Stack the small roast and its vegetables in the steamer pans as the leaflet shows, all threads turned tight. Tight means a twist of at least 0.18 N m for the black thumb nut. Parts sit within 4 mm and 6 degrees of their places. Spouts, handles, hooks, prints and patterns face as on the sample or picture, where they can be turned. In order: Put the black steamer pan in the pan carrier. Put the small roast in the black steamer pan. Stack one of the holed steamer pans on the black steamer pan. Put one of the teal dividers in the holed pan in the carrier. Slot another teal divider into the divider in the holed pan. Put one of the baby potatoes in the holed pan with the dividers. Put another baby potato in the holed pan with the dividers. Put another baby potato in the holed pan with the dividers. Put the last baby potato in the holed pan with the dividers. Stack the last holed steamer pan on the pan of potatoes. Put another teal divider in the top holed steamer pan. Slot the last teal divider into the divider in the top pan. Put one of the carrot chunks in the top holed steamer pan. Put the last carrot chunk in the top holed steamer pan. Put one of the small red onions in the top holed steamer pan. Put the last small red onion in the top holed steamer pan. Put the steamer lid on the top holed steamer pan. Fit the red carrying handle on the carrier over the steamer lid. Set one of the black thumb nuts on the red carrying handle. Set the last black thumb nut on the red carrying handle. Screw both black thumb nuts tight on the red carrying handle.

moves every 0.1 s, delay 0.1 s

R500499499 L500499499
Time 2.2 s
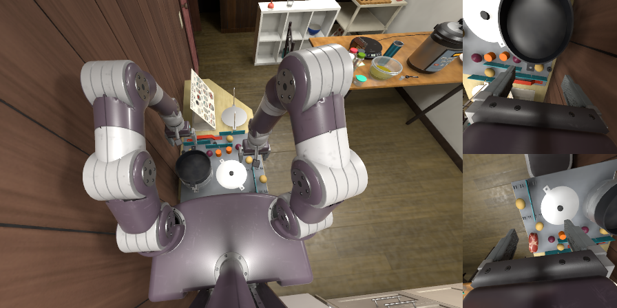C562 R524663336500600500400500492094e532541309 L446665358500600501400500491094e448551317 E495562

B500497500
B499491500
B498482500
B497472500
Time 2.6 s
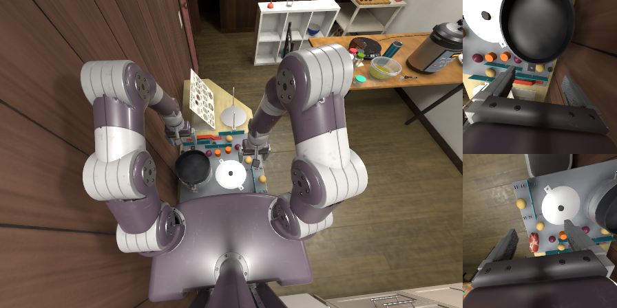C562 R524663336500600500400500492094e533541309 L446665358500600501400500491094e449551317 E495562

B496463501
R504500499 B496455501
B495449501
B495443500
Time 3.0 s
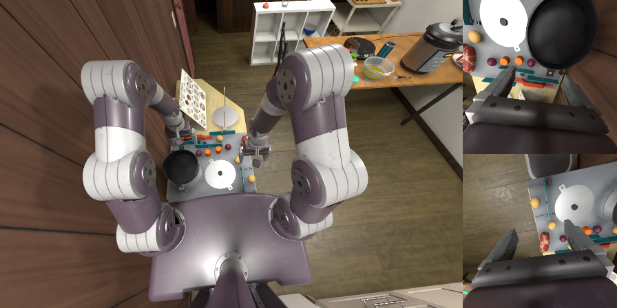C562 R524663336500600500400500492094e530541309 L446665358500600501400500491094e446551317 E495562

B494438500
B494434501
B493431501
B493430501
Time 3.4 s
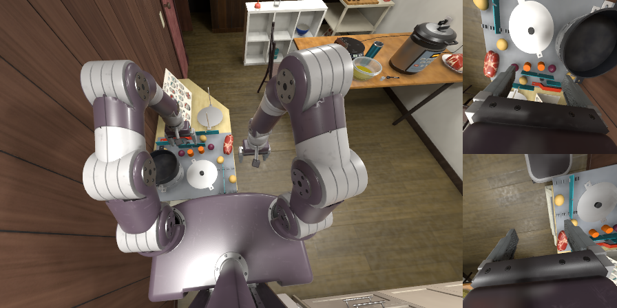C562 R524663336500600500400500492094e529541309 L446665358500600501400500491094e445551317 E495562

B493429501
B493430501
B494434500
B494437500
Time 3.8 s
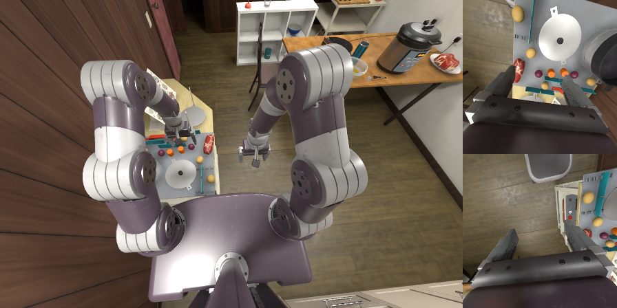C562 R524663336500600500400500492094e528541309 L445665358500600501400500491094e444551317 E495562

B494442501
B495448501
B496456500
B496463500
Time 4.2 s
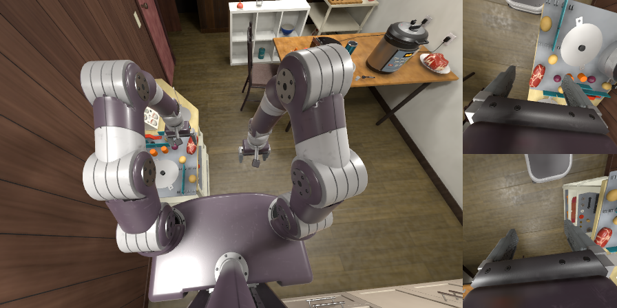C562 R523663336500600500400500492094e529541309 L445665358500600501400500491094e445551317 E495562

B497472500
B498481500
B499490500
B501496502
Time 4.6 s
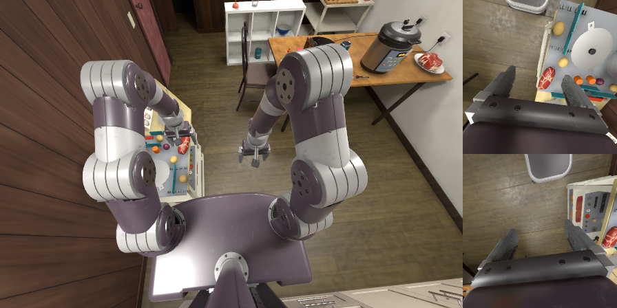C562 R523663336500600500400500492094e530541309 L445665358500600501400500491094e446551317 E495562

B505497504
B510493508
B516489512
B522485516
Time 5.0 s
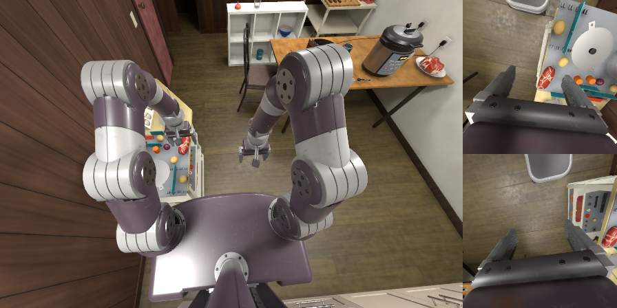C561 R524662336500600501400500492094e533541309 L446665359500600501400500491094e449551318 E495562

B526481520
B531478523
B535476527
B540473530
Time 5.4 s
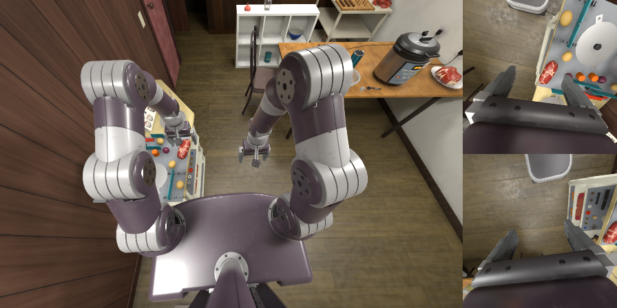C562 R524663336500600500400500492094e532541308 L446665359500600501400500491094e448551317 E495562

B544470534
B547468536
B551465538
B555463540
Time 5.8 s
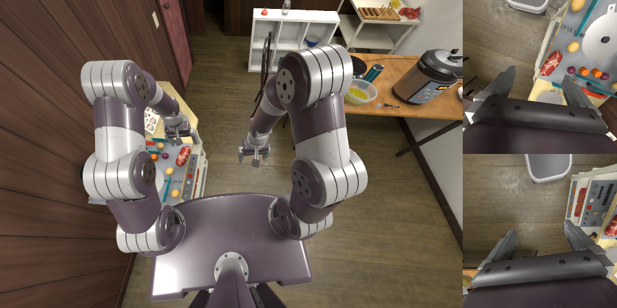C562 R524663336500600500400500492094e532541306 L446665359500600501400500491094e447551316 E495562

B557462542
B558461544
B560460546
B561459546
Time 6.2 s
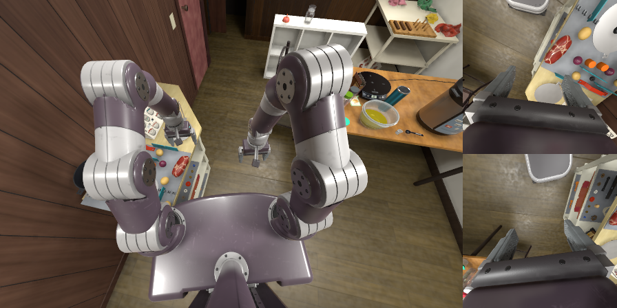C562 R524663336500600500400500492094e531541306 L445665359500600501400500491094e447551315 E495562

B561459546
B562459547
B561460546
B562459546
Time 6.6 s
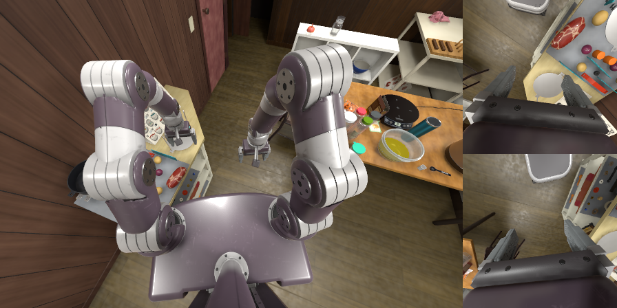C562 R523663336500600500400500492094e531541305 L445665359500600501400500491094e447551315 E495562

B560460545
B557462543
B555463541
B553464540
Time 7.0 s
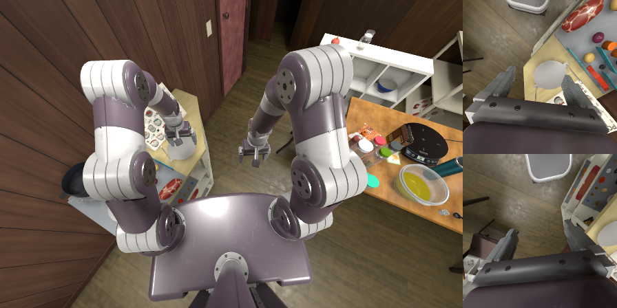C562 R524663335500600500400500492094e531541305 L445665358500600501400500491094e447551314 E495562

B549466537
B546469535
B542471532
B538474529
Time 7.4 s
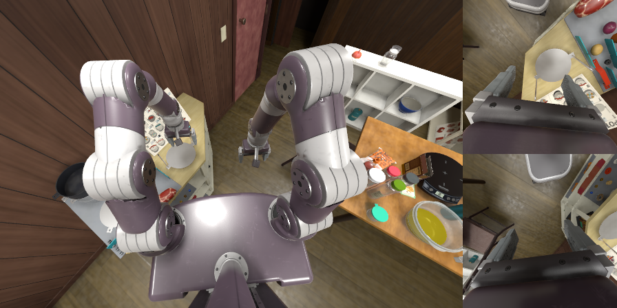C562 R523663335500600500400500492094e531541306 L445665358500600501400500491094e447551315 E495562

B533477525
B528480521
B523483518
B519487515
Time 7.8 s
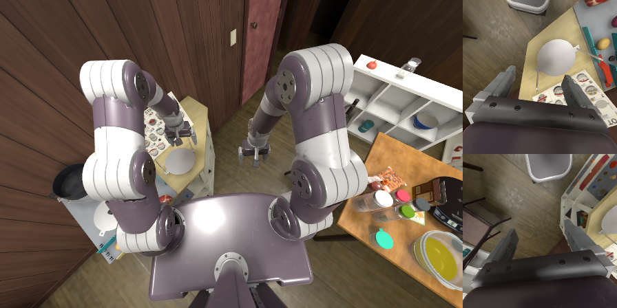C562 R524663335500600500400500492094e532541307 L445665358500600501400500491094e447551315 E495562

B514491511
B508494506
hold
hold
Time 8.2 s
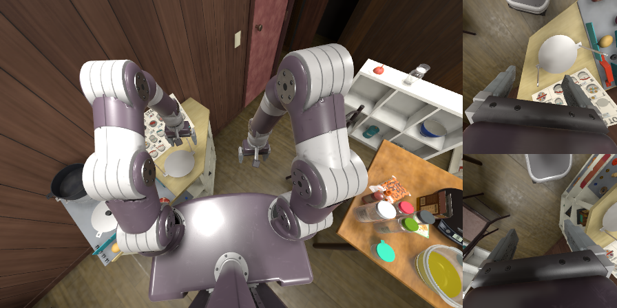C562 R524663335500600500400500492094e532541308 L446665358500600500400500491094e448551316 E495562

hold
hold
hold
hold
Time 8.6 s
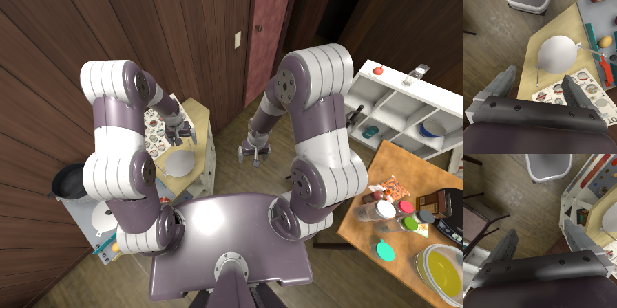C562 R524663336500600500400500492094e533541309 L446665359500600501400500491094e448551318 E495562

hold
hold
hold
E509498
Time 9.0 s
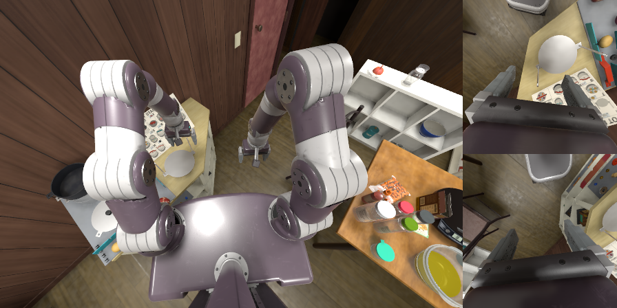C562 R524663336500600500400500492094e532541309 L446665358500600501400500491094e448551317 E495562

E533494
E567487
E600481
E624476
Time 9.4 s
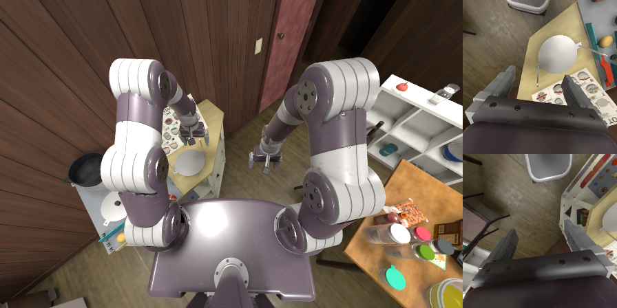C560 R540663330500600500400500508094e544542302 L466665365500600501400500507094e462552324 E504560

E633474
E626475
E604480
E569487
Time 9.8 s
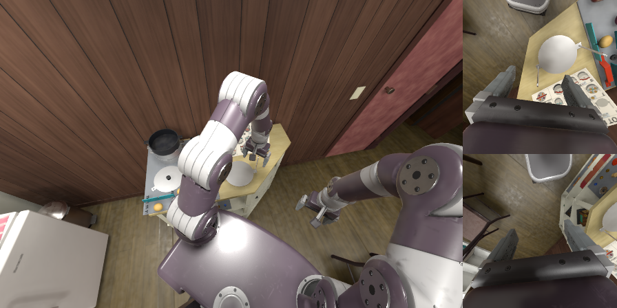C554 R582665294500600500419500558094e572543269 L537667362500600500418500557094e513553329 E535554

hold
hold
hold
hold
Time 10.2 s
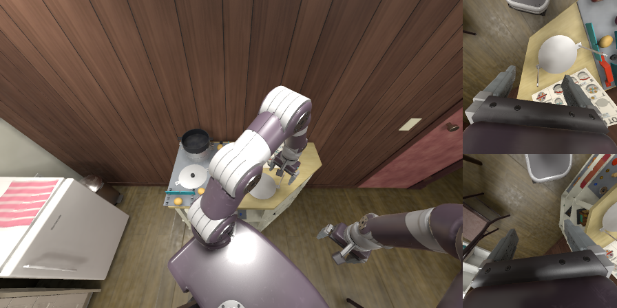C552 R592665278500600500430500572094e577544255 L560668353501600500430500571094e529554325 E545552

hold
hold
R494493509502495499500 L488501507501499500500
R489487519504491498500 L476503516501498499500
R484482527506487497500 L464504525501498498500
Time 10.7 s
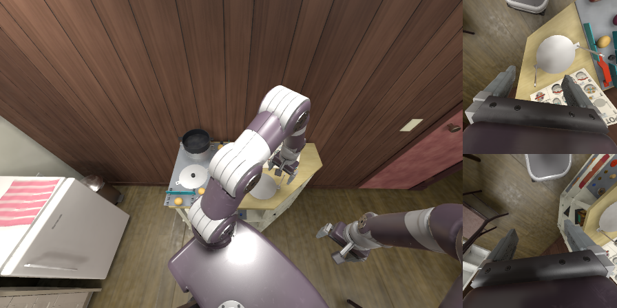C552 R590664281501600502427499568094e575543255 L556668356501600501429500571094e528554326 E545552

R481481530507485496500 L457505529502497499500
R481479532507485496500 L454506531502497499500
R482479532507485497500 L455506531503497499460
R482480532507484497500 L456506531503497499460
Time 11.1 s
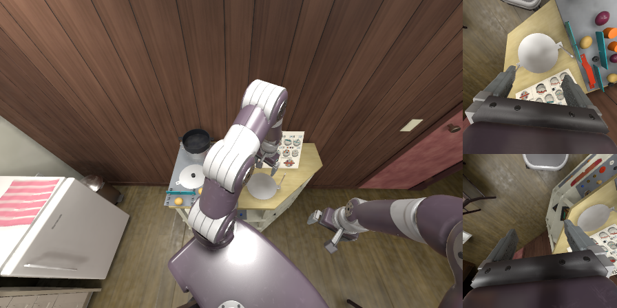C552 R583655294505599512414499552094e568540253 L539671368503600503426501568094e520554334 E545552

R482479532507484497500 L455506532503496499464
R482479531507484497500 L454506532502496499500
R481479531508485497500 L454506531502497500500
R481479532508485497500 L454506531503497500500
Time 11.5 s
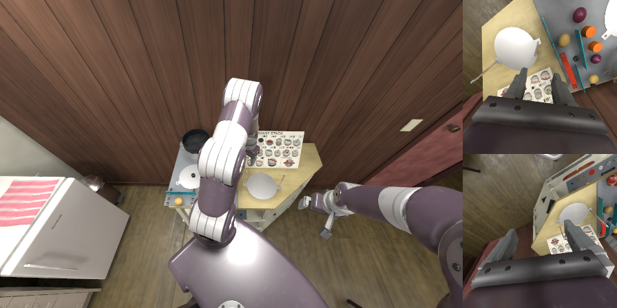C552 R576647308506597523405499530094e563537251 L520674382505600506423500564050e508557342 E545552

R482480530507485497500 L455506531503496499500
R485482526506487497500 L455506531503496499500
R488486520505490498500 L455505531503497499500
R493492511503494499500 L455505531503497499500
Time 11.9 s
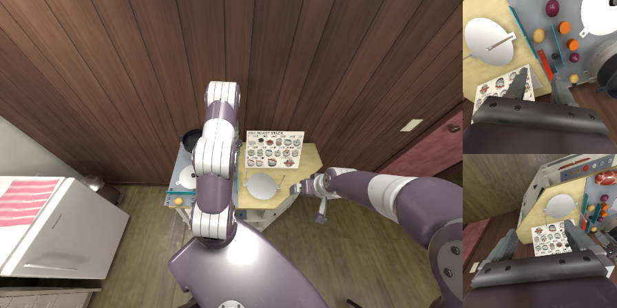C552 R568639320505594533401502510094e559536251 L501677395507599509420500560050e496562349 E545552

R497496503 L454505531503496500500
L454506532503496500500
L455505532503497499500
L455506531502497499500
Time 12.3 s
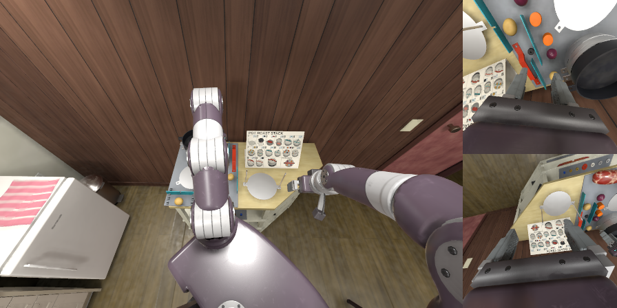C552 R567637322505594535400502507094e559536251 L482680409508599512417500556050e484570355 E545552

L456505530502497499500
L463504525502497500500
L474502518502498500500
L486501510502499500500
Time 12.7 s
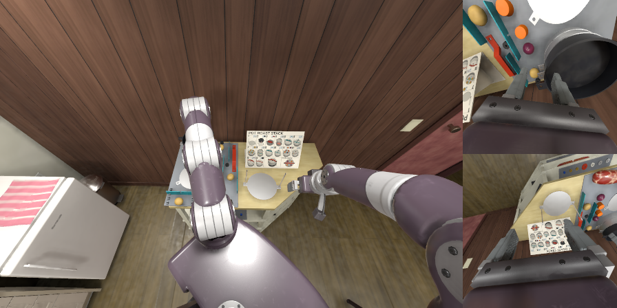C552 R567637322505594535400502507094e559536251 L465682420509599514415500552050e473581359 E545552

hold
hold
hold
hold
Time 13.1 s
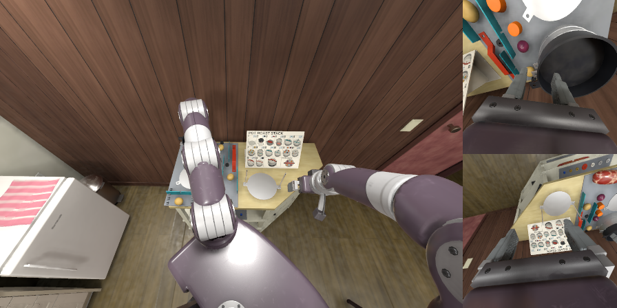C552 R567637322505594535400502507094e559536251 L462682422509598516415500552050e471584360 E545552

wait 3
L500498498
R501499497 L500497497
hold
hold
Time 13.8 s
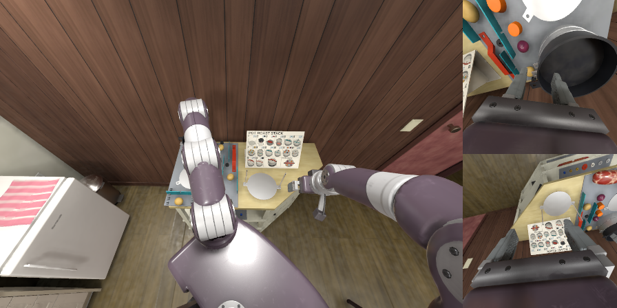C552 R567637322505594535400502507094e559536251 L462682422509598516415499552050e471583360 E545552

R500499498
hold
L501500499500500500480
L503510500
L504520501
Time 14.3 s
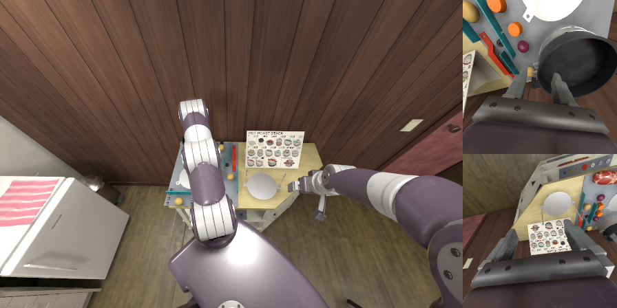C552 R567637322505594535400502507094e559536251 L463683422509598516415499552050e471583360 E545552

L504526501
L503526501501499500500
L502521501
L501514500
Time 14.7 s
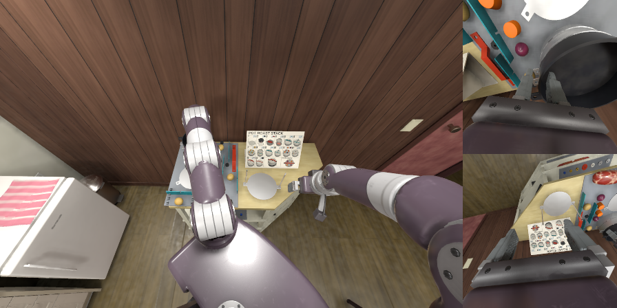C552 R567637322505594535400502507094e559536250 L464694423509598516414500551030e472592362 E545552

L500507500
L500501499
hold
hold
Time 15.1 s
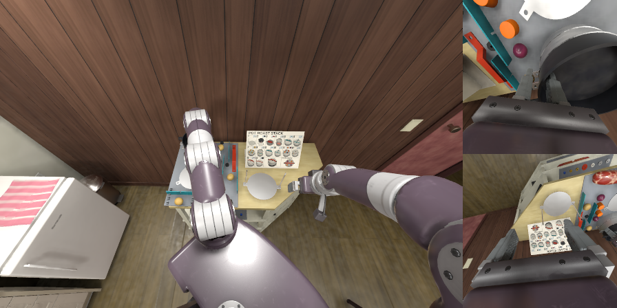C552 R567637322505594535400502507094e559536250 L464697424509598516414499551030e472595363 E545552

hold
L500499499500500500470
hold
hold
hold
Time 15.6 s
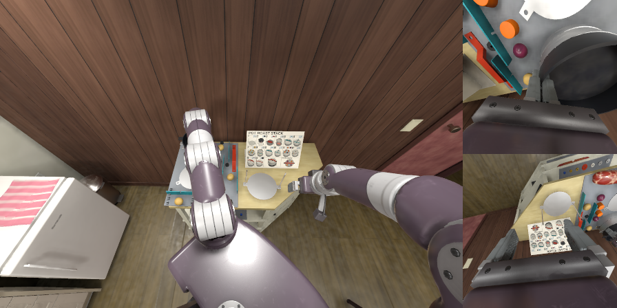C552 R567637322505594535400502507094e559536250 L464697424509598516414499551007e472595363 E545552

L500495498
L500488498
L500480499501500501500
L499474500
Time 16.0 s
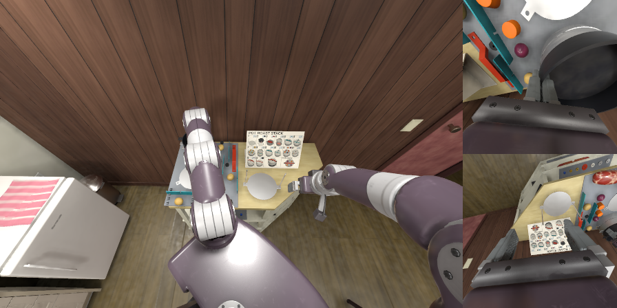C552 R567637321505594535400502507094e559536250 L465694423509598515414500551008e472594362 E545552

L500473499
L500476499
L500483499
hold
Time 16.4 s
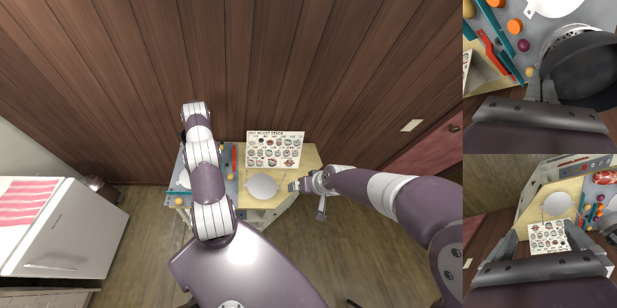C552 R567637322505594535400502507094e559536250 L465685424509598516414499551008e472586361 E545552

hold
hold
hold
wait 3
L510495491501500502500
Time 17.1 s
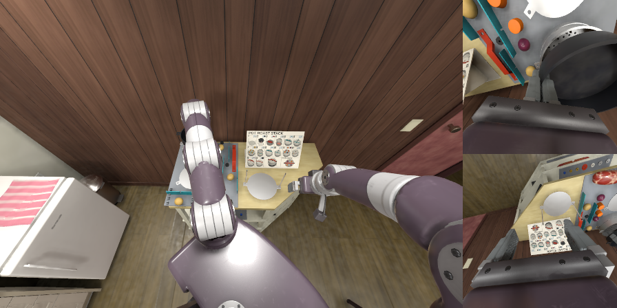C552 R567637321505594535400502507094e559536250 L465684424509598516414500551008e472585361 E545552

L522494483501501502500
L534492477
L541491472
L543491470500502501500
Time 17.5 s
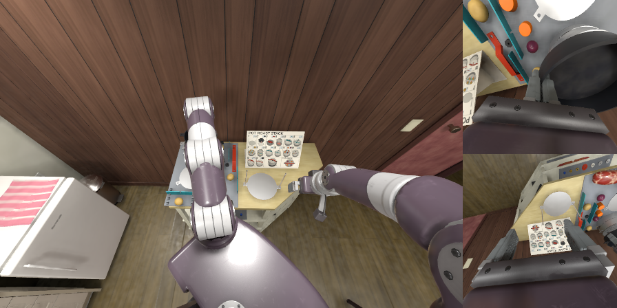C552 R568637321505594535400502507094e559536250 L473683418508598517415498552008e478579358 E545552

L544491469
L544491469
L544491469500502500500
L544491470
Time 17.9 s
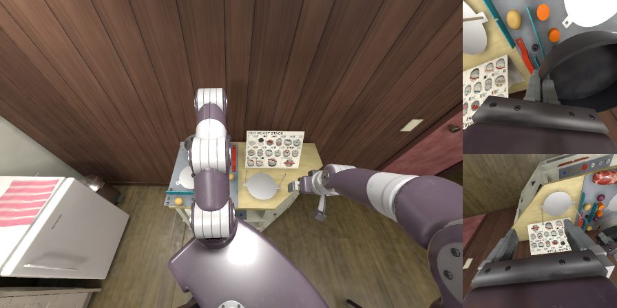C552 R567637322505594535400502507094e559536250 L492680406507598517415497553008e488569353 E545552

L543491470501502501500
L544492469
L545491470
L544491470500502500500
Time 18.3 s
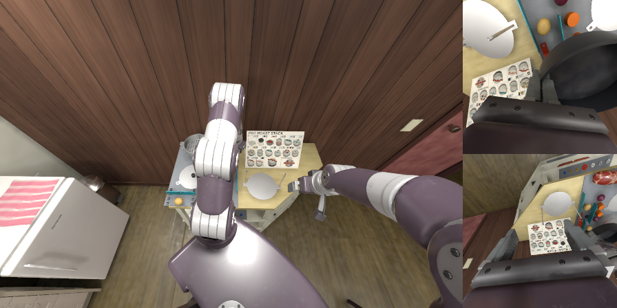C552 R567637322505594535400502507094e559536250 L510678393507598517416497555008e500562347 E545552

L544492470
L544495469500502501500
Re500501500 L545496469e531495487
L545498469
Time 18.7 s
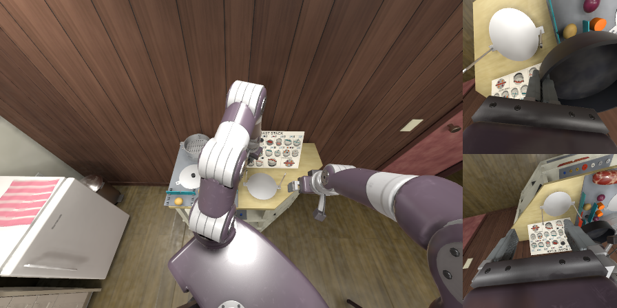C552 R567637322505594535400502507094e559536251 L529675381508598517417497556008e512558340 E545552

L545499469501502500500
L545498470
L544498470500502501500
L543500471
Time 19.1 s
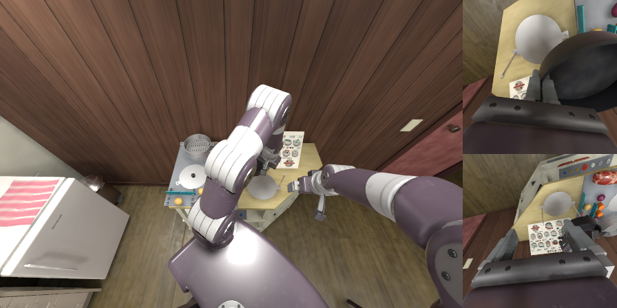C552 R567638322505594535400502507094e558537250 L548676368508598517418497558008e524558332 E545552

L539504473
L527515482501501500500
L512525492
L502529497
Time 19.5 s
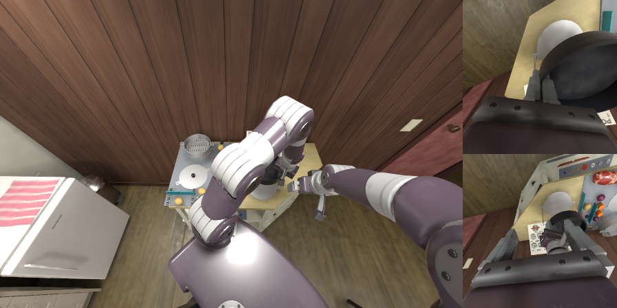C552 R567638322505594535400502507094e558537251 L564679358508598517419497559008e534561326 E545552

L499524500
L499513500
hold
hold
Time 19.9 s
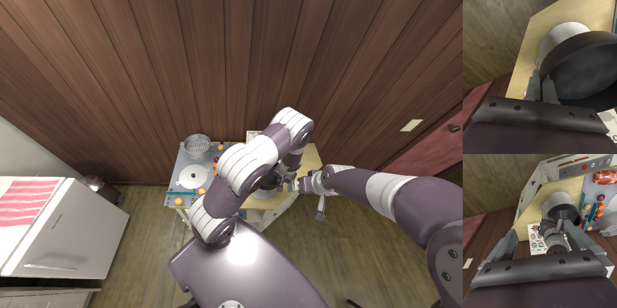C552 R567638322505594535400502507094e558537250 L565689357509598516419497559008e538570328 E545552

hold
hold
hold
hold
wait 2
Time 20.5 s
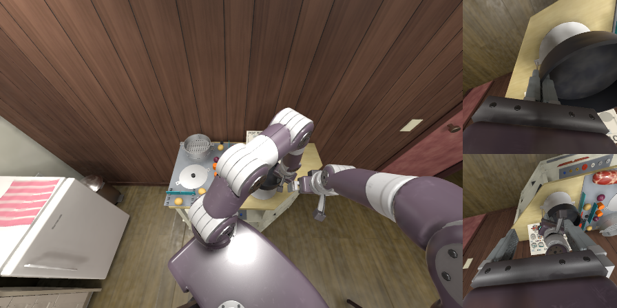C552 R567638322505594535400502507094e558537251 L565689357508598517419497559008e538570328 E545552

L499497500
hold
hold
L500498500
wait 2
L499500502
L499503504500501500500
L499504503
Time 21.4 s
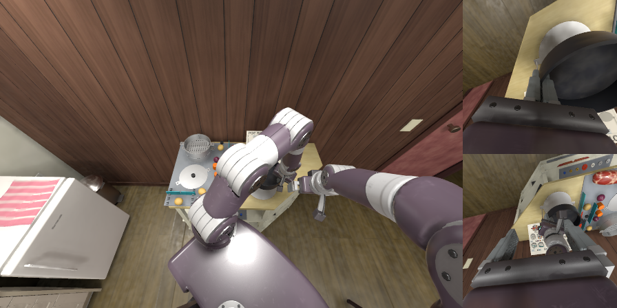C552 R567638322505594535400502507094e558537251 L565690358508598517419497559008e538570329 E545552

L500504501
L500504499
L500505499
L500504499
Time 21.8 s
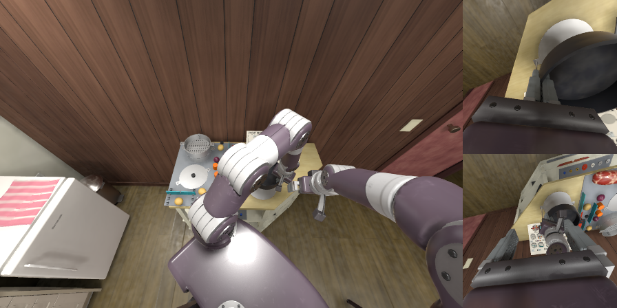C552 R567638322505594535400502507094e559537251 L565692359509598517420497560008e538572331 E545552

hold
hold
hold
L500495499
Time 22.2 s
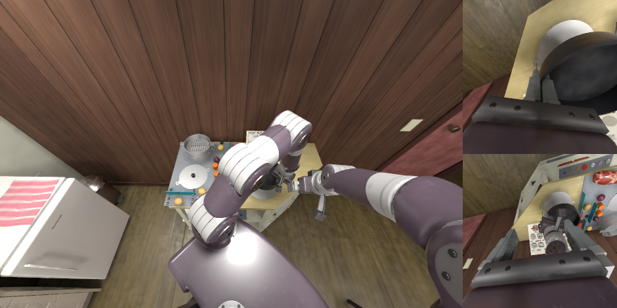C552 R567638322505594535400502507094e558537251 L565693359508598516420497560008e538573330 E545552

L500492500
L499489500
L499490499
L500492499
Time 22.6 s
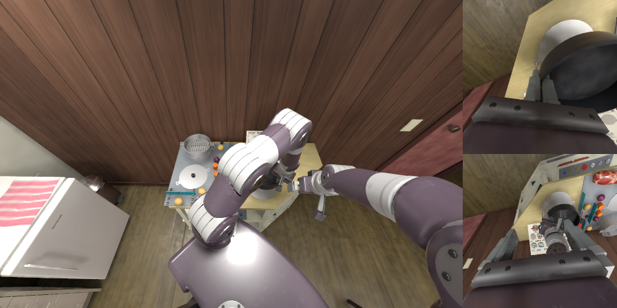C552 R567638322505594535400502507094e558537251 L565691359509598516420498560008e538571330 E545552

hold
hold
hold
hold
hold
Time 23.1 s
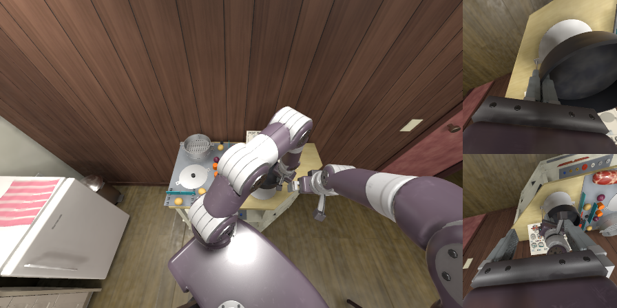C552 R567638322505594535400502507094e558537251 L565690359509598516420498560008e538570330 E545552

hold
L499501500
L499505500501499500500
L500506499
L500505499
hold
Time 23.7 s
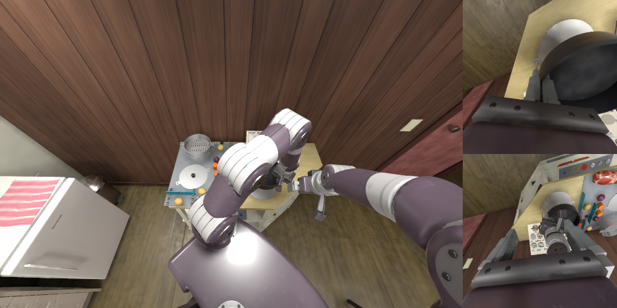C552 R567638322505594535400502507094e558537251 L565692359510598517419498559008e538572330 E545552

hold
L500499499
hold
L500498499
L500495499
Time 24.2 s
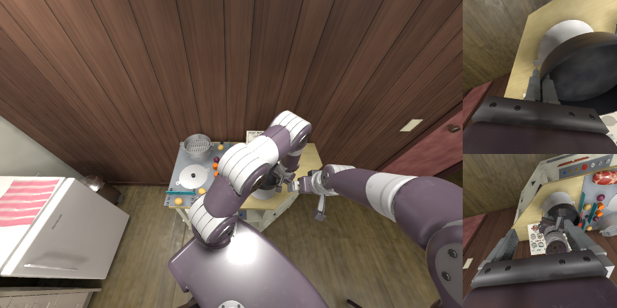C552 R567638322505594535400502507094e558537251 L565693359509598517419497559008e538574330 E545552

L500492499500500500500
L500490499
L499490499
L499492500
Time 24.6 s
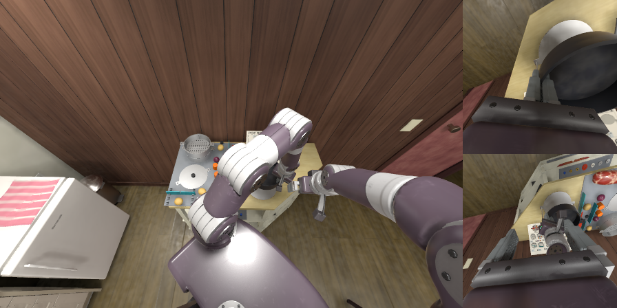C552 R567638322505594535400502507094e558537251 L565691359510598516419498559008e538571330 E545552

hold
hold
hold
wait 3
L500501499
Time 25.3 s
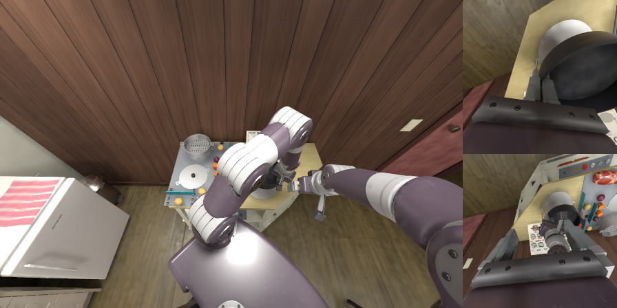C552 R567638322505594535400502507094e558537251 L565690359510598516419498559008e537570330 E545552

L500505499500501501500
L500506499
L500505500
L500502499
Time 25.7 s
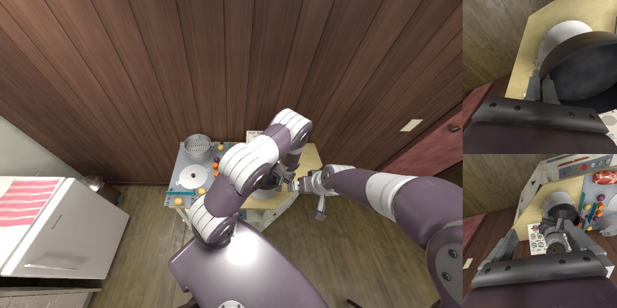C552 R567638322505594535400502507094e558537251 L565692359509598515420498560008e538572331 E545552

L500500499
hold
hold
L500495499
L500491499
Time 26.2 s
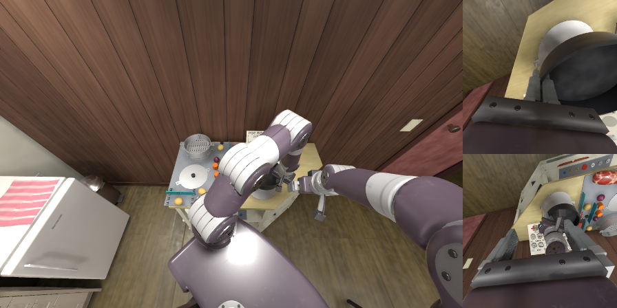C552 R567638322505594535400502507094e558537251 L565693359508598516420497560008e539573331 E545552

L500489499
L499490499
hold
hold
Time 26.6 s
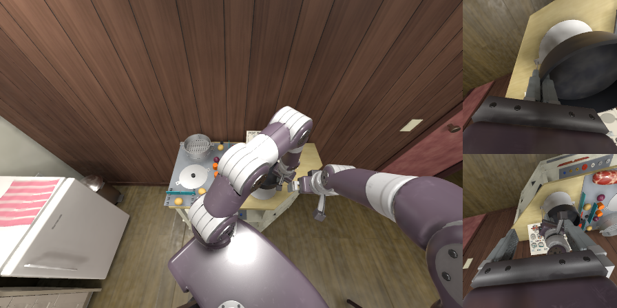C552 R567638322505594535400502507094e558537251 L565690359510598515420499560008e538570330 E545552

hold
hold
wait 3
L500499499501499501500
L500501499501498501500
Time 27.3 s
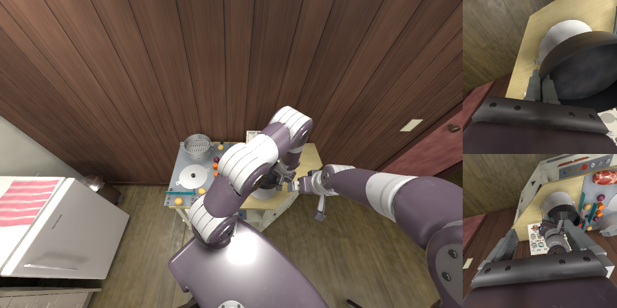C552 R567638322505594535400502507094e558537251 L565690359510598515420499560008e538570330 E545552

L500502500
L500503500
L500503499
L500503499
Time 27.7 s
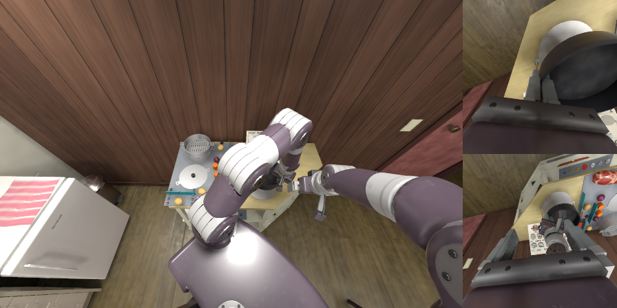C552 R567638322505594535400502507094e558537251 L565692359509598516419498558008e538572330 E545552

hold
hold
hold
L499506500
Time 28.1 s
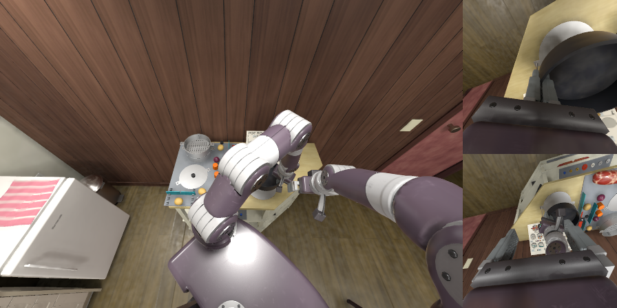C552 R567638322505594535400502507094e558537251 L565693359509598516419498558008e538573330 E545552

L499516500
L499520499
L499520499
L500520500
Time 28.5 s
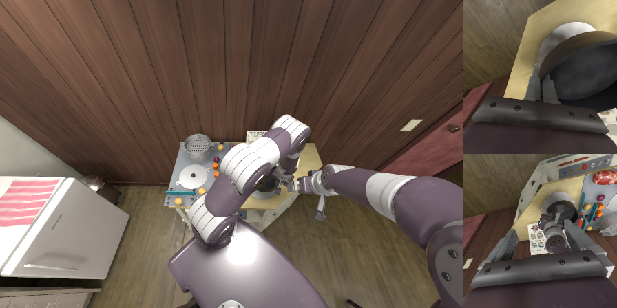C552 R567638322505594535400502507094e558537251 L565699359509598515419498558008e539579331 E545552

L500521500
L500520500
L500520499
L500517499
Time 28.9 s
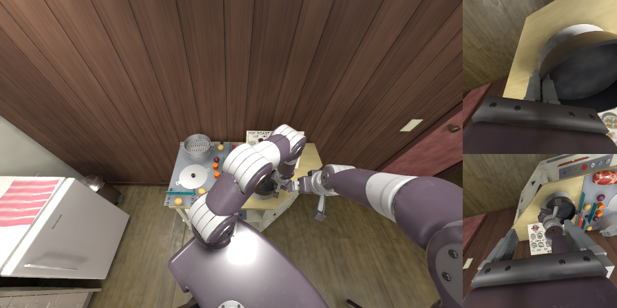C552 R567638322505594535400502507094e558537251 L565709359509598515419498558008e540588332 E545552

L500513499
L499510499
L499508500
L500507500
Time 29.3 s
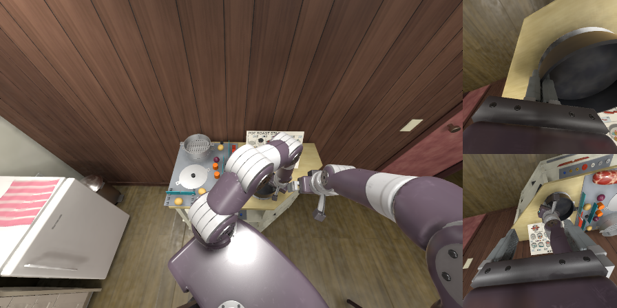C552 R567638322505594535400502507094e558537250 L565717359509598515419498558008e541596332 E545552

L500507500
L499504499
L500501499500500500511
hold
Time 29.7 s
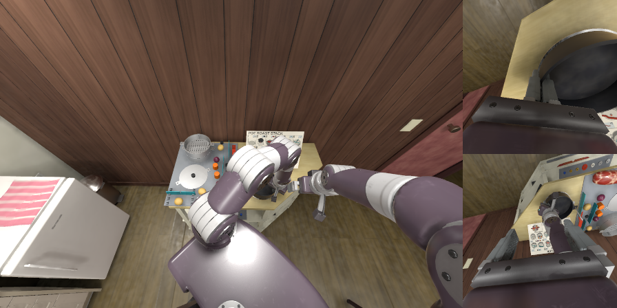C552 R567638322505594535400502507094e558537251 L565720359509598516419498558008e541599332 E545552

hold
L500499500
R499499499500499500500 L499497500
R498496499499495499500 L499491499
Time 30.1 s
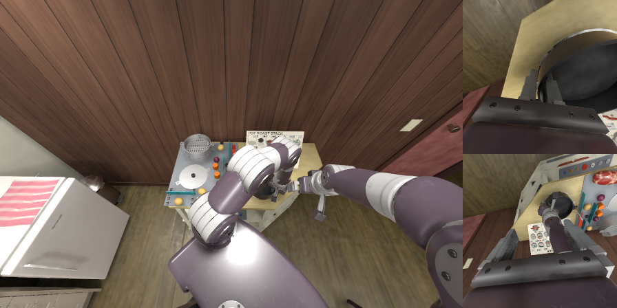C552 R567638322505594535400502507094e558537251 L565720359509598515419498558019e541599333 E545552

R497494499499489497500 L499484499
R496492499499485496500 L500475499
R496492499498484496500 L499467499500499500500
R496491499497483496500 L493462499499496501500
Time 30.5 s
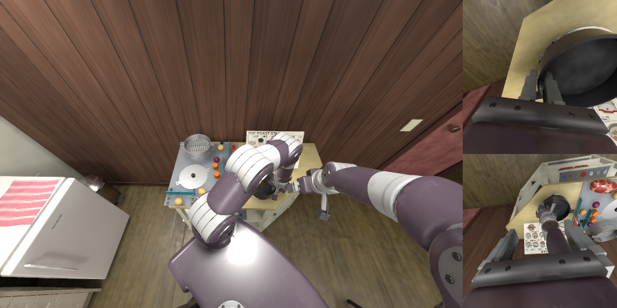C552 R566636322503594534400506493094e558536250 L565714359509598516419498558019e540593333 E545552

R495492498497482496500 L487462499499492501500
R495492499498483496500 L479473499498488501500
R495492499498483496500 L472484499497484501540
R496492499498483495500 L469489500497482501540
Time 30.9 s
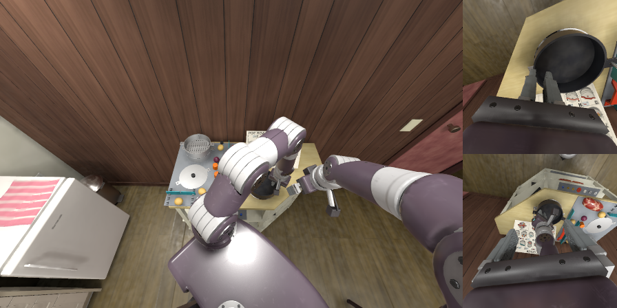C552 R564633322501595531406511467094e558536249 L560700359507599515413499550019e537579332 E545552

R496492499498483495500 L468490499497482502540
R496492499498483496500 L467491498497483502521
R496492499498483496500 L466490498497482501500
R497492499498483496500 L465490497497482501500
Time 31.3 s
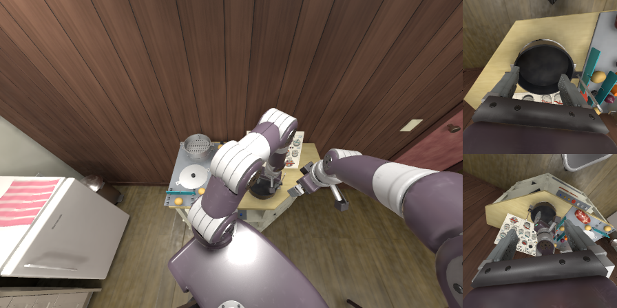C552 R563629322500596528419516444094e558535249 L547696359502599512403499526080e530573334 E545552

R497492499498483496500 L464490496497483501500
R496492499497482496500 L463490495497482500500
R496492499497482495500 L462490494497482500500
R496492499498483495500 L460490493497482500500
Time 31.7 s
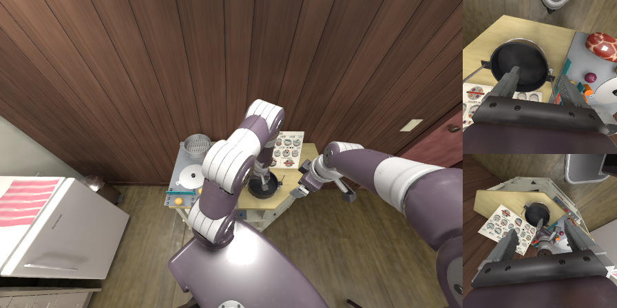C552 R561626322499597524437518425094e557535249 L531692358500600507400500499080e521568337 E545552

R496492498498483496500 L459490491497483500500
R496492498498483496500 L458490489497483500500
R497492499498484496500e499501500 L459490488497483500500e472488511
R498492499498485496500e499502500 L458490486497482499500e470487514
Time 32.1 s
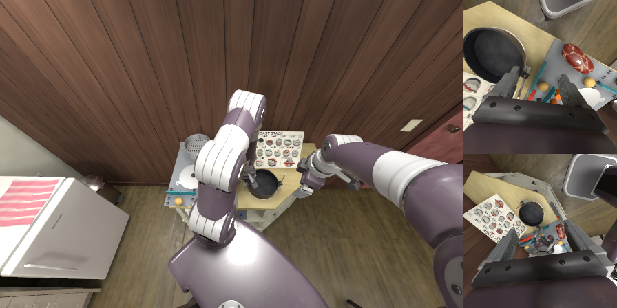C552 R560623322500598520460518410094e557534249 L514688355500600503404500474080e509563339 E545552

R498493499499488497500e499502500 L458490484497482499500e466488514
R498496498499493498500 L459489483497483499500
L460489482497483499500
L462489480497483499500
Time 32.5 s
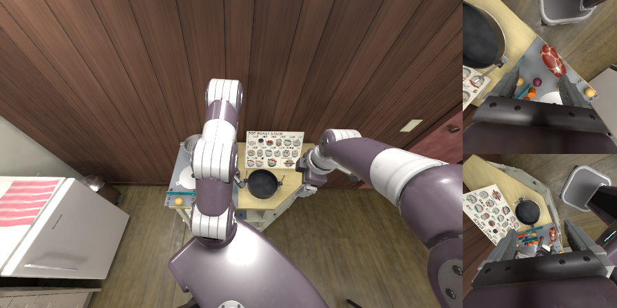C552 R559621322501598518477518404094e556536248 L496685348502600498414501449080e495558346 E545552

L464489480498483499500
L469491482498485499500
L476493486498488499500e473494487
L486495493e486496490
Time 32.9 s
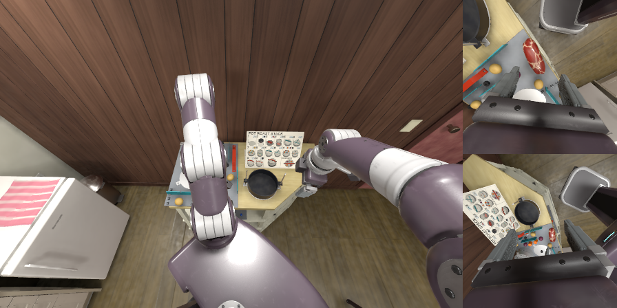C552 R559621322501598518477518404094e557536249 L481681340505600496429501430080e478554344 E545552

Re500495502 L495497497500498501500e497498496
Le502500499
hold
hold
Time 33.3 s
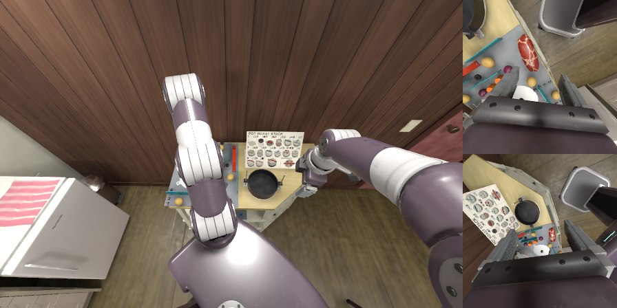C552 R559621322501598518477518404094e556535249 L477680338506600495433500425080e474554341 E545552

B501500500
R500499499 B508497500
B521491499
B535485498
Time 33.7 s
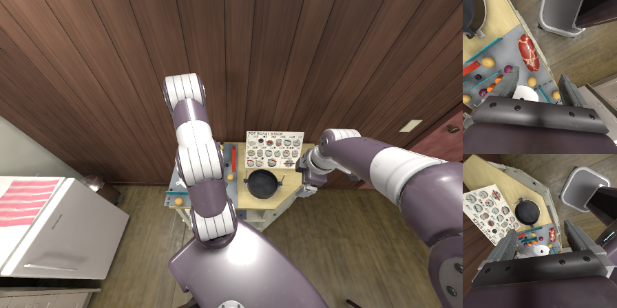C552 R559621322501598518477518404094e558535249 L477680338506600495433501426080e475553341 E545552

B546480497
L507500502 B551478497
B550478497
B543481498
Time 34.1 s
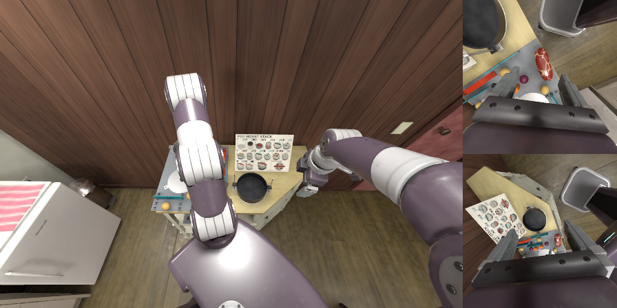C552 R560621322501598518477518404094e557535249 L478680338506600495433500426080e475553341 E545552

B532486498
B518493499
hold
hold
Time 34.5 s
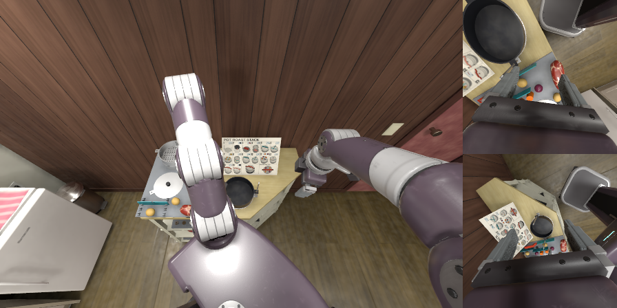C552 R558621321501598518477517404094e554535248 L476680338505600495433500426080e471553339 E545552

hold
hold
hold
hold
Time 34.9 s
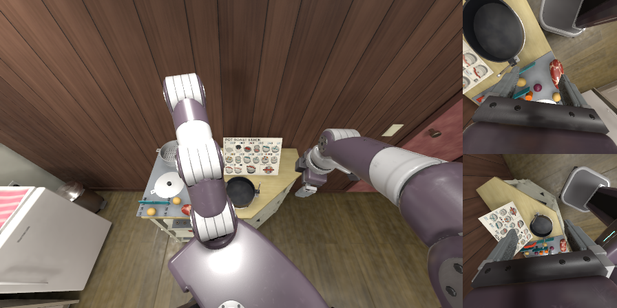C552 R559621322501598518477518404094e558535249 L478680338506600495433500426080e475553341 E545552

hold
hold
hold
hold
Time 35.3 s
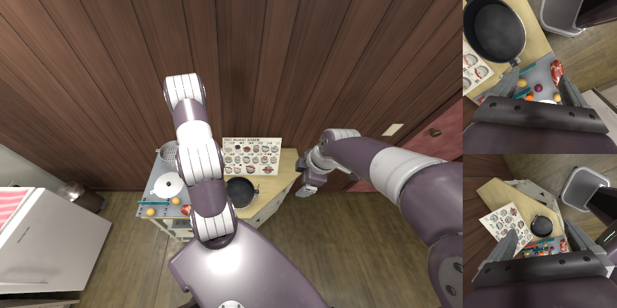C552 R559621322501598518477518404094e556535249 L477680338506600495433500426080e474553341 E545552

R501501499 L501501499
R501507499e500507500 L501506499e500507500
R501514499e500516500 L500514499e500515500
R500520499e500521500 L500521499e500522500
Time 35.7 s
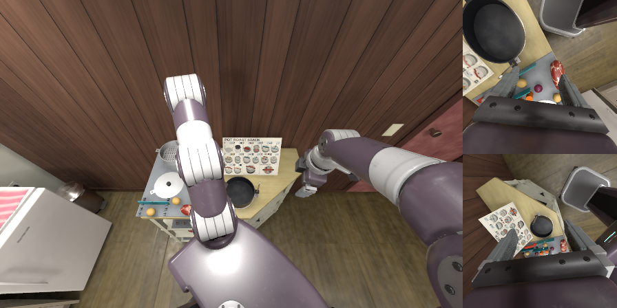C552 R559622322501598518477518404094e556535249 L477681338506600495433500426080e474554341 E545552

R500525499e500523502 L500526499e500527501
R500527498e500523502 L500526499e500527501
R501523498e500523500 L500522499e500523500
R501521498e500523500 L500521499e500522500
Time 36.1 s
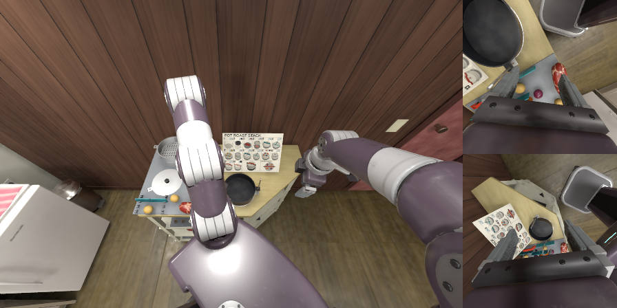C552 R559623322501598518477518404094e556535250 L477682338506600495433500426080e474555341 E545552

R500520499e500522500 L501521498e500522500
R500522499e500522501 L501521499e500522500
R500522499e500522501 L500521499e500522500
R500520498e500522500 L500519499e500520500
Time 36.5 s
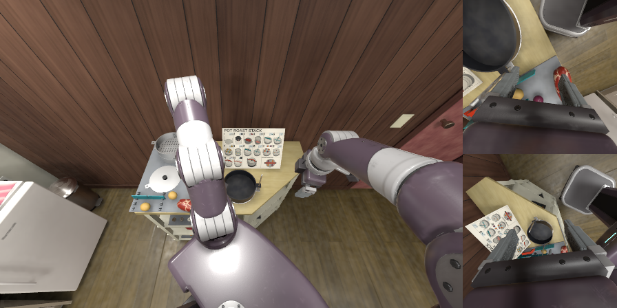C552 R559623322501598518477518404094e556535250 L477682338506600495433500426080e474555341 E545552

R500515498e500521498 L500515499e500516499
R500507499e500514497 L500507499
Re500505499
hold
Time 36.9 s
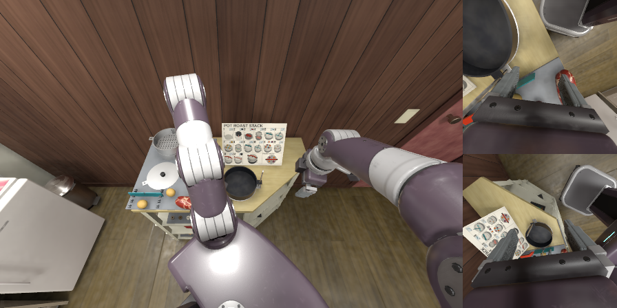C552 R559621322501598518477518404094e556535249 L477680338506600495433500426080e474553340 E545552

hold
hold
L492501496500496499500
L482502494499491498500
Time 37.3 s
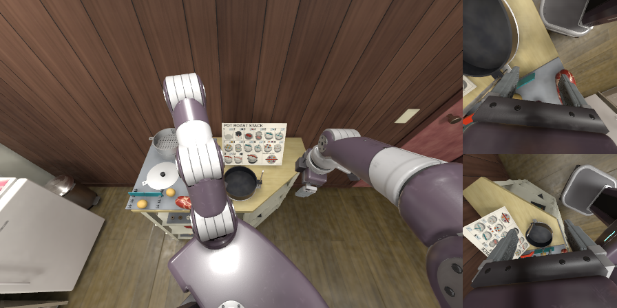C552 R559621322501598518477518404094e556535249 L477680338506600495433500426080e474553341 E545552

L474502493499487498500
L472502493499486498500
L473502492499486498500
L475501493499487498500
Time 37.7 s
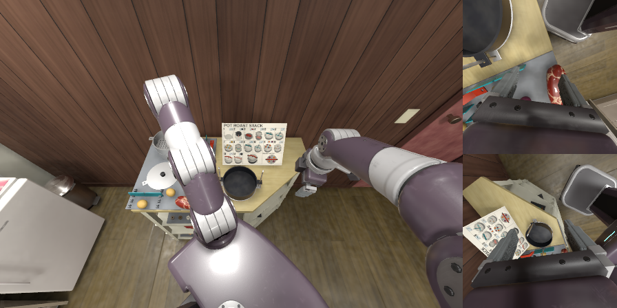C552 R559621322501598518477518404094e557535249 L467681336510599495446501416080e461555340 E545552

L475501494498487499500
Re500499501 L476501494498488498500e477503486
R501500499 L476502495499488498500
L476501492499488498500
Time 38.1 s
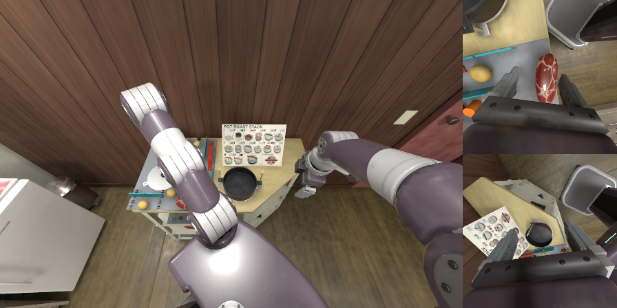C552 R559623322501598518477518404094e557536250 L457684334514599496462501407080e449558337 E545552

L478500492498489499500
L488502495
hold
L501500499500500500500
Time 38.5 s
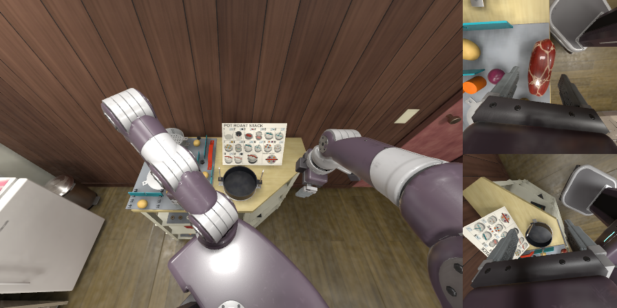C552 R559621322501598518477518404094e557535249 L449684331517599496475501403080e443558331 E545552

hold
L501499499
hold
hold
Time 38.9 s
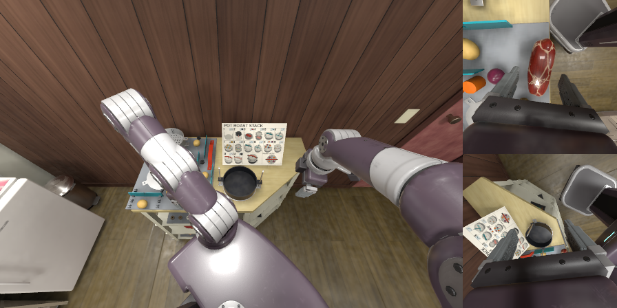C552 R559621322501598518477518404094e557535249 L449684331517599496475501403080e443558330 E545552

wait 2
L501500499
L502500499
L502500499
hold
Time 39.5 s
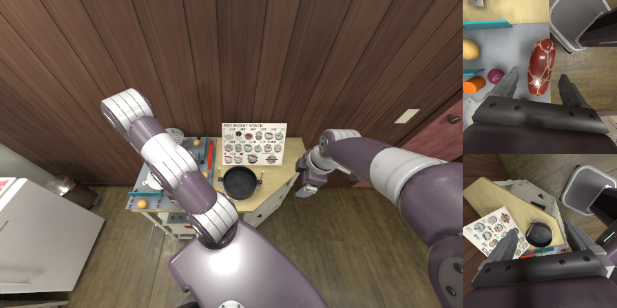C552 R559621322501598518477518404094e557535249 L449684331517599496475500403080e443558330 E545552

hold
L500509499
L500519499500499501500
L501522499
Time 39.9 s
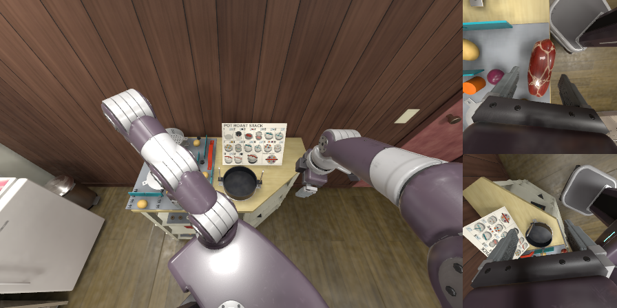C552 R559621322501598518477518404094e557535249 L449685331517599496475500403080e442559331 E545552

L503519498
L503515498
L503511498
L502506499
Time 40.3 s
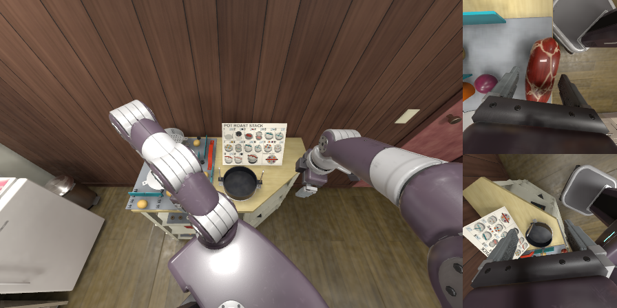C552 R559621322501598518477518404094e557535249 L450694331516599496476500403080e440568333 E545552

hold
hold
L501499499500500500496
hold
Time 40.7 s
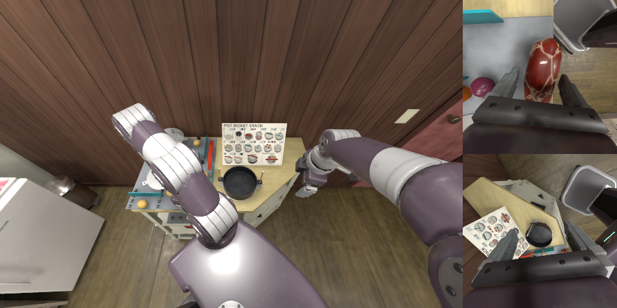C552 R559621322501598518477518404094e557535249 L450696331516599496476500403080e441570333 E545552

L501499499500500500496
hold
L500500499500500500496
hold
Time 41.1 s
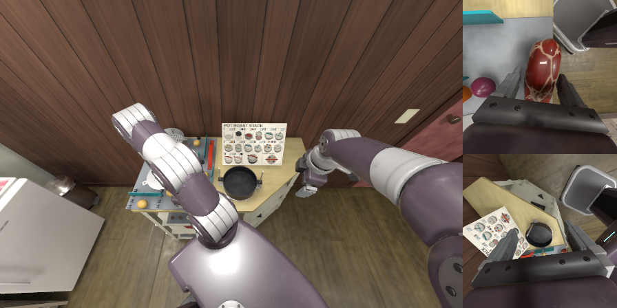C552 R559621322501598518477518404094e557535249 L450696331516599496476500403072e441570333 E545552

L501499499500500500496
hold
L501499499501500500496
hold
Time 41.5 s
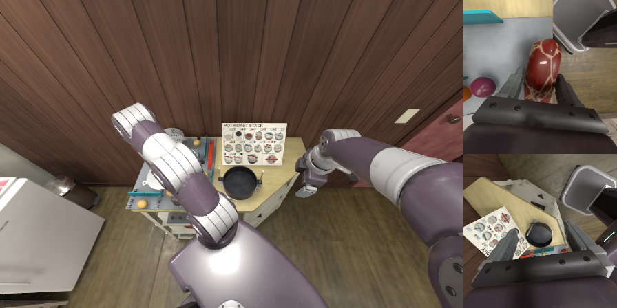C552 R559621322501598518477518404094e557535249 L450696330516599496476500403064e440570333 E545552

L500500500500500500496
hold
L501500499500500500496
hold
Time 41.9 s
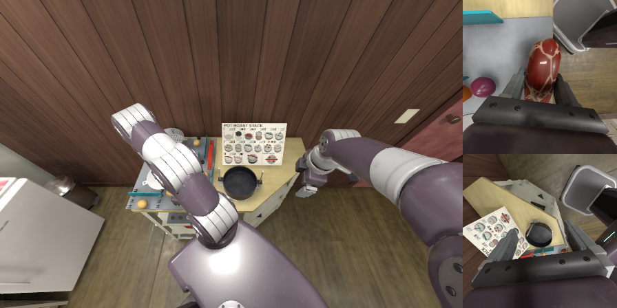C552 R559621322501598518477518404094e557535249 L450696331516599496476500403057e440570333 E545552

L501499499500500500496
L501494499
L501489500500500500496
L501487499
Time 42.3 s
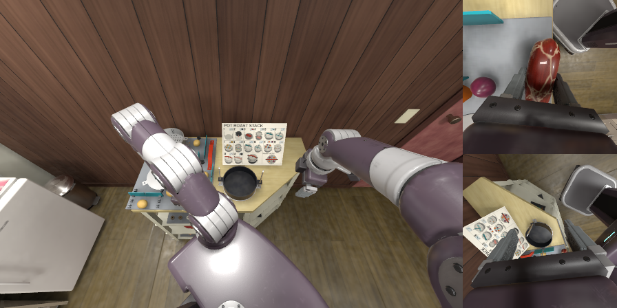C552 R559621322501598518477518404094e557535249 L450695330516599496476500403054e440569333 E545552

L501488498
L500492499500500500506
hold
L501499499
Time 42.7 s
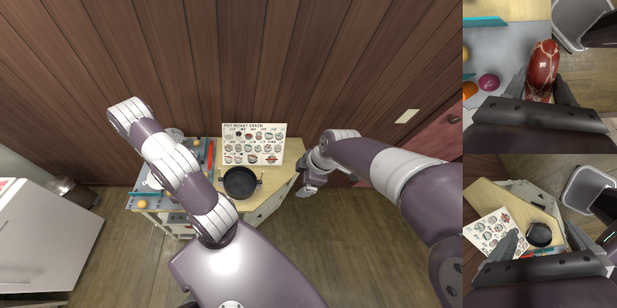C552 R559621322501598518477518404094e557535249 L450691331516599496476500403054e441565333 E545552

hold
hold
hold
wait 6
L502492501499500504500
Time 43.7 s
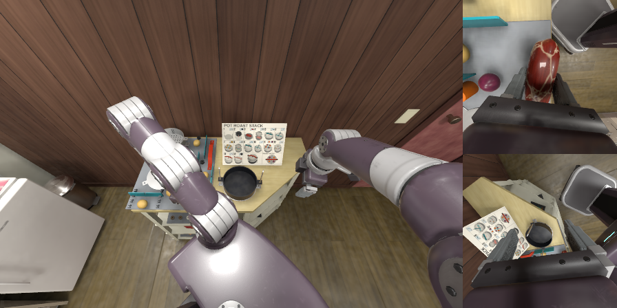C552 R559621322501598518477518404094e557535249 L450691330516599496476500403054e441565333 E545552

L502485503498500509500
L503482504498501511500
L505480505498501510500
L509476509499500508500
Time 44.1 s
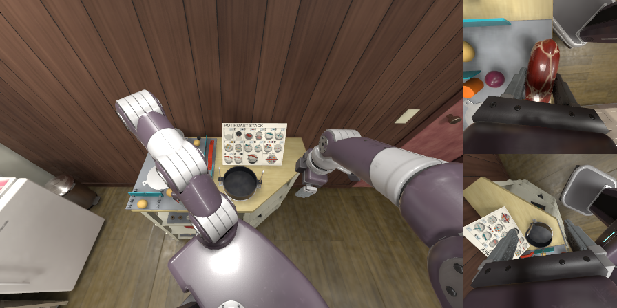C552 R559621322501598518477518404094e557535249 L451686332506600494476496403054e450559333 E545552

L513473513501499506500
L514475513502499504500
L514479510502499502500
L513481509502499502500
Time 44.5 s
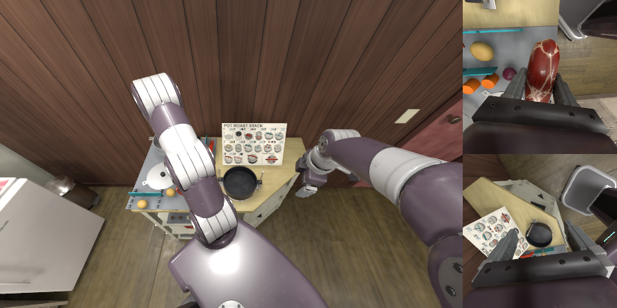C552 R559621322501598518477518404094e557535249 L455676337496600495477494403054e462549334 E545552

L514481509502499501500
Re500500501 L519479509502499499500e522485486
L522477510502498499500e526485478
L530472510503498498500e531482470
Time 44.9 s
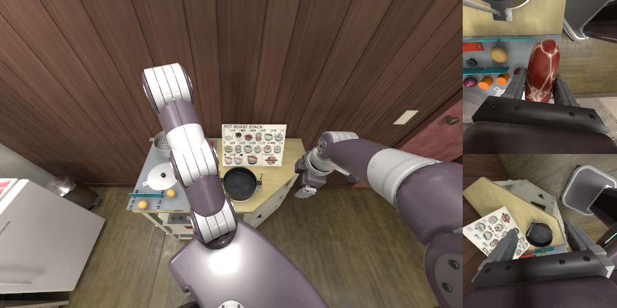C552 R559623322501598518477518404094e557535249 L460670342494600497479496402054e469544332 E545552

L536464511503498496500e530479469
L539467511502497495500e526483471
Re500499501 L543471513501495494500e523490473
L546478513500494492500
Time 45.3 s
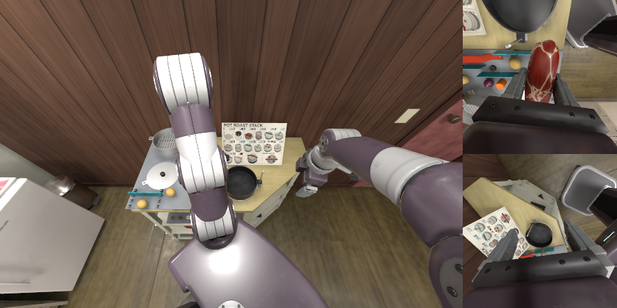C552 R559621322501598518477518404094e556535249 L475655347497600500482500402054e482534319 E545552

L550487512500494490500
L553495512499495490500
L553501513499497491500
L548506513500498493500
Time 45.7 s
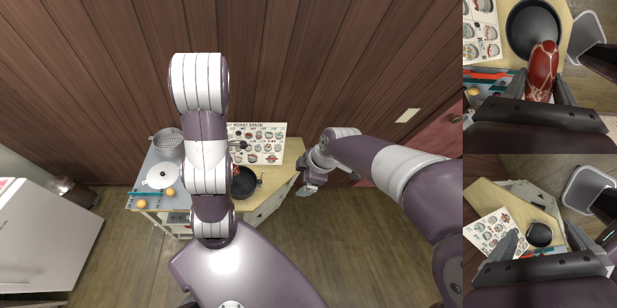C552 R559620322501598518477518404094e556534249 L496649352509600500490501400054e490532316 E545552

L535516510500498495500
L519525505500499497500
L508531502
L502533500
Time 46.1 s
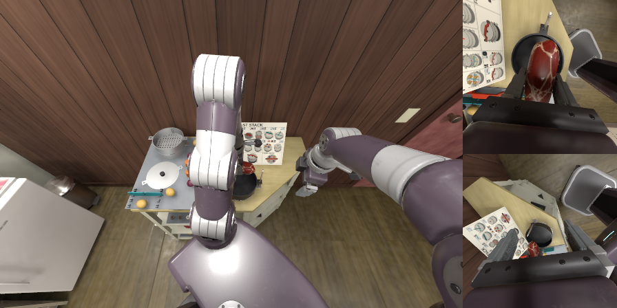C552 R559620322501598518477518404094e556534249 L511656356516599499492501400054e496538325 E545552

L501533499
L500533498
L500530499
L499522499
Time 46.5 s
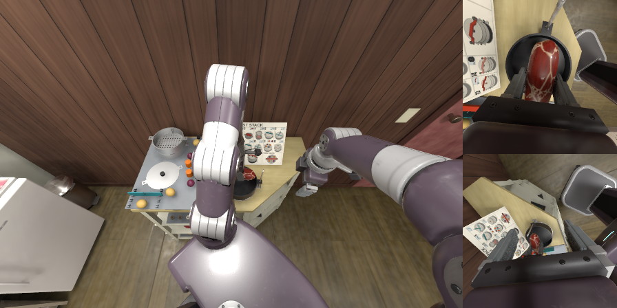C552 R559620322501598518477518404094e556534249 L513671357517599499492501400054e499548337 E545552

L499511498
hold
hold
hold
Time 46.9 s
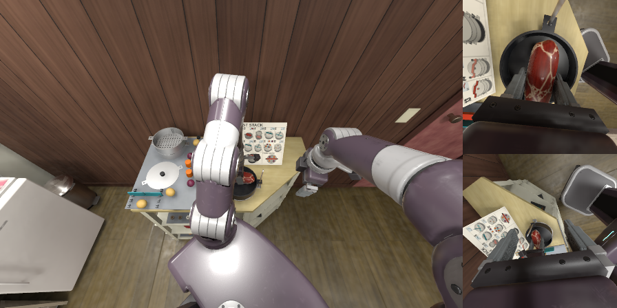C552 R559620322501598518477518404094e556534249 L513677357517599500492501400054e500553341 E545552

hold
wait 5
L499497499
hold
hold
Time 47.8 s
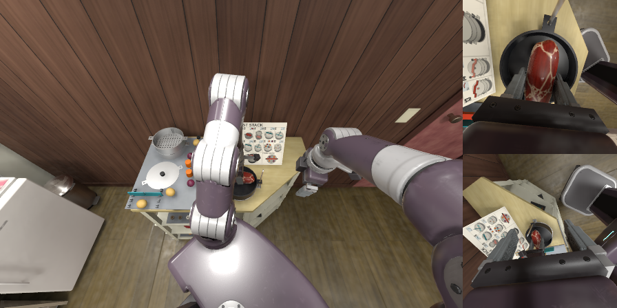C552 R559620322501598518477518404094e556534249 L513677357517599499492501400054e500553341 E545552

L499506498
L499514499500500499500
L499519499
L499520499
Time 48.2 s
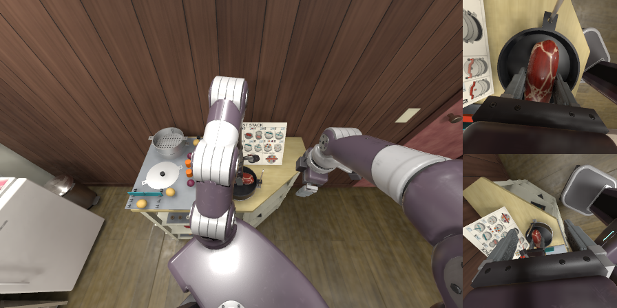C552 R559620322501598518477518404094e556534249 L512681357517599499492501400054e499556342 E545552

L499517498
L500513498
L500510499
L500508499
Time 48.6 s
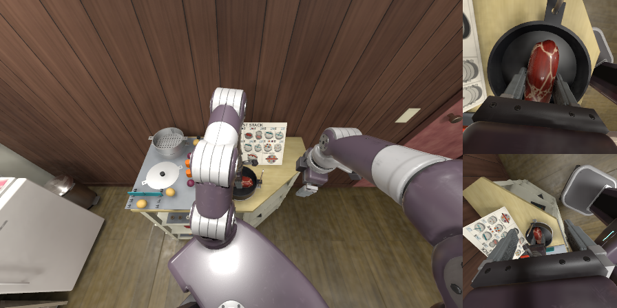C552 R559620322501598518477518404094e556534249 L512689357518598499492500400054e500564344 E545552

hold
L500501498500500500512
hold
hold
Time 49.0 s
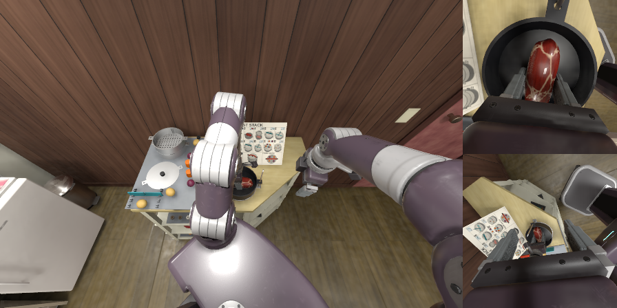C552 R559620322501598518477518404094e556534249 L512692357518598499492501400066e500567344 E545552

hold
L499498499
L500491499
L500483499
L500473499
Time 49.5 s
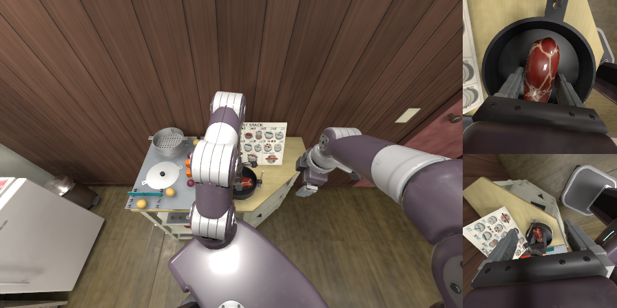C552 R559620322501598518477518404094e556534249 L512690357518598499492501400066e499566344 E545552

L498465501500501501500
L490459508500503502500
L480457516501505504500
L474458520501506505500
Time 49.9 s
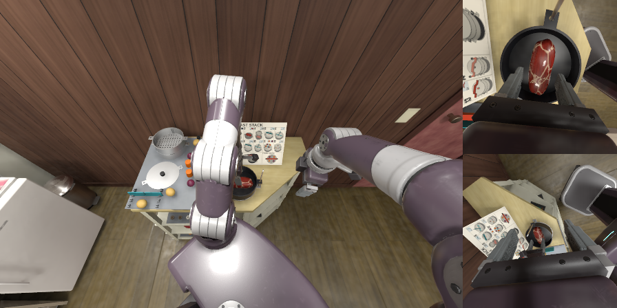C552 R559620322501598518477518404094e556534249 L510676359517599499490501400066e498552342 E545552

L472457522501506506496
L470457522501506507500
L469461524501507508496
L464476529502508508500
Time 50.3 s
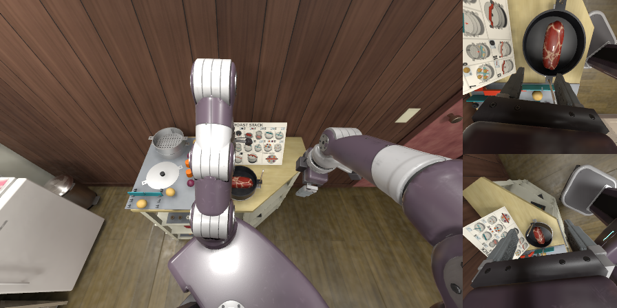C552 R559620322501598518477518404094e556534249 L499658368509600500481502402062e492541333 E545552

L459491535503509509496
L457502537504510509500
L456507539505510509496
L457509538505510509500
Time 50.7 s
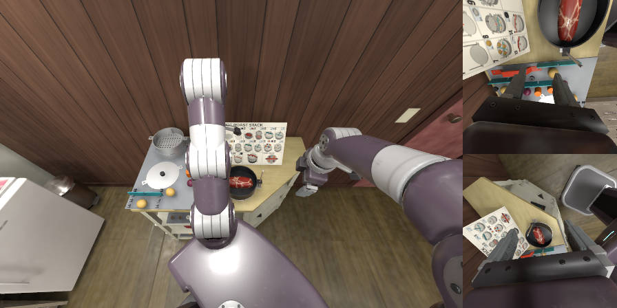C552 R559620322501598518477518404094e556534249 L483653382498600503469503405054e487543335 E545552

L457509537505510509500
L457509537506510509500
L457510538506511509500
L457510538506511509500
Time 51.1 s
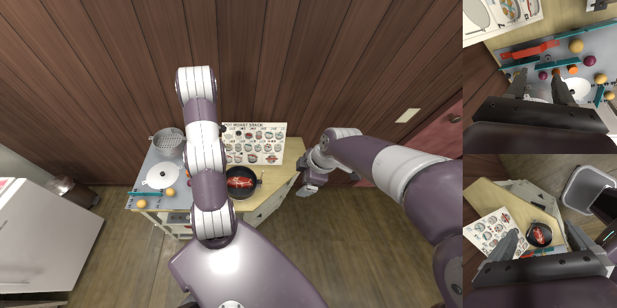C552 R559620322501598518477518404094e556534249 L465657398487599511455504411050e480551344 E545552

L457509538506510509500
L457509538506510509500
L457508537506510509500
L457508537505510509500
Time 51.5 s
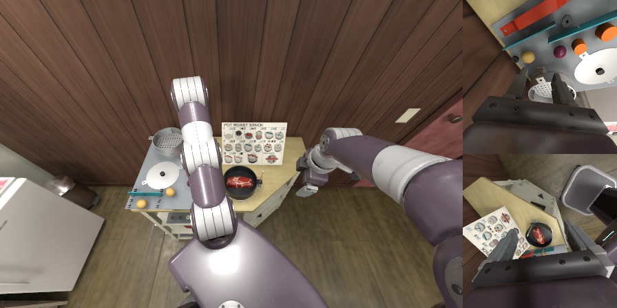C552 R559620322501598518477518404094e557534249 L447661414478595520441504419050e473562351 E545552

L459508536505510508500
L466507531505508507500
L474505522504506506500
L486502511
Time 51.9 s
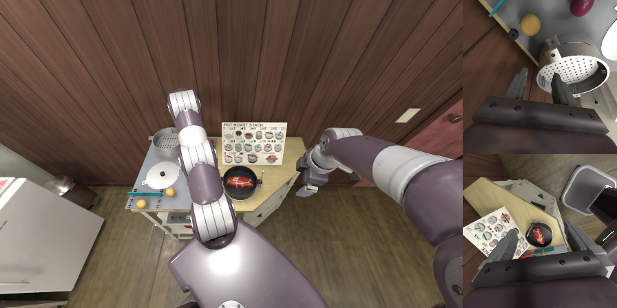C552 R559620322501598518477518404094e557534248 L430665429471591529431501428050e466575357 E545552

hold
L499498500
hold
hold
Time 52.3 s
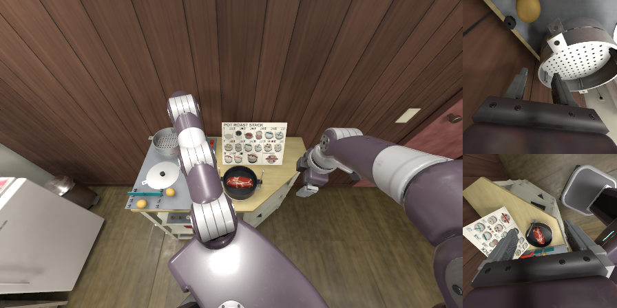C552 R559620322501598518477518404094e557534248 L427666432469590532429500430050e465578358 E545552

hold
hold
L498510502501500500480
L496521505
L494526506
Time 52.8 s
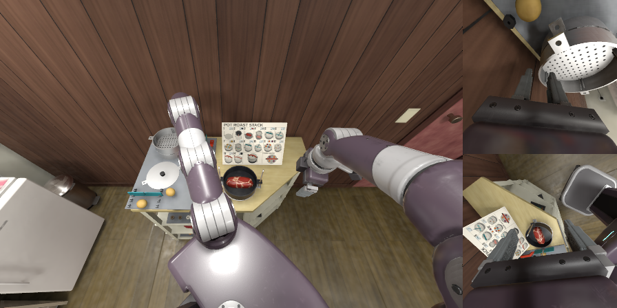C552 R559620322501598518477518404094e557534249 L426669434469590532429501430030e464580359 E545552

L494524506501501501500
L495519504
L496513503
L498506501500500500500
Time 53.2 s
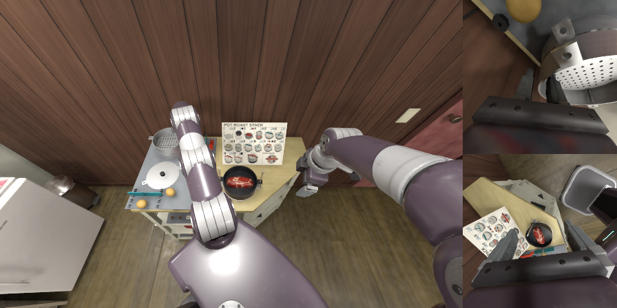C552 R559620322501598518477518404094e557534248 L423679436469589533428501430030e463591361 E545552

hold
hold
L500499498501500500470
hold
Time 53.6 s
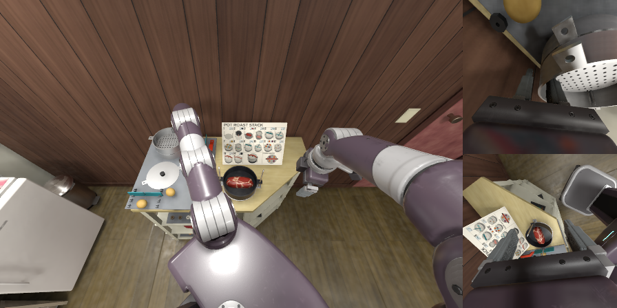C552 R559620322501598518477518404094e557534248 L423680437469589533428501430030e462593361 E545552

L500498499500500500500
hold
L501497499
L501491498
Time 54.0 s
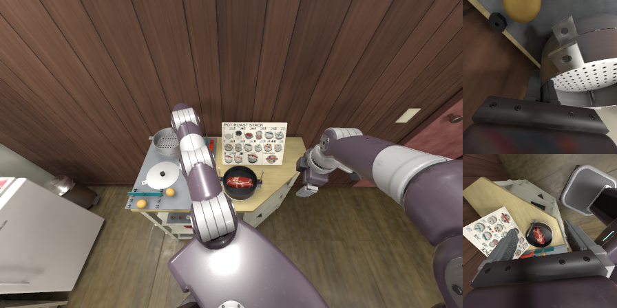C552 R559620322501598518477518404094e557534248 L423680437468589533428500430008e462593361 E545552

L501483498
L500477498
L500473498
L500475498
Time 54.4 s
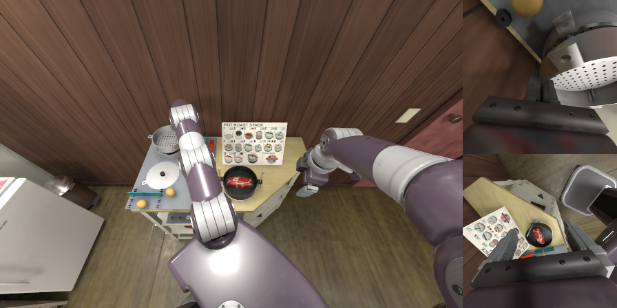C552 R559620322501598518477518404094e557534248 L423674436469589533429502430008e463589360 E545552

L500480498
L500488498
hold
hold
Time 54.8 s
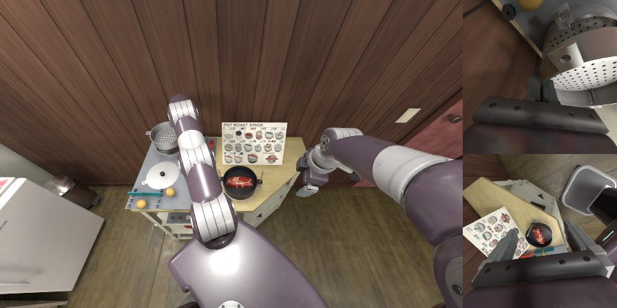C552 R559620322501598518477518404094e557534248 L423667436469589533428502430008e463584359 E545552

hold
L500498498499500501500
hold
hold
L511493491
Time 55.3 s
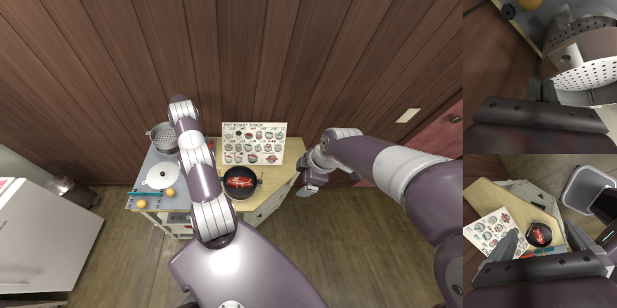C552 R559620322501598518477518404094e557534248 L423667436469589533428501430008e463584359 E545552

L524489484499501501500
L535485477
L542483472499501501500
L545482470499501501500
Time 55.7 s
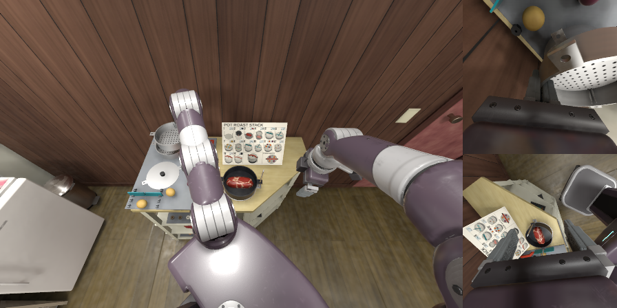C552 R559620322501598518477517404094e557534248 L434664430469589533428501431008e468574357 E545552

L545483470498502501500
L545484470
L545484471
L544483471499502500500
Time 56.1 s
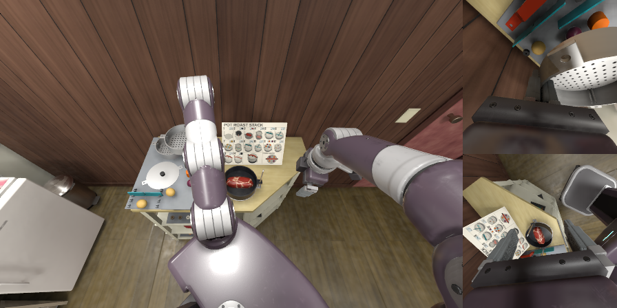C552 R559620322501598518477517404094e557534248 L453657418469589533427500432008e478559350 E545552

L544483470
L545483469499502501500
L545484470
L545484470498502501500
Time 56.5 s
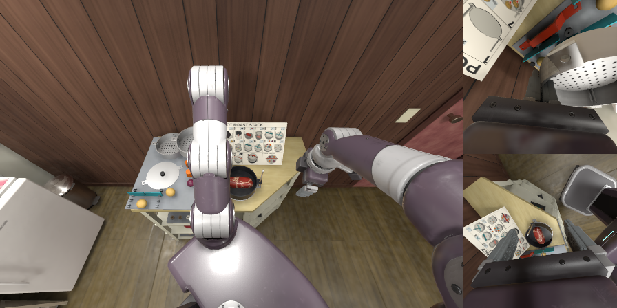C552 R559620322501598518477517404094e556534249 L472651406470589534425500434008e489549341 E545552

L544485471
L545489470499502500500
L546494469499502500500
L546497469499502501500
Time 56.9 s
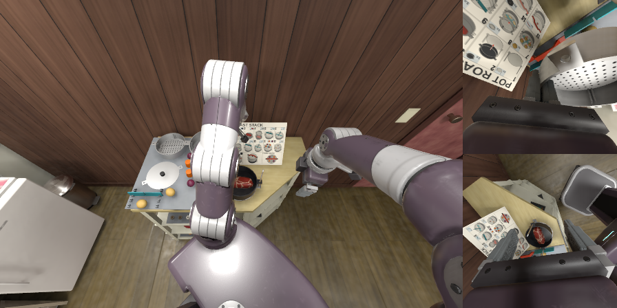C552 R559620322501598518477517404094e556534249 L491646394470589534424499435008e498542332 E545552

L546498470e523494488
L546500470499502501500e523495488
L546500470e523498487
L545502470499502500500e522501487
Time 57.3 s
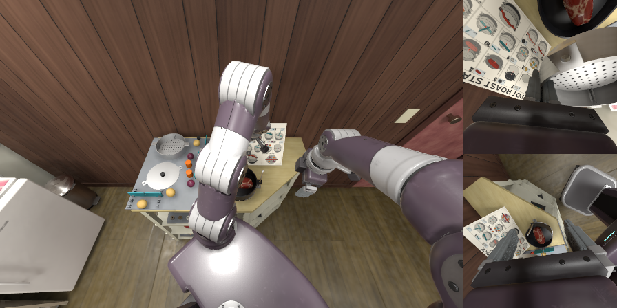C552 R559621322501598518477518404094e556534249 L511647382470589534423498437008e508541326 E545552

Re500501500 L542504472499502500500e523502491
L529515479
L515526489
L505529495
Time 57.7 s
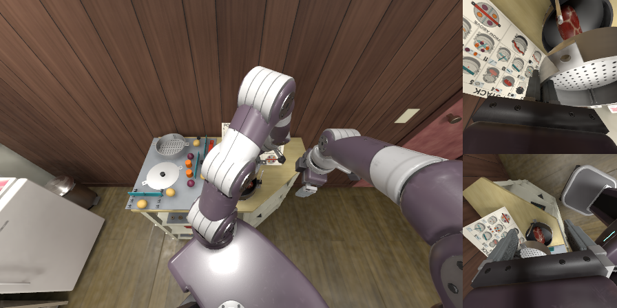C552 R559621322501598518477518404094e556534249 L526652373471589535421499438008e517542322 E545552

L501525497
L499514497499500501500
hold
hold
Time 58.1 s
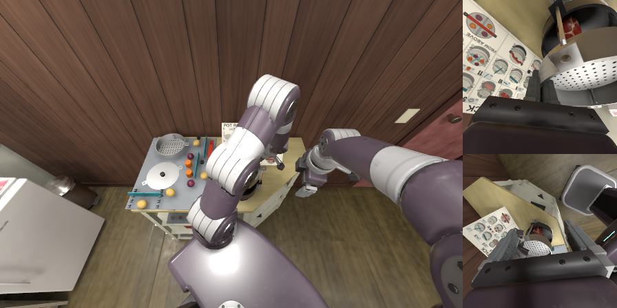C552 R559621322501598518477518404094e556534249 L527661372471590534421498438008e522548327 E545552

hold
hold
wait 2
L499501499
L498505499499501501500
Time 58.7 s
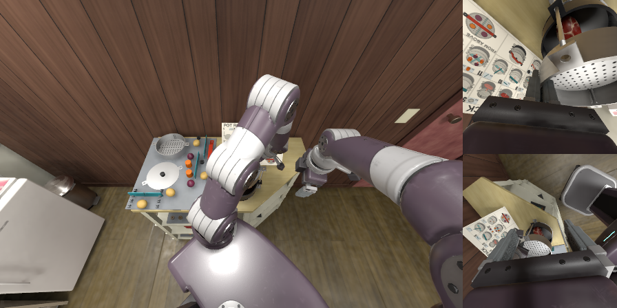C552 R559621322501598518477518404094e556534249 L527661372471590534421498438008e523548327 E545552

L499506499
L499505498
L500504498
L500504498
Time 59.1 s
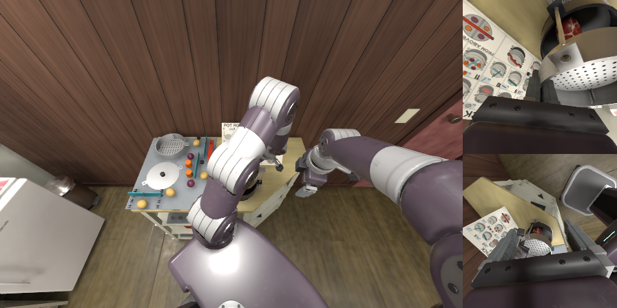C552 R559621322501598518477518404094e556534249 L526664373471589534421497439008e524550329 E545552

L500503499
hold
hold
hold
L501495499
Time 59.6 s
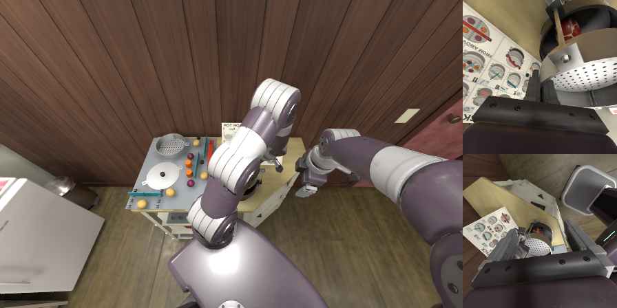C552 R559621322501598518477518404094e556534249 L526665373469589533421496439008e525552330 E545552

L501492499
L500490499
L499490498500500500500
hold
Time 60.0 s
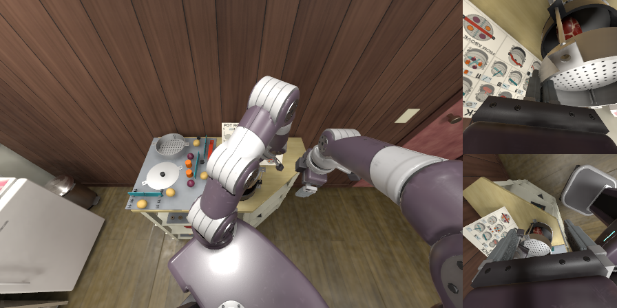C552 R559621322501598518477518404094e556534249 L526663373472590534421498439008e523550328 E545552

hold
hold
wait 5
L500501498
L500505498499499500500
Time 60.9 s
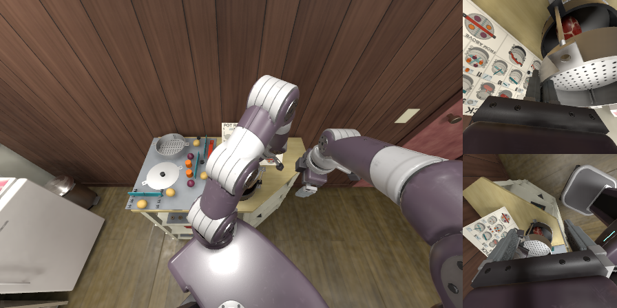C552 R559621322501598518477518404094e556534249 L526662373472590534421498439008e523549328 E545552

L499507498
L499506498
L499503498
hold
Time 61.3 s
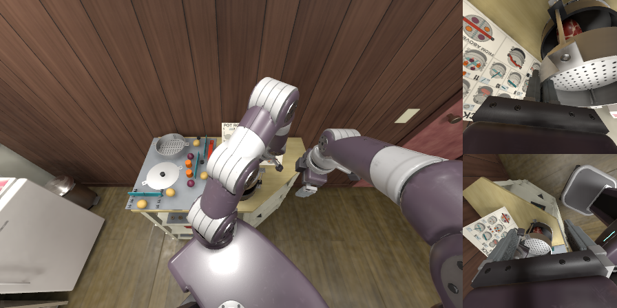C552 R559621322501598518477518404094e556534249 L526665373472590534421499438008e524551329 E545552

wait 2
L500498498
L500499498
L500506498
L500514498
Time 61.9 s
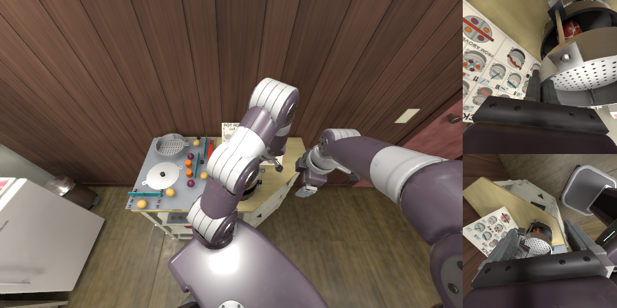C552 R559621322501598518477518404094e556534249 L526666372472590534421499438008e524551329 E545552

L500518498
L501520499
L501520500
L499515499
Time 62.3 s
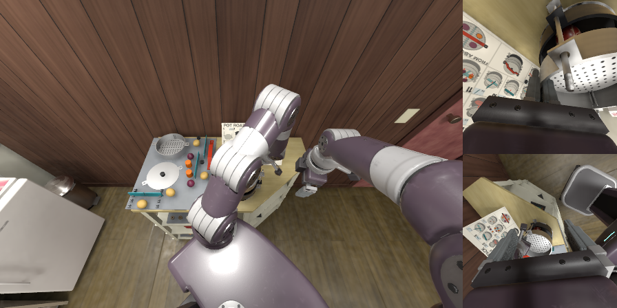C552 R559621322501598518477518404094e556534249 L526673373471590533421497438008e527557333 E545552

L499508498
hold
hold
hold
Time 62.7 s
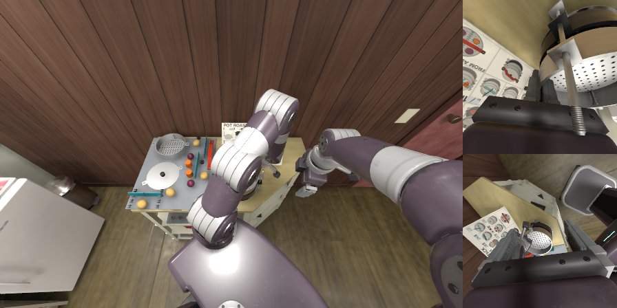C552 R559621322501598518477518404094e556534249 L526678373472590534421499438008e528561334 E545552

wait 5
L499498498
hold
hold
L499499498
hold
hold
L500501497498500499500
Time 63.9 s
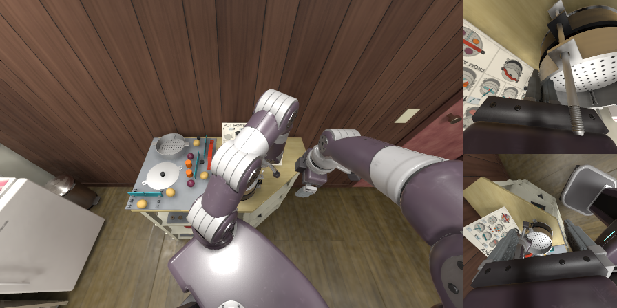C552 R559621322501598518477518404094e556534249 L526678373472590534421499438008e528561334 E545552

L500504497497500498500
L500505498
L499505498499500500500
L499503498499500500500
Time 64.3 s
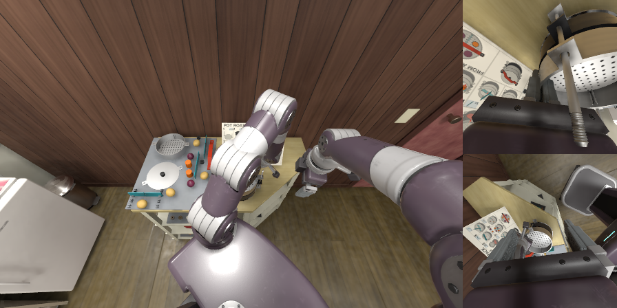C552 R559621322501598518477518404094e556534249 L526680372474591532421499438008e528562336 E545552

L499501498500500499511
hold
hold
hold
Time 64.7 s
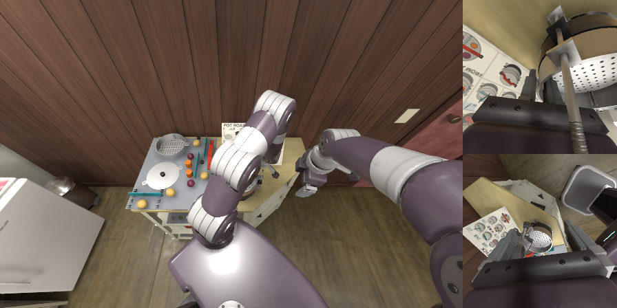C552 R559621322501598518477518404094e556534249 L526681372475592531421500438019e527563336 E545552

L500498499
L500491499
L500483499
L499473498
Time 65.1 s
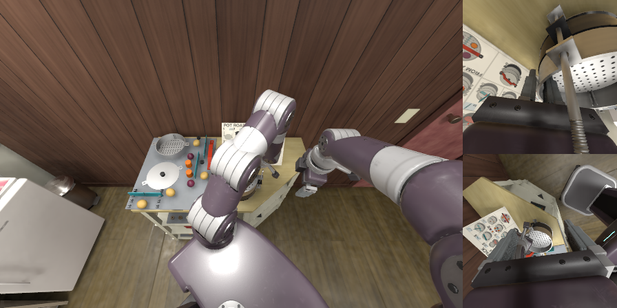C552 R559621322501598518477518404094e556534249 L526680372475592531421500439019e527561336 E545552

L495466497500499500500
L479466494499496499500
L463469491498493498500
R499499499 L454471489497491498500
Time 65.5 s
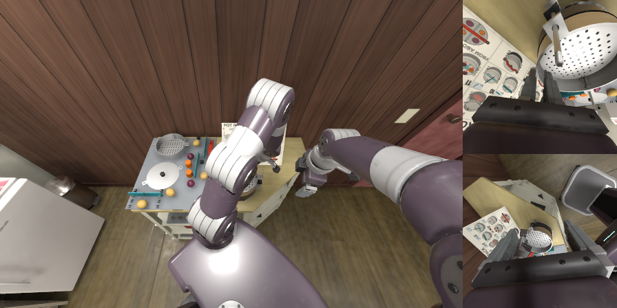C552 R559621322501598518477518404094e556534249 L522667371475592530423500437019e520551331 E545552

L452472488497491498531
L452473487497491498500
L451475487497490498500
L450483487497490497500
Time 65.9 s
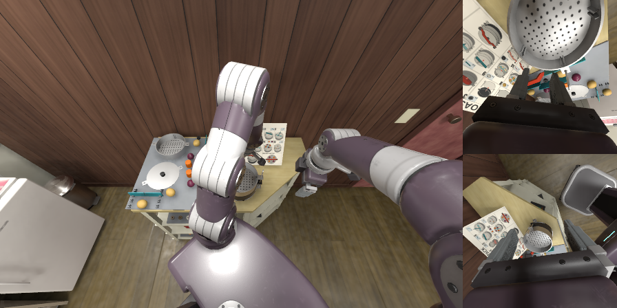C552 R559621322501598518477518404094e556534249 L503655367476594523431500428050e505540324 E545552

L448493486497490497500
L447504487498489497500
L448512487499489497500
L448516487498490497500
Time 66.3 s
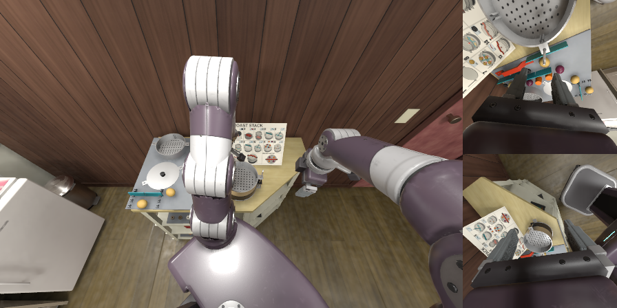C552 R559621322501598518477518404094e556534249 L481652362479596517442501418050e492536320 E545552

L448517487498490497500
L448516487499490497500
L448516487499490496500
L448516487499489496500
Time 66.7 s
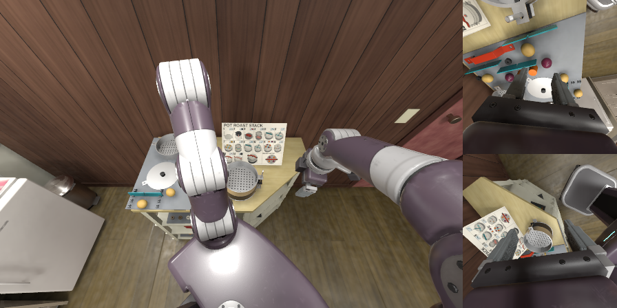C552 R559621322501598518477518404094e556534249 L459660357482598512455502411050e477539325 E545552

L448516488499489497500
L448515488499490497500
L447515489499490497500
L447515489498490497500
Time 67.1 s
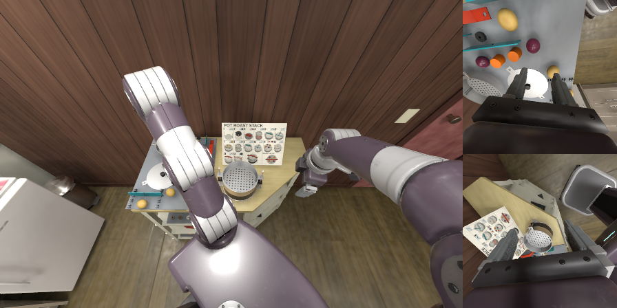C552 R559621322501598518477518404094e557534249 L437668351487599507469503405050e459545328 E545552

L447515488498490496500
L448515488499490496500
L448516488499490497500
L449517488499490497500
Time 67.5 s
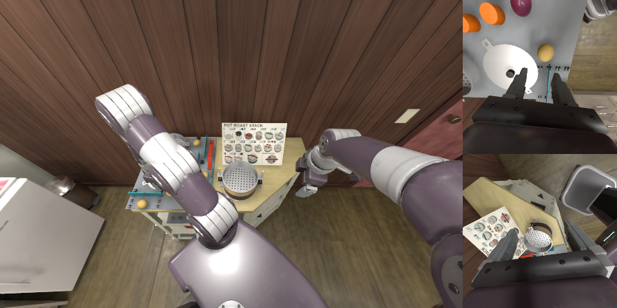C552 R559621322501598518477518404094e557534249 L415675347493600504483502401050e443555326 E545552

L450517488499490497500
L459513490499492498500
L470509492499494499500
L484505495
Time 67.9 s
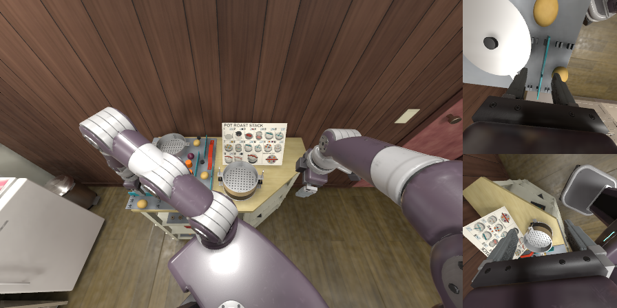C552 R559621322501598518477518404094e557534249 L395681343498600502496501400050e430566322 E545552

hold
hold
L501499500500500500500
hold
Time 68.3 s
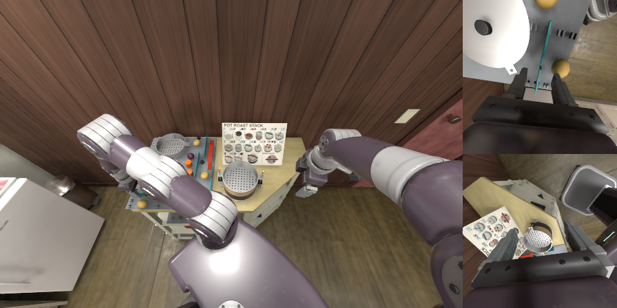C552 R559621322501598518477518404094e557534249 L391683341499600501499501400050e428569321 E545552

hold
hold
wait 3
L501499501
L502499501
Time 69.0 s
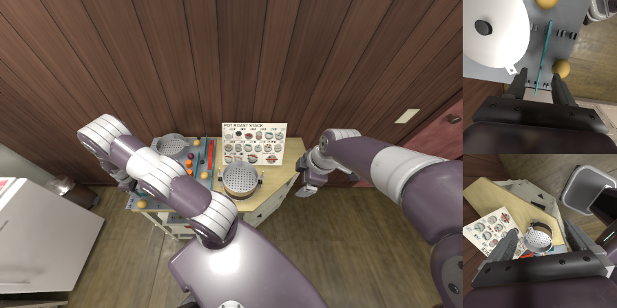C552 R559621322501598518477518404094e557534249 L391683341499600501499501400050e428569322 E545552

hold
hold
hold
L506506499499500500470
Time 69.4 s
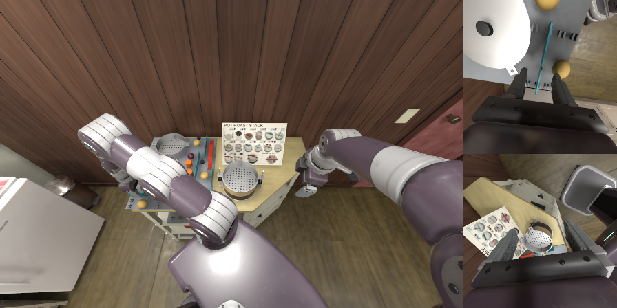C552 R559621322501598518477518404094e557534249 L391683342499600501499501400050e428569322 E545552

L511513498
L509517498
L504517499
L501515499
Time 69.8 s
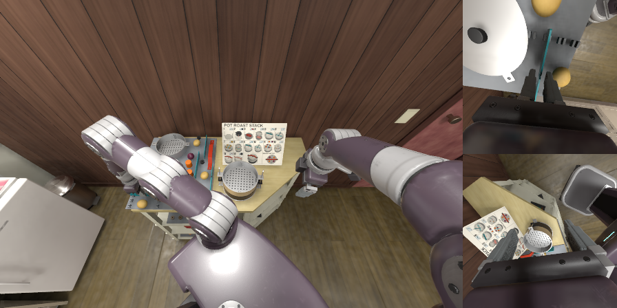C552 R559621322501598518477518404094e557534249 L394689341499600500499500400020e427571323 E545552

L500511499
L501506499
hold
hold
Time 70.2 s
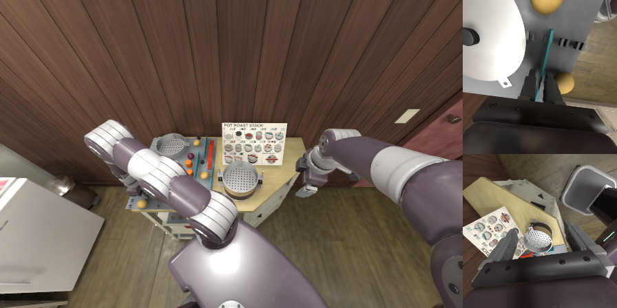C552 R559621322501598518477518404094e557534249 L394693341499600500499500400020e426576324 E545552

L500498500500500500480
L500499500
hold
hold
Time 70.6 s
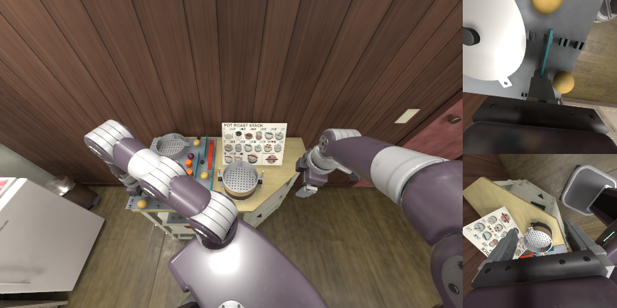C552 R559621322501598518477518404094e557534249 L394693342499600500499500400002e426576324 E545552

L501498499
L501489499
L502479500
L510469501
L520465502
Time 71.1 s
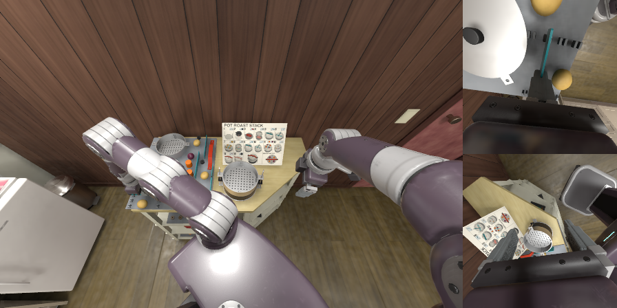C552 R559621322501598518477518404094e557534249 L395689341499600500499500400002e427572323 E545552

L533468504
L544473507
L549477508500501499500
L552479508
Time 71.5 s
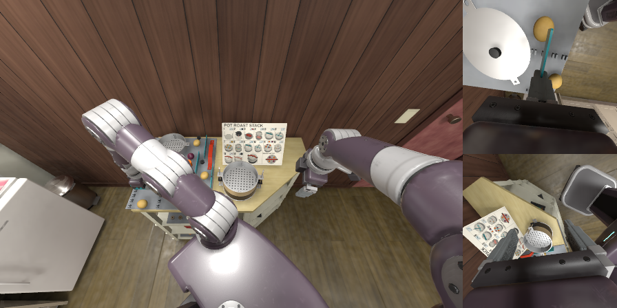C552 R559621322501598518477518404094e557534249 L407676343498600500499500400002e437558324 E545552

L551479507500501499500
L550479507
L551479507500501499500
L551479507
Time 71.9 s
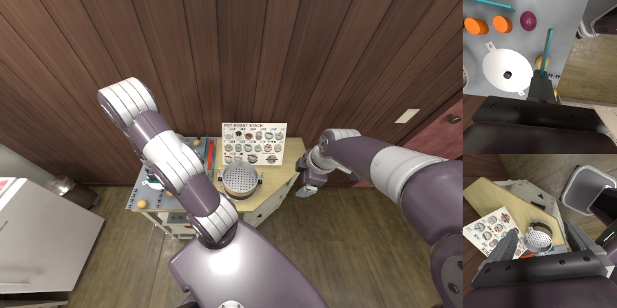C552 R559621322501598518477518404094e557534249 L428667347498600500498500400002e451547325 E545552

L551479507500501499500
L551479508500501499500
L550479508500501499500
L550480507500501499500
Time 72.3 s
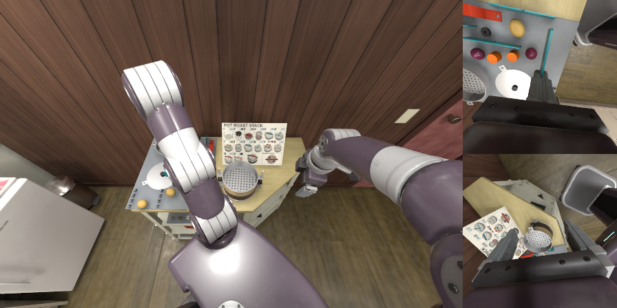C552 R559621322501598518477518404094e557534249 L449658350498600500496500400002e467539323 E545552

L551480507
L552480507500501498500e530491484
L553484506500502498500
L553489505
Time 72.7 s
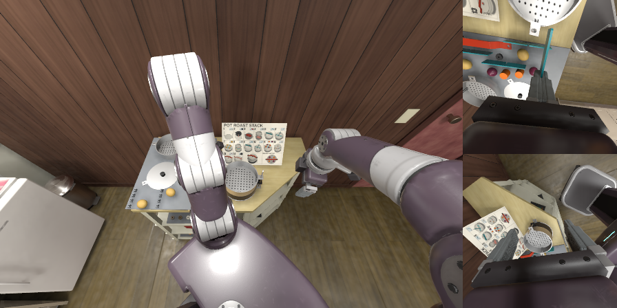C552 R559621322501598518477518404094e556534249 L470650354498600500495500400002e481533317 E545552

L553494505
L554497505500501499500
L555499504
L553502503500501498500
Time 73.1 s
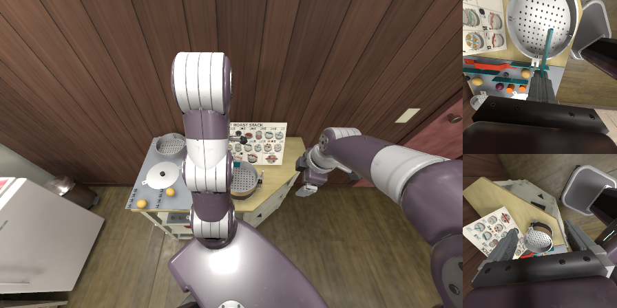C552 R559620322501598518477518404094e556534249 L493646356498600500493500400002e491532316 E545552

L542510502
L528520501
L515528500
L506532500
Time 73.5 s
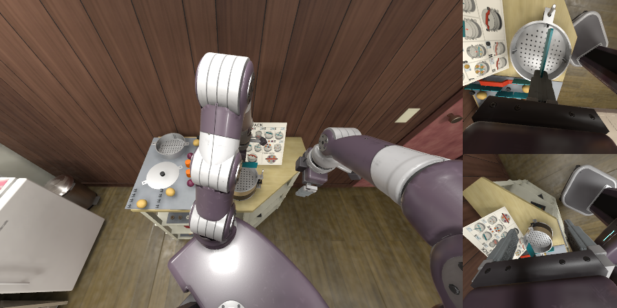C552 R559620322501598518477518404094e556534249 L510651357499600500492500400002e499535321 E545552

L501530499
L500525499
L500515498
hold
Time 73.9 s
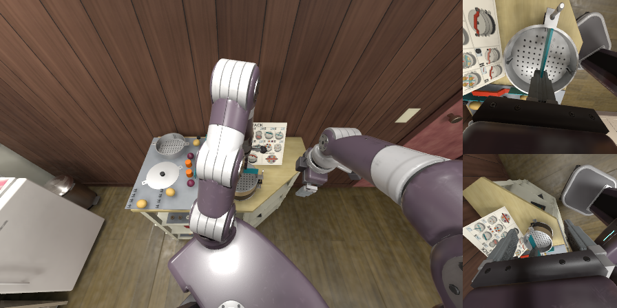C552 R559620322501598518477518404094e556534249 L512664358500600500492500400002e503542331 E545552

hold
L500498499
hold
L500499499
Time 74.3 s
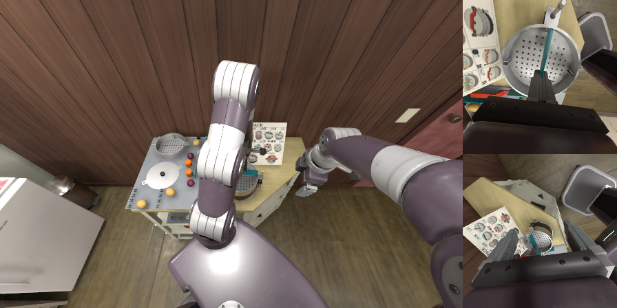C552 R559620322501598518477518404094e556534249 L512665358500600500492500400002e504543332 E545552

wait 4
L499499498
hold
hold
hold
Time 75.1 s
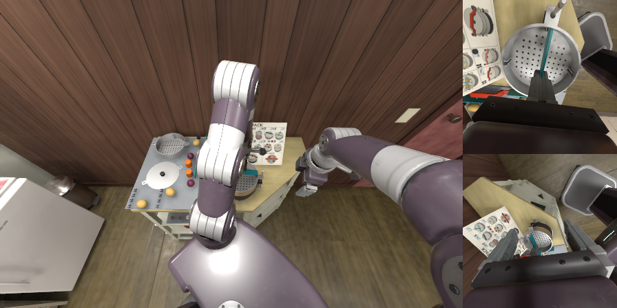C552 R559620322501598518477518404094e556534249 L511665357500600500492500400002e504543332 E545552

L501502498501501500500
L501505497
L500507496501500500500
L500506497501500500500
L500506498
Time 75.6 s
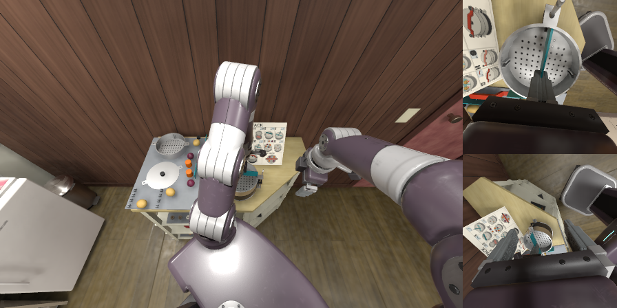C552 R559620322501598518477518404094e556534249 L512667357500600501492501400002e504544334 E545552

L500505499
L500505499
L500504499
L500502499
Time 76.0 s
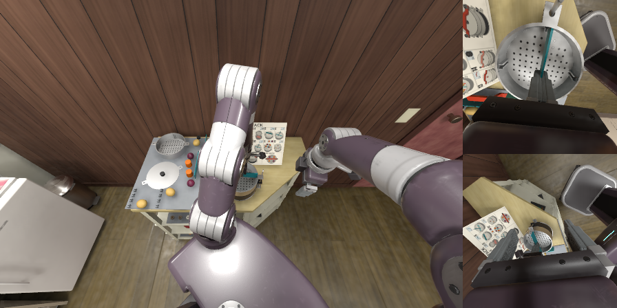C552 R559620322501598518477518404094e556534249 L512670357500600501491501400002e505546336 E545552

hold
hold
L500507498
L500514498
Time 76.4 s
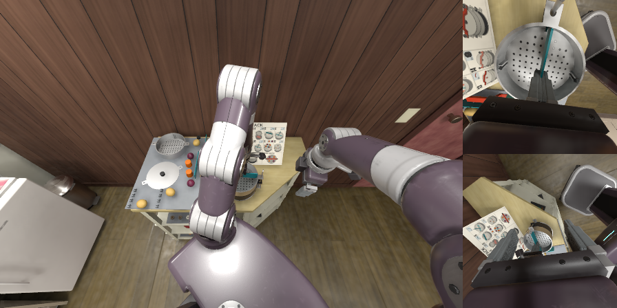C552 R559620322501598518477518404094e556534249 L512671357500600502491502400002e505547337 E545552

L500514499
L500509499
L500507499
L500506498
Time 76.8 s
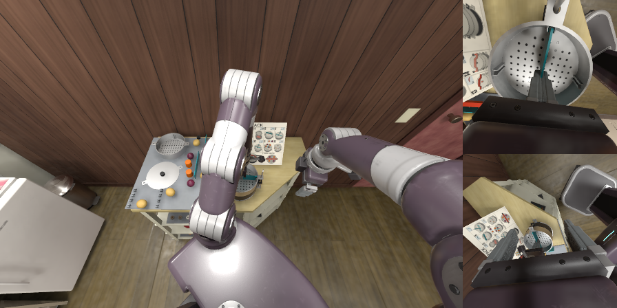C552 R559620322501598518477518404094e556534249 L512677357500600501491501400002e507551341 E545552

L500504498
L500501499501500500512
hold
hold
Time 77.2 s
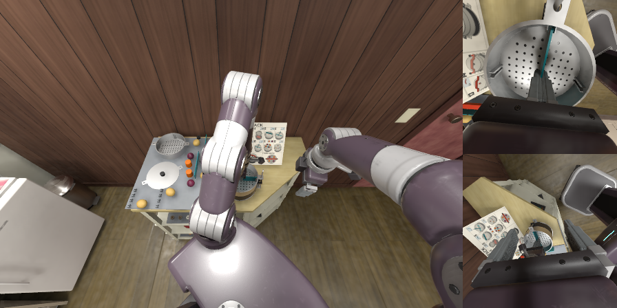C552 R559620322501598518477518404094e556534249 L512679357500600502491502400011e507553342 E545552

hold
L500497499
L500491499
L499484499
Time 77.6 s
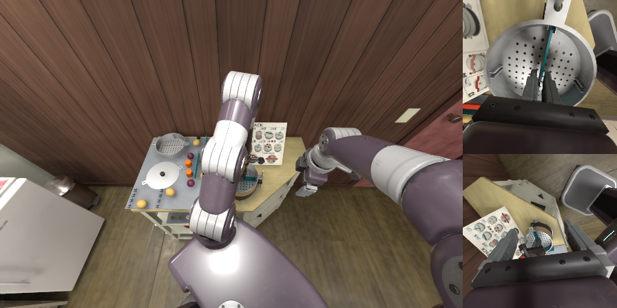C552 R559620322501598518477518404094e556534249 L512678357500600502491502400014e507553342 E545552

L496475500500503501500
L492468502500506501500
L485465506499511500500
L479466509499515500500
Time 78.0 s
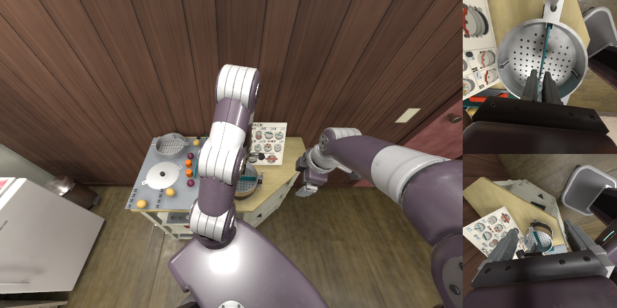C552 R559620322501598518477518404094e556534249 L510669357500600503487502401014e504545335 E545552

L475466511500518500500
L474468512500519501536
L475474512499519501500
L475482512499518501500
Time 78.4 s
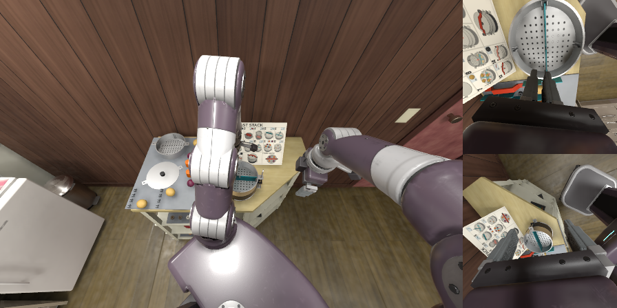C552 R559620322501598518477518404094e556534249 L500655362500600502463502407026e495537326 E545552

L474490512500518501500
L474498512500518501500
L475507512500519501500
L475513512500519500500
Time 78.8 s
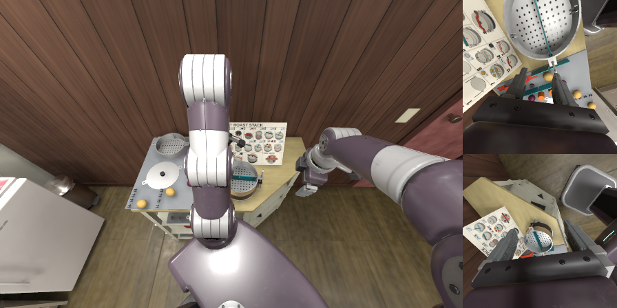C552 R559620322501598518477518404094e556534249 L489650368500600501440501420050e489537326 E545552

L474519512500518500500
L475522512500518501500
L475523512500518501500
L475522511500518501500
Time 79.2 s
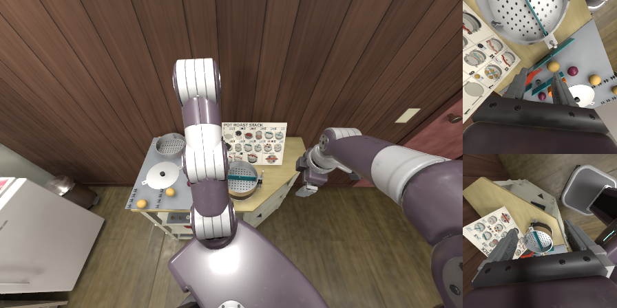C552 R559620322501598518477518404094e556534249 L479658373500600501420501439050e483543334 E545552

L475522511501518501500
L476522512501518501500
L475522512500518501500
L475523512500519500500
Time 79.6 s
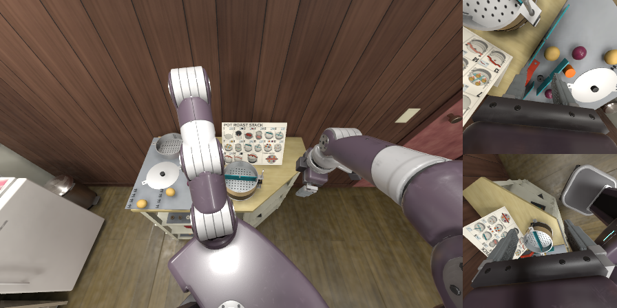C552 R559620322501598518477518404094e556534249 L468667379500600501407500463050e477551342 E545552

L475523511501518500500
L475522511501518501500
L478519510501516501500
L482516508500513501500
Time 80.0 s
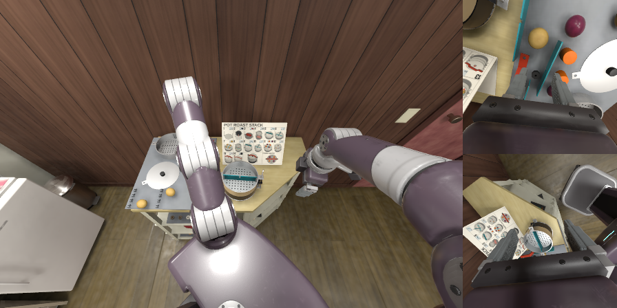C552 R559620322501598518477518404094e557534249 L457677384500600501401500489050e469560349 E545552

L490509504500507501500
L497503501
hold
hold
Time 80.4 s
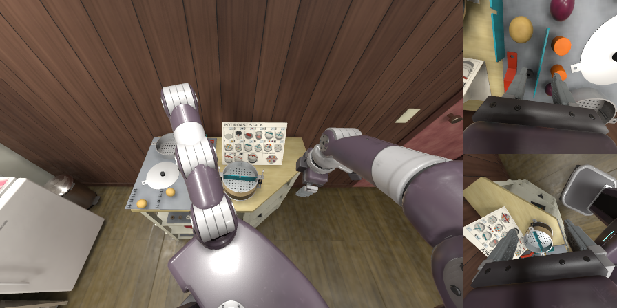C552 R559620322501598518477518404094e557534248 L452682387499600500400499501050e466565351 E545552

hold
hold
hold
L501504490501500499469
L501509482501501499500
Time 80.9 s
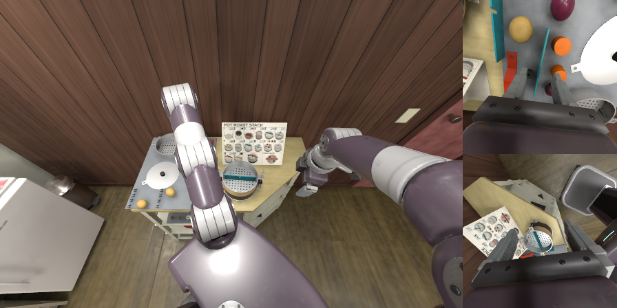C552 R559620322501598518477518404094e557534249 L452682386499600501400499501050e466566351 E545552

L500515484
L500519490
L500518495
L500514498
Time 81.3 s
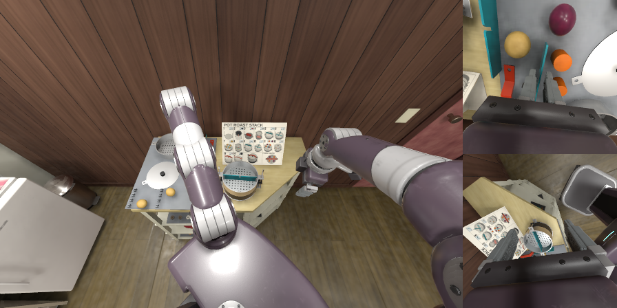C552 R559620322501598518477518404094e557534249 L452689381500600501400500502019e464568352 E545552

L501507499
hold
hold
hold
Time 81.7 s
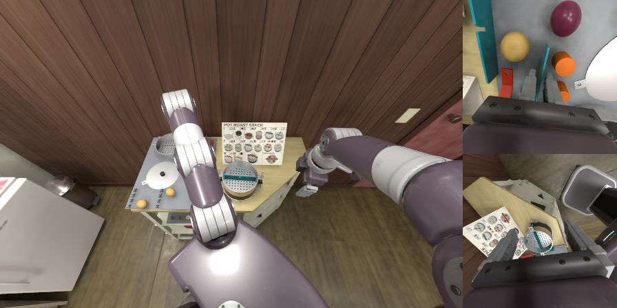C552 R559620322501598518477518404094e557534249 L453692381500600501400500502019e463571353 E545552

L500499499500500500481
hold
hold
hold
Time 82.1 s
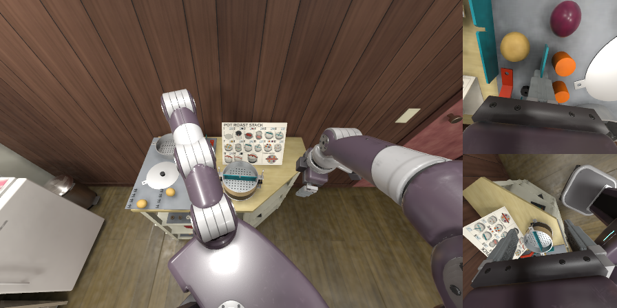C552 R559620322501598518477518404094e557534249 L452692381500600501400500502002e463571353 E545552

L500493499
L500484499
L501474498
L502465498
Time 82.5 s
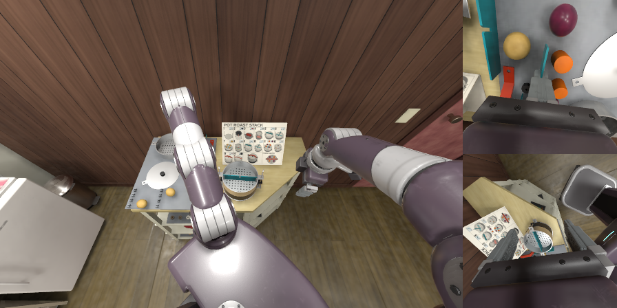C552 R559620322501598518477518404094e557534248 L453688381500600501400500502002e464569352 E545552

L509460494
L520459489
L528460484500501500500
L532461482
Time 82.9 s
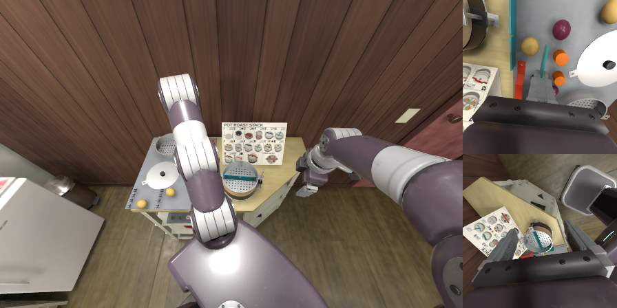C552 R559620322501598518477518404094e557534249 L458672378499600502400499502002e469556345 E545552

L534462482
L534462482499501499500
L534464481499502499500
L535465481
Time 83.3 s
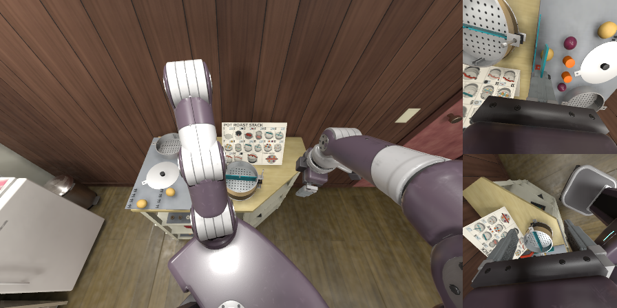C552 R559620322501598518477518404094e556534249 L472656370499600502400499504002e479542332 E545552

L538473480
L542486478500502499500
L543503477
L541518478499501499500
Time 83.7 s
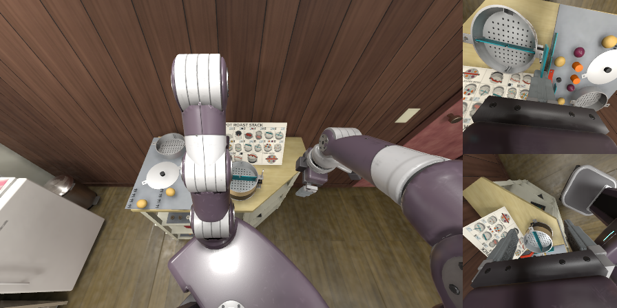C552 R559620322501598518477518404094e556534249 L489647362499600503400499506002e488534320 E545552

L539527480499501499500
L538531481500501499500
L533529483500501499500
L525523486500501499500
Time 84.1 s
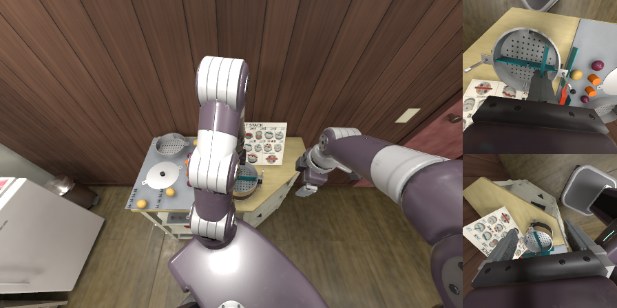C552 R559620322501598518477518404094e556534249 L505659354499600501400499507002e497538324 E545552

L516514491
L507506495
hold
hold
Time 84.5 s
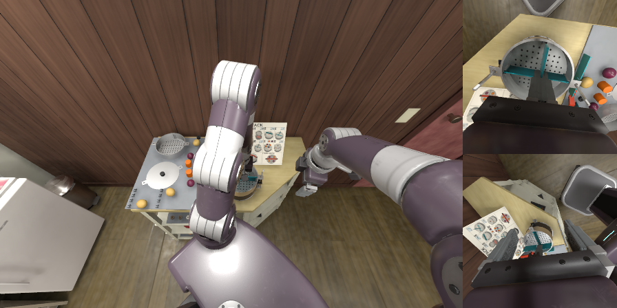C552 R559620322501598518477518404094e556534249 L511665351500600501400500508002e503541328 E545552

hold
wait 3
L501503499
L502507500500501500500
L501508500
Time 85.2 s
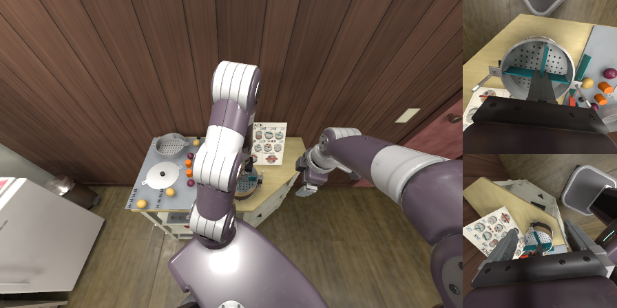C552 R559620322501598518477518404094e556534249 L511666351500600501400500508002e504542329 E545552

L501507499
L500506499
L500505499
L500505499
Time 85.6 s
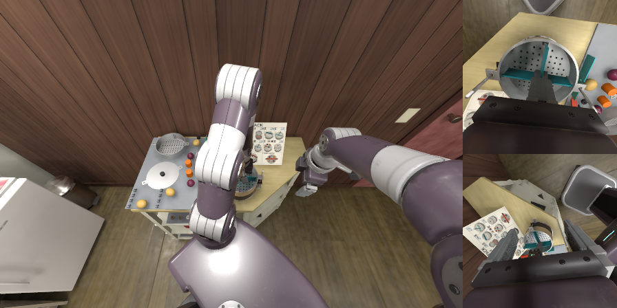C552 R559620322501598518477518404094e556534249 L511669351500600501400500509002e505545332 E545552

L500505499
hold
L500500498
hold
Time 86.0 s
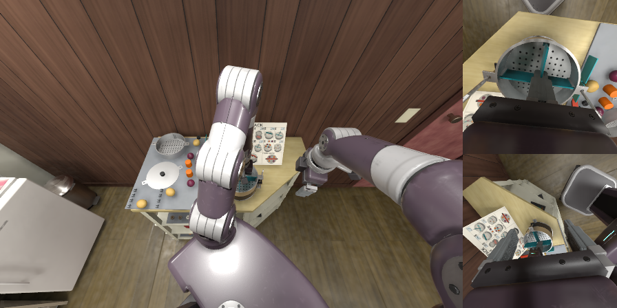C552 R559620322501598518477518404094e556534249 L511671351500600501400500509002e506546334 E545552

hold
L500506499
L500513499
L500514500
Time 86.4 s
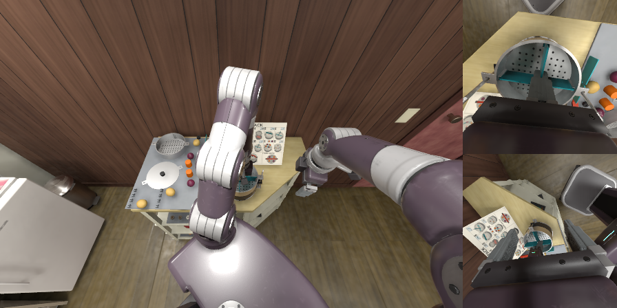C552 R559620322501598518477518404094e556534249 L511673351500600501400500509002e506547335 E545552

L500510499
L500508499
L500507499
hold
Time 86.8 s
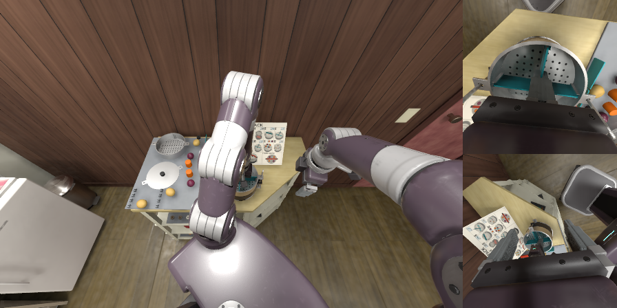C552 R559620322501598518477518404094e556534249 L511678351500600501400500509002e507552339 E545552

L500500498501500500512
L500500498
L500500498500500500500
L500499499
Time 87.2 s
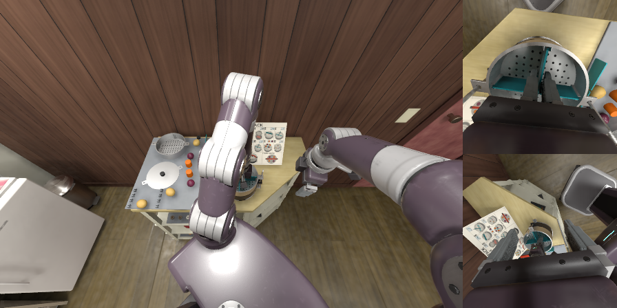C552 R559620322501598518477518404094e556534249 L511679351500600501400500509014e508553340 E545552

L500497499
L500491499
L500483499
L499472499500501500500
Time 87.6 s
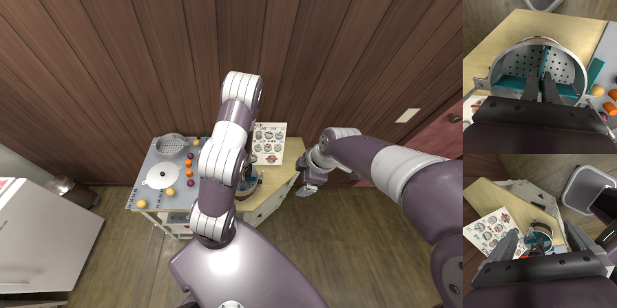C552 R559620322501598518477518404094e556534249 L511677351500600501400500509014e507552339 E545552

L496463499
L487457501500502500500
L478454504500504500500
L468460506500505500500
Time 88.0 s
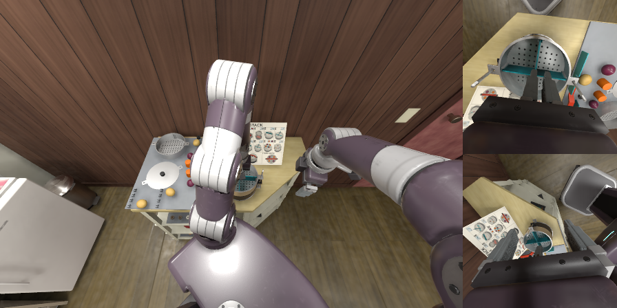C552 R559620322501598518477518404094e556534249 L508661352501600502401501511014e501541327 E545552

L459470506500506501540
L451484504499508501540
L447495500499508501540
L445504496500508501514
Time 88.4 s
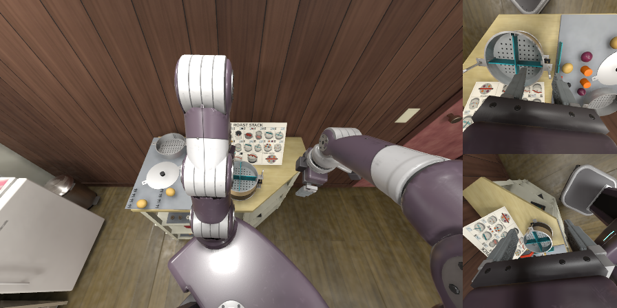C552 R559620322501598518477518404094e556534249 L490650355501600501402501521063e490534317 E545552

L446509491500508502500
L448513485500507502500
L451515481500507502500
L452516479500508502500
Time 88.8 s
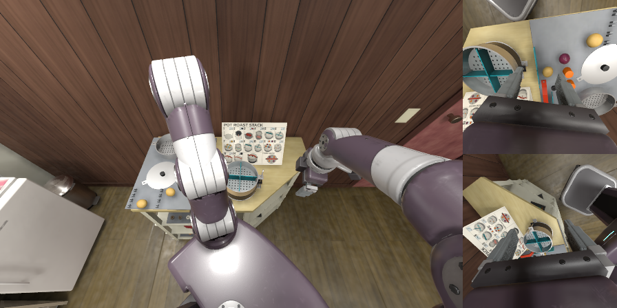C552 R559620322501598518477518404094e556534249 L467655350501600501405501532067e479535319 E545552

L452517477500508501500
L451518478500508501500
L451519480500509502500
L450519483500509502500
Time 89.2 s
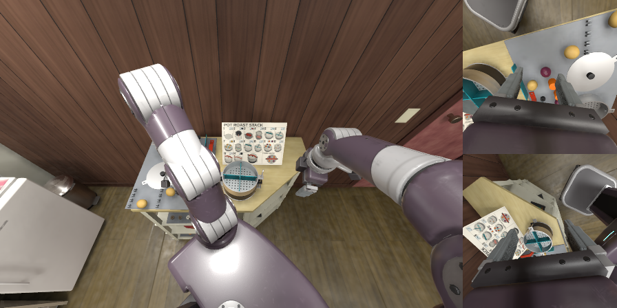C552 R559620322501598518477518404094e557534249 L447662342501600501410500543067e465540320 E545552

L450518484500508502500
L449518486500508502500
L449518488500509501500
L448519489499509501500
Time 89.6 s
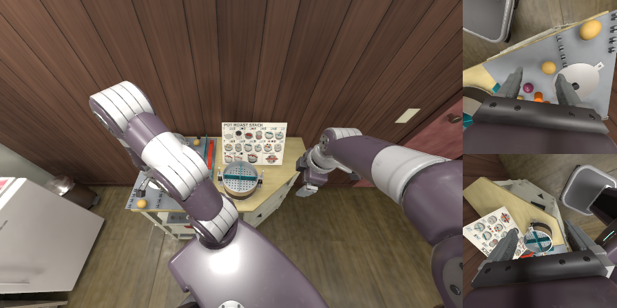C552 R559620322501598518477518404094e557534249 L426670336500600502416499554067e449548319 E545552

L448519489499508502500
L448518489500508502500
L451517490500508501500
L459514491500507501500
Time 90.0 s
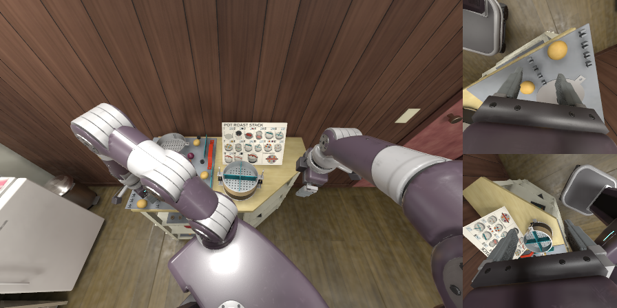C552 R559620322501598518477518404094e557534249 L404678332500600501423499564067e435558317 E545552

L470510494500505502500
L484505496
L494502498
hold
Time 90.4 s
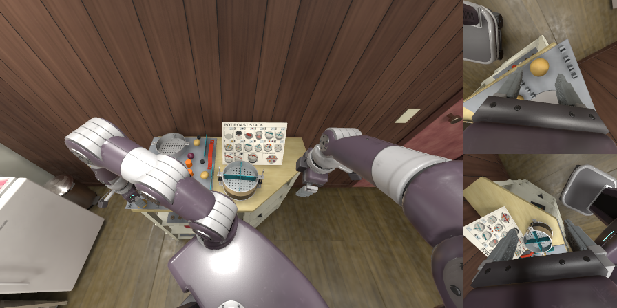C552 R559620322501598518477518404094e557534249 L393682330499600501427499568067e428566315 E545552

hold
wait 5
L501499501
hold
hold
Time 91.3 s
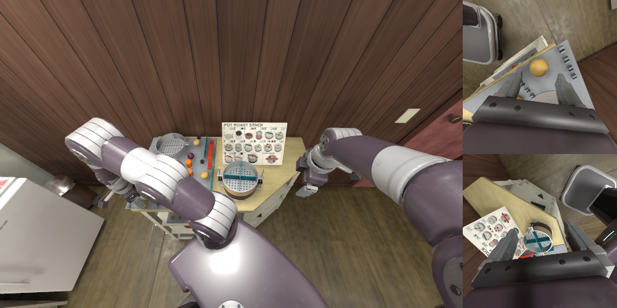C552 R559620322501598518477518404094e557534249 L393682330499600501427498568067e428566315 E545552

hold
L502507499500499500500
L502514499500497499500
L502516499
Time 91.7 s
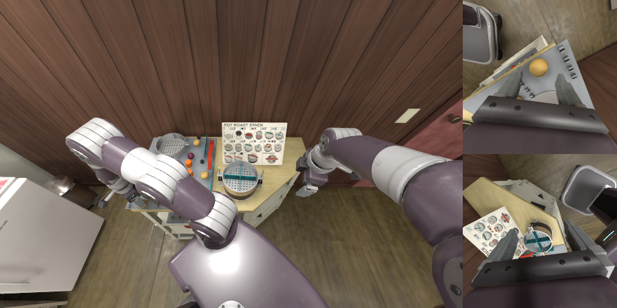C552 R559620322501598518477518404094e557534249 L393683330499600501426499568067e427567315 E545552

L502515499
L501513499
L501510500
L501505500
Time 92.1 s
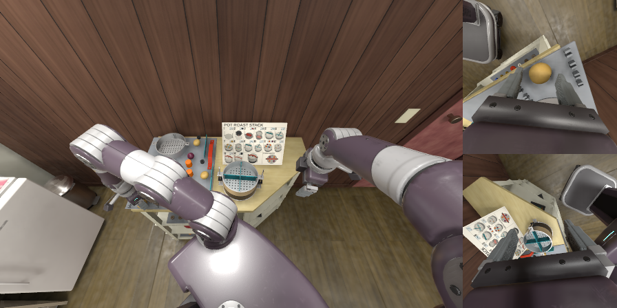C552 R559620322501598518477518404094e557534249 L393690330500600501425499566067e425572316 E545552

hold
hold
L501499500500500500497
hold
L500499499500500500497
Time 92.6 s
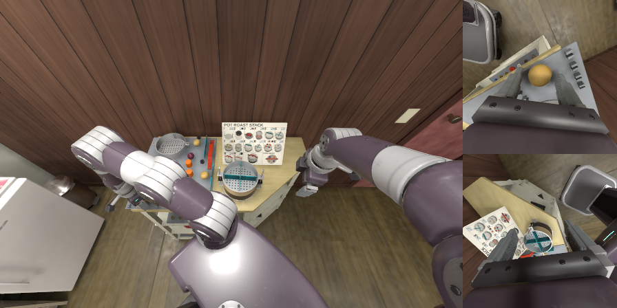C552 R559620322501598518477518404094e557534249 L393692330500600501425499566066e424574316 E545552

hold
L501499500500500501497
L501499500
L501499500500500500497
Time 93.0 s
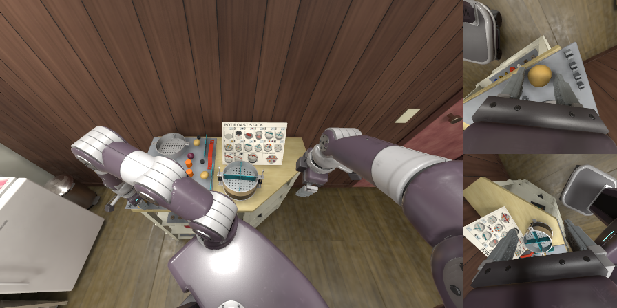C552 R559620322501598518477518404094e557534249 L393692330499600501425499566060e424574316 E545552

hold
L501499499500500500497
hold
L501499500500500500497
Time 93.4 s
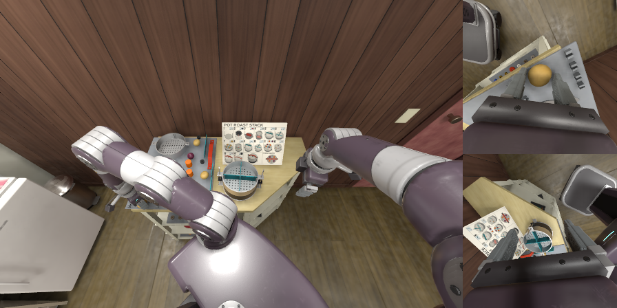C552 R559620322501598518477518404094e557534249 L393692330499600501425499566054e424574316 E545552

hold
L501499500500500500497
hold
L500499499500500500497
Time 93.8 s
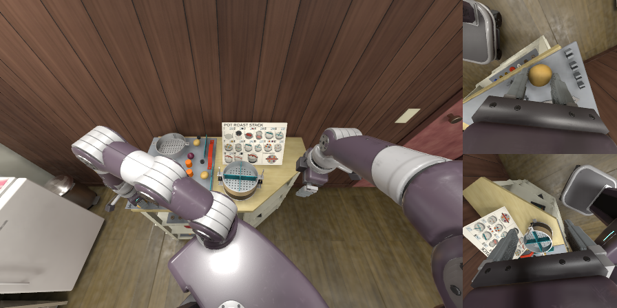C552 R559620322501598518477518404094e557534249 L393692330500600501425499566048e424574316 E545552

hold
L501499500500500500497
hold
L501497500
L502489499
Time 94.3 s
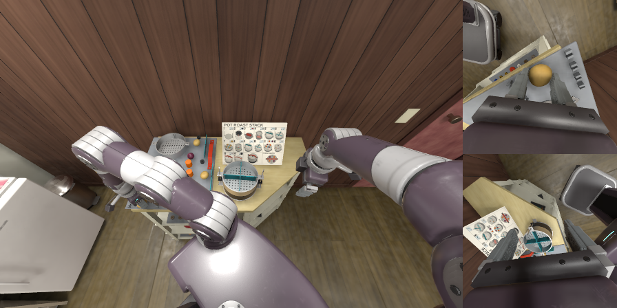C552 R559620322501598518477518404094e557534249 L393692330500600501425499566045e424574316 E545552

L505480500
L518477504
L532479509500501500500
L542479512500502500500
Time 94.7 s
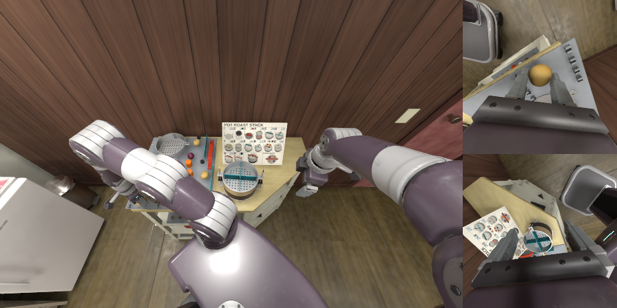C552 R559620322501598518477518404094e557534249 L397686331499600501425499566045e428567316 E545552

L548477513500502500500
L550476513
L551476513500501499500
L550477514500502499500
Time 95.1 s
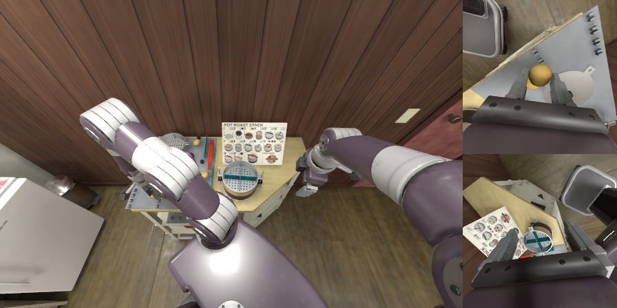C552 R559620322501598518477518404094e557534249 L415676336499600501427498568045e440556320 E545552

L550477514500502499500
L549477513500502499500
L549477513
L550476514500502499500
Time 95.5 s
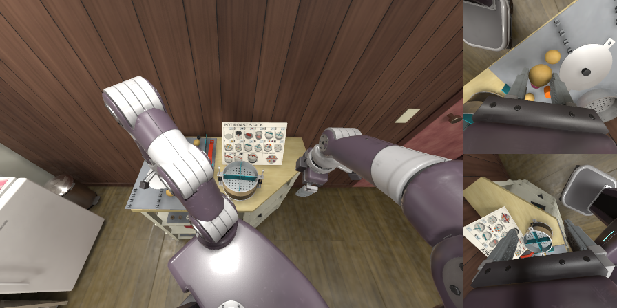C552 R559620322501598518477518404094e557534249 L436667342499600501428499570045e456546322 E545552

L550476514
L550477513500501499500
L550477513500502499500
L549476513
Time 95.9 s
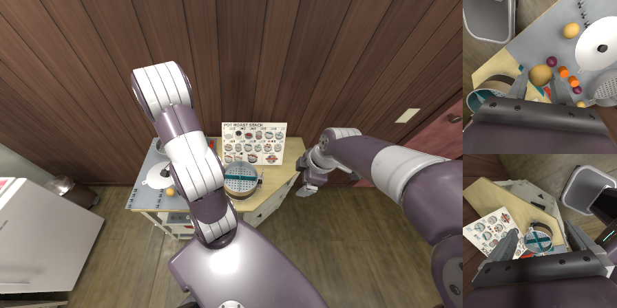C552 R559620322501598518477518404094e556534249 L457657348498600500430499571045e473538320 E545552

L550476514501502498500
L551480512
L553485512500502499500
L553496512
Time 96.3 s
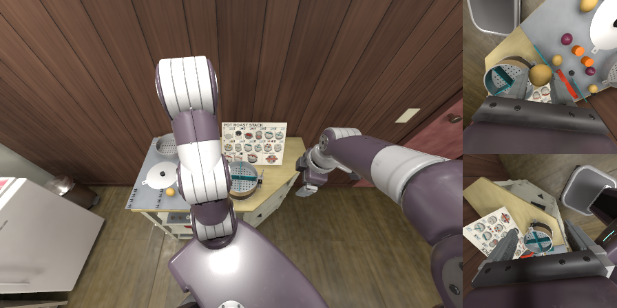C552 R559620322501598518477518404094e556534249 L478648354499600501432498573045e485533314 E545552

L553507513500502498500
L551516514
L549522513
L549526513500502499500
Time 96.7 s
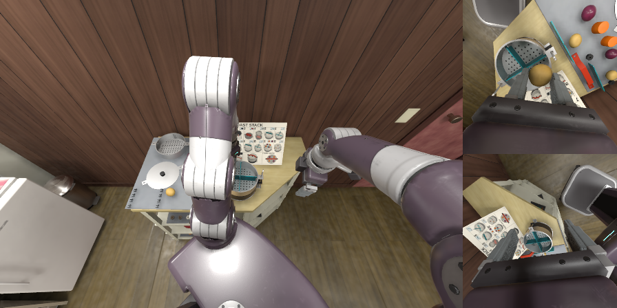C552 R559620322501598518477518404094e556534249 L500650360499600501433499575045e494536320 E545552

L547525512
L539520510501501499500
L529515507
L515507503
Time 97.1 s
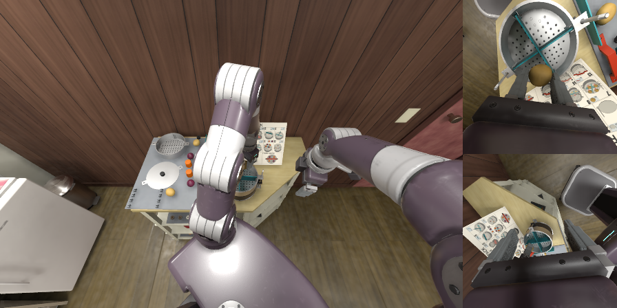C552 R559620322501598518477518404094e556534249 L519660365499600500435499576045e506544330 E545552

L505502500
hold
L500499499500501499500
hold
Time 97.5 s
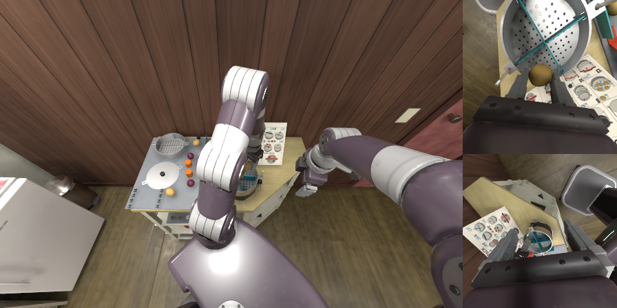C552 R559620322501598518477518404094e556534249 L523662366500600501435499576045e509546332 E545552

L501499499
hold
hold
hold
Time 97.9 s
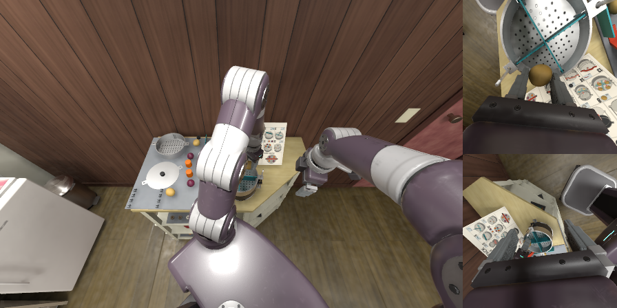C552 R559620322501598518477518404094e556534249 L523662366501600501435500576045e508546332 E545552

hold
hold
L499499498
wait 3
L501507499
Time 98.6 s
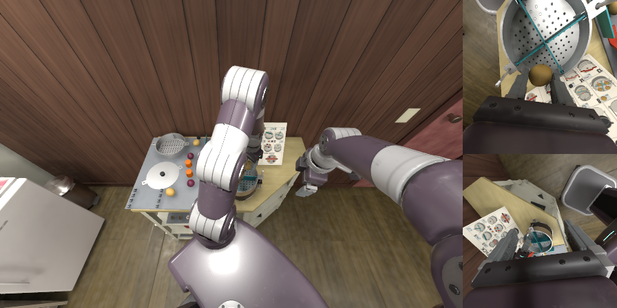C552 R559620322501598518477518404094e556534249 L523663366501600501435500576045e508546332 E545552

L501516500501499501500
L501521500
L501521499
L500518499
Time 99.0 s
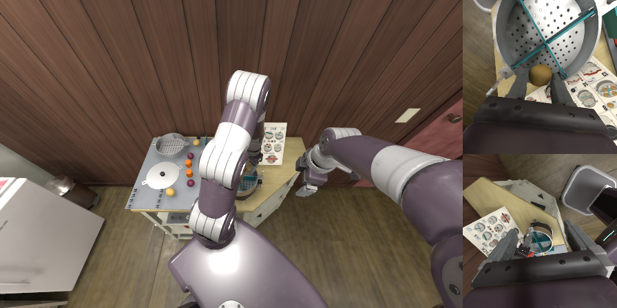C552 R559620322501598518477518404094e556534249 L523670366500600501435499576045e510550336 E545552

L499516499
L499513498
L500511499
L501506499
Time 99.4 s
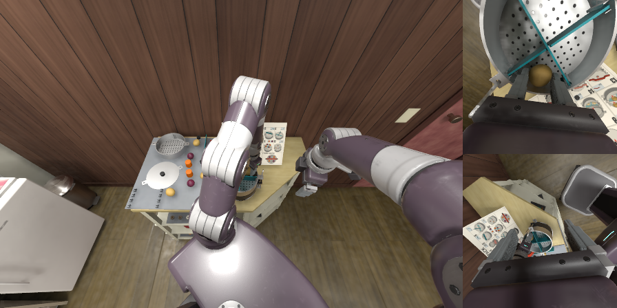C552 R559620322501598518477518404094e556534249 L523677366500600501435499576045e512555340 E545552

L500501499500500500505
hold
hold
hold
L500498499
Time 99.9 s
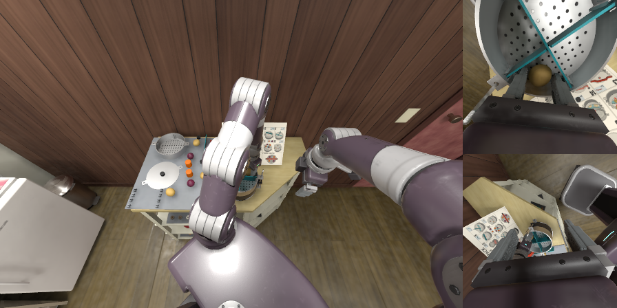C552 R559620322501598518477518404094e556534249 L523678366500600501435499576050e513556341 E545552

L500492499
L500483498
L499473498500498500500
L496467499500496500500
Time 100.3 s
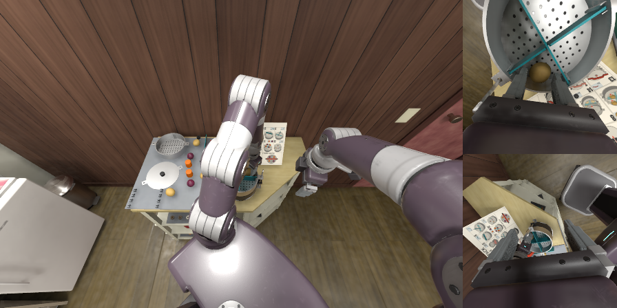C552 R559620322501598518477518404094e556534249 L523673366500600501435499576050e512554339 E545552

L490472499500490500500
L486481500500485500500
L483486500500482500500
L483488500500481500517
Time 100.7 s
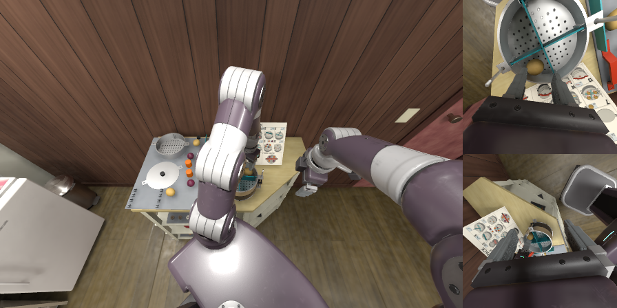C552 R559620322501598518477518404094e556534249 L518663366500600501423499564050e507546333 E545552

L483488499500481500500
L483488499500482500500
L483488499500482500500
L483488500500481500500
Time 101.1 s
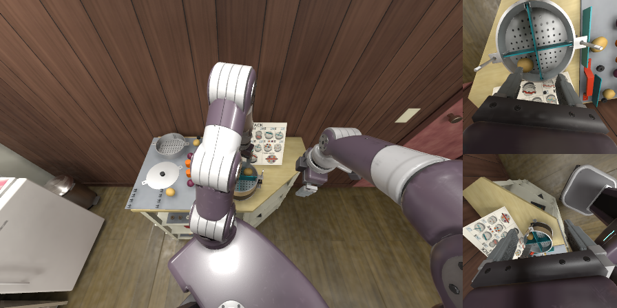C552 R559620322501598518477518404094e556534249 L511658367500600501408500540067e502543330 E545552

L483488500500481501500
L483488500500482501500
L483488499500482500500
L483489499500481500500
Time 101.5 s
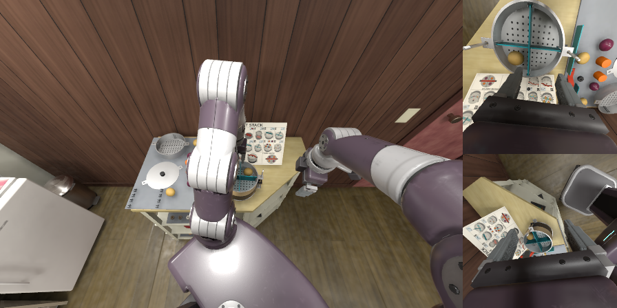C552 R559620322501598518477518404094e556534249 L503654367500600501401500513067e497540327 E545552

L483491499500482500500
L483493499500482501500
L483495500500482501500
L483498500500482500500
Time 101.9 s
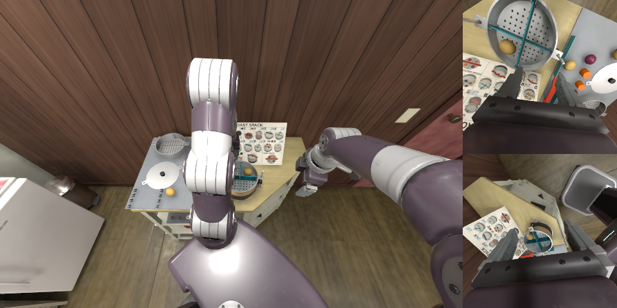C552 R559620322501598518477518404094e556534249 L496650367500600501401500485067e493538324 E545552

L483504500500482500500
L483510499500481500500
L483515499500481500500
L483518500501482501500
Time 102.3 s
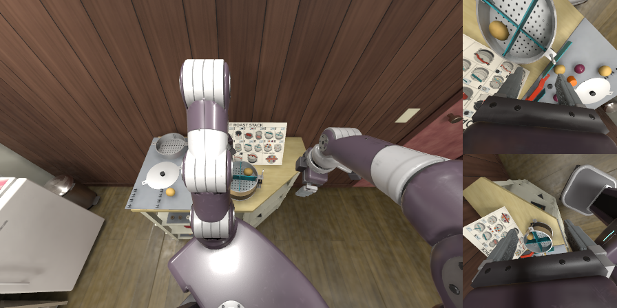C552 R559620322501598518477518404094e556534249 L489653368500600501409501458067e489539326 E545552

L483519500501482501500
L483519499500482500500
L483518500500482500500
L483519500500481500500
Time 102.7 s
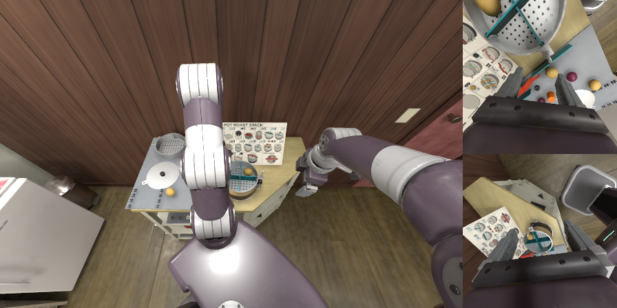C552 R559620322501598518477518404094e556534249 L481662368500600501424500436067e485544332 E545552

L484519500501481501500
L484518500501482501500
L484518500501482500500
L483519499500482500500
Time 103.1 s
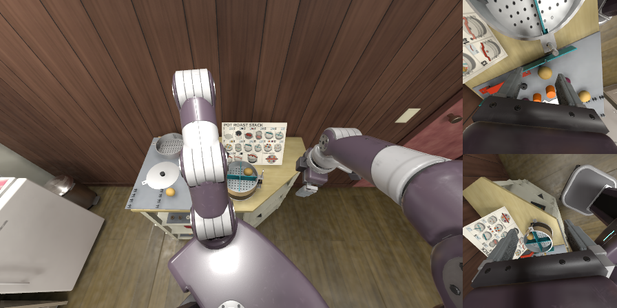C552 R559620322501598518477518404094e556534249 L474671369500600501444501417067e481549338 E545552

L483519500500482500500
L483518500500482500500
L485516500501484501500
L488513499501487501500
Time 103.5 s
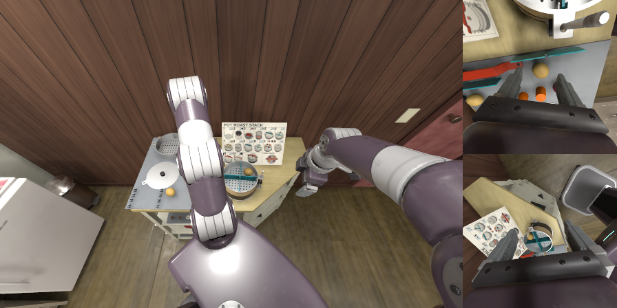C552 R559620322501598518477518404094e556534249 L467679369500600501468501405067e474556343 E545552

L493507499
L498502499500497500500
L500499499
hold
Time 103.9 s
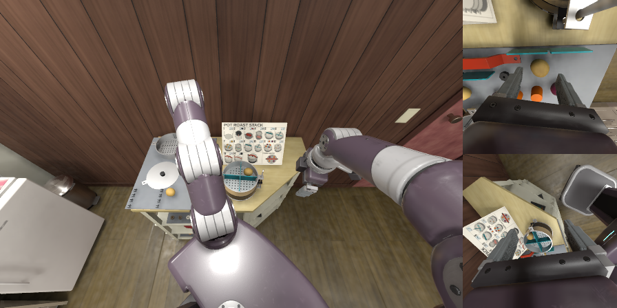C552 R559620322501598518477518404094e557534249 L464682369500600501478501402067e472560345 E545552

hold
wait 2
L500501499500496500500
L500503499500490500500
L500505499500486501500
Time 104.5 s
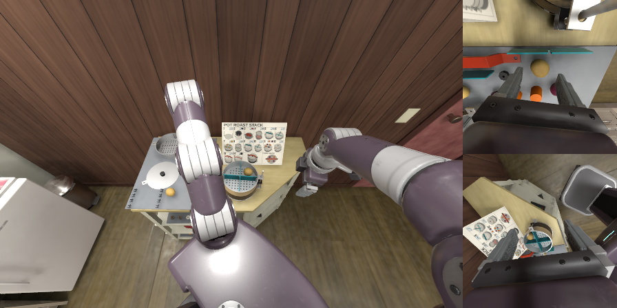C552 R559620322501598518477518404094e556534249 L464683369500600501482501402067e472560345 E545552

L500507499501486501500
L500512499501489500500
L500517499500493500500
L500517499
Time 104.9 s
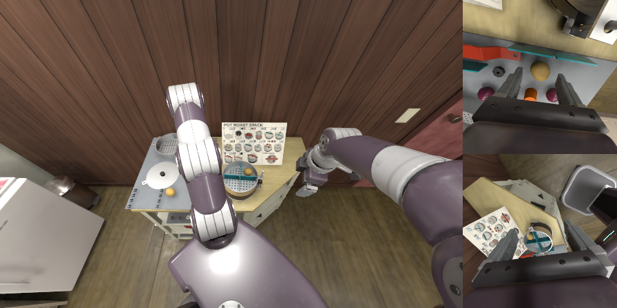C552 R559620322501598518477518404094e556534249 L464687369499600501500501400067e471563347 E545552

L500512500
L500506499
hold
hold
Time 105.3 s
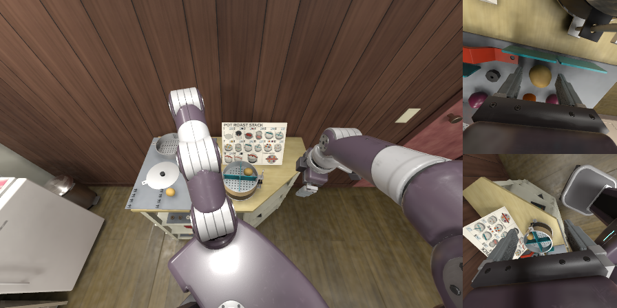C552 R559620322501598518477518404094e556534249 L464692369499600501501501400067e470568350 E545552

L500499499501500500497
hold
L500499499500500500497
hold
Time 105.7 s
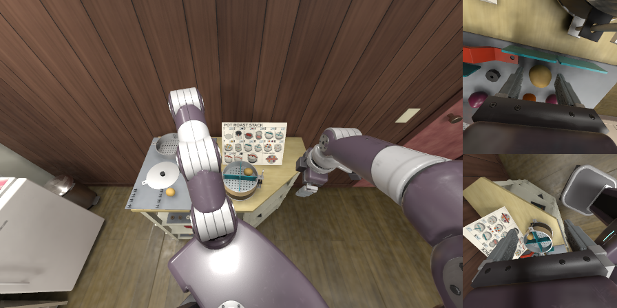C552 R559620322501598518477518404094e556534249 L464692369499600501501501400061e470568350 E545552

L500499499500500500497
hold
L500499499500500500497
hold
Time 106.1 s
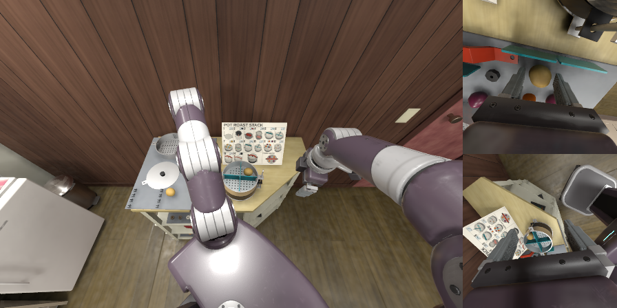C552 R559620322501598518477518404094e556534249 L464692369499600501502501400055e470568350 E545552

L501499499500500500497
hold
L500499499500500500497
hold
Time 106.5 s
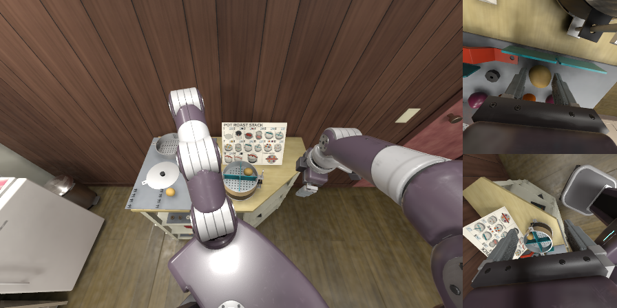C552 R559620322501598518477518404094e556534249 L464692369499600501502501400049e470568350 E545552

L500499499501500500497
hold
L500498499500500500497
hold
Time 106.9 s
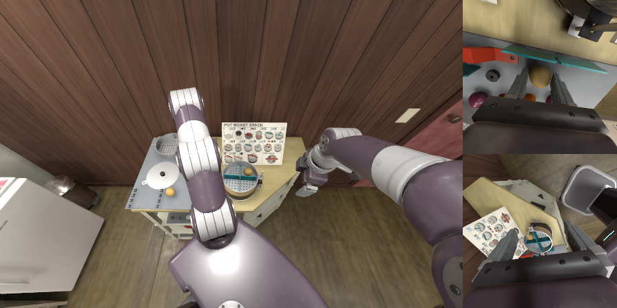C552 R559620322501598518477518404094e556534249 L464692369499600501501501400046e470568350 E545552

L500497500
L501489499
L502479499
L505468498500503500500
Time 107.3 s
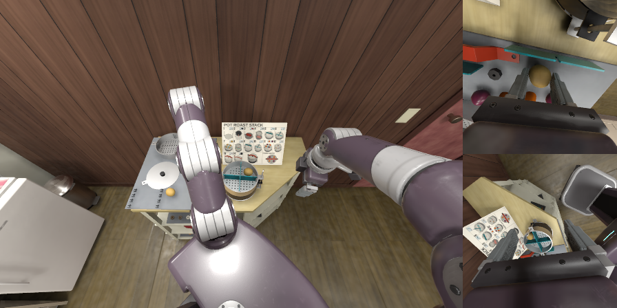C552 R559620322501598518477518404094e557534249 L464689369499600501502501400045e471566349 E545552

L509460498500506500500
L516454498500511500500
L522452498499515500500
L525451498499516500500
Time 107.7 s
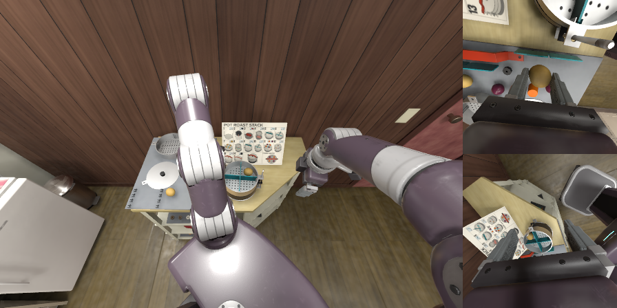C552 R559620322501598518477518404094e557534249 L469672369499600502489501401045e476553341 E545552

L526452497499516500500
L526453498500517499500
L526457498500518499500
L527472497499518500500
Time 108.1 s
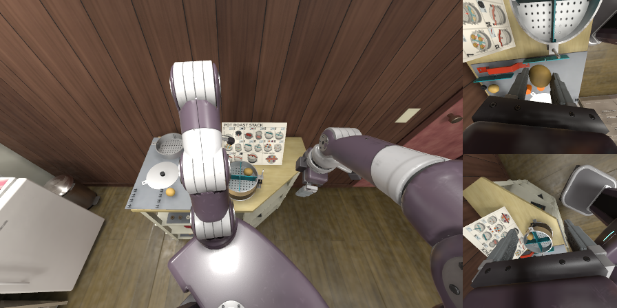C552 R559620322501598518477518404094e556534249 L480652368499600502466501406045e484540327 E545552

L528489498499518500500
L528501498499518499500
L528509499499518499500
L528521498500518500500
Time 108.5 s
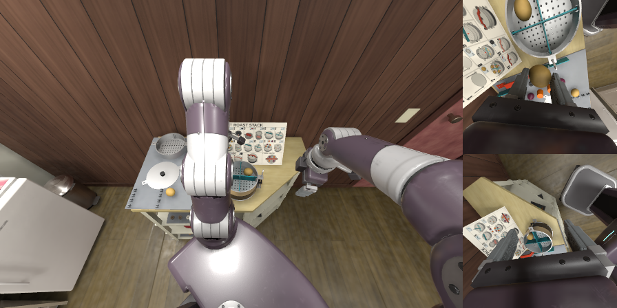C552 R559620322501598518477518404094e556534249 L491648368499600501442500418045e490537322 E545552

L526530498500518500500
L521531498500514499500
L515526498500510499500
L508514498
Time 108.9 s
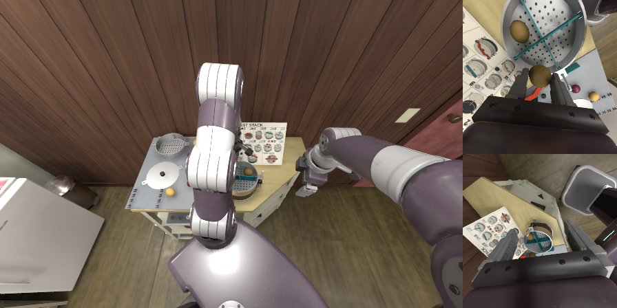C552 R559620322501598518477518404094e556534249 L501660368499600501425500433045e496543330 E545552

L503504498
hold
hold
hold
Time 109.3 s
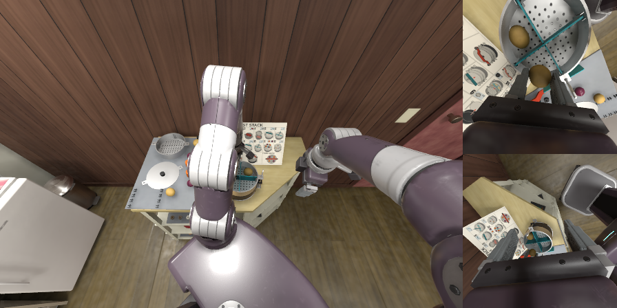C552 R559620322501598518477518404094e556534249 L503663367499600501424500435045e497545333 E545552

hold
hold
hold
Re500501500 L500506500501501500500e501503509
L500515501
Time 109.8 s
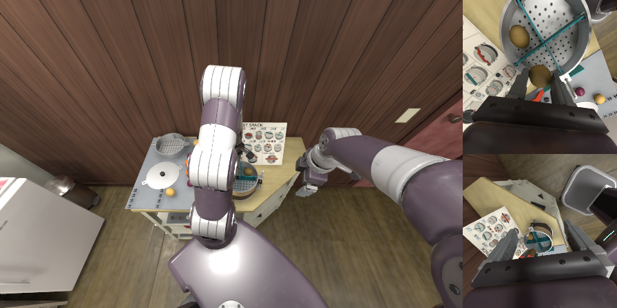C552 R559620322501598518477518404094e556534249 L503663367499600501424500435045e497545333 E545552

L500522500
L500524499
L500520498
L500514498
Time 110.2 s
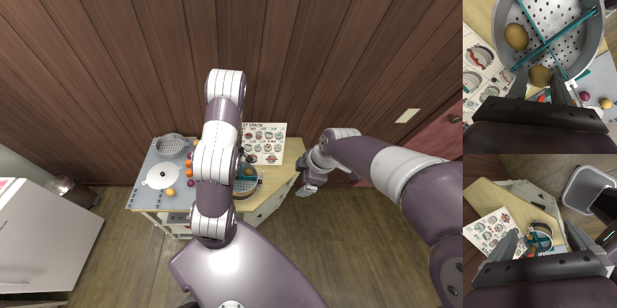C552 R559621322501598518477518404094e556535249 L503672368499600501423500436045e498551340 E545552

L500510498
L500509499
L500505499
L500501499500500500505
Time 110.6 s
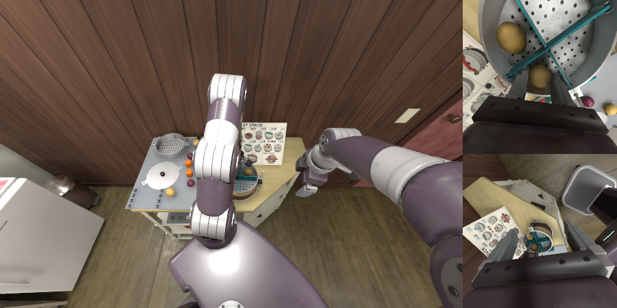C552 R559620322501598518477518404094e556535249 L503678368499600501423500436045e499555344 E545552

hold
hold
hold
L500498499
L500491499
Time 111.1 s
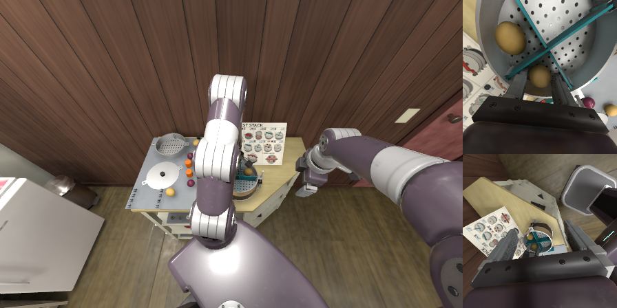C552 R559620322501598518477518404094e556535249 L503678368499600501423500436050e499556344 E545552

L500483499
L499471498
L498460498
L494452496
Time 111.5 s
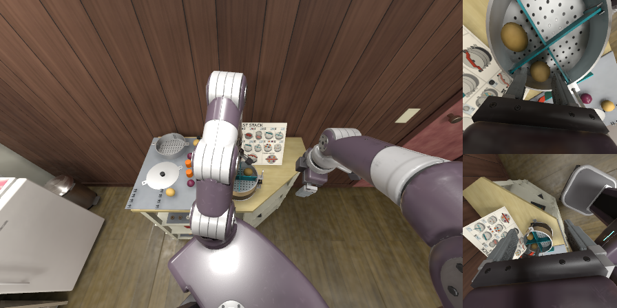C552 R559620322501598518477518404094e556535249 L502672368499600502423501436050e498550339 E545552

L488450495500501500500
L474461491499504500500
L461477488499506500510
L451490485499506500500
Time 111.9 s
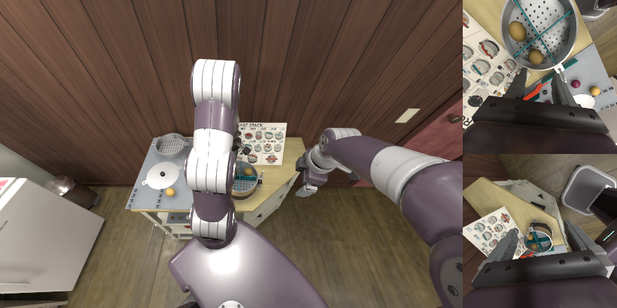C552 R559620322501598518477518404094e556535249 L497653366500600502422501438050e493539326 E545552

L447498484499506501500
L447506483500507501500
L449513483500507501500
L452520485500507501500
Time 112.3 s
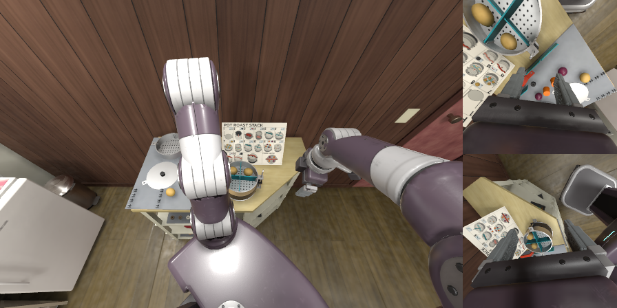C552 R559620322501598518477518404094e556535249 L475652360500600502416501446060e483537321 E545552

L453526486499506501500
L453529486499506502500
L453530485500506502500
L454529485500506501500
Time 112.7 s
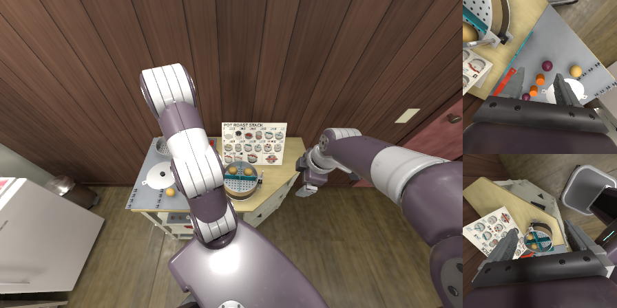C552 R559620322501598518477518404094e556535249 L455662355500600501411501454060e470543326 E545552

L453529485500506501500
L454529486500506501500
L455528486500506501500
L463523488500505502500
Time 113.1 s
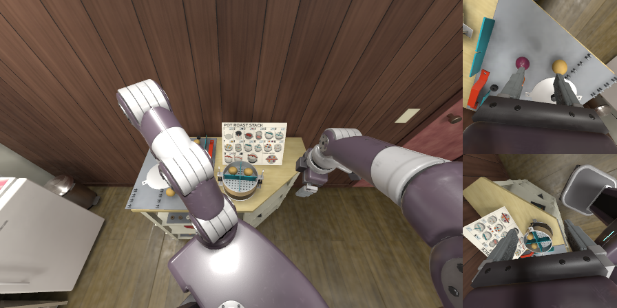C552 R559620322501598518477518404094e557535249 L435675349500600501408501462060e453553329 E545552

L473517491500504502500
L485510495
L495503497
hold
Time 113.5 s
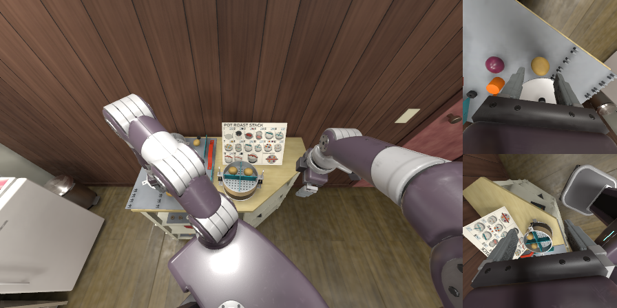C552 R559620322501598518477518404094e557535249 L423682345500600501406500467060e444560328 E545552

hold
hold
hold
hold
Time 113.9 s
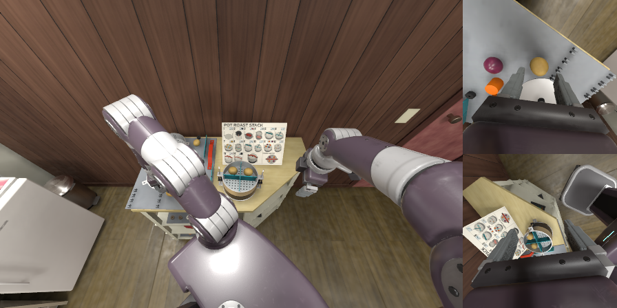C552 R559620322501598518477518404094e557535249 L423682345499600501406499467060e443560328 E545552

hold
hold
L501499500
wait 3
L501499500500506500500
L501499500500512500500
L501500499500515500500
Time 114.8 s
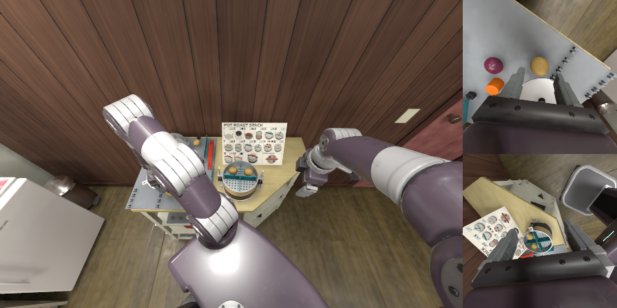C552 R559620322501598518477518404094e557535249 L423682345499600501405499470060e444560328 E545552

L501500499500517500500
L500499499500517500500
L500499499500518500507
L501499499500518500500
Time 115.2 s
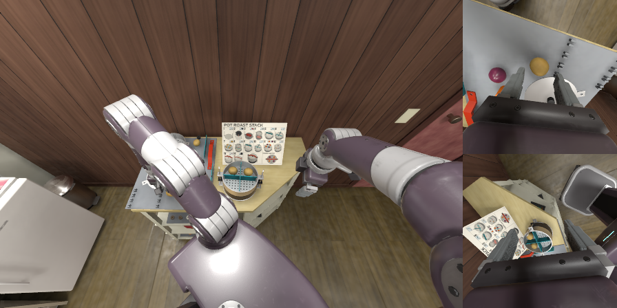C552 R559620322501598518477518404094e557535249 L423682345499600501400499494060e443560328 E545552

L501499499500518500500
L501499499500517500500
L501499499500517500500
L501499500501517500500
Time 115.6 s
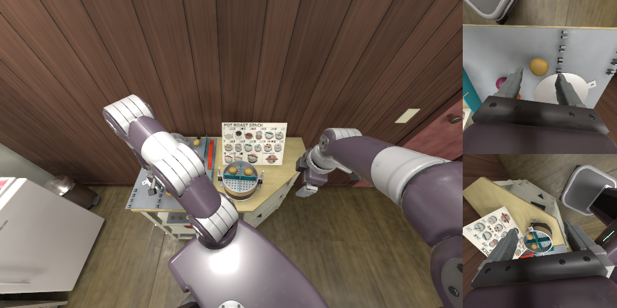C552 R559620322501598518477518404094e557535249 L423683345499600501402499520067e443560328 E545552

L501499500501517500500
L500499499500518500500
L500499499500518500500
L501499499500517500500
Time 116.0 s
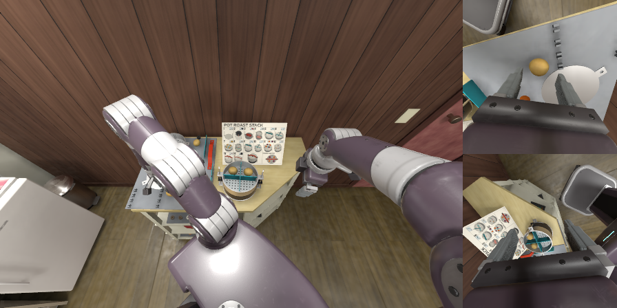C552 R559620322501598518477518404094e557535249 L424682345500600501411499545067e443560328 E545552

L501499499500517501500
L501499499500518501500
L501499499500518500500
L501499499500518500500
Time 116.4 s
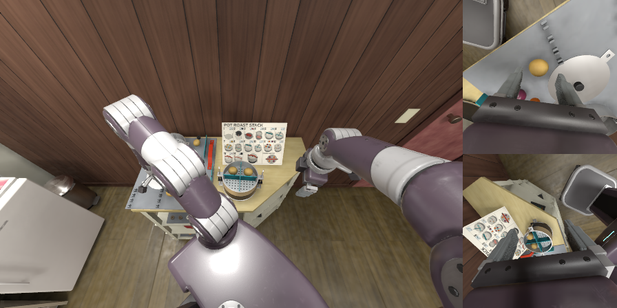C552 R559620322501598518477518404094e557535249 L424682345499600501426499567067e444560328 E545552

L501499499500517500500
L501499499500517500500
L501500500500517500500
L501500500500515500500
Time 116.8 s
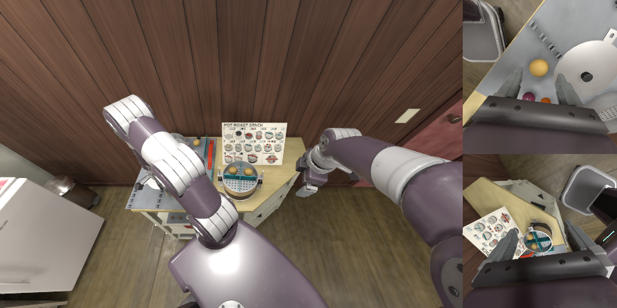C552 R559620322501598518477518404094e557535249 L424682345499600501446499584067e444560328 E545552

L501499499500512500500
L500499499500507500500
L500499499
hold
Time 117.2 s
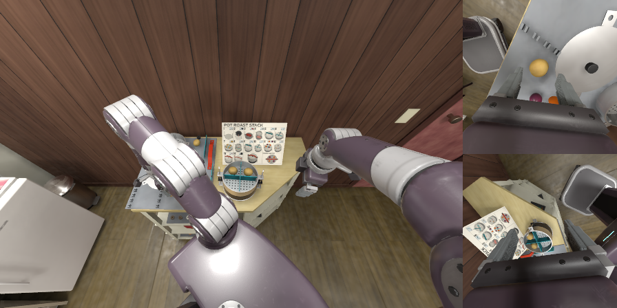C552 R559620322501598518477518404094e557535249 L424683345499600501462499592067e444560328 E545552

hold
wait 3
L502507499
L503515498500501500500
L502517498
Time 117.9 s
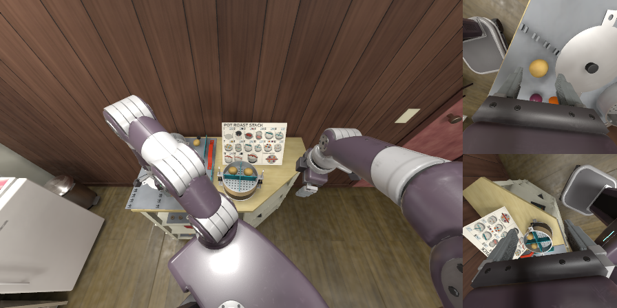C552 R559620322501598518477518404094e557535249 L424684345500600501462499592067e443561328 E545552

L501515499
L500512499
L500510499
L501505499
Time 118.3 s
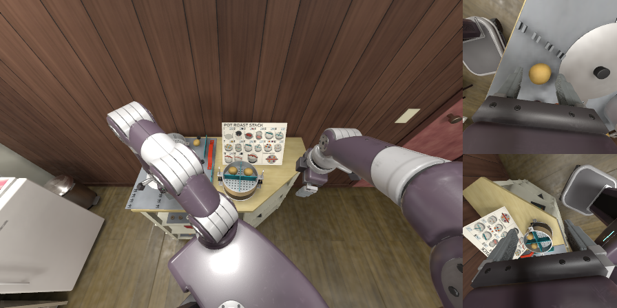C552 R559620322501598518477518404094e557535249 L424691345500600501463499593067e441567330 E545552

L501501500
hold
hold
L500499499501500500497
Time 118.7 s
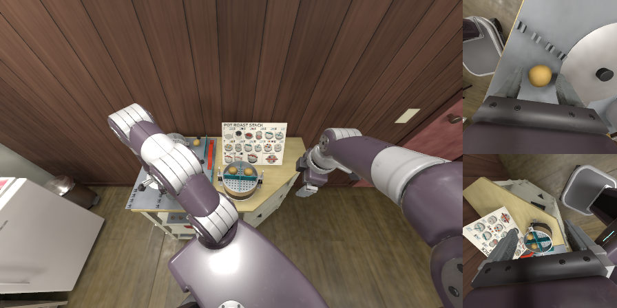C552 R559620322501598518477518404094e557535249 L424692345500600501462499593067e440568331 E545552

hold
L501499499500500500497
hold
L501499500500500500497
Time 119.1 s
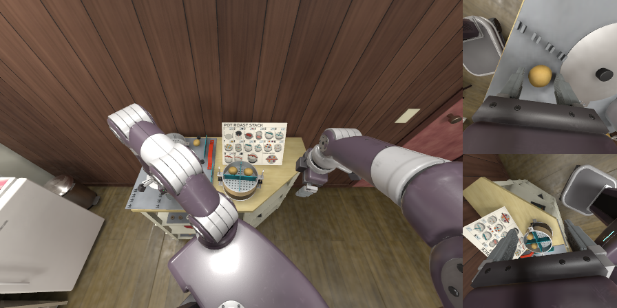C552 R559620322501598518477518404094e557535249 L424692345500600501463499593061e440568331 E545552

hold
L500499499500500500497
hold
L500499499500500501497
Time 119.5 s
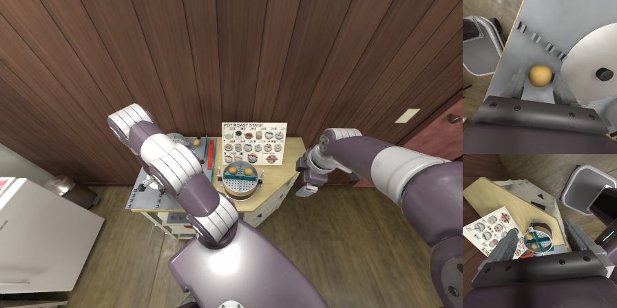C552 R559620322501598518477518404094e557535249 L424692345500600501463499593055e440568331 E545552

hold
L501499500500500500497
hold
L501499499500500500497
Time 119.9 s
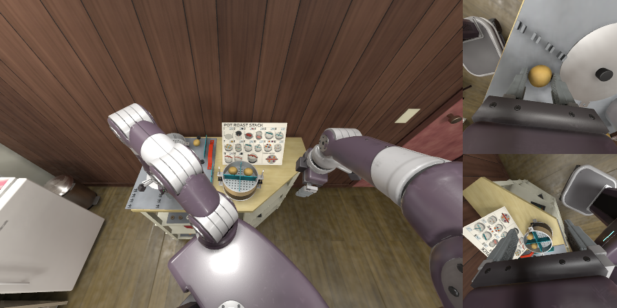C552 R559620322501598518477518404094e557535249 L424692345499600501462499593049e440568331 E545552

hold
L500499499500500500497
hold
R501499501501501500500 L501497500
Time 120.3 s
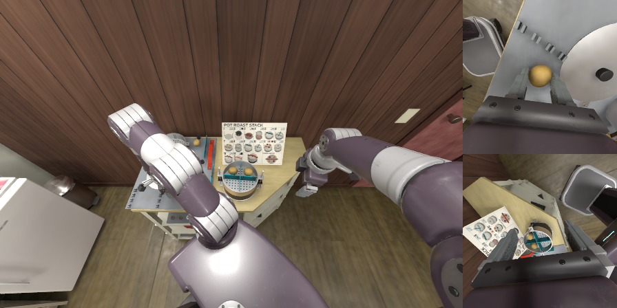C552 R559620322501598518477518404094e557535249 L424692345499600501462499593045e440568331 E545552

R503495511504504501500 L501490500
R506490522509507503500 L504482500500499500500
R508486530512510503500 L516480500500496500500
R509484534514512503500 L529481502500492500500
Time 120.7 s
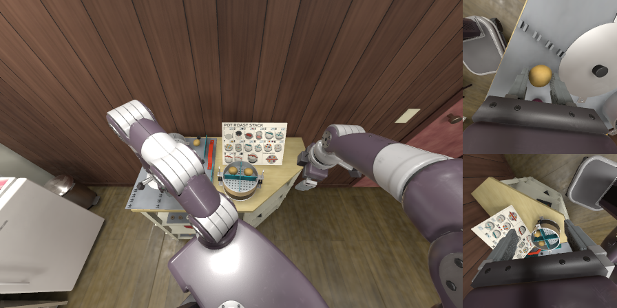C552 R561618328500597526469525408094e557535249 L426687345499600501461499592045e442565330 E545552

R509484535514512504500e501502503 L539482503500489500500e524480507
R509485535514512504500e502503507 L545481504500488500500
R508486532513511503500e501503507 L547481504500487499500
R506488525511509503500e501502507 L548481503500486499500
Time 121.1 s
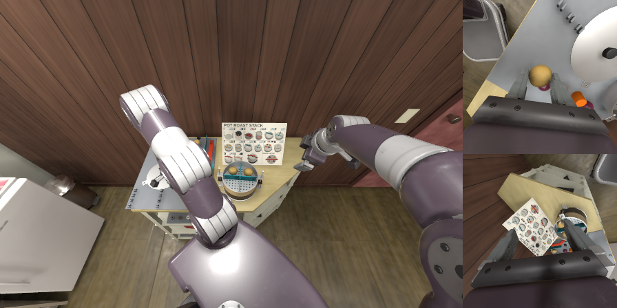C552 R564612343502590544452540421094e558536252 L442680346499600501447498585045e453556332 E545552

R503492514507505502500 L548480503500486499500
L546480503500487499500
L538484502500490499500
L528489501500493499500
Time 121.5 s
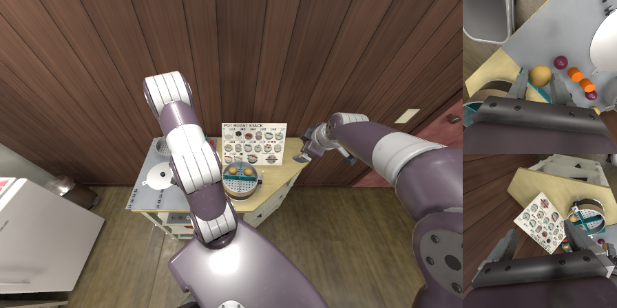C552 R565610349503586551447544428094e558537254 L462673348499600501432498573045e468549332 E545552

L515494501500496499500
hold
hold
hold
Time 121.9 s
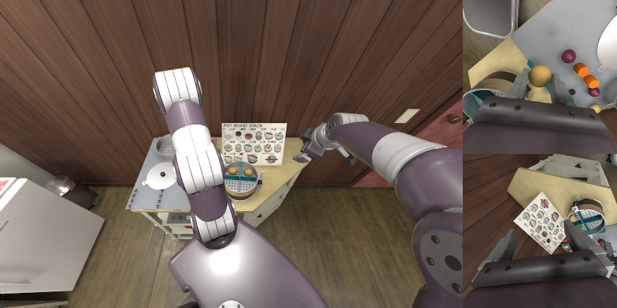C552 R565610349503586551447545428094e558537254 L467671349500600501428499569045e473546331 E545552

B499500499
B495504492
B486511479
B475520464
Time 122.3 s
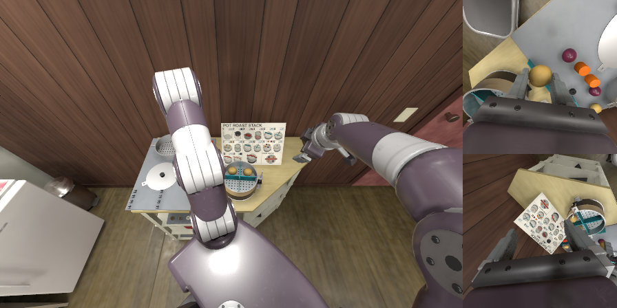C552 R564610349503586551447544428094e558537254 L467671349500600501428499569045e472546331 E545552

R496498498 B466527451
B459533440
B454538433
B452541428
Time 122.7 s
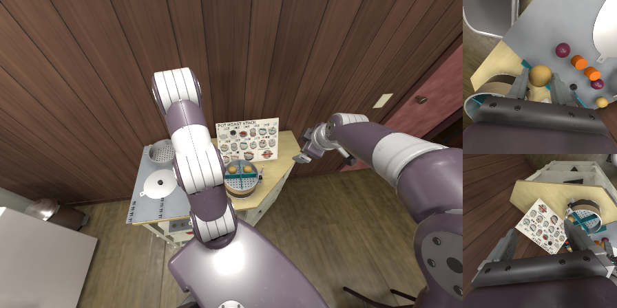C552 R565609349503586551447545428094e561537256 L467671349500600501428499569045e474546331 E545552

B451542426
B453540429
B456537434
B460533441
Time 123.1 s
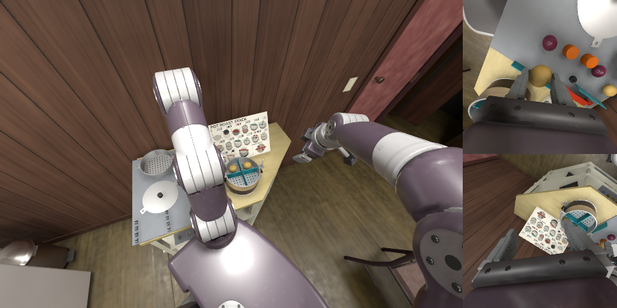C552 R565609349503586551447545428094e562537256 L467671349500600501428499570045e475546331 E545552

B468526452
B477518466
B487510481
hold
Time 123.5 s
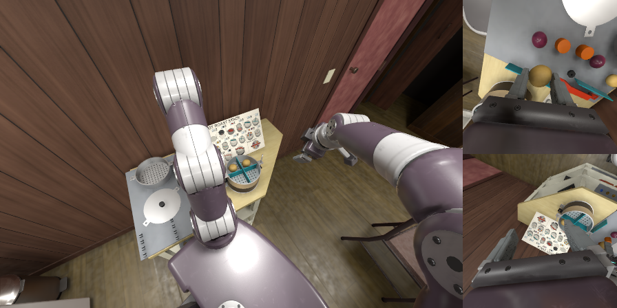C552 R566609349503586551447545428094e561537254 L468671349500600501428499569045e475546332 E545552

hold
hold
hold
hold
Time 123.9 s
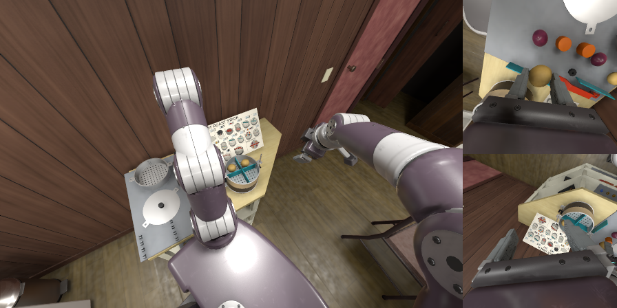C552 R565610349503586551447544428094e558537254 L467671349500600501428499570045e473546331 E545552

hold
hold
hold
L507490500500498500500
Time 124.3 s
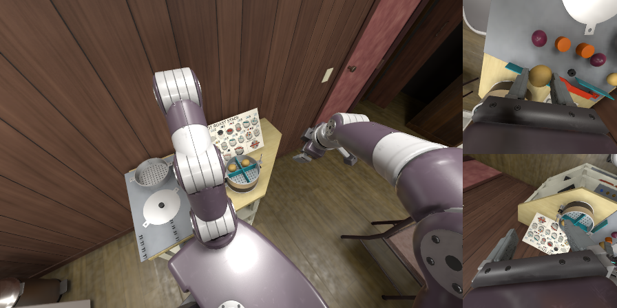C552 R565610349503586551447545428094e558537254 L467671349500600501428499569045e473546331 E545552

L515479502500496500500
L522469504500494500500
L527464505500492500500
L529461506500492500500
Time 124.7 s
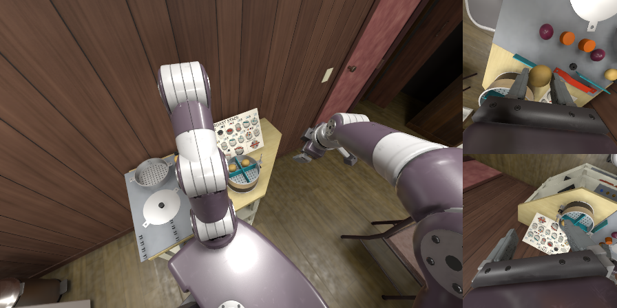C552 R565610349503586551447545428094e558537254 L474661350500600501423499564045e479541326 E545552

L531462505500492500500
L537471503500490499500
L544484502500488499500
L547499502500487499500
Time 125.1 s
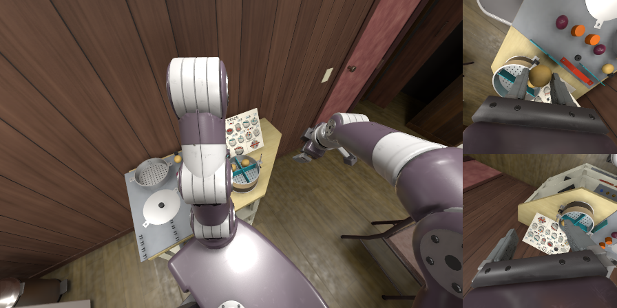C552 R565610349503586551447545428094e558537254 L489648352499600501415499553045e488533314 E545552

L546511503500487499500
L537525503500489499500
L528534502500492499500
L519532502501495499500
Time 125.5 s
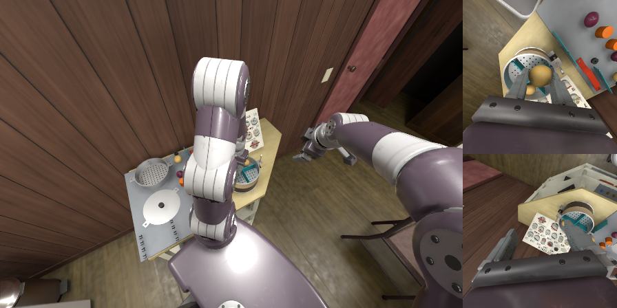C552 R565610349503586551447545428094e558537254 L506655354499600501408498538045e497536319 E545552

L513524500501497499500
L507513499
hold
hold
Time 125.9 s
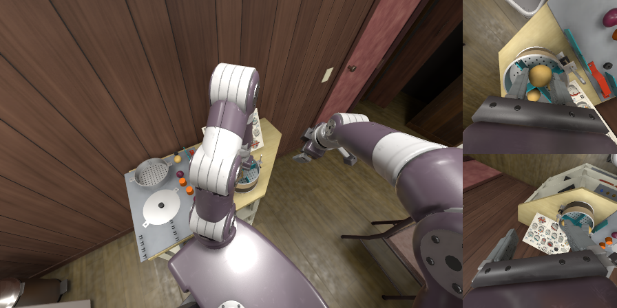C552 R565610349503586551447545428094e558537254 L510664354499600501406499535045e503542328 E545552

hold
hold
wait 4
L499498498
hold
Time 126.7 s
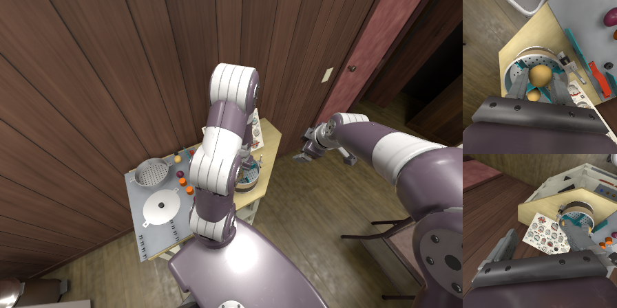C552 R565610349503586551447544428094e558537254 L510664354500600501406499535045e503542328 E545552

hold
hold
L500507498
L499516498500500499500
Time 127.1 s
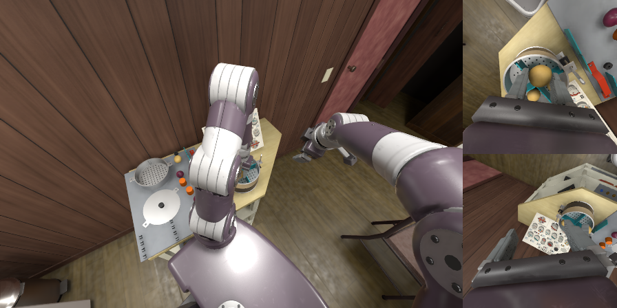C552 R565610349503586551447544428094e558537254 L510664354500600502406499535045e502542328 E545552

L499521499
L500521499
L500518498
L500514499
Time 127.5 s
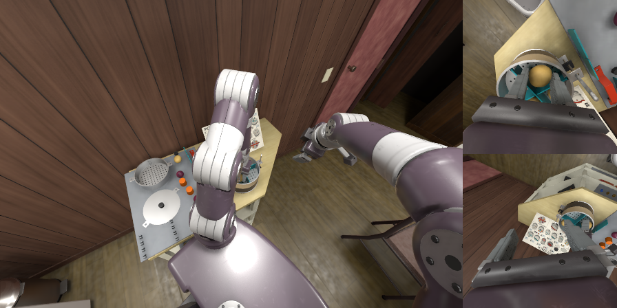C552 R565610349503586551447544428094e558537254 L510673354500600501406500535045e504548334 E545552

L500513498
L500511498
L500506499
L500501499500500500505
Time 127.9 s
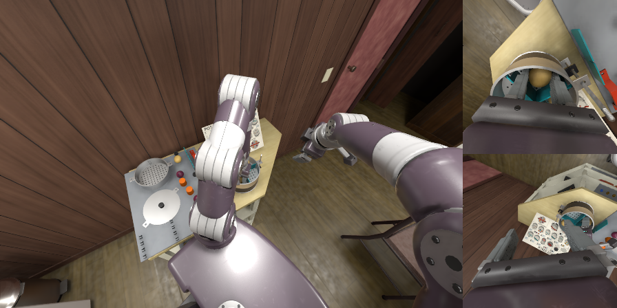C552 R565610349503586551447545428094e558537254 L510679354500600501406500535045e506553339 E545552

hold
hold
hold
L500498499
L500491499
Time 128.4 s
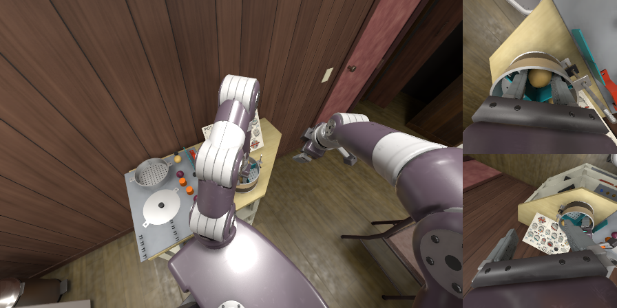C552 R565610349503586551447544428094e558537254 L510679354500600501406500535050e506554340 E545552

L500483499
L499472499
L497462500
L489455504500501500500
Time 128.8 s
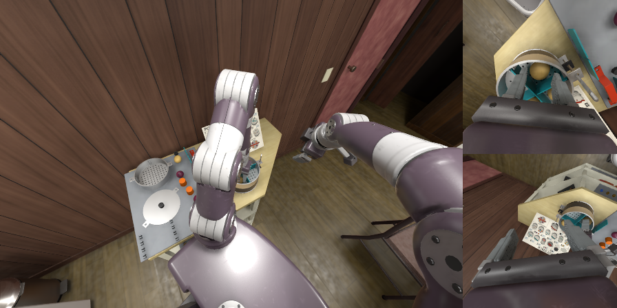C552 R565610349503586551447544428094e558537254 L510670354500600501406500535050e504548335 E545552

L480454508500502500500
L470462514500504500500
L462473518499505501505
L455486521499505501500
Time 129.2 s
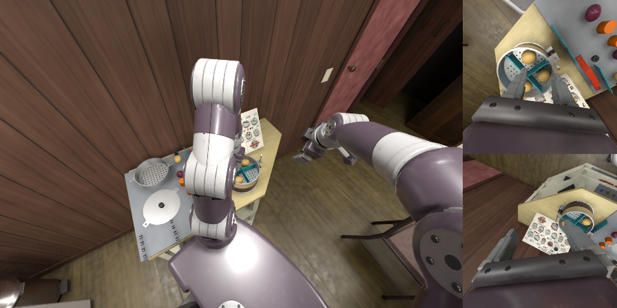C552 R565610349503586551447545428094e558537254 L500653359501600502408500539050e495538322 E545552

L451497522500505501500
L451509522500505501500
L453516521500505501500
L453521521501505501500
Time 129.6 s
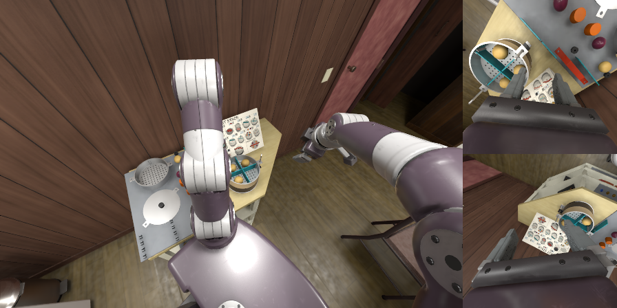C552 R565610349503586551447545428094e558537254 L480654369501600500411501545055e486539326 E545552

L454522521501505502500
L454523521501505502500
L454523521501505501500
L454523521500505501500
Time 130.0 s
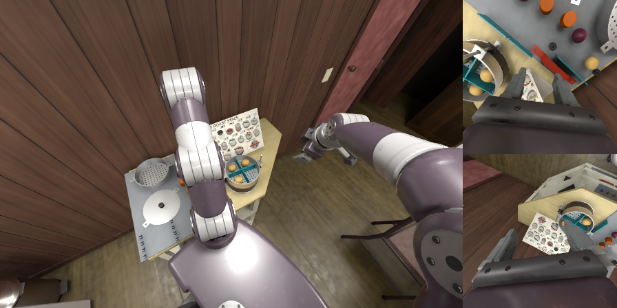C552 R565610349503586551447545428094e558537254 L461663378501600501414500552055e475548337 E545552

L454523521500505501500
L454523521501505501500
L454523521501505501500
L454523520501505501500
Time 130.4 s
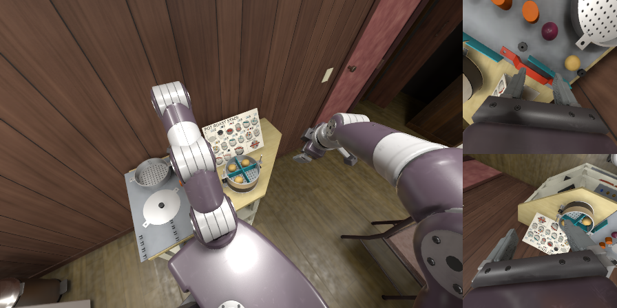C552 R565610349503586551447545428094e558537254 L441673387501600500419500558055e463561345 E545552

L456522520501505501500
L463518516501504501500
L473513511
L485507506501501501500
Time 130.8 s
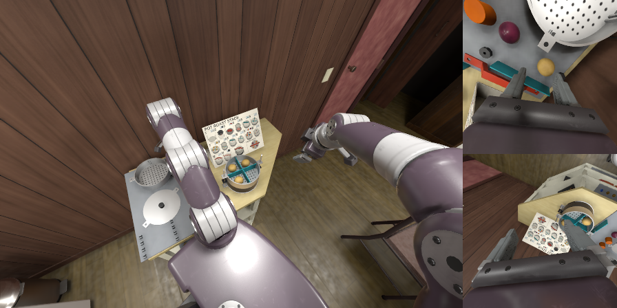C552 R565610349503586551447545428094e559537253 L425682395501600500422500563055e453577350 E545552

hold
hold
hold
hold
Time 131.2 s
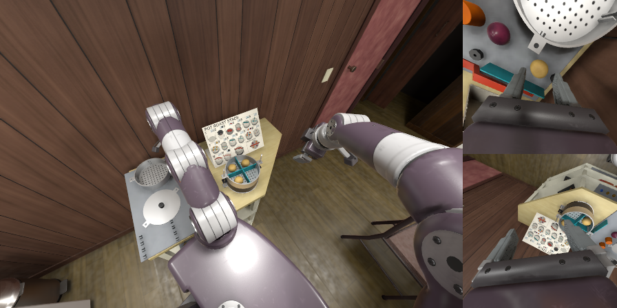C552 R565610349503586551447545428094e558537254 L422683396500600501423500563055e450580351 E545552

hold
hold
L502507500
L503515501500500501500
L502518501
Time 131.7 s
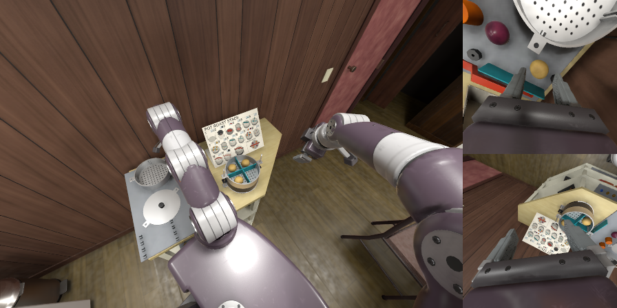C552 R565610349503586551447545428094e558537254 L423685397500600501423499563055e450581351 E545552

L501516500
L500513499
L500510499
hold
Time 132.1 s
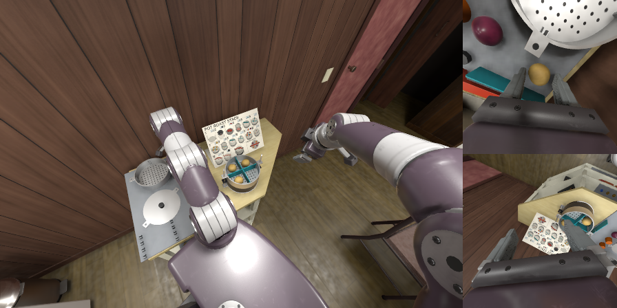C552 R565610349503586551447545428094e559537253 L423692397499600500423499563055e450587353 E545552

L501501499
hold
L500498499501500500497
L500498499
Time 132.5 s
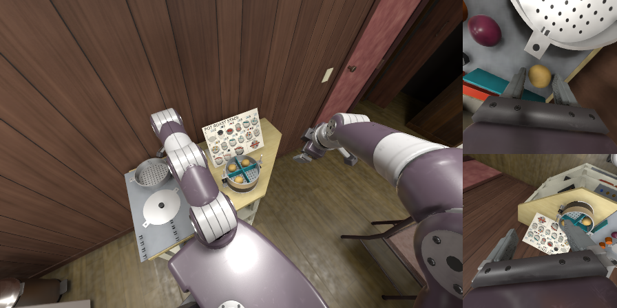C552 R565610349503586551447545428094e558537254 L423693397499600501423499563054e450588353 E545552

L500499499500500500497
hold
L500499499500500500497
hold
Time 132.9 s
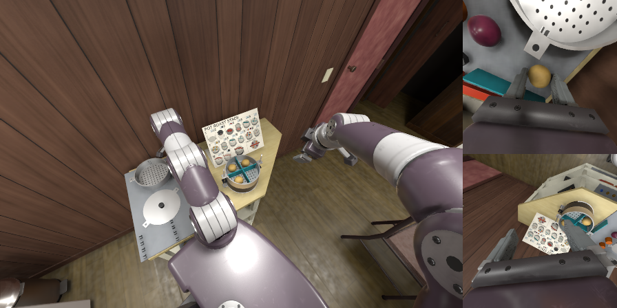C552 R565610349503586551447545428094e559537254 L423693397499600501423499563046e450588353 E545552

L500498499500500500497
hold
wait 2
L501493499
L501484499
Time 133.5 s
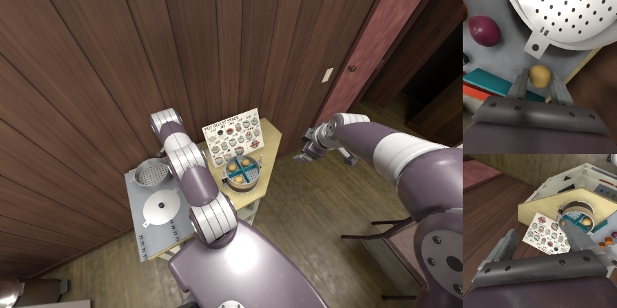C552 R565610349503586551447545428094e559537253 L423693397499600501423499563045e450588353 E545552

L507476496500502500500
L519471492500506500500
L531471488500510500500
L540474485500514500500
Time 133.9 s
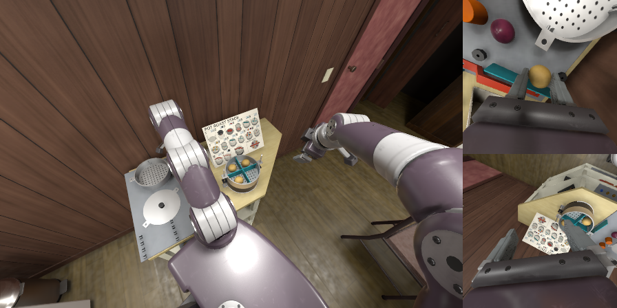C552 R565610349503586551447545428094e559537253 L429683395499600501426498568045e453579351 E545552

L546478484500516500500
L548482483499516499500
L549485482499516499500
L549486482499517499500
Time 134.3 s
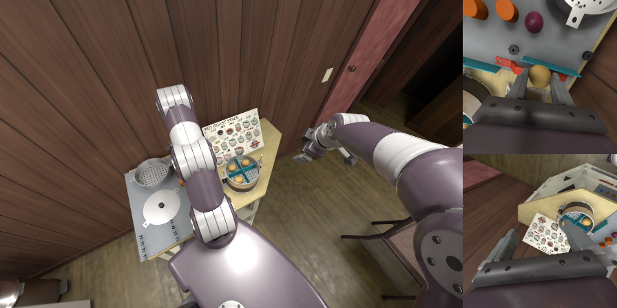C552 R565610349503586551447544428094e558537254 L447675389499600501443498582045e463565348 E545552

L549486482500517500500
L549486482500517500500
L549486482499517499500
L550486482499517499500
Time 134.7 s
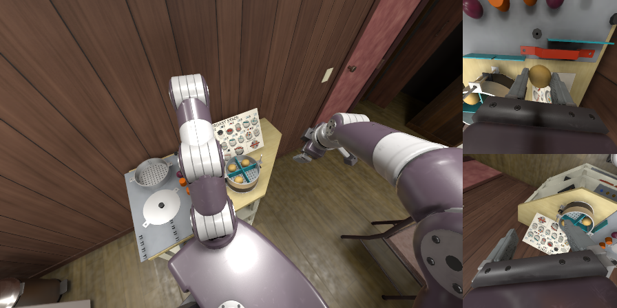C552 R565610349503586551447544428094e558537254 L468669382498600502465498594045e476555344 E545552

Re500501500 L549486483500516499500e528483490
L549487482500516499500
L550490482499517499500
L550495482499517499500
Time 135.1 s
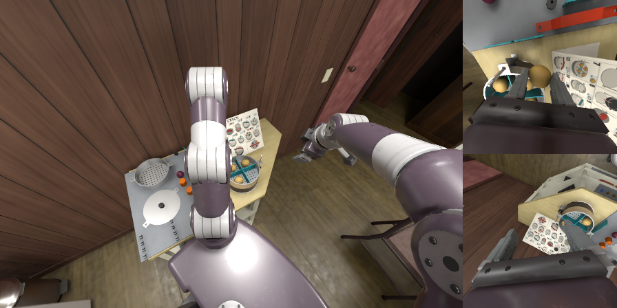C552 R565610349503586551447545428094e558538254 L489664375499600502489498599045e488548338 E545552

L551499482499517499500
L551501482500517499500
L550501482500517499500
L550501482500517499500
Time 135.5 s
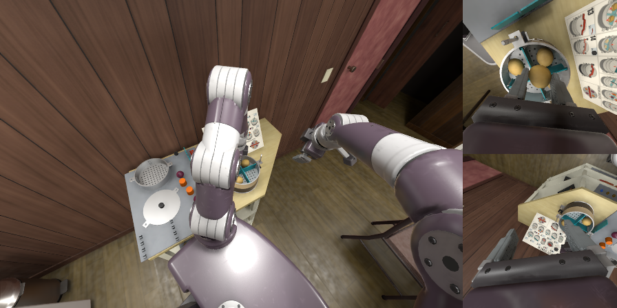C552 R565610349503586551447544428094e558538254 L510664368499600502513498599045e500546334 E545552

L545501483499515499500
L536501486499512499500
L523500491500508499500
L510499496500504499500
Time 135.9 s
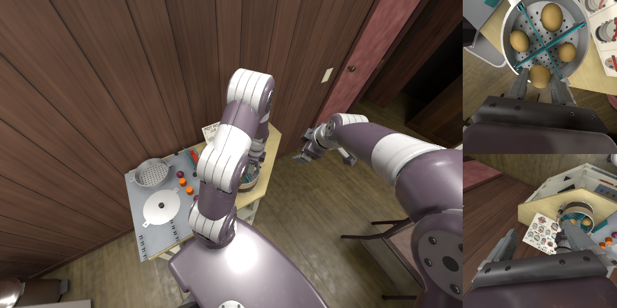C552 R565610349503586551447544428094e558538254 L527665362499600501533499594045e511547331 E545552

L502499498
hold
hold
hold
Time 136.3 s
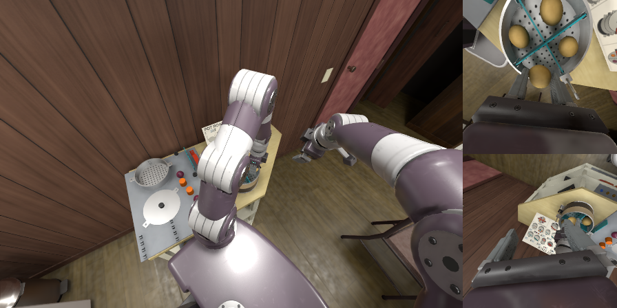C552 R565610349503586551447545428094e558538254 L528665362500600501535499594045e512547331 E545552

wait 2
L500507500
L501515500
L501520500500499500500
L501521499
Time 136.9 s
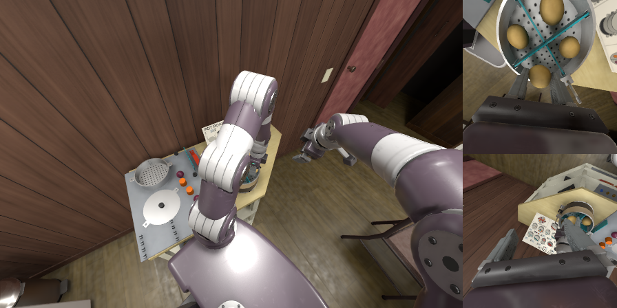C552 R565610349503586551447545428094e558538254 L528668362500600501535499594045e513549333 E545552

L500518498
L500514499
L500512499
L499511498
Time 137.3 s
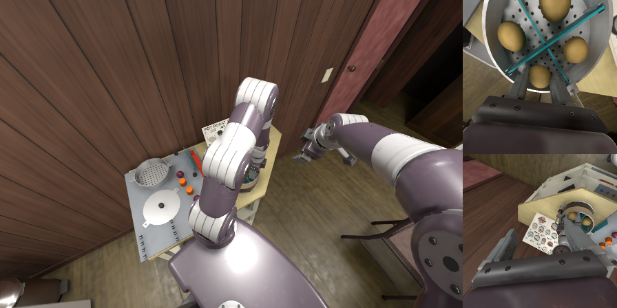C552 R565610349503586551447545428094e558538254 L529677362500600501534499594045e516555338 E545552

L500506499
L500501499500500500505
hold
hold
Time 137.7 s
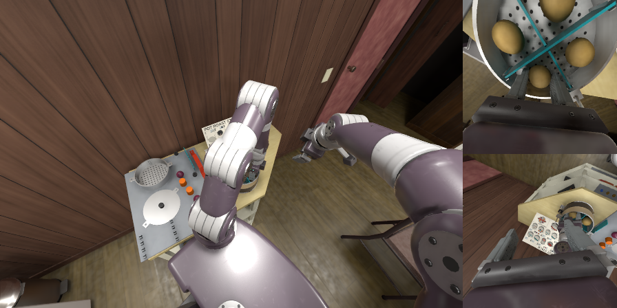C552 R565610349503586551447544428094e558538254 L528680362500600501534499594050e517558339 E545552

hold
L500498499
L500491499
L500482499
L497472499500499500500
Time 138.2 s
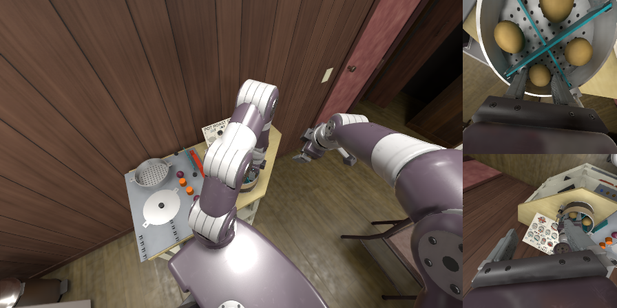C552 R565610349503586551447544428094e558538254 L528678362500600501534499594050e516557339 E545552

L492464499500497500500
L477466499500491500500
L463472500500485500500
L456477500500481500500
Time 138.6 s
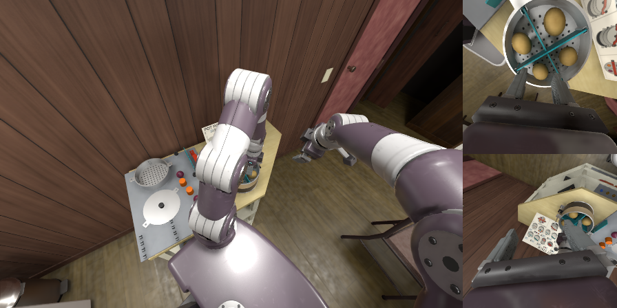C552 R565610349503586551447544428094e558538254 L522664363501600501525499597050e510547332 E545552

L454478500499480500500
L454478500499481501500
L455479500500481501500
L455484500500481501500
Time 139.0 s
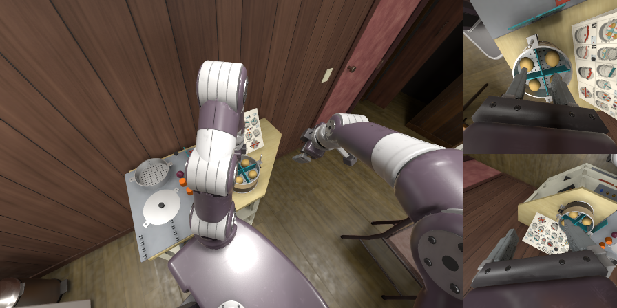C552 R565610349503586551447544428094e558538254 L503655363501600501497499600050e497540326 E545552

L454491500500481501500
L454501500500481501500
L454509500500481501500
L454514500499481501500
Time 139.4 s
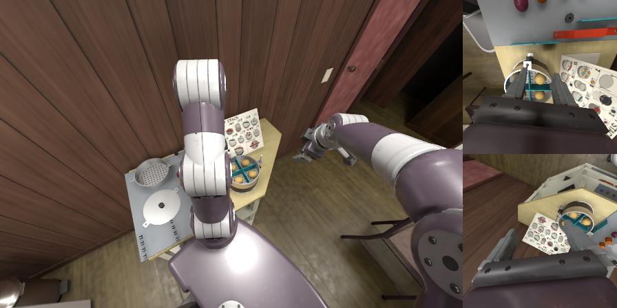C552 R565610349503586551447545428094e558538254 L483653364501600501470499595050e487538324 E545552

L454516500499481501500
L454517500500481502500
L454518500500480502500
L455517500500480501500
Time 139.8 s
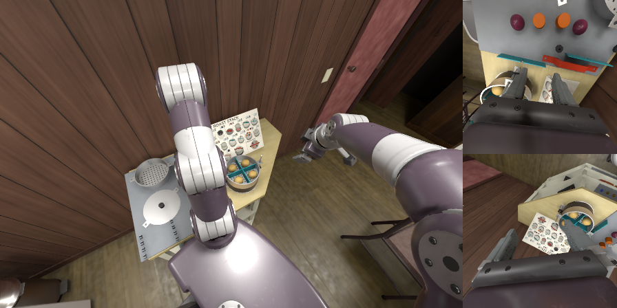C552 R565610349503586551447545428094e558538254 L464660364501600501445500583050e477543329 E545552

L455517501500481501500
L456517501500481501500
L456517500501481501500
L455517500501481501500
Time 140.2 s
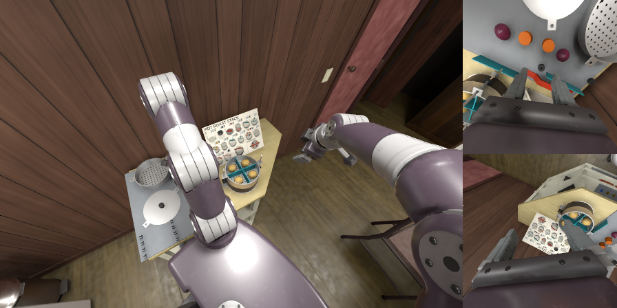C552 R565610349503586551447545428094e558538254 L445667365501600500424501564050e464550333 E545552

L454517500500481501500
L454517501500481501500
L456517501500481501500
L462515500500484501500
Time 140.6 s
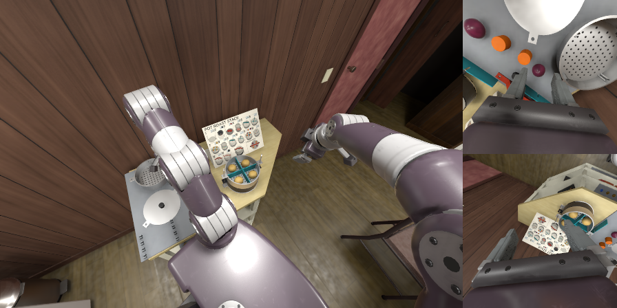C552 R565610349503586551447545428094e558538254 L426675366501600501409500541050e452558335 E545552

L470512499500488502500
L482506499500493502500
hold
hold
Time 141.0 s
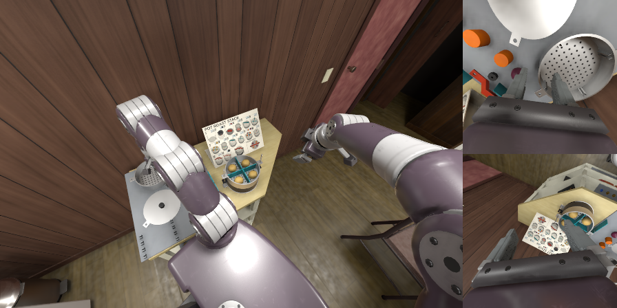C552 R565610349503586551447545428094e559538254 L415679366500600500404500527050e444565336 E545552

hold
hold
hold
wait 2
L501511499501500500480
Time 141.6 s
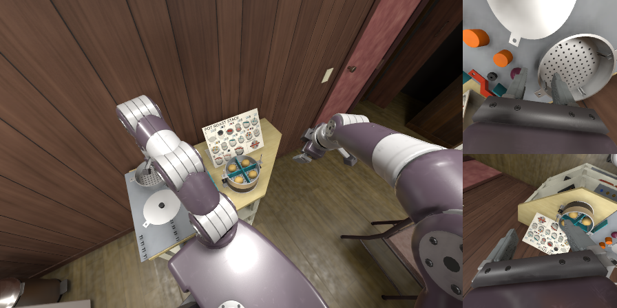C552 R565610349503586551447545428094e559538254 L415679366499600500404499527050e444566336 E545552

L501523499
L501528499
L501526499
L501521499
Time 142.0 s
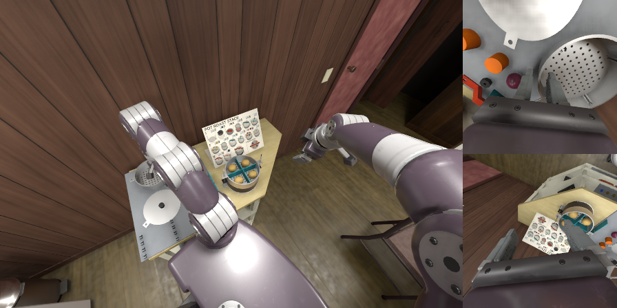C552 R565610349503586551447545428094e559538254 L415689366499600501404499527030e442571338 E545552

L501515499
L501508499
hold
hold
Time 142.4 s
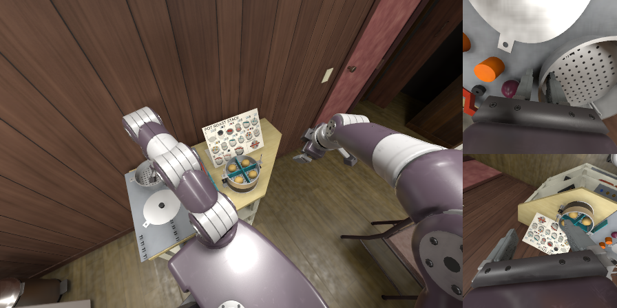C552 R565610349503586551447545428094e559538254 L416695366499600501404499527030e440577340 E545552

L500498500500500500470
hold
L500499499
hold
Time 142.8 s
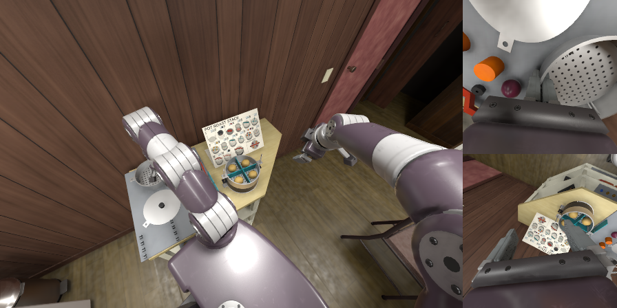C552 R565610349503586551447545428094e559538254 L416694366499600501404499527008e440577340 E545552

L500498499
L500492499
L500484499
L500477500
L500474499
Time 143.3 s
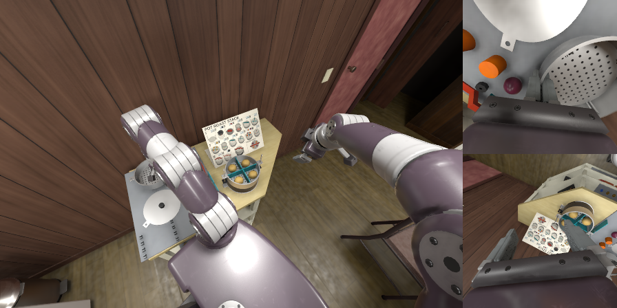C552 R565610349503586551447545428094e559538253 L416691365500600501404500527008e441575339 E545552

L500476499
L500480499
L500488500
hold
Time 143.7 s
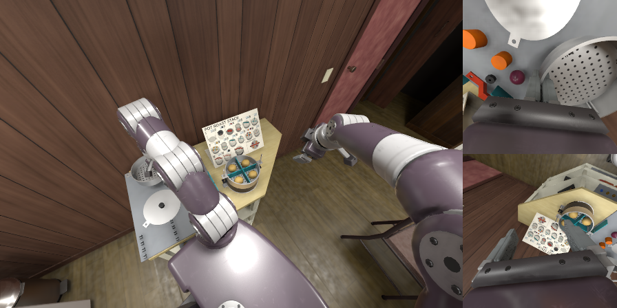C552 R565610349503586551447545428094e559538254 L416682365500600501404500527008e443568336 E545552

hold
hold
L500497499501500502500
hold
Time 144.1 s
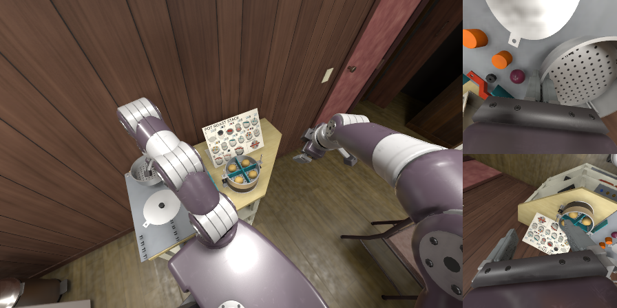C552 R565610349503586551447545428094e559538253 L416682365500600501404500527008e444568336 E545552

L500498499
hold
hold
hold
L513492498
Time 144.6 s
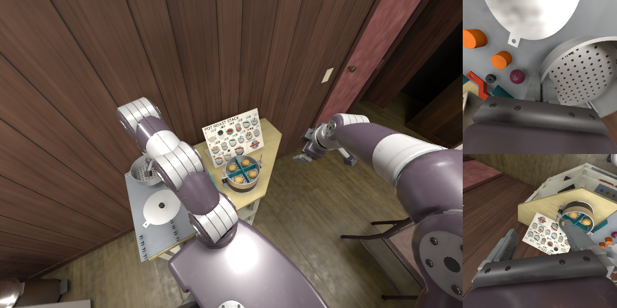C552 R565610349503586551447545428094e559538253 L416682365500600501404499527008e444567336 E545552

L527485498
L539480497500501502500
L547477497
L551476497
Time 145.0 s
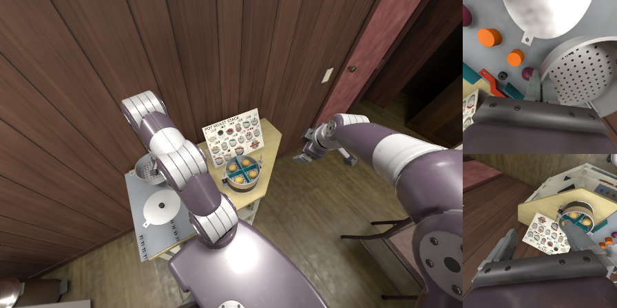C552 R565610349503586551447545428094e559538253 L426677365498600501404498527008e450561336 E545552

L551476497501501500500
L550476497501502500500
L551475496
L551475496500501500500
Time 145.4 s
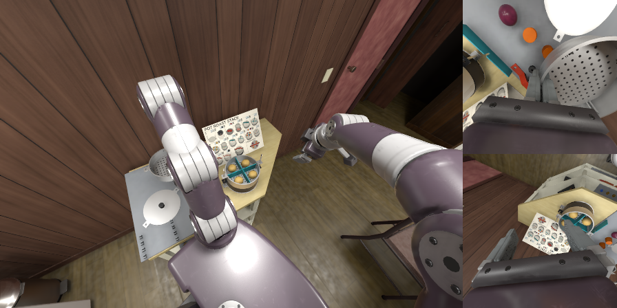C552 R565610349503586551447545428094e558538254 L447668364498600502404497528008e465550333 E545552

Re500501501 L551476496e531480490
L551475497500501500500
L550476497
L550476497501501500500
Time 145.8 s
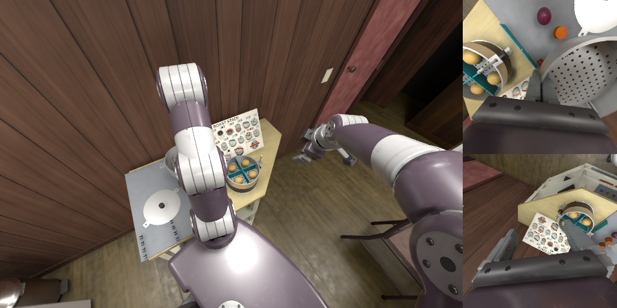C552 R565611349503586551447545428094e558539254 L468659363498600501404497529008e479542328 E545552

L551477496
L552482496500502500500
L553488496
L555493497
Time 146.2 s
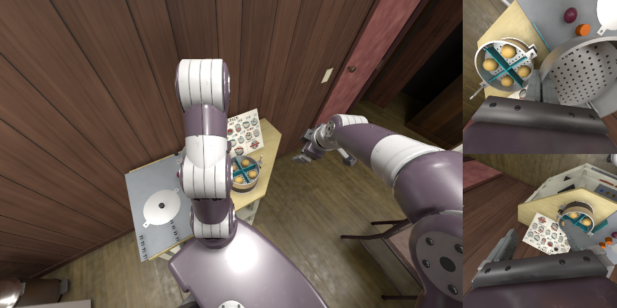C552 R565611349503586551447545428094e558539254 L490650362498600502405497530008e490537321 E545552

L556496497501501500500
L555498496
L555498496500501500500
L555499496500501501500
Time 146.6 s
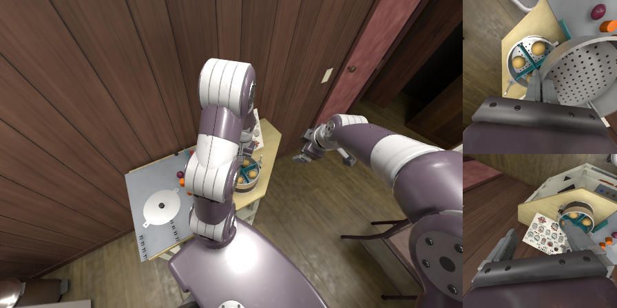C552 R565611349503586551447544428094e558539254 L514649361498600502405497531008e501537319 E545552

L552502497
L536513497501501500500
L517525498
L504529499
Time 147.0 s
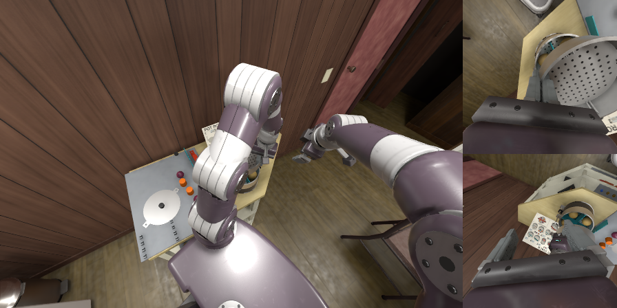C552 R565611349503586551447544428094e558539254 L534652360497600502406497533008e511541322 E545552

L500525499
L500514498
L500503498
hold
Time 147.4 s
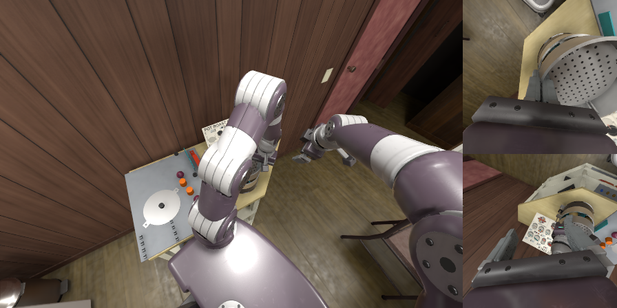C552 R565611349503586551447544428094e558539253 L535663360498600502406498533008e516547327 E545552

hold
hold
hold
hold
L499501500
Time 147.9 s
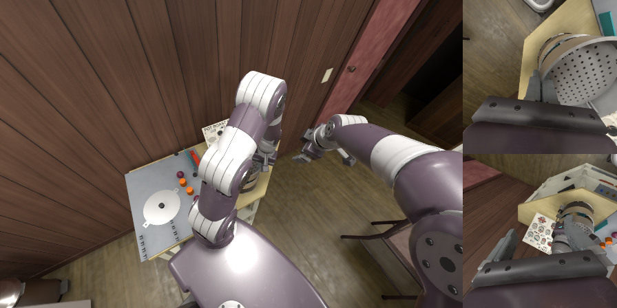C552 R565611349503586551447544428094e558539254 L535663360498600502406498533008e516547327 E545552

L498504501500500500500
L499505501
L499504500
L500504499
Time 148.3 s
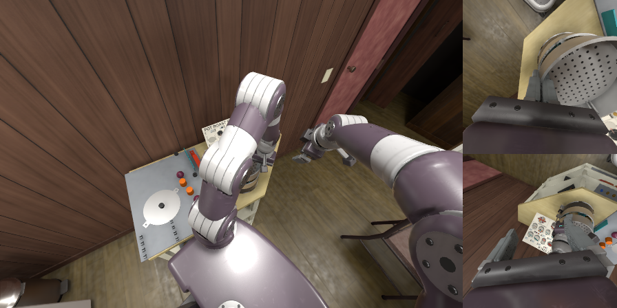C552 R565611349503586551447544428094e558539254 L535665360499600501405498532008e516548329 E545552

L500504499
hold
hold
hold
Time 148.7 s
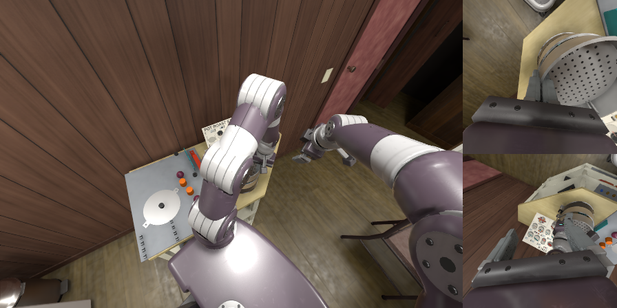C552 R565611349503586551447544428094e558539254 L535667360499600501405499532008e517549330 E545552

L500501499
L500504499
L499506499
L499505499
L500503499
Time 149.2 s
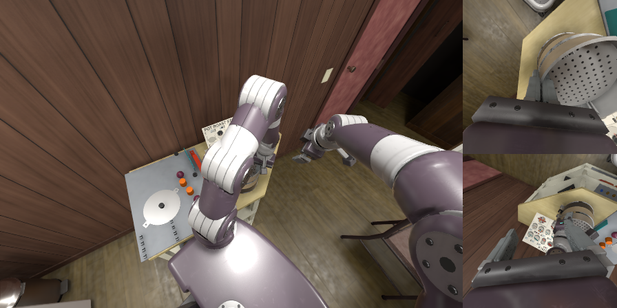C552 R565611349503586551447545428094e558539254 L535669361498600501405498532008e518551332 E545552

L500502499500501498511
hold
hold
hold
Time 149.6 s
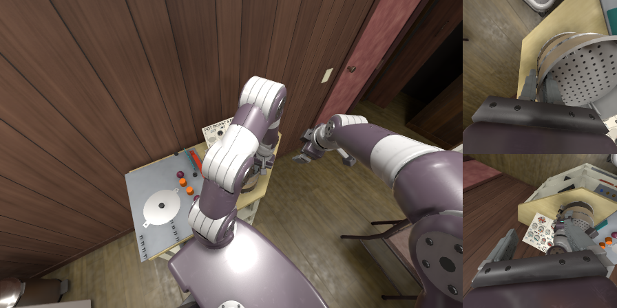C552 R565611349503586551447545428094e558539254 L535671361499600501406499533019e518552333 E545552

L500497499
L500491499
L500484498
L499475498
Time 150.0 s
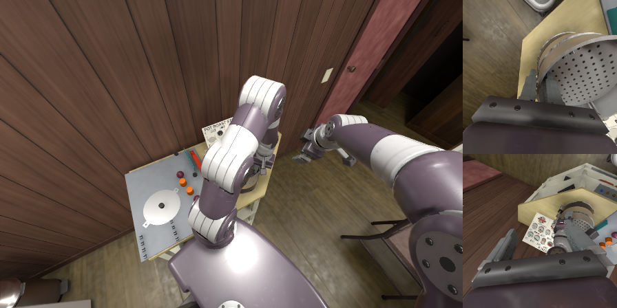C552 R565611349503586551447544428094e558539254 L535669361499600501406499533019e517551332 E545552

L496469499500498500500
L483471501497493501500
L468478502495488501500
L460486503494485501500
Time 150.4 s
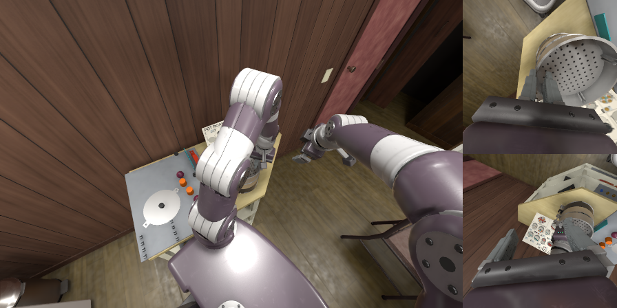C552 R565611349503586551447544428094e558539254 L531658361499600500404499529019e512544327 E545552

L457492502493483501532
L457495502492483501500
L457495502493483501500
L457495502493484501500
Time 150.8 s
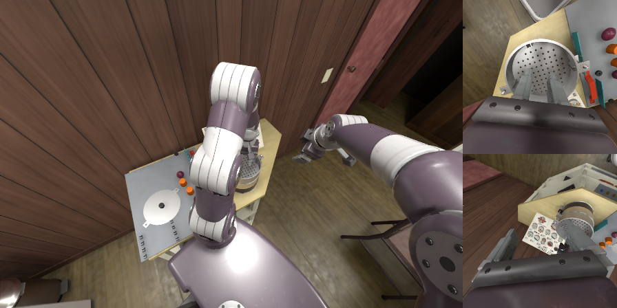C552 R565611349503586551447544428094e558539254 L514654362500599490400501506048e502542328 E545552

L457496502493483501500
L458500503493483500500
L458504503493483500500
L458509503494484499500
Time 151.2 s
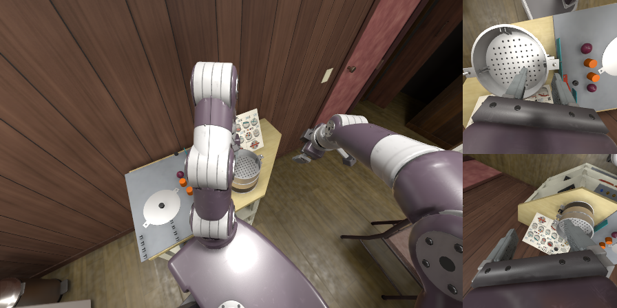C552 R565611349503586551447545428094e558539254 L496653364504598480402501482051e492543332 E545552

L460515503494484499500
L469529502495488499500
L478542501497492499500
L483549500498493500500
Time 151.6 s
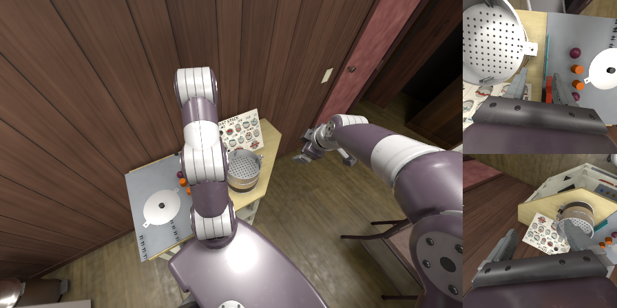C552 R565610349503586551447545428094e558539254 L480660366512596473408500461051e481550340 E545552

L486549500498494500500
L489541500499495500500
L491530499500497500500
L495515499
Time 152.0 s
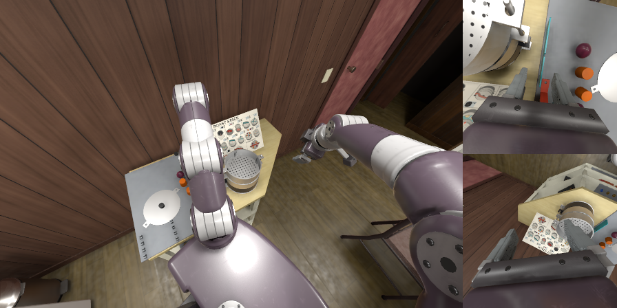C552 R565611349503586551447545428094e558539253 L474680366516594470412500453051e474565350 E545552

hold
L500500499
L500500499500499500500
hold
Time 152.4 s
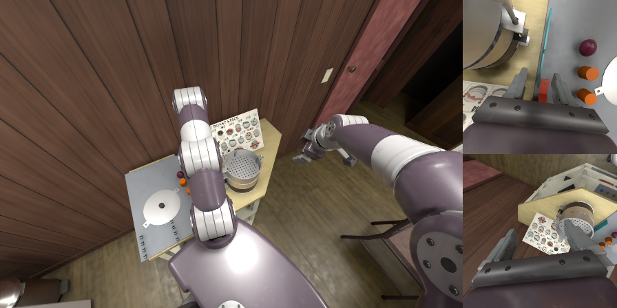C552 R565611349503586551447545428094e558539254 L473684367516594471412500452051e472568352 E545552

L500499499500500500500
hold
hold
L504485498501502500500
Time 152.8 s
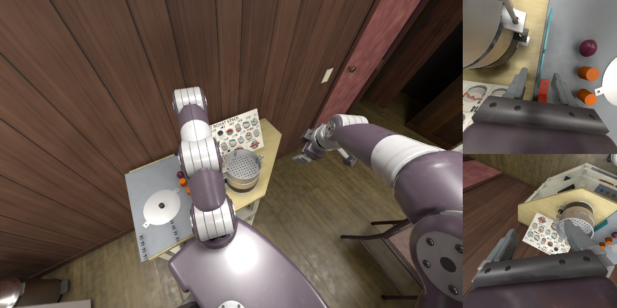C552 R565611349503586551447545428094e558539254 L473684367516594471412500452051e472568352 E545552

L507470498501503501480
L511457497502504501500
L514449496502505501500
L516447496501507501500
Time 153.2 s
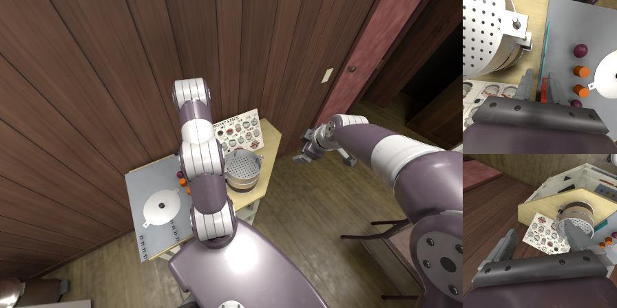C552 R565611349503586551447544428094e558539253 L477670366513595473410500456031e476559347 E545552

L519450497502508501500
L528467496503512501500
L537485494504515502500
L543494494505517502500
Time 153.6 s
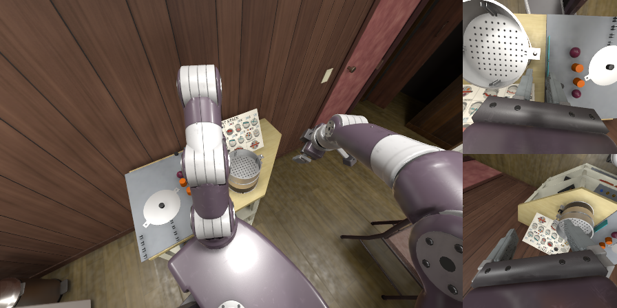C552 R565610349503586551447545428094e558539254 L487653365507597475405499470031e485546335 E545552

L545497495506518501500
L544498495506518500500
L544500494507518499500
L545501494507518499500
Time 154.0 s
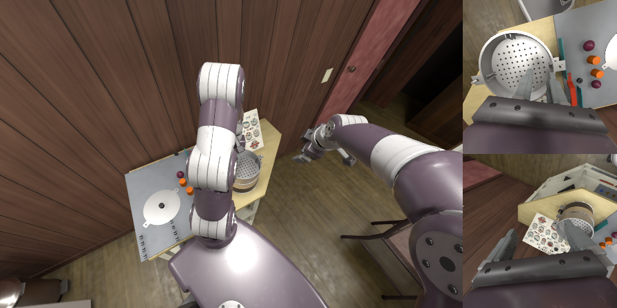C552 R565611349503586551447544428094e558539254 L505653363499599483400498496031e496543330 E545552

L545501494507517499500
L545501495506517499500
L544501495506518499500
L539501495506515499500
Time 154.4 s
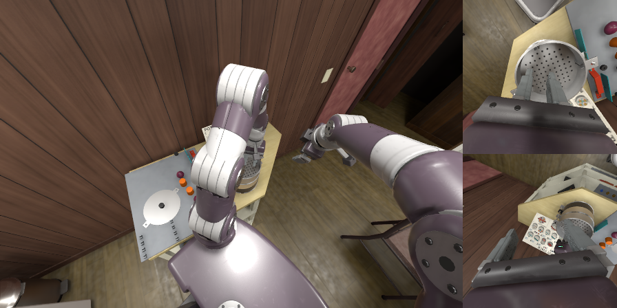C552 R565611349503586551447544428094e558539254 L524653361496600493402498521031e506542326 E545552

L532500496505512498500
L518500497502507499500
L506500499
hold
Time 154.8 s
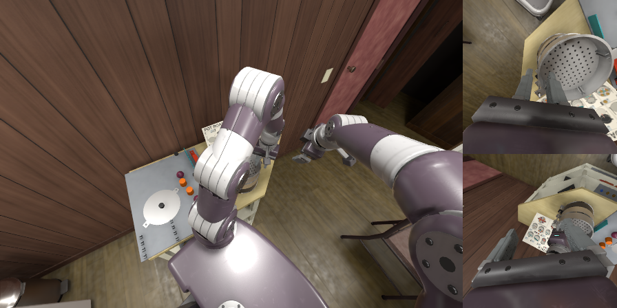C552 R565611349503586551447545428094e558539254 L535654360496600499406497535031e513543324 E545552

L500499499501500499500
hold
hold
hold
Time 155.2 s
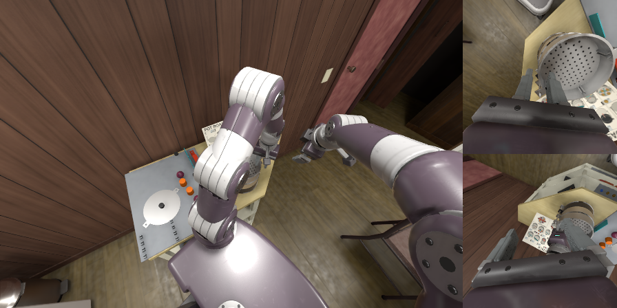C552 R565611349503586551447545428094e558539254 L535654360497600500406497535031e513543323 E545552

hold
L500511499
L500522498499499500500
L500526498
L499525499
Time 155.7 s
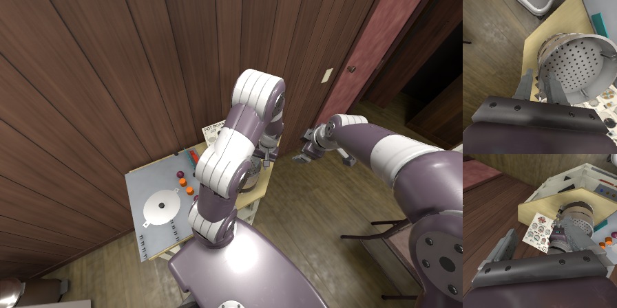C552 R565611349503586551447545428094e558539254 L535659360497600499406497535031e515545326 E545552

L499521498501500500500
L499515498
L499507498
hold
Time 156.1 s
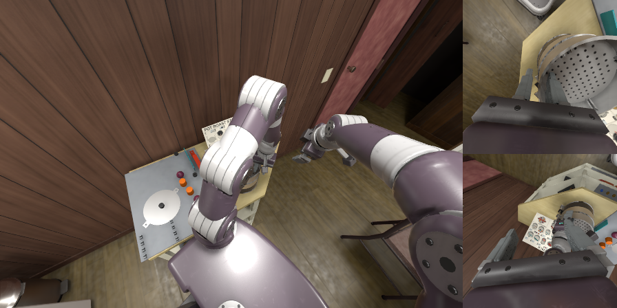C552 R565611349503586551447545428094e558539254 L535668360497600499406497534031e518551331 E545552

L500499499
L500499499500500500470
hold
hold
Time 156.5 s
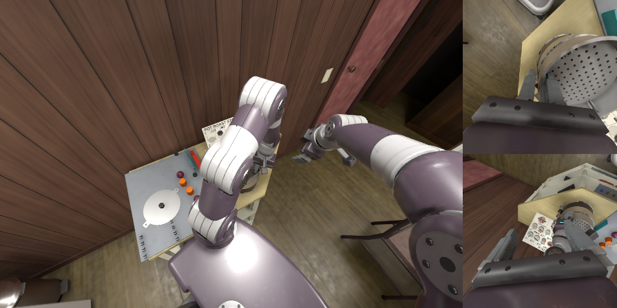C552 R565611349503586551447545428094e558539254 L535669360497600499406497534009e518551331 E545552

hold
L500498499
L500495499
L500492499500500500500
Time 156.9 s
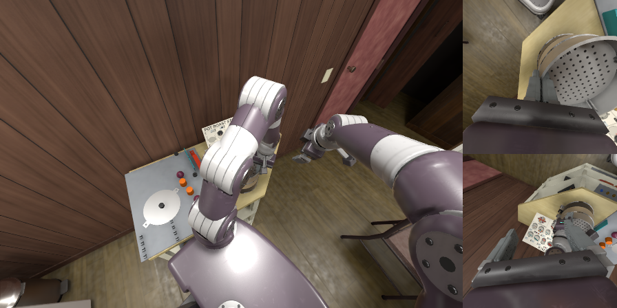C552 R565611349503586551447544428094e558539254 L535669360497600499406498534008e518551331 E545552

L500490499501500498500
L500490498502500498500
L500492498502500499500
hold
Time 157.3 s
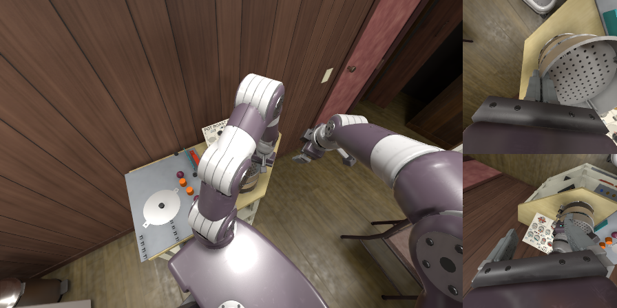C552 R565611349503586551447545428094e558539254 L535666360501600500406501534008e516549329 E545552

L500497499
L500498499500500502500
hold
hold
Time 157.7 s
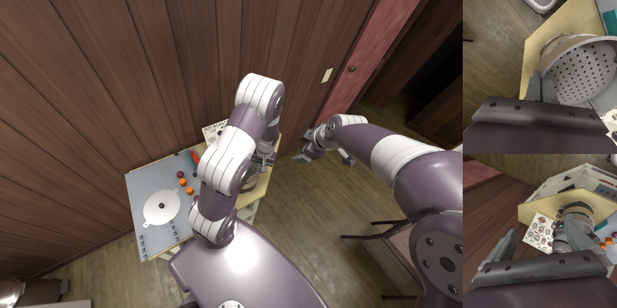C552 R565611349503586551447544428094e558539254 L535665360500600500406500534008e516548329 E545552

L499498499501500501500
hold
hold
hold
L500501499501500502500
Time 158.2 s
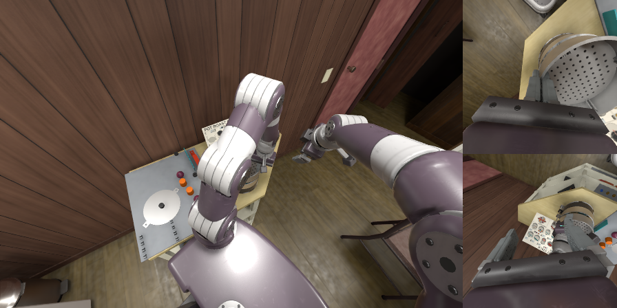C552 R565611349503586551447544428094e558539254 L535665360500600501406500534008e516548329 E545552

L500505499501500503500
L500507499
L499506499
hold
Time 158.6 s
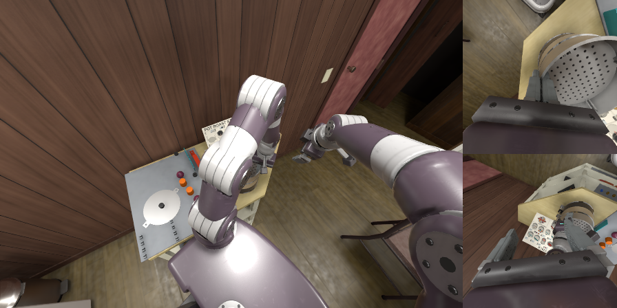C552 R565611349503586551447544428094e558539254 L535668360499600501406498534008e517550330 E545552

L499500499500500501511
L500499498500500500500
hold
L500499499
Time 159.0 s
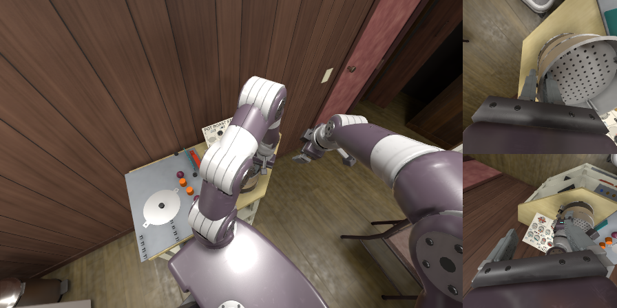C552 R565611349503586551447545428094e558539254 L535669360498600501406498534019e518551331 E545552

L500498499
L500492499
L500484499
L497475499500499500500
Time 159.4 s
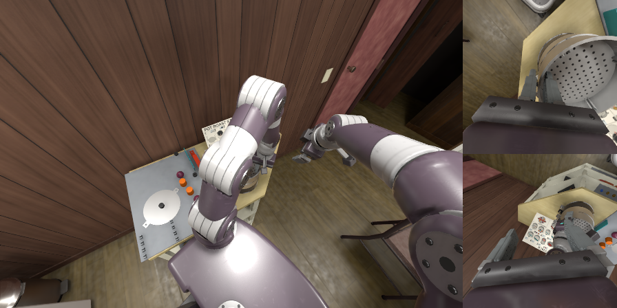C552 R565611349503586551447544428094e558539254 L535667360498600501406498534019e517550330 E545552

L492469499499497500500
L479474500497492501500
L466482502495487501500
L459490502493484501500
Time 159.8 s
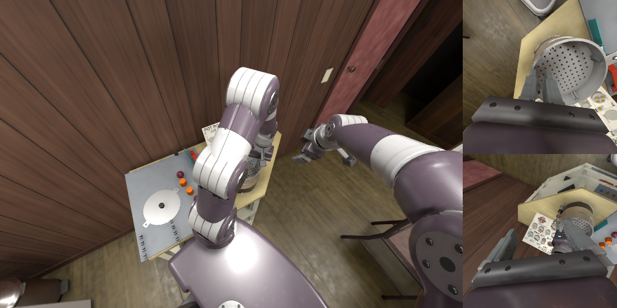C552 R565611349503586551447545428094e558539254 L529656361498600498403499526019e511544325 E545552

L458494502493483501532
L458495502493483501500
L458495502493483501500
L458495502493483501500
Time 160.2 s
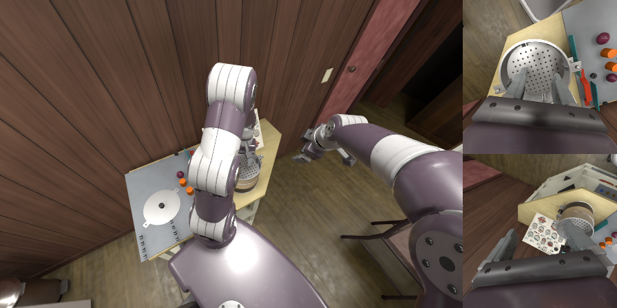C552 R565611349503586551447544428094e558539254 L511653362500599487400500502051e501542327 E545552

L458497502494484501500
L458500502494483500500
L459504502494483499500
L459509502494484498500
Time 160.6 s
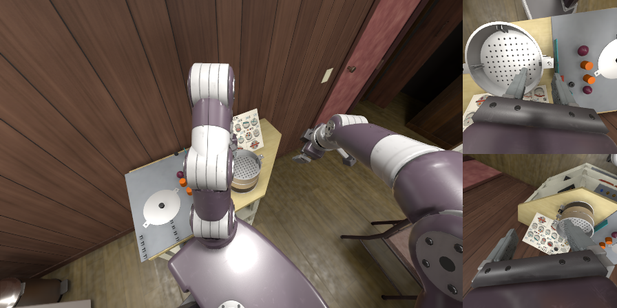C552 R565611349503586551447545428094e558539254 L493653364505598479403500477051e491543331 E545552

L462515503494485499500
L470529502495488499500
L479542501497491499500
L484549501498493500500
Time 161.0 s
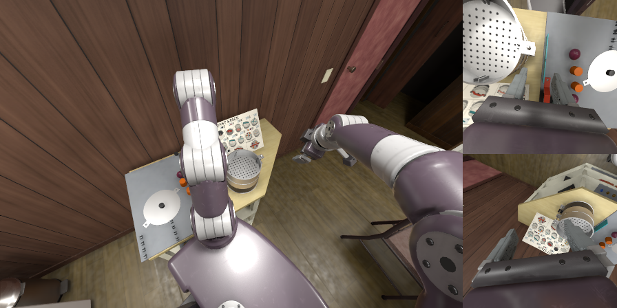C552 R565610349503586551447545428094e558539254 L479662365513595472409500459051e481550339 E545552

L486549501499495500500
L489541500499496500500
L492530499500497500500
L496516499500498500500
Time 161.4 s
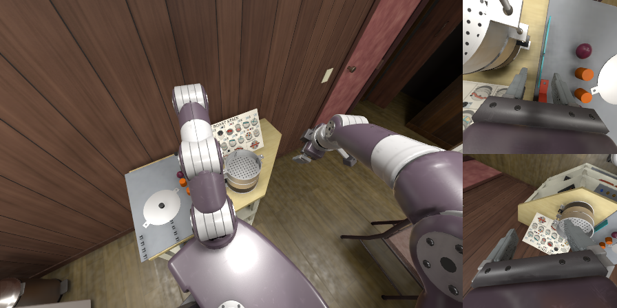C552 R565611349503586551447545428094e558539253 L474681366516594471412500452051e474565349 E545552

hold
hold
hold
hold
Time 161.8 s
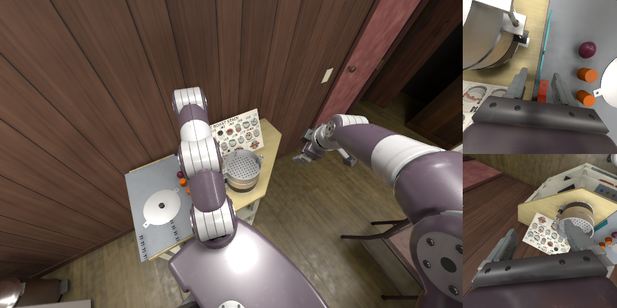C552 R565611349503586551447545428094e558539254 L473683366516594471413500451051e472568351 E545552

hold
hold
L500508496501500500477
L501516494
L502518494500500500500
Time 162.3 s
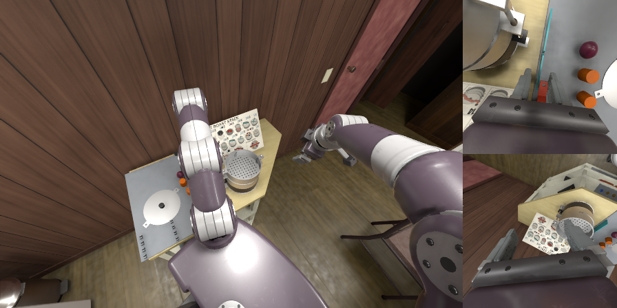C552 R565611349503586551447545428094e558539254 L473686365516594471413500451027e472569352 E545552

L502516495
L502514496
L502511496
hold
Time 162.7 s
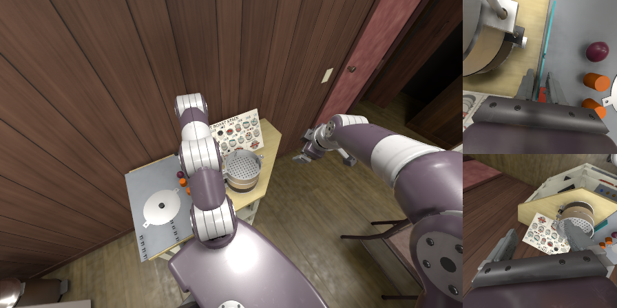C552 R565611349503586551447545428094e558539254 L474693363516594471413500451028e472574354 E545552

hold
L500499499
L500499499500500500473
hold
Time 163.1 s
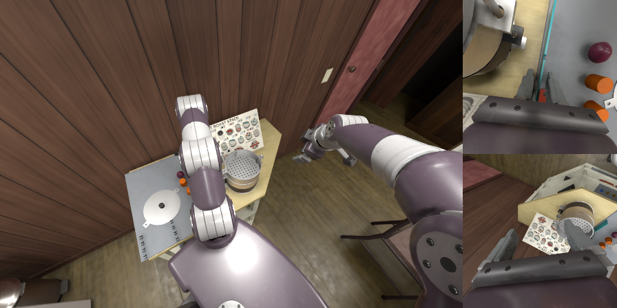C552 R565611349503586551447545428094e558539254 L474694363516594471413500451028e472576355 E545552

hold
hold
R504499492500502500500 L500494499
R511499481499507501500 L500484499
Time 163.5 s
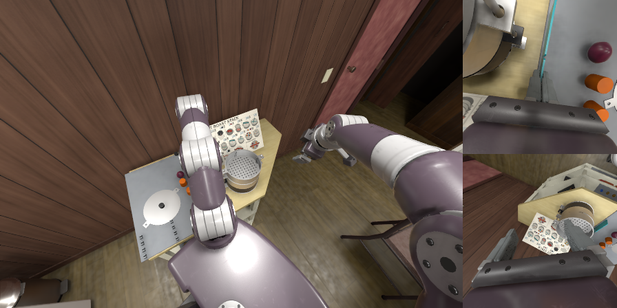C552 R565611348503586551447544428094e558539254 L474694363516594471413500451006e472576355 E545552

R518499468499512503500 L502472497
R524499458498515504500 L505463495
R527499453498517504500 L508456493500499500500
R527499453497518503500 L509451493
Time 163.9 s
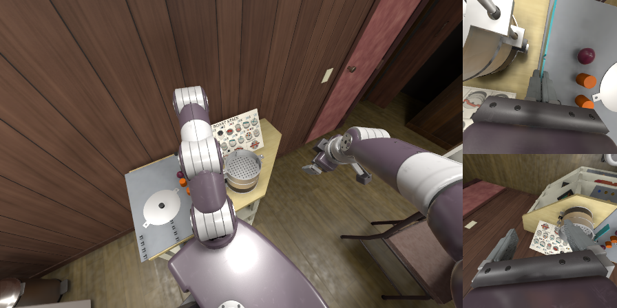C552 R574611335508587548433541438094e559535245 L476682362516595472413500451006e474567350 E545552

R527499453497518503500 L510449493499498500500
R527500453497518503500 L511449492
R527500453497518504500 L515451490499498499500
R527500453497518504500 L521453487499497499500
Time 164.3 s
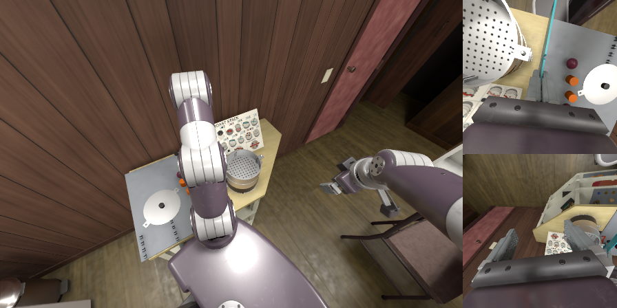C552 R585611316515589543417535457094e558532231 L480660360516595472414500449006e478551339 E545552

R527500452497518504500 L530463484499496499500
R527500452496518503500 L540479483499495499500
R528499452496518503500 L548491484499493499500
R528499453497518503500 L552496486500492499500
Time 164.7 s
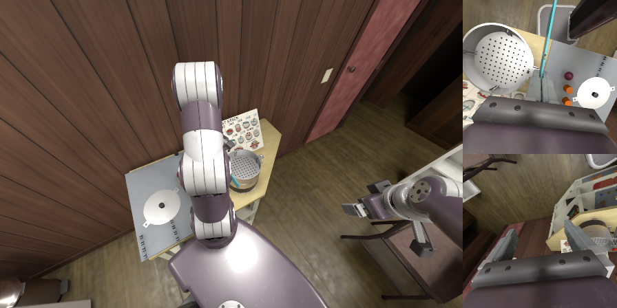C552 R596611296520592535406528479094e555531221 L494648354518595473418500443006e485540327 E545552

R525500457497516503500 L552497486500492499500
R520500465497514503500 L552497484500493499500
R513500477498509501500 L551498484500493499500
R506500489 L551498484500492499500
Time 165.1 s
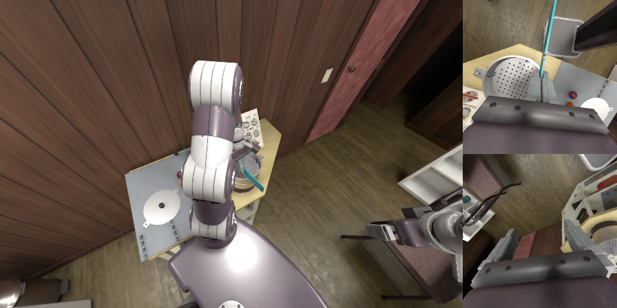C552 R605611280522594528403523499094e551530216 L516647348521595476424500435006e494538321 E545552

R501500497499501500500 L551498486499492498500
R500499499 L551498490499493498500
L547498495500494499500
L537498497500496499500
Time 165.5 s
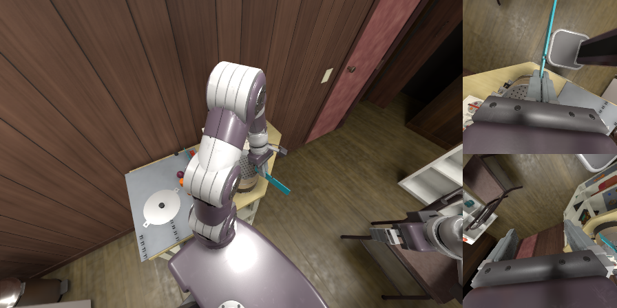C552 R606611278523594526403524500094e551530216 L537646342524595477431500427006e503537318 E545552

L524498499500497498500
L511499499
hold
hold
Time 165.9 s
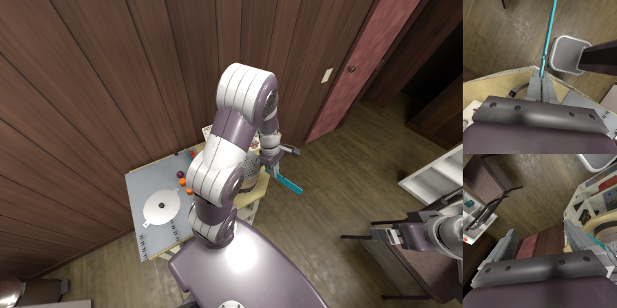C552 R606611278523594526403523500094e551530216 L546646342526594478434501425006e507538317 E545552

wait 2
R500500500
L499500501
hold
R499499500
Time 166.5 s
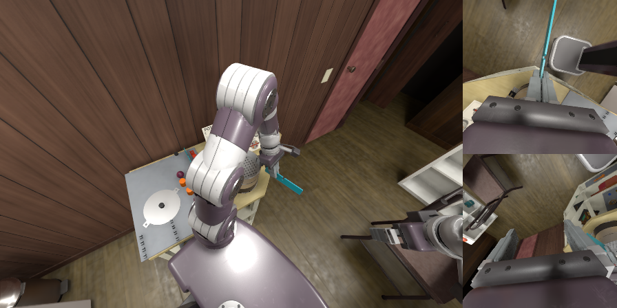C552 R606611278523594526403523500094e551530216 L546646342526594478434501425006e508538318 E545552

hold
hold
hold
B501499505
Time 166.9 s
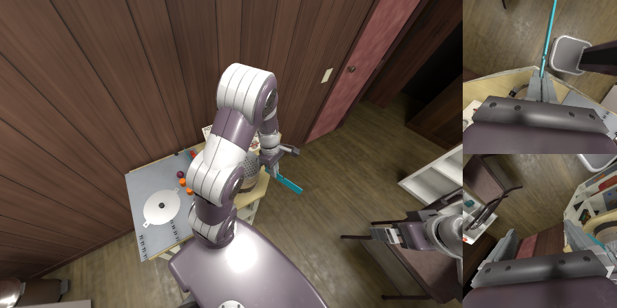C552 R606611279523594526403524500094e551530216 L546646342526594478434501425006e508538318 E545552

B503497513
B506494523
B508492531
B510490541
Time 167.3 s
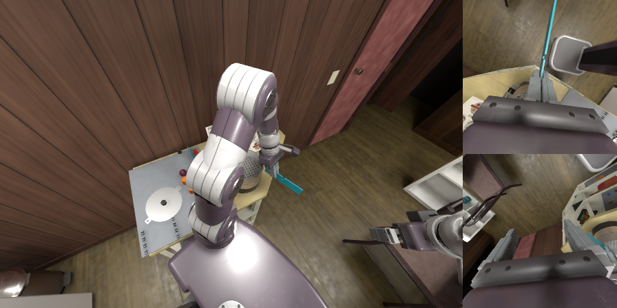C552 R606611279523594526403524500094e550530215 L546646342526594478434501425006e508538318 E545552

B512488549
R500500500 B514486556
B516484563
B518483569
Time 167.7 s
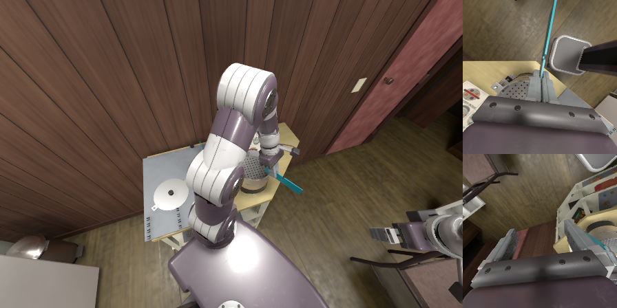C552 R606611279523594526403524500094e549530215 L546646342526594478434501425006e508538318 E545552

B519482574
B520481578
B520481579
B521481582
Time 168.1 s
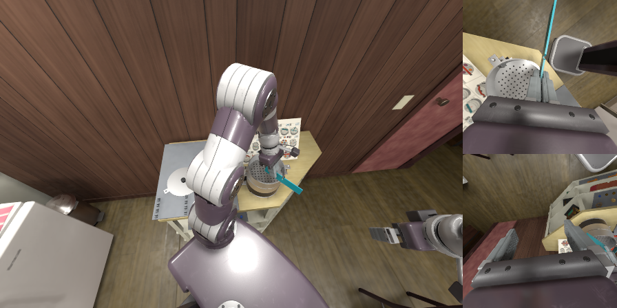C552 R606611279523594526403523500094e548530215 L546646342526594478434501425006e508538318 E545552

B521481583
B521480582
B521480581
B520481578
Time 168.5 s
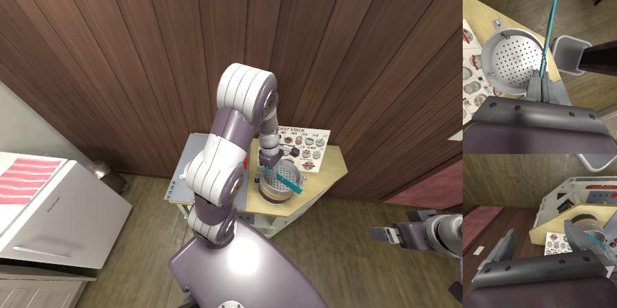C552 R606611279523594526403523500094e549530215 L546646342526594478434501425006e508538318 E545552

B519483574
B518484569
R499499500 B516485562
B514486557
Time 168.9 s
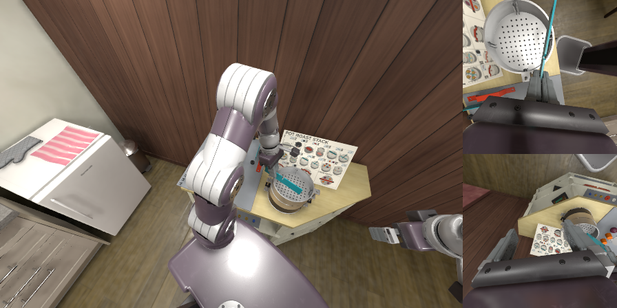C552 R606611279523594526403523500094e549530215 L546646342526594478434501425006e508538318 E545552

B512488549
B510490541
B508492532
B506494523
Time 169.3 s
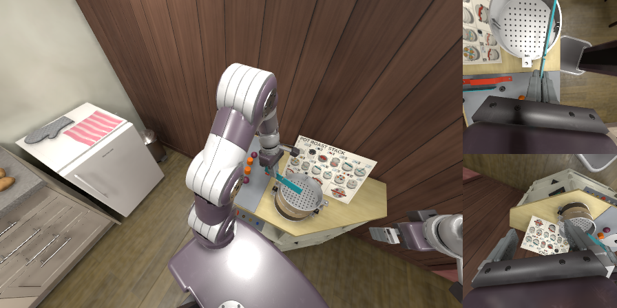C552 R606611279523594526403523500094e550530215 L546646342526594478434501425006e507538318 E545552

B503496514
hold
L499499499
hold
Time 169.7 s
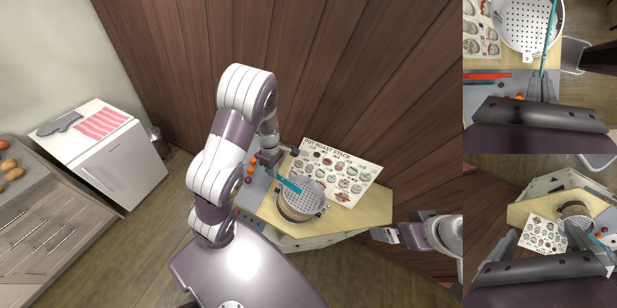C552 R606611279523594526403523500094e551530216 L546646342526594478434501425006e507538318 E545552

hold
hold
hold
hold
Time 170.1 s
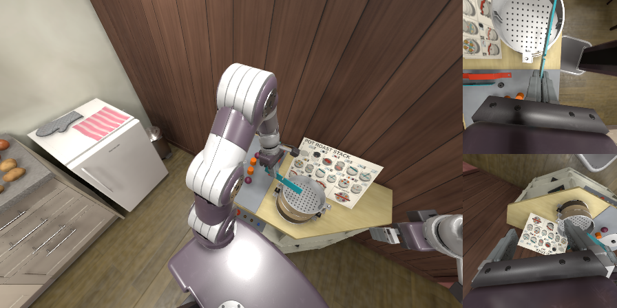C552 R606611279523594526403523500094e551530216 L546646342526594478434501425006e508538318 E545552

L511500496500499500500
L524501492500497500500
L537502488500496500500
L544502486500495499500
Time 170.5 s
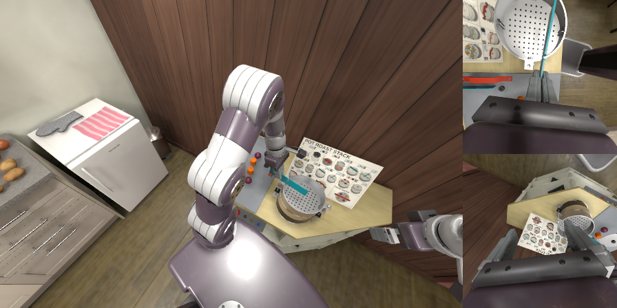C552 R606611279523594526403524500094e551530216 L553647340526594479436500423006e510539317 E545552

L544505486500494499500
L537508488500495499500
L522514492
L509518496
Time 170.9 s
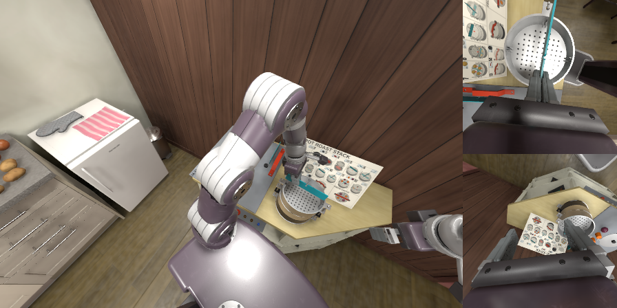C552 R606611279523594526403524500094e551530216 L569650335527594481441500419006e519542316 E545552

L502512499500499499500
L500504500
L499500499500500500500
hold
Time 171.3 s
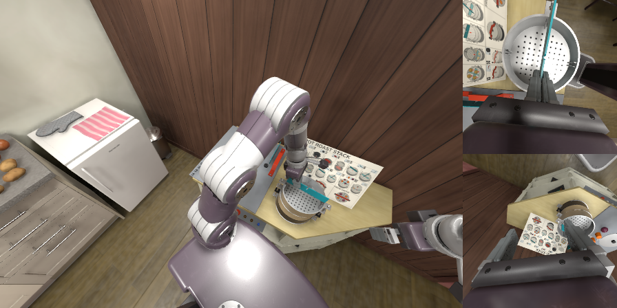C552 R606611279523594526403523500094e551530216 L571654335528594481442501419006e523545318 E545552

hold
L499499500
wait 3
L499503499
L500507499
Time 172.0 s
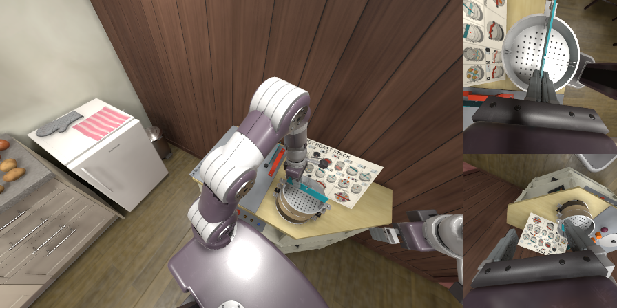C552 R606611279523594526403523500094e551530216 L571654335528594481442500419006e523545318 E545552

L500508500
L500507500
L499506499
L499505499
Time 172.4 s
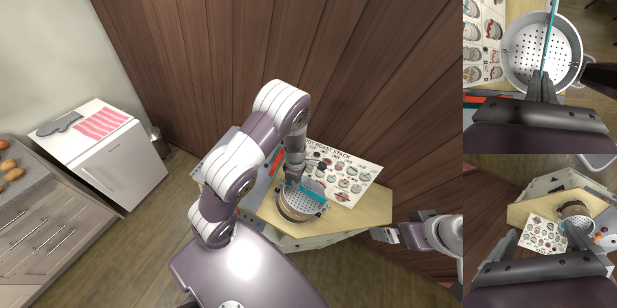C552 R606611279523594526403523500094e551530216 L571658335528594480442500419006e525547320 E545552

L500505499
L500505500
L499503500
hold
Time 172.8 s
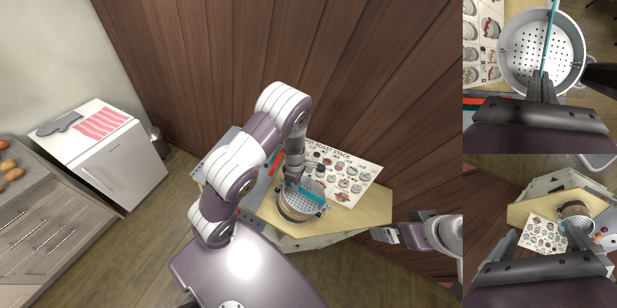C552 R606611279523594526403523500094e551530216 L571660335528594480442500419006e526549321 E545552

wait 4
L499499499
hold
hold
L500506499
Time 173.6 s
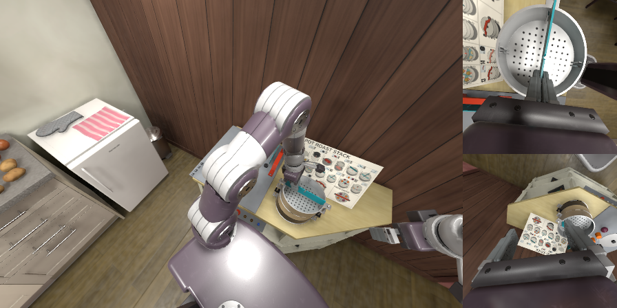C552 R606611279523594526403523500094e551530216 L571661335528594481442500419006e526549321 E545552

L500513499
L499514499
L499510500
L499508500
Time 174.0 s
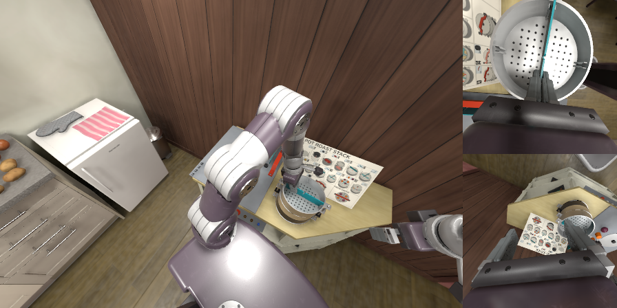C552 R606611279523594526403523500094e551530216 L571666334528594480442500419006e528552322 E545552

L499507499
L499504499
L499501499500500499510
L499499500500500500508
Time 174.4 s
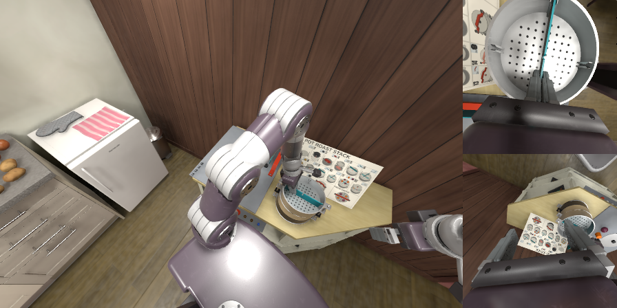C552 R606611279523594526403523500094e551530216 L571668334528594480442501419006e529554323 E545552

hold
hold
L500498499
L500492499
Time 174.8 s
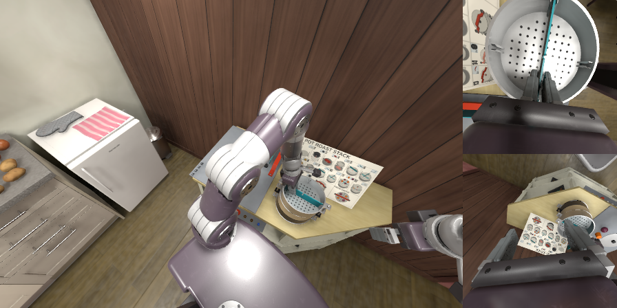C552 R606611279523594526403523500094e551530216 L571668335528594480442500419014e529554323 E545552

L499484500
L499475502501501500500
L499469506501504501500
L499472516503509503500
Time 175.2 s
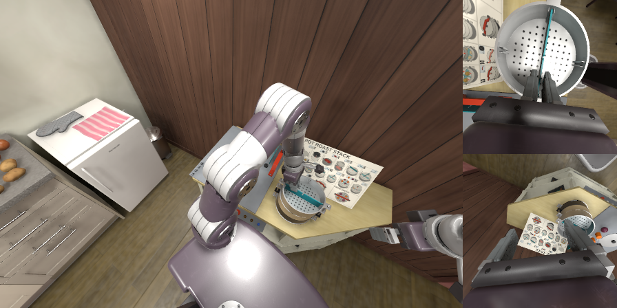C552 R606611279523594526403523500094e551530216 L571660335528594481441501420014e526550321 E545552

L499480526504514505500
L498488531505516505500
L498494533506517505536
L499501533507517504500
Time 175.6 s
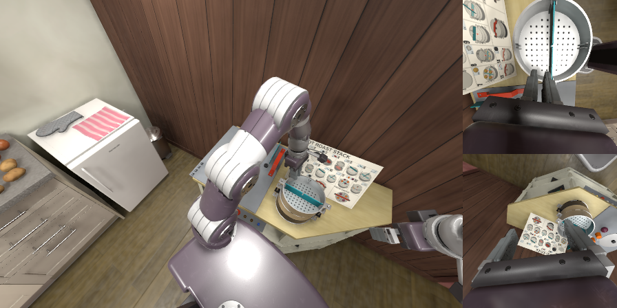C552 R606611279523594526403523500094e551530216 L570652346518597482426502433014e525547322 E545552

L499506532507516504500
L500508532508516503500
L500510531508517502500
L500510532508517502500
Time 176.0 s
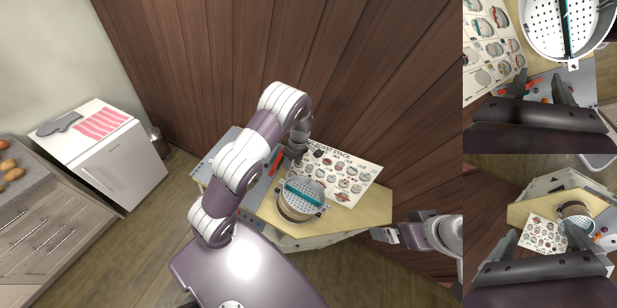C552 R606611279523594526403523500094e551530216 L570655361509599489411503454050e528553328 E545552

L499510532508516503500
L499510531508517503500
L500511531507517502500
L501511532507517502500
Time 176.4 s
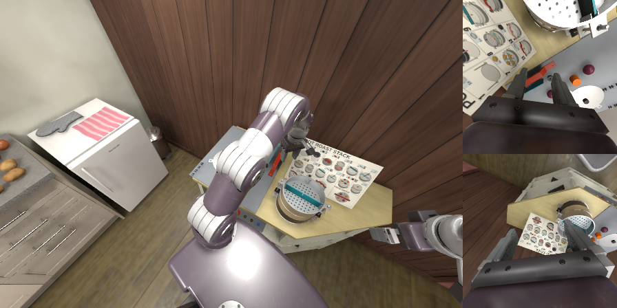C552 R606611279523594526403524500094e551530216 L570659374503600498403502477050e531559334 E545552

L501511533508517502500
L501513533509517501500
L501515532509517500500
L501517532508517499500
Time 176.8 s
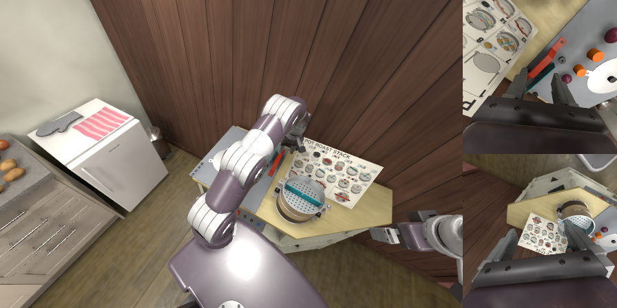C552 R606611279523594526403523500094e551530216 L570665389501600509400501502050e533567339 E545552

L502519533508517498500
L503521532508516498500
L503521531508516497500
L503521531508517497500
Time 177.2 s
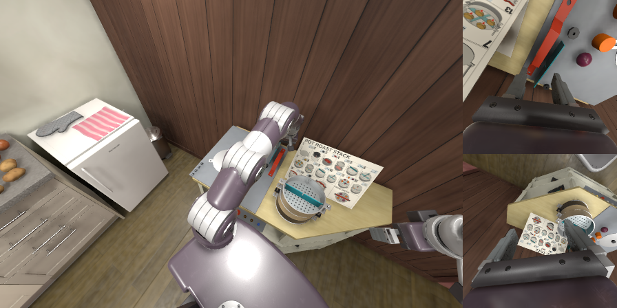C552 R606611279523594526403523500094e551530215 L571673403506598519403501526050e533577345 E545552

L502521531508517497500
L502519527507515497500
L502515522506512497500
L501508512504507498500
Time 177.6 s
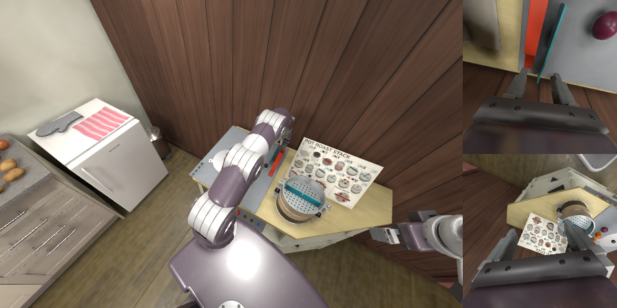C552 R606611278523594526403523500094e551530215 L572682415514596526412500547050e532588351 E545552

L500502504
hold
hold
hold
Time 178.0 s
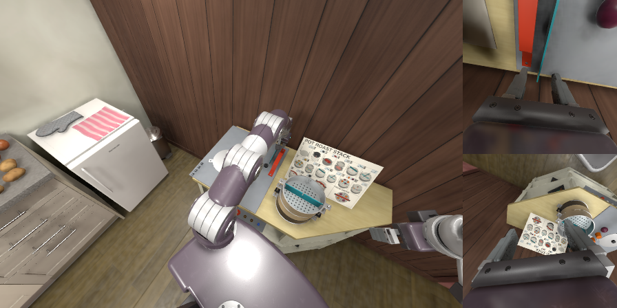C552 R606611278523594526403523500094e551530215 L572683418516595527414500551050e531591353 E545552

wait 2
L501508501500500500477
L502516502
L502519502
L502516502
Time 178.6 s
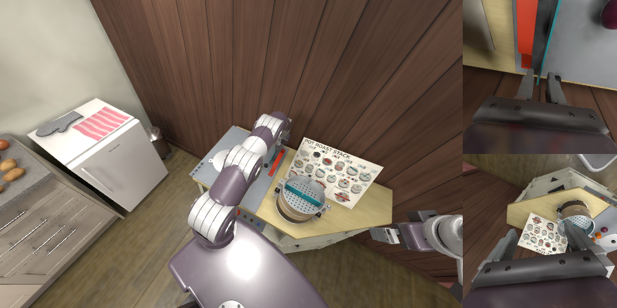C552 R606611279523594526403523500094e551530215 L573687418516595527414500551027e532595353 E545552

L501513502
L501510501
L500505501
L500501500
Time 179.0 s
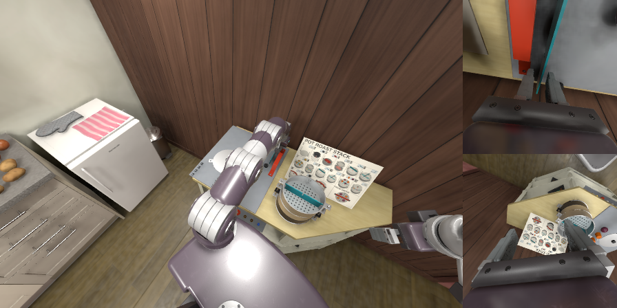C552 R606611278523594526403523500094e551530215 L573693419516595527414500551027e532602354 E545552

hold
hold
hold
L500499499500500500473
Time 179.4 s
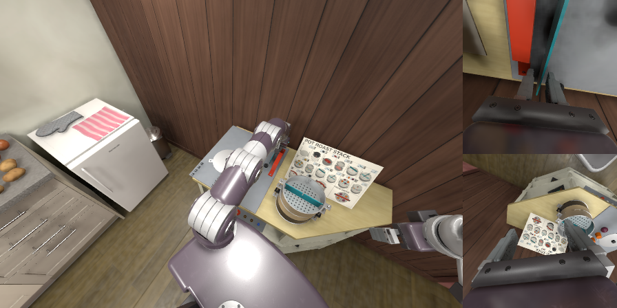C552 R606611278523594526403523500094e551530215 L573694419516595527414500551027e532603354 E545552

hold
hold
hold
L499493499
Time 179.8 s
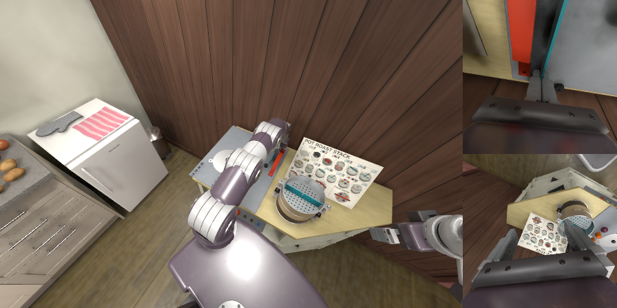C552 R606611278523594526403523500094e551530215 L574694419516595527414500551006e532603354 E545552

L499484499
L500473497
L501463492
L502457485
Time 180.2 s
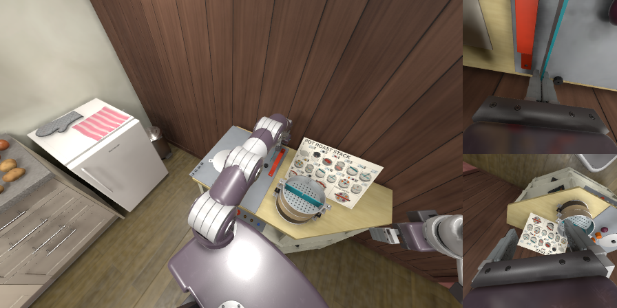C552 R606611278523594526403523500094e551530215 L574686419517595528414500551006e532597353 E545552

L502455479
L503453475
L503453472499501501500
L504456468
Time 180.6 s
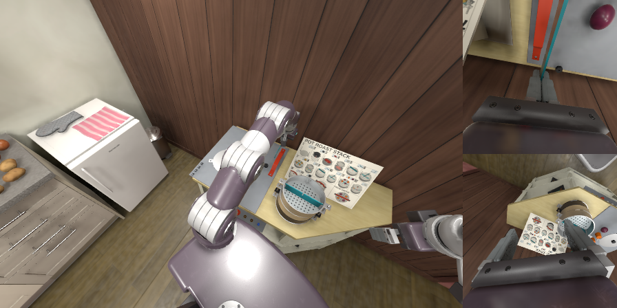C552 R606611279523594526403523500094e551530215 L575667410517595528414500551006e531578347 E545552

L505461463499502500500
L505466459
L505469456
L506476453499502501500
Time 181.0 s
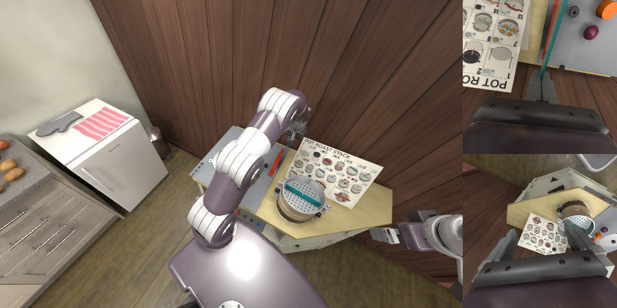C552 R606611279523594526403523500094e551530216 L577651394517595528415500553006e529561336 E545552

L507487450
L507497447499502500500
L507504447499502500500
L507508447499502500500
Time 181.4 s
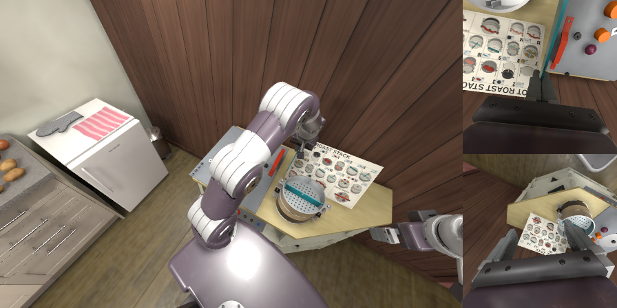C552 R606611279523594526403523500094e551530216 L580647374518595527416500555006e528551324 E545552

L507509446499502500500
L507509446
L507509448500502500500
L506509454
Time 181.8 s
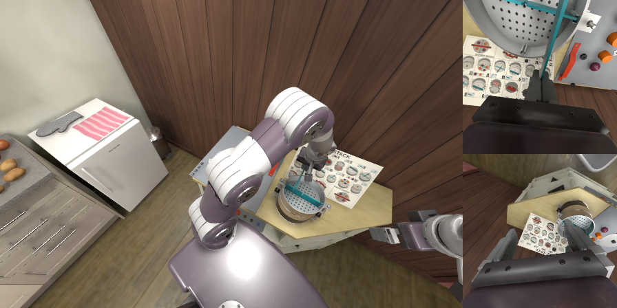C552 R606611279523594526403523500094e551530216 L583651352518595526417500556006e530547313 E545552

L504508463499502500500
L502506476
L500502490
hold
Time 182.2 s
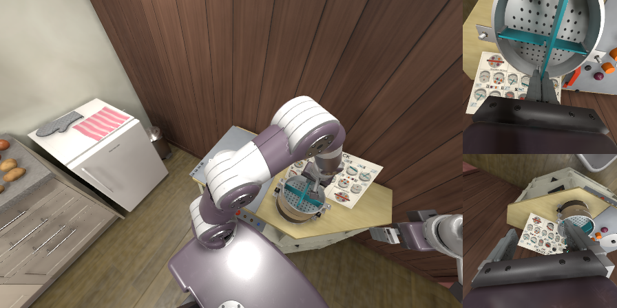C552 R606611279523594526403523500094e551530216 L585654339519595526419500558006e532547306 E545552

hold
hold
L500499499
hold
hold
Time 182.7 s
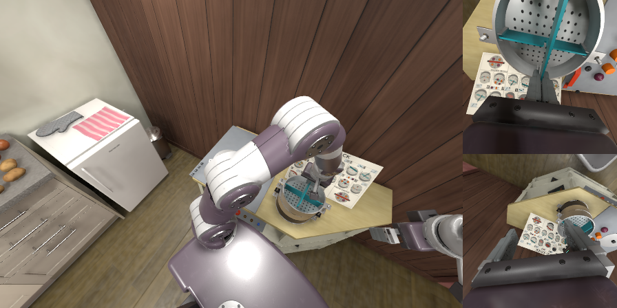C552 R606611279523594526403523500094e551530216 L585654338519595525419501558006e532547306 E545552

hold
L499503500500500498500
L500507500499499497500
L500508500499499497500
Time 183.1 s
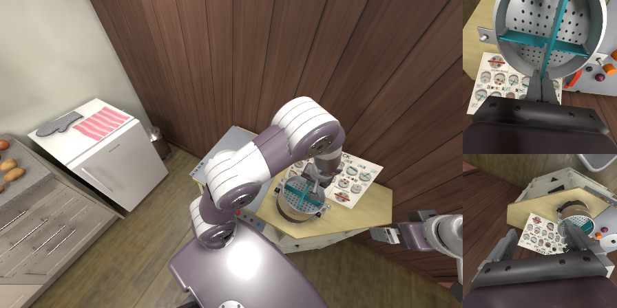C552 R606611279523594526403523500094e551530216 L585655338520595525419502558006e532548306 E545552

L500507500499500498500
L500507500
L499506499
L499505499
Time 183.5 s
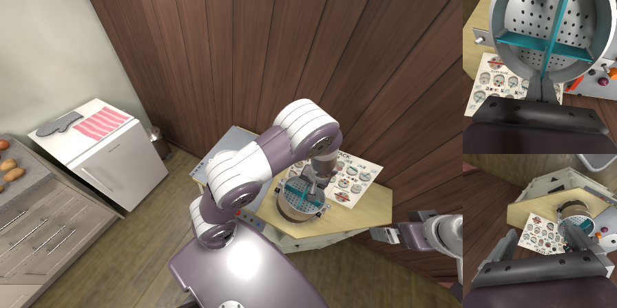C552 R606611279523594526403523500094e551530216 L585659339522594524418505558006e533550307 E545552

L499505499
hold
hold
L499499500
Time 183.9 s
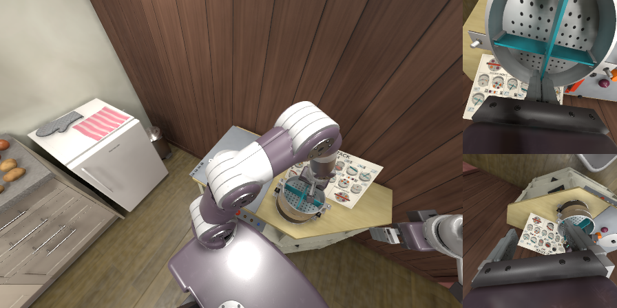C552 R606611279523594526403523500094e551530216 L585661339522594524418505558006e534551308 E545552

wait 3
L500507500
L500513500
L499514499e507509503
L499510499e505506501
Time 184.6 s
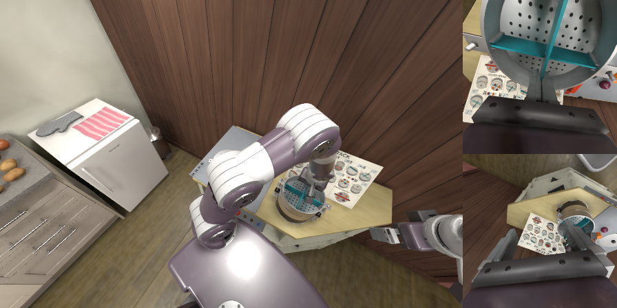C552 R606611279523594526403523500094e551530216 L585664339522595524418504558006e536553308 E545552

L499508499e504505502
L499507500
L499504500
L500501500500500499510
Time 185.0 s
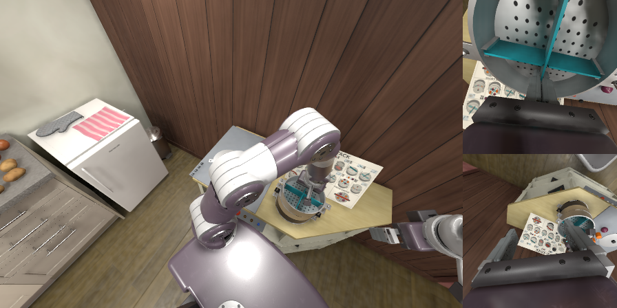C552 R606611279523594526403523500094e551530216 L585668339522594524418504558006e538556309 E545552

L499499500500500499508
hold
hold
hold
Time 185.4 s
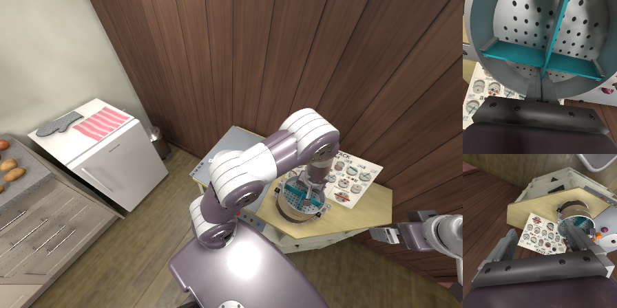C552 R606611279523594526403523500094e551530216 L585668339523594524419505558006e537556309 E545552

hold
L500498499
L500492499
L499484500
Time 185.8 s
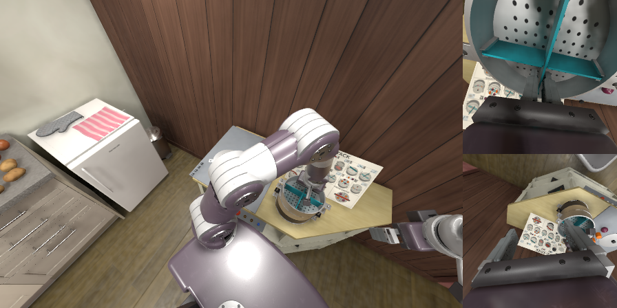C552 R606611279523594526403523500094e551530216 L585668339523594524419505558014e537556309 E545552

L497474501
L492468504499500501500
L477475515498499503500
L462486526496498505500
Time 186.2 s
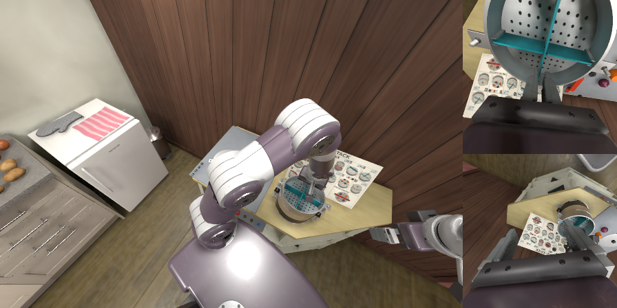C552 R606611279523594526403523500094e551530216 L584658339523594524419505558014e533549308 E545552

L454495531495498505500
L453501532494499505540
L453508531494499505540
L455515530495498506537
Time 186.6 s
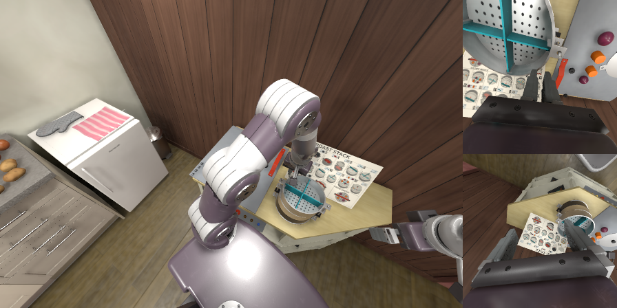C552 R606611279523594526403523500094e551530216 L567655351516597517417504556019e525544316 E545552

L458524528496498505500
L461531526496498505500
L461534525496498505500
L461534525496499505500
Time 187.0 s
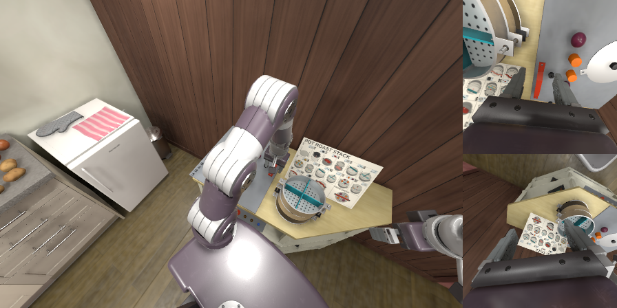C552 R606611279523594526403523500094e551530216 L550665363509599510416502554056e521549328 E545552

L462534524496499504500
L463533523496498504500
L469527519497499504500
L477520515498499503500
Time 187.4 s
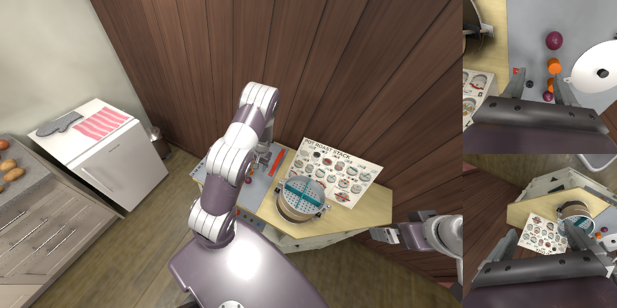C552 R606611279523594526403523500094e551530216 L534679374503600503415501552056e517561343 E545552

L487510508
hold
hold
hold
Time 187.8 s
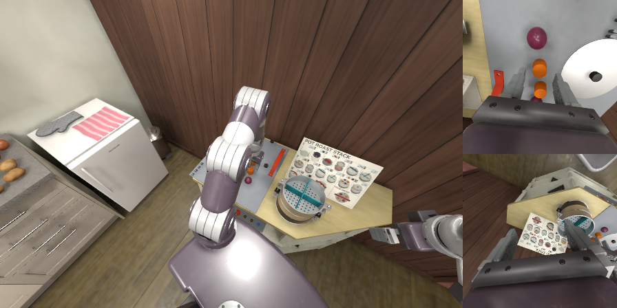C552 R606611279523594526403523500094e551530216 L528685378501600501414500551056e515566348 E545552

hold
hold
hold
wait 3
L500508499
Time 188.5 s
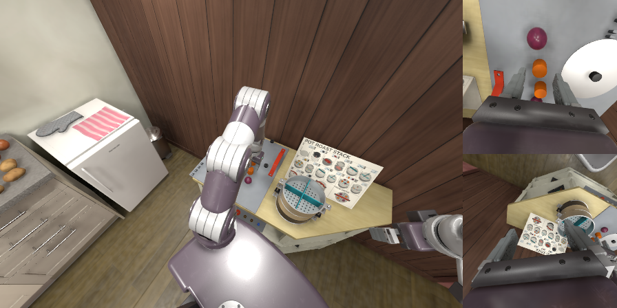C552 R606611279523594526403523500094e551530216 L528685378500600501414500551056e515566348 E545552

L500516498500501500500
L500519499
L500516500
L500513499
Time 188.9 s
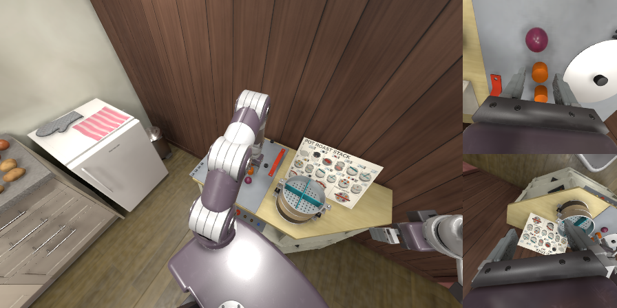C552 R606611279523594526403523500094e551530216 L528691378500600501415500552056e516570350 E545552

L500510499
L500505499
hold
hold
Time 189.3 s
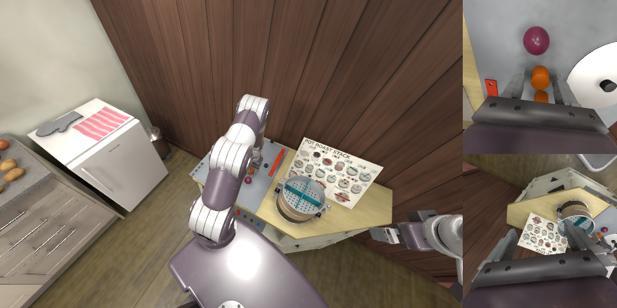C552 R606611279523594526403523500094e551530216 L528695378500600501415500552056e517574352 E545552

L499499499500500500497
hold
hold
L500499499500500500497
hold
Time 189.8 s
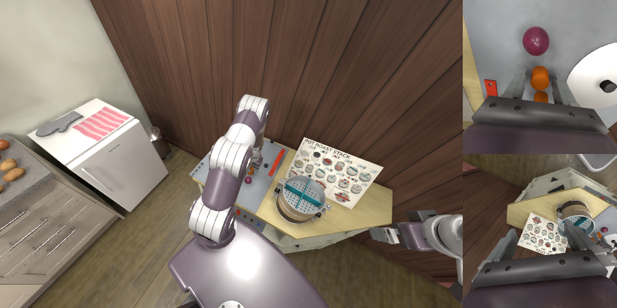C552 R606611279523594526403523500094e551530216 L528695378500600501415500552053e517574352 E545552

L500499499500500500497
hold
L500499499500500500497
hold
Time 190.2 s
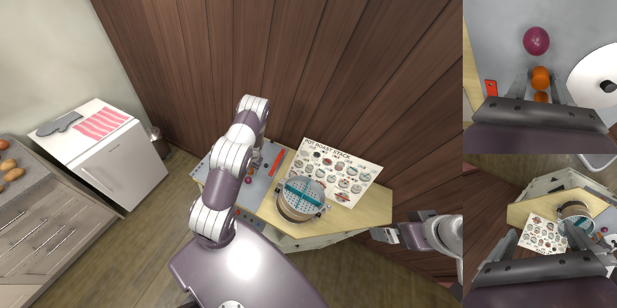C552 R606611279523594526403523500094e551530216 L528695378500600501415500552047e517575352 E545552

L500499499501500500497
hold
L499498499500500500497
hold
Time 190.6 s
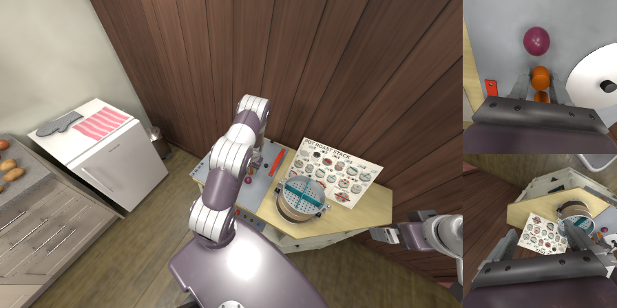C552 R606611279523594526403523500094e551530216 L528695378500600501415499552041e517574351 E545552

L500499500500500500497
hold
L500499499500500500497
hold
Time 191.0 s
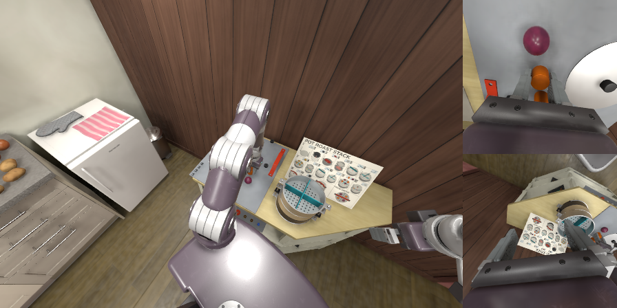C552 R606611279523594526403523500094e551530216 L528695378500600501415500552035e517574352 E545552

hold
L499497499
L500489499
L502480497500501500500
L509473491500504500500
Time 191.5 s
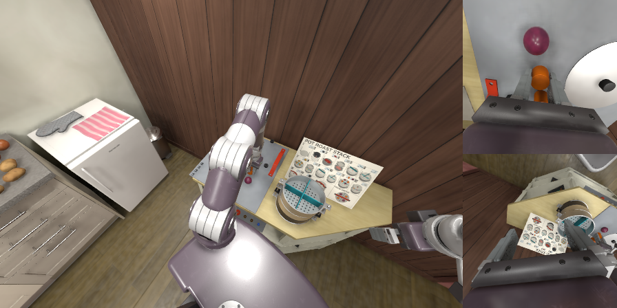C552 R606611279523594526403523500094e551530216 L528694378500600501415500552034e517573351 E545552

L518470486500507500500
L525466481500509500500
L528463479500511500500
L530460477500512500500
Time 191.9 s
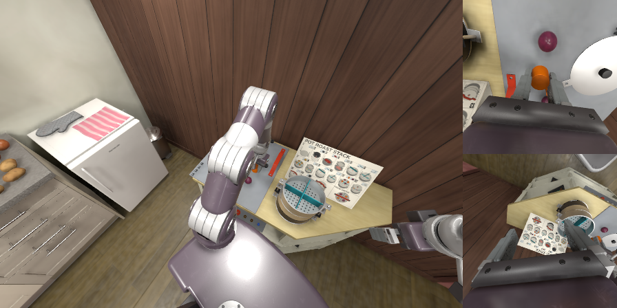C552 R606611279523594526403524500094e551530216 L535681373500600501420499559034e519563343 E545552

L530460477499512500500
L529461477499512500500
L530461477499512500500
L532464476499512500500
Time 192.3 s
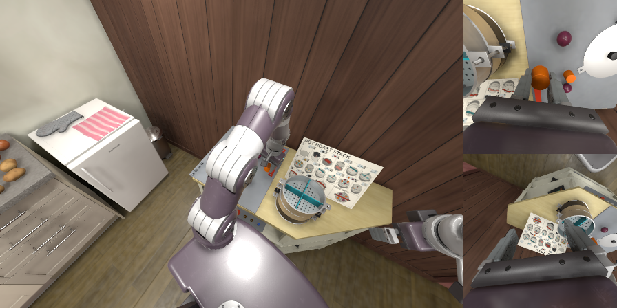C552 R606611279523594526403523500094e551530216 L547665363500600502431499573034e522551330 E545552

L535468475499513500500
L538481472500515500500
L541494469500516500500
L544501468499517500500
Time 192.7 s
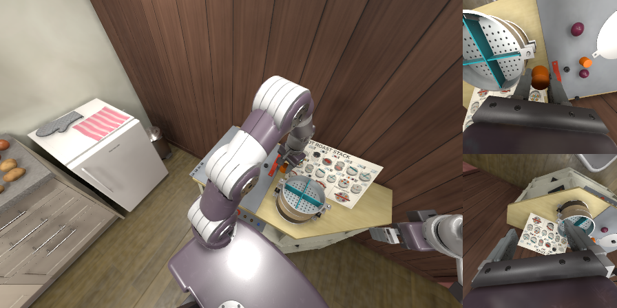C552 R606611279523594526403524500094e551530216 L562652353500600502447498585034e526546320 E545552

L544502468499517499500
L543502468499517499500
L541502469499516499500
L535502474500513499500
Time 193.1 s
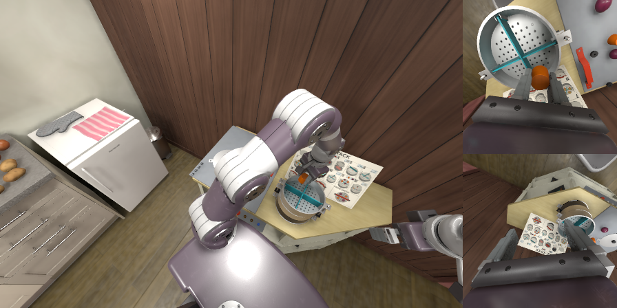C552 R606611279523594526403524500094e551530216 L581653339500600501469499595034e535550314 E545552

L525502481500510499500
L513501489
L504500496
hold
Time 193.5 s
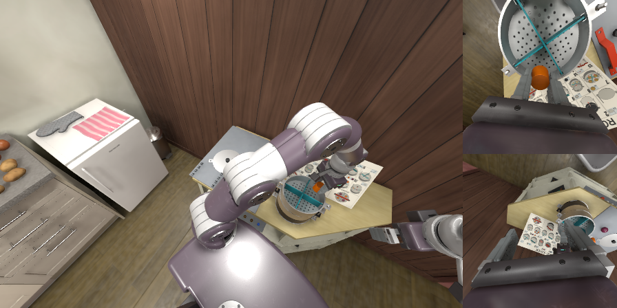C552 R606611279523594526403523500094e550530216 L592654331500600501483499599034e542553310 E545552

hold
hold
hold
L499499500500501500500
hold
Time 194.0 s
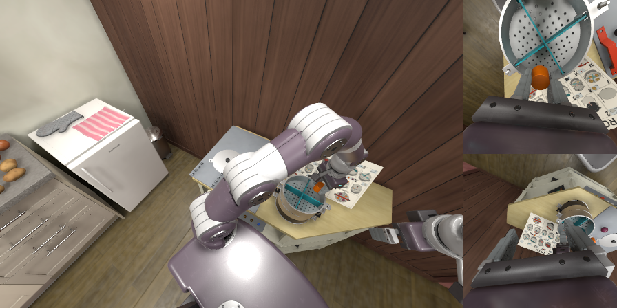C552 R606611279523594526403523500094e551530216 L592654331501600501483499599034e542553310 E545552

L499499500500500500500
hold
L499500500
L499506500
L499514501
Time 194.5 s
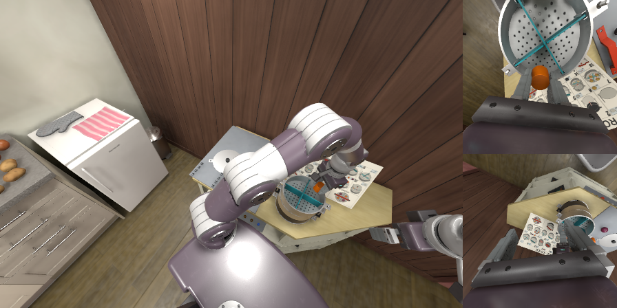C552 R606611279523594526403523500094e551530216 L592654331500600501484499599034e542554310 E545552

L500521501
L499525500
L499521499500500499500
L499515499
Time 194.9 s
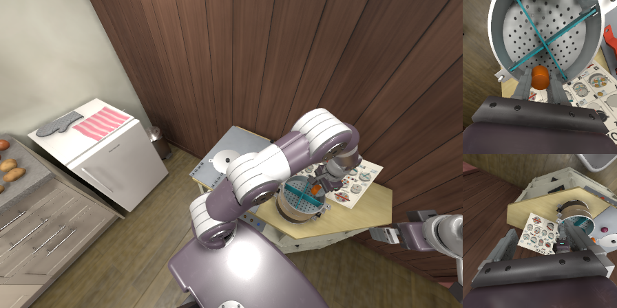C552 R606611279523594526403523500094e551530216 L592663332500600501484499599034e545558311 E545552

L499511500
L499510500
L499506500
L499501499500500500507
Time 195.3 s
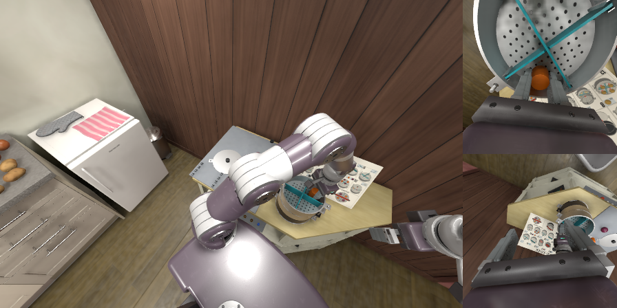C552 R606611279523594526403523500094e551530216 L592669332501600501484499599034e547562312 E545552

L499499499
L499498499
L499492500
L499484500
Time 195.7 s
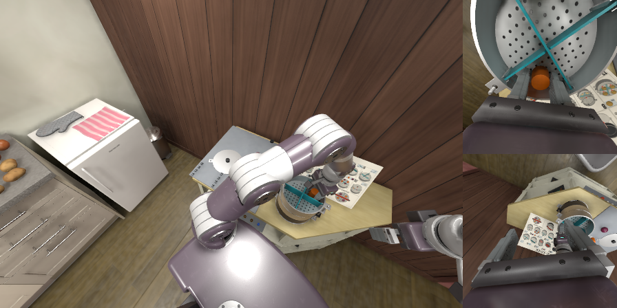C552 R606611279523594526403523500094e551530216 L592669332501600501484499599041e548562312 E545552

L499475500
L496470502500499500500
L485475514500496500500
L473485527500492500500
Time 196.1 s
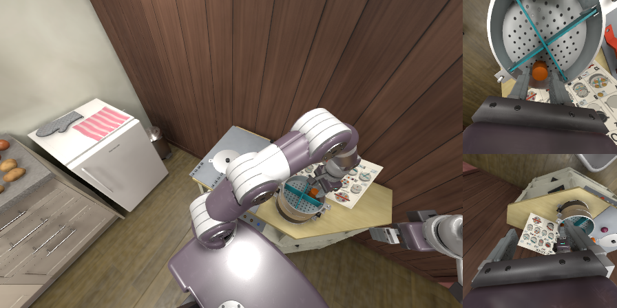C552 R606611279523594526403523500094e550530216 L592660332501600501483499599041e544556311 E545552

L466494534500490500500
L464498536500490500515
L463499537500490500500
L462500538500489501500
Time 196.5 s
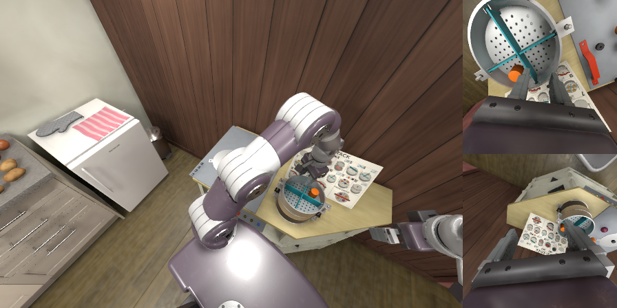C552 R606611279523594526403523500094e551530216 L579656345502600501471500596046e536552317 E545552

L463505536500489501500
L464511536501490501500
L466518535501490501500
L467523533500491500500
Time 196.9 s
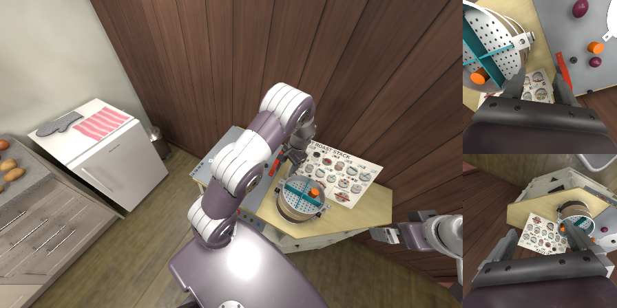C552 R606611279523594526403523500094e551530216 L564658361501600500456500590056e528552326 E545552

L468526531501491500500
L468527531501491500500
L469528531501491500500
L469528532501491501500
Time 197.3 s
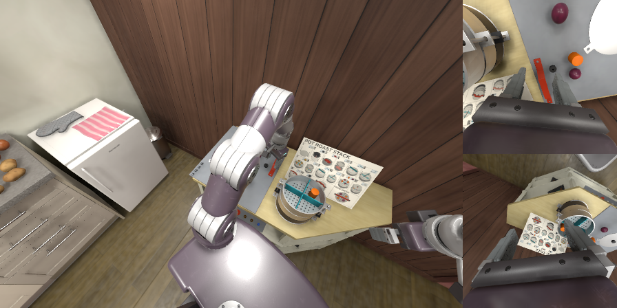C552 R606611279523594526403523500094e551530216 L550669375501600500445500583056e524559338 E545552

L468527532501491501500
L469526530501491500500
L475522524501493500500
L482516518501495500500
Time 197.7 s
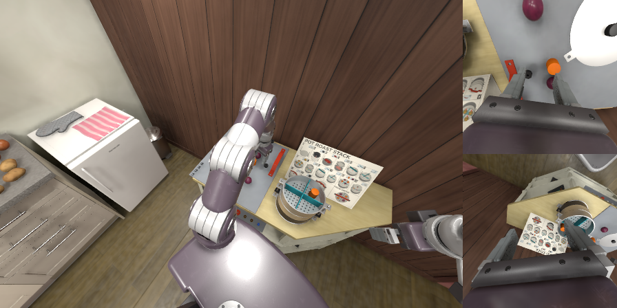C552 R606611279523594526403523500094e551530216 L538680388501600500434500575056e518569349 E545552

L490508510
hold
hold
hold
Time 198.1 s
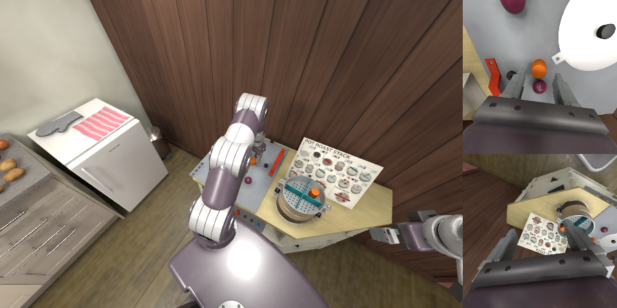C552 R606611279523594526403524500094e551530215 L533685394501600501431500572056e516574352 E545552

hold
hold
hold
L501507499500499500500
L501515498500499501500
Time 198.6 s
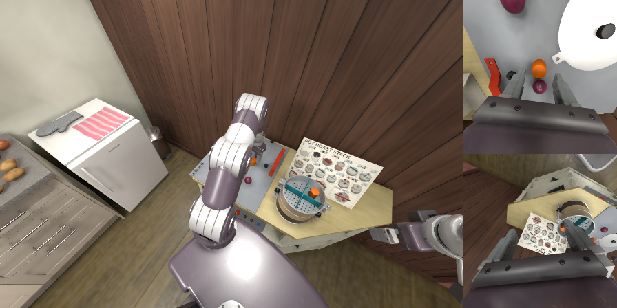C552 R606611279523594526403523500094e551530216 L533685394501600501431500572056e516574352 E545552

L501518498
L500516499
L500513499
L500510499
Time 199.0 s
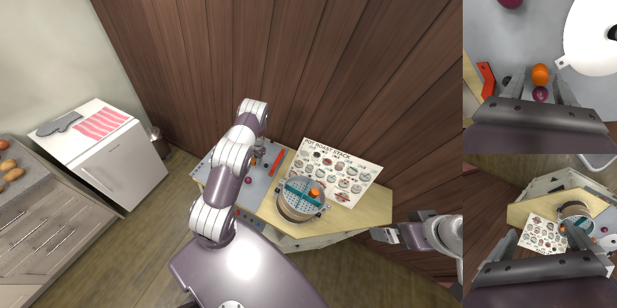C552 R606611279523594526403523500094e551530216 L533693393500600501430499572056e517579354 E545552

L500505499
hold
hold
L499499499500500500497
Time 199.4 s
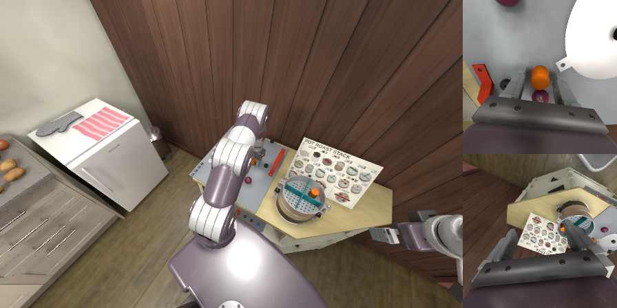C552 R606611279523594526403524500094e551530215 L533695393500600501430499572056e518582355 E545552

hold
L500499499500500500497
hold
L500499499500500500497
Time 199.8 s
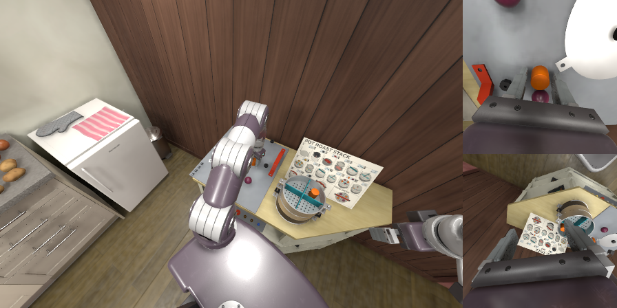C552 R606611279523594526403524500094e551530216 L533695393500600501430499572050e518582355 E545552

hold
L500499499500500500497
hold
L500499499500500500497
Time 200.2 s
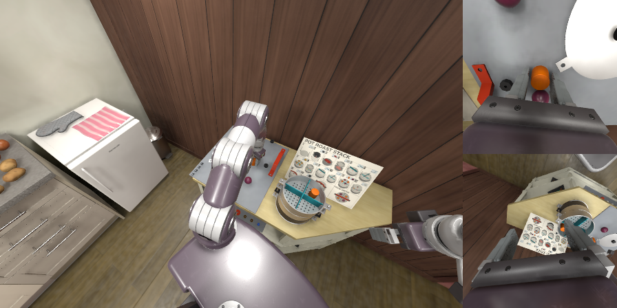C552 R606611279523594526403523500094e551530216 L533695393500600501430499572044e518582355 E545552

hold
L499499499501500500497
hold
L500498499500500500497
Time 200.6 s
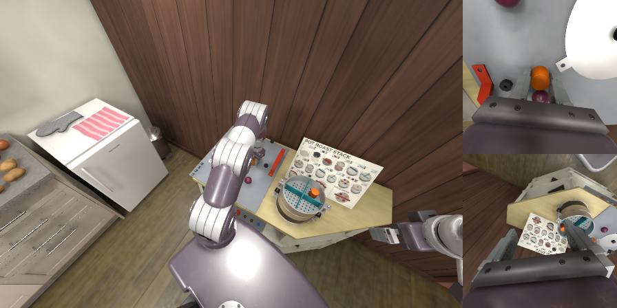C552 R606611279523594526403523500094e551530216 L533695393500600501430499572038e518582355 E545552

hold
L500499499500500500497
hold
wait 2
L500494499
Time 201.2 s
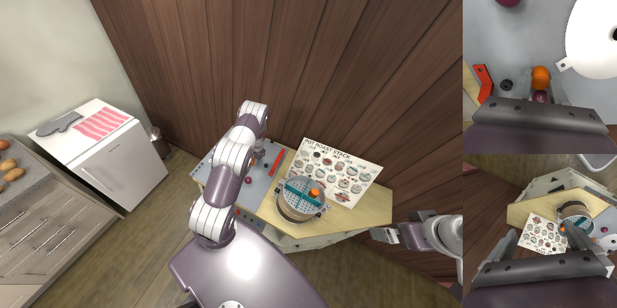C552 R606611279523594526403523500094e551530216 L533695393500600501430499572034e518582355 E545552

L500483499
L502472496500501500500
L505463488500503500500
L510461477500506500500
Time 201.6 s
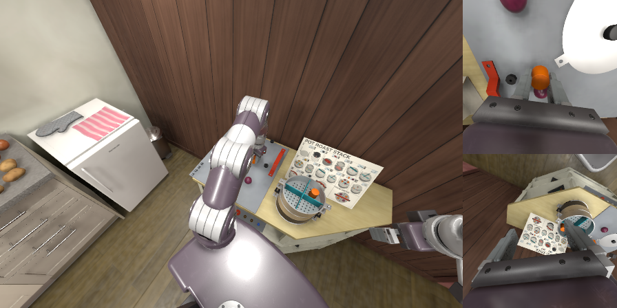C552 R606611278523594526403524500094e551530215 L534687392500600501431499573034e517576353 E545552

L515463466500509500500
L519465459499510500500
Re500501500 L520466457499511500500e508465470
L520466457499511500500
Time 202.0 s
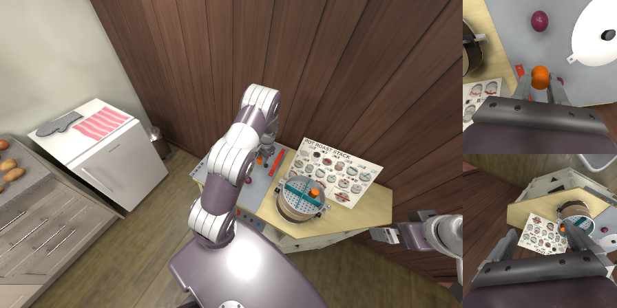C552 R606611279523594526403523500094e551530216 L541671378500600502441499581034e519561342 E545552

L520466457499511500500
L519466457499511500500
L519466457499511500500
L520470455499512500500
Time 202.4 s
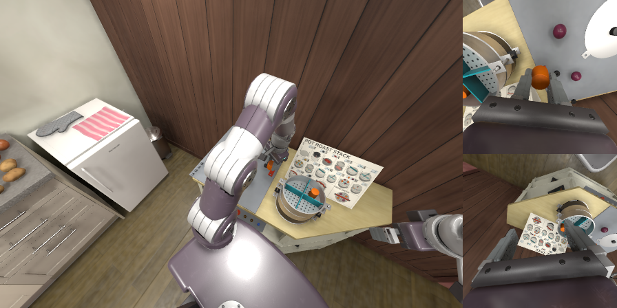C552 R606611279523594526403523500094e551530216 L549657360500600502455498589034e521548327 E545552

L522476452499513500500
L523488451499513500500
L524501450499513500500
L521509455499511500500
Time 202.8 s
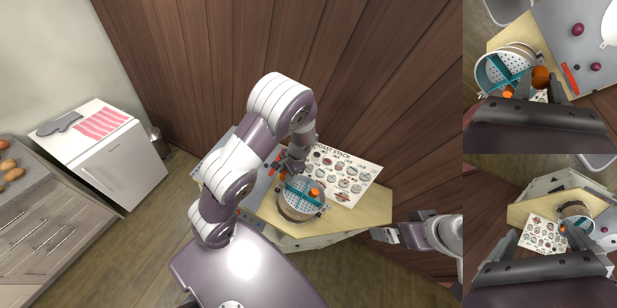C552 R606611279523594526403524500094e551530216 L559650340500600502472498596034e521541313 E545552

L516511465499509499500
L510509477499506499500
L504505489
hold
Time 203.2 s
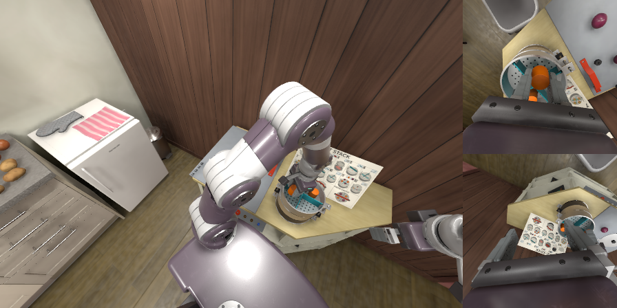C552 R606611279523594526403523500094e551530216 L565654327500600502483498599034e526542307 E545552

hold
hold
hold
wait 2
L499507499499501500500
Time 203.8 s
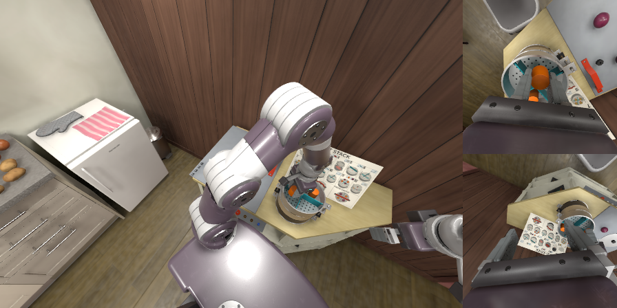C552 R606611279523594526403523500094e551530216 L565654327501600501483499599034e527542307 E545552

L499515498499501499500
L499522499
L499525499
L500521499
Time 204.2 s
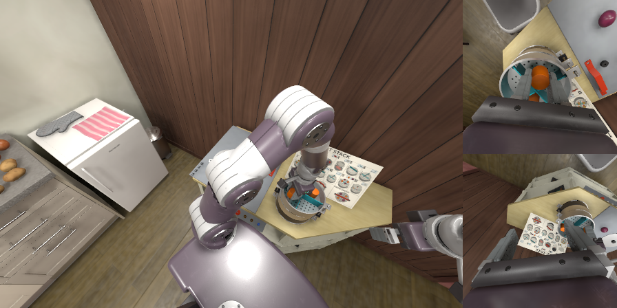C552 R606611279523594526403523500094e551530216 L565660327501600500484500599034e530545309 E545552

L500515499
L499512500
L499510500
hold
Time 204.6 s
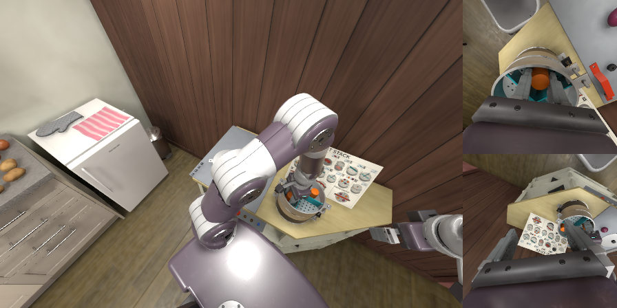C552 R606611279523594526403523500094e551530216 L565668327501600500484500599034e535550311 E545552

L499501499500500500507
hold
L499498500
L500491500
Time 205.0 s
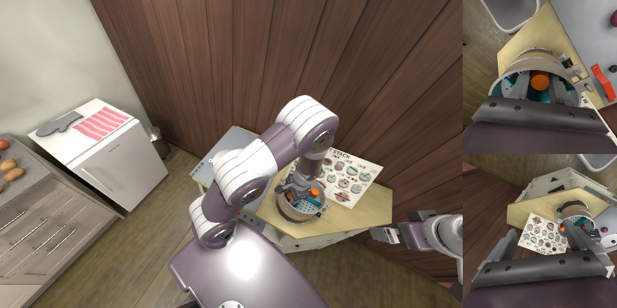C552 R606611279523594526403523500094e551530216 L565670327501600500484500599041e536551312 E545552

L500483500
L498473500
L496465502500498500500
L487467511500492500500
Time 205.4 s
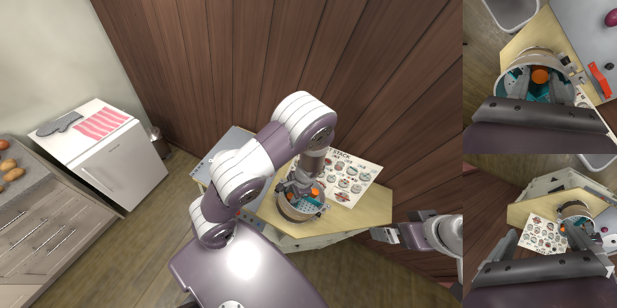C552 R606611279523594526403523500094e551530216 L565663327501600500484500599041e531547310 E545552

L476476520500486500500
L470489525500483500500
L468500527500481501522
L469507527500481501500
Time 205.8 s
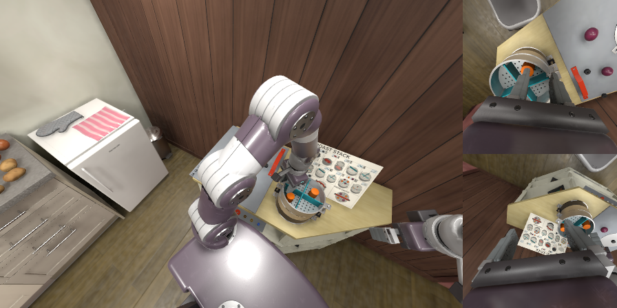C552 R606611279523594526403523500094e551530216 L556653334502600500467501594041e521540310 E545552

L468512527500481501500
L468519526500481501500
L469527526501481501500
L470535525501482501500
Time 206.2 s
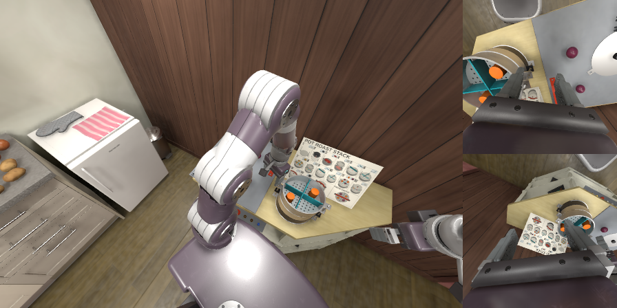C552 R606611279523594526403523500094e551530216 L543658346501600500443501582063e517542319 E545552

L470540525501483500500
L471542525501483500500
L472540523501483500500
L477534518501486501500
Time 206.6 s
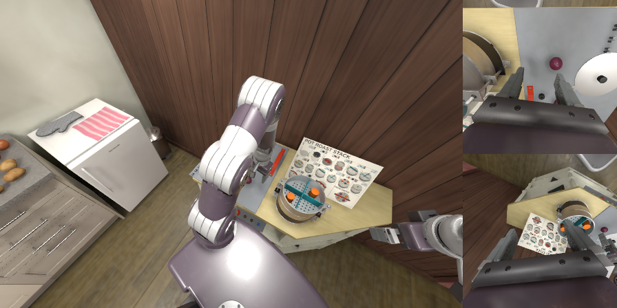C552 R606611279523594526403523500094e551530216 L531674356501600500424501565063e517553333 E545552

L482525514501490501500
L490513507501494500500
L496504502
hold
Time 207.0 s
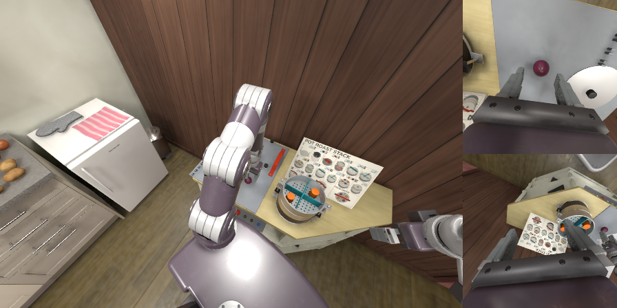C552 R606611279523594526403523500094e551530215 L524685363501600500415501552063e515562342 E545552

hold
hold
hold
hold
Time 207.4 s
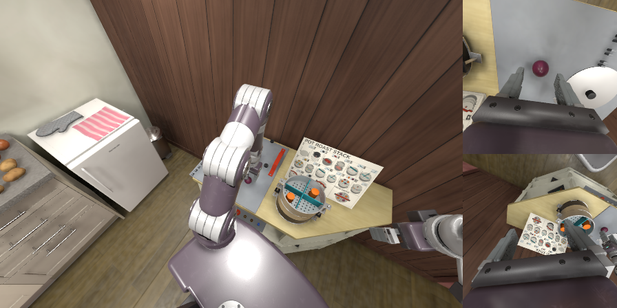C552 R606611279523594526403523500094e551530216 L524685363501600501415500552063e515562343 E545552

L499507500
L499515500500500501500
L499518500
L500515500
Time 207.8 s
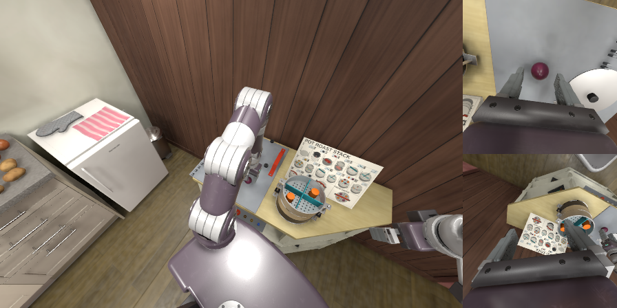C552 R606611279523594526403524500094e551530216 L524689363500600501415500552063e515564345 E545552

L499513499
L500510499
hold
L500500499
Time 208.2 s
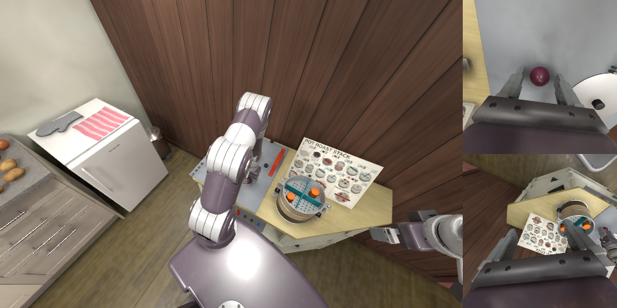C552 R606611279523594526403523500094e551530216 L524695363500600500415500552063e517570347 E545552

L499499499
L499499499501500500497
hold
L500499499500500500497
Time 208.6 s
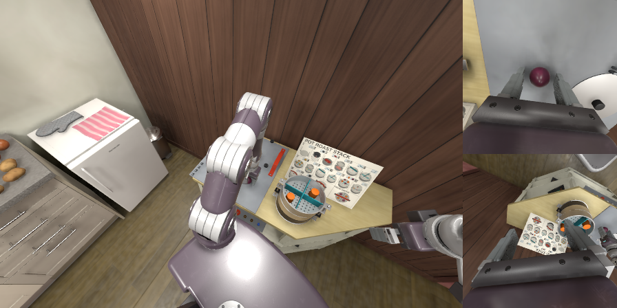C552 R606611279523594526403523500094e551530216 L524695363500600501415499552060e517570347 E545552

hold
L500499500500500500497
hold
L500499499500500500497
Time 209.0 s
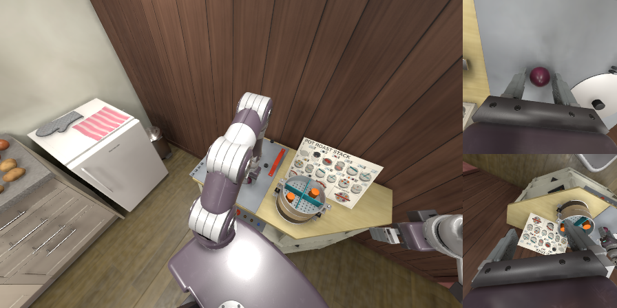C552 R606611279523594526403523500094e551530216 L524695363500600501414499552054e517570347 E545552

hold
L500500499500500500497
hold
L499499499500500500497
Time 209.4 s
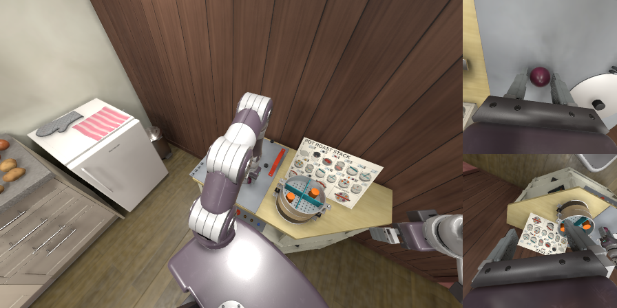C552 R606611279523594526403523500094e551530216 L524695363500600501414499552048e517570347 E545552

hold
L500499499500500500497
hold
L500499500500500500497
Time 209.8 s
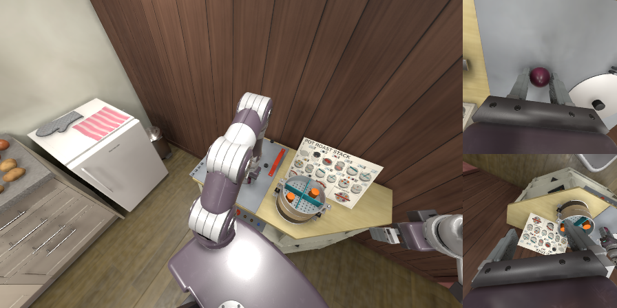C552 R606611279523594526403523500094e551530216 L524695363500600501414499552042e517570347 E545552

hold
hold
hold
L500493499
L501483498
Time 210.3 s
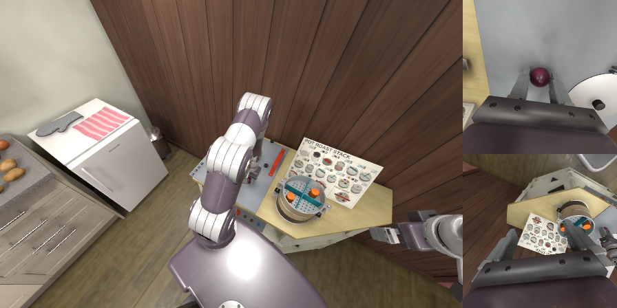C552 R606611279523594526403523500094e551530216 L524695363500600501414499552041e517570347 E545552

L506474496500498500500
L515468493500494500500
L523462490500490500500
L529457488500488500500
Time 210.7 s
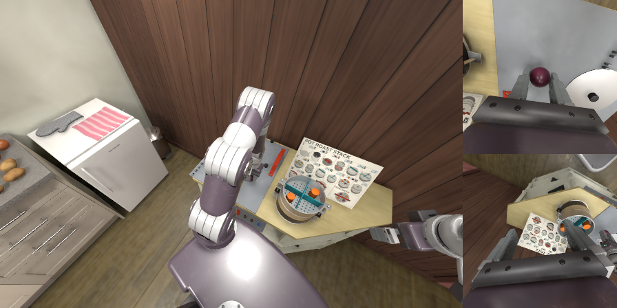C552 R606611279523594526403524500094e551530216 L527685362500600501413499549041e517562342 E545552

L531455487500488500500
L532454488500488499500
L532455487500488499500
L533455487499487500500
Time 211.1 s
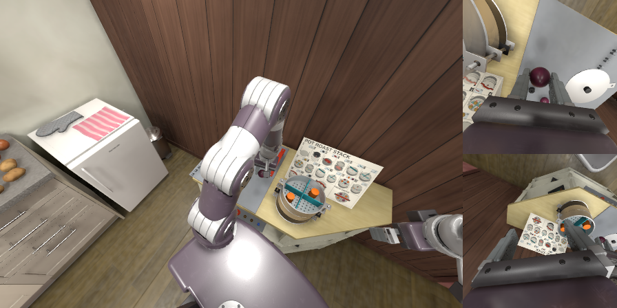C552 R606611279523594526403523500094e551530216 L540667357500600502405499533041e519549328 E545552

L536460486499485500500
L541471484499484499500
L547485483500482499500
L549500482500481500500
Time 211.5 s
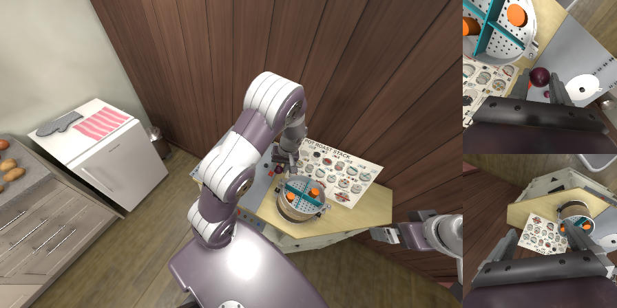C552 R606611279523594526403524500094e551530216 L555650351500600501401500512041e521543318 E545552

L544509483499483500500
L536511486499486499500
L523507491500491498500
L510503495
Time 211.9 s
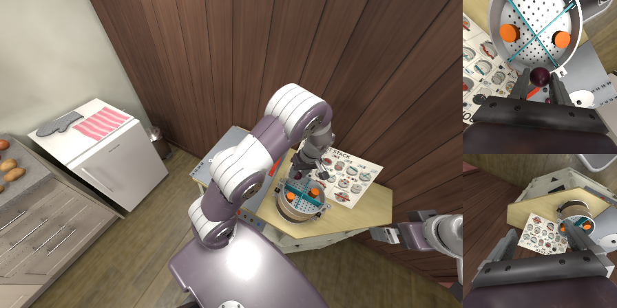C552 R606611279523594526403523500094e550530216 L573652344499600501401499488041e531548316 E545552

L502500498500499499500
hold
hold
hold
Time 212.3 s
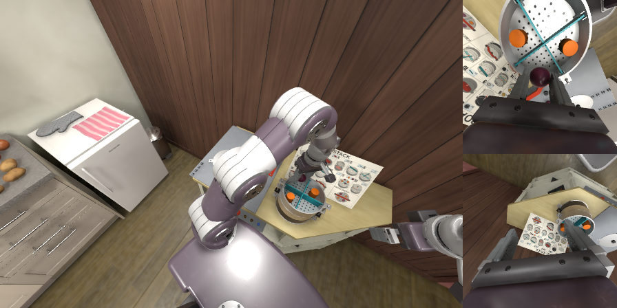C552 R606611279523594526403523500094e551530216 L576653343500600501401500484041e533549315 E545552

hold
hold
L499507500
L499515500500499500500
L499521500
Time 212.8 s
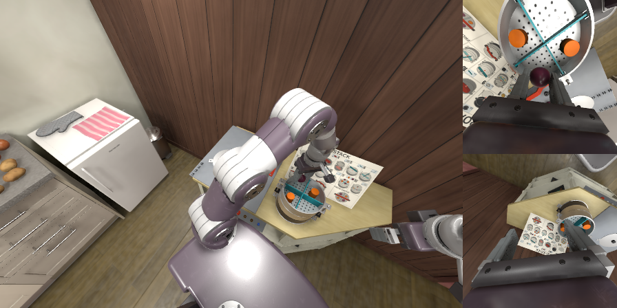C552 R606611279523594526403523500094e551530216 L576656343500600501401500484041e534550316 E545552

L500524500
L499521499
L499515499
L499511499
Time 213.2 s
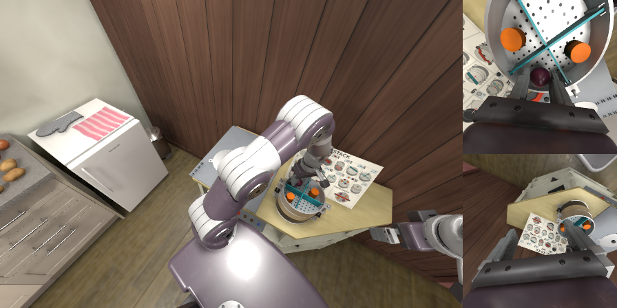C552 R606611279523594526403523500094e551530216 L576665343500600501401500483041e537555318 E545552

L499509499
L499505500
L499502500500500499505
hold
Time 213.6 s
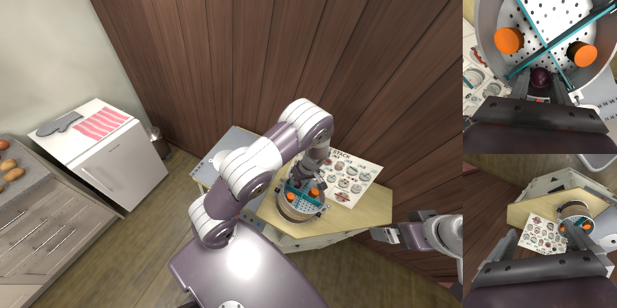C552 R606611279523594526403523500094e551530216 L576669343500600501401500483041e539557319 E545552

L499499499500500500500
hold
L500497499
L500491500
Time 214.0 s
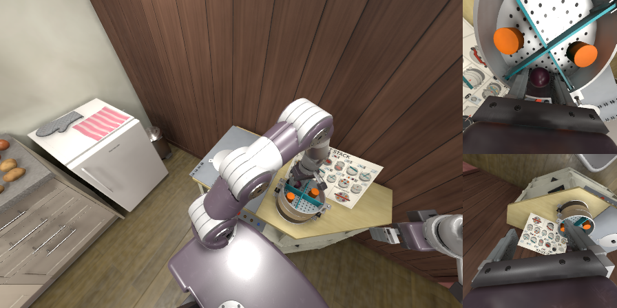C552 R606611279523594526403523500094e551530216 L576669343500600501401500483046e539557319 E545552

L499483500
L497472502
L494465507500501500500
L486470521500502500500
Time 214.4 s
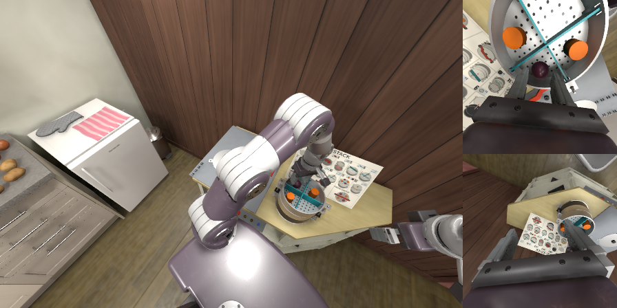C552 R606611279523594526403523500094e550530216 L575660344501600501401501483046e536553318 E545552

L478483536500503500500
L475502543500504501500
L474518544500504501517
L474526544500504500500
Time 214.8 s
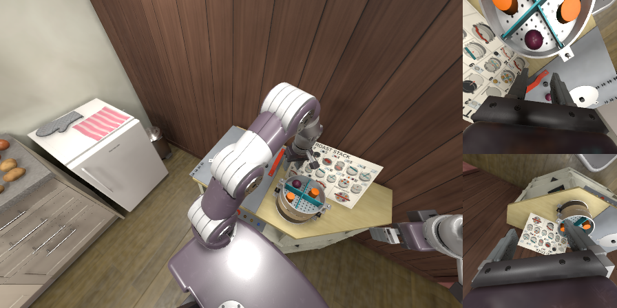C552 R606611279523594526403523500094e551530216 L567656359500600500401500488046e530550323 E545552

L475527543501503500500
L475527542501503500500
L475527542501504500500
L474527543501504500500
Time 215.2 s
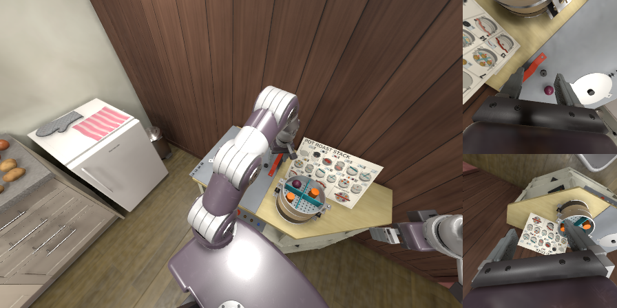C552 R606611279523594526403523500094e551530216 L556667378500600500400500493063e527560336 E545552

L474527542501504500500
L474527543501504500500
L476526541501503500500
L480522534501502500500
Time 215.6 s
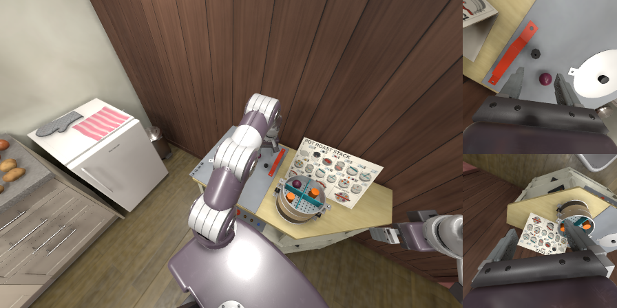C552 R606611279523594526403523500094e551530215 L546679396500600500400500499063e523572349 E545552

L485516524501502500500
L492508513
L497503504
hold
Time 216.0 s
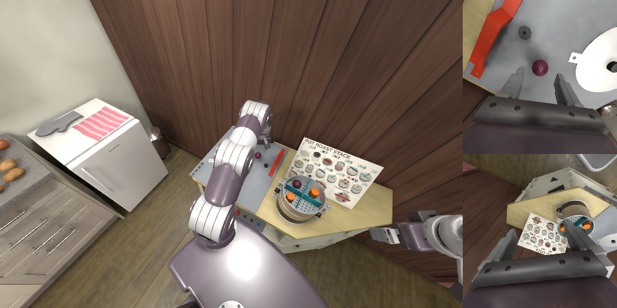C552 R606611278523594526403524500094e551530215 L541684405500600500400500502063e519582356 E545552

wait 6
L500499498
hold
L501498499
hold
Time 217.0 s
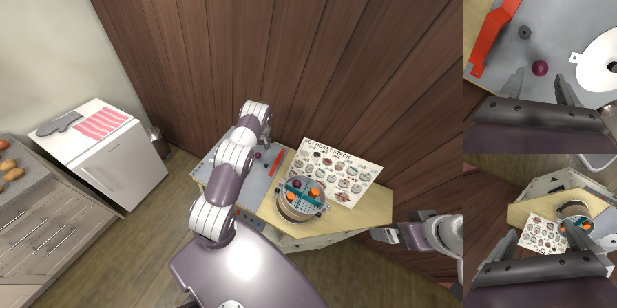C552 R606611279523594526403523500094e551530215 L541685405500600501400500502063e519583356 E545552

L500499499
L499501499
L499507498501501501500
L500514498
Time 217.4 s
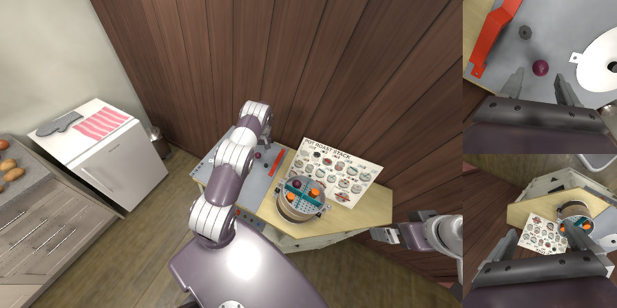C552 R606611279523594526403523500094e551530215 L541685405500600500400500502063e519583356 E545552

L500516499
L500515500
L499513499
L499510499
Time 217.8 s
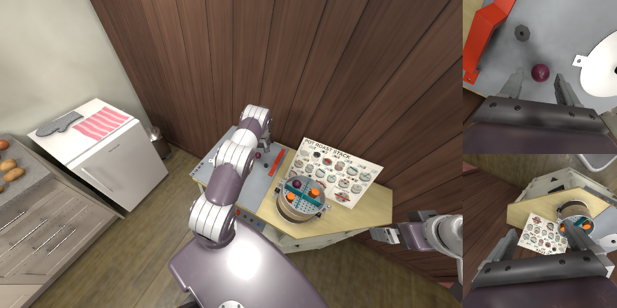C552 R606611279523594526403523500094e551530215 L541691405499600501400499502063e520588357 E545552

L500504499
L500500499
hold
hold
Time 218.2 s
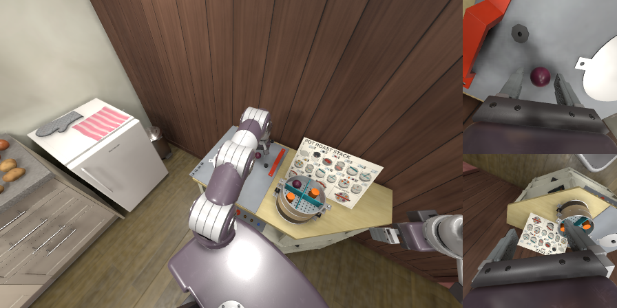C552 R606611279523594526403524500094e551530215 L541694404499600501400499502063e520590357 E545552

L500499500500500500497
hold
L500499499501500500497
hold
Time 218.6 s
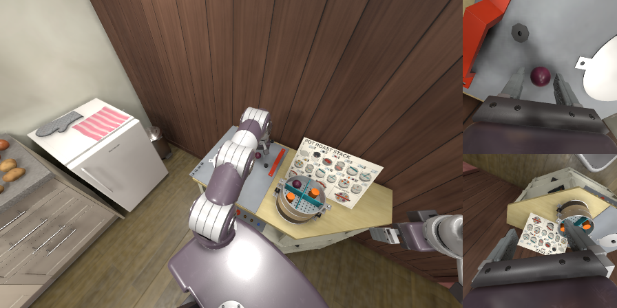C552 R606611279523594526403523500094e551530215 L541694405499600501400499502057e520590357 E545552

L500498499500500500497
L500498499
L499499499500500500497
hold
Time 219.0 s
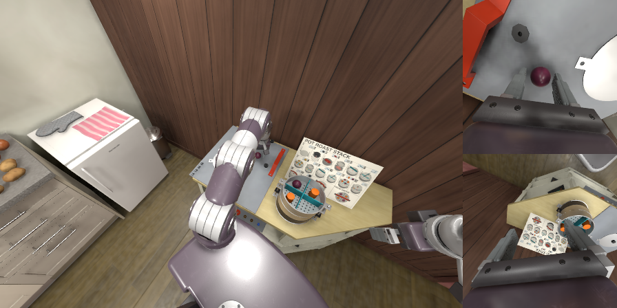C552 R606611279523594526403523500094e551530215 L541694405499600502400499502051e521590357 E545552

L500499499500500500497
hold
L500499499500500500497
hold
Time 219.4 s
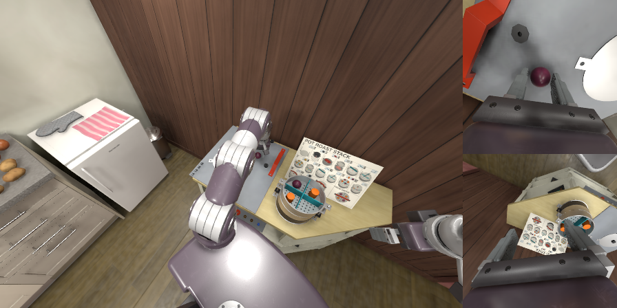C552 R606611279523594526403523500094e551530215 L541694405499600501400499502045e521590357 E545552

L500499499500500500497
hold
L500499499500500500497
hold
L500493499
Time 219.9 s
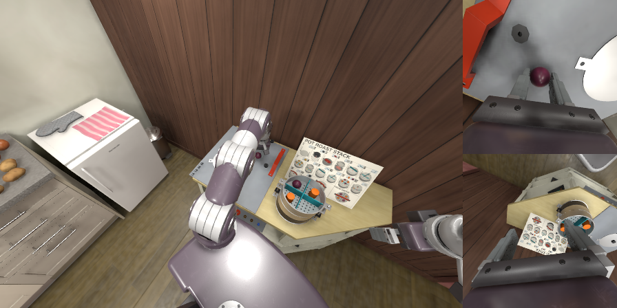C552 R606611279523594526403523500094e551530215 L541694405499600501400499502041e521590357 E545552

L500484498
L503476491
L509475478500499500500
L514473467500498500500
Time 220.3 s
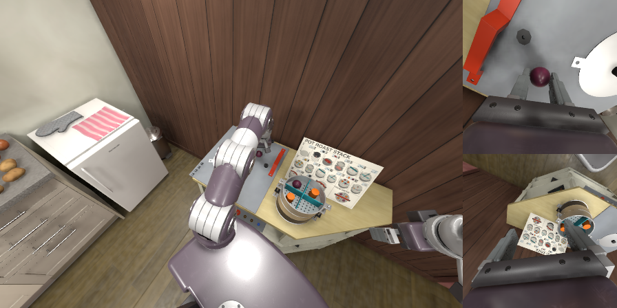C552 R606611278523594526403524500094e551530215 L542688402499600502400499502041e521585356 E545552

L517472460500497500500
L519469457500497500500
Re501500500 L519469456e510463473
L518469456499498500500
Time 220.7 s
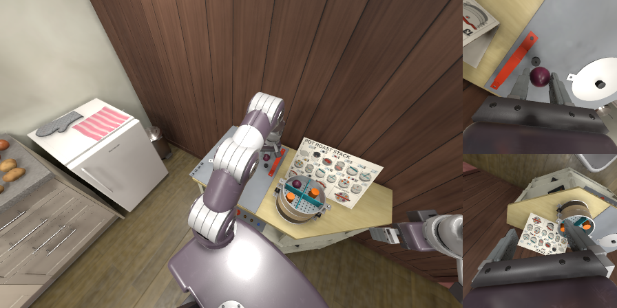C552 R606611279523594526403523500094e551530216 L549676386500600503400500499041e524569346 E545552

L518469456499497500500
L518469457499497500500
L519469457499497500500
L519470457499497500500
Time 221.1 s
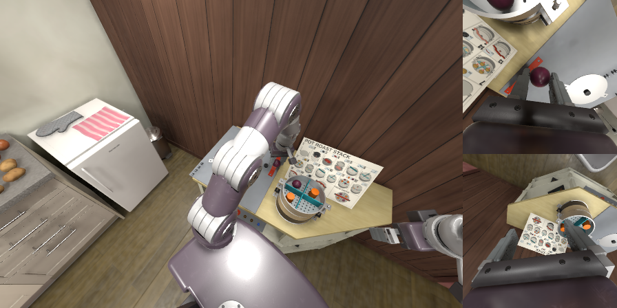C552 R606611279523594526403523500094e551530216 L557663368500600502400500495041e527556333 E545552

L519470456
L519474455499498500500
L520483453499497499500
L521493451499497499500
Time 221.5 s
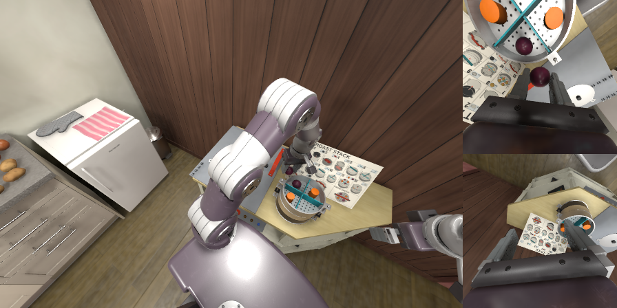C552 R606611279523594526403523500094e551530216 L565652349500600502400500491041e527546319 E545552

L521501449499497500500
L522504449499497500500
L522505449499497500500
L519504454499497499500
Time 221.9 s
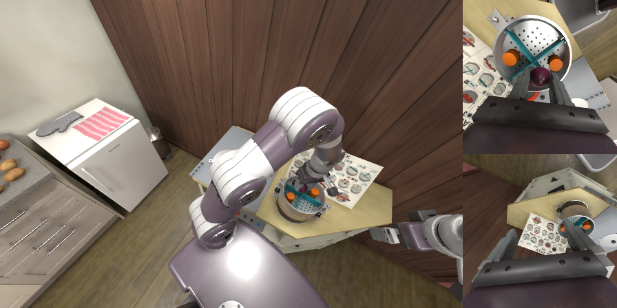C552 R606611279523594526403523500094e551530216 L575652328500600502401500487041e531545308 E545552

L515503463499498499500
L509502476
L504501489499499500500
hold
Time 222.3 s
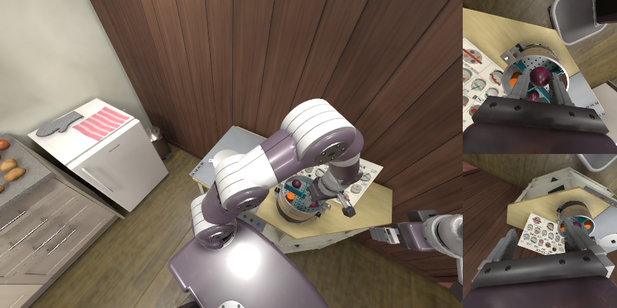C552 R606611279523594526403523500094e551530216 L580654315500600502401500484041e535546301 E545552

hold
hold
L499499500
hold
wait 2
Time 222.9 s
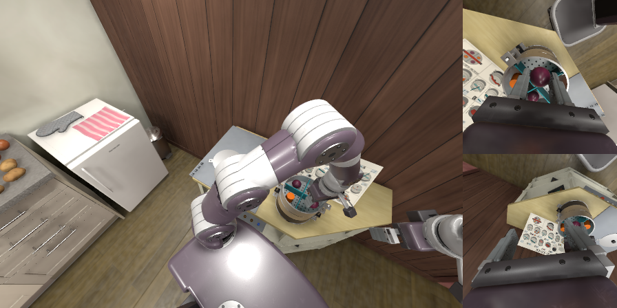C552 R606611279523594526403523500094e551530216 L580654315500600501401500484041e535546301 E545552

hold
L499499501
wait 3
L498508501
L498516502500500499500
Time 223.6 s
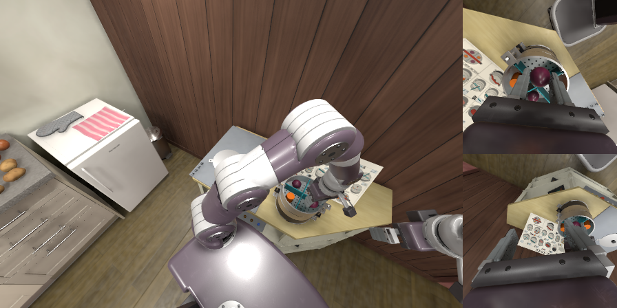C552 R606611279523594526403523500094e551530216 L580654315500600501401500484041e535546301 E545552

L499520501
L499521500
L499519500
L499515500
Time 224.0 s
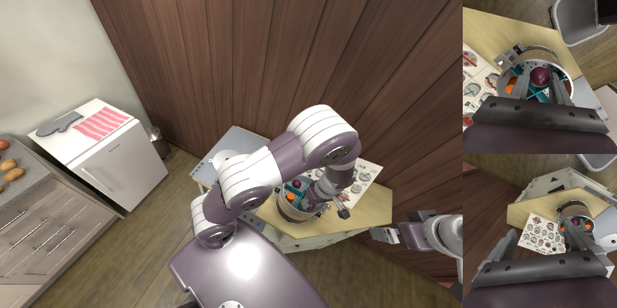C552 R606611279523594526403523500094e551530216 L580662316500600501401501484041e539550303 E545552

L499513500
L499511500
L499506500
L499502499500500500505
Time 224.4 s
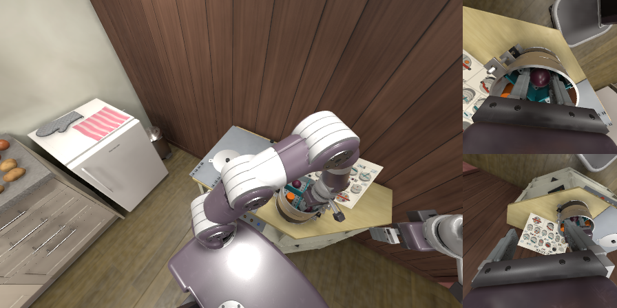C552 R606611279523594526403523500094e551530216 L580669316501600501401501484041e543554304 E545552

L499500499
L499498500
L499491500
L499483500
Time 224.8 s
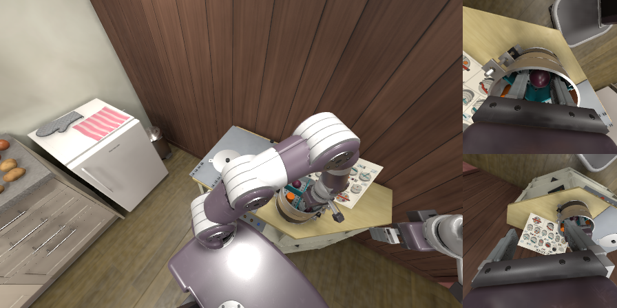C552 R606611279523594526403523500094e551530216 L580669316501600501401501484046e543554304 E545552

L498473500
L495467504
L482474516500501500500
L468484530500502500500
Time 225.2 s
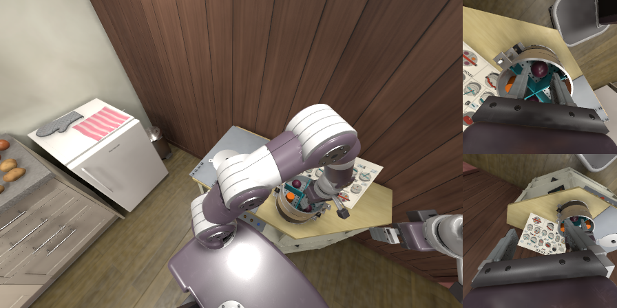C552 R606611279523594526403523500094e551530216 L579659316501600501401501484046e537548303 E545552

L461490537500503500500
L460492538500503500505
L459494538500502501500
L460495538501502501500
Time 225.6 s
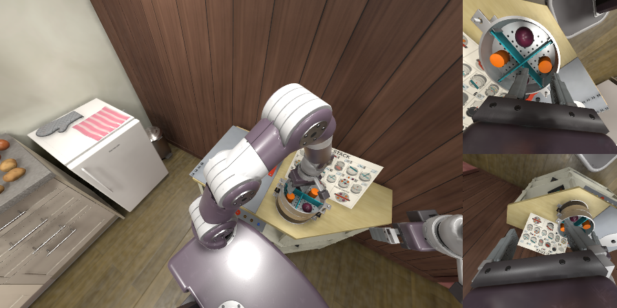C552 R606611279523594526403523500094e551530216 L565654330502600500401502488050e526542309 E545552

L460497538501503501500
L460501537
L460508537501502501500
L461514537501503501500
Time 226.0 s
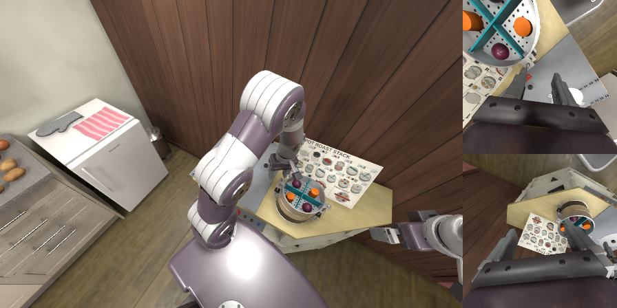C552 R606611279523594526403523500094e551530216 L548653347501600501400501491051e517541316 E545552

L462518536
L463520535501502501500
L463521535501503501500
L463522535
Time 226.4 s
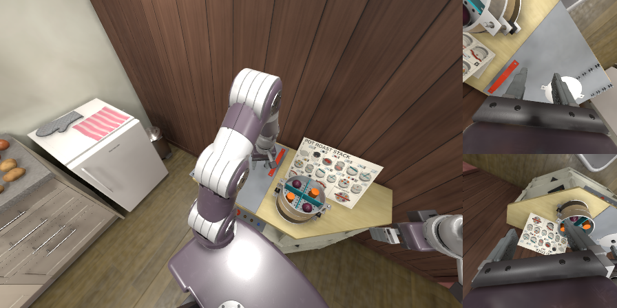C552 R606611279523594526403523500094e551530216 L532660362501600501400501494051e512545328 E545552

L463522535501502501500
L463522535501502501500
L463522534501502500500
L463522535501503500500
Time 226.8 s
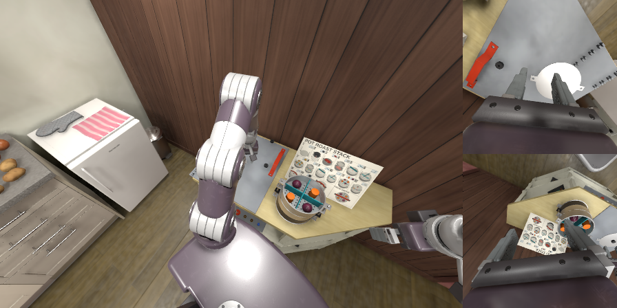C552 R606611279523594526403523500094e551530216 L517669377500600501400500498051e506553340 E545552

L463522535501503501500
L465521533501502501500
L470517527
L478512520501501501500
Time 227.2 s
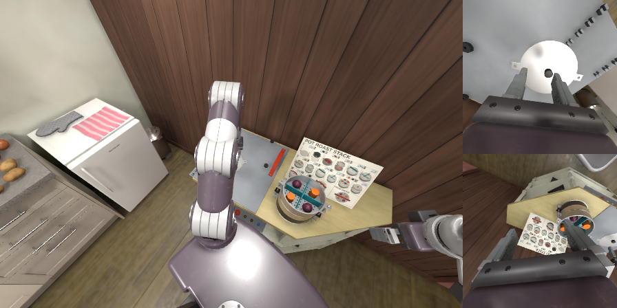C552 R606611279523594526403523500094e551530215 L502678392501600500400501502051e497564352 E545552

L488507511
hold
hold
hold
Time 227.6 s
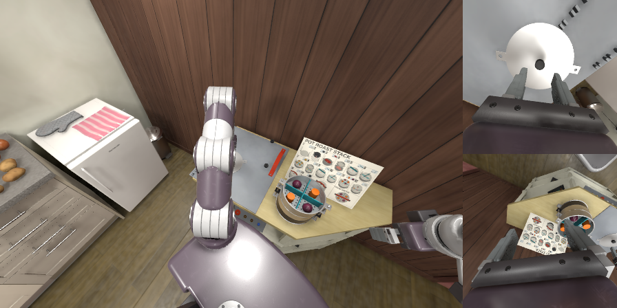C552 R606611279523594526403524500094e551530215 L496682398500600501400500503051e493569355 E545552

hold
hold
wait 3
L501498498
hold
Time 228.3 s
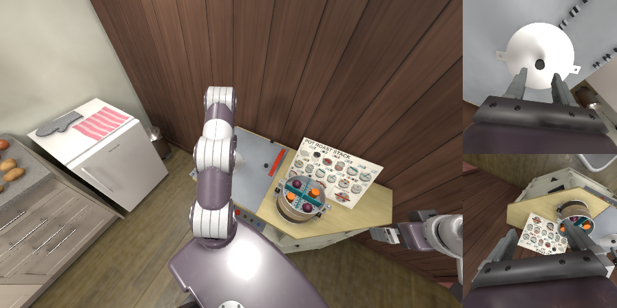C552 R606611279523594526403524500094e551530216 L496682398500600501400500503051e494569355 E545552

hold
hold
L500510498500500500495
L500522497
L500527497
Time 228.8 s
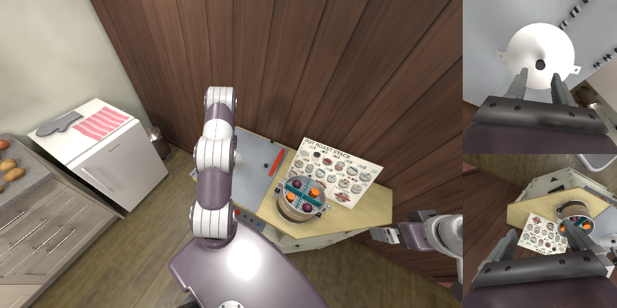C552 R606611279523594526403524500094e551530216 L496683397500600501400500503046e494570356 E545552

L500526498
L500521499
L500515499
L500507499
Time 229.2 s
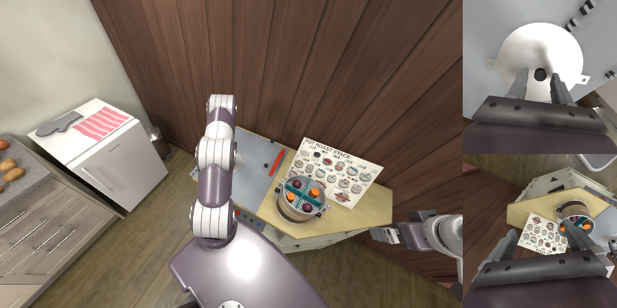C552 R606611279523594526403524500094e551530215 L496695397500600501400500503046e494579359 E545552

hold
hold
L500499498500501499460
L500499499500501499460
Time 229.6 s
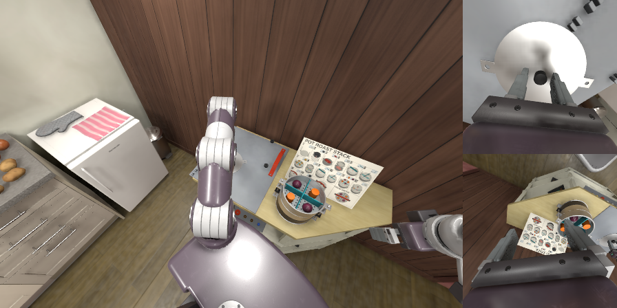C552 R606611279523594526403524500094e551530216 L496697397500600501400500503046e494580360 E545552

L500499499500500500475
hold
L500497499
L500489499
L501478498
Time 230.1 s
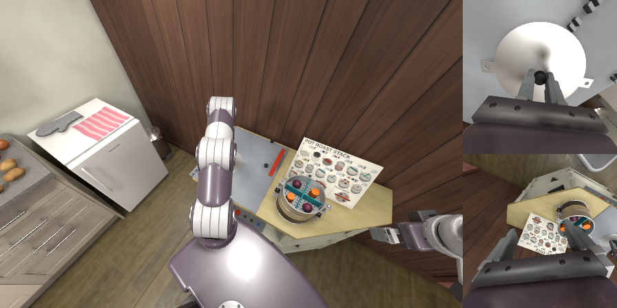C552 R606611279523594526403524500094e551530215 L496697397500600501400500503025e494580360 E545552

L508470492501502500500
L517465484500504500500
L526465477500505500500
L533468472500506500500
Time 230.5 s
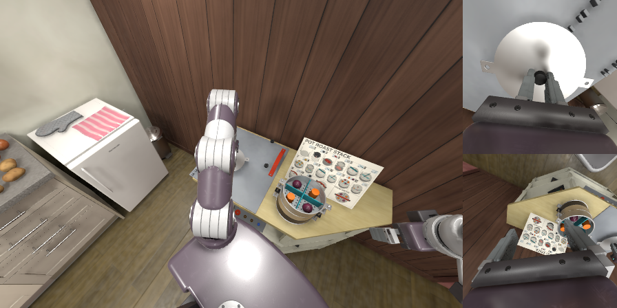C552 R606611278523594526403524500094e551530215 L500686394500600502400500506025e496570355 E545552

L535469470499507500500
L535468469499508500500
L535469469499508500500
Re499500500 L535470470499507499500e517474474
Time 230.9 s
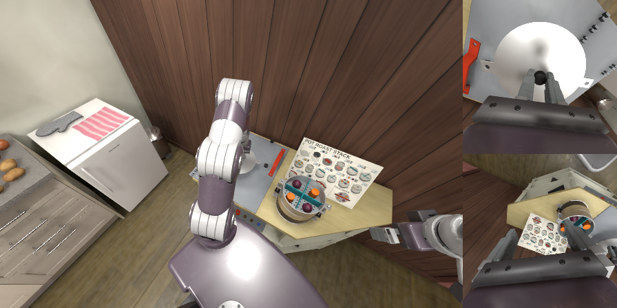C552 R606611279523594526403524500094e551530215 L514673382500600502401499516025e504557344 E545552

L535469470499507499500
L535469470500508500500
L535470470500508500500
L536471469499508499500
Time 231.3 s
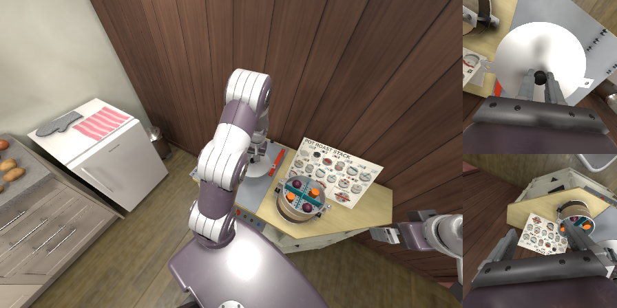C552 R606611279523594526403524500094e551530216 L529660369500600502404499526025e511547331 E545552

L538477467499508499500
L539485467499508500500
L541492465499508500500
L543496465500509499500
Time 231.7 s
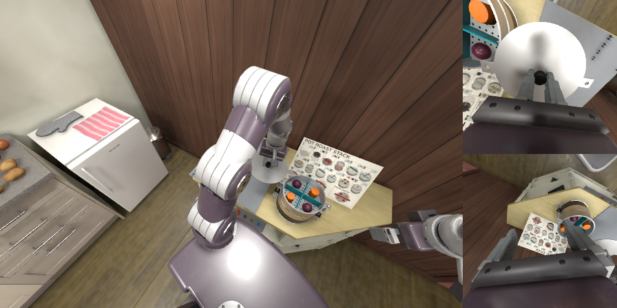C552 R606611279523594526403524500094e551530216 L544651356500600502407499537025e516541320 E545552

L543499464500509499500
L542500465499509499500
L542502465499509499500
L540503466500508499500
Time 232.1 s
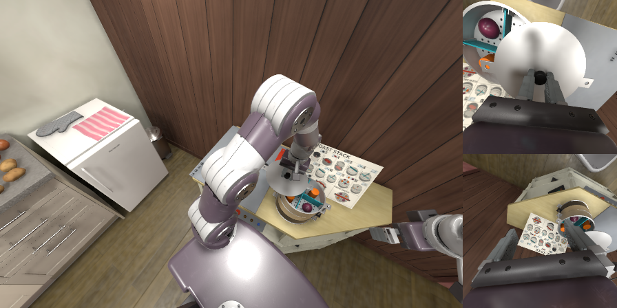C552 R606611279523594526403524500094e551530216 L562651341500600501413499549025e524542313 E545552

L533504472500507499500
L524504479499505499500
L513502488499503499500
hold
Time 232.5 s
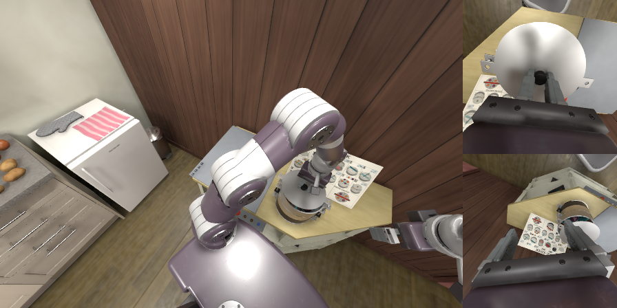C552 R606611279523594526403523500094e550530216 L576653330500600501418500557025e532546308 E545552

hold
L499499500
hold
hold
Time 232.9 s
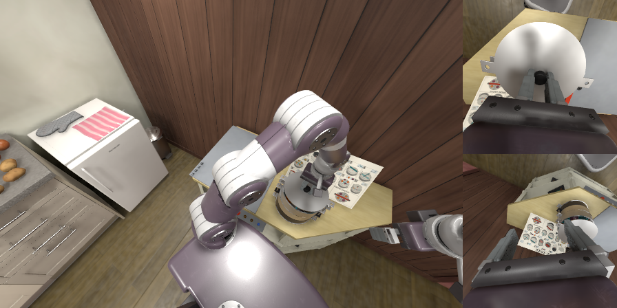C552 R606611279523594526403523500094e551530216 L578653329501600501419501558025e533546308 E545552

hold
hold
hold
L498499500
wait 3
L500502500
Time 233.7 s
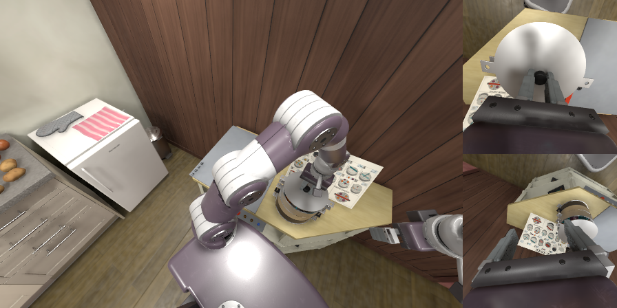C552 R606611279523594526403523500094e551530216 L578653329501600501419501558025e533546308 E545552

L500506501
L500507501
L499506500500500500500
L499505500
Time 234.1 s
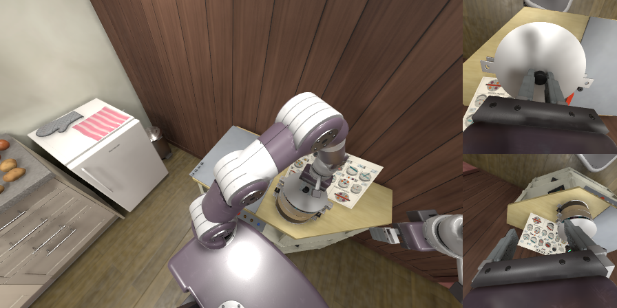C552 R606611279523594526403523500094e551530216 L578656329501600501419500558025e534547309 E545552

L499504500
L499502499
L499500499
hold
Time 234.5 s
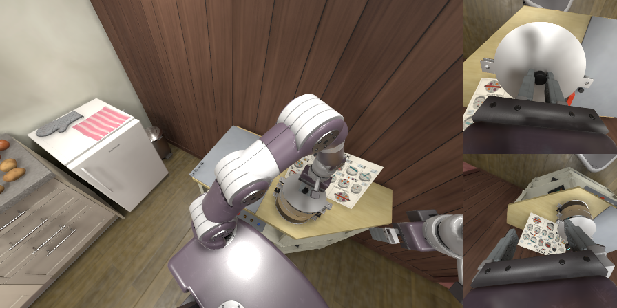C552 R606611279523594526403523500094e551530216 L578658329501600501419500558025e536549309 E545552

hold
L499501500
L499504500
L499505499
L499504499
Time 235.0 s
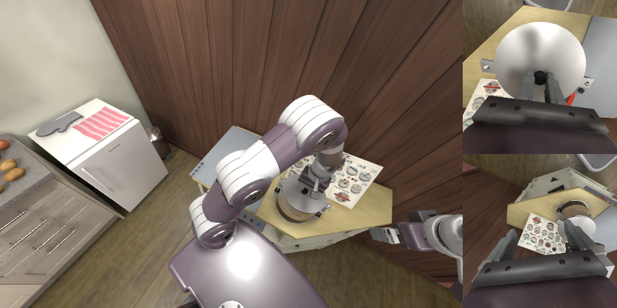C552 R606611279523594526403523500094e551530216 L578659329501600501419500558025e536549310 E545552

hold
L499504499500500501510
L499504499499500501506
hold
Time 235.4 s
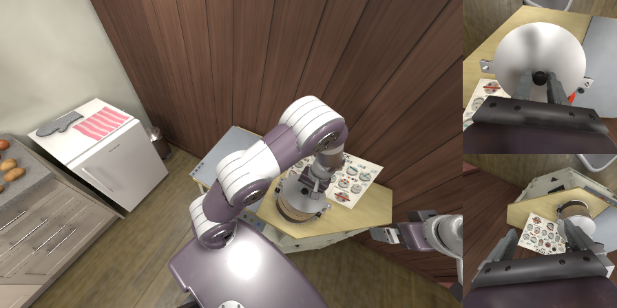C552 R606611279523594526403524500094e551530216 L578660329501600501419500558034e537550310 E545552

L499503500500500500500
L499502500
L499495500
L499487502
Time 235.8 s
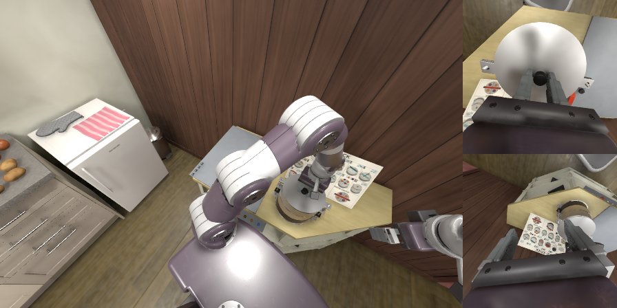C552 R606611279523594526403523500094e551530216 L578659330501600500419500558031e537550310 E545552

L497479512501500499500
L495478524502499499500
L493487539503498499500
L493499551503498498500
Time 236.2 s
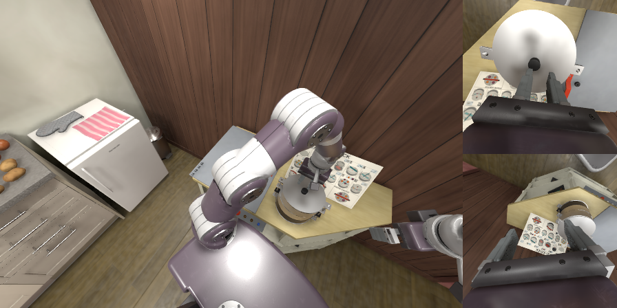C552 R606611279523594526403523500094e551530216 L577652337502600502418500557031e533547311 E545552

L492507556504498498500
L491510556504498498520
L491513555504498498500
L492516554505498497500
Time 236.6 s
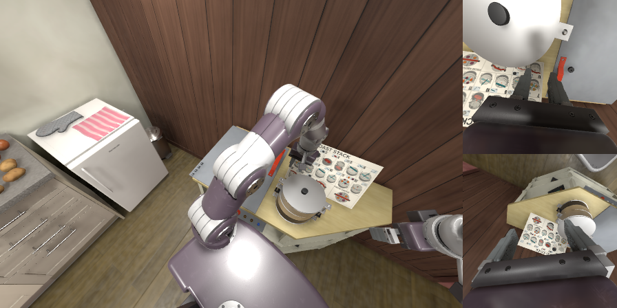C552 R606611279523594526403523500094e551530216 L573655360505600507417500555050e531551321 E545552

L492518553505498497500
L492519552505498498500
L493524549504498498500
L493529545504498498500
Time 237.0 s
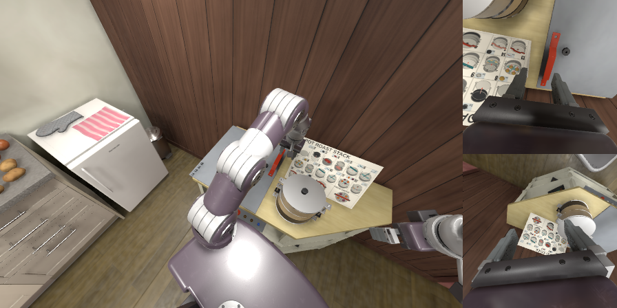C552 R606611279523594526403523500094e551530216 L570663383507599512415500553051e531560334 E545552

L495534533
L497535519503499499500
L499533507
L500527501
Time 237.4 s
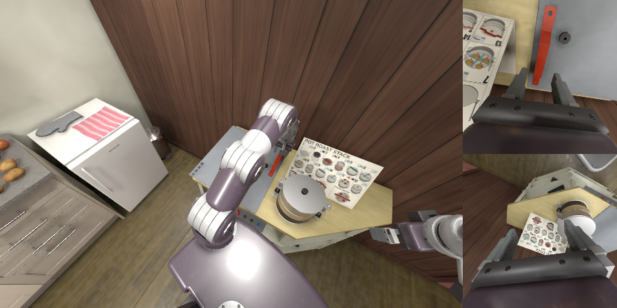C552 R606611278523594526403524500094e551530215 L569677395509598515414500551051e532574344 E545552

L500516499
hold
hold
hold
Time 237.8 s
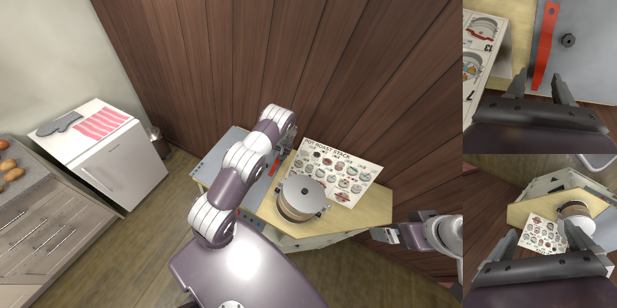C552 R606611279523594526403523500094e551530215 L569683395509598516414499551051e533579346 E545552

hold
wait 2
L500508500500500499496
L501516500
L501518501
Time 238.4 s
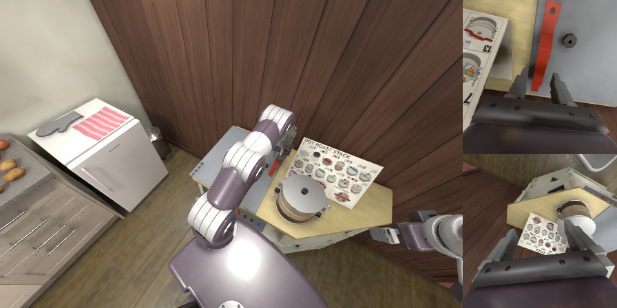C552 R606611279523594526403523500094e551530216 L569686396509598516414500551047e533580346 E545552

L501516501
L500513501
L500510501
L500505500
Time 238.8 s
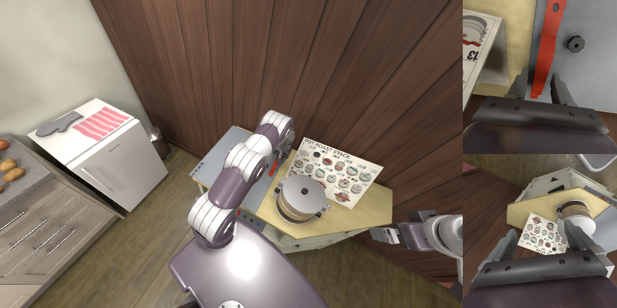C552 R606611279523594526403523500094e550530215 L569692396510598516414500551047e535586348 E545552

hold
hold
L499499499500500500460
L499499499500500500460
L500499499500500500462
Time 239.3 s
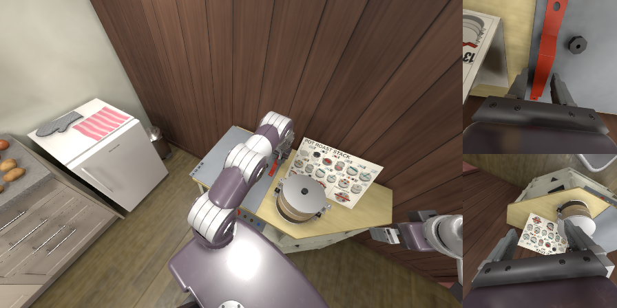C552 R606611279523594526403523500094e551530215 L569693396510598516414500551038e535588348 E545552

hold
L500497499
L499489499
L499478500
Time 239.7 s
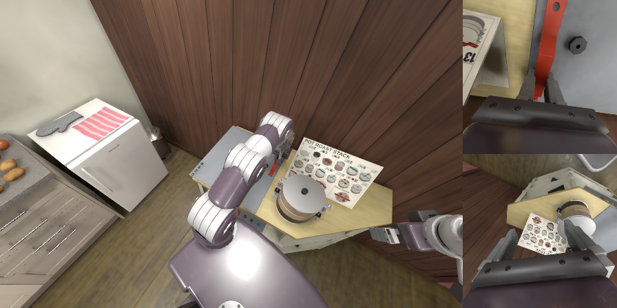C552 R606611279523594526403523500094e551530215 L569693396510598516414500551023e535587348 E545552

L499467500
L499460498
L497453493500502500500
L495451487500504500500
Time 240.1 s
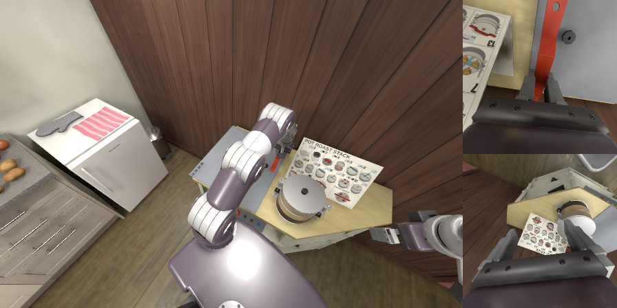C552 R606611278523594526403523500094e550530215 L569679396510598516414500551023e533578346 E545552

L490456475499508501500
L486462465499511501500
L484466459499513500500
L483468457499514500500
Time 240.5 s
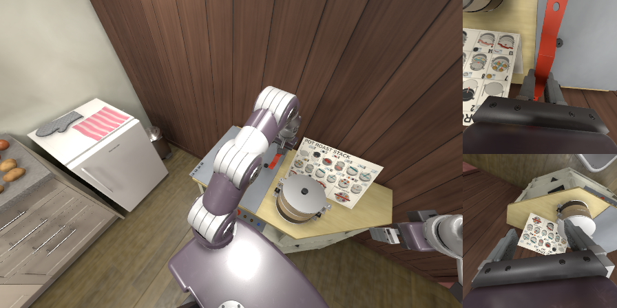C552 R606611279523594526403523500094e551530215 L564661385512598515421500562023e527560337 E545552

L482473456499515501500
L481479454499516501500
L481487453499517501500
L482492454499518501500
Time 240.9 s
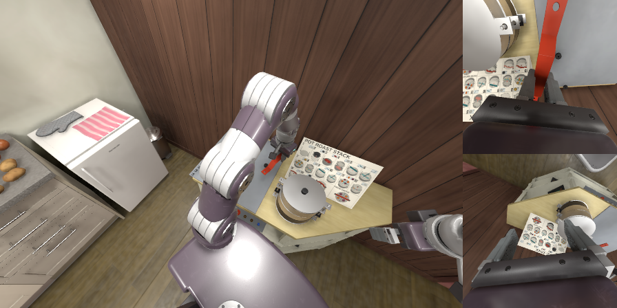C552 R606611279523594526403523500094e551530216 L557651366514598512437499578023e519546324 E545552

L483495458499519500500e487483479
Re501498501 L485495461499519500500e488485482
L488496465499518500500
L490496468500518501500
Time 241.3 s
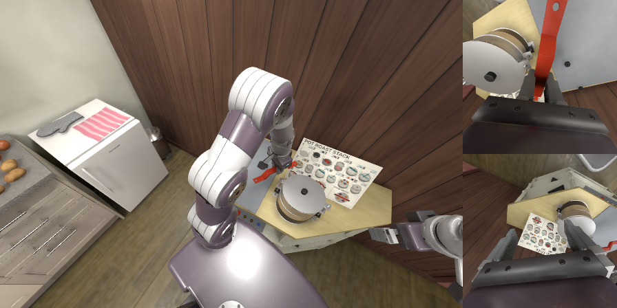C552 R606612279523594526403523500094e551530216 L551649349517598508460499592023e513539314 E545552

L493495471500519501500
L496496474499519500500
L500497479499519500500
L505497484500518500500
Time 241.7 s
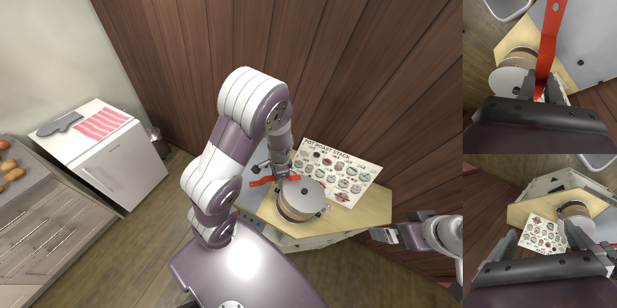C552 R606612279523594526403523500094e551530216 L548648338518598503486499599023e509536308 E545552

L510498487500518500500
L514498490500518500500
L518498492499518500500
L522499494499518500500
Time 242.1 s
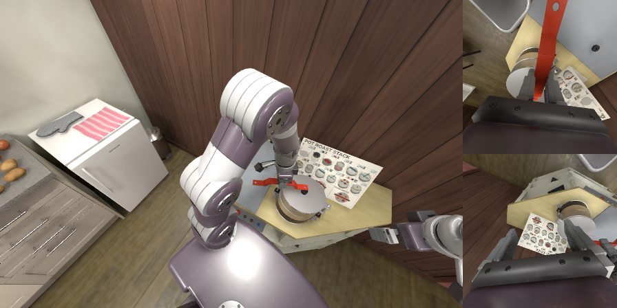C552 R606612279523594526403524500094e551530216 L553647333518598499513499599023e510536306 E545552

L526499495500518500500
L529500496500518499500
L533503496500518499500
L535506495500517499500
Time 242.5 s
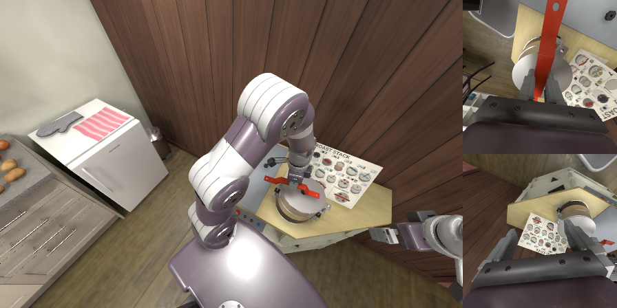C552 R606612279523594526403524500094e551530216 L565648331516598494539499592023e517538308 E545552

L532507495500515499500
L527506496500512499500
L515503498500507499500
hold
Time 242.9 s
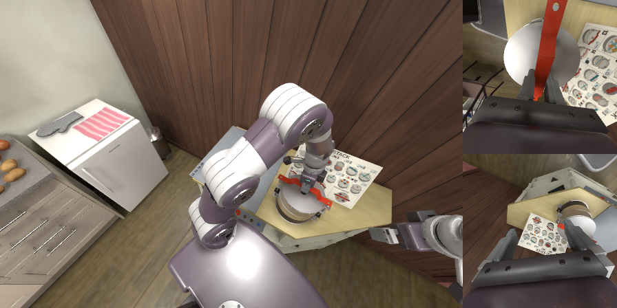C552 R606612279523594526403524500094e551530216 L577651329514599491558499582023e527544310 E545552

hold
hold
hold
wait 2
L501502499499500501500
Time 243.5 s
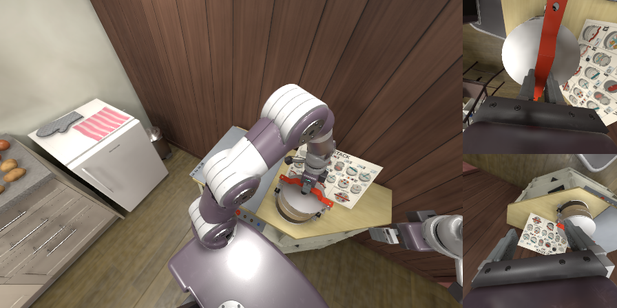C552 R606612279523594526403523500094e551530216 L578651329515598491558499581023e528544310 E545552

L503504498499500502500
L502506498499500501500
L500505499
L499505500
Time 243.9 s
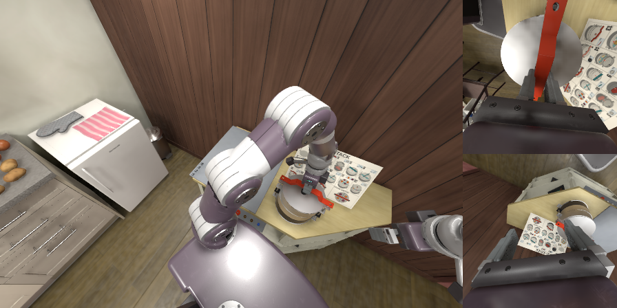C552 R606612279523594526403523500094e551530216 L579652329513599489558501581023e530546311 E545552

L499505500
hold
hold
hold
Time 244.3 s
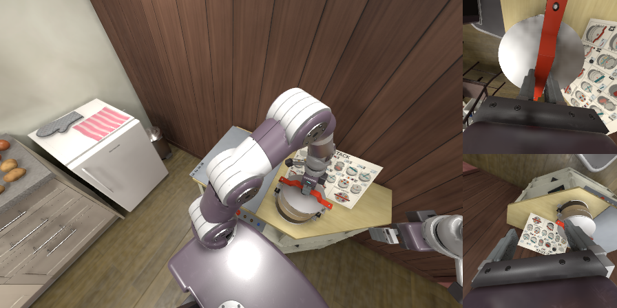C552 R606612279523594526403523500094e551530216 L579655329514598489558501581023e531547312 E545552

L499503499
L499506499
L499505500
L499502500500500500510
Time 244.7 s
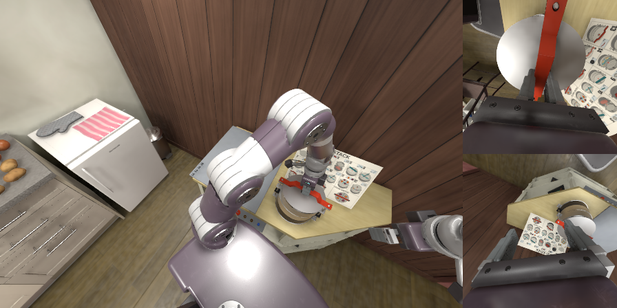C552 R606612279523594526403523500094e551530216 L579656329514598489558501581023e531548312 E545552

L499502500500500500508
hold
hold
L499497499
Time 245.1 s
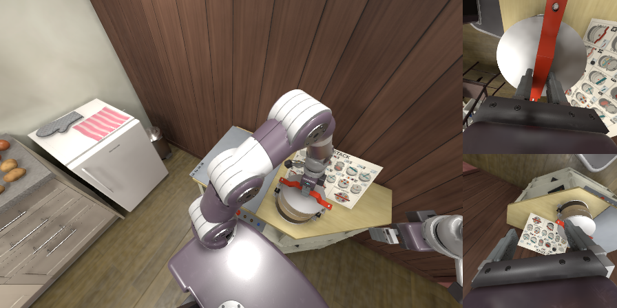C552 R606612279523594526403523500094e551530216 L579657329514598489558501581031e532548312 E545552

L499491499
L499484500
L497478505501497501500
L494475510501494501500
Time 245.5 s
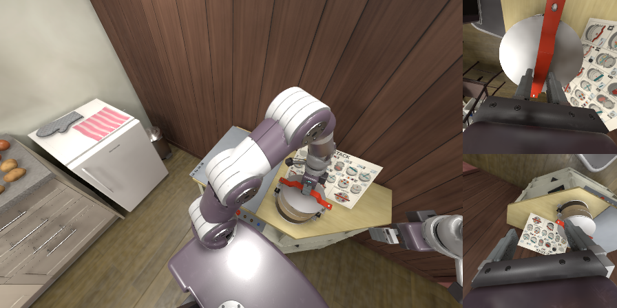C552 R606612279523594526403523500094e551530216 L579652329514598489558501582031e530546312 E545552

L490483519501489501500
L487494526501484502500
L486499531501482503500
L486500531501482503519
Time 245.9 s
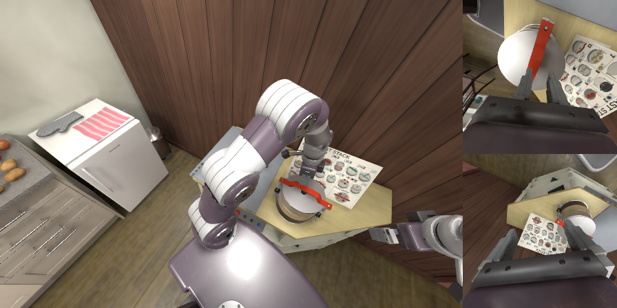C552 R606612279523594526403523500094e551530216 L575647338513599493541501591031e525543312 E545552

L485503531502482502500
L485506530502482502500
L485512530501482503500
L486518530501482503500
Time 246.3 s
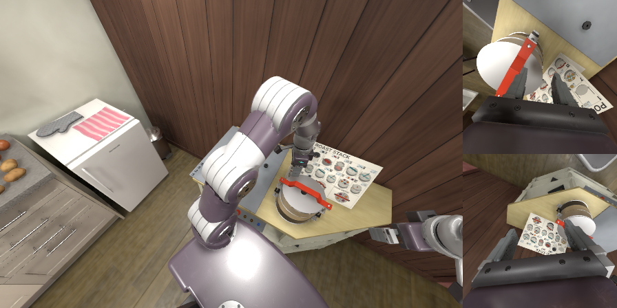C552 R606612279523594526403523500094e551530216 L569649351511599497516501599050e524545318 E545552

L485525531501482503500
L485528530501483503500
L485530530501482503500
L485531530501482502500
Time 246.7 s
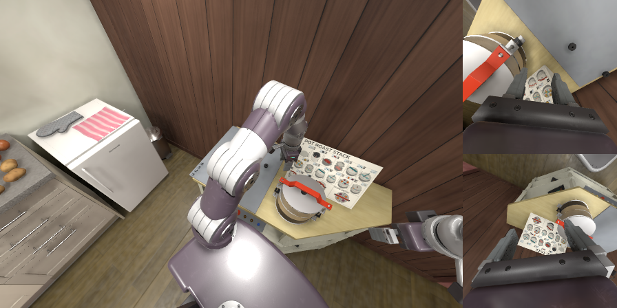C552 R606612279523594526403523500094e551530216 L562659365507600500489501599050e526552327 E545552

L485532530500482502500
L485533529500482503500
L485533529500482503500
L485532529501483502500
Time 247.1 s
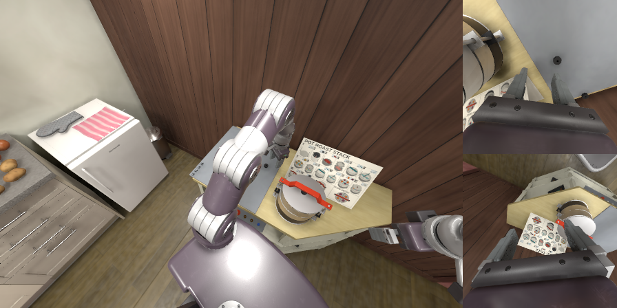C552 R606612279523594526403523500094e551530216 L556673378503600500463501593050e527563338 E545552

L488527524501485502500
L491521518501488502500
L495511510
L498503503501498500500
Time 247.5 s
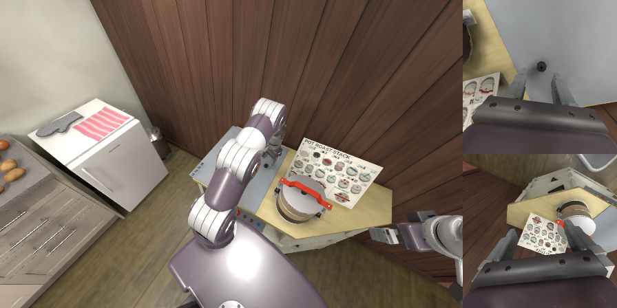C552 R606612279523594526403524500094e551530215 L551684387500600500445500584050e527575347 E545552

hold
hold
hold
hold
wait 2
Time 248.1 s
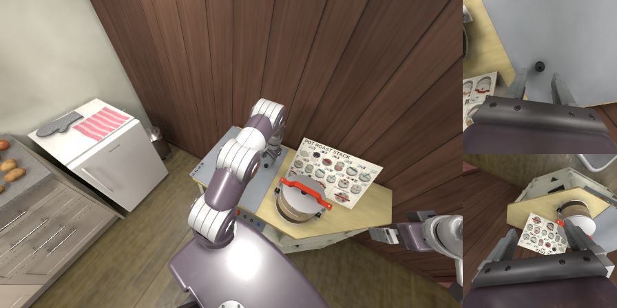C552 R606612279523594526403523500094e551530216 L551685388500600501445499583050e527576348 E545552

hold
L500499499
L501499499
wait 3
L499509499500500500496
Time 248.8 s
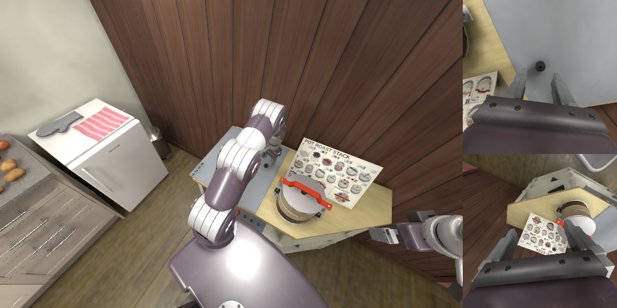C552 R606612279523594526403523500094e551530216 L552685388500600501445499583050e527576348 E545552

L498520499
L499524499500501499500
L500522499
L500517499
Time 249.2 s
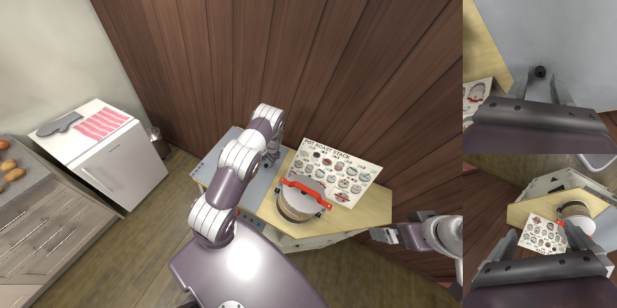C552 R606612279523594526403523500094e551530216 L551693388500600501445500584046e528581349 E545552

L499513499
L499507499
hold
hold
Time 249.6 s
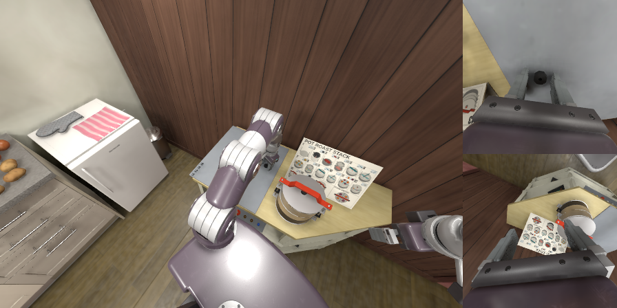C552 R606612279523594526403523500094e551530216 L551698388501600501445500584046e528586351 E545552

L500498499500500500460
L500499499500500500460
L500499499500500500475
hold
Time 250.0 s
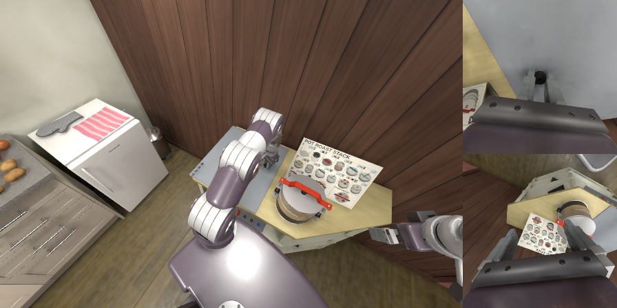C552 R606612279523594526403523500094e551530216 L551698388501600501445500584023e529586351 E545552

L500497499
L500489499
L501479497
L506472489
L512469481500501500500
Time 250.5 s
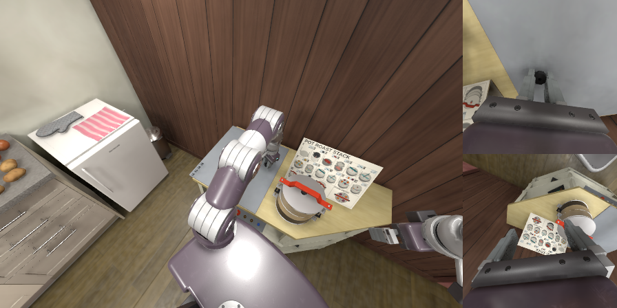C552 R606612279523594526403523500094e551530215 L552694387501600501445500584023e528582349 E545552

L517464475
L519460471500502500500
L520459469
L520459469499502500500
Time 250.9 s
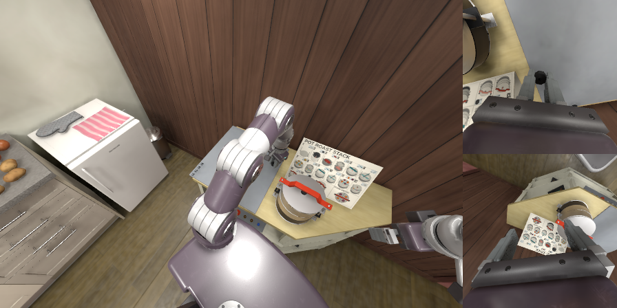C552 R606612279523594526403523500094e551530216 L558679377501600502447499585023e530569341 E545552

L520458470499502500500
L520459469499502500500
L522463466499502501500
L524469463499503501500
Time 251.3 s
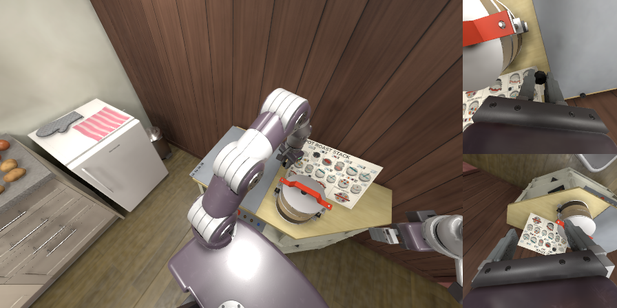C552 R606612279523594526403523500094e551530216 L567662365501600502449499586023e531556329 E545552

L527475460499503500500
L528481458499502499500
L529483456500503500500
L530486456500503500500
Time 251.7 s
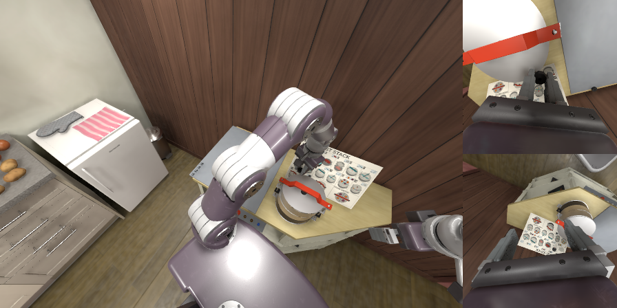C552 R606612279523594526403523500094e551530216 L578651348501600501452499588023e533550317 E545552

L531490455499503499500
L530495455499503499500
L530503456499503500500
L528511459499502500500
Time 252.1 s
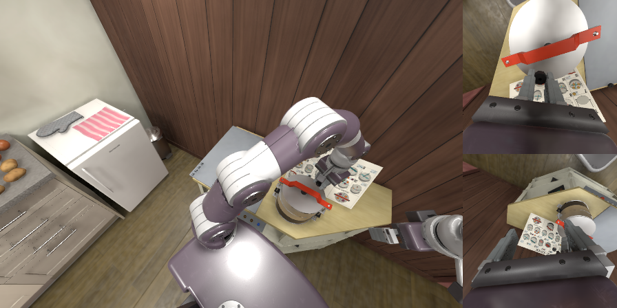C552 R606612279523594526403523500094e551530216 L591647330501600501456499590023e538550308 E545552

L521516468500502499500
L514516479
L506511489
hold
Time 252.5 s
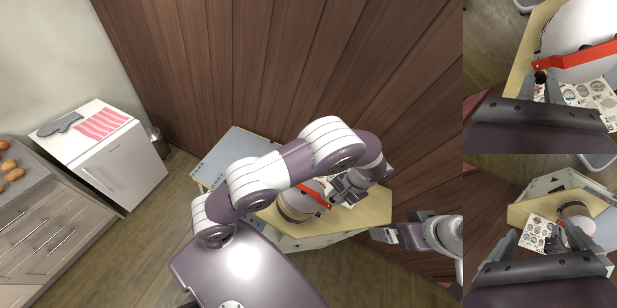C552 R606612279523594526403523500094e551530216 L600653316501600501459499591023e545555302 E545552

hold
L499499500
hold
hold
hold
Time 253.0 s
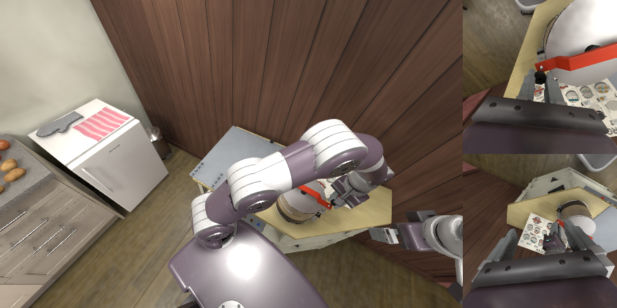C552 R606612279523594526403523500094e551530216 L601654315501600501459500591023e546556301 E545552

hold
hold
L498499501
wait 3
L495502498
L491505497499500500500
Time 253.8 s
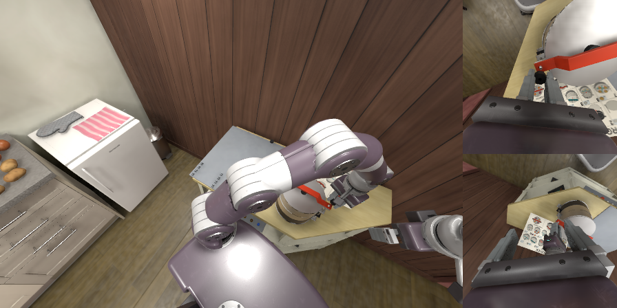C552 R606612279523594526403523500094e551530216 L601654315501600501459500591023e546556301 E545552

L492505498
L495505499
L498505500
L499504500
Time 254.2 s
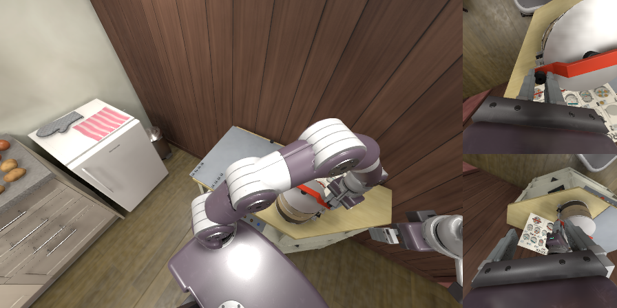C552 R606612279523594526403523500094e551530216 L598656315501600500459500591023e545556302 E545552

L500502500
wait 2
L500501500
L500500499
L501500500
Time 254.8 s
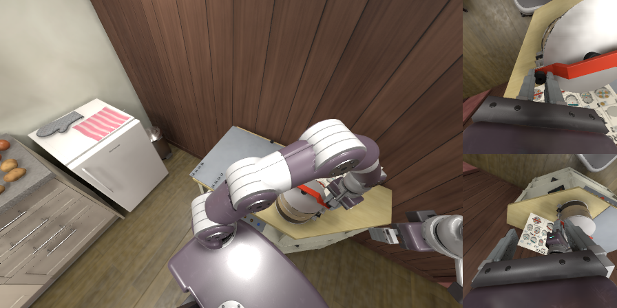C552 R606612279523594526403523500094e551530216 L599657315501600500459500591023e546556302 E545552

hold
L499499501
L498499501
L497499501
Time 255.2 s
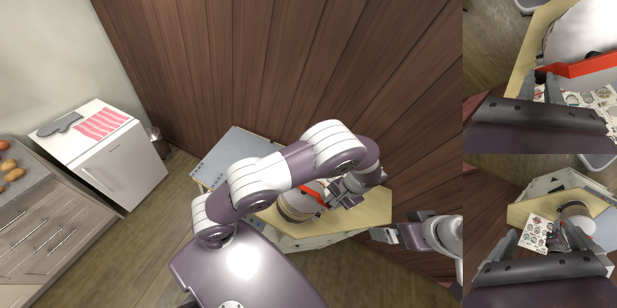C552 R606612279523594526403523500094e551530216 L599657315501600500459500591023e546556302 E545552

hold
L496499500
hold
L497499499
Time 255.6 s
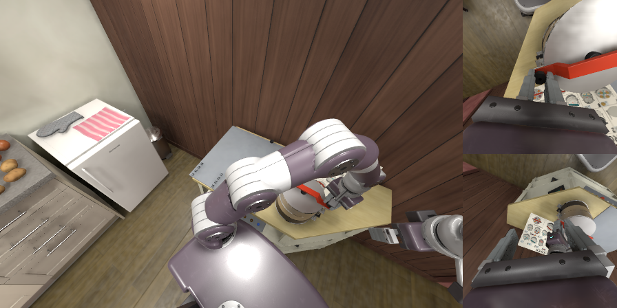C552 R606612279523594526403523500094e550530216 L598657315502600500459501591023e545556302 E545552

hold
L498499498
L498499498500500501500
L499499499
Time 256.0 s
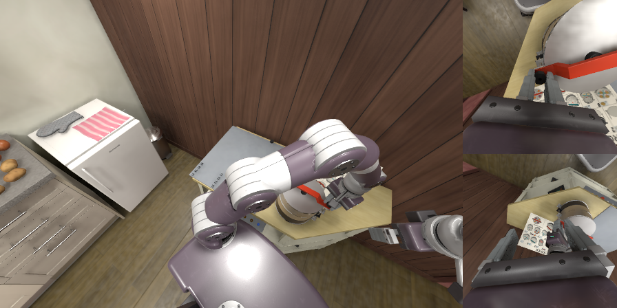C552 R606612279523594526403523500094e550530216 L598657314501600500459500591023e545556301 E545552

L500499500
hold
L499499502
hold
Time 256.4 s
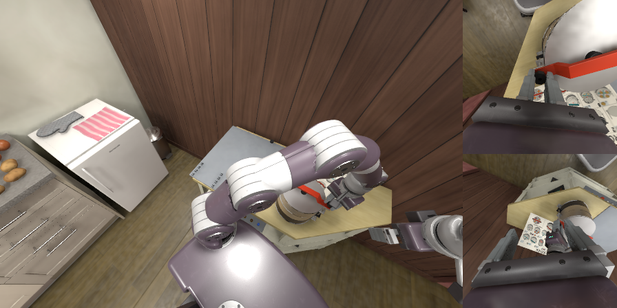C552 R606612279523594526403523500094e551530216 L599657315500600500459500591023e546557302 E545552

L498499502
L497499501
L496500501
L496500500
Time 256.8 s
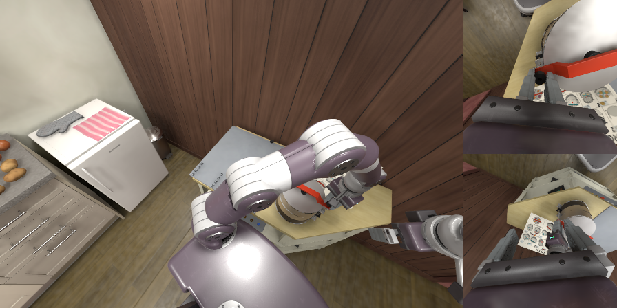C552 R606612279523594526403523500094e551530216 L598657315501600500459500591023e546556302 E545552

L497500499
L499501498
L500502498
hold
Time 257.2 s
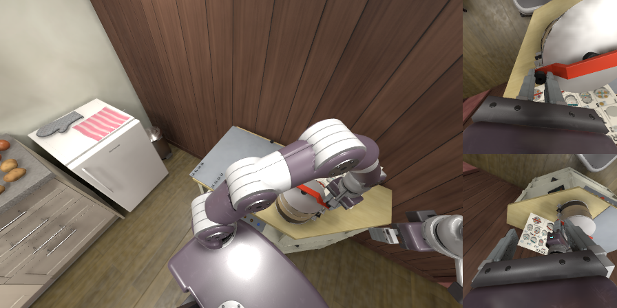C552 R606612279523594526403523500094e551530216 L598657315501600500459500591023e546556302 E545552

L500502499
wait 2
L500498499
L501493499
L505490502
L508490504
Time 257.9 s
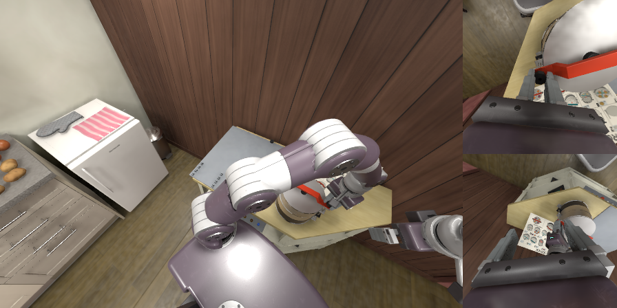C552 R606612279523594526403523500094e551530216 L598656315500600500459500591023e545556301 E545552

L506494503
hold
hold
hold
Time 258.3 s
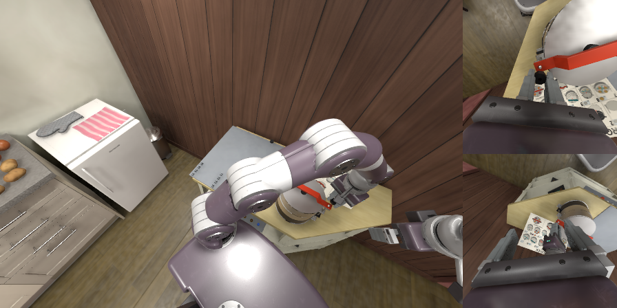C552 R606612279523594526403523500094e551530216 L601654316500600500459500591023e546556302 E545552

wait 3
L495502497
L491505495501500500500
L492506496
L496505498
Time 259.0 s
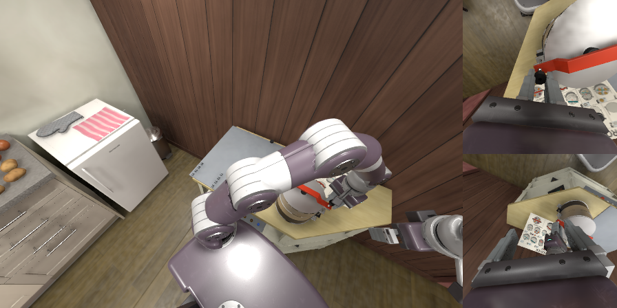C552 R606612279523594526403523500094e551530216 L599655315500600501459500591023e545556301 E545552

L498505500
L499504500
L499502500
hold
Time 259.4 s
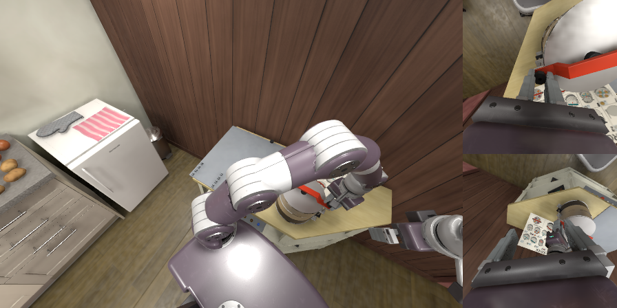C552 R606612279523594526403523500094e551530216 L599657314500600501459499591023e546556301 E545552

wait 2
L499500500
L499501500
hold
L499500499500500500515
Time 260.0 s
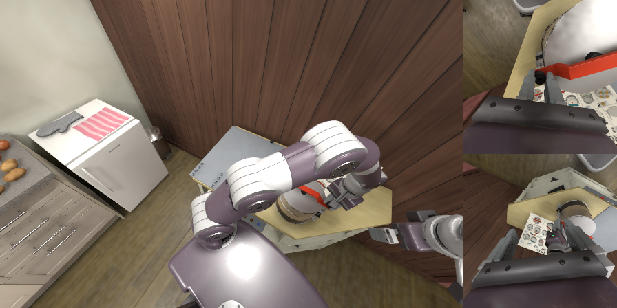C552 R606612279523594526403523500094e551530216 L599658314500600501459499591023e546557301 E545552

L498499499
hold
L499499500
L499497500
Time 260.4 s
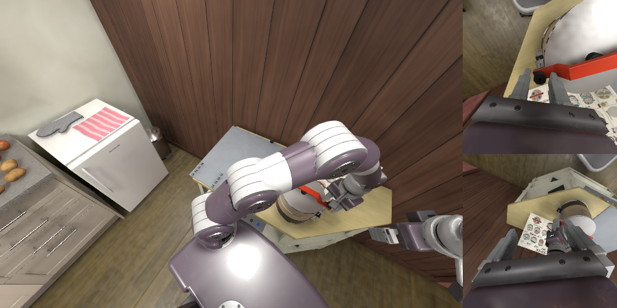C552 R606612279523594526403523500094e551530216 L598658314500600501459499591038e546557301 E545552

L499487500
L498476502500500499500
L495473513501497498500
L492477527502494497500
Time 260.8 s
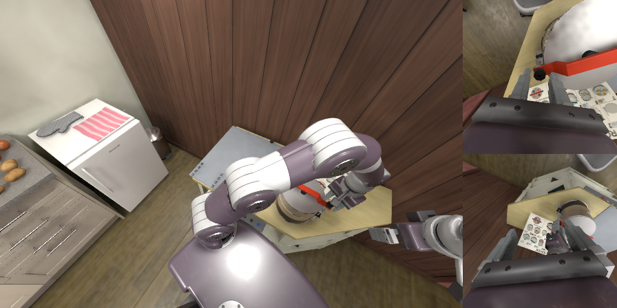C552 R606612279523594526403523500094e551530216 L598653315501600501459499591038e544554301 E545552

L488486541502492496500
L485495550503490496512
L484499555504488496500
L484499555505488496500
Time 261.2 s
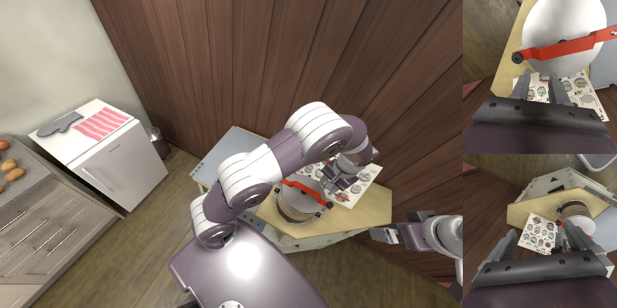C552 R606612279523594526403523500094e551530216 L594647331506600504449499586038e538550307 E545552

L484499555505489495500
L484499555505489495500
L484499554505488495500
L485499555506488495500
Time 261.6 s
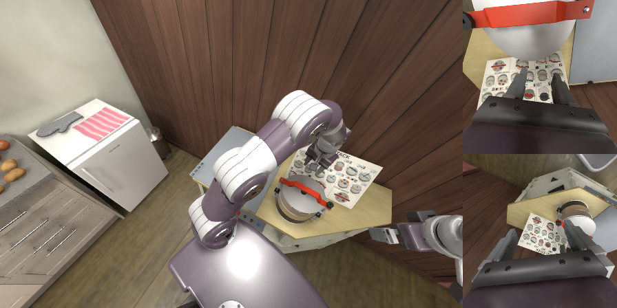C552 R606612279523594526403523500094e551530216 L588647354511599512435499576050e534551317 E545552

L484499555506488496500
L484499555505488496500
L484499555505488495500
L484501555505489495500
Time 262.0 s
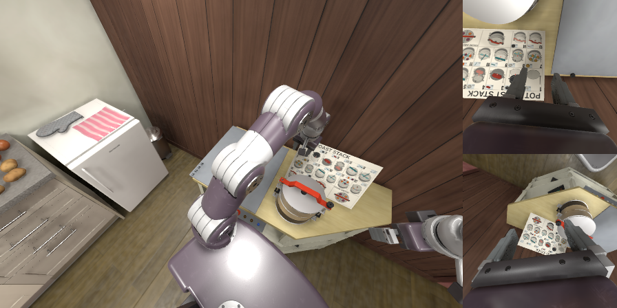C552 R606612279523594526403523500094e551530216 L581647378515597520422499563050e530554326 E545552

L485511552506490496500
L486522547506490497500
L487531543505491497500
L489537539505492498500
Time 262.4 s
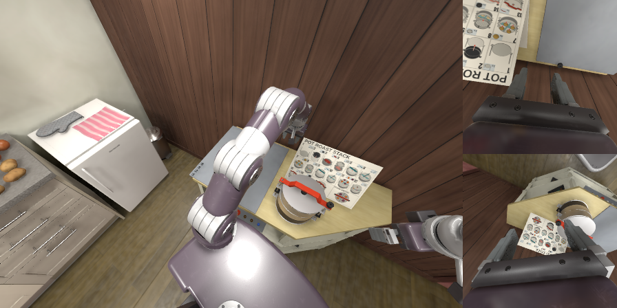C552 R606612279523594526403523500094e551530216 L575651400516594529413500550050e528561337 E545552

L489541538505492498500
L489541537505492498500
L489540537505492498500
L490538535505492498500
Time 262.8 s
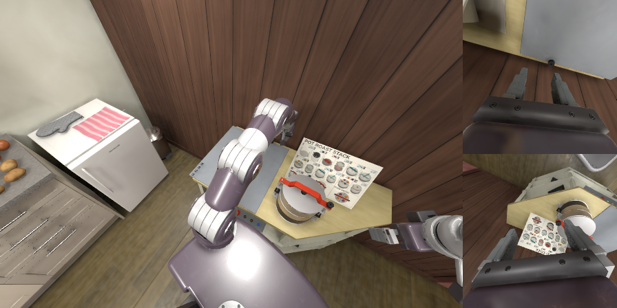C552 R606612279523594526403523500094e551530216 L570668417515592536408500539050e529577347 E545552

L491532529504493498500
L493524522503495498500
L496512511503498499500
hold
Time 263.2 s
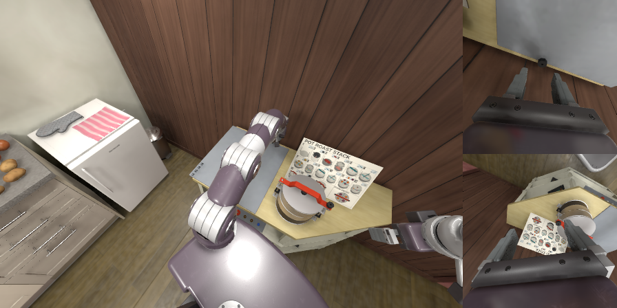C552 R606612278523594526403523500094e551530215 L566682430514590541405500530050e528594354 E545552

L501500499
hold
L501500499500500500500
L500499499
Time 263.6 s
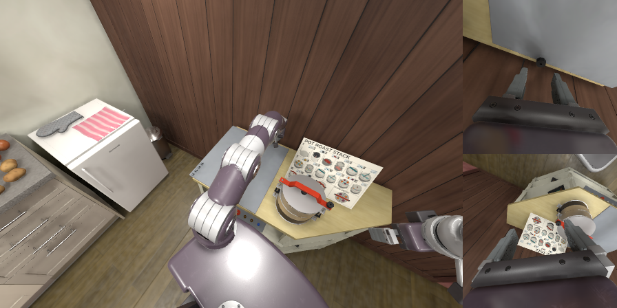C552 R606612279523594526403524500094e551530216 L566683431514589543405500530050e528595355 E545552

hold
hold
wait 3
L501499498
hold
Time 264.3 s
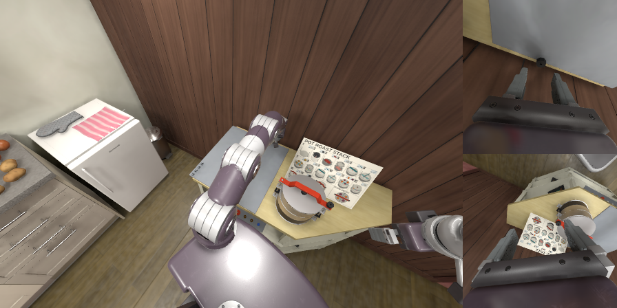C552 R606612278523594526403523500094e551530215 L566683431514589543405500530050e528595355 E545552

hold
hold
L499509502500501500496
Re501501501 L500519504500502500500e500520506
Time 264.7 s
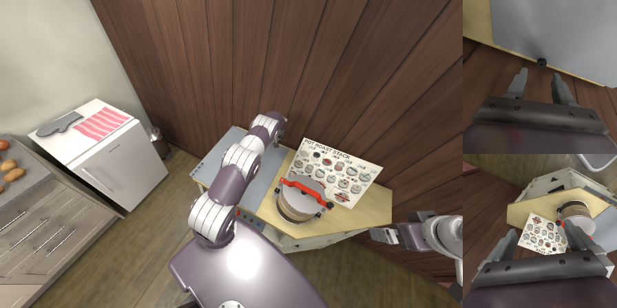C552 R606612278523594526403523500094e551530216 L566683430514589543405500530050e528595354 E545552

L501524506e500526506
L501522506
L501517506
L501512504
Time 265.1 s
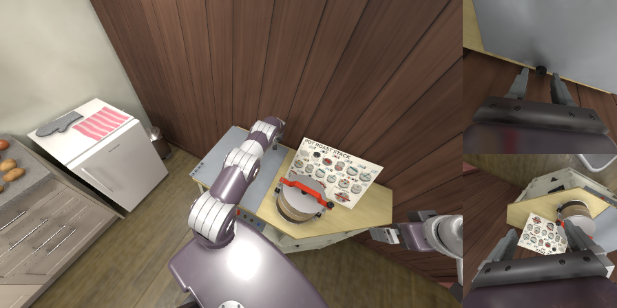C552 R606611278523594526403523500094e551530215 L566692433514590542405500532046e529605356 E545552

L501506502
hold
hold
L499499499500500500460
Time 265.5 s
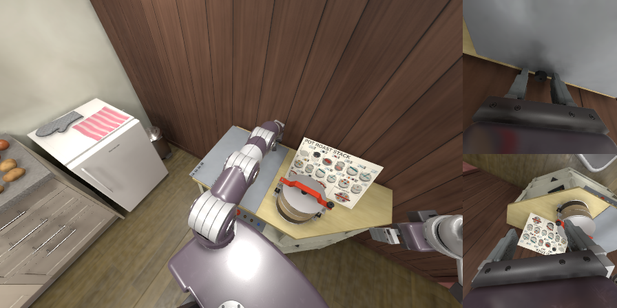C552 R606611278523594526403523500094e551530215 L567695434514589542405500532046e529611357 E545552

L499499499500500500460
L500498499500500500466
L500498499
R499501500 L500497499
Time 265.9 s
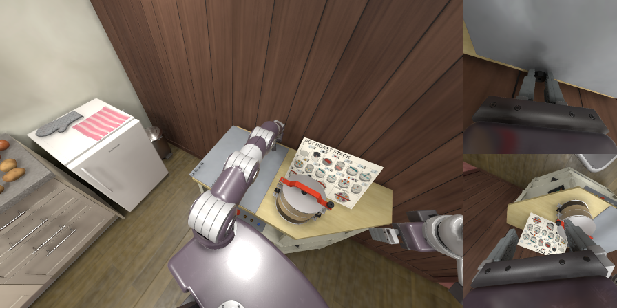C552 R606611278523594526403523500094e551530215 L567695434514590542405500532023e529611357 E545552

R497509509498498502500 L499489498
R495519520495496503500 L499480495
R493529530493493505500 L498478482500499500500
R492535536492492506500 L497479468500498500500
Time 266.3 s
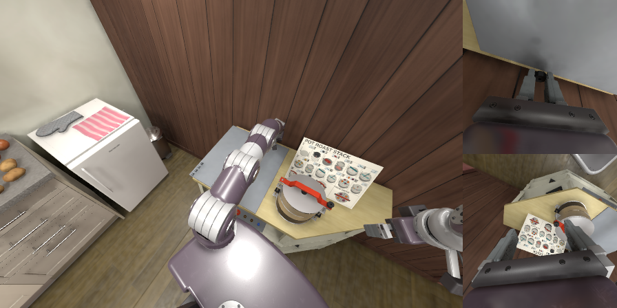C552 R605615283520595523402521497094e555530221 L567691434514589543405500532023e529606357 E545552

R491537538491492506500 L496478457499497500500
R490538539491491506500e529513560 L495476450499496500500e502472489
R490538539492491507500e517508536 L494476448499496501500e502455474
R491536538493492506500 L494476448499497501500
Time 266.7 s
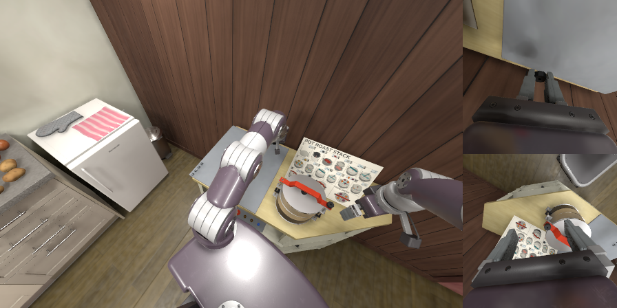C552 R601631299509599511402511483094e568534243 L565683418513589543404501528023e529586349 E545552

R492531532493493505500 L494476447499497500500
R494523524495495504500 L494476448499496500500
R496511512498497502500 L494477448499496500500
R499503504 L494477448500496501500
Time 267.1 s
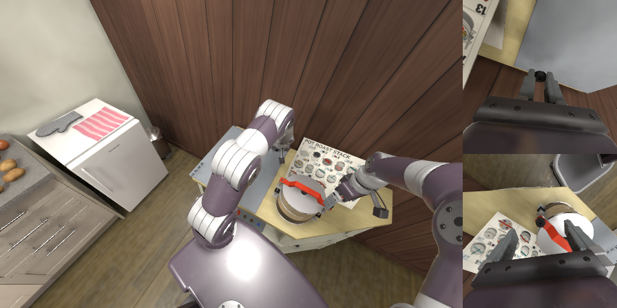C552 R598644313501600501404501473094e574545261 L563672396511589544403501523023e528568335 E545552

L494476448500496501500
L495476449499496501500
R500499499 L495477450499496500500
L494478450499496500500
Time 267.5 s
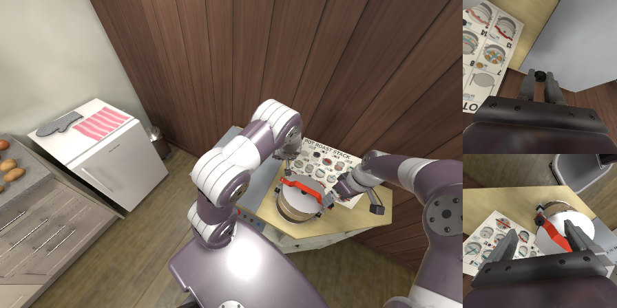C552 R598645314500600501404500472094e575546263 L561662376509589545402501517023e524558320 E545552

L494478450499496501500
L494479451499496501500
L495487459
L496495469499498500500
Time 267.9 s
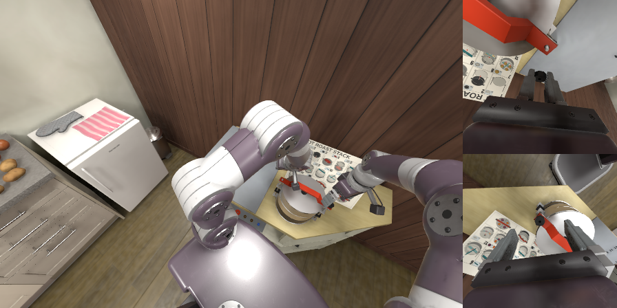C552 R598645314500600501404500472094e575546263 L559653355507589545401501512023e517549305 E545552

L498499483499498500500
hold
hold
hold
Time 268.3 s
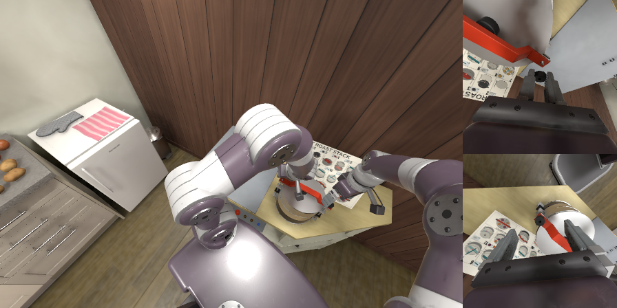C552 R598645314500600501404500472094e575546263 L558652347506590544400501510023e515548301 E545552

hold
hold
hold
L499503495
L498506491501500501500
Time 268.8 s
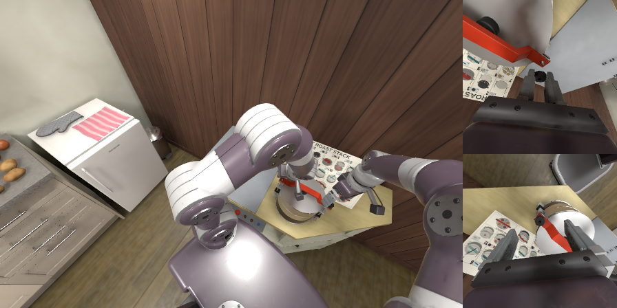C552 R598645314500600501404501472094e575546263 L558652346505590544400501510023e515547301 E545552

L498506492e505503500
Re501500501 L499506496e507500502
L499506498
L500505499
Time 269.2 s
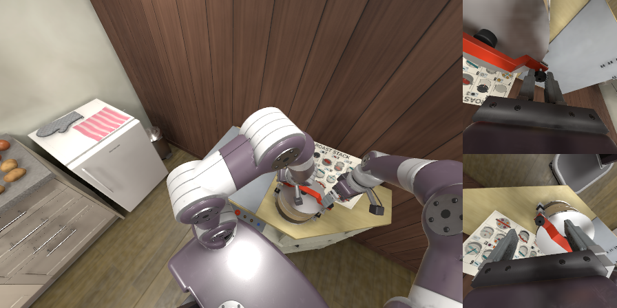C552 R598646314500600501404500472094e575546264 L558656344505589545400500510023e517549301 E545552

hold
hold
L500498500
hold
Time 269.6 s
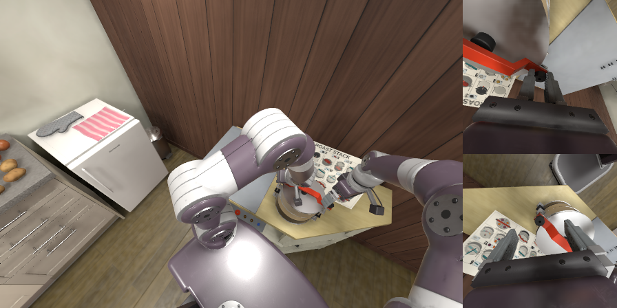C552 R598646314500600501404501472094e575547263 L558657344505589544400500510023e518550301 E545552

hold
hold
hold
hold
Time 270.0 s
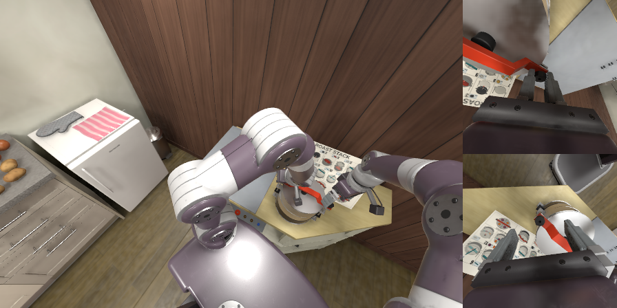C552 R598646314500600501404501472094e575547264 L558657344505589544400500510023e518550301 E545552

hold
L500500500
hold
L500500500
L500500500500500500515
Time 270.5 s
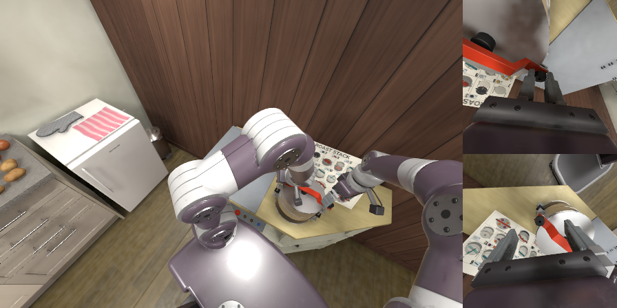C552 R598646314500600501404501472094e575547264 L558657344504589545400500510023e518550301 E545552

hold
hold
hold
L498499499499500500500
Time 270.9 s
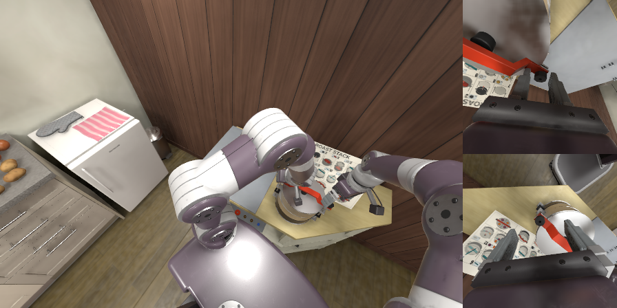C552 R598646314500600501404500472094e575547263 L558657344504590544400500510038e518550301 E545552

L498500499495500500500
L499501499489500501500
L500501499485500502500
L500501500483500502500
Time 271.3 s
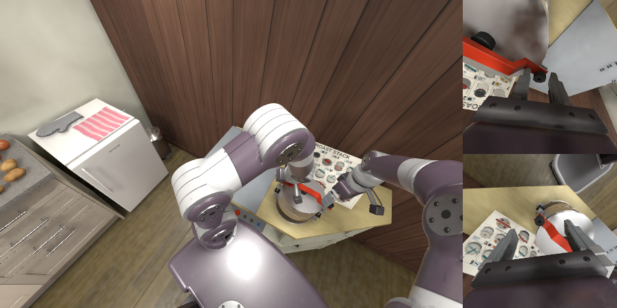C552 R598645314500600501404501472094e575547264 L558658344504593537400500510038e520548304 E545552

L499500500483500502500
L499500499483500502500
L500500498485500501500
L500499498487500501500
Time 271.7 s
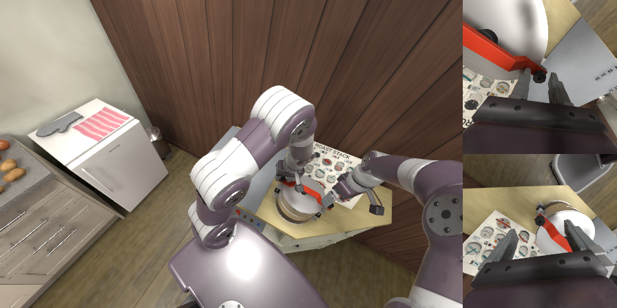C552 R598646314500600501404501472094e575546263 L557658344500599513400499509038e523546312 E545552

L500499499492500500500
hold
hold
hold
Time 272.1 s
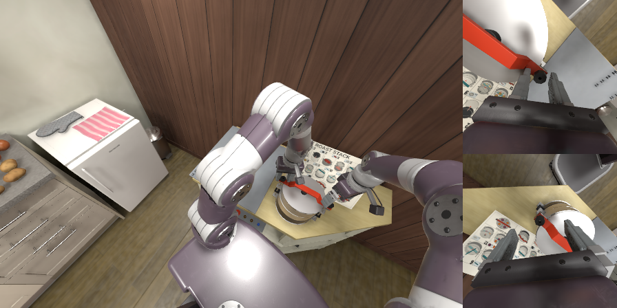C552 R598646314500600501404501472094e575546263 L558658344500600501400500509038e524547316 E545552

R500507499500500500460 L500499498
R500515499500500501460
R500519499500500501460
R500520498500500500485
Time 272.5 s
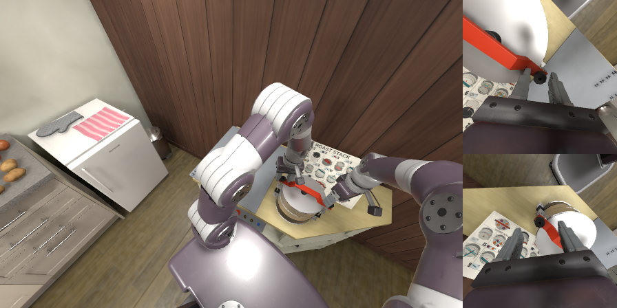C552 R598649314500600501404500472055e576548265 L558658344500600501400500510038e524547316 E545552

R500519498
R499516498501500500500
R499509499
hold
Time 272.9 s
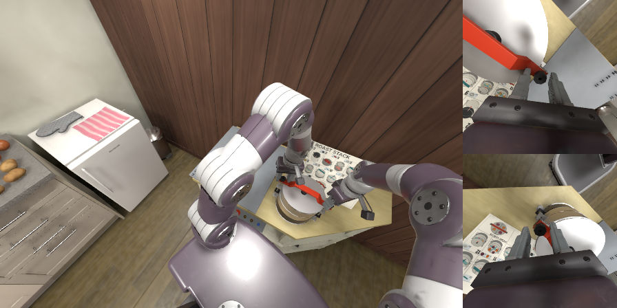C552 R598657314499600501404500472040e577552268 L558658344500600501400500510038e524547316 E545552

hold
hold
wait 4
R499499499500493500496
R499499499500487500460 L500499499500500500462
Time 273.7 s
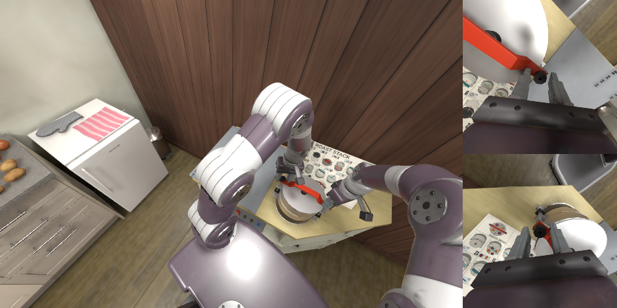C552 R598658314499600501404500472040e577552268 L558658344500600501400500510038e524547316 E545552

R499499499500490500500
hold
R500499499
R500499499500504500500 L500499499500504500500
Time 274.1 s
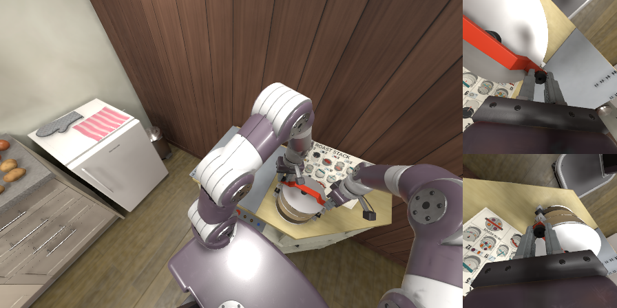C552 R598658314499600501408500460023e577552268 L558658344500600501400500510023e524547316 E545552

R500499499500522500500 L500499499500522500500
R500499499500542500500 L500500499500542500500
R499499499500552500500 L500500499500552500500
R500499499500555500500 L500499499500555500500
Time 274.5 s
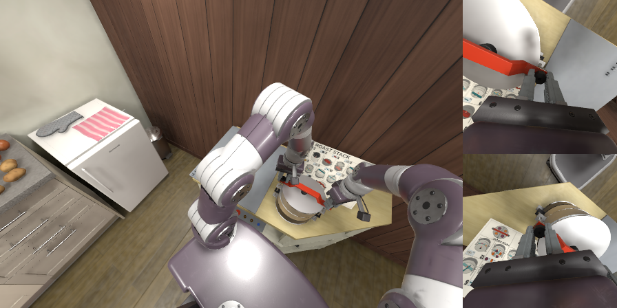C552 R598658314499600501400500490023e577552268 L558658344500600501408500540023e524547316 E545552

R500498499500555501500 L500499499500554500500
R500499499500554501500 L500499499500554501500
R500499499500554501500 L499499499500554501500
R500499499500554501500 L499499499499554501500
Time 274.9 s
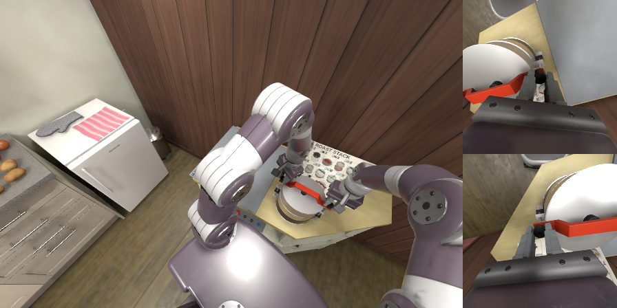C552 R598658314500600501424499565023e577552268 L558658344500600501466499594023e524547316 E545552

R500499499500555501500 L499499500500555501500
R500498499500554500500 L499499500500554501500
R500499499499554500500 L499499500500554501500
R500499499499554501500 L499499500500554501500
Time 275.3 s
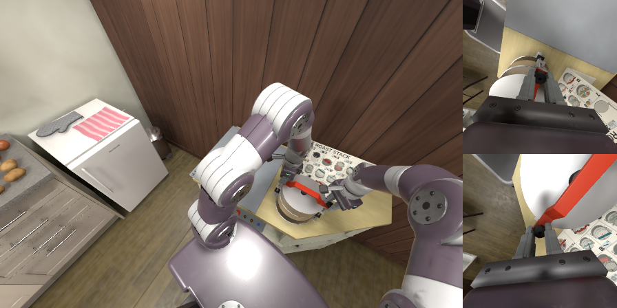C552 R598658314500600502495498600023e577552268 L558658344500600501544499590023e524547316 E545552

R500499499500554501500 L500499500500554501500
R500499499499554500500 L500499500500554501500
R500499499499554501500 L500499500500555501500
R500499499500554501500 L500499500500555501500
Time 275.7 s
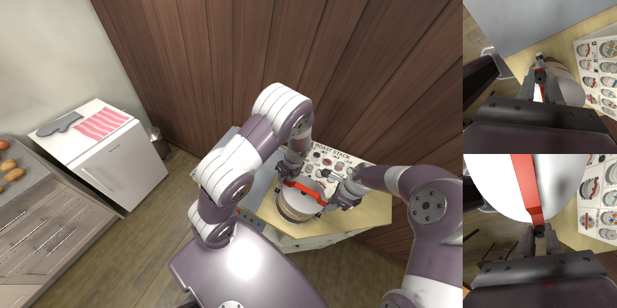C552 R598658314500600501568499573023e578552268 L558658344501600501595499531023e524547316 E545552

R500499499500554501500 L500499500500554501500
R500499499500551501500 L500499500500550501500
R500499499500533501500 L500499500500532501500
L500499500500512501500
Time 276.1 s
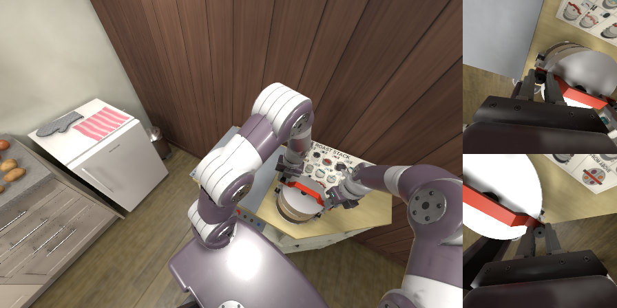C552 R598658314500600501600500504023e578552268 L558658344501600501589500455023e524547316 E545552

R500499499500502501500
hold
R500499499500500501513 L500499500500500501513
hold
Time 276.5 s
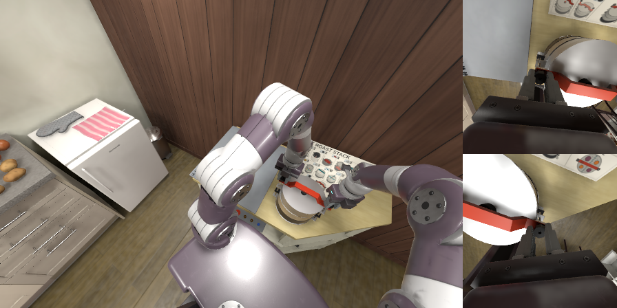C552 R598658314500600501600500493023e577552268 L558658344501600501584500446023e524547316 E545552

hold
R499499499500500500500
R499499498500496500500 L499499499500496500500
R499499499500478500500 L499499499501478500500
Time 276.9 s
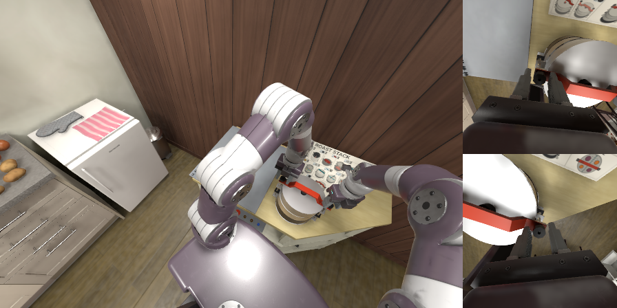C552 R598658314499600501600501493036e577552268 L558658344500600501584500446036e524547316 E545552

R499499499500459500500 L500499499501458500500
R499499499501449499500 L500499499500449500500
R500499499501447499500 L500499499500447500500
R500499499500447500500 L499500499501447500500
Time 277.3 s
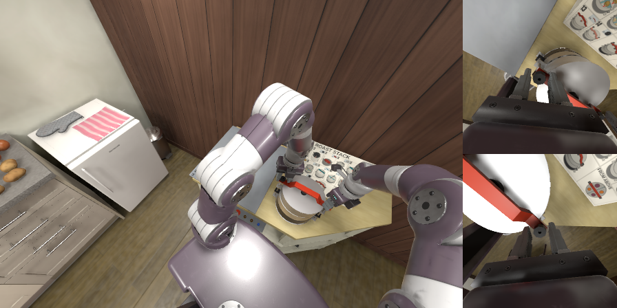C552 R598658314500600501590500543036e577552268 L558658344500600501600500493036e524547316 E545552

R500499499500447500500 L499500499501447500500
R499499499501447500500 L500499499501447500500
R499499499501447500500 L500499499501447500500
R499499499500446499500 L499499499500446499500
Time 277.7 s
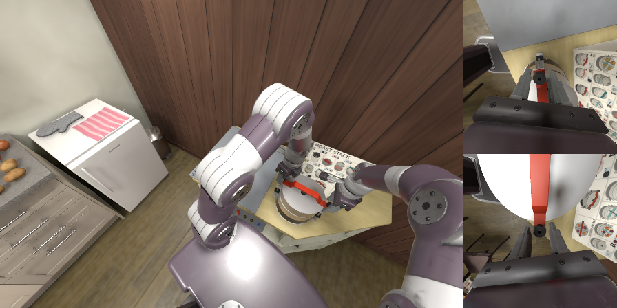C552 R598658314499600501534499594036e577552268 L558659344500600501576500565036e524547316 E545552

R500499499500447499500 L499499499500447499500
R500499499501447500500 L499499500500447500500
R500499499501447500500 L500499500501447500500
R500500499500447499500 L500499499501447500500
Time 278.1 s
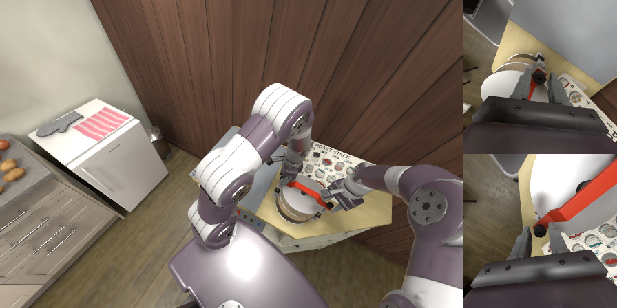C552 R598658314499600501457498590036e577552268 L558658344500600501506499600036e524547316 E545552

R499500499500447499500 L500499498500447500500
R499499499500447500500 L499499499500447500500
R499499500501447500500 L499499499500447500500
R500499500501446499500 L499499499501446500500
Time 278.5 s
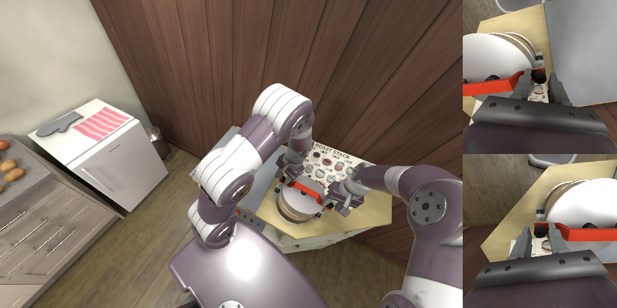C552 R598658314499600501406499534036e577552268 L558658344499600501435499576036e524547316 E545552

R500499499500447499500 L500499499501447500500
R500499499500447499500 L500499499501448499500
R499499499501447500500 L500499499500447499500
R499499499501448500500 L499499499500447500500
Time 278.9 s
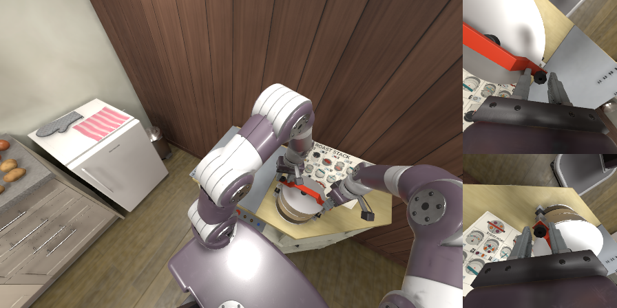C552 R598658314500600501410500457036e577552268 L558658344500600501400500507036e524547316 E545552

R500499499500447499500 L499499499501447500500
R500499499500446499500 L500500499501447500500
R499499499501447500500 L500500499501447500500
R500499499501447500500 L499499499500446500500
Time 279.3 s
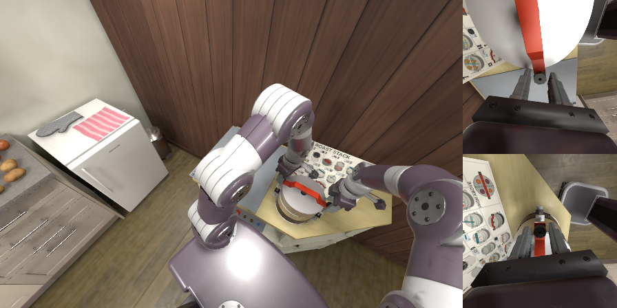C552 R598658314500600501466501406036e577552268 L558658344500600501424500434036e524547316 E545552

R500499499501448499500 L499499499501447499500
R499499499501447499500 L500499500501447499500
R499499499500451499500 L500499499501451500500
R500499499500469500500 L500499499500469500500
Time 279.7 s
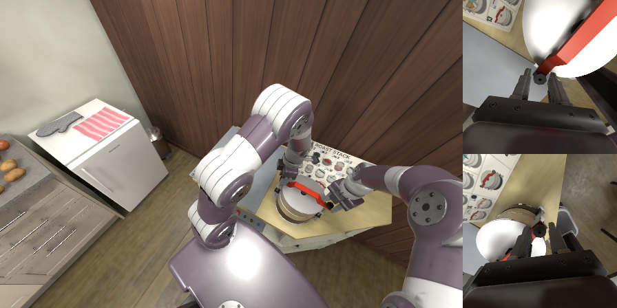C552 R598658314499600501543501410036e577552267 L558659344500600501494501400036e524547316 E545552

R500500500500488500500
L499499499500498500500
R499499499500500500464 L499499499500500500464
hold
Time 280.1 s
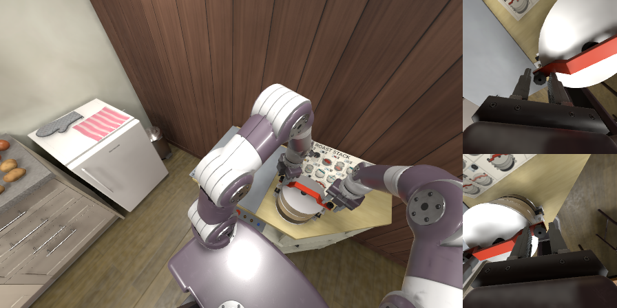C552 R598658314500600501566501425036e577553268 L558658344500600500522500402036e524547316 E545552

hold
hold
R500499499500504500500 L499499500500504500500
R500499499500522500500 L499499500500522500500
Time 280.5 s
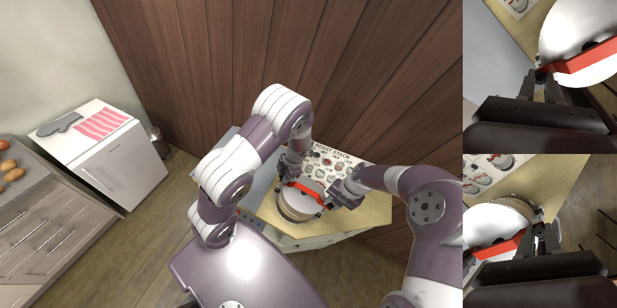C552 R598658314499600501566501425023e577553268 L558658344500600500521500402023e524547316 E545552

R500499499500542500500 L499499500500541500500
R500499499500551500500 L499499500500551500500
R500499499500553500500 L499499500500554500500
R500499499500554501500 L499499500500555500500
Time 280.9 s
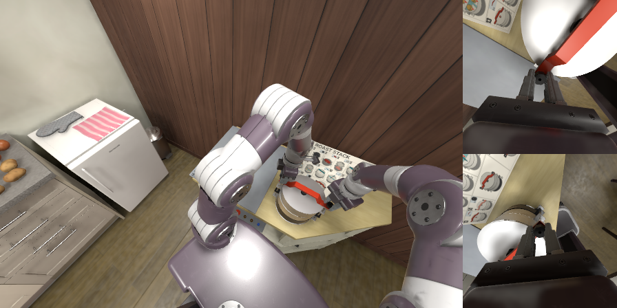C552 R598658314500600501522501402023e577552268 L558658344500600501472501404023e524547316 E545552

R500499499500554501500 L499499500499554500500
R500499499499553501500 L500499500499554501500
R500499499499553501500 L500499500499554501500
R500499499499553501500 L500499500499554501500
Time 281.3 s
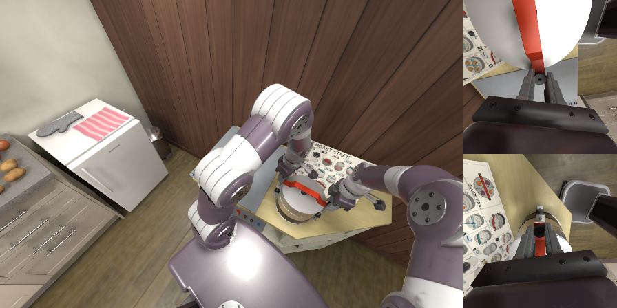C552 R598658314500600502446501416023e577552268 L558658344500600501412500452023e524547316 E545552

R499499499499553501500 L499499500500553501500
R499499499500554501500 L499499500500554501500
R500499499500553501500 L500499500500554501500
R500499499500553502500 L500499500500553501500
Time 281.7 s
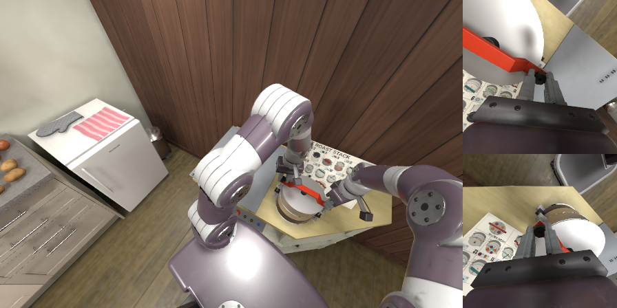C552 R598658314500600501402501479023e577552268 L558659344501600501404500529023e524547316 E545552

R500499499500553502500 L500499500500553501500
R500499499500553501500 L500499500500554501500
R500499499500553501500 L500499500500554501500
R500499499500553501500 L500499500500554501500
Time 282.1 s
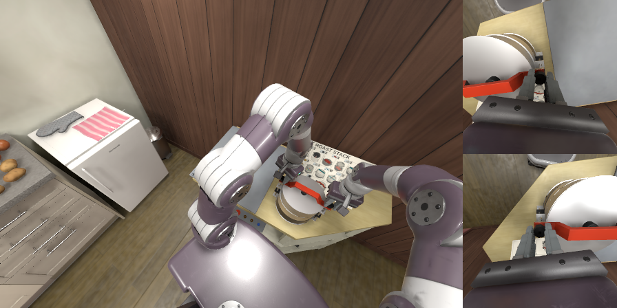C552 R598658314500600501416500554023e577553268 L558659344501600501453500588023e524547316 E545552

R500499499500553501500 L501499500500553501500
R500499499500554501500 L501499500500553501500
R500499499500553501500 L501499500500553501500
R500499499500553501500 L501499500500554501500
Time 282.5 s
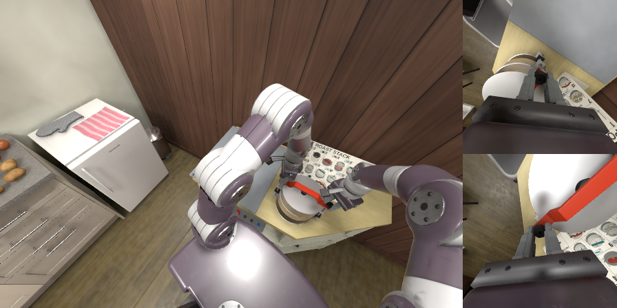C552 R598658314500600501479499598023e577553268 L558659344500600501529499596023e524547316 E545552

R500499499500553501500 L501499499500554501500
R500499499500553501500 L500499499500553500500
R500499499500553501500 L500499499500554500500
R500499499500553501500 L500499499500553500500
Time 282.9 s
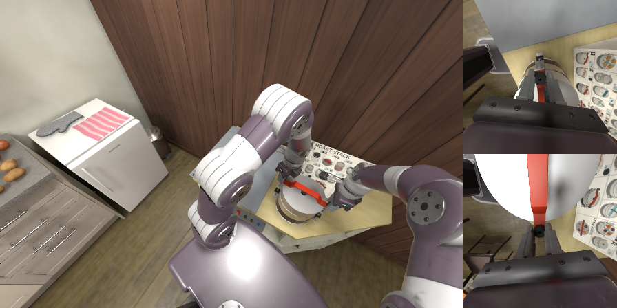C552 R598658314500600501555499584023e577553268 L558659344500600501588499547023e524547316 E545552

R500499499500554501500 L500499499500553501500
R500499499500553501500 L500499499499553501500
R500499499500549501500 L500499499499550501500
R500499499500531501500 L500499499500531501500
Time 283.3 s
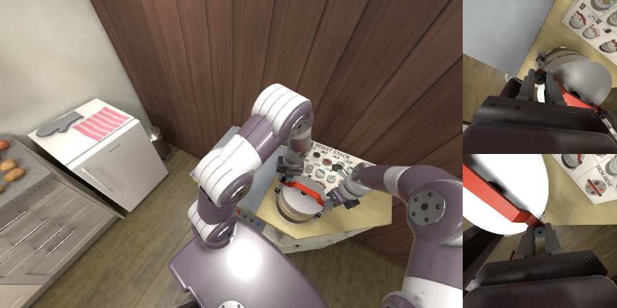C552 R598658314500600501598500520023e577553268 L558659344500600501596500471023e524547316 E545552

L500499499500511500500
R500499499500502501500
hold
hold
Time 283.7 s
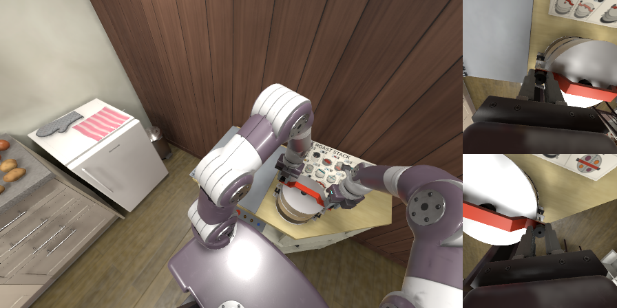C552 R598658314500600501600500493023e577553268 L558659344500600501584500446023e524547316 E545552

R500499499500500501513 L500499499500500500513
hold
hold
hold
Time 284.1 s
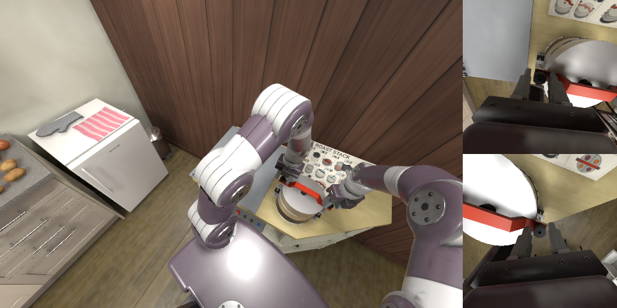C552 R598658314500600501600500492036e577553268 L558659344500600501584500445036e524547316 E545552

R499499499500496500500 L499499499500496500500
R499499499500478500500 L499499499500478500500
R499499499501458499500 L499499499500459500500
R499499499501448499500 L499499499500449500500
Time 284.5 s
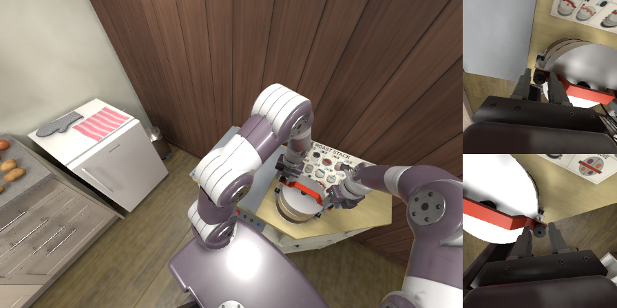C552 R598658314499600501600501505036e577553268 L558659344500600501590500457036e524547316 E545552

R499499499500447500500 L500499499501447500500
R500500499500447500500 L500500499501447501500
R500500499501447500500 L500500499500447500500
R500499499501447500500 L499499499500447500500
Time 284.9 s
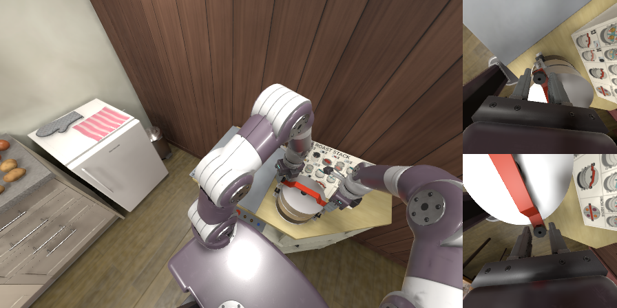C552 R598658314499600501567500574036e577553268 L558659344500600501595500532036e524547316 E545552

R499499499500448499500 L499499499500448500500
R499499499500448499500 L499499499500447500500
R499499499500447500500 L499499499501447500500
R500499499501447500500 L500499499501448500500
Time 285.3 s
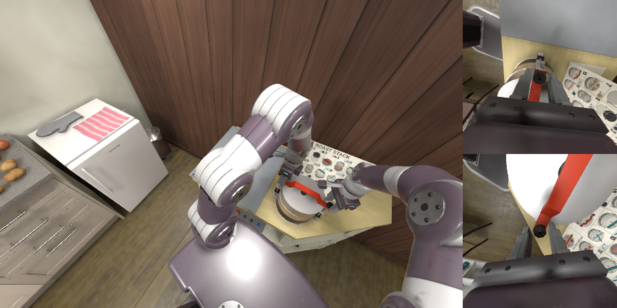C552 R598658314500600501496499600036e577553268 L558659344500600500544500590036e524547316 E545552

R500500499501447499500 L500499499500447500500
R500500499500447499500 L500499499500447500500
R499499499500447499500 L499499499500447500500
R499499499500447500500 L499499499500447500500
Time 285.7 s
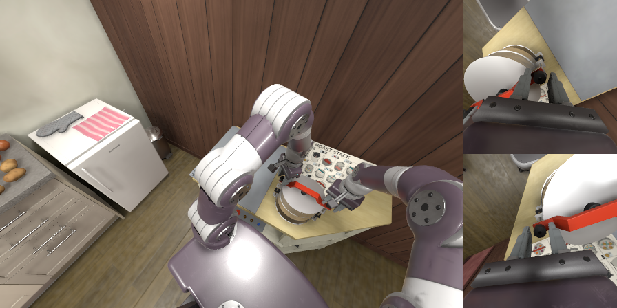C552 R598658314500600501426499568036e577553268 L558659344500600500469500595036e524547316 E545552

R500499499500447500500 L499499499501446500500
R500499499501447500500 L500499499501447500500
R500499499501447499500 L500500499500448500500
R499499499501447499500 L500500499500448499500
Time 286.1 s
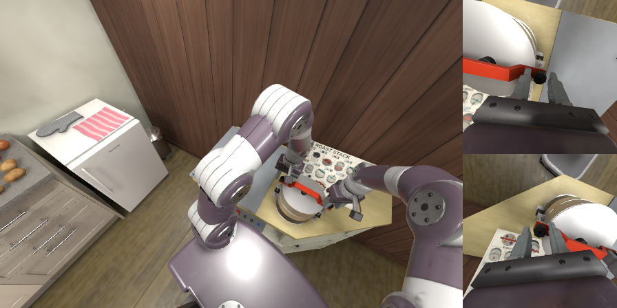C552 R598658314499600501400499495036e577553268 L558659344500600501410499544036e524547316 E545552

R499499499500447499500 L499499500501447500500
R500499499500448499500 L499499500501447500500
R500499499500448500500 L500499499500447500500
R500499499501447500500 L500499499500447500500
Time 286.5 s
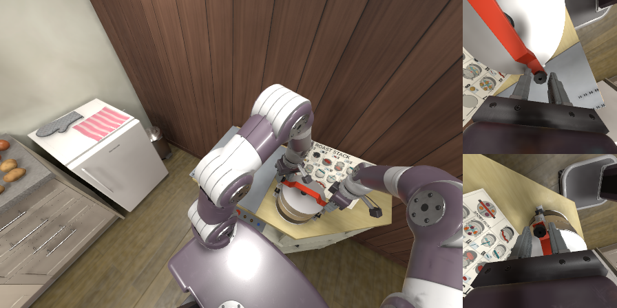C552 R598658314500600501432501426036e577553268 L558659344500600501405500469036e524548316 E545552

R500499499501446499500 L500499499501447500500
R499499499501446499500 L500499499501447500500
R499499499500447499500 L499499499501447499500
R500499500500447500500 L499499499501447499500
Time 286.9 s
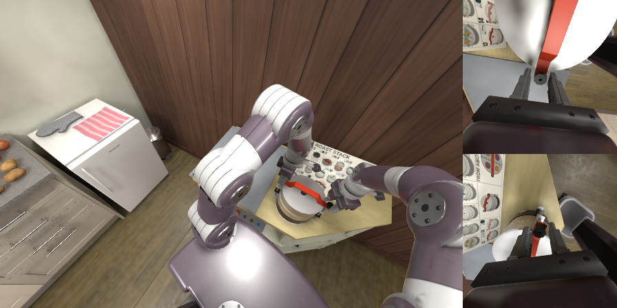C552 R598658314499600501505501400036e577553267 L558659344500600500455500411036e524548316 E545552

R500499500500450500500 L499499499500450500500
R500500499501469500500 L500499499500468500500
R499500499501488500500
R499499499
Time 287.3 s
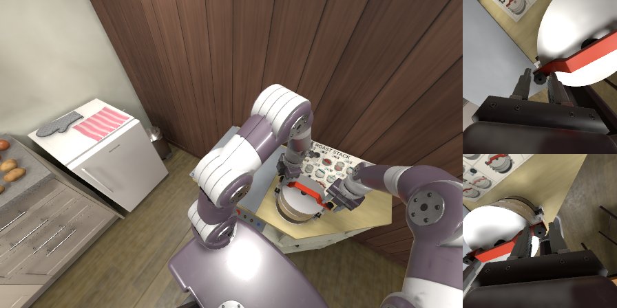C552 R598658314499600501564501424036e577553268 L558659344500600500519500402036e524547316 E545552

R499499499500500500464 L499499499500500500464
hold
R500499499
hold
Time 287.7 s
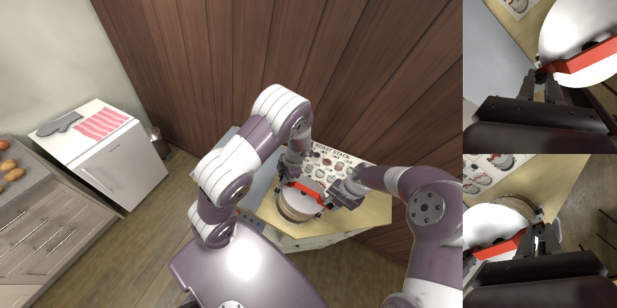C552 R598658314499600501566501425023e577553268 L558659344500600501521501402023e524547316 E545552

R500499499500504500500 L500500500500504500500
R500499499500522500500 L500500500500522500500
R500499499500542500500 L500500500500542500500
R500499499499551500500 L500500500500551500500
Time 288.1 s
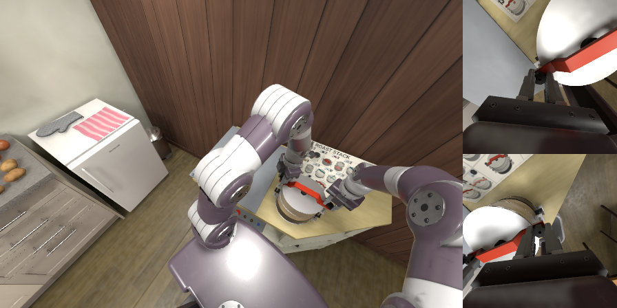C552 R598658314499600501555502417023e577553268 L558659344500600501508501400023e524548316 E545552

R500499499499553500500 L500500500500554500500
R500499499499552501500 L500500500500553500500
R500499499499553501500 L500500500500553500500
R500499499499553501500 L500500500500554500500
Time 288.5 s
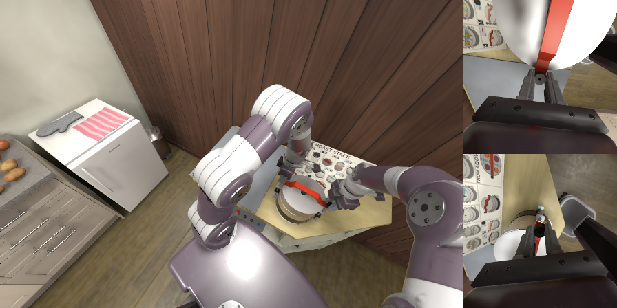C552 R598658314500600502482502402023e577553268 L558659344500600501437501422023e524547316 E545552

R500499499499553501500 L500500500500554501500
R500499499499553501500 L500500500500554501500
R500499499499553501500 L500500500499554501500
R500499499499554501500 L500500500499554501500
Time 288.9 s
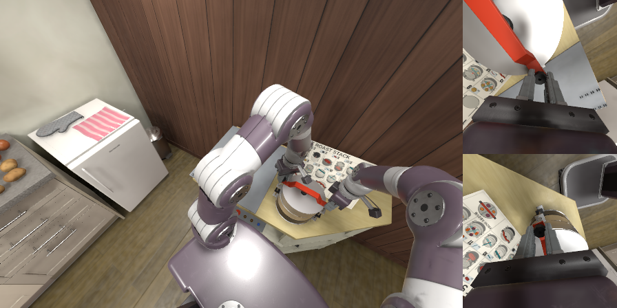C552 R598658314500600502418501443023e577553268 L558659344501600501401501490023e524547316 E545552

R500499499499553501500 L500500500500553501500
R499499499500553502500 L500500500500554500500
R500499499500553502500 L500500500500553500500
R500499499500554502500 L500500500500554501500
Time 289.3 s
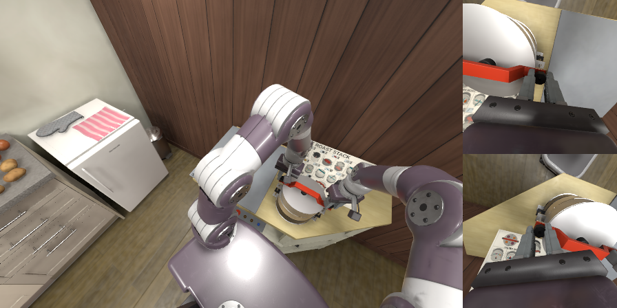C552 R598658314500600501402500518023e577553268 L558659344501600500422500563023e524547316 E545552

R500499499500554501500 L500500500500554501500
R500499499500553501500 L500500500500554501500
R500499499500553501500 L501500500500554501500
R500499499500554501500 L501500500500555500500
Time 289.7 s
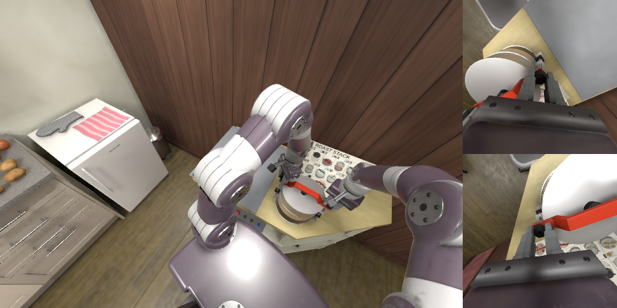C552 R598658314500600501443499582023e577553268 L558659344500600500489500599023e524548316 E545552

R500499499500553501500 L501500500500554500500
R500499499500552501500 L501500499500553500500
R500499499500553501500 L500500499500553500500
R500499499500553501500 L500500499500554500500
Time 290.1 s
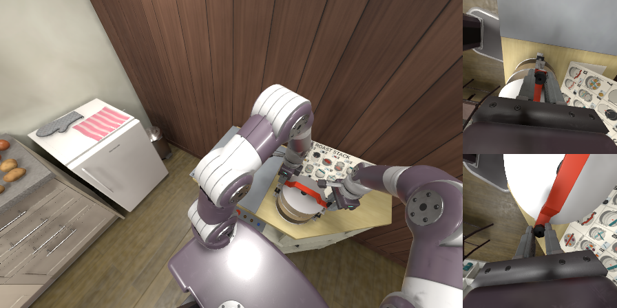C552 R598658314500600501518499598023e577553268 L558659344500600501563499578023e524548316 E545552

R500499499500553501500 L500500499499554500500
R500499499500553501500 L500500499499553501500
R500499499500553501500 L500500499500553501500
R500499499500552501500 L500500499500552501500
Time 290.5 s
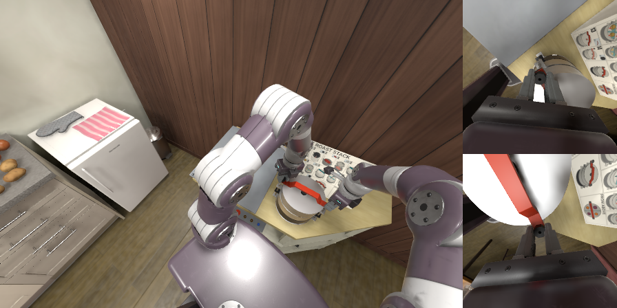C552 R598658314500600501583500556023e577553268 L558659344500600501600500509023e524548316 E545552

R500499499500550501500 L500500499500550501500
R500499499500532501500 L500500499500532501500
hold
hold
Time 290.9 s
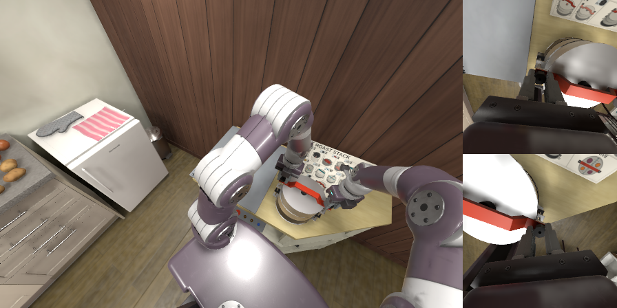C552 R598658314500600501600500494023e577553268 L558659344501600501585500447023e524547316 E545552

hold
R500499499500500501513 L500500499500500501513
hold
hold
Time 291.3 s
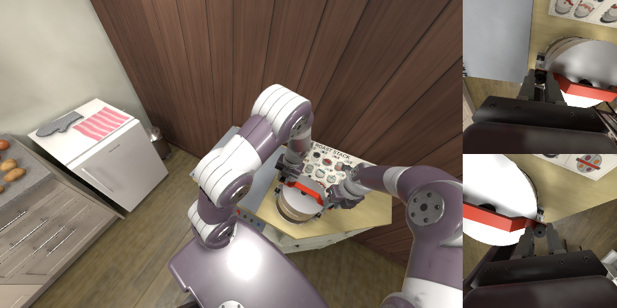C552 R598658314500600501600500493036e577553268 L558659344500600501584500445036e524547316 E545552

hold
R499499499500488500500 L499498499500488500500
R499499499500467500500 L499498499500467500500
R499499499501452500500 L499499499500452500500
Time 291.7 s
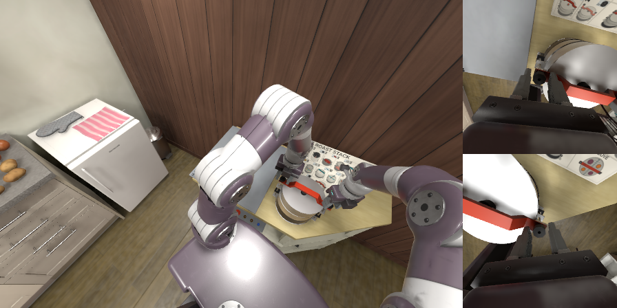C552 R598658314499600501600501506036e577553268 L558659344500600501590500456036e524548316 E545552

R499499499501447499500 L499500499501447500500
R499499499501447499500 L499499499501447500500
R500500499500447500500 L500499499501448500500
R500500499500447500500 L500499499500447500500
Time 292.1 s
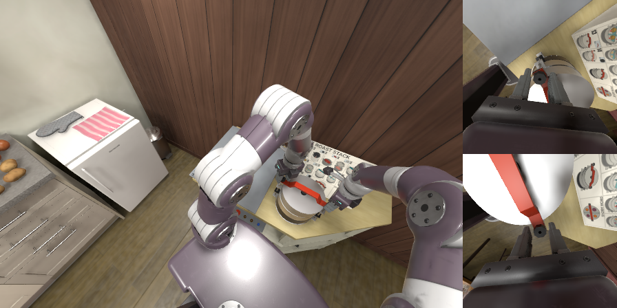C552 R598658314500600501568499574036e577553267 L558659344500600501595500532036e524548316 E545552

R500499499500447499500 L500499499500447500500
R499499499501447499500 L499499500500447500500
R499499499501447500500 L499499499501447500500
R500499499500447500500 L499499499501447500500
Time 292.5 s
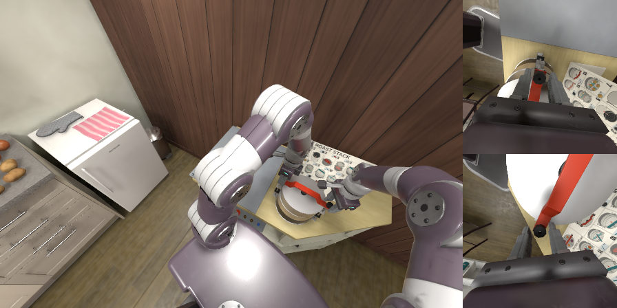C552 R598658314500600502495498600036e577553267 L558659344500600500545500590036e524548316 E545552

R500499499500448499500 L500499499500447500500
R499499499500447499500 L500500499500447500500
R499499499500447500500 L500500499500448500500
R500499500500447500500 L500499499500447500500
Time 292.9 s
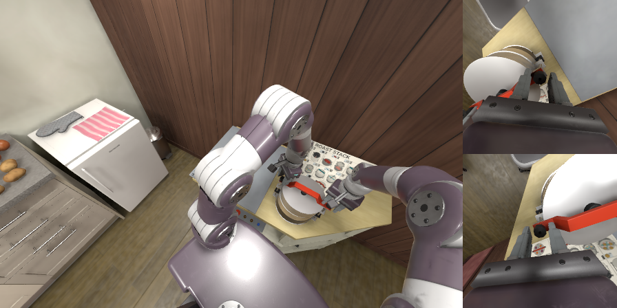C552 R598658314500600501426499567036e577553267 L558659344499600500468500595036e524548316 E545552

R500500499501448500500 L499499499501447500500
R500500499501447499500 L499499499501447500500
R499499499501447499500 L500499499500447500500
R499499499500446499500 L500499500500446500500
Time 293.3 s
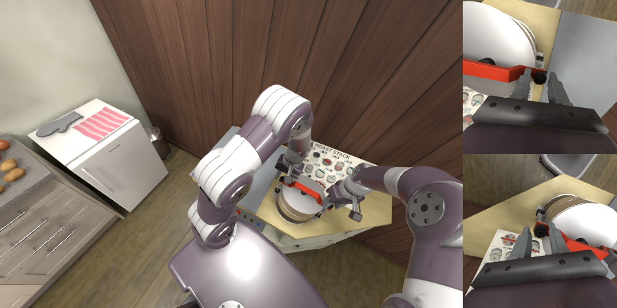C552 R598658314500600501400500496036e577553267 L558659344500600500411500545036e524548316 E545552

R500499499500447499500 L500499500501447500500
R500499499500447500500 L500499499501447500500
R500499499500447500500 L499499498500447500500
R499499499501447499500 L499499499500448500500
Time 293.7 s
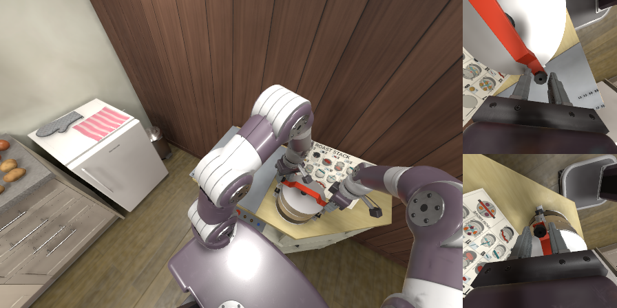C552 R598658314499600501432500427036e577553267 L558659344500600500405500469036e524548316 E545552

R499499499501446499500 L500499499501447500500
R499499499500448500500 L500499499501447500500
R500499499500447500500 L499499499501446500500
R500500499501447500500 L499499500501447500500
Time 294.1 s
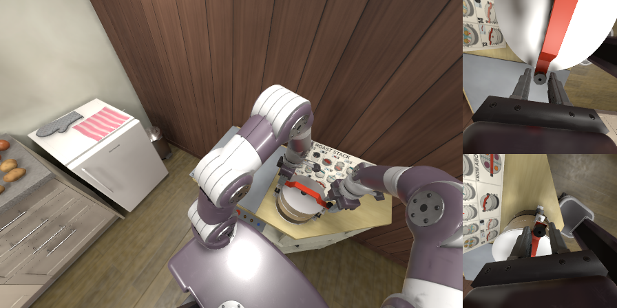C552 R598658314499600501504501400036e577553268 L558659344500600500455500411036e524548316 E545552

R500500499501447499500 L500499499501447500500
R499499499501459499500 L500499499500459500500
R499499499500479500500 L499499499500480500500
hold
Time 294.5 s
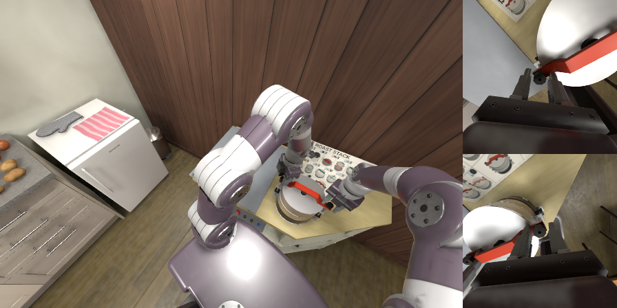C552 R598658314500600501564501423036e577553267 L558659344500600500519500402036e524548316 E545552

R500499500
R500499499501501500497 L500500499500500500497
hold
R499499499500500500497 L500499499
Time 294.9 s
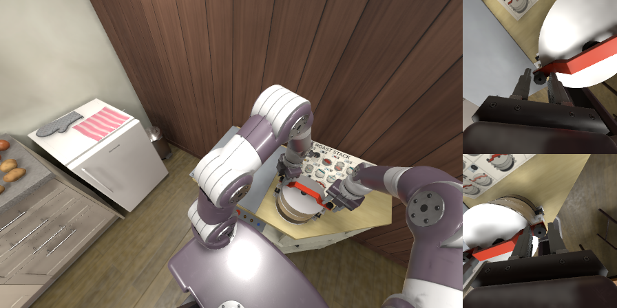C552 R598658314499600501566502424033e577553267 L558659344500600500521500402033e524548316 E545552

L500499499501500500497
R500499500500500500497
R500499499 L499499499500500500497
R500499499500500500497
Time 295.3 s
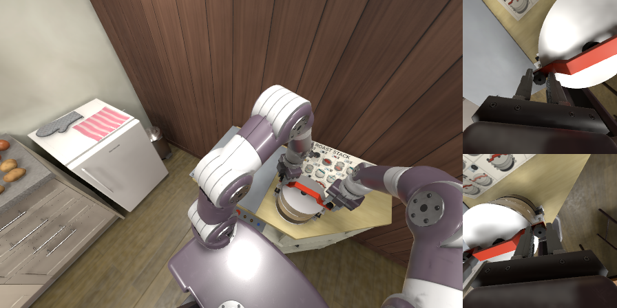C552 R598658314499600501566501425027e577553267 L558659344500600501521501402027e524548316 E545552

L499499500500500500497
R499499499500500500497
L500499499500500500497
hold
L500499499500500499497
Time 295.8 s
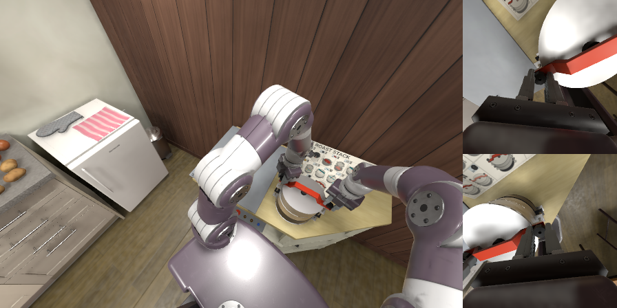C552 R598658314499600501566501425024e577553268 L558659344500600500521501402024e524548316 E545552

R499499499500512500500 L500499499500512499500
R499499499500532500500 L500499499500533500500
R499500499500547500500 L500499499500547500500
R499499499499552500500 L500499500500551500500
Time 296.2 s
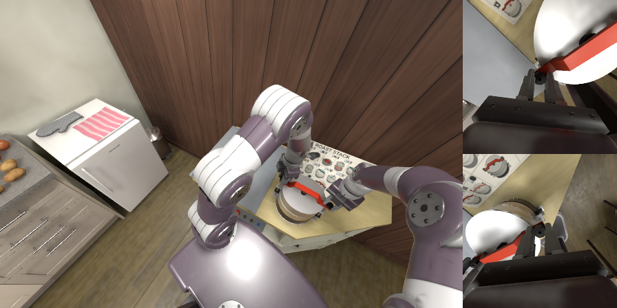C552 R598658314499600501548502412023e577553267 L558659344500600501499501400024e524548316 E545552

R499499499499553501500 L500499500499552500500
R499500499500553501500 L500499500499553500500
R499500499500552500500 L500499500499553500500
R499500499499552500500 L500499500500552500500
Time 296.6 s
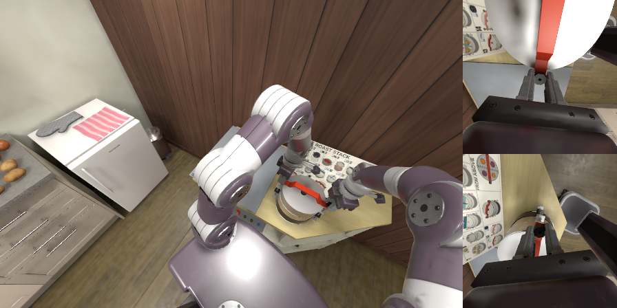C552 R598658314499600502473501404024e577553268 L558659344500600500430500429024e524548316 E545552

R499499499499553501500 L500499500499552499500
R499499499500553501500 L500499500499553500500
R500500499500553501500 L500499500500553500500
R500500499500552501500 L500499500500552500500
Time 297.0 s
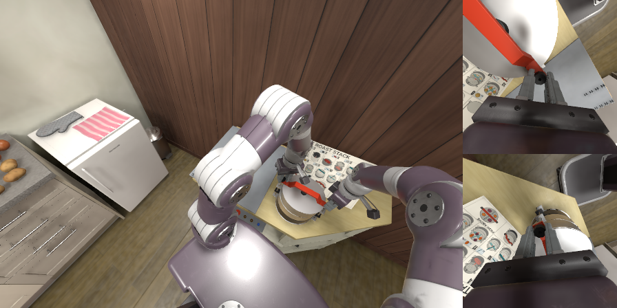C552 R598658314500600501413501450024e577553267 L558659344500600500400500499024e524548316 E545552

R500500499500553501500 L500499500500553500500
R500499499499552501500 L500499500499552500500
R500499499499552501500 L500499500499552500500
R500499499500552501500 L500499500500552499500
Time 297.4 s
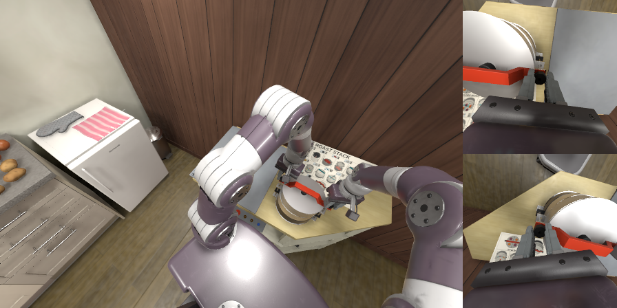C552 R598658314500600501403500525024e577553268 L558659344499600500428500569024e524548316 E545552

R500500499500552501500 L500499500500552499500
R500500499500552501500 L500499500500552500500
R500499499500553500500 L500499500500553500500
R500499499500553500500 L500499500500553500500
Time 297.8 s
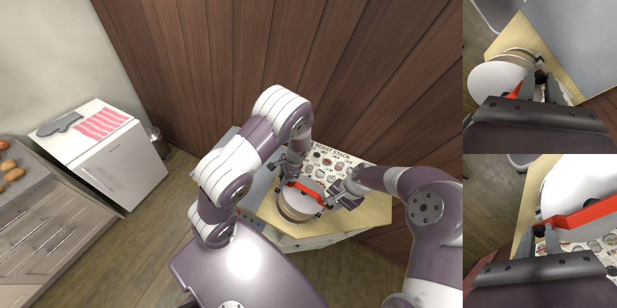C552 R598658314499600501448499586023e577553268 L558659344499600500496500600024e524548316 E545552

R500499499500541501500 L500499499500541500500
R500499499500520501500 L500499499500520500500
R500499499500505500500 L500499499500505500500
hold
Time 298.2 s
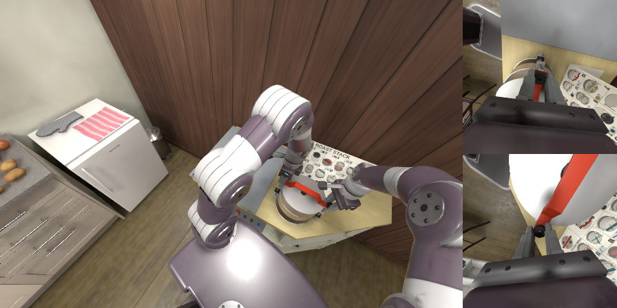C552 R598658314499600501502499600023e577553267 L558659344499600501550500586024e524548316 E545552

hold
R500499499500522500500 L500499499500522500500
R500499499500545500500 L500499499500545500500
R500499499500554500500 L500499499500554500500
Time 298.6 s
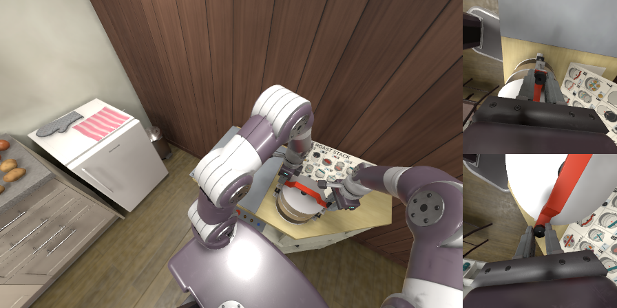C552 R598658314499600501515499599023e577553267 L558659344499600501561500579024e524548316 E545552

R500499499499555501500 L500499499500555500500
R500499499499555501500 L500499499500555500500
R500500499500552500500 L500499499500552500500
R500499499500532500500 L500499499500532500500
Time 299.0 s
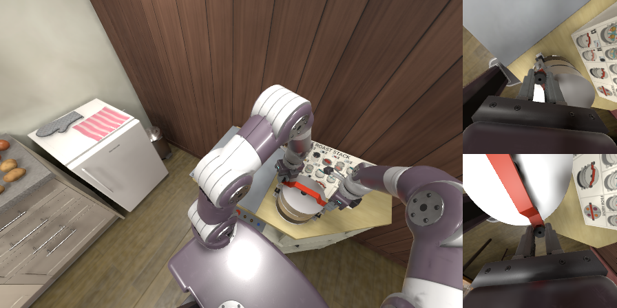C552 R598658314499600501582500557024e577553268 L558659344500600502599500510024e524548315 E545552

L500499499500513500500
R500499499500502500500
hold
hold
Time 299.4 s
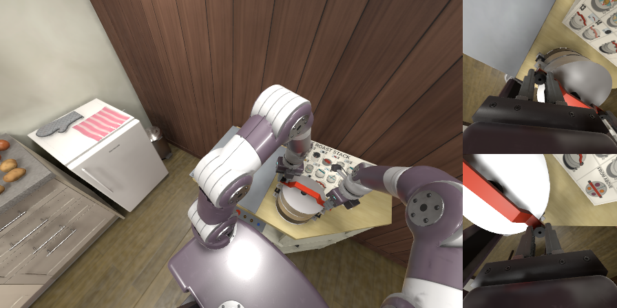C552 R598658314499600501595500532023e577553268 L558659344501600502598500481024e524548315 E545552

R500499499500500500513 L500499499500499500513
hold
hold
hold
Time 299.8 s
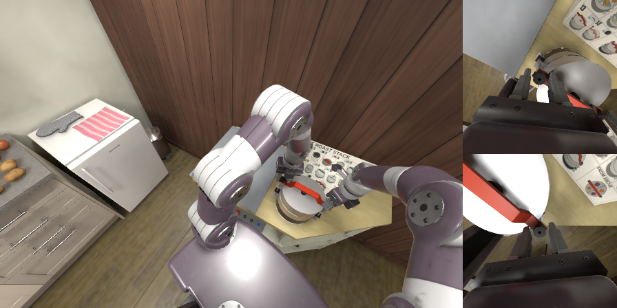C552 R598658314499600501595500531036e577553268 L558659344501600502598500482037e524548315 E545552

R499500499500496500500 L499499499500497500500
R499500499500478500500 L499499499500479500500
R499499499501458500500 L499499499500458500500
R500499499501449499500 L500499499500448500500
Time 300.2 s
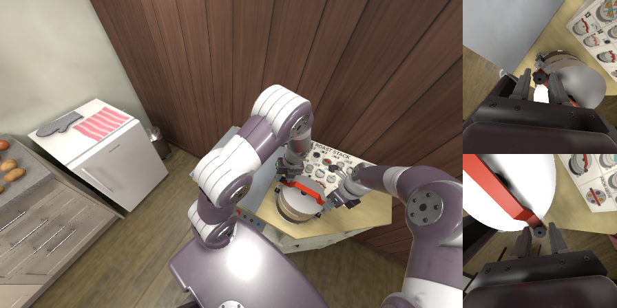C552 R598659314499600501586500551036e577553268 L558659344500600502600500503037e524548315 E545552

R500499499500447499500 L500499499500447500500
R499499499500447500500 L500499499500447500500
R499499499500447500500 L499500500500447500500
R500499499501447500500 L499500499500447501500
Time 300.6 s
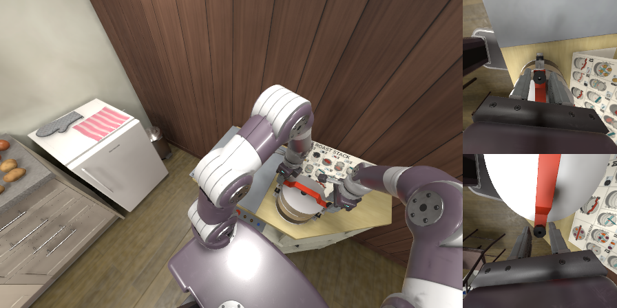C552 R598659314499600501525499597036e577553268 L558659344500600501568499573037e524548316 E545552

R500499499501447500500 L499499499500447501500
R500499499500447499500 L500499499501447500500
R499499499500447499500e501498503 L500499499501447500500e500501500
R499499499501447500500 L499499499500447500500
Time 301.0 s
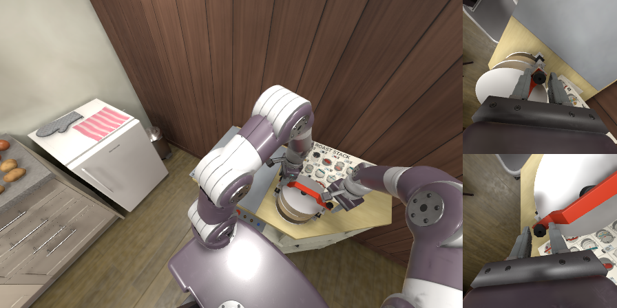C552 R598658314500600501449499586036e577553268 L558659344499600501497499600037e524548316 E545552

R500500499501447500500 L499499499500447500500
R500500499500447499500 L500499499500447500500
R500499499500447499500 L500499499500447500500
R499499499501447499500 L499499499500447500500
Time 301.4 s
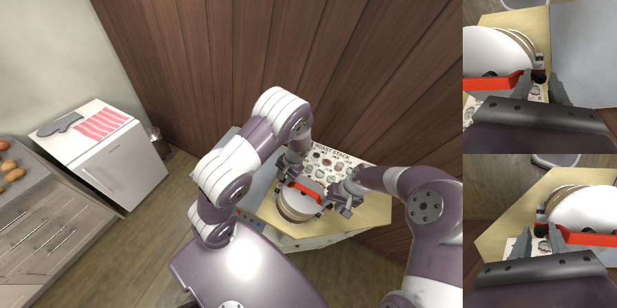C552 R598659314499600501403499525036e577553268 L558660344499600499427500568037e524549316 E545552

R499499499501447500500 L499499499501447500500
R499499499500447500500 L500499499501448500500
R500499499500447499500 L500499499500447500500
R500499499501447499500 L500499499500447500500
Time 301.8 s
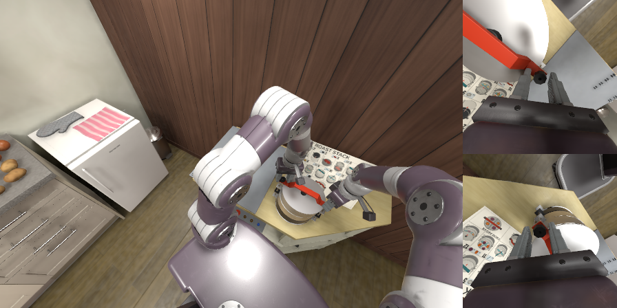C552 R598659314499600501414500449036e577553268 L558660344500600499400500498037e524549316 E545552

R500499499501447499500 L500499499501447500500
R500499499500447499500 L500499499501447500500
R499499499500447500500 L500499499500447500500
R499500500501447500500 L500499499500447500500
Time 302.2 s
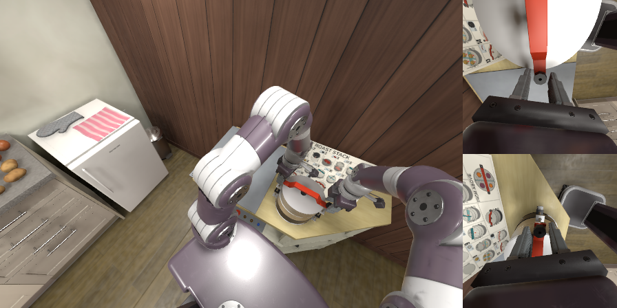C552 R598659314500600501475501403036e577553268 L558660344501600500431500427037e524548316 E545552

R500500500501450500500 L499500499501450500500
R500499499500468499500 L499499499501468500500
hold
hold
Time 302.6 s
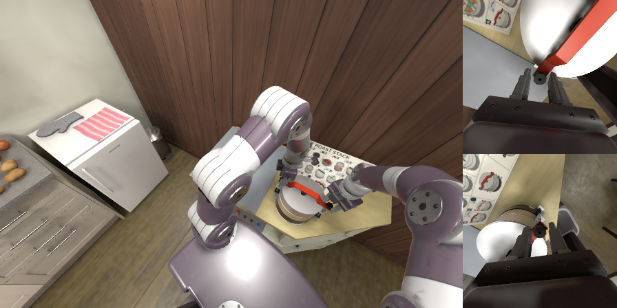C552 R598659314500600501532501405036e577553268 L558660344501600500482500402037e523548316 E545552

R499499499501500500497 L500500499500500500497
hold
R500499499500500500497 L500499499500500500497
R500499499500500500497
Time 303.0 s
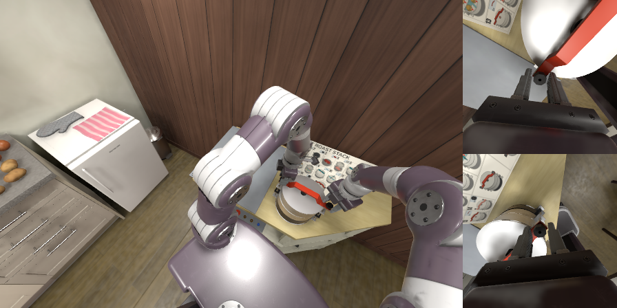C552 R598659314500600502532502405032e577553268 L558660344501600500482500402031e524548316 E545552

R500499499500500500497 L499499500500500499497
R499500499500500500497
R499500499500500500497 L499499499500500500497
R500499499500500500497
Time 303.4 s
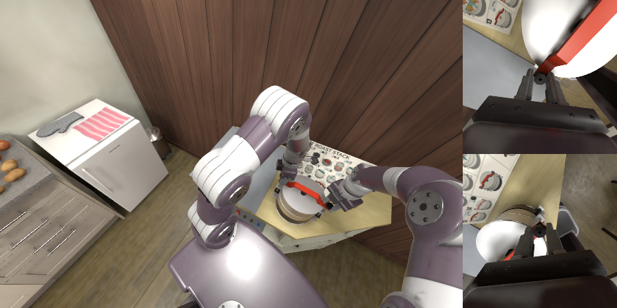C552 R598659314500600501532501405026e577553268 L558660344502600500482500402025e523548316 E545552

R500499499500500500497 L500499499500500500497
R500499499500500500497
L500499500500500500497
R500499499500500500497
R500499499500504500500 L500499500501504500500
R500499499500523500500 L500500500500523500500
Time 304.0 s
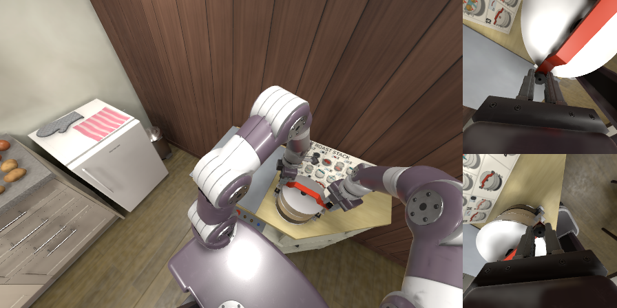C552 R598659314499600501532501405024e577553268 L558660344501600500482500402024e523548316 E545552

R500499499500543500500 L500500499500543500500
R500499499500552501500 L500500499500553500500
R500499499500555501500 L500499499500556500500
R500499499499556501500 L500499500500556499500
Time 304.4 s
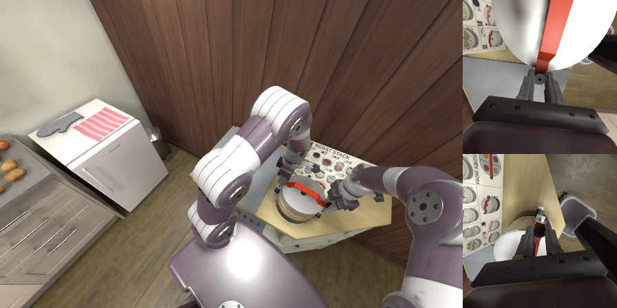C552 R598659314500600502481501402023e578553268 L558660344501600500435500424024e524548316 E545552

R500499499499551501500 L500500500500551500500
R500499499499533500500 L500499500500533500500
R500499499500512500500
hold
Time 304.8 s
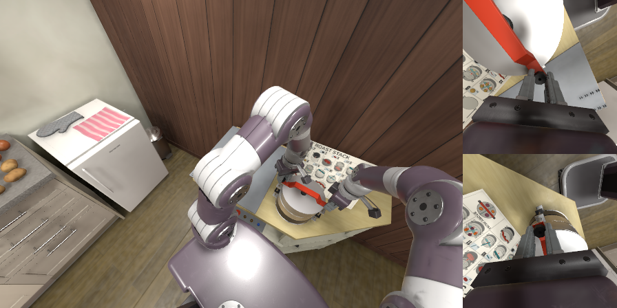C552 R598659314500600501423500437023e578553268 L558660344500600499402500482024e524549316 E545552

hold
R500499499499522500500 L500499500500522500500
R500499499499545500500 L500500500500545500500
R500499499500554501500 L500500500500554500500
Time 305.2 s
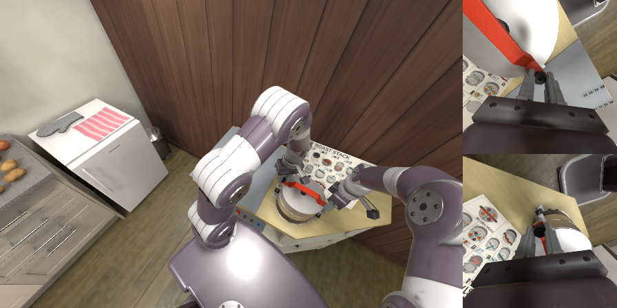C552 R598659314500600501414500448023e578553268 L558660344500600499400500496024e524549316 E545552

R500499499500555501500 L500499500500555500500
R500499499499555501500 L500499500500555500500
R500499499499551500500 L500499500500551500500
R500499499500533500500 L500499500501533500500
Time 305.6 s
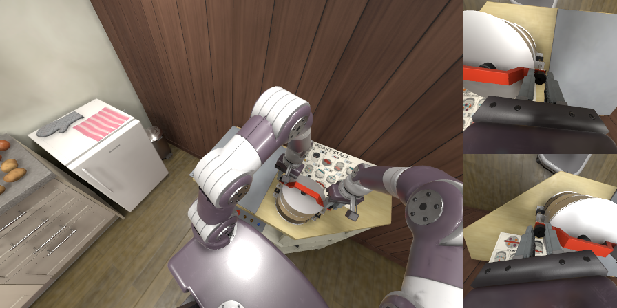C552 R598659314499600501403499525024e578553268 L558660344499600499428500569024e524549316 E545552

L500499500501513500500
R500499499500503500500
hold
hold
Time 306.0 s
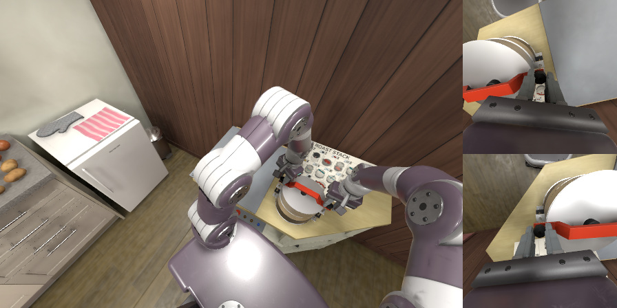C552 R598659314499600501414499552024e577553268 L558660344499600500450499587024e524549316 E545552

L499500499500516500500
L499500499500529500500
L499499499500522500500
L500499500500509501507
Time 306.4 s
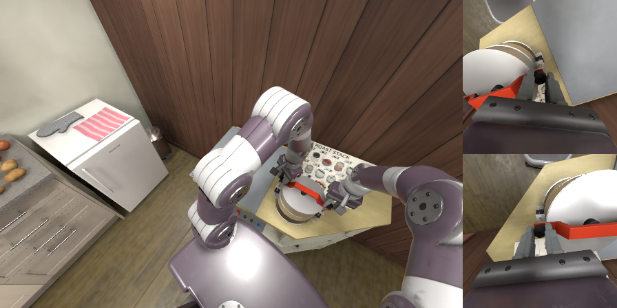C552 R598659314499600501415499552024e577553268 L558660344499600500469499595025e524549316 E545552

L500499500
hold
hold
hold
R500499499500511500500
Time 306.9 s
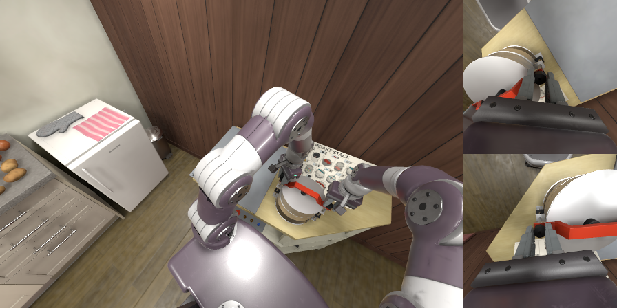C552 R598659314499600501415499552024e577553268 L558660344498600500477499597025e524549316 E545552

R500499499500520500500
R500499499500515500500
R500499499500506500507
hold
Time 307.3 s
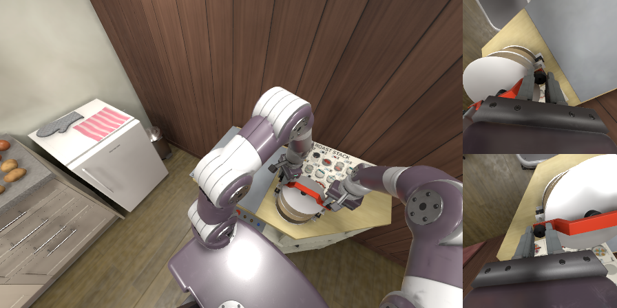C552 R598659314499600501425499566025e577553268 L558660344498600500477499597025e524549316 E545552

hold
hold
hold
R500499499500501500511 L500499500501500499511
hold
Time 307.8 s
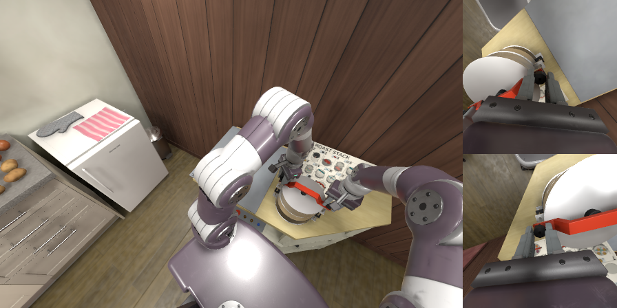C552 R598659314499600501426499567025e577553268 L558660344498600500477499597025e524549316 E545552

hold
hold
R499493499 L499493498
R499482499 L499482498
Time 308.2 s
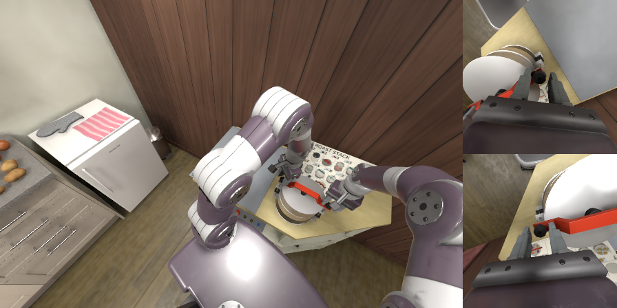C552 R598659314499600501427499568036e577553268 L558660344499600501477499597036e524549316 E545552

R499475495 L495474497
R499473487 L489474493
R499475476 L479476487
R499478462 L467478481
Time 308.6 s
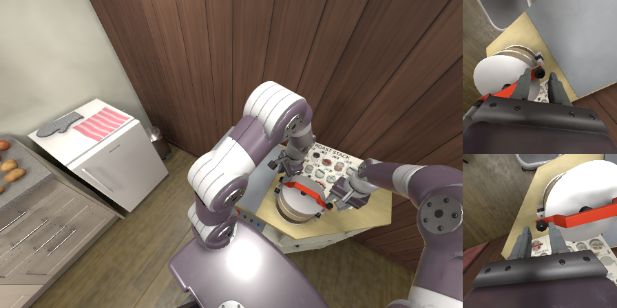C552 R598650312499600501426499568036e575548263 L556651343499600501477499597036e519543312 E545552

R498483457 L463482478
R498486462 L467487480
R499491475 L478492487
R500497490
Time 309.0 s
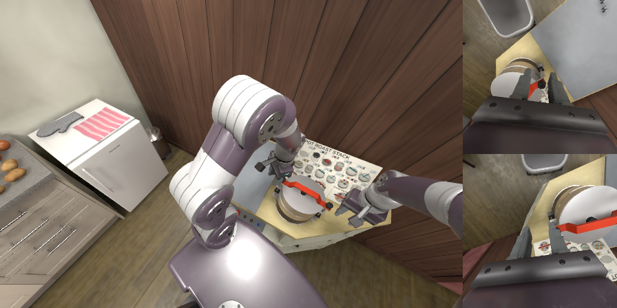C552 R598642297500600502426498568036e572540250 L542643335500600502477498597036e506536303 E545552

hold
L500500500
hold
hold
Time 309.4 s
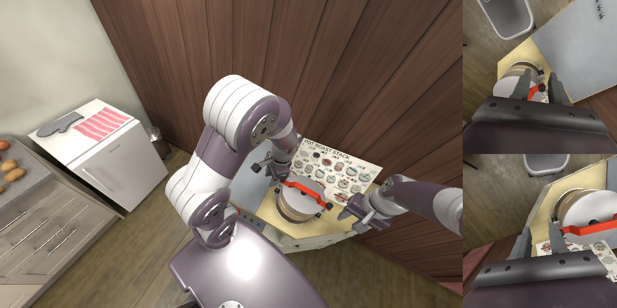C552 R598642294499600501427499568036e571539248 L540643334499600501477499597036e504536301 E545552

hold
hold
hold
hold
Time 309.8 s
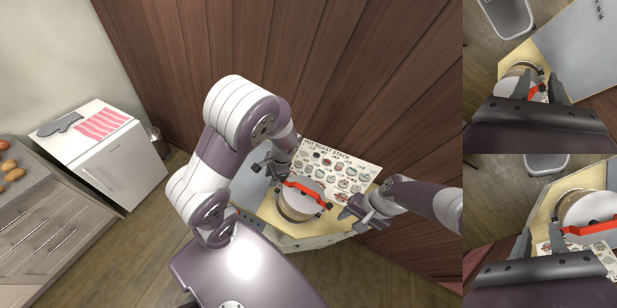C552 R598642294499600501427499568036e572539248 L540642334499600501477499597036e504536301 E545552

hold
hold
hold
hold
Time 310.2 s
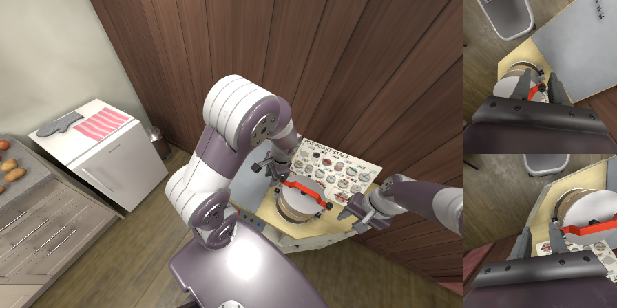C552 R598642294499600501427499568036e572539248 L540643334499600501477499597036e504536301 E545552

hold
hold
hold
hold
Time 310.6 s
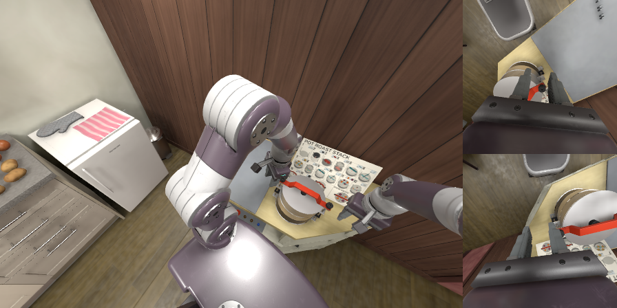C552 R598642294499600501427499568036e572539248 L540643334499600501477499597036e504536301 E545552

done
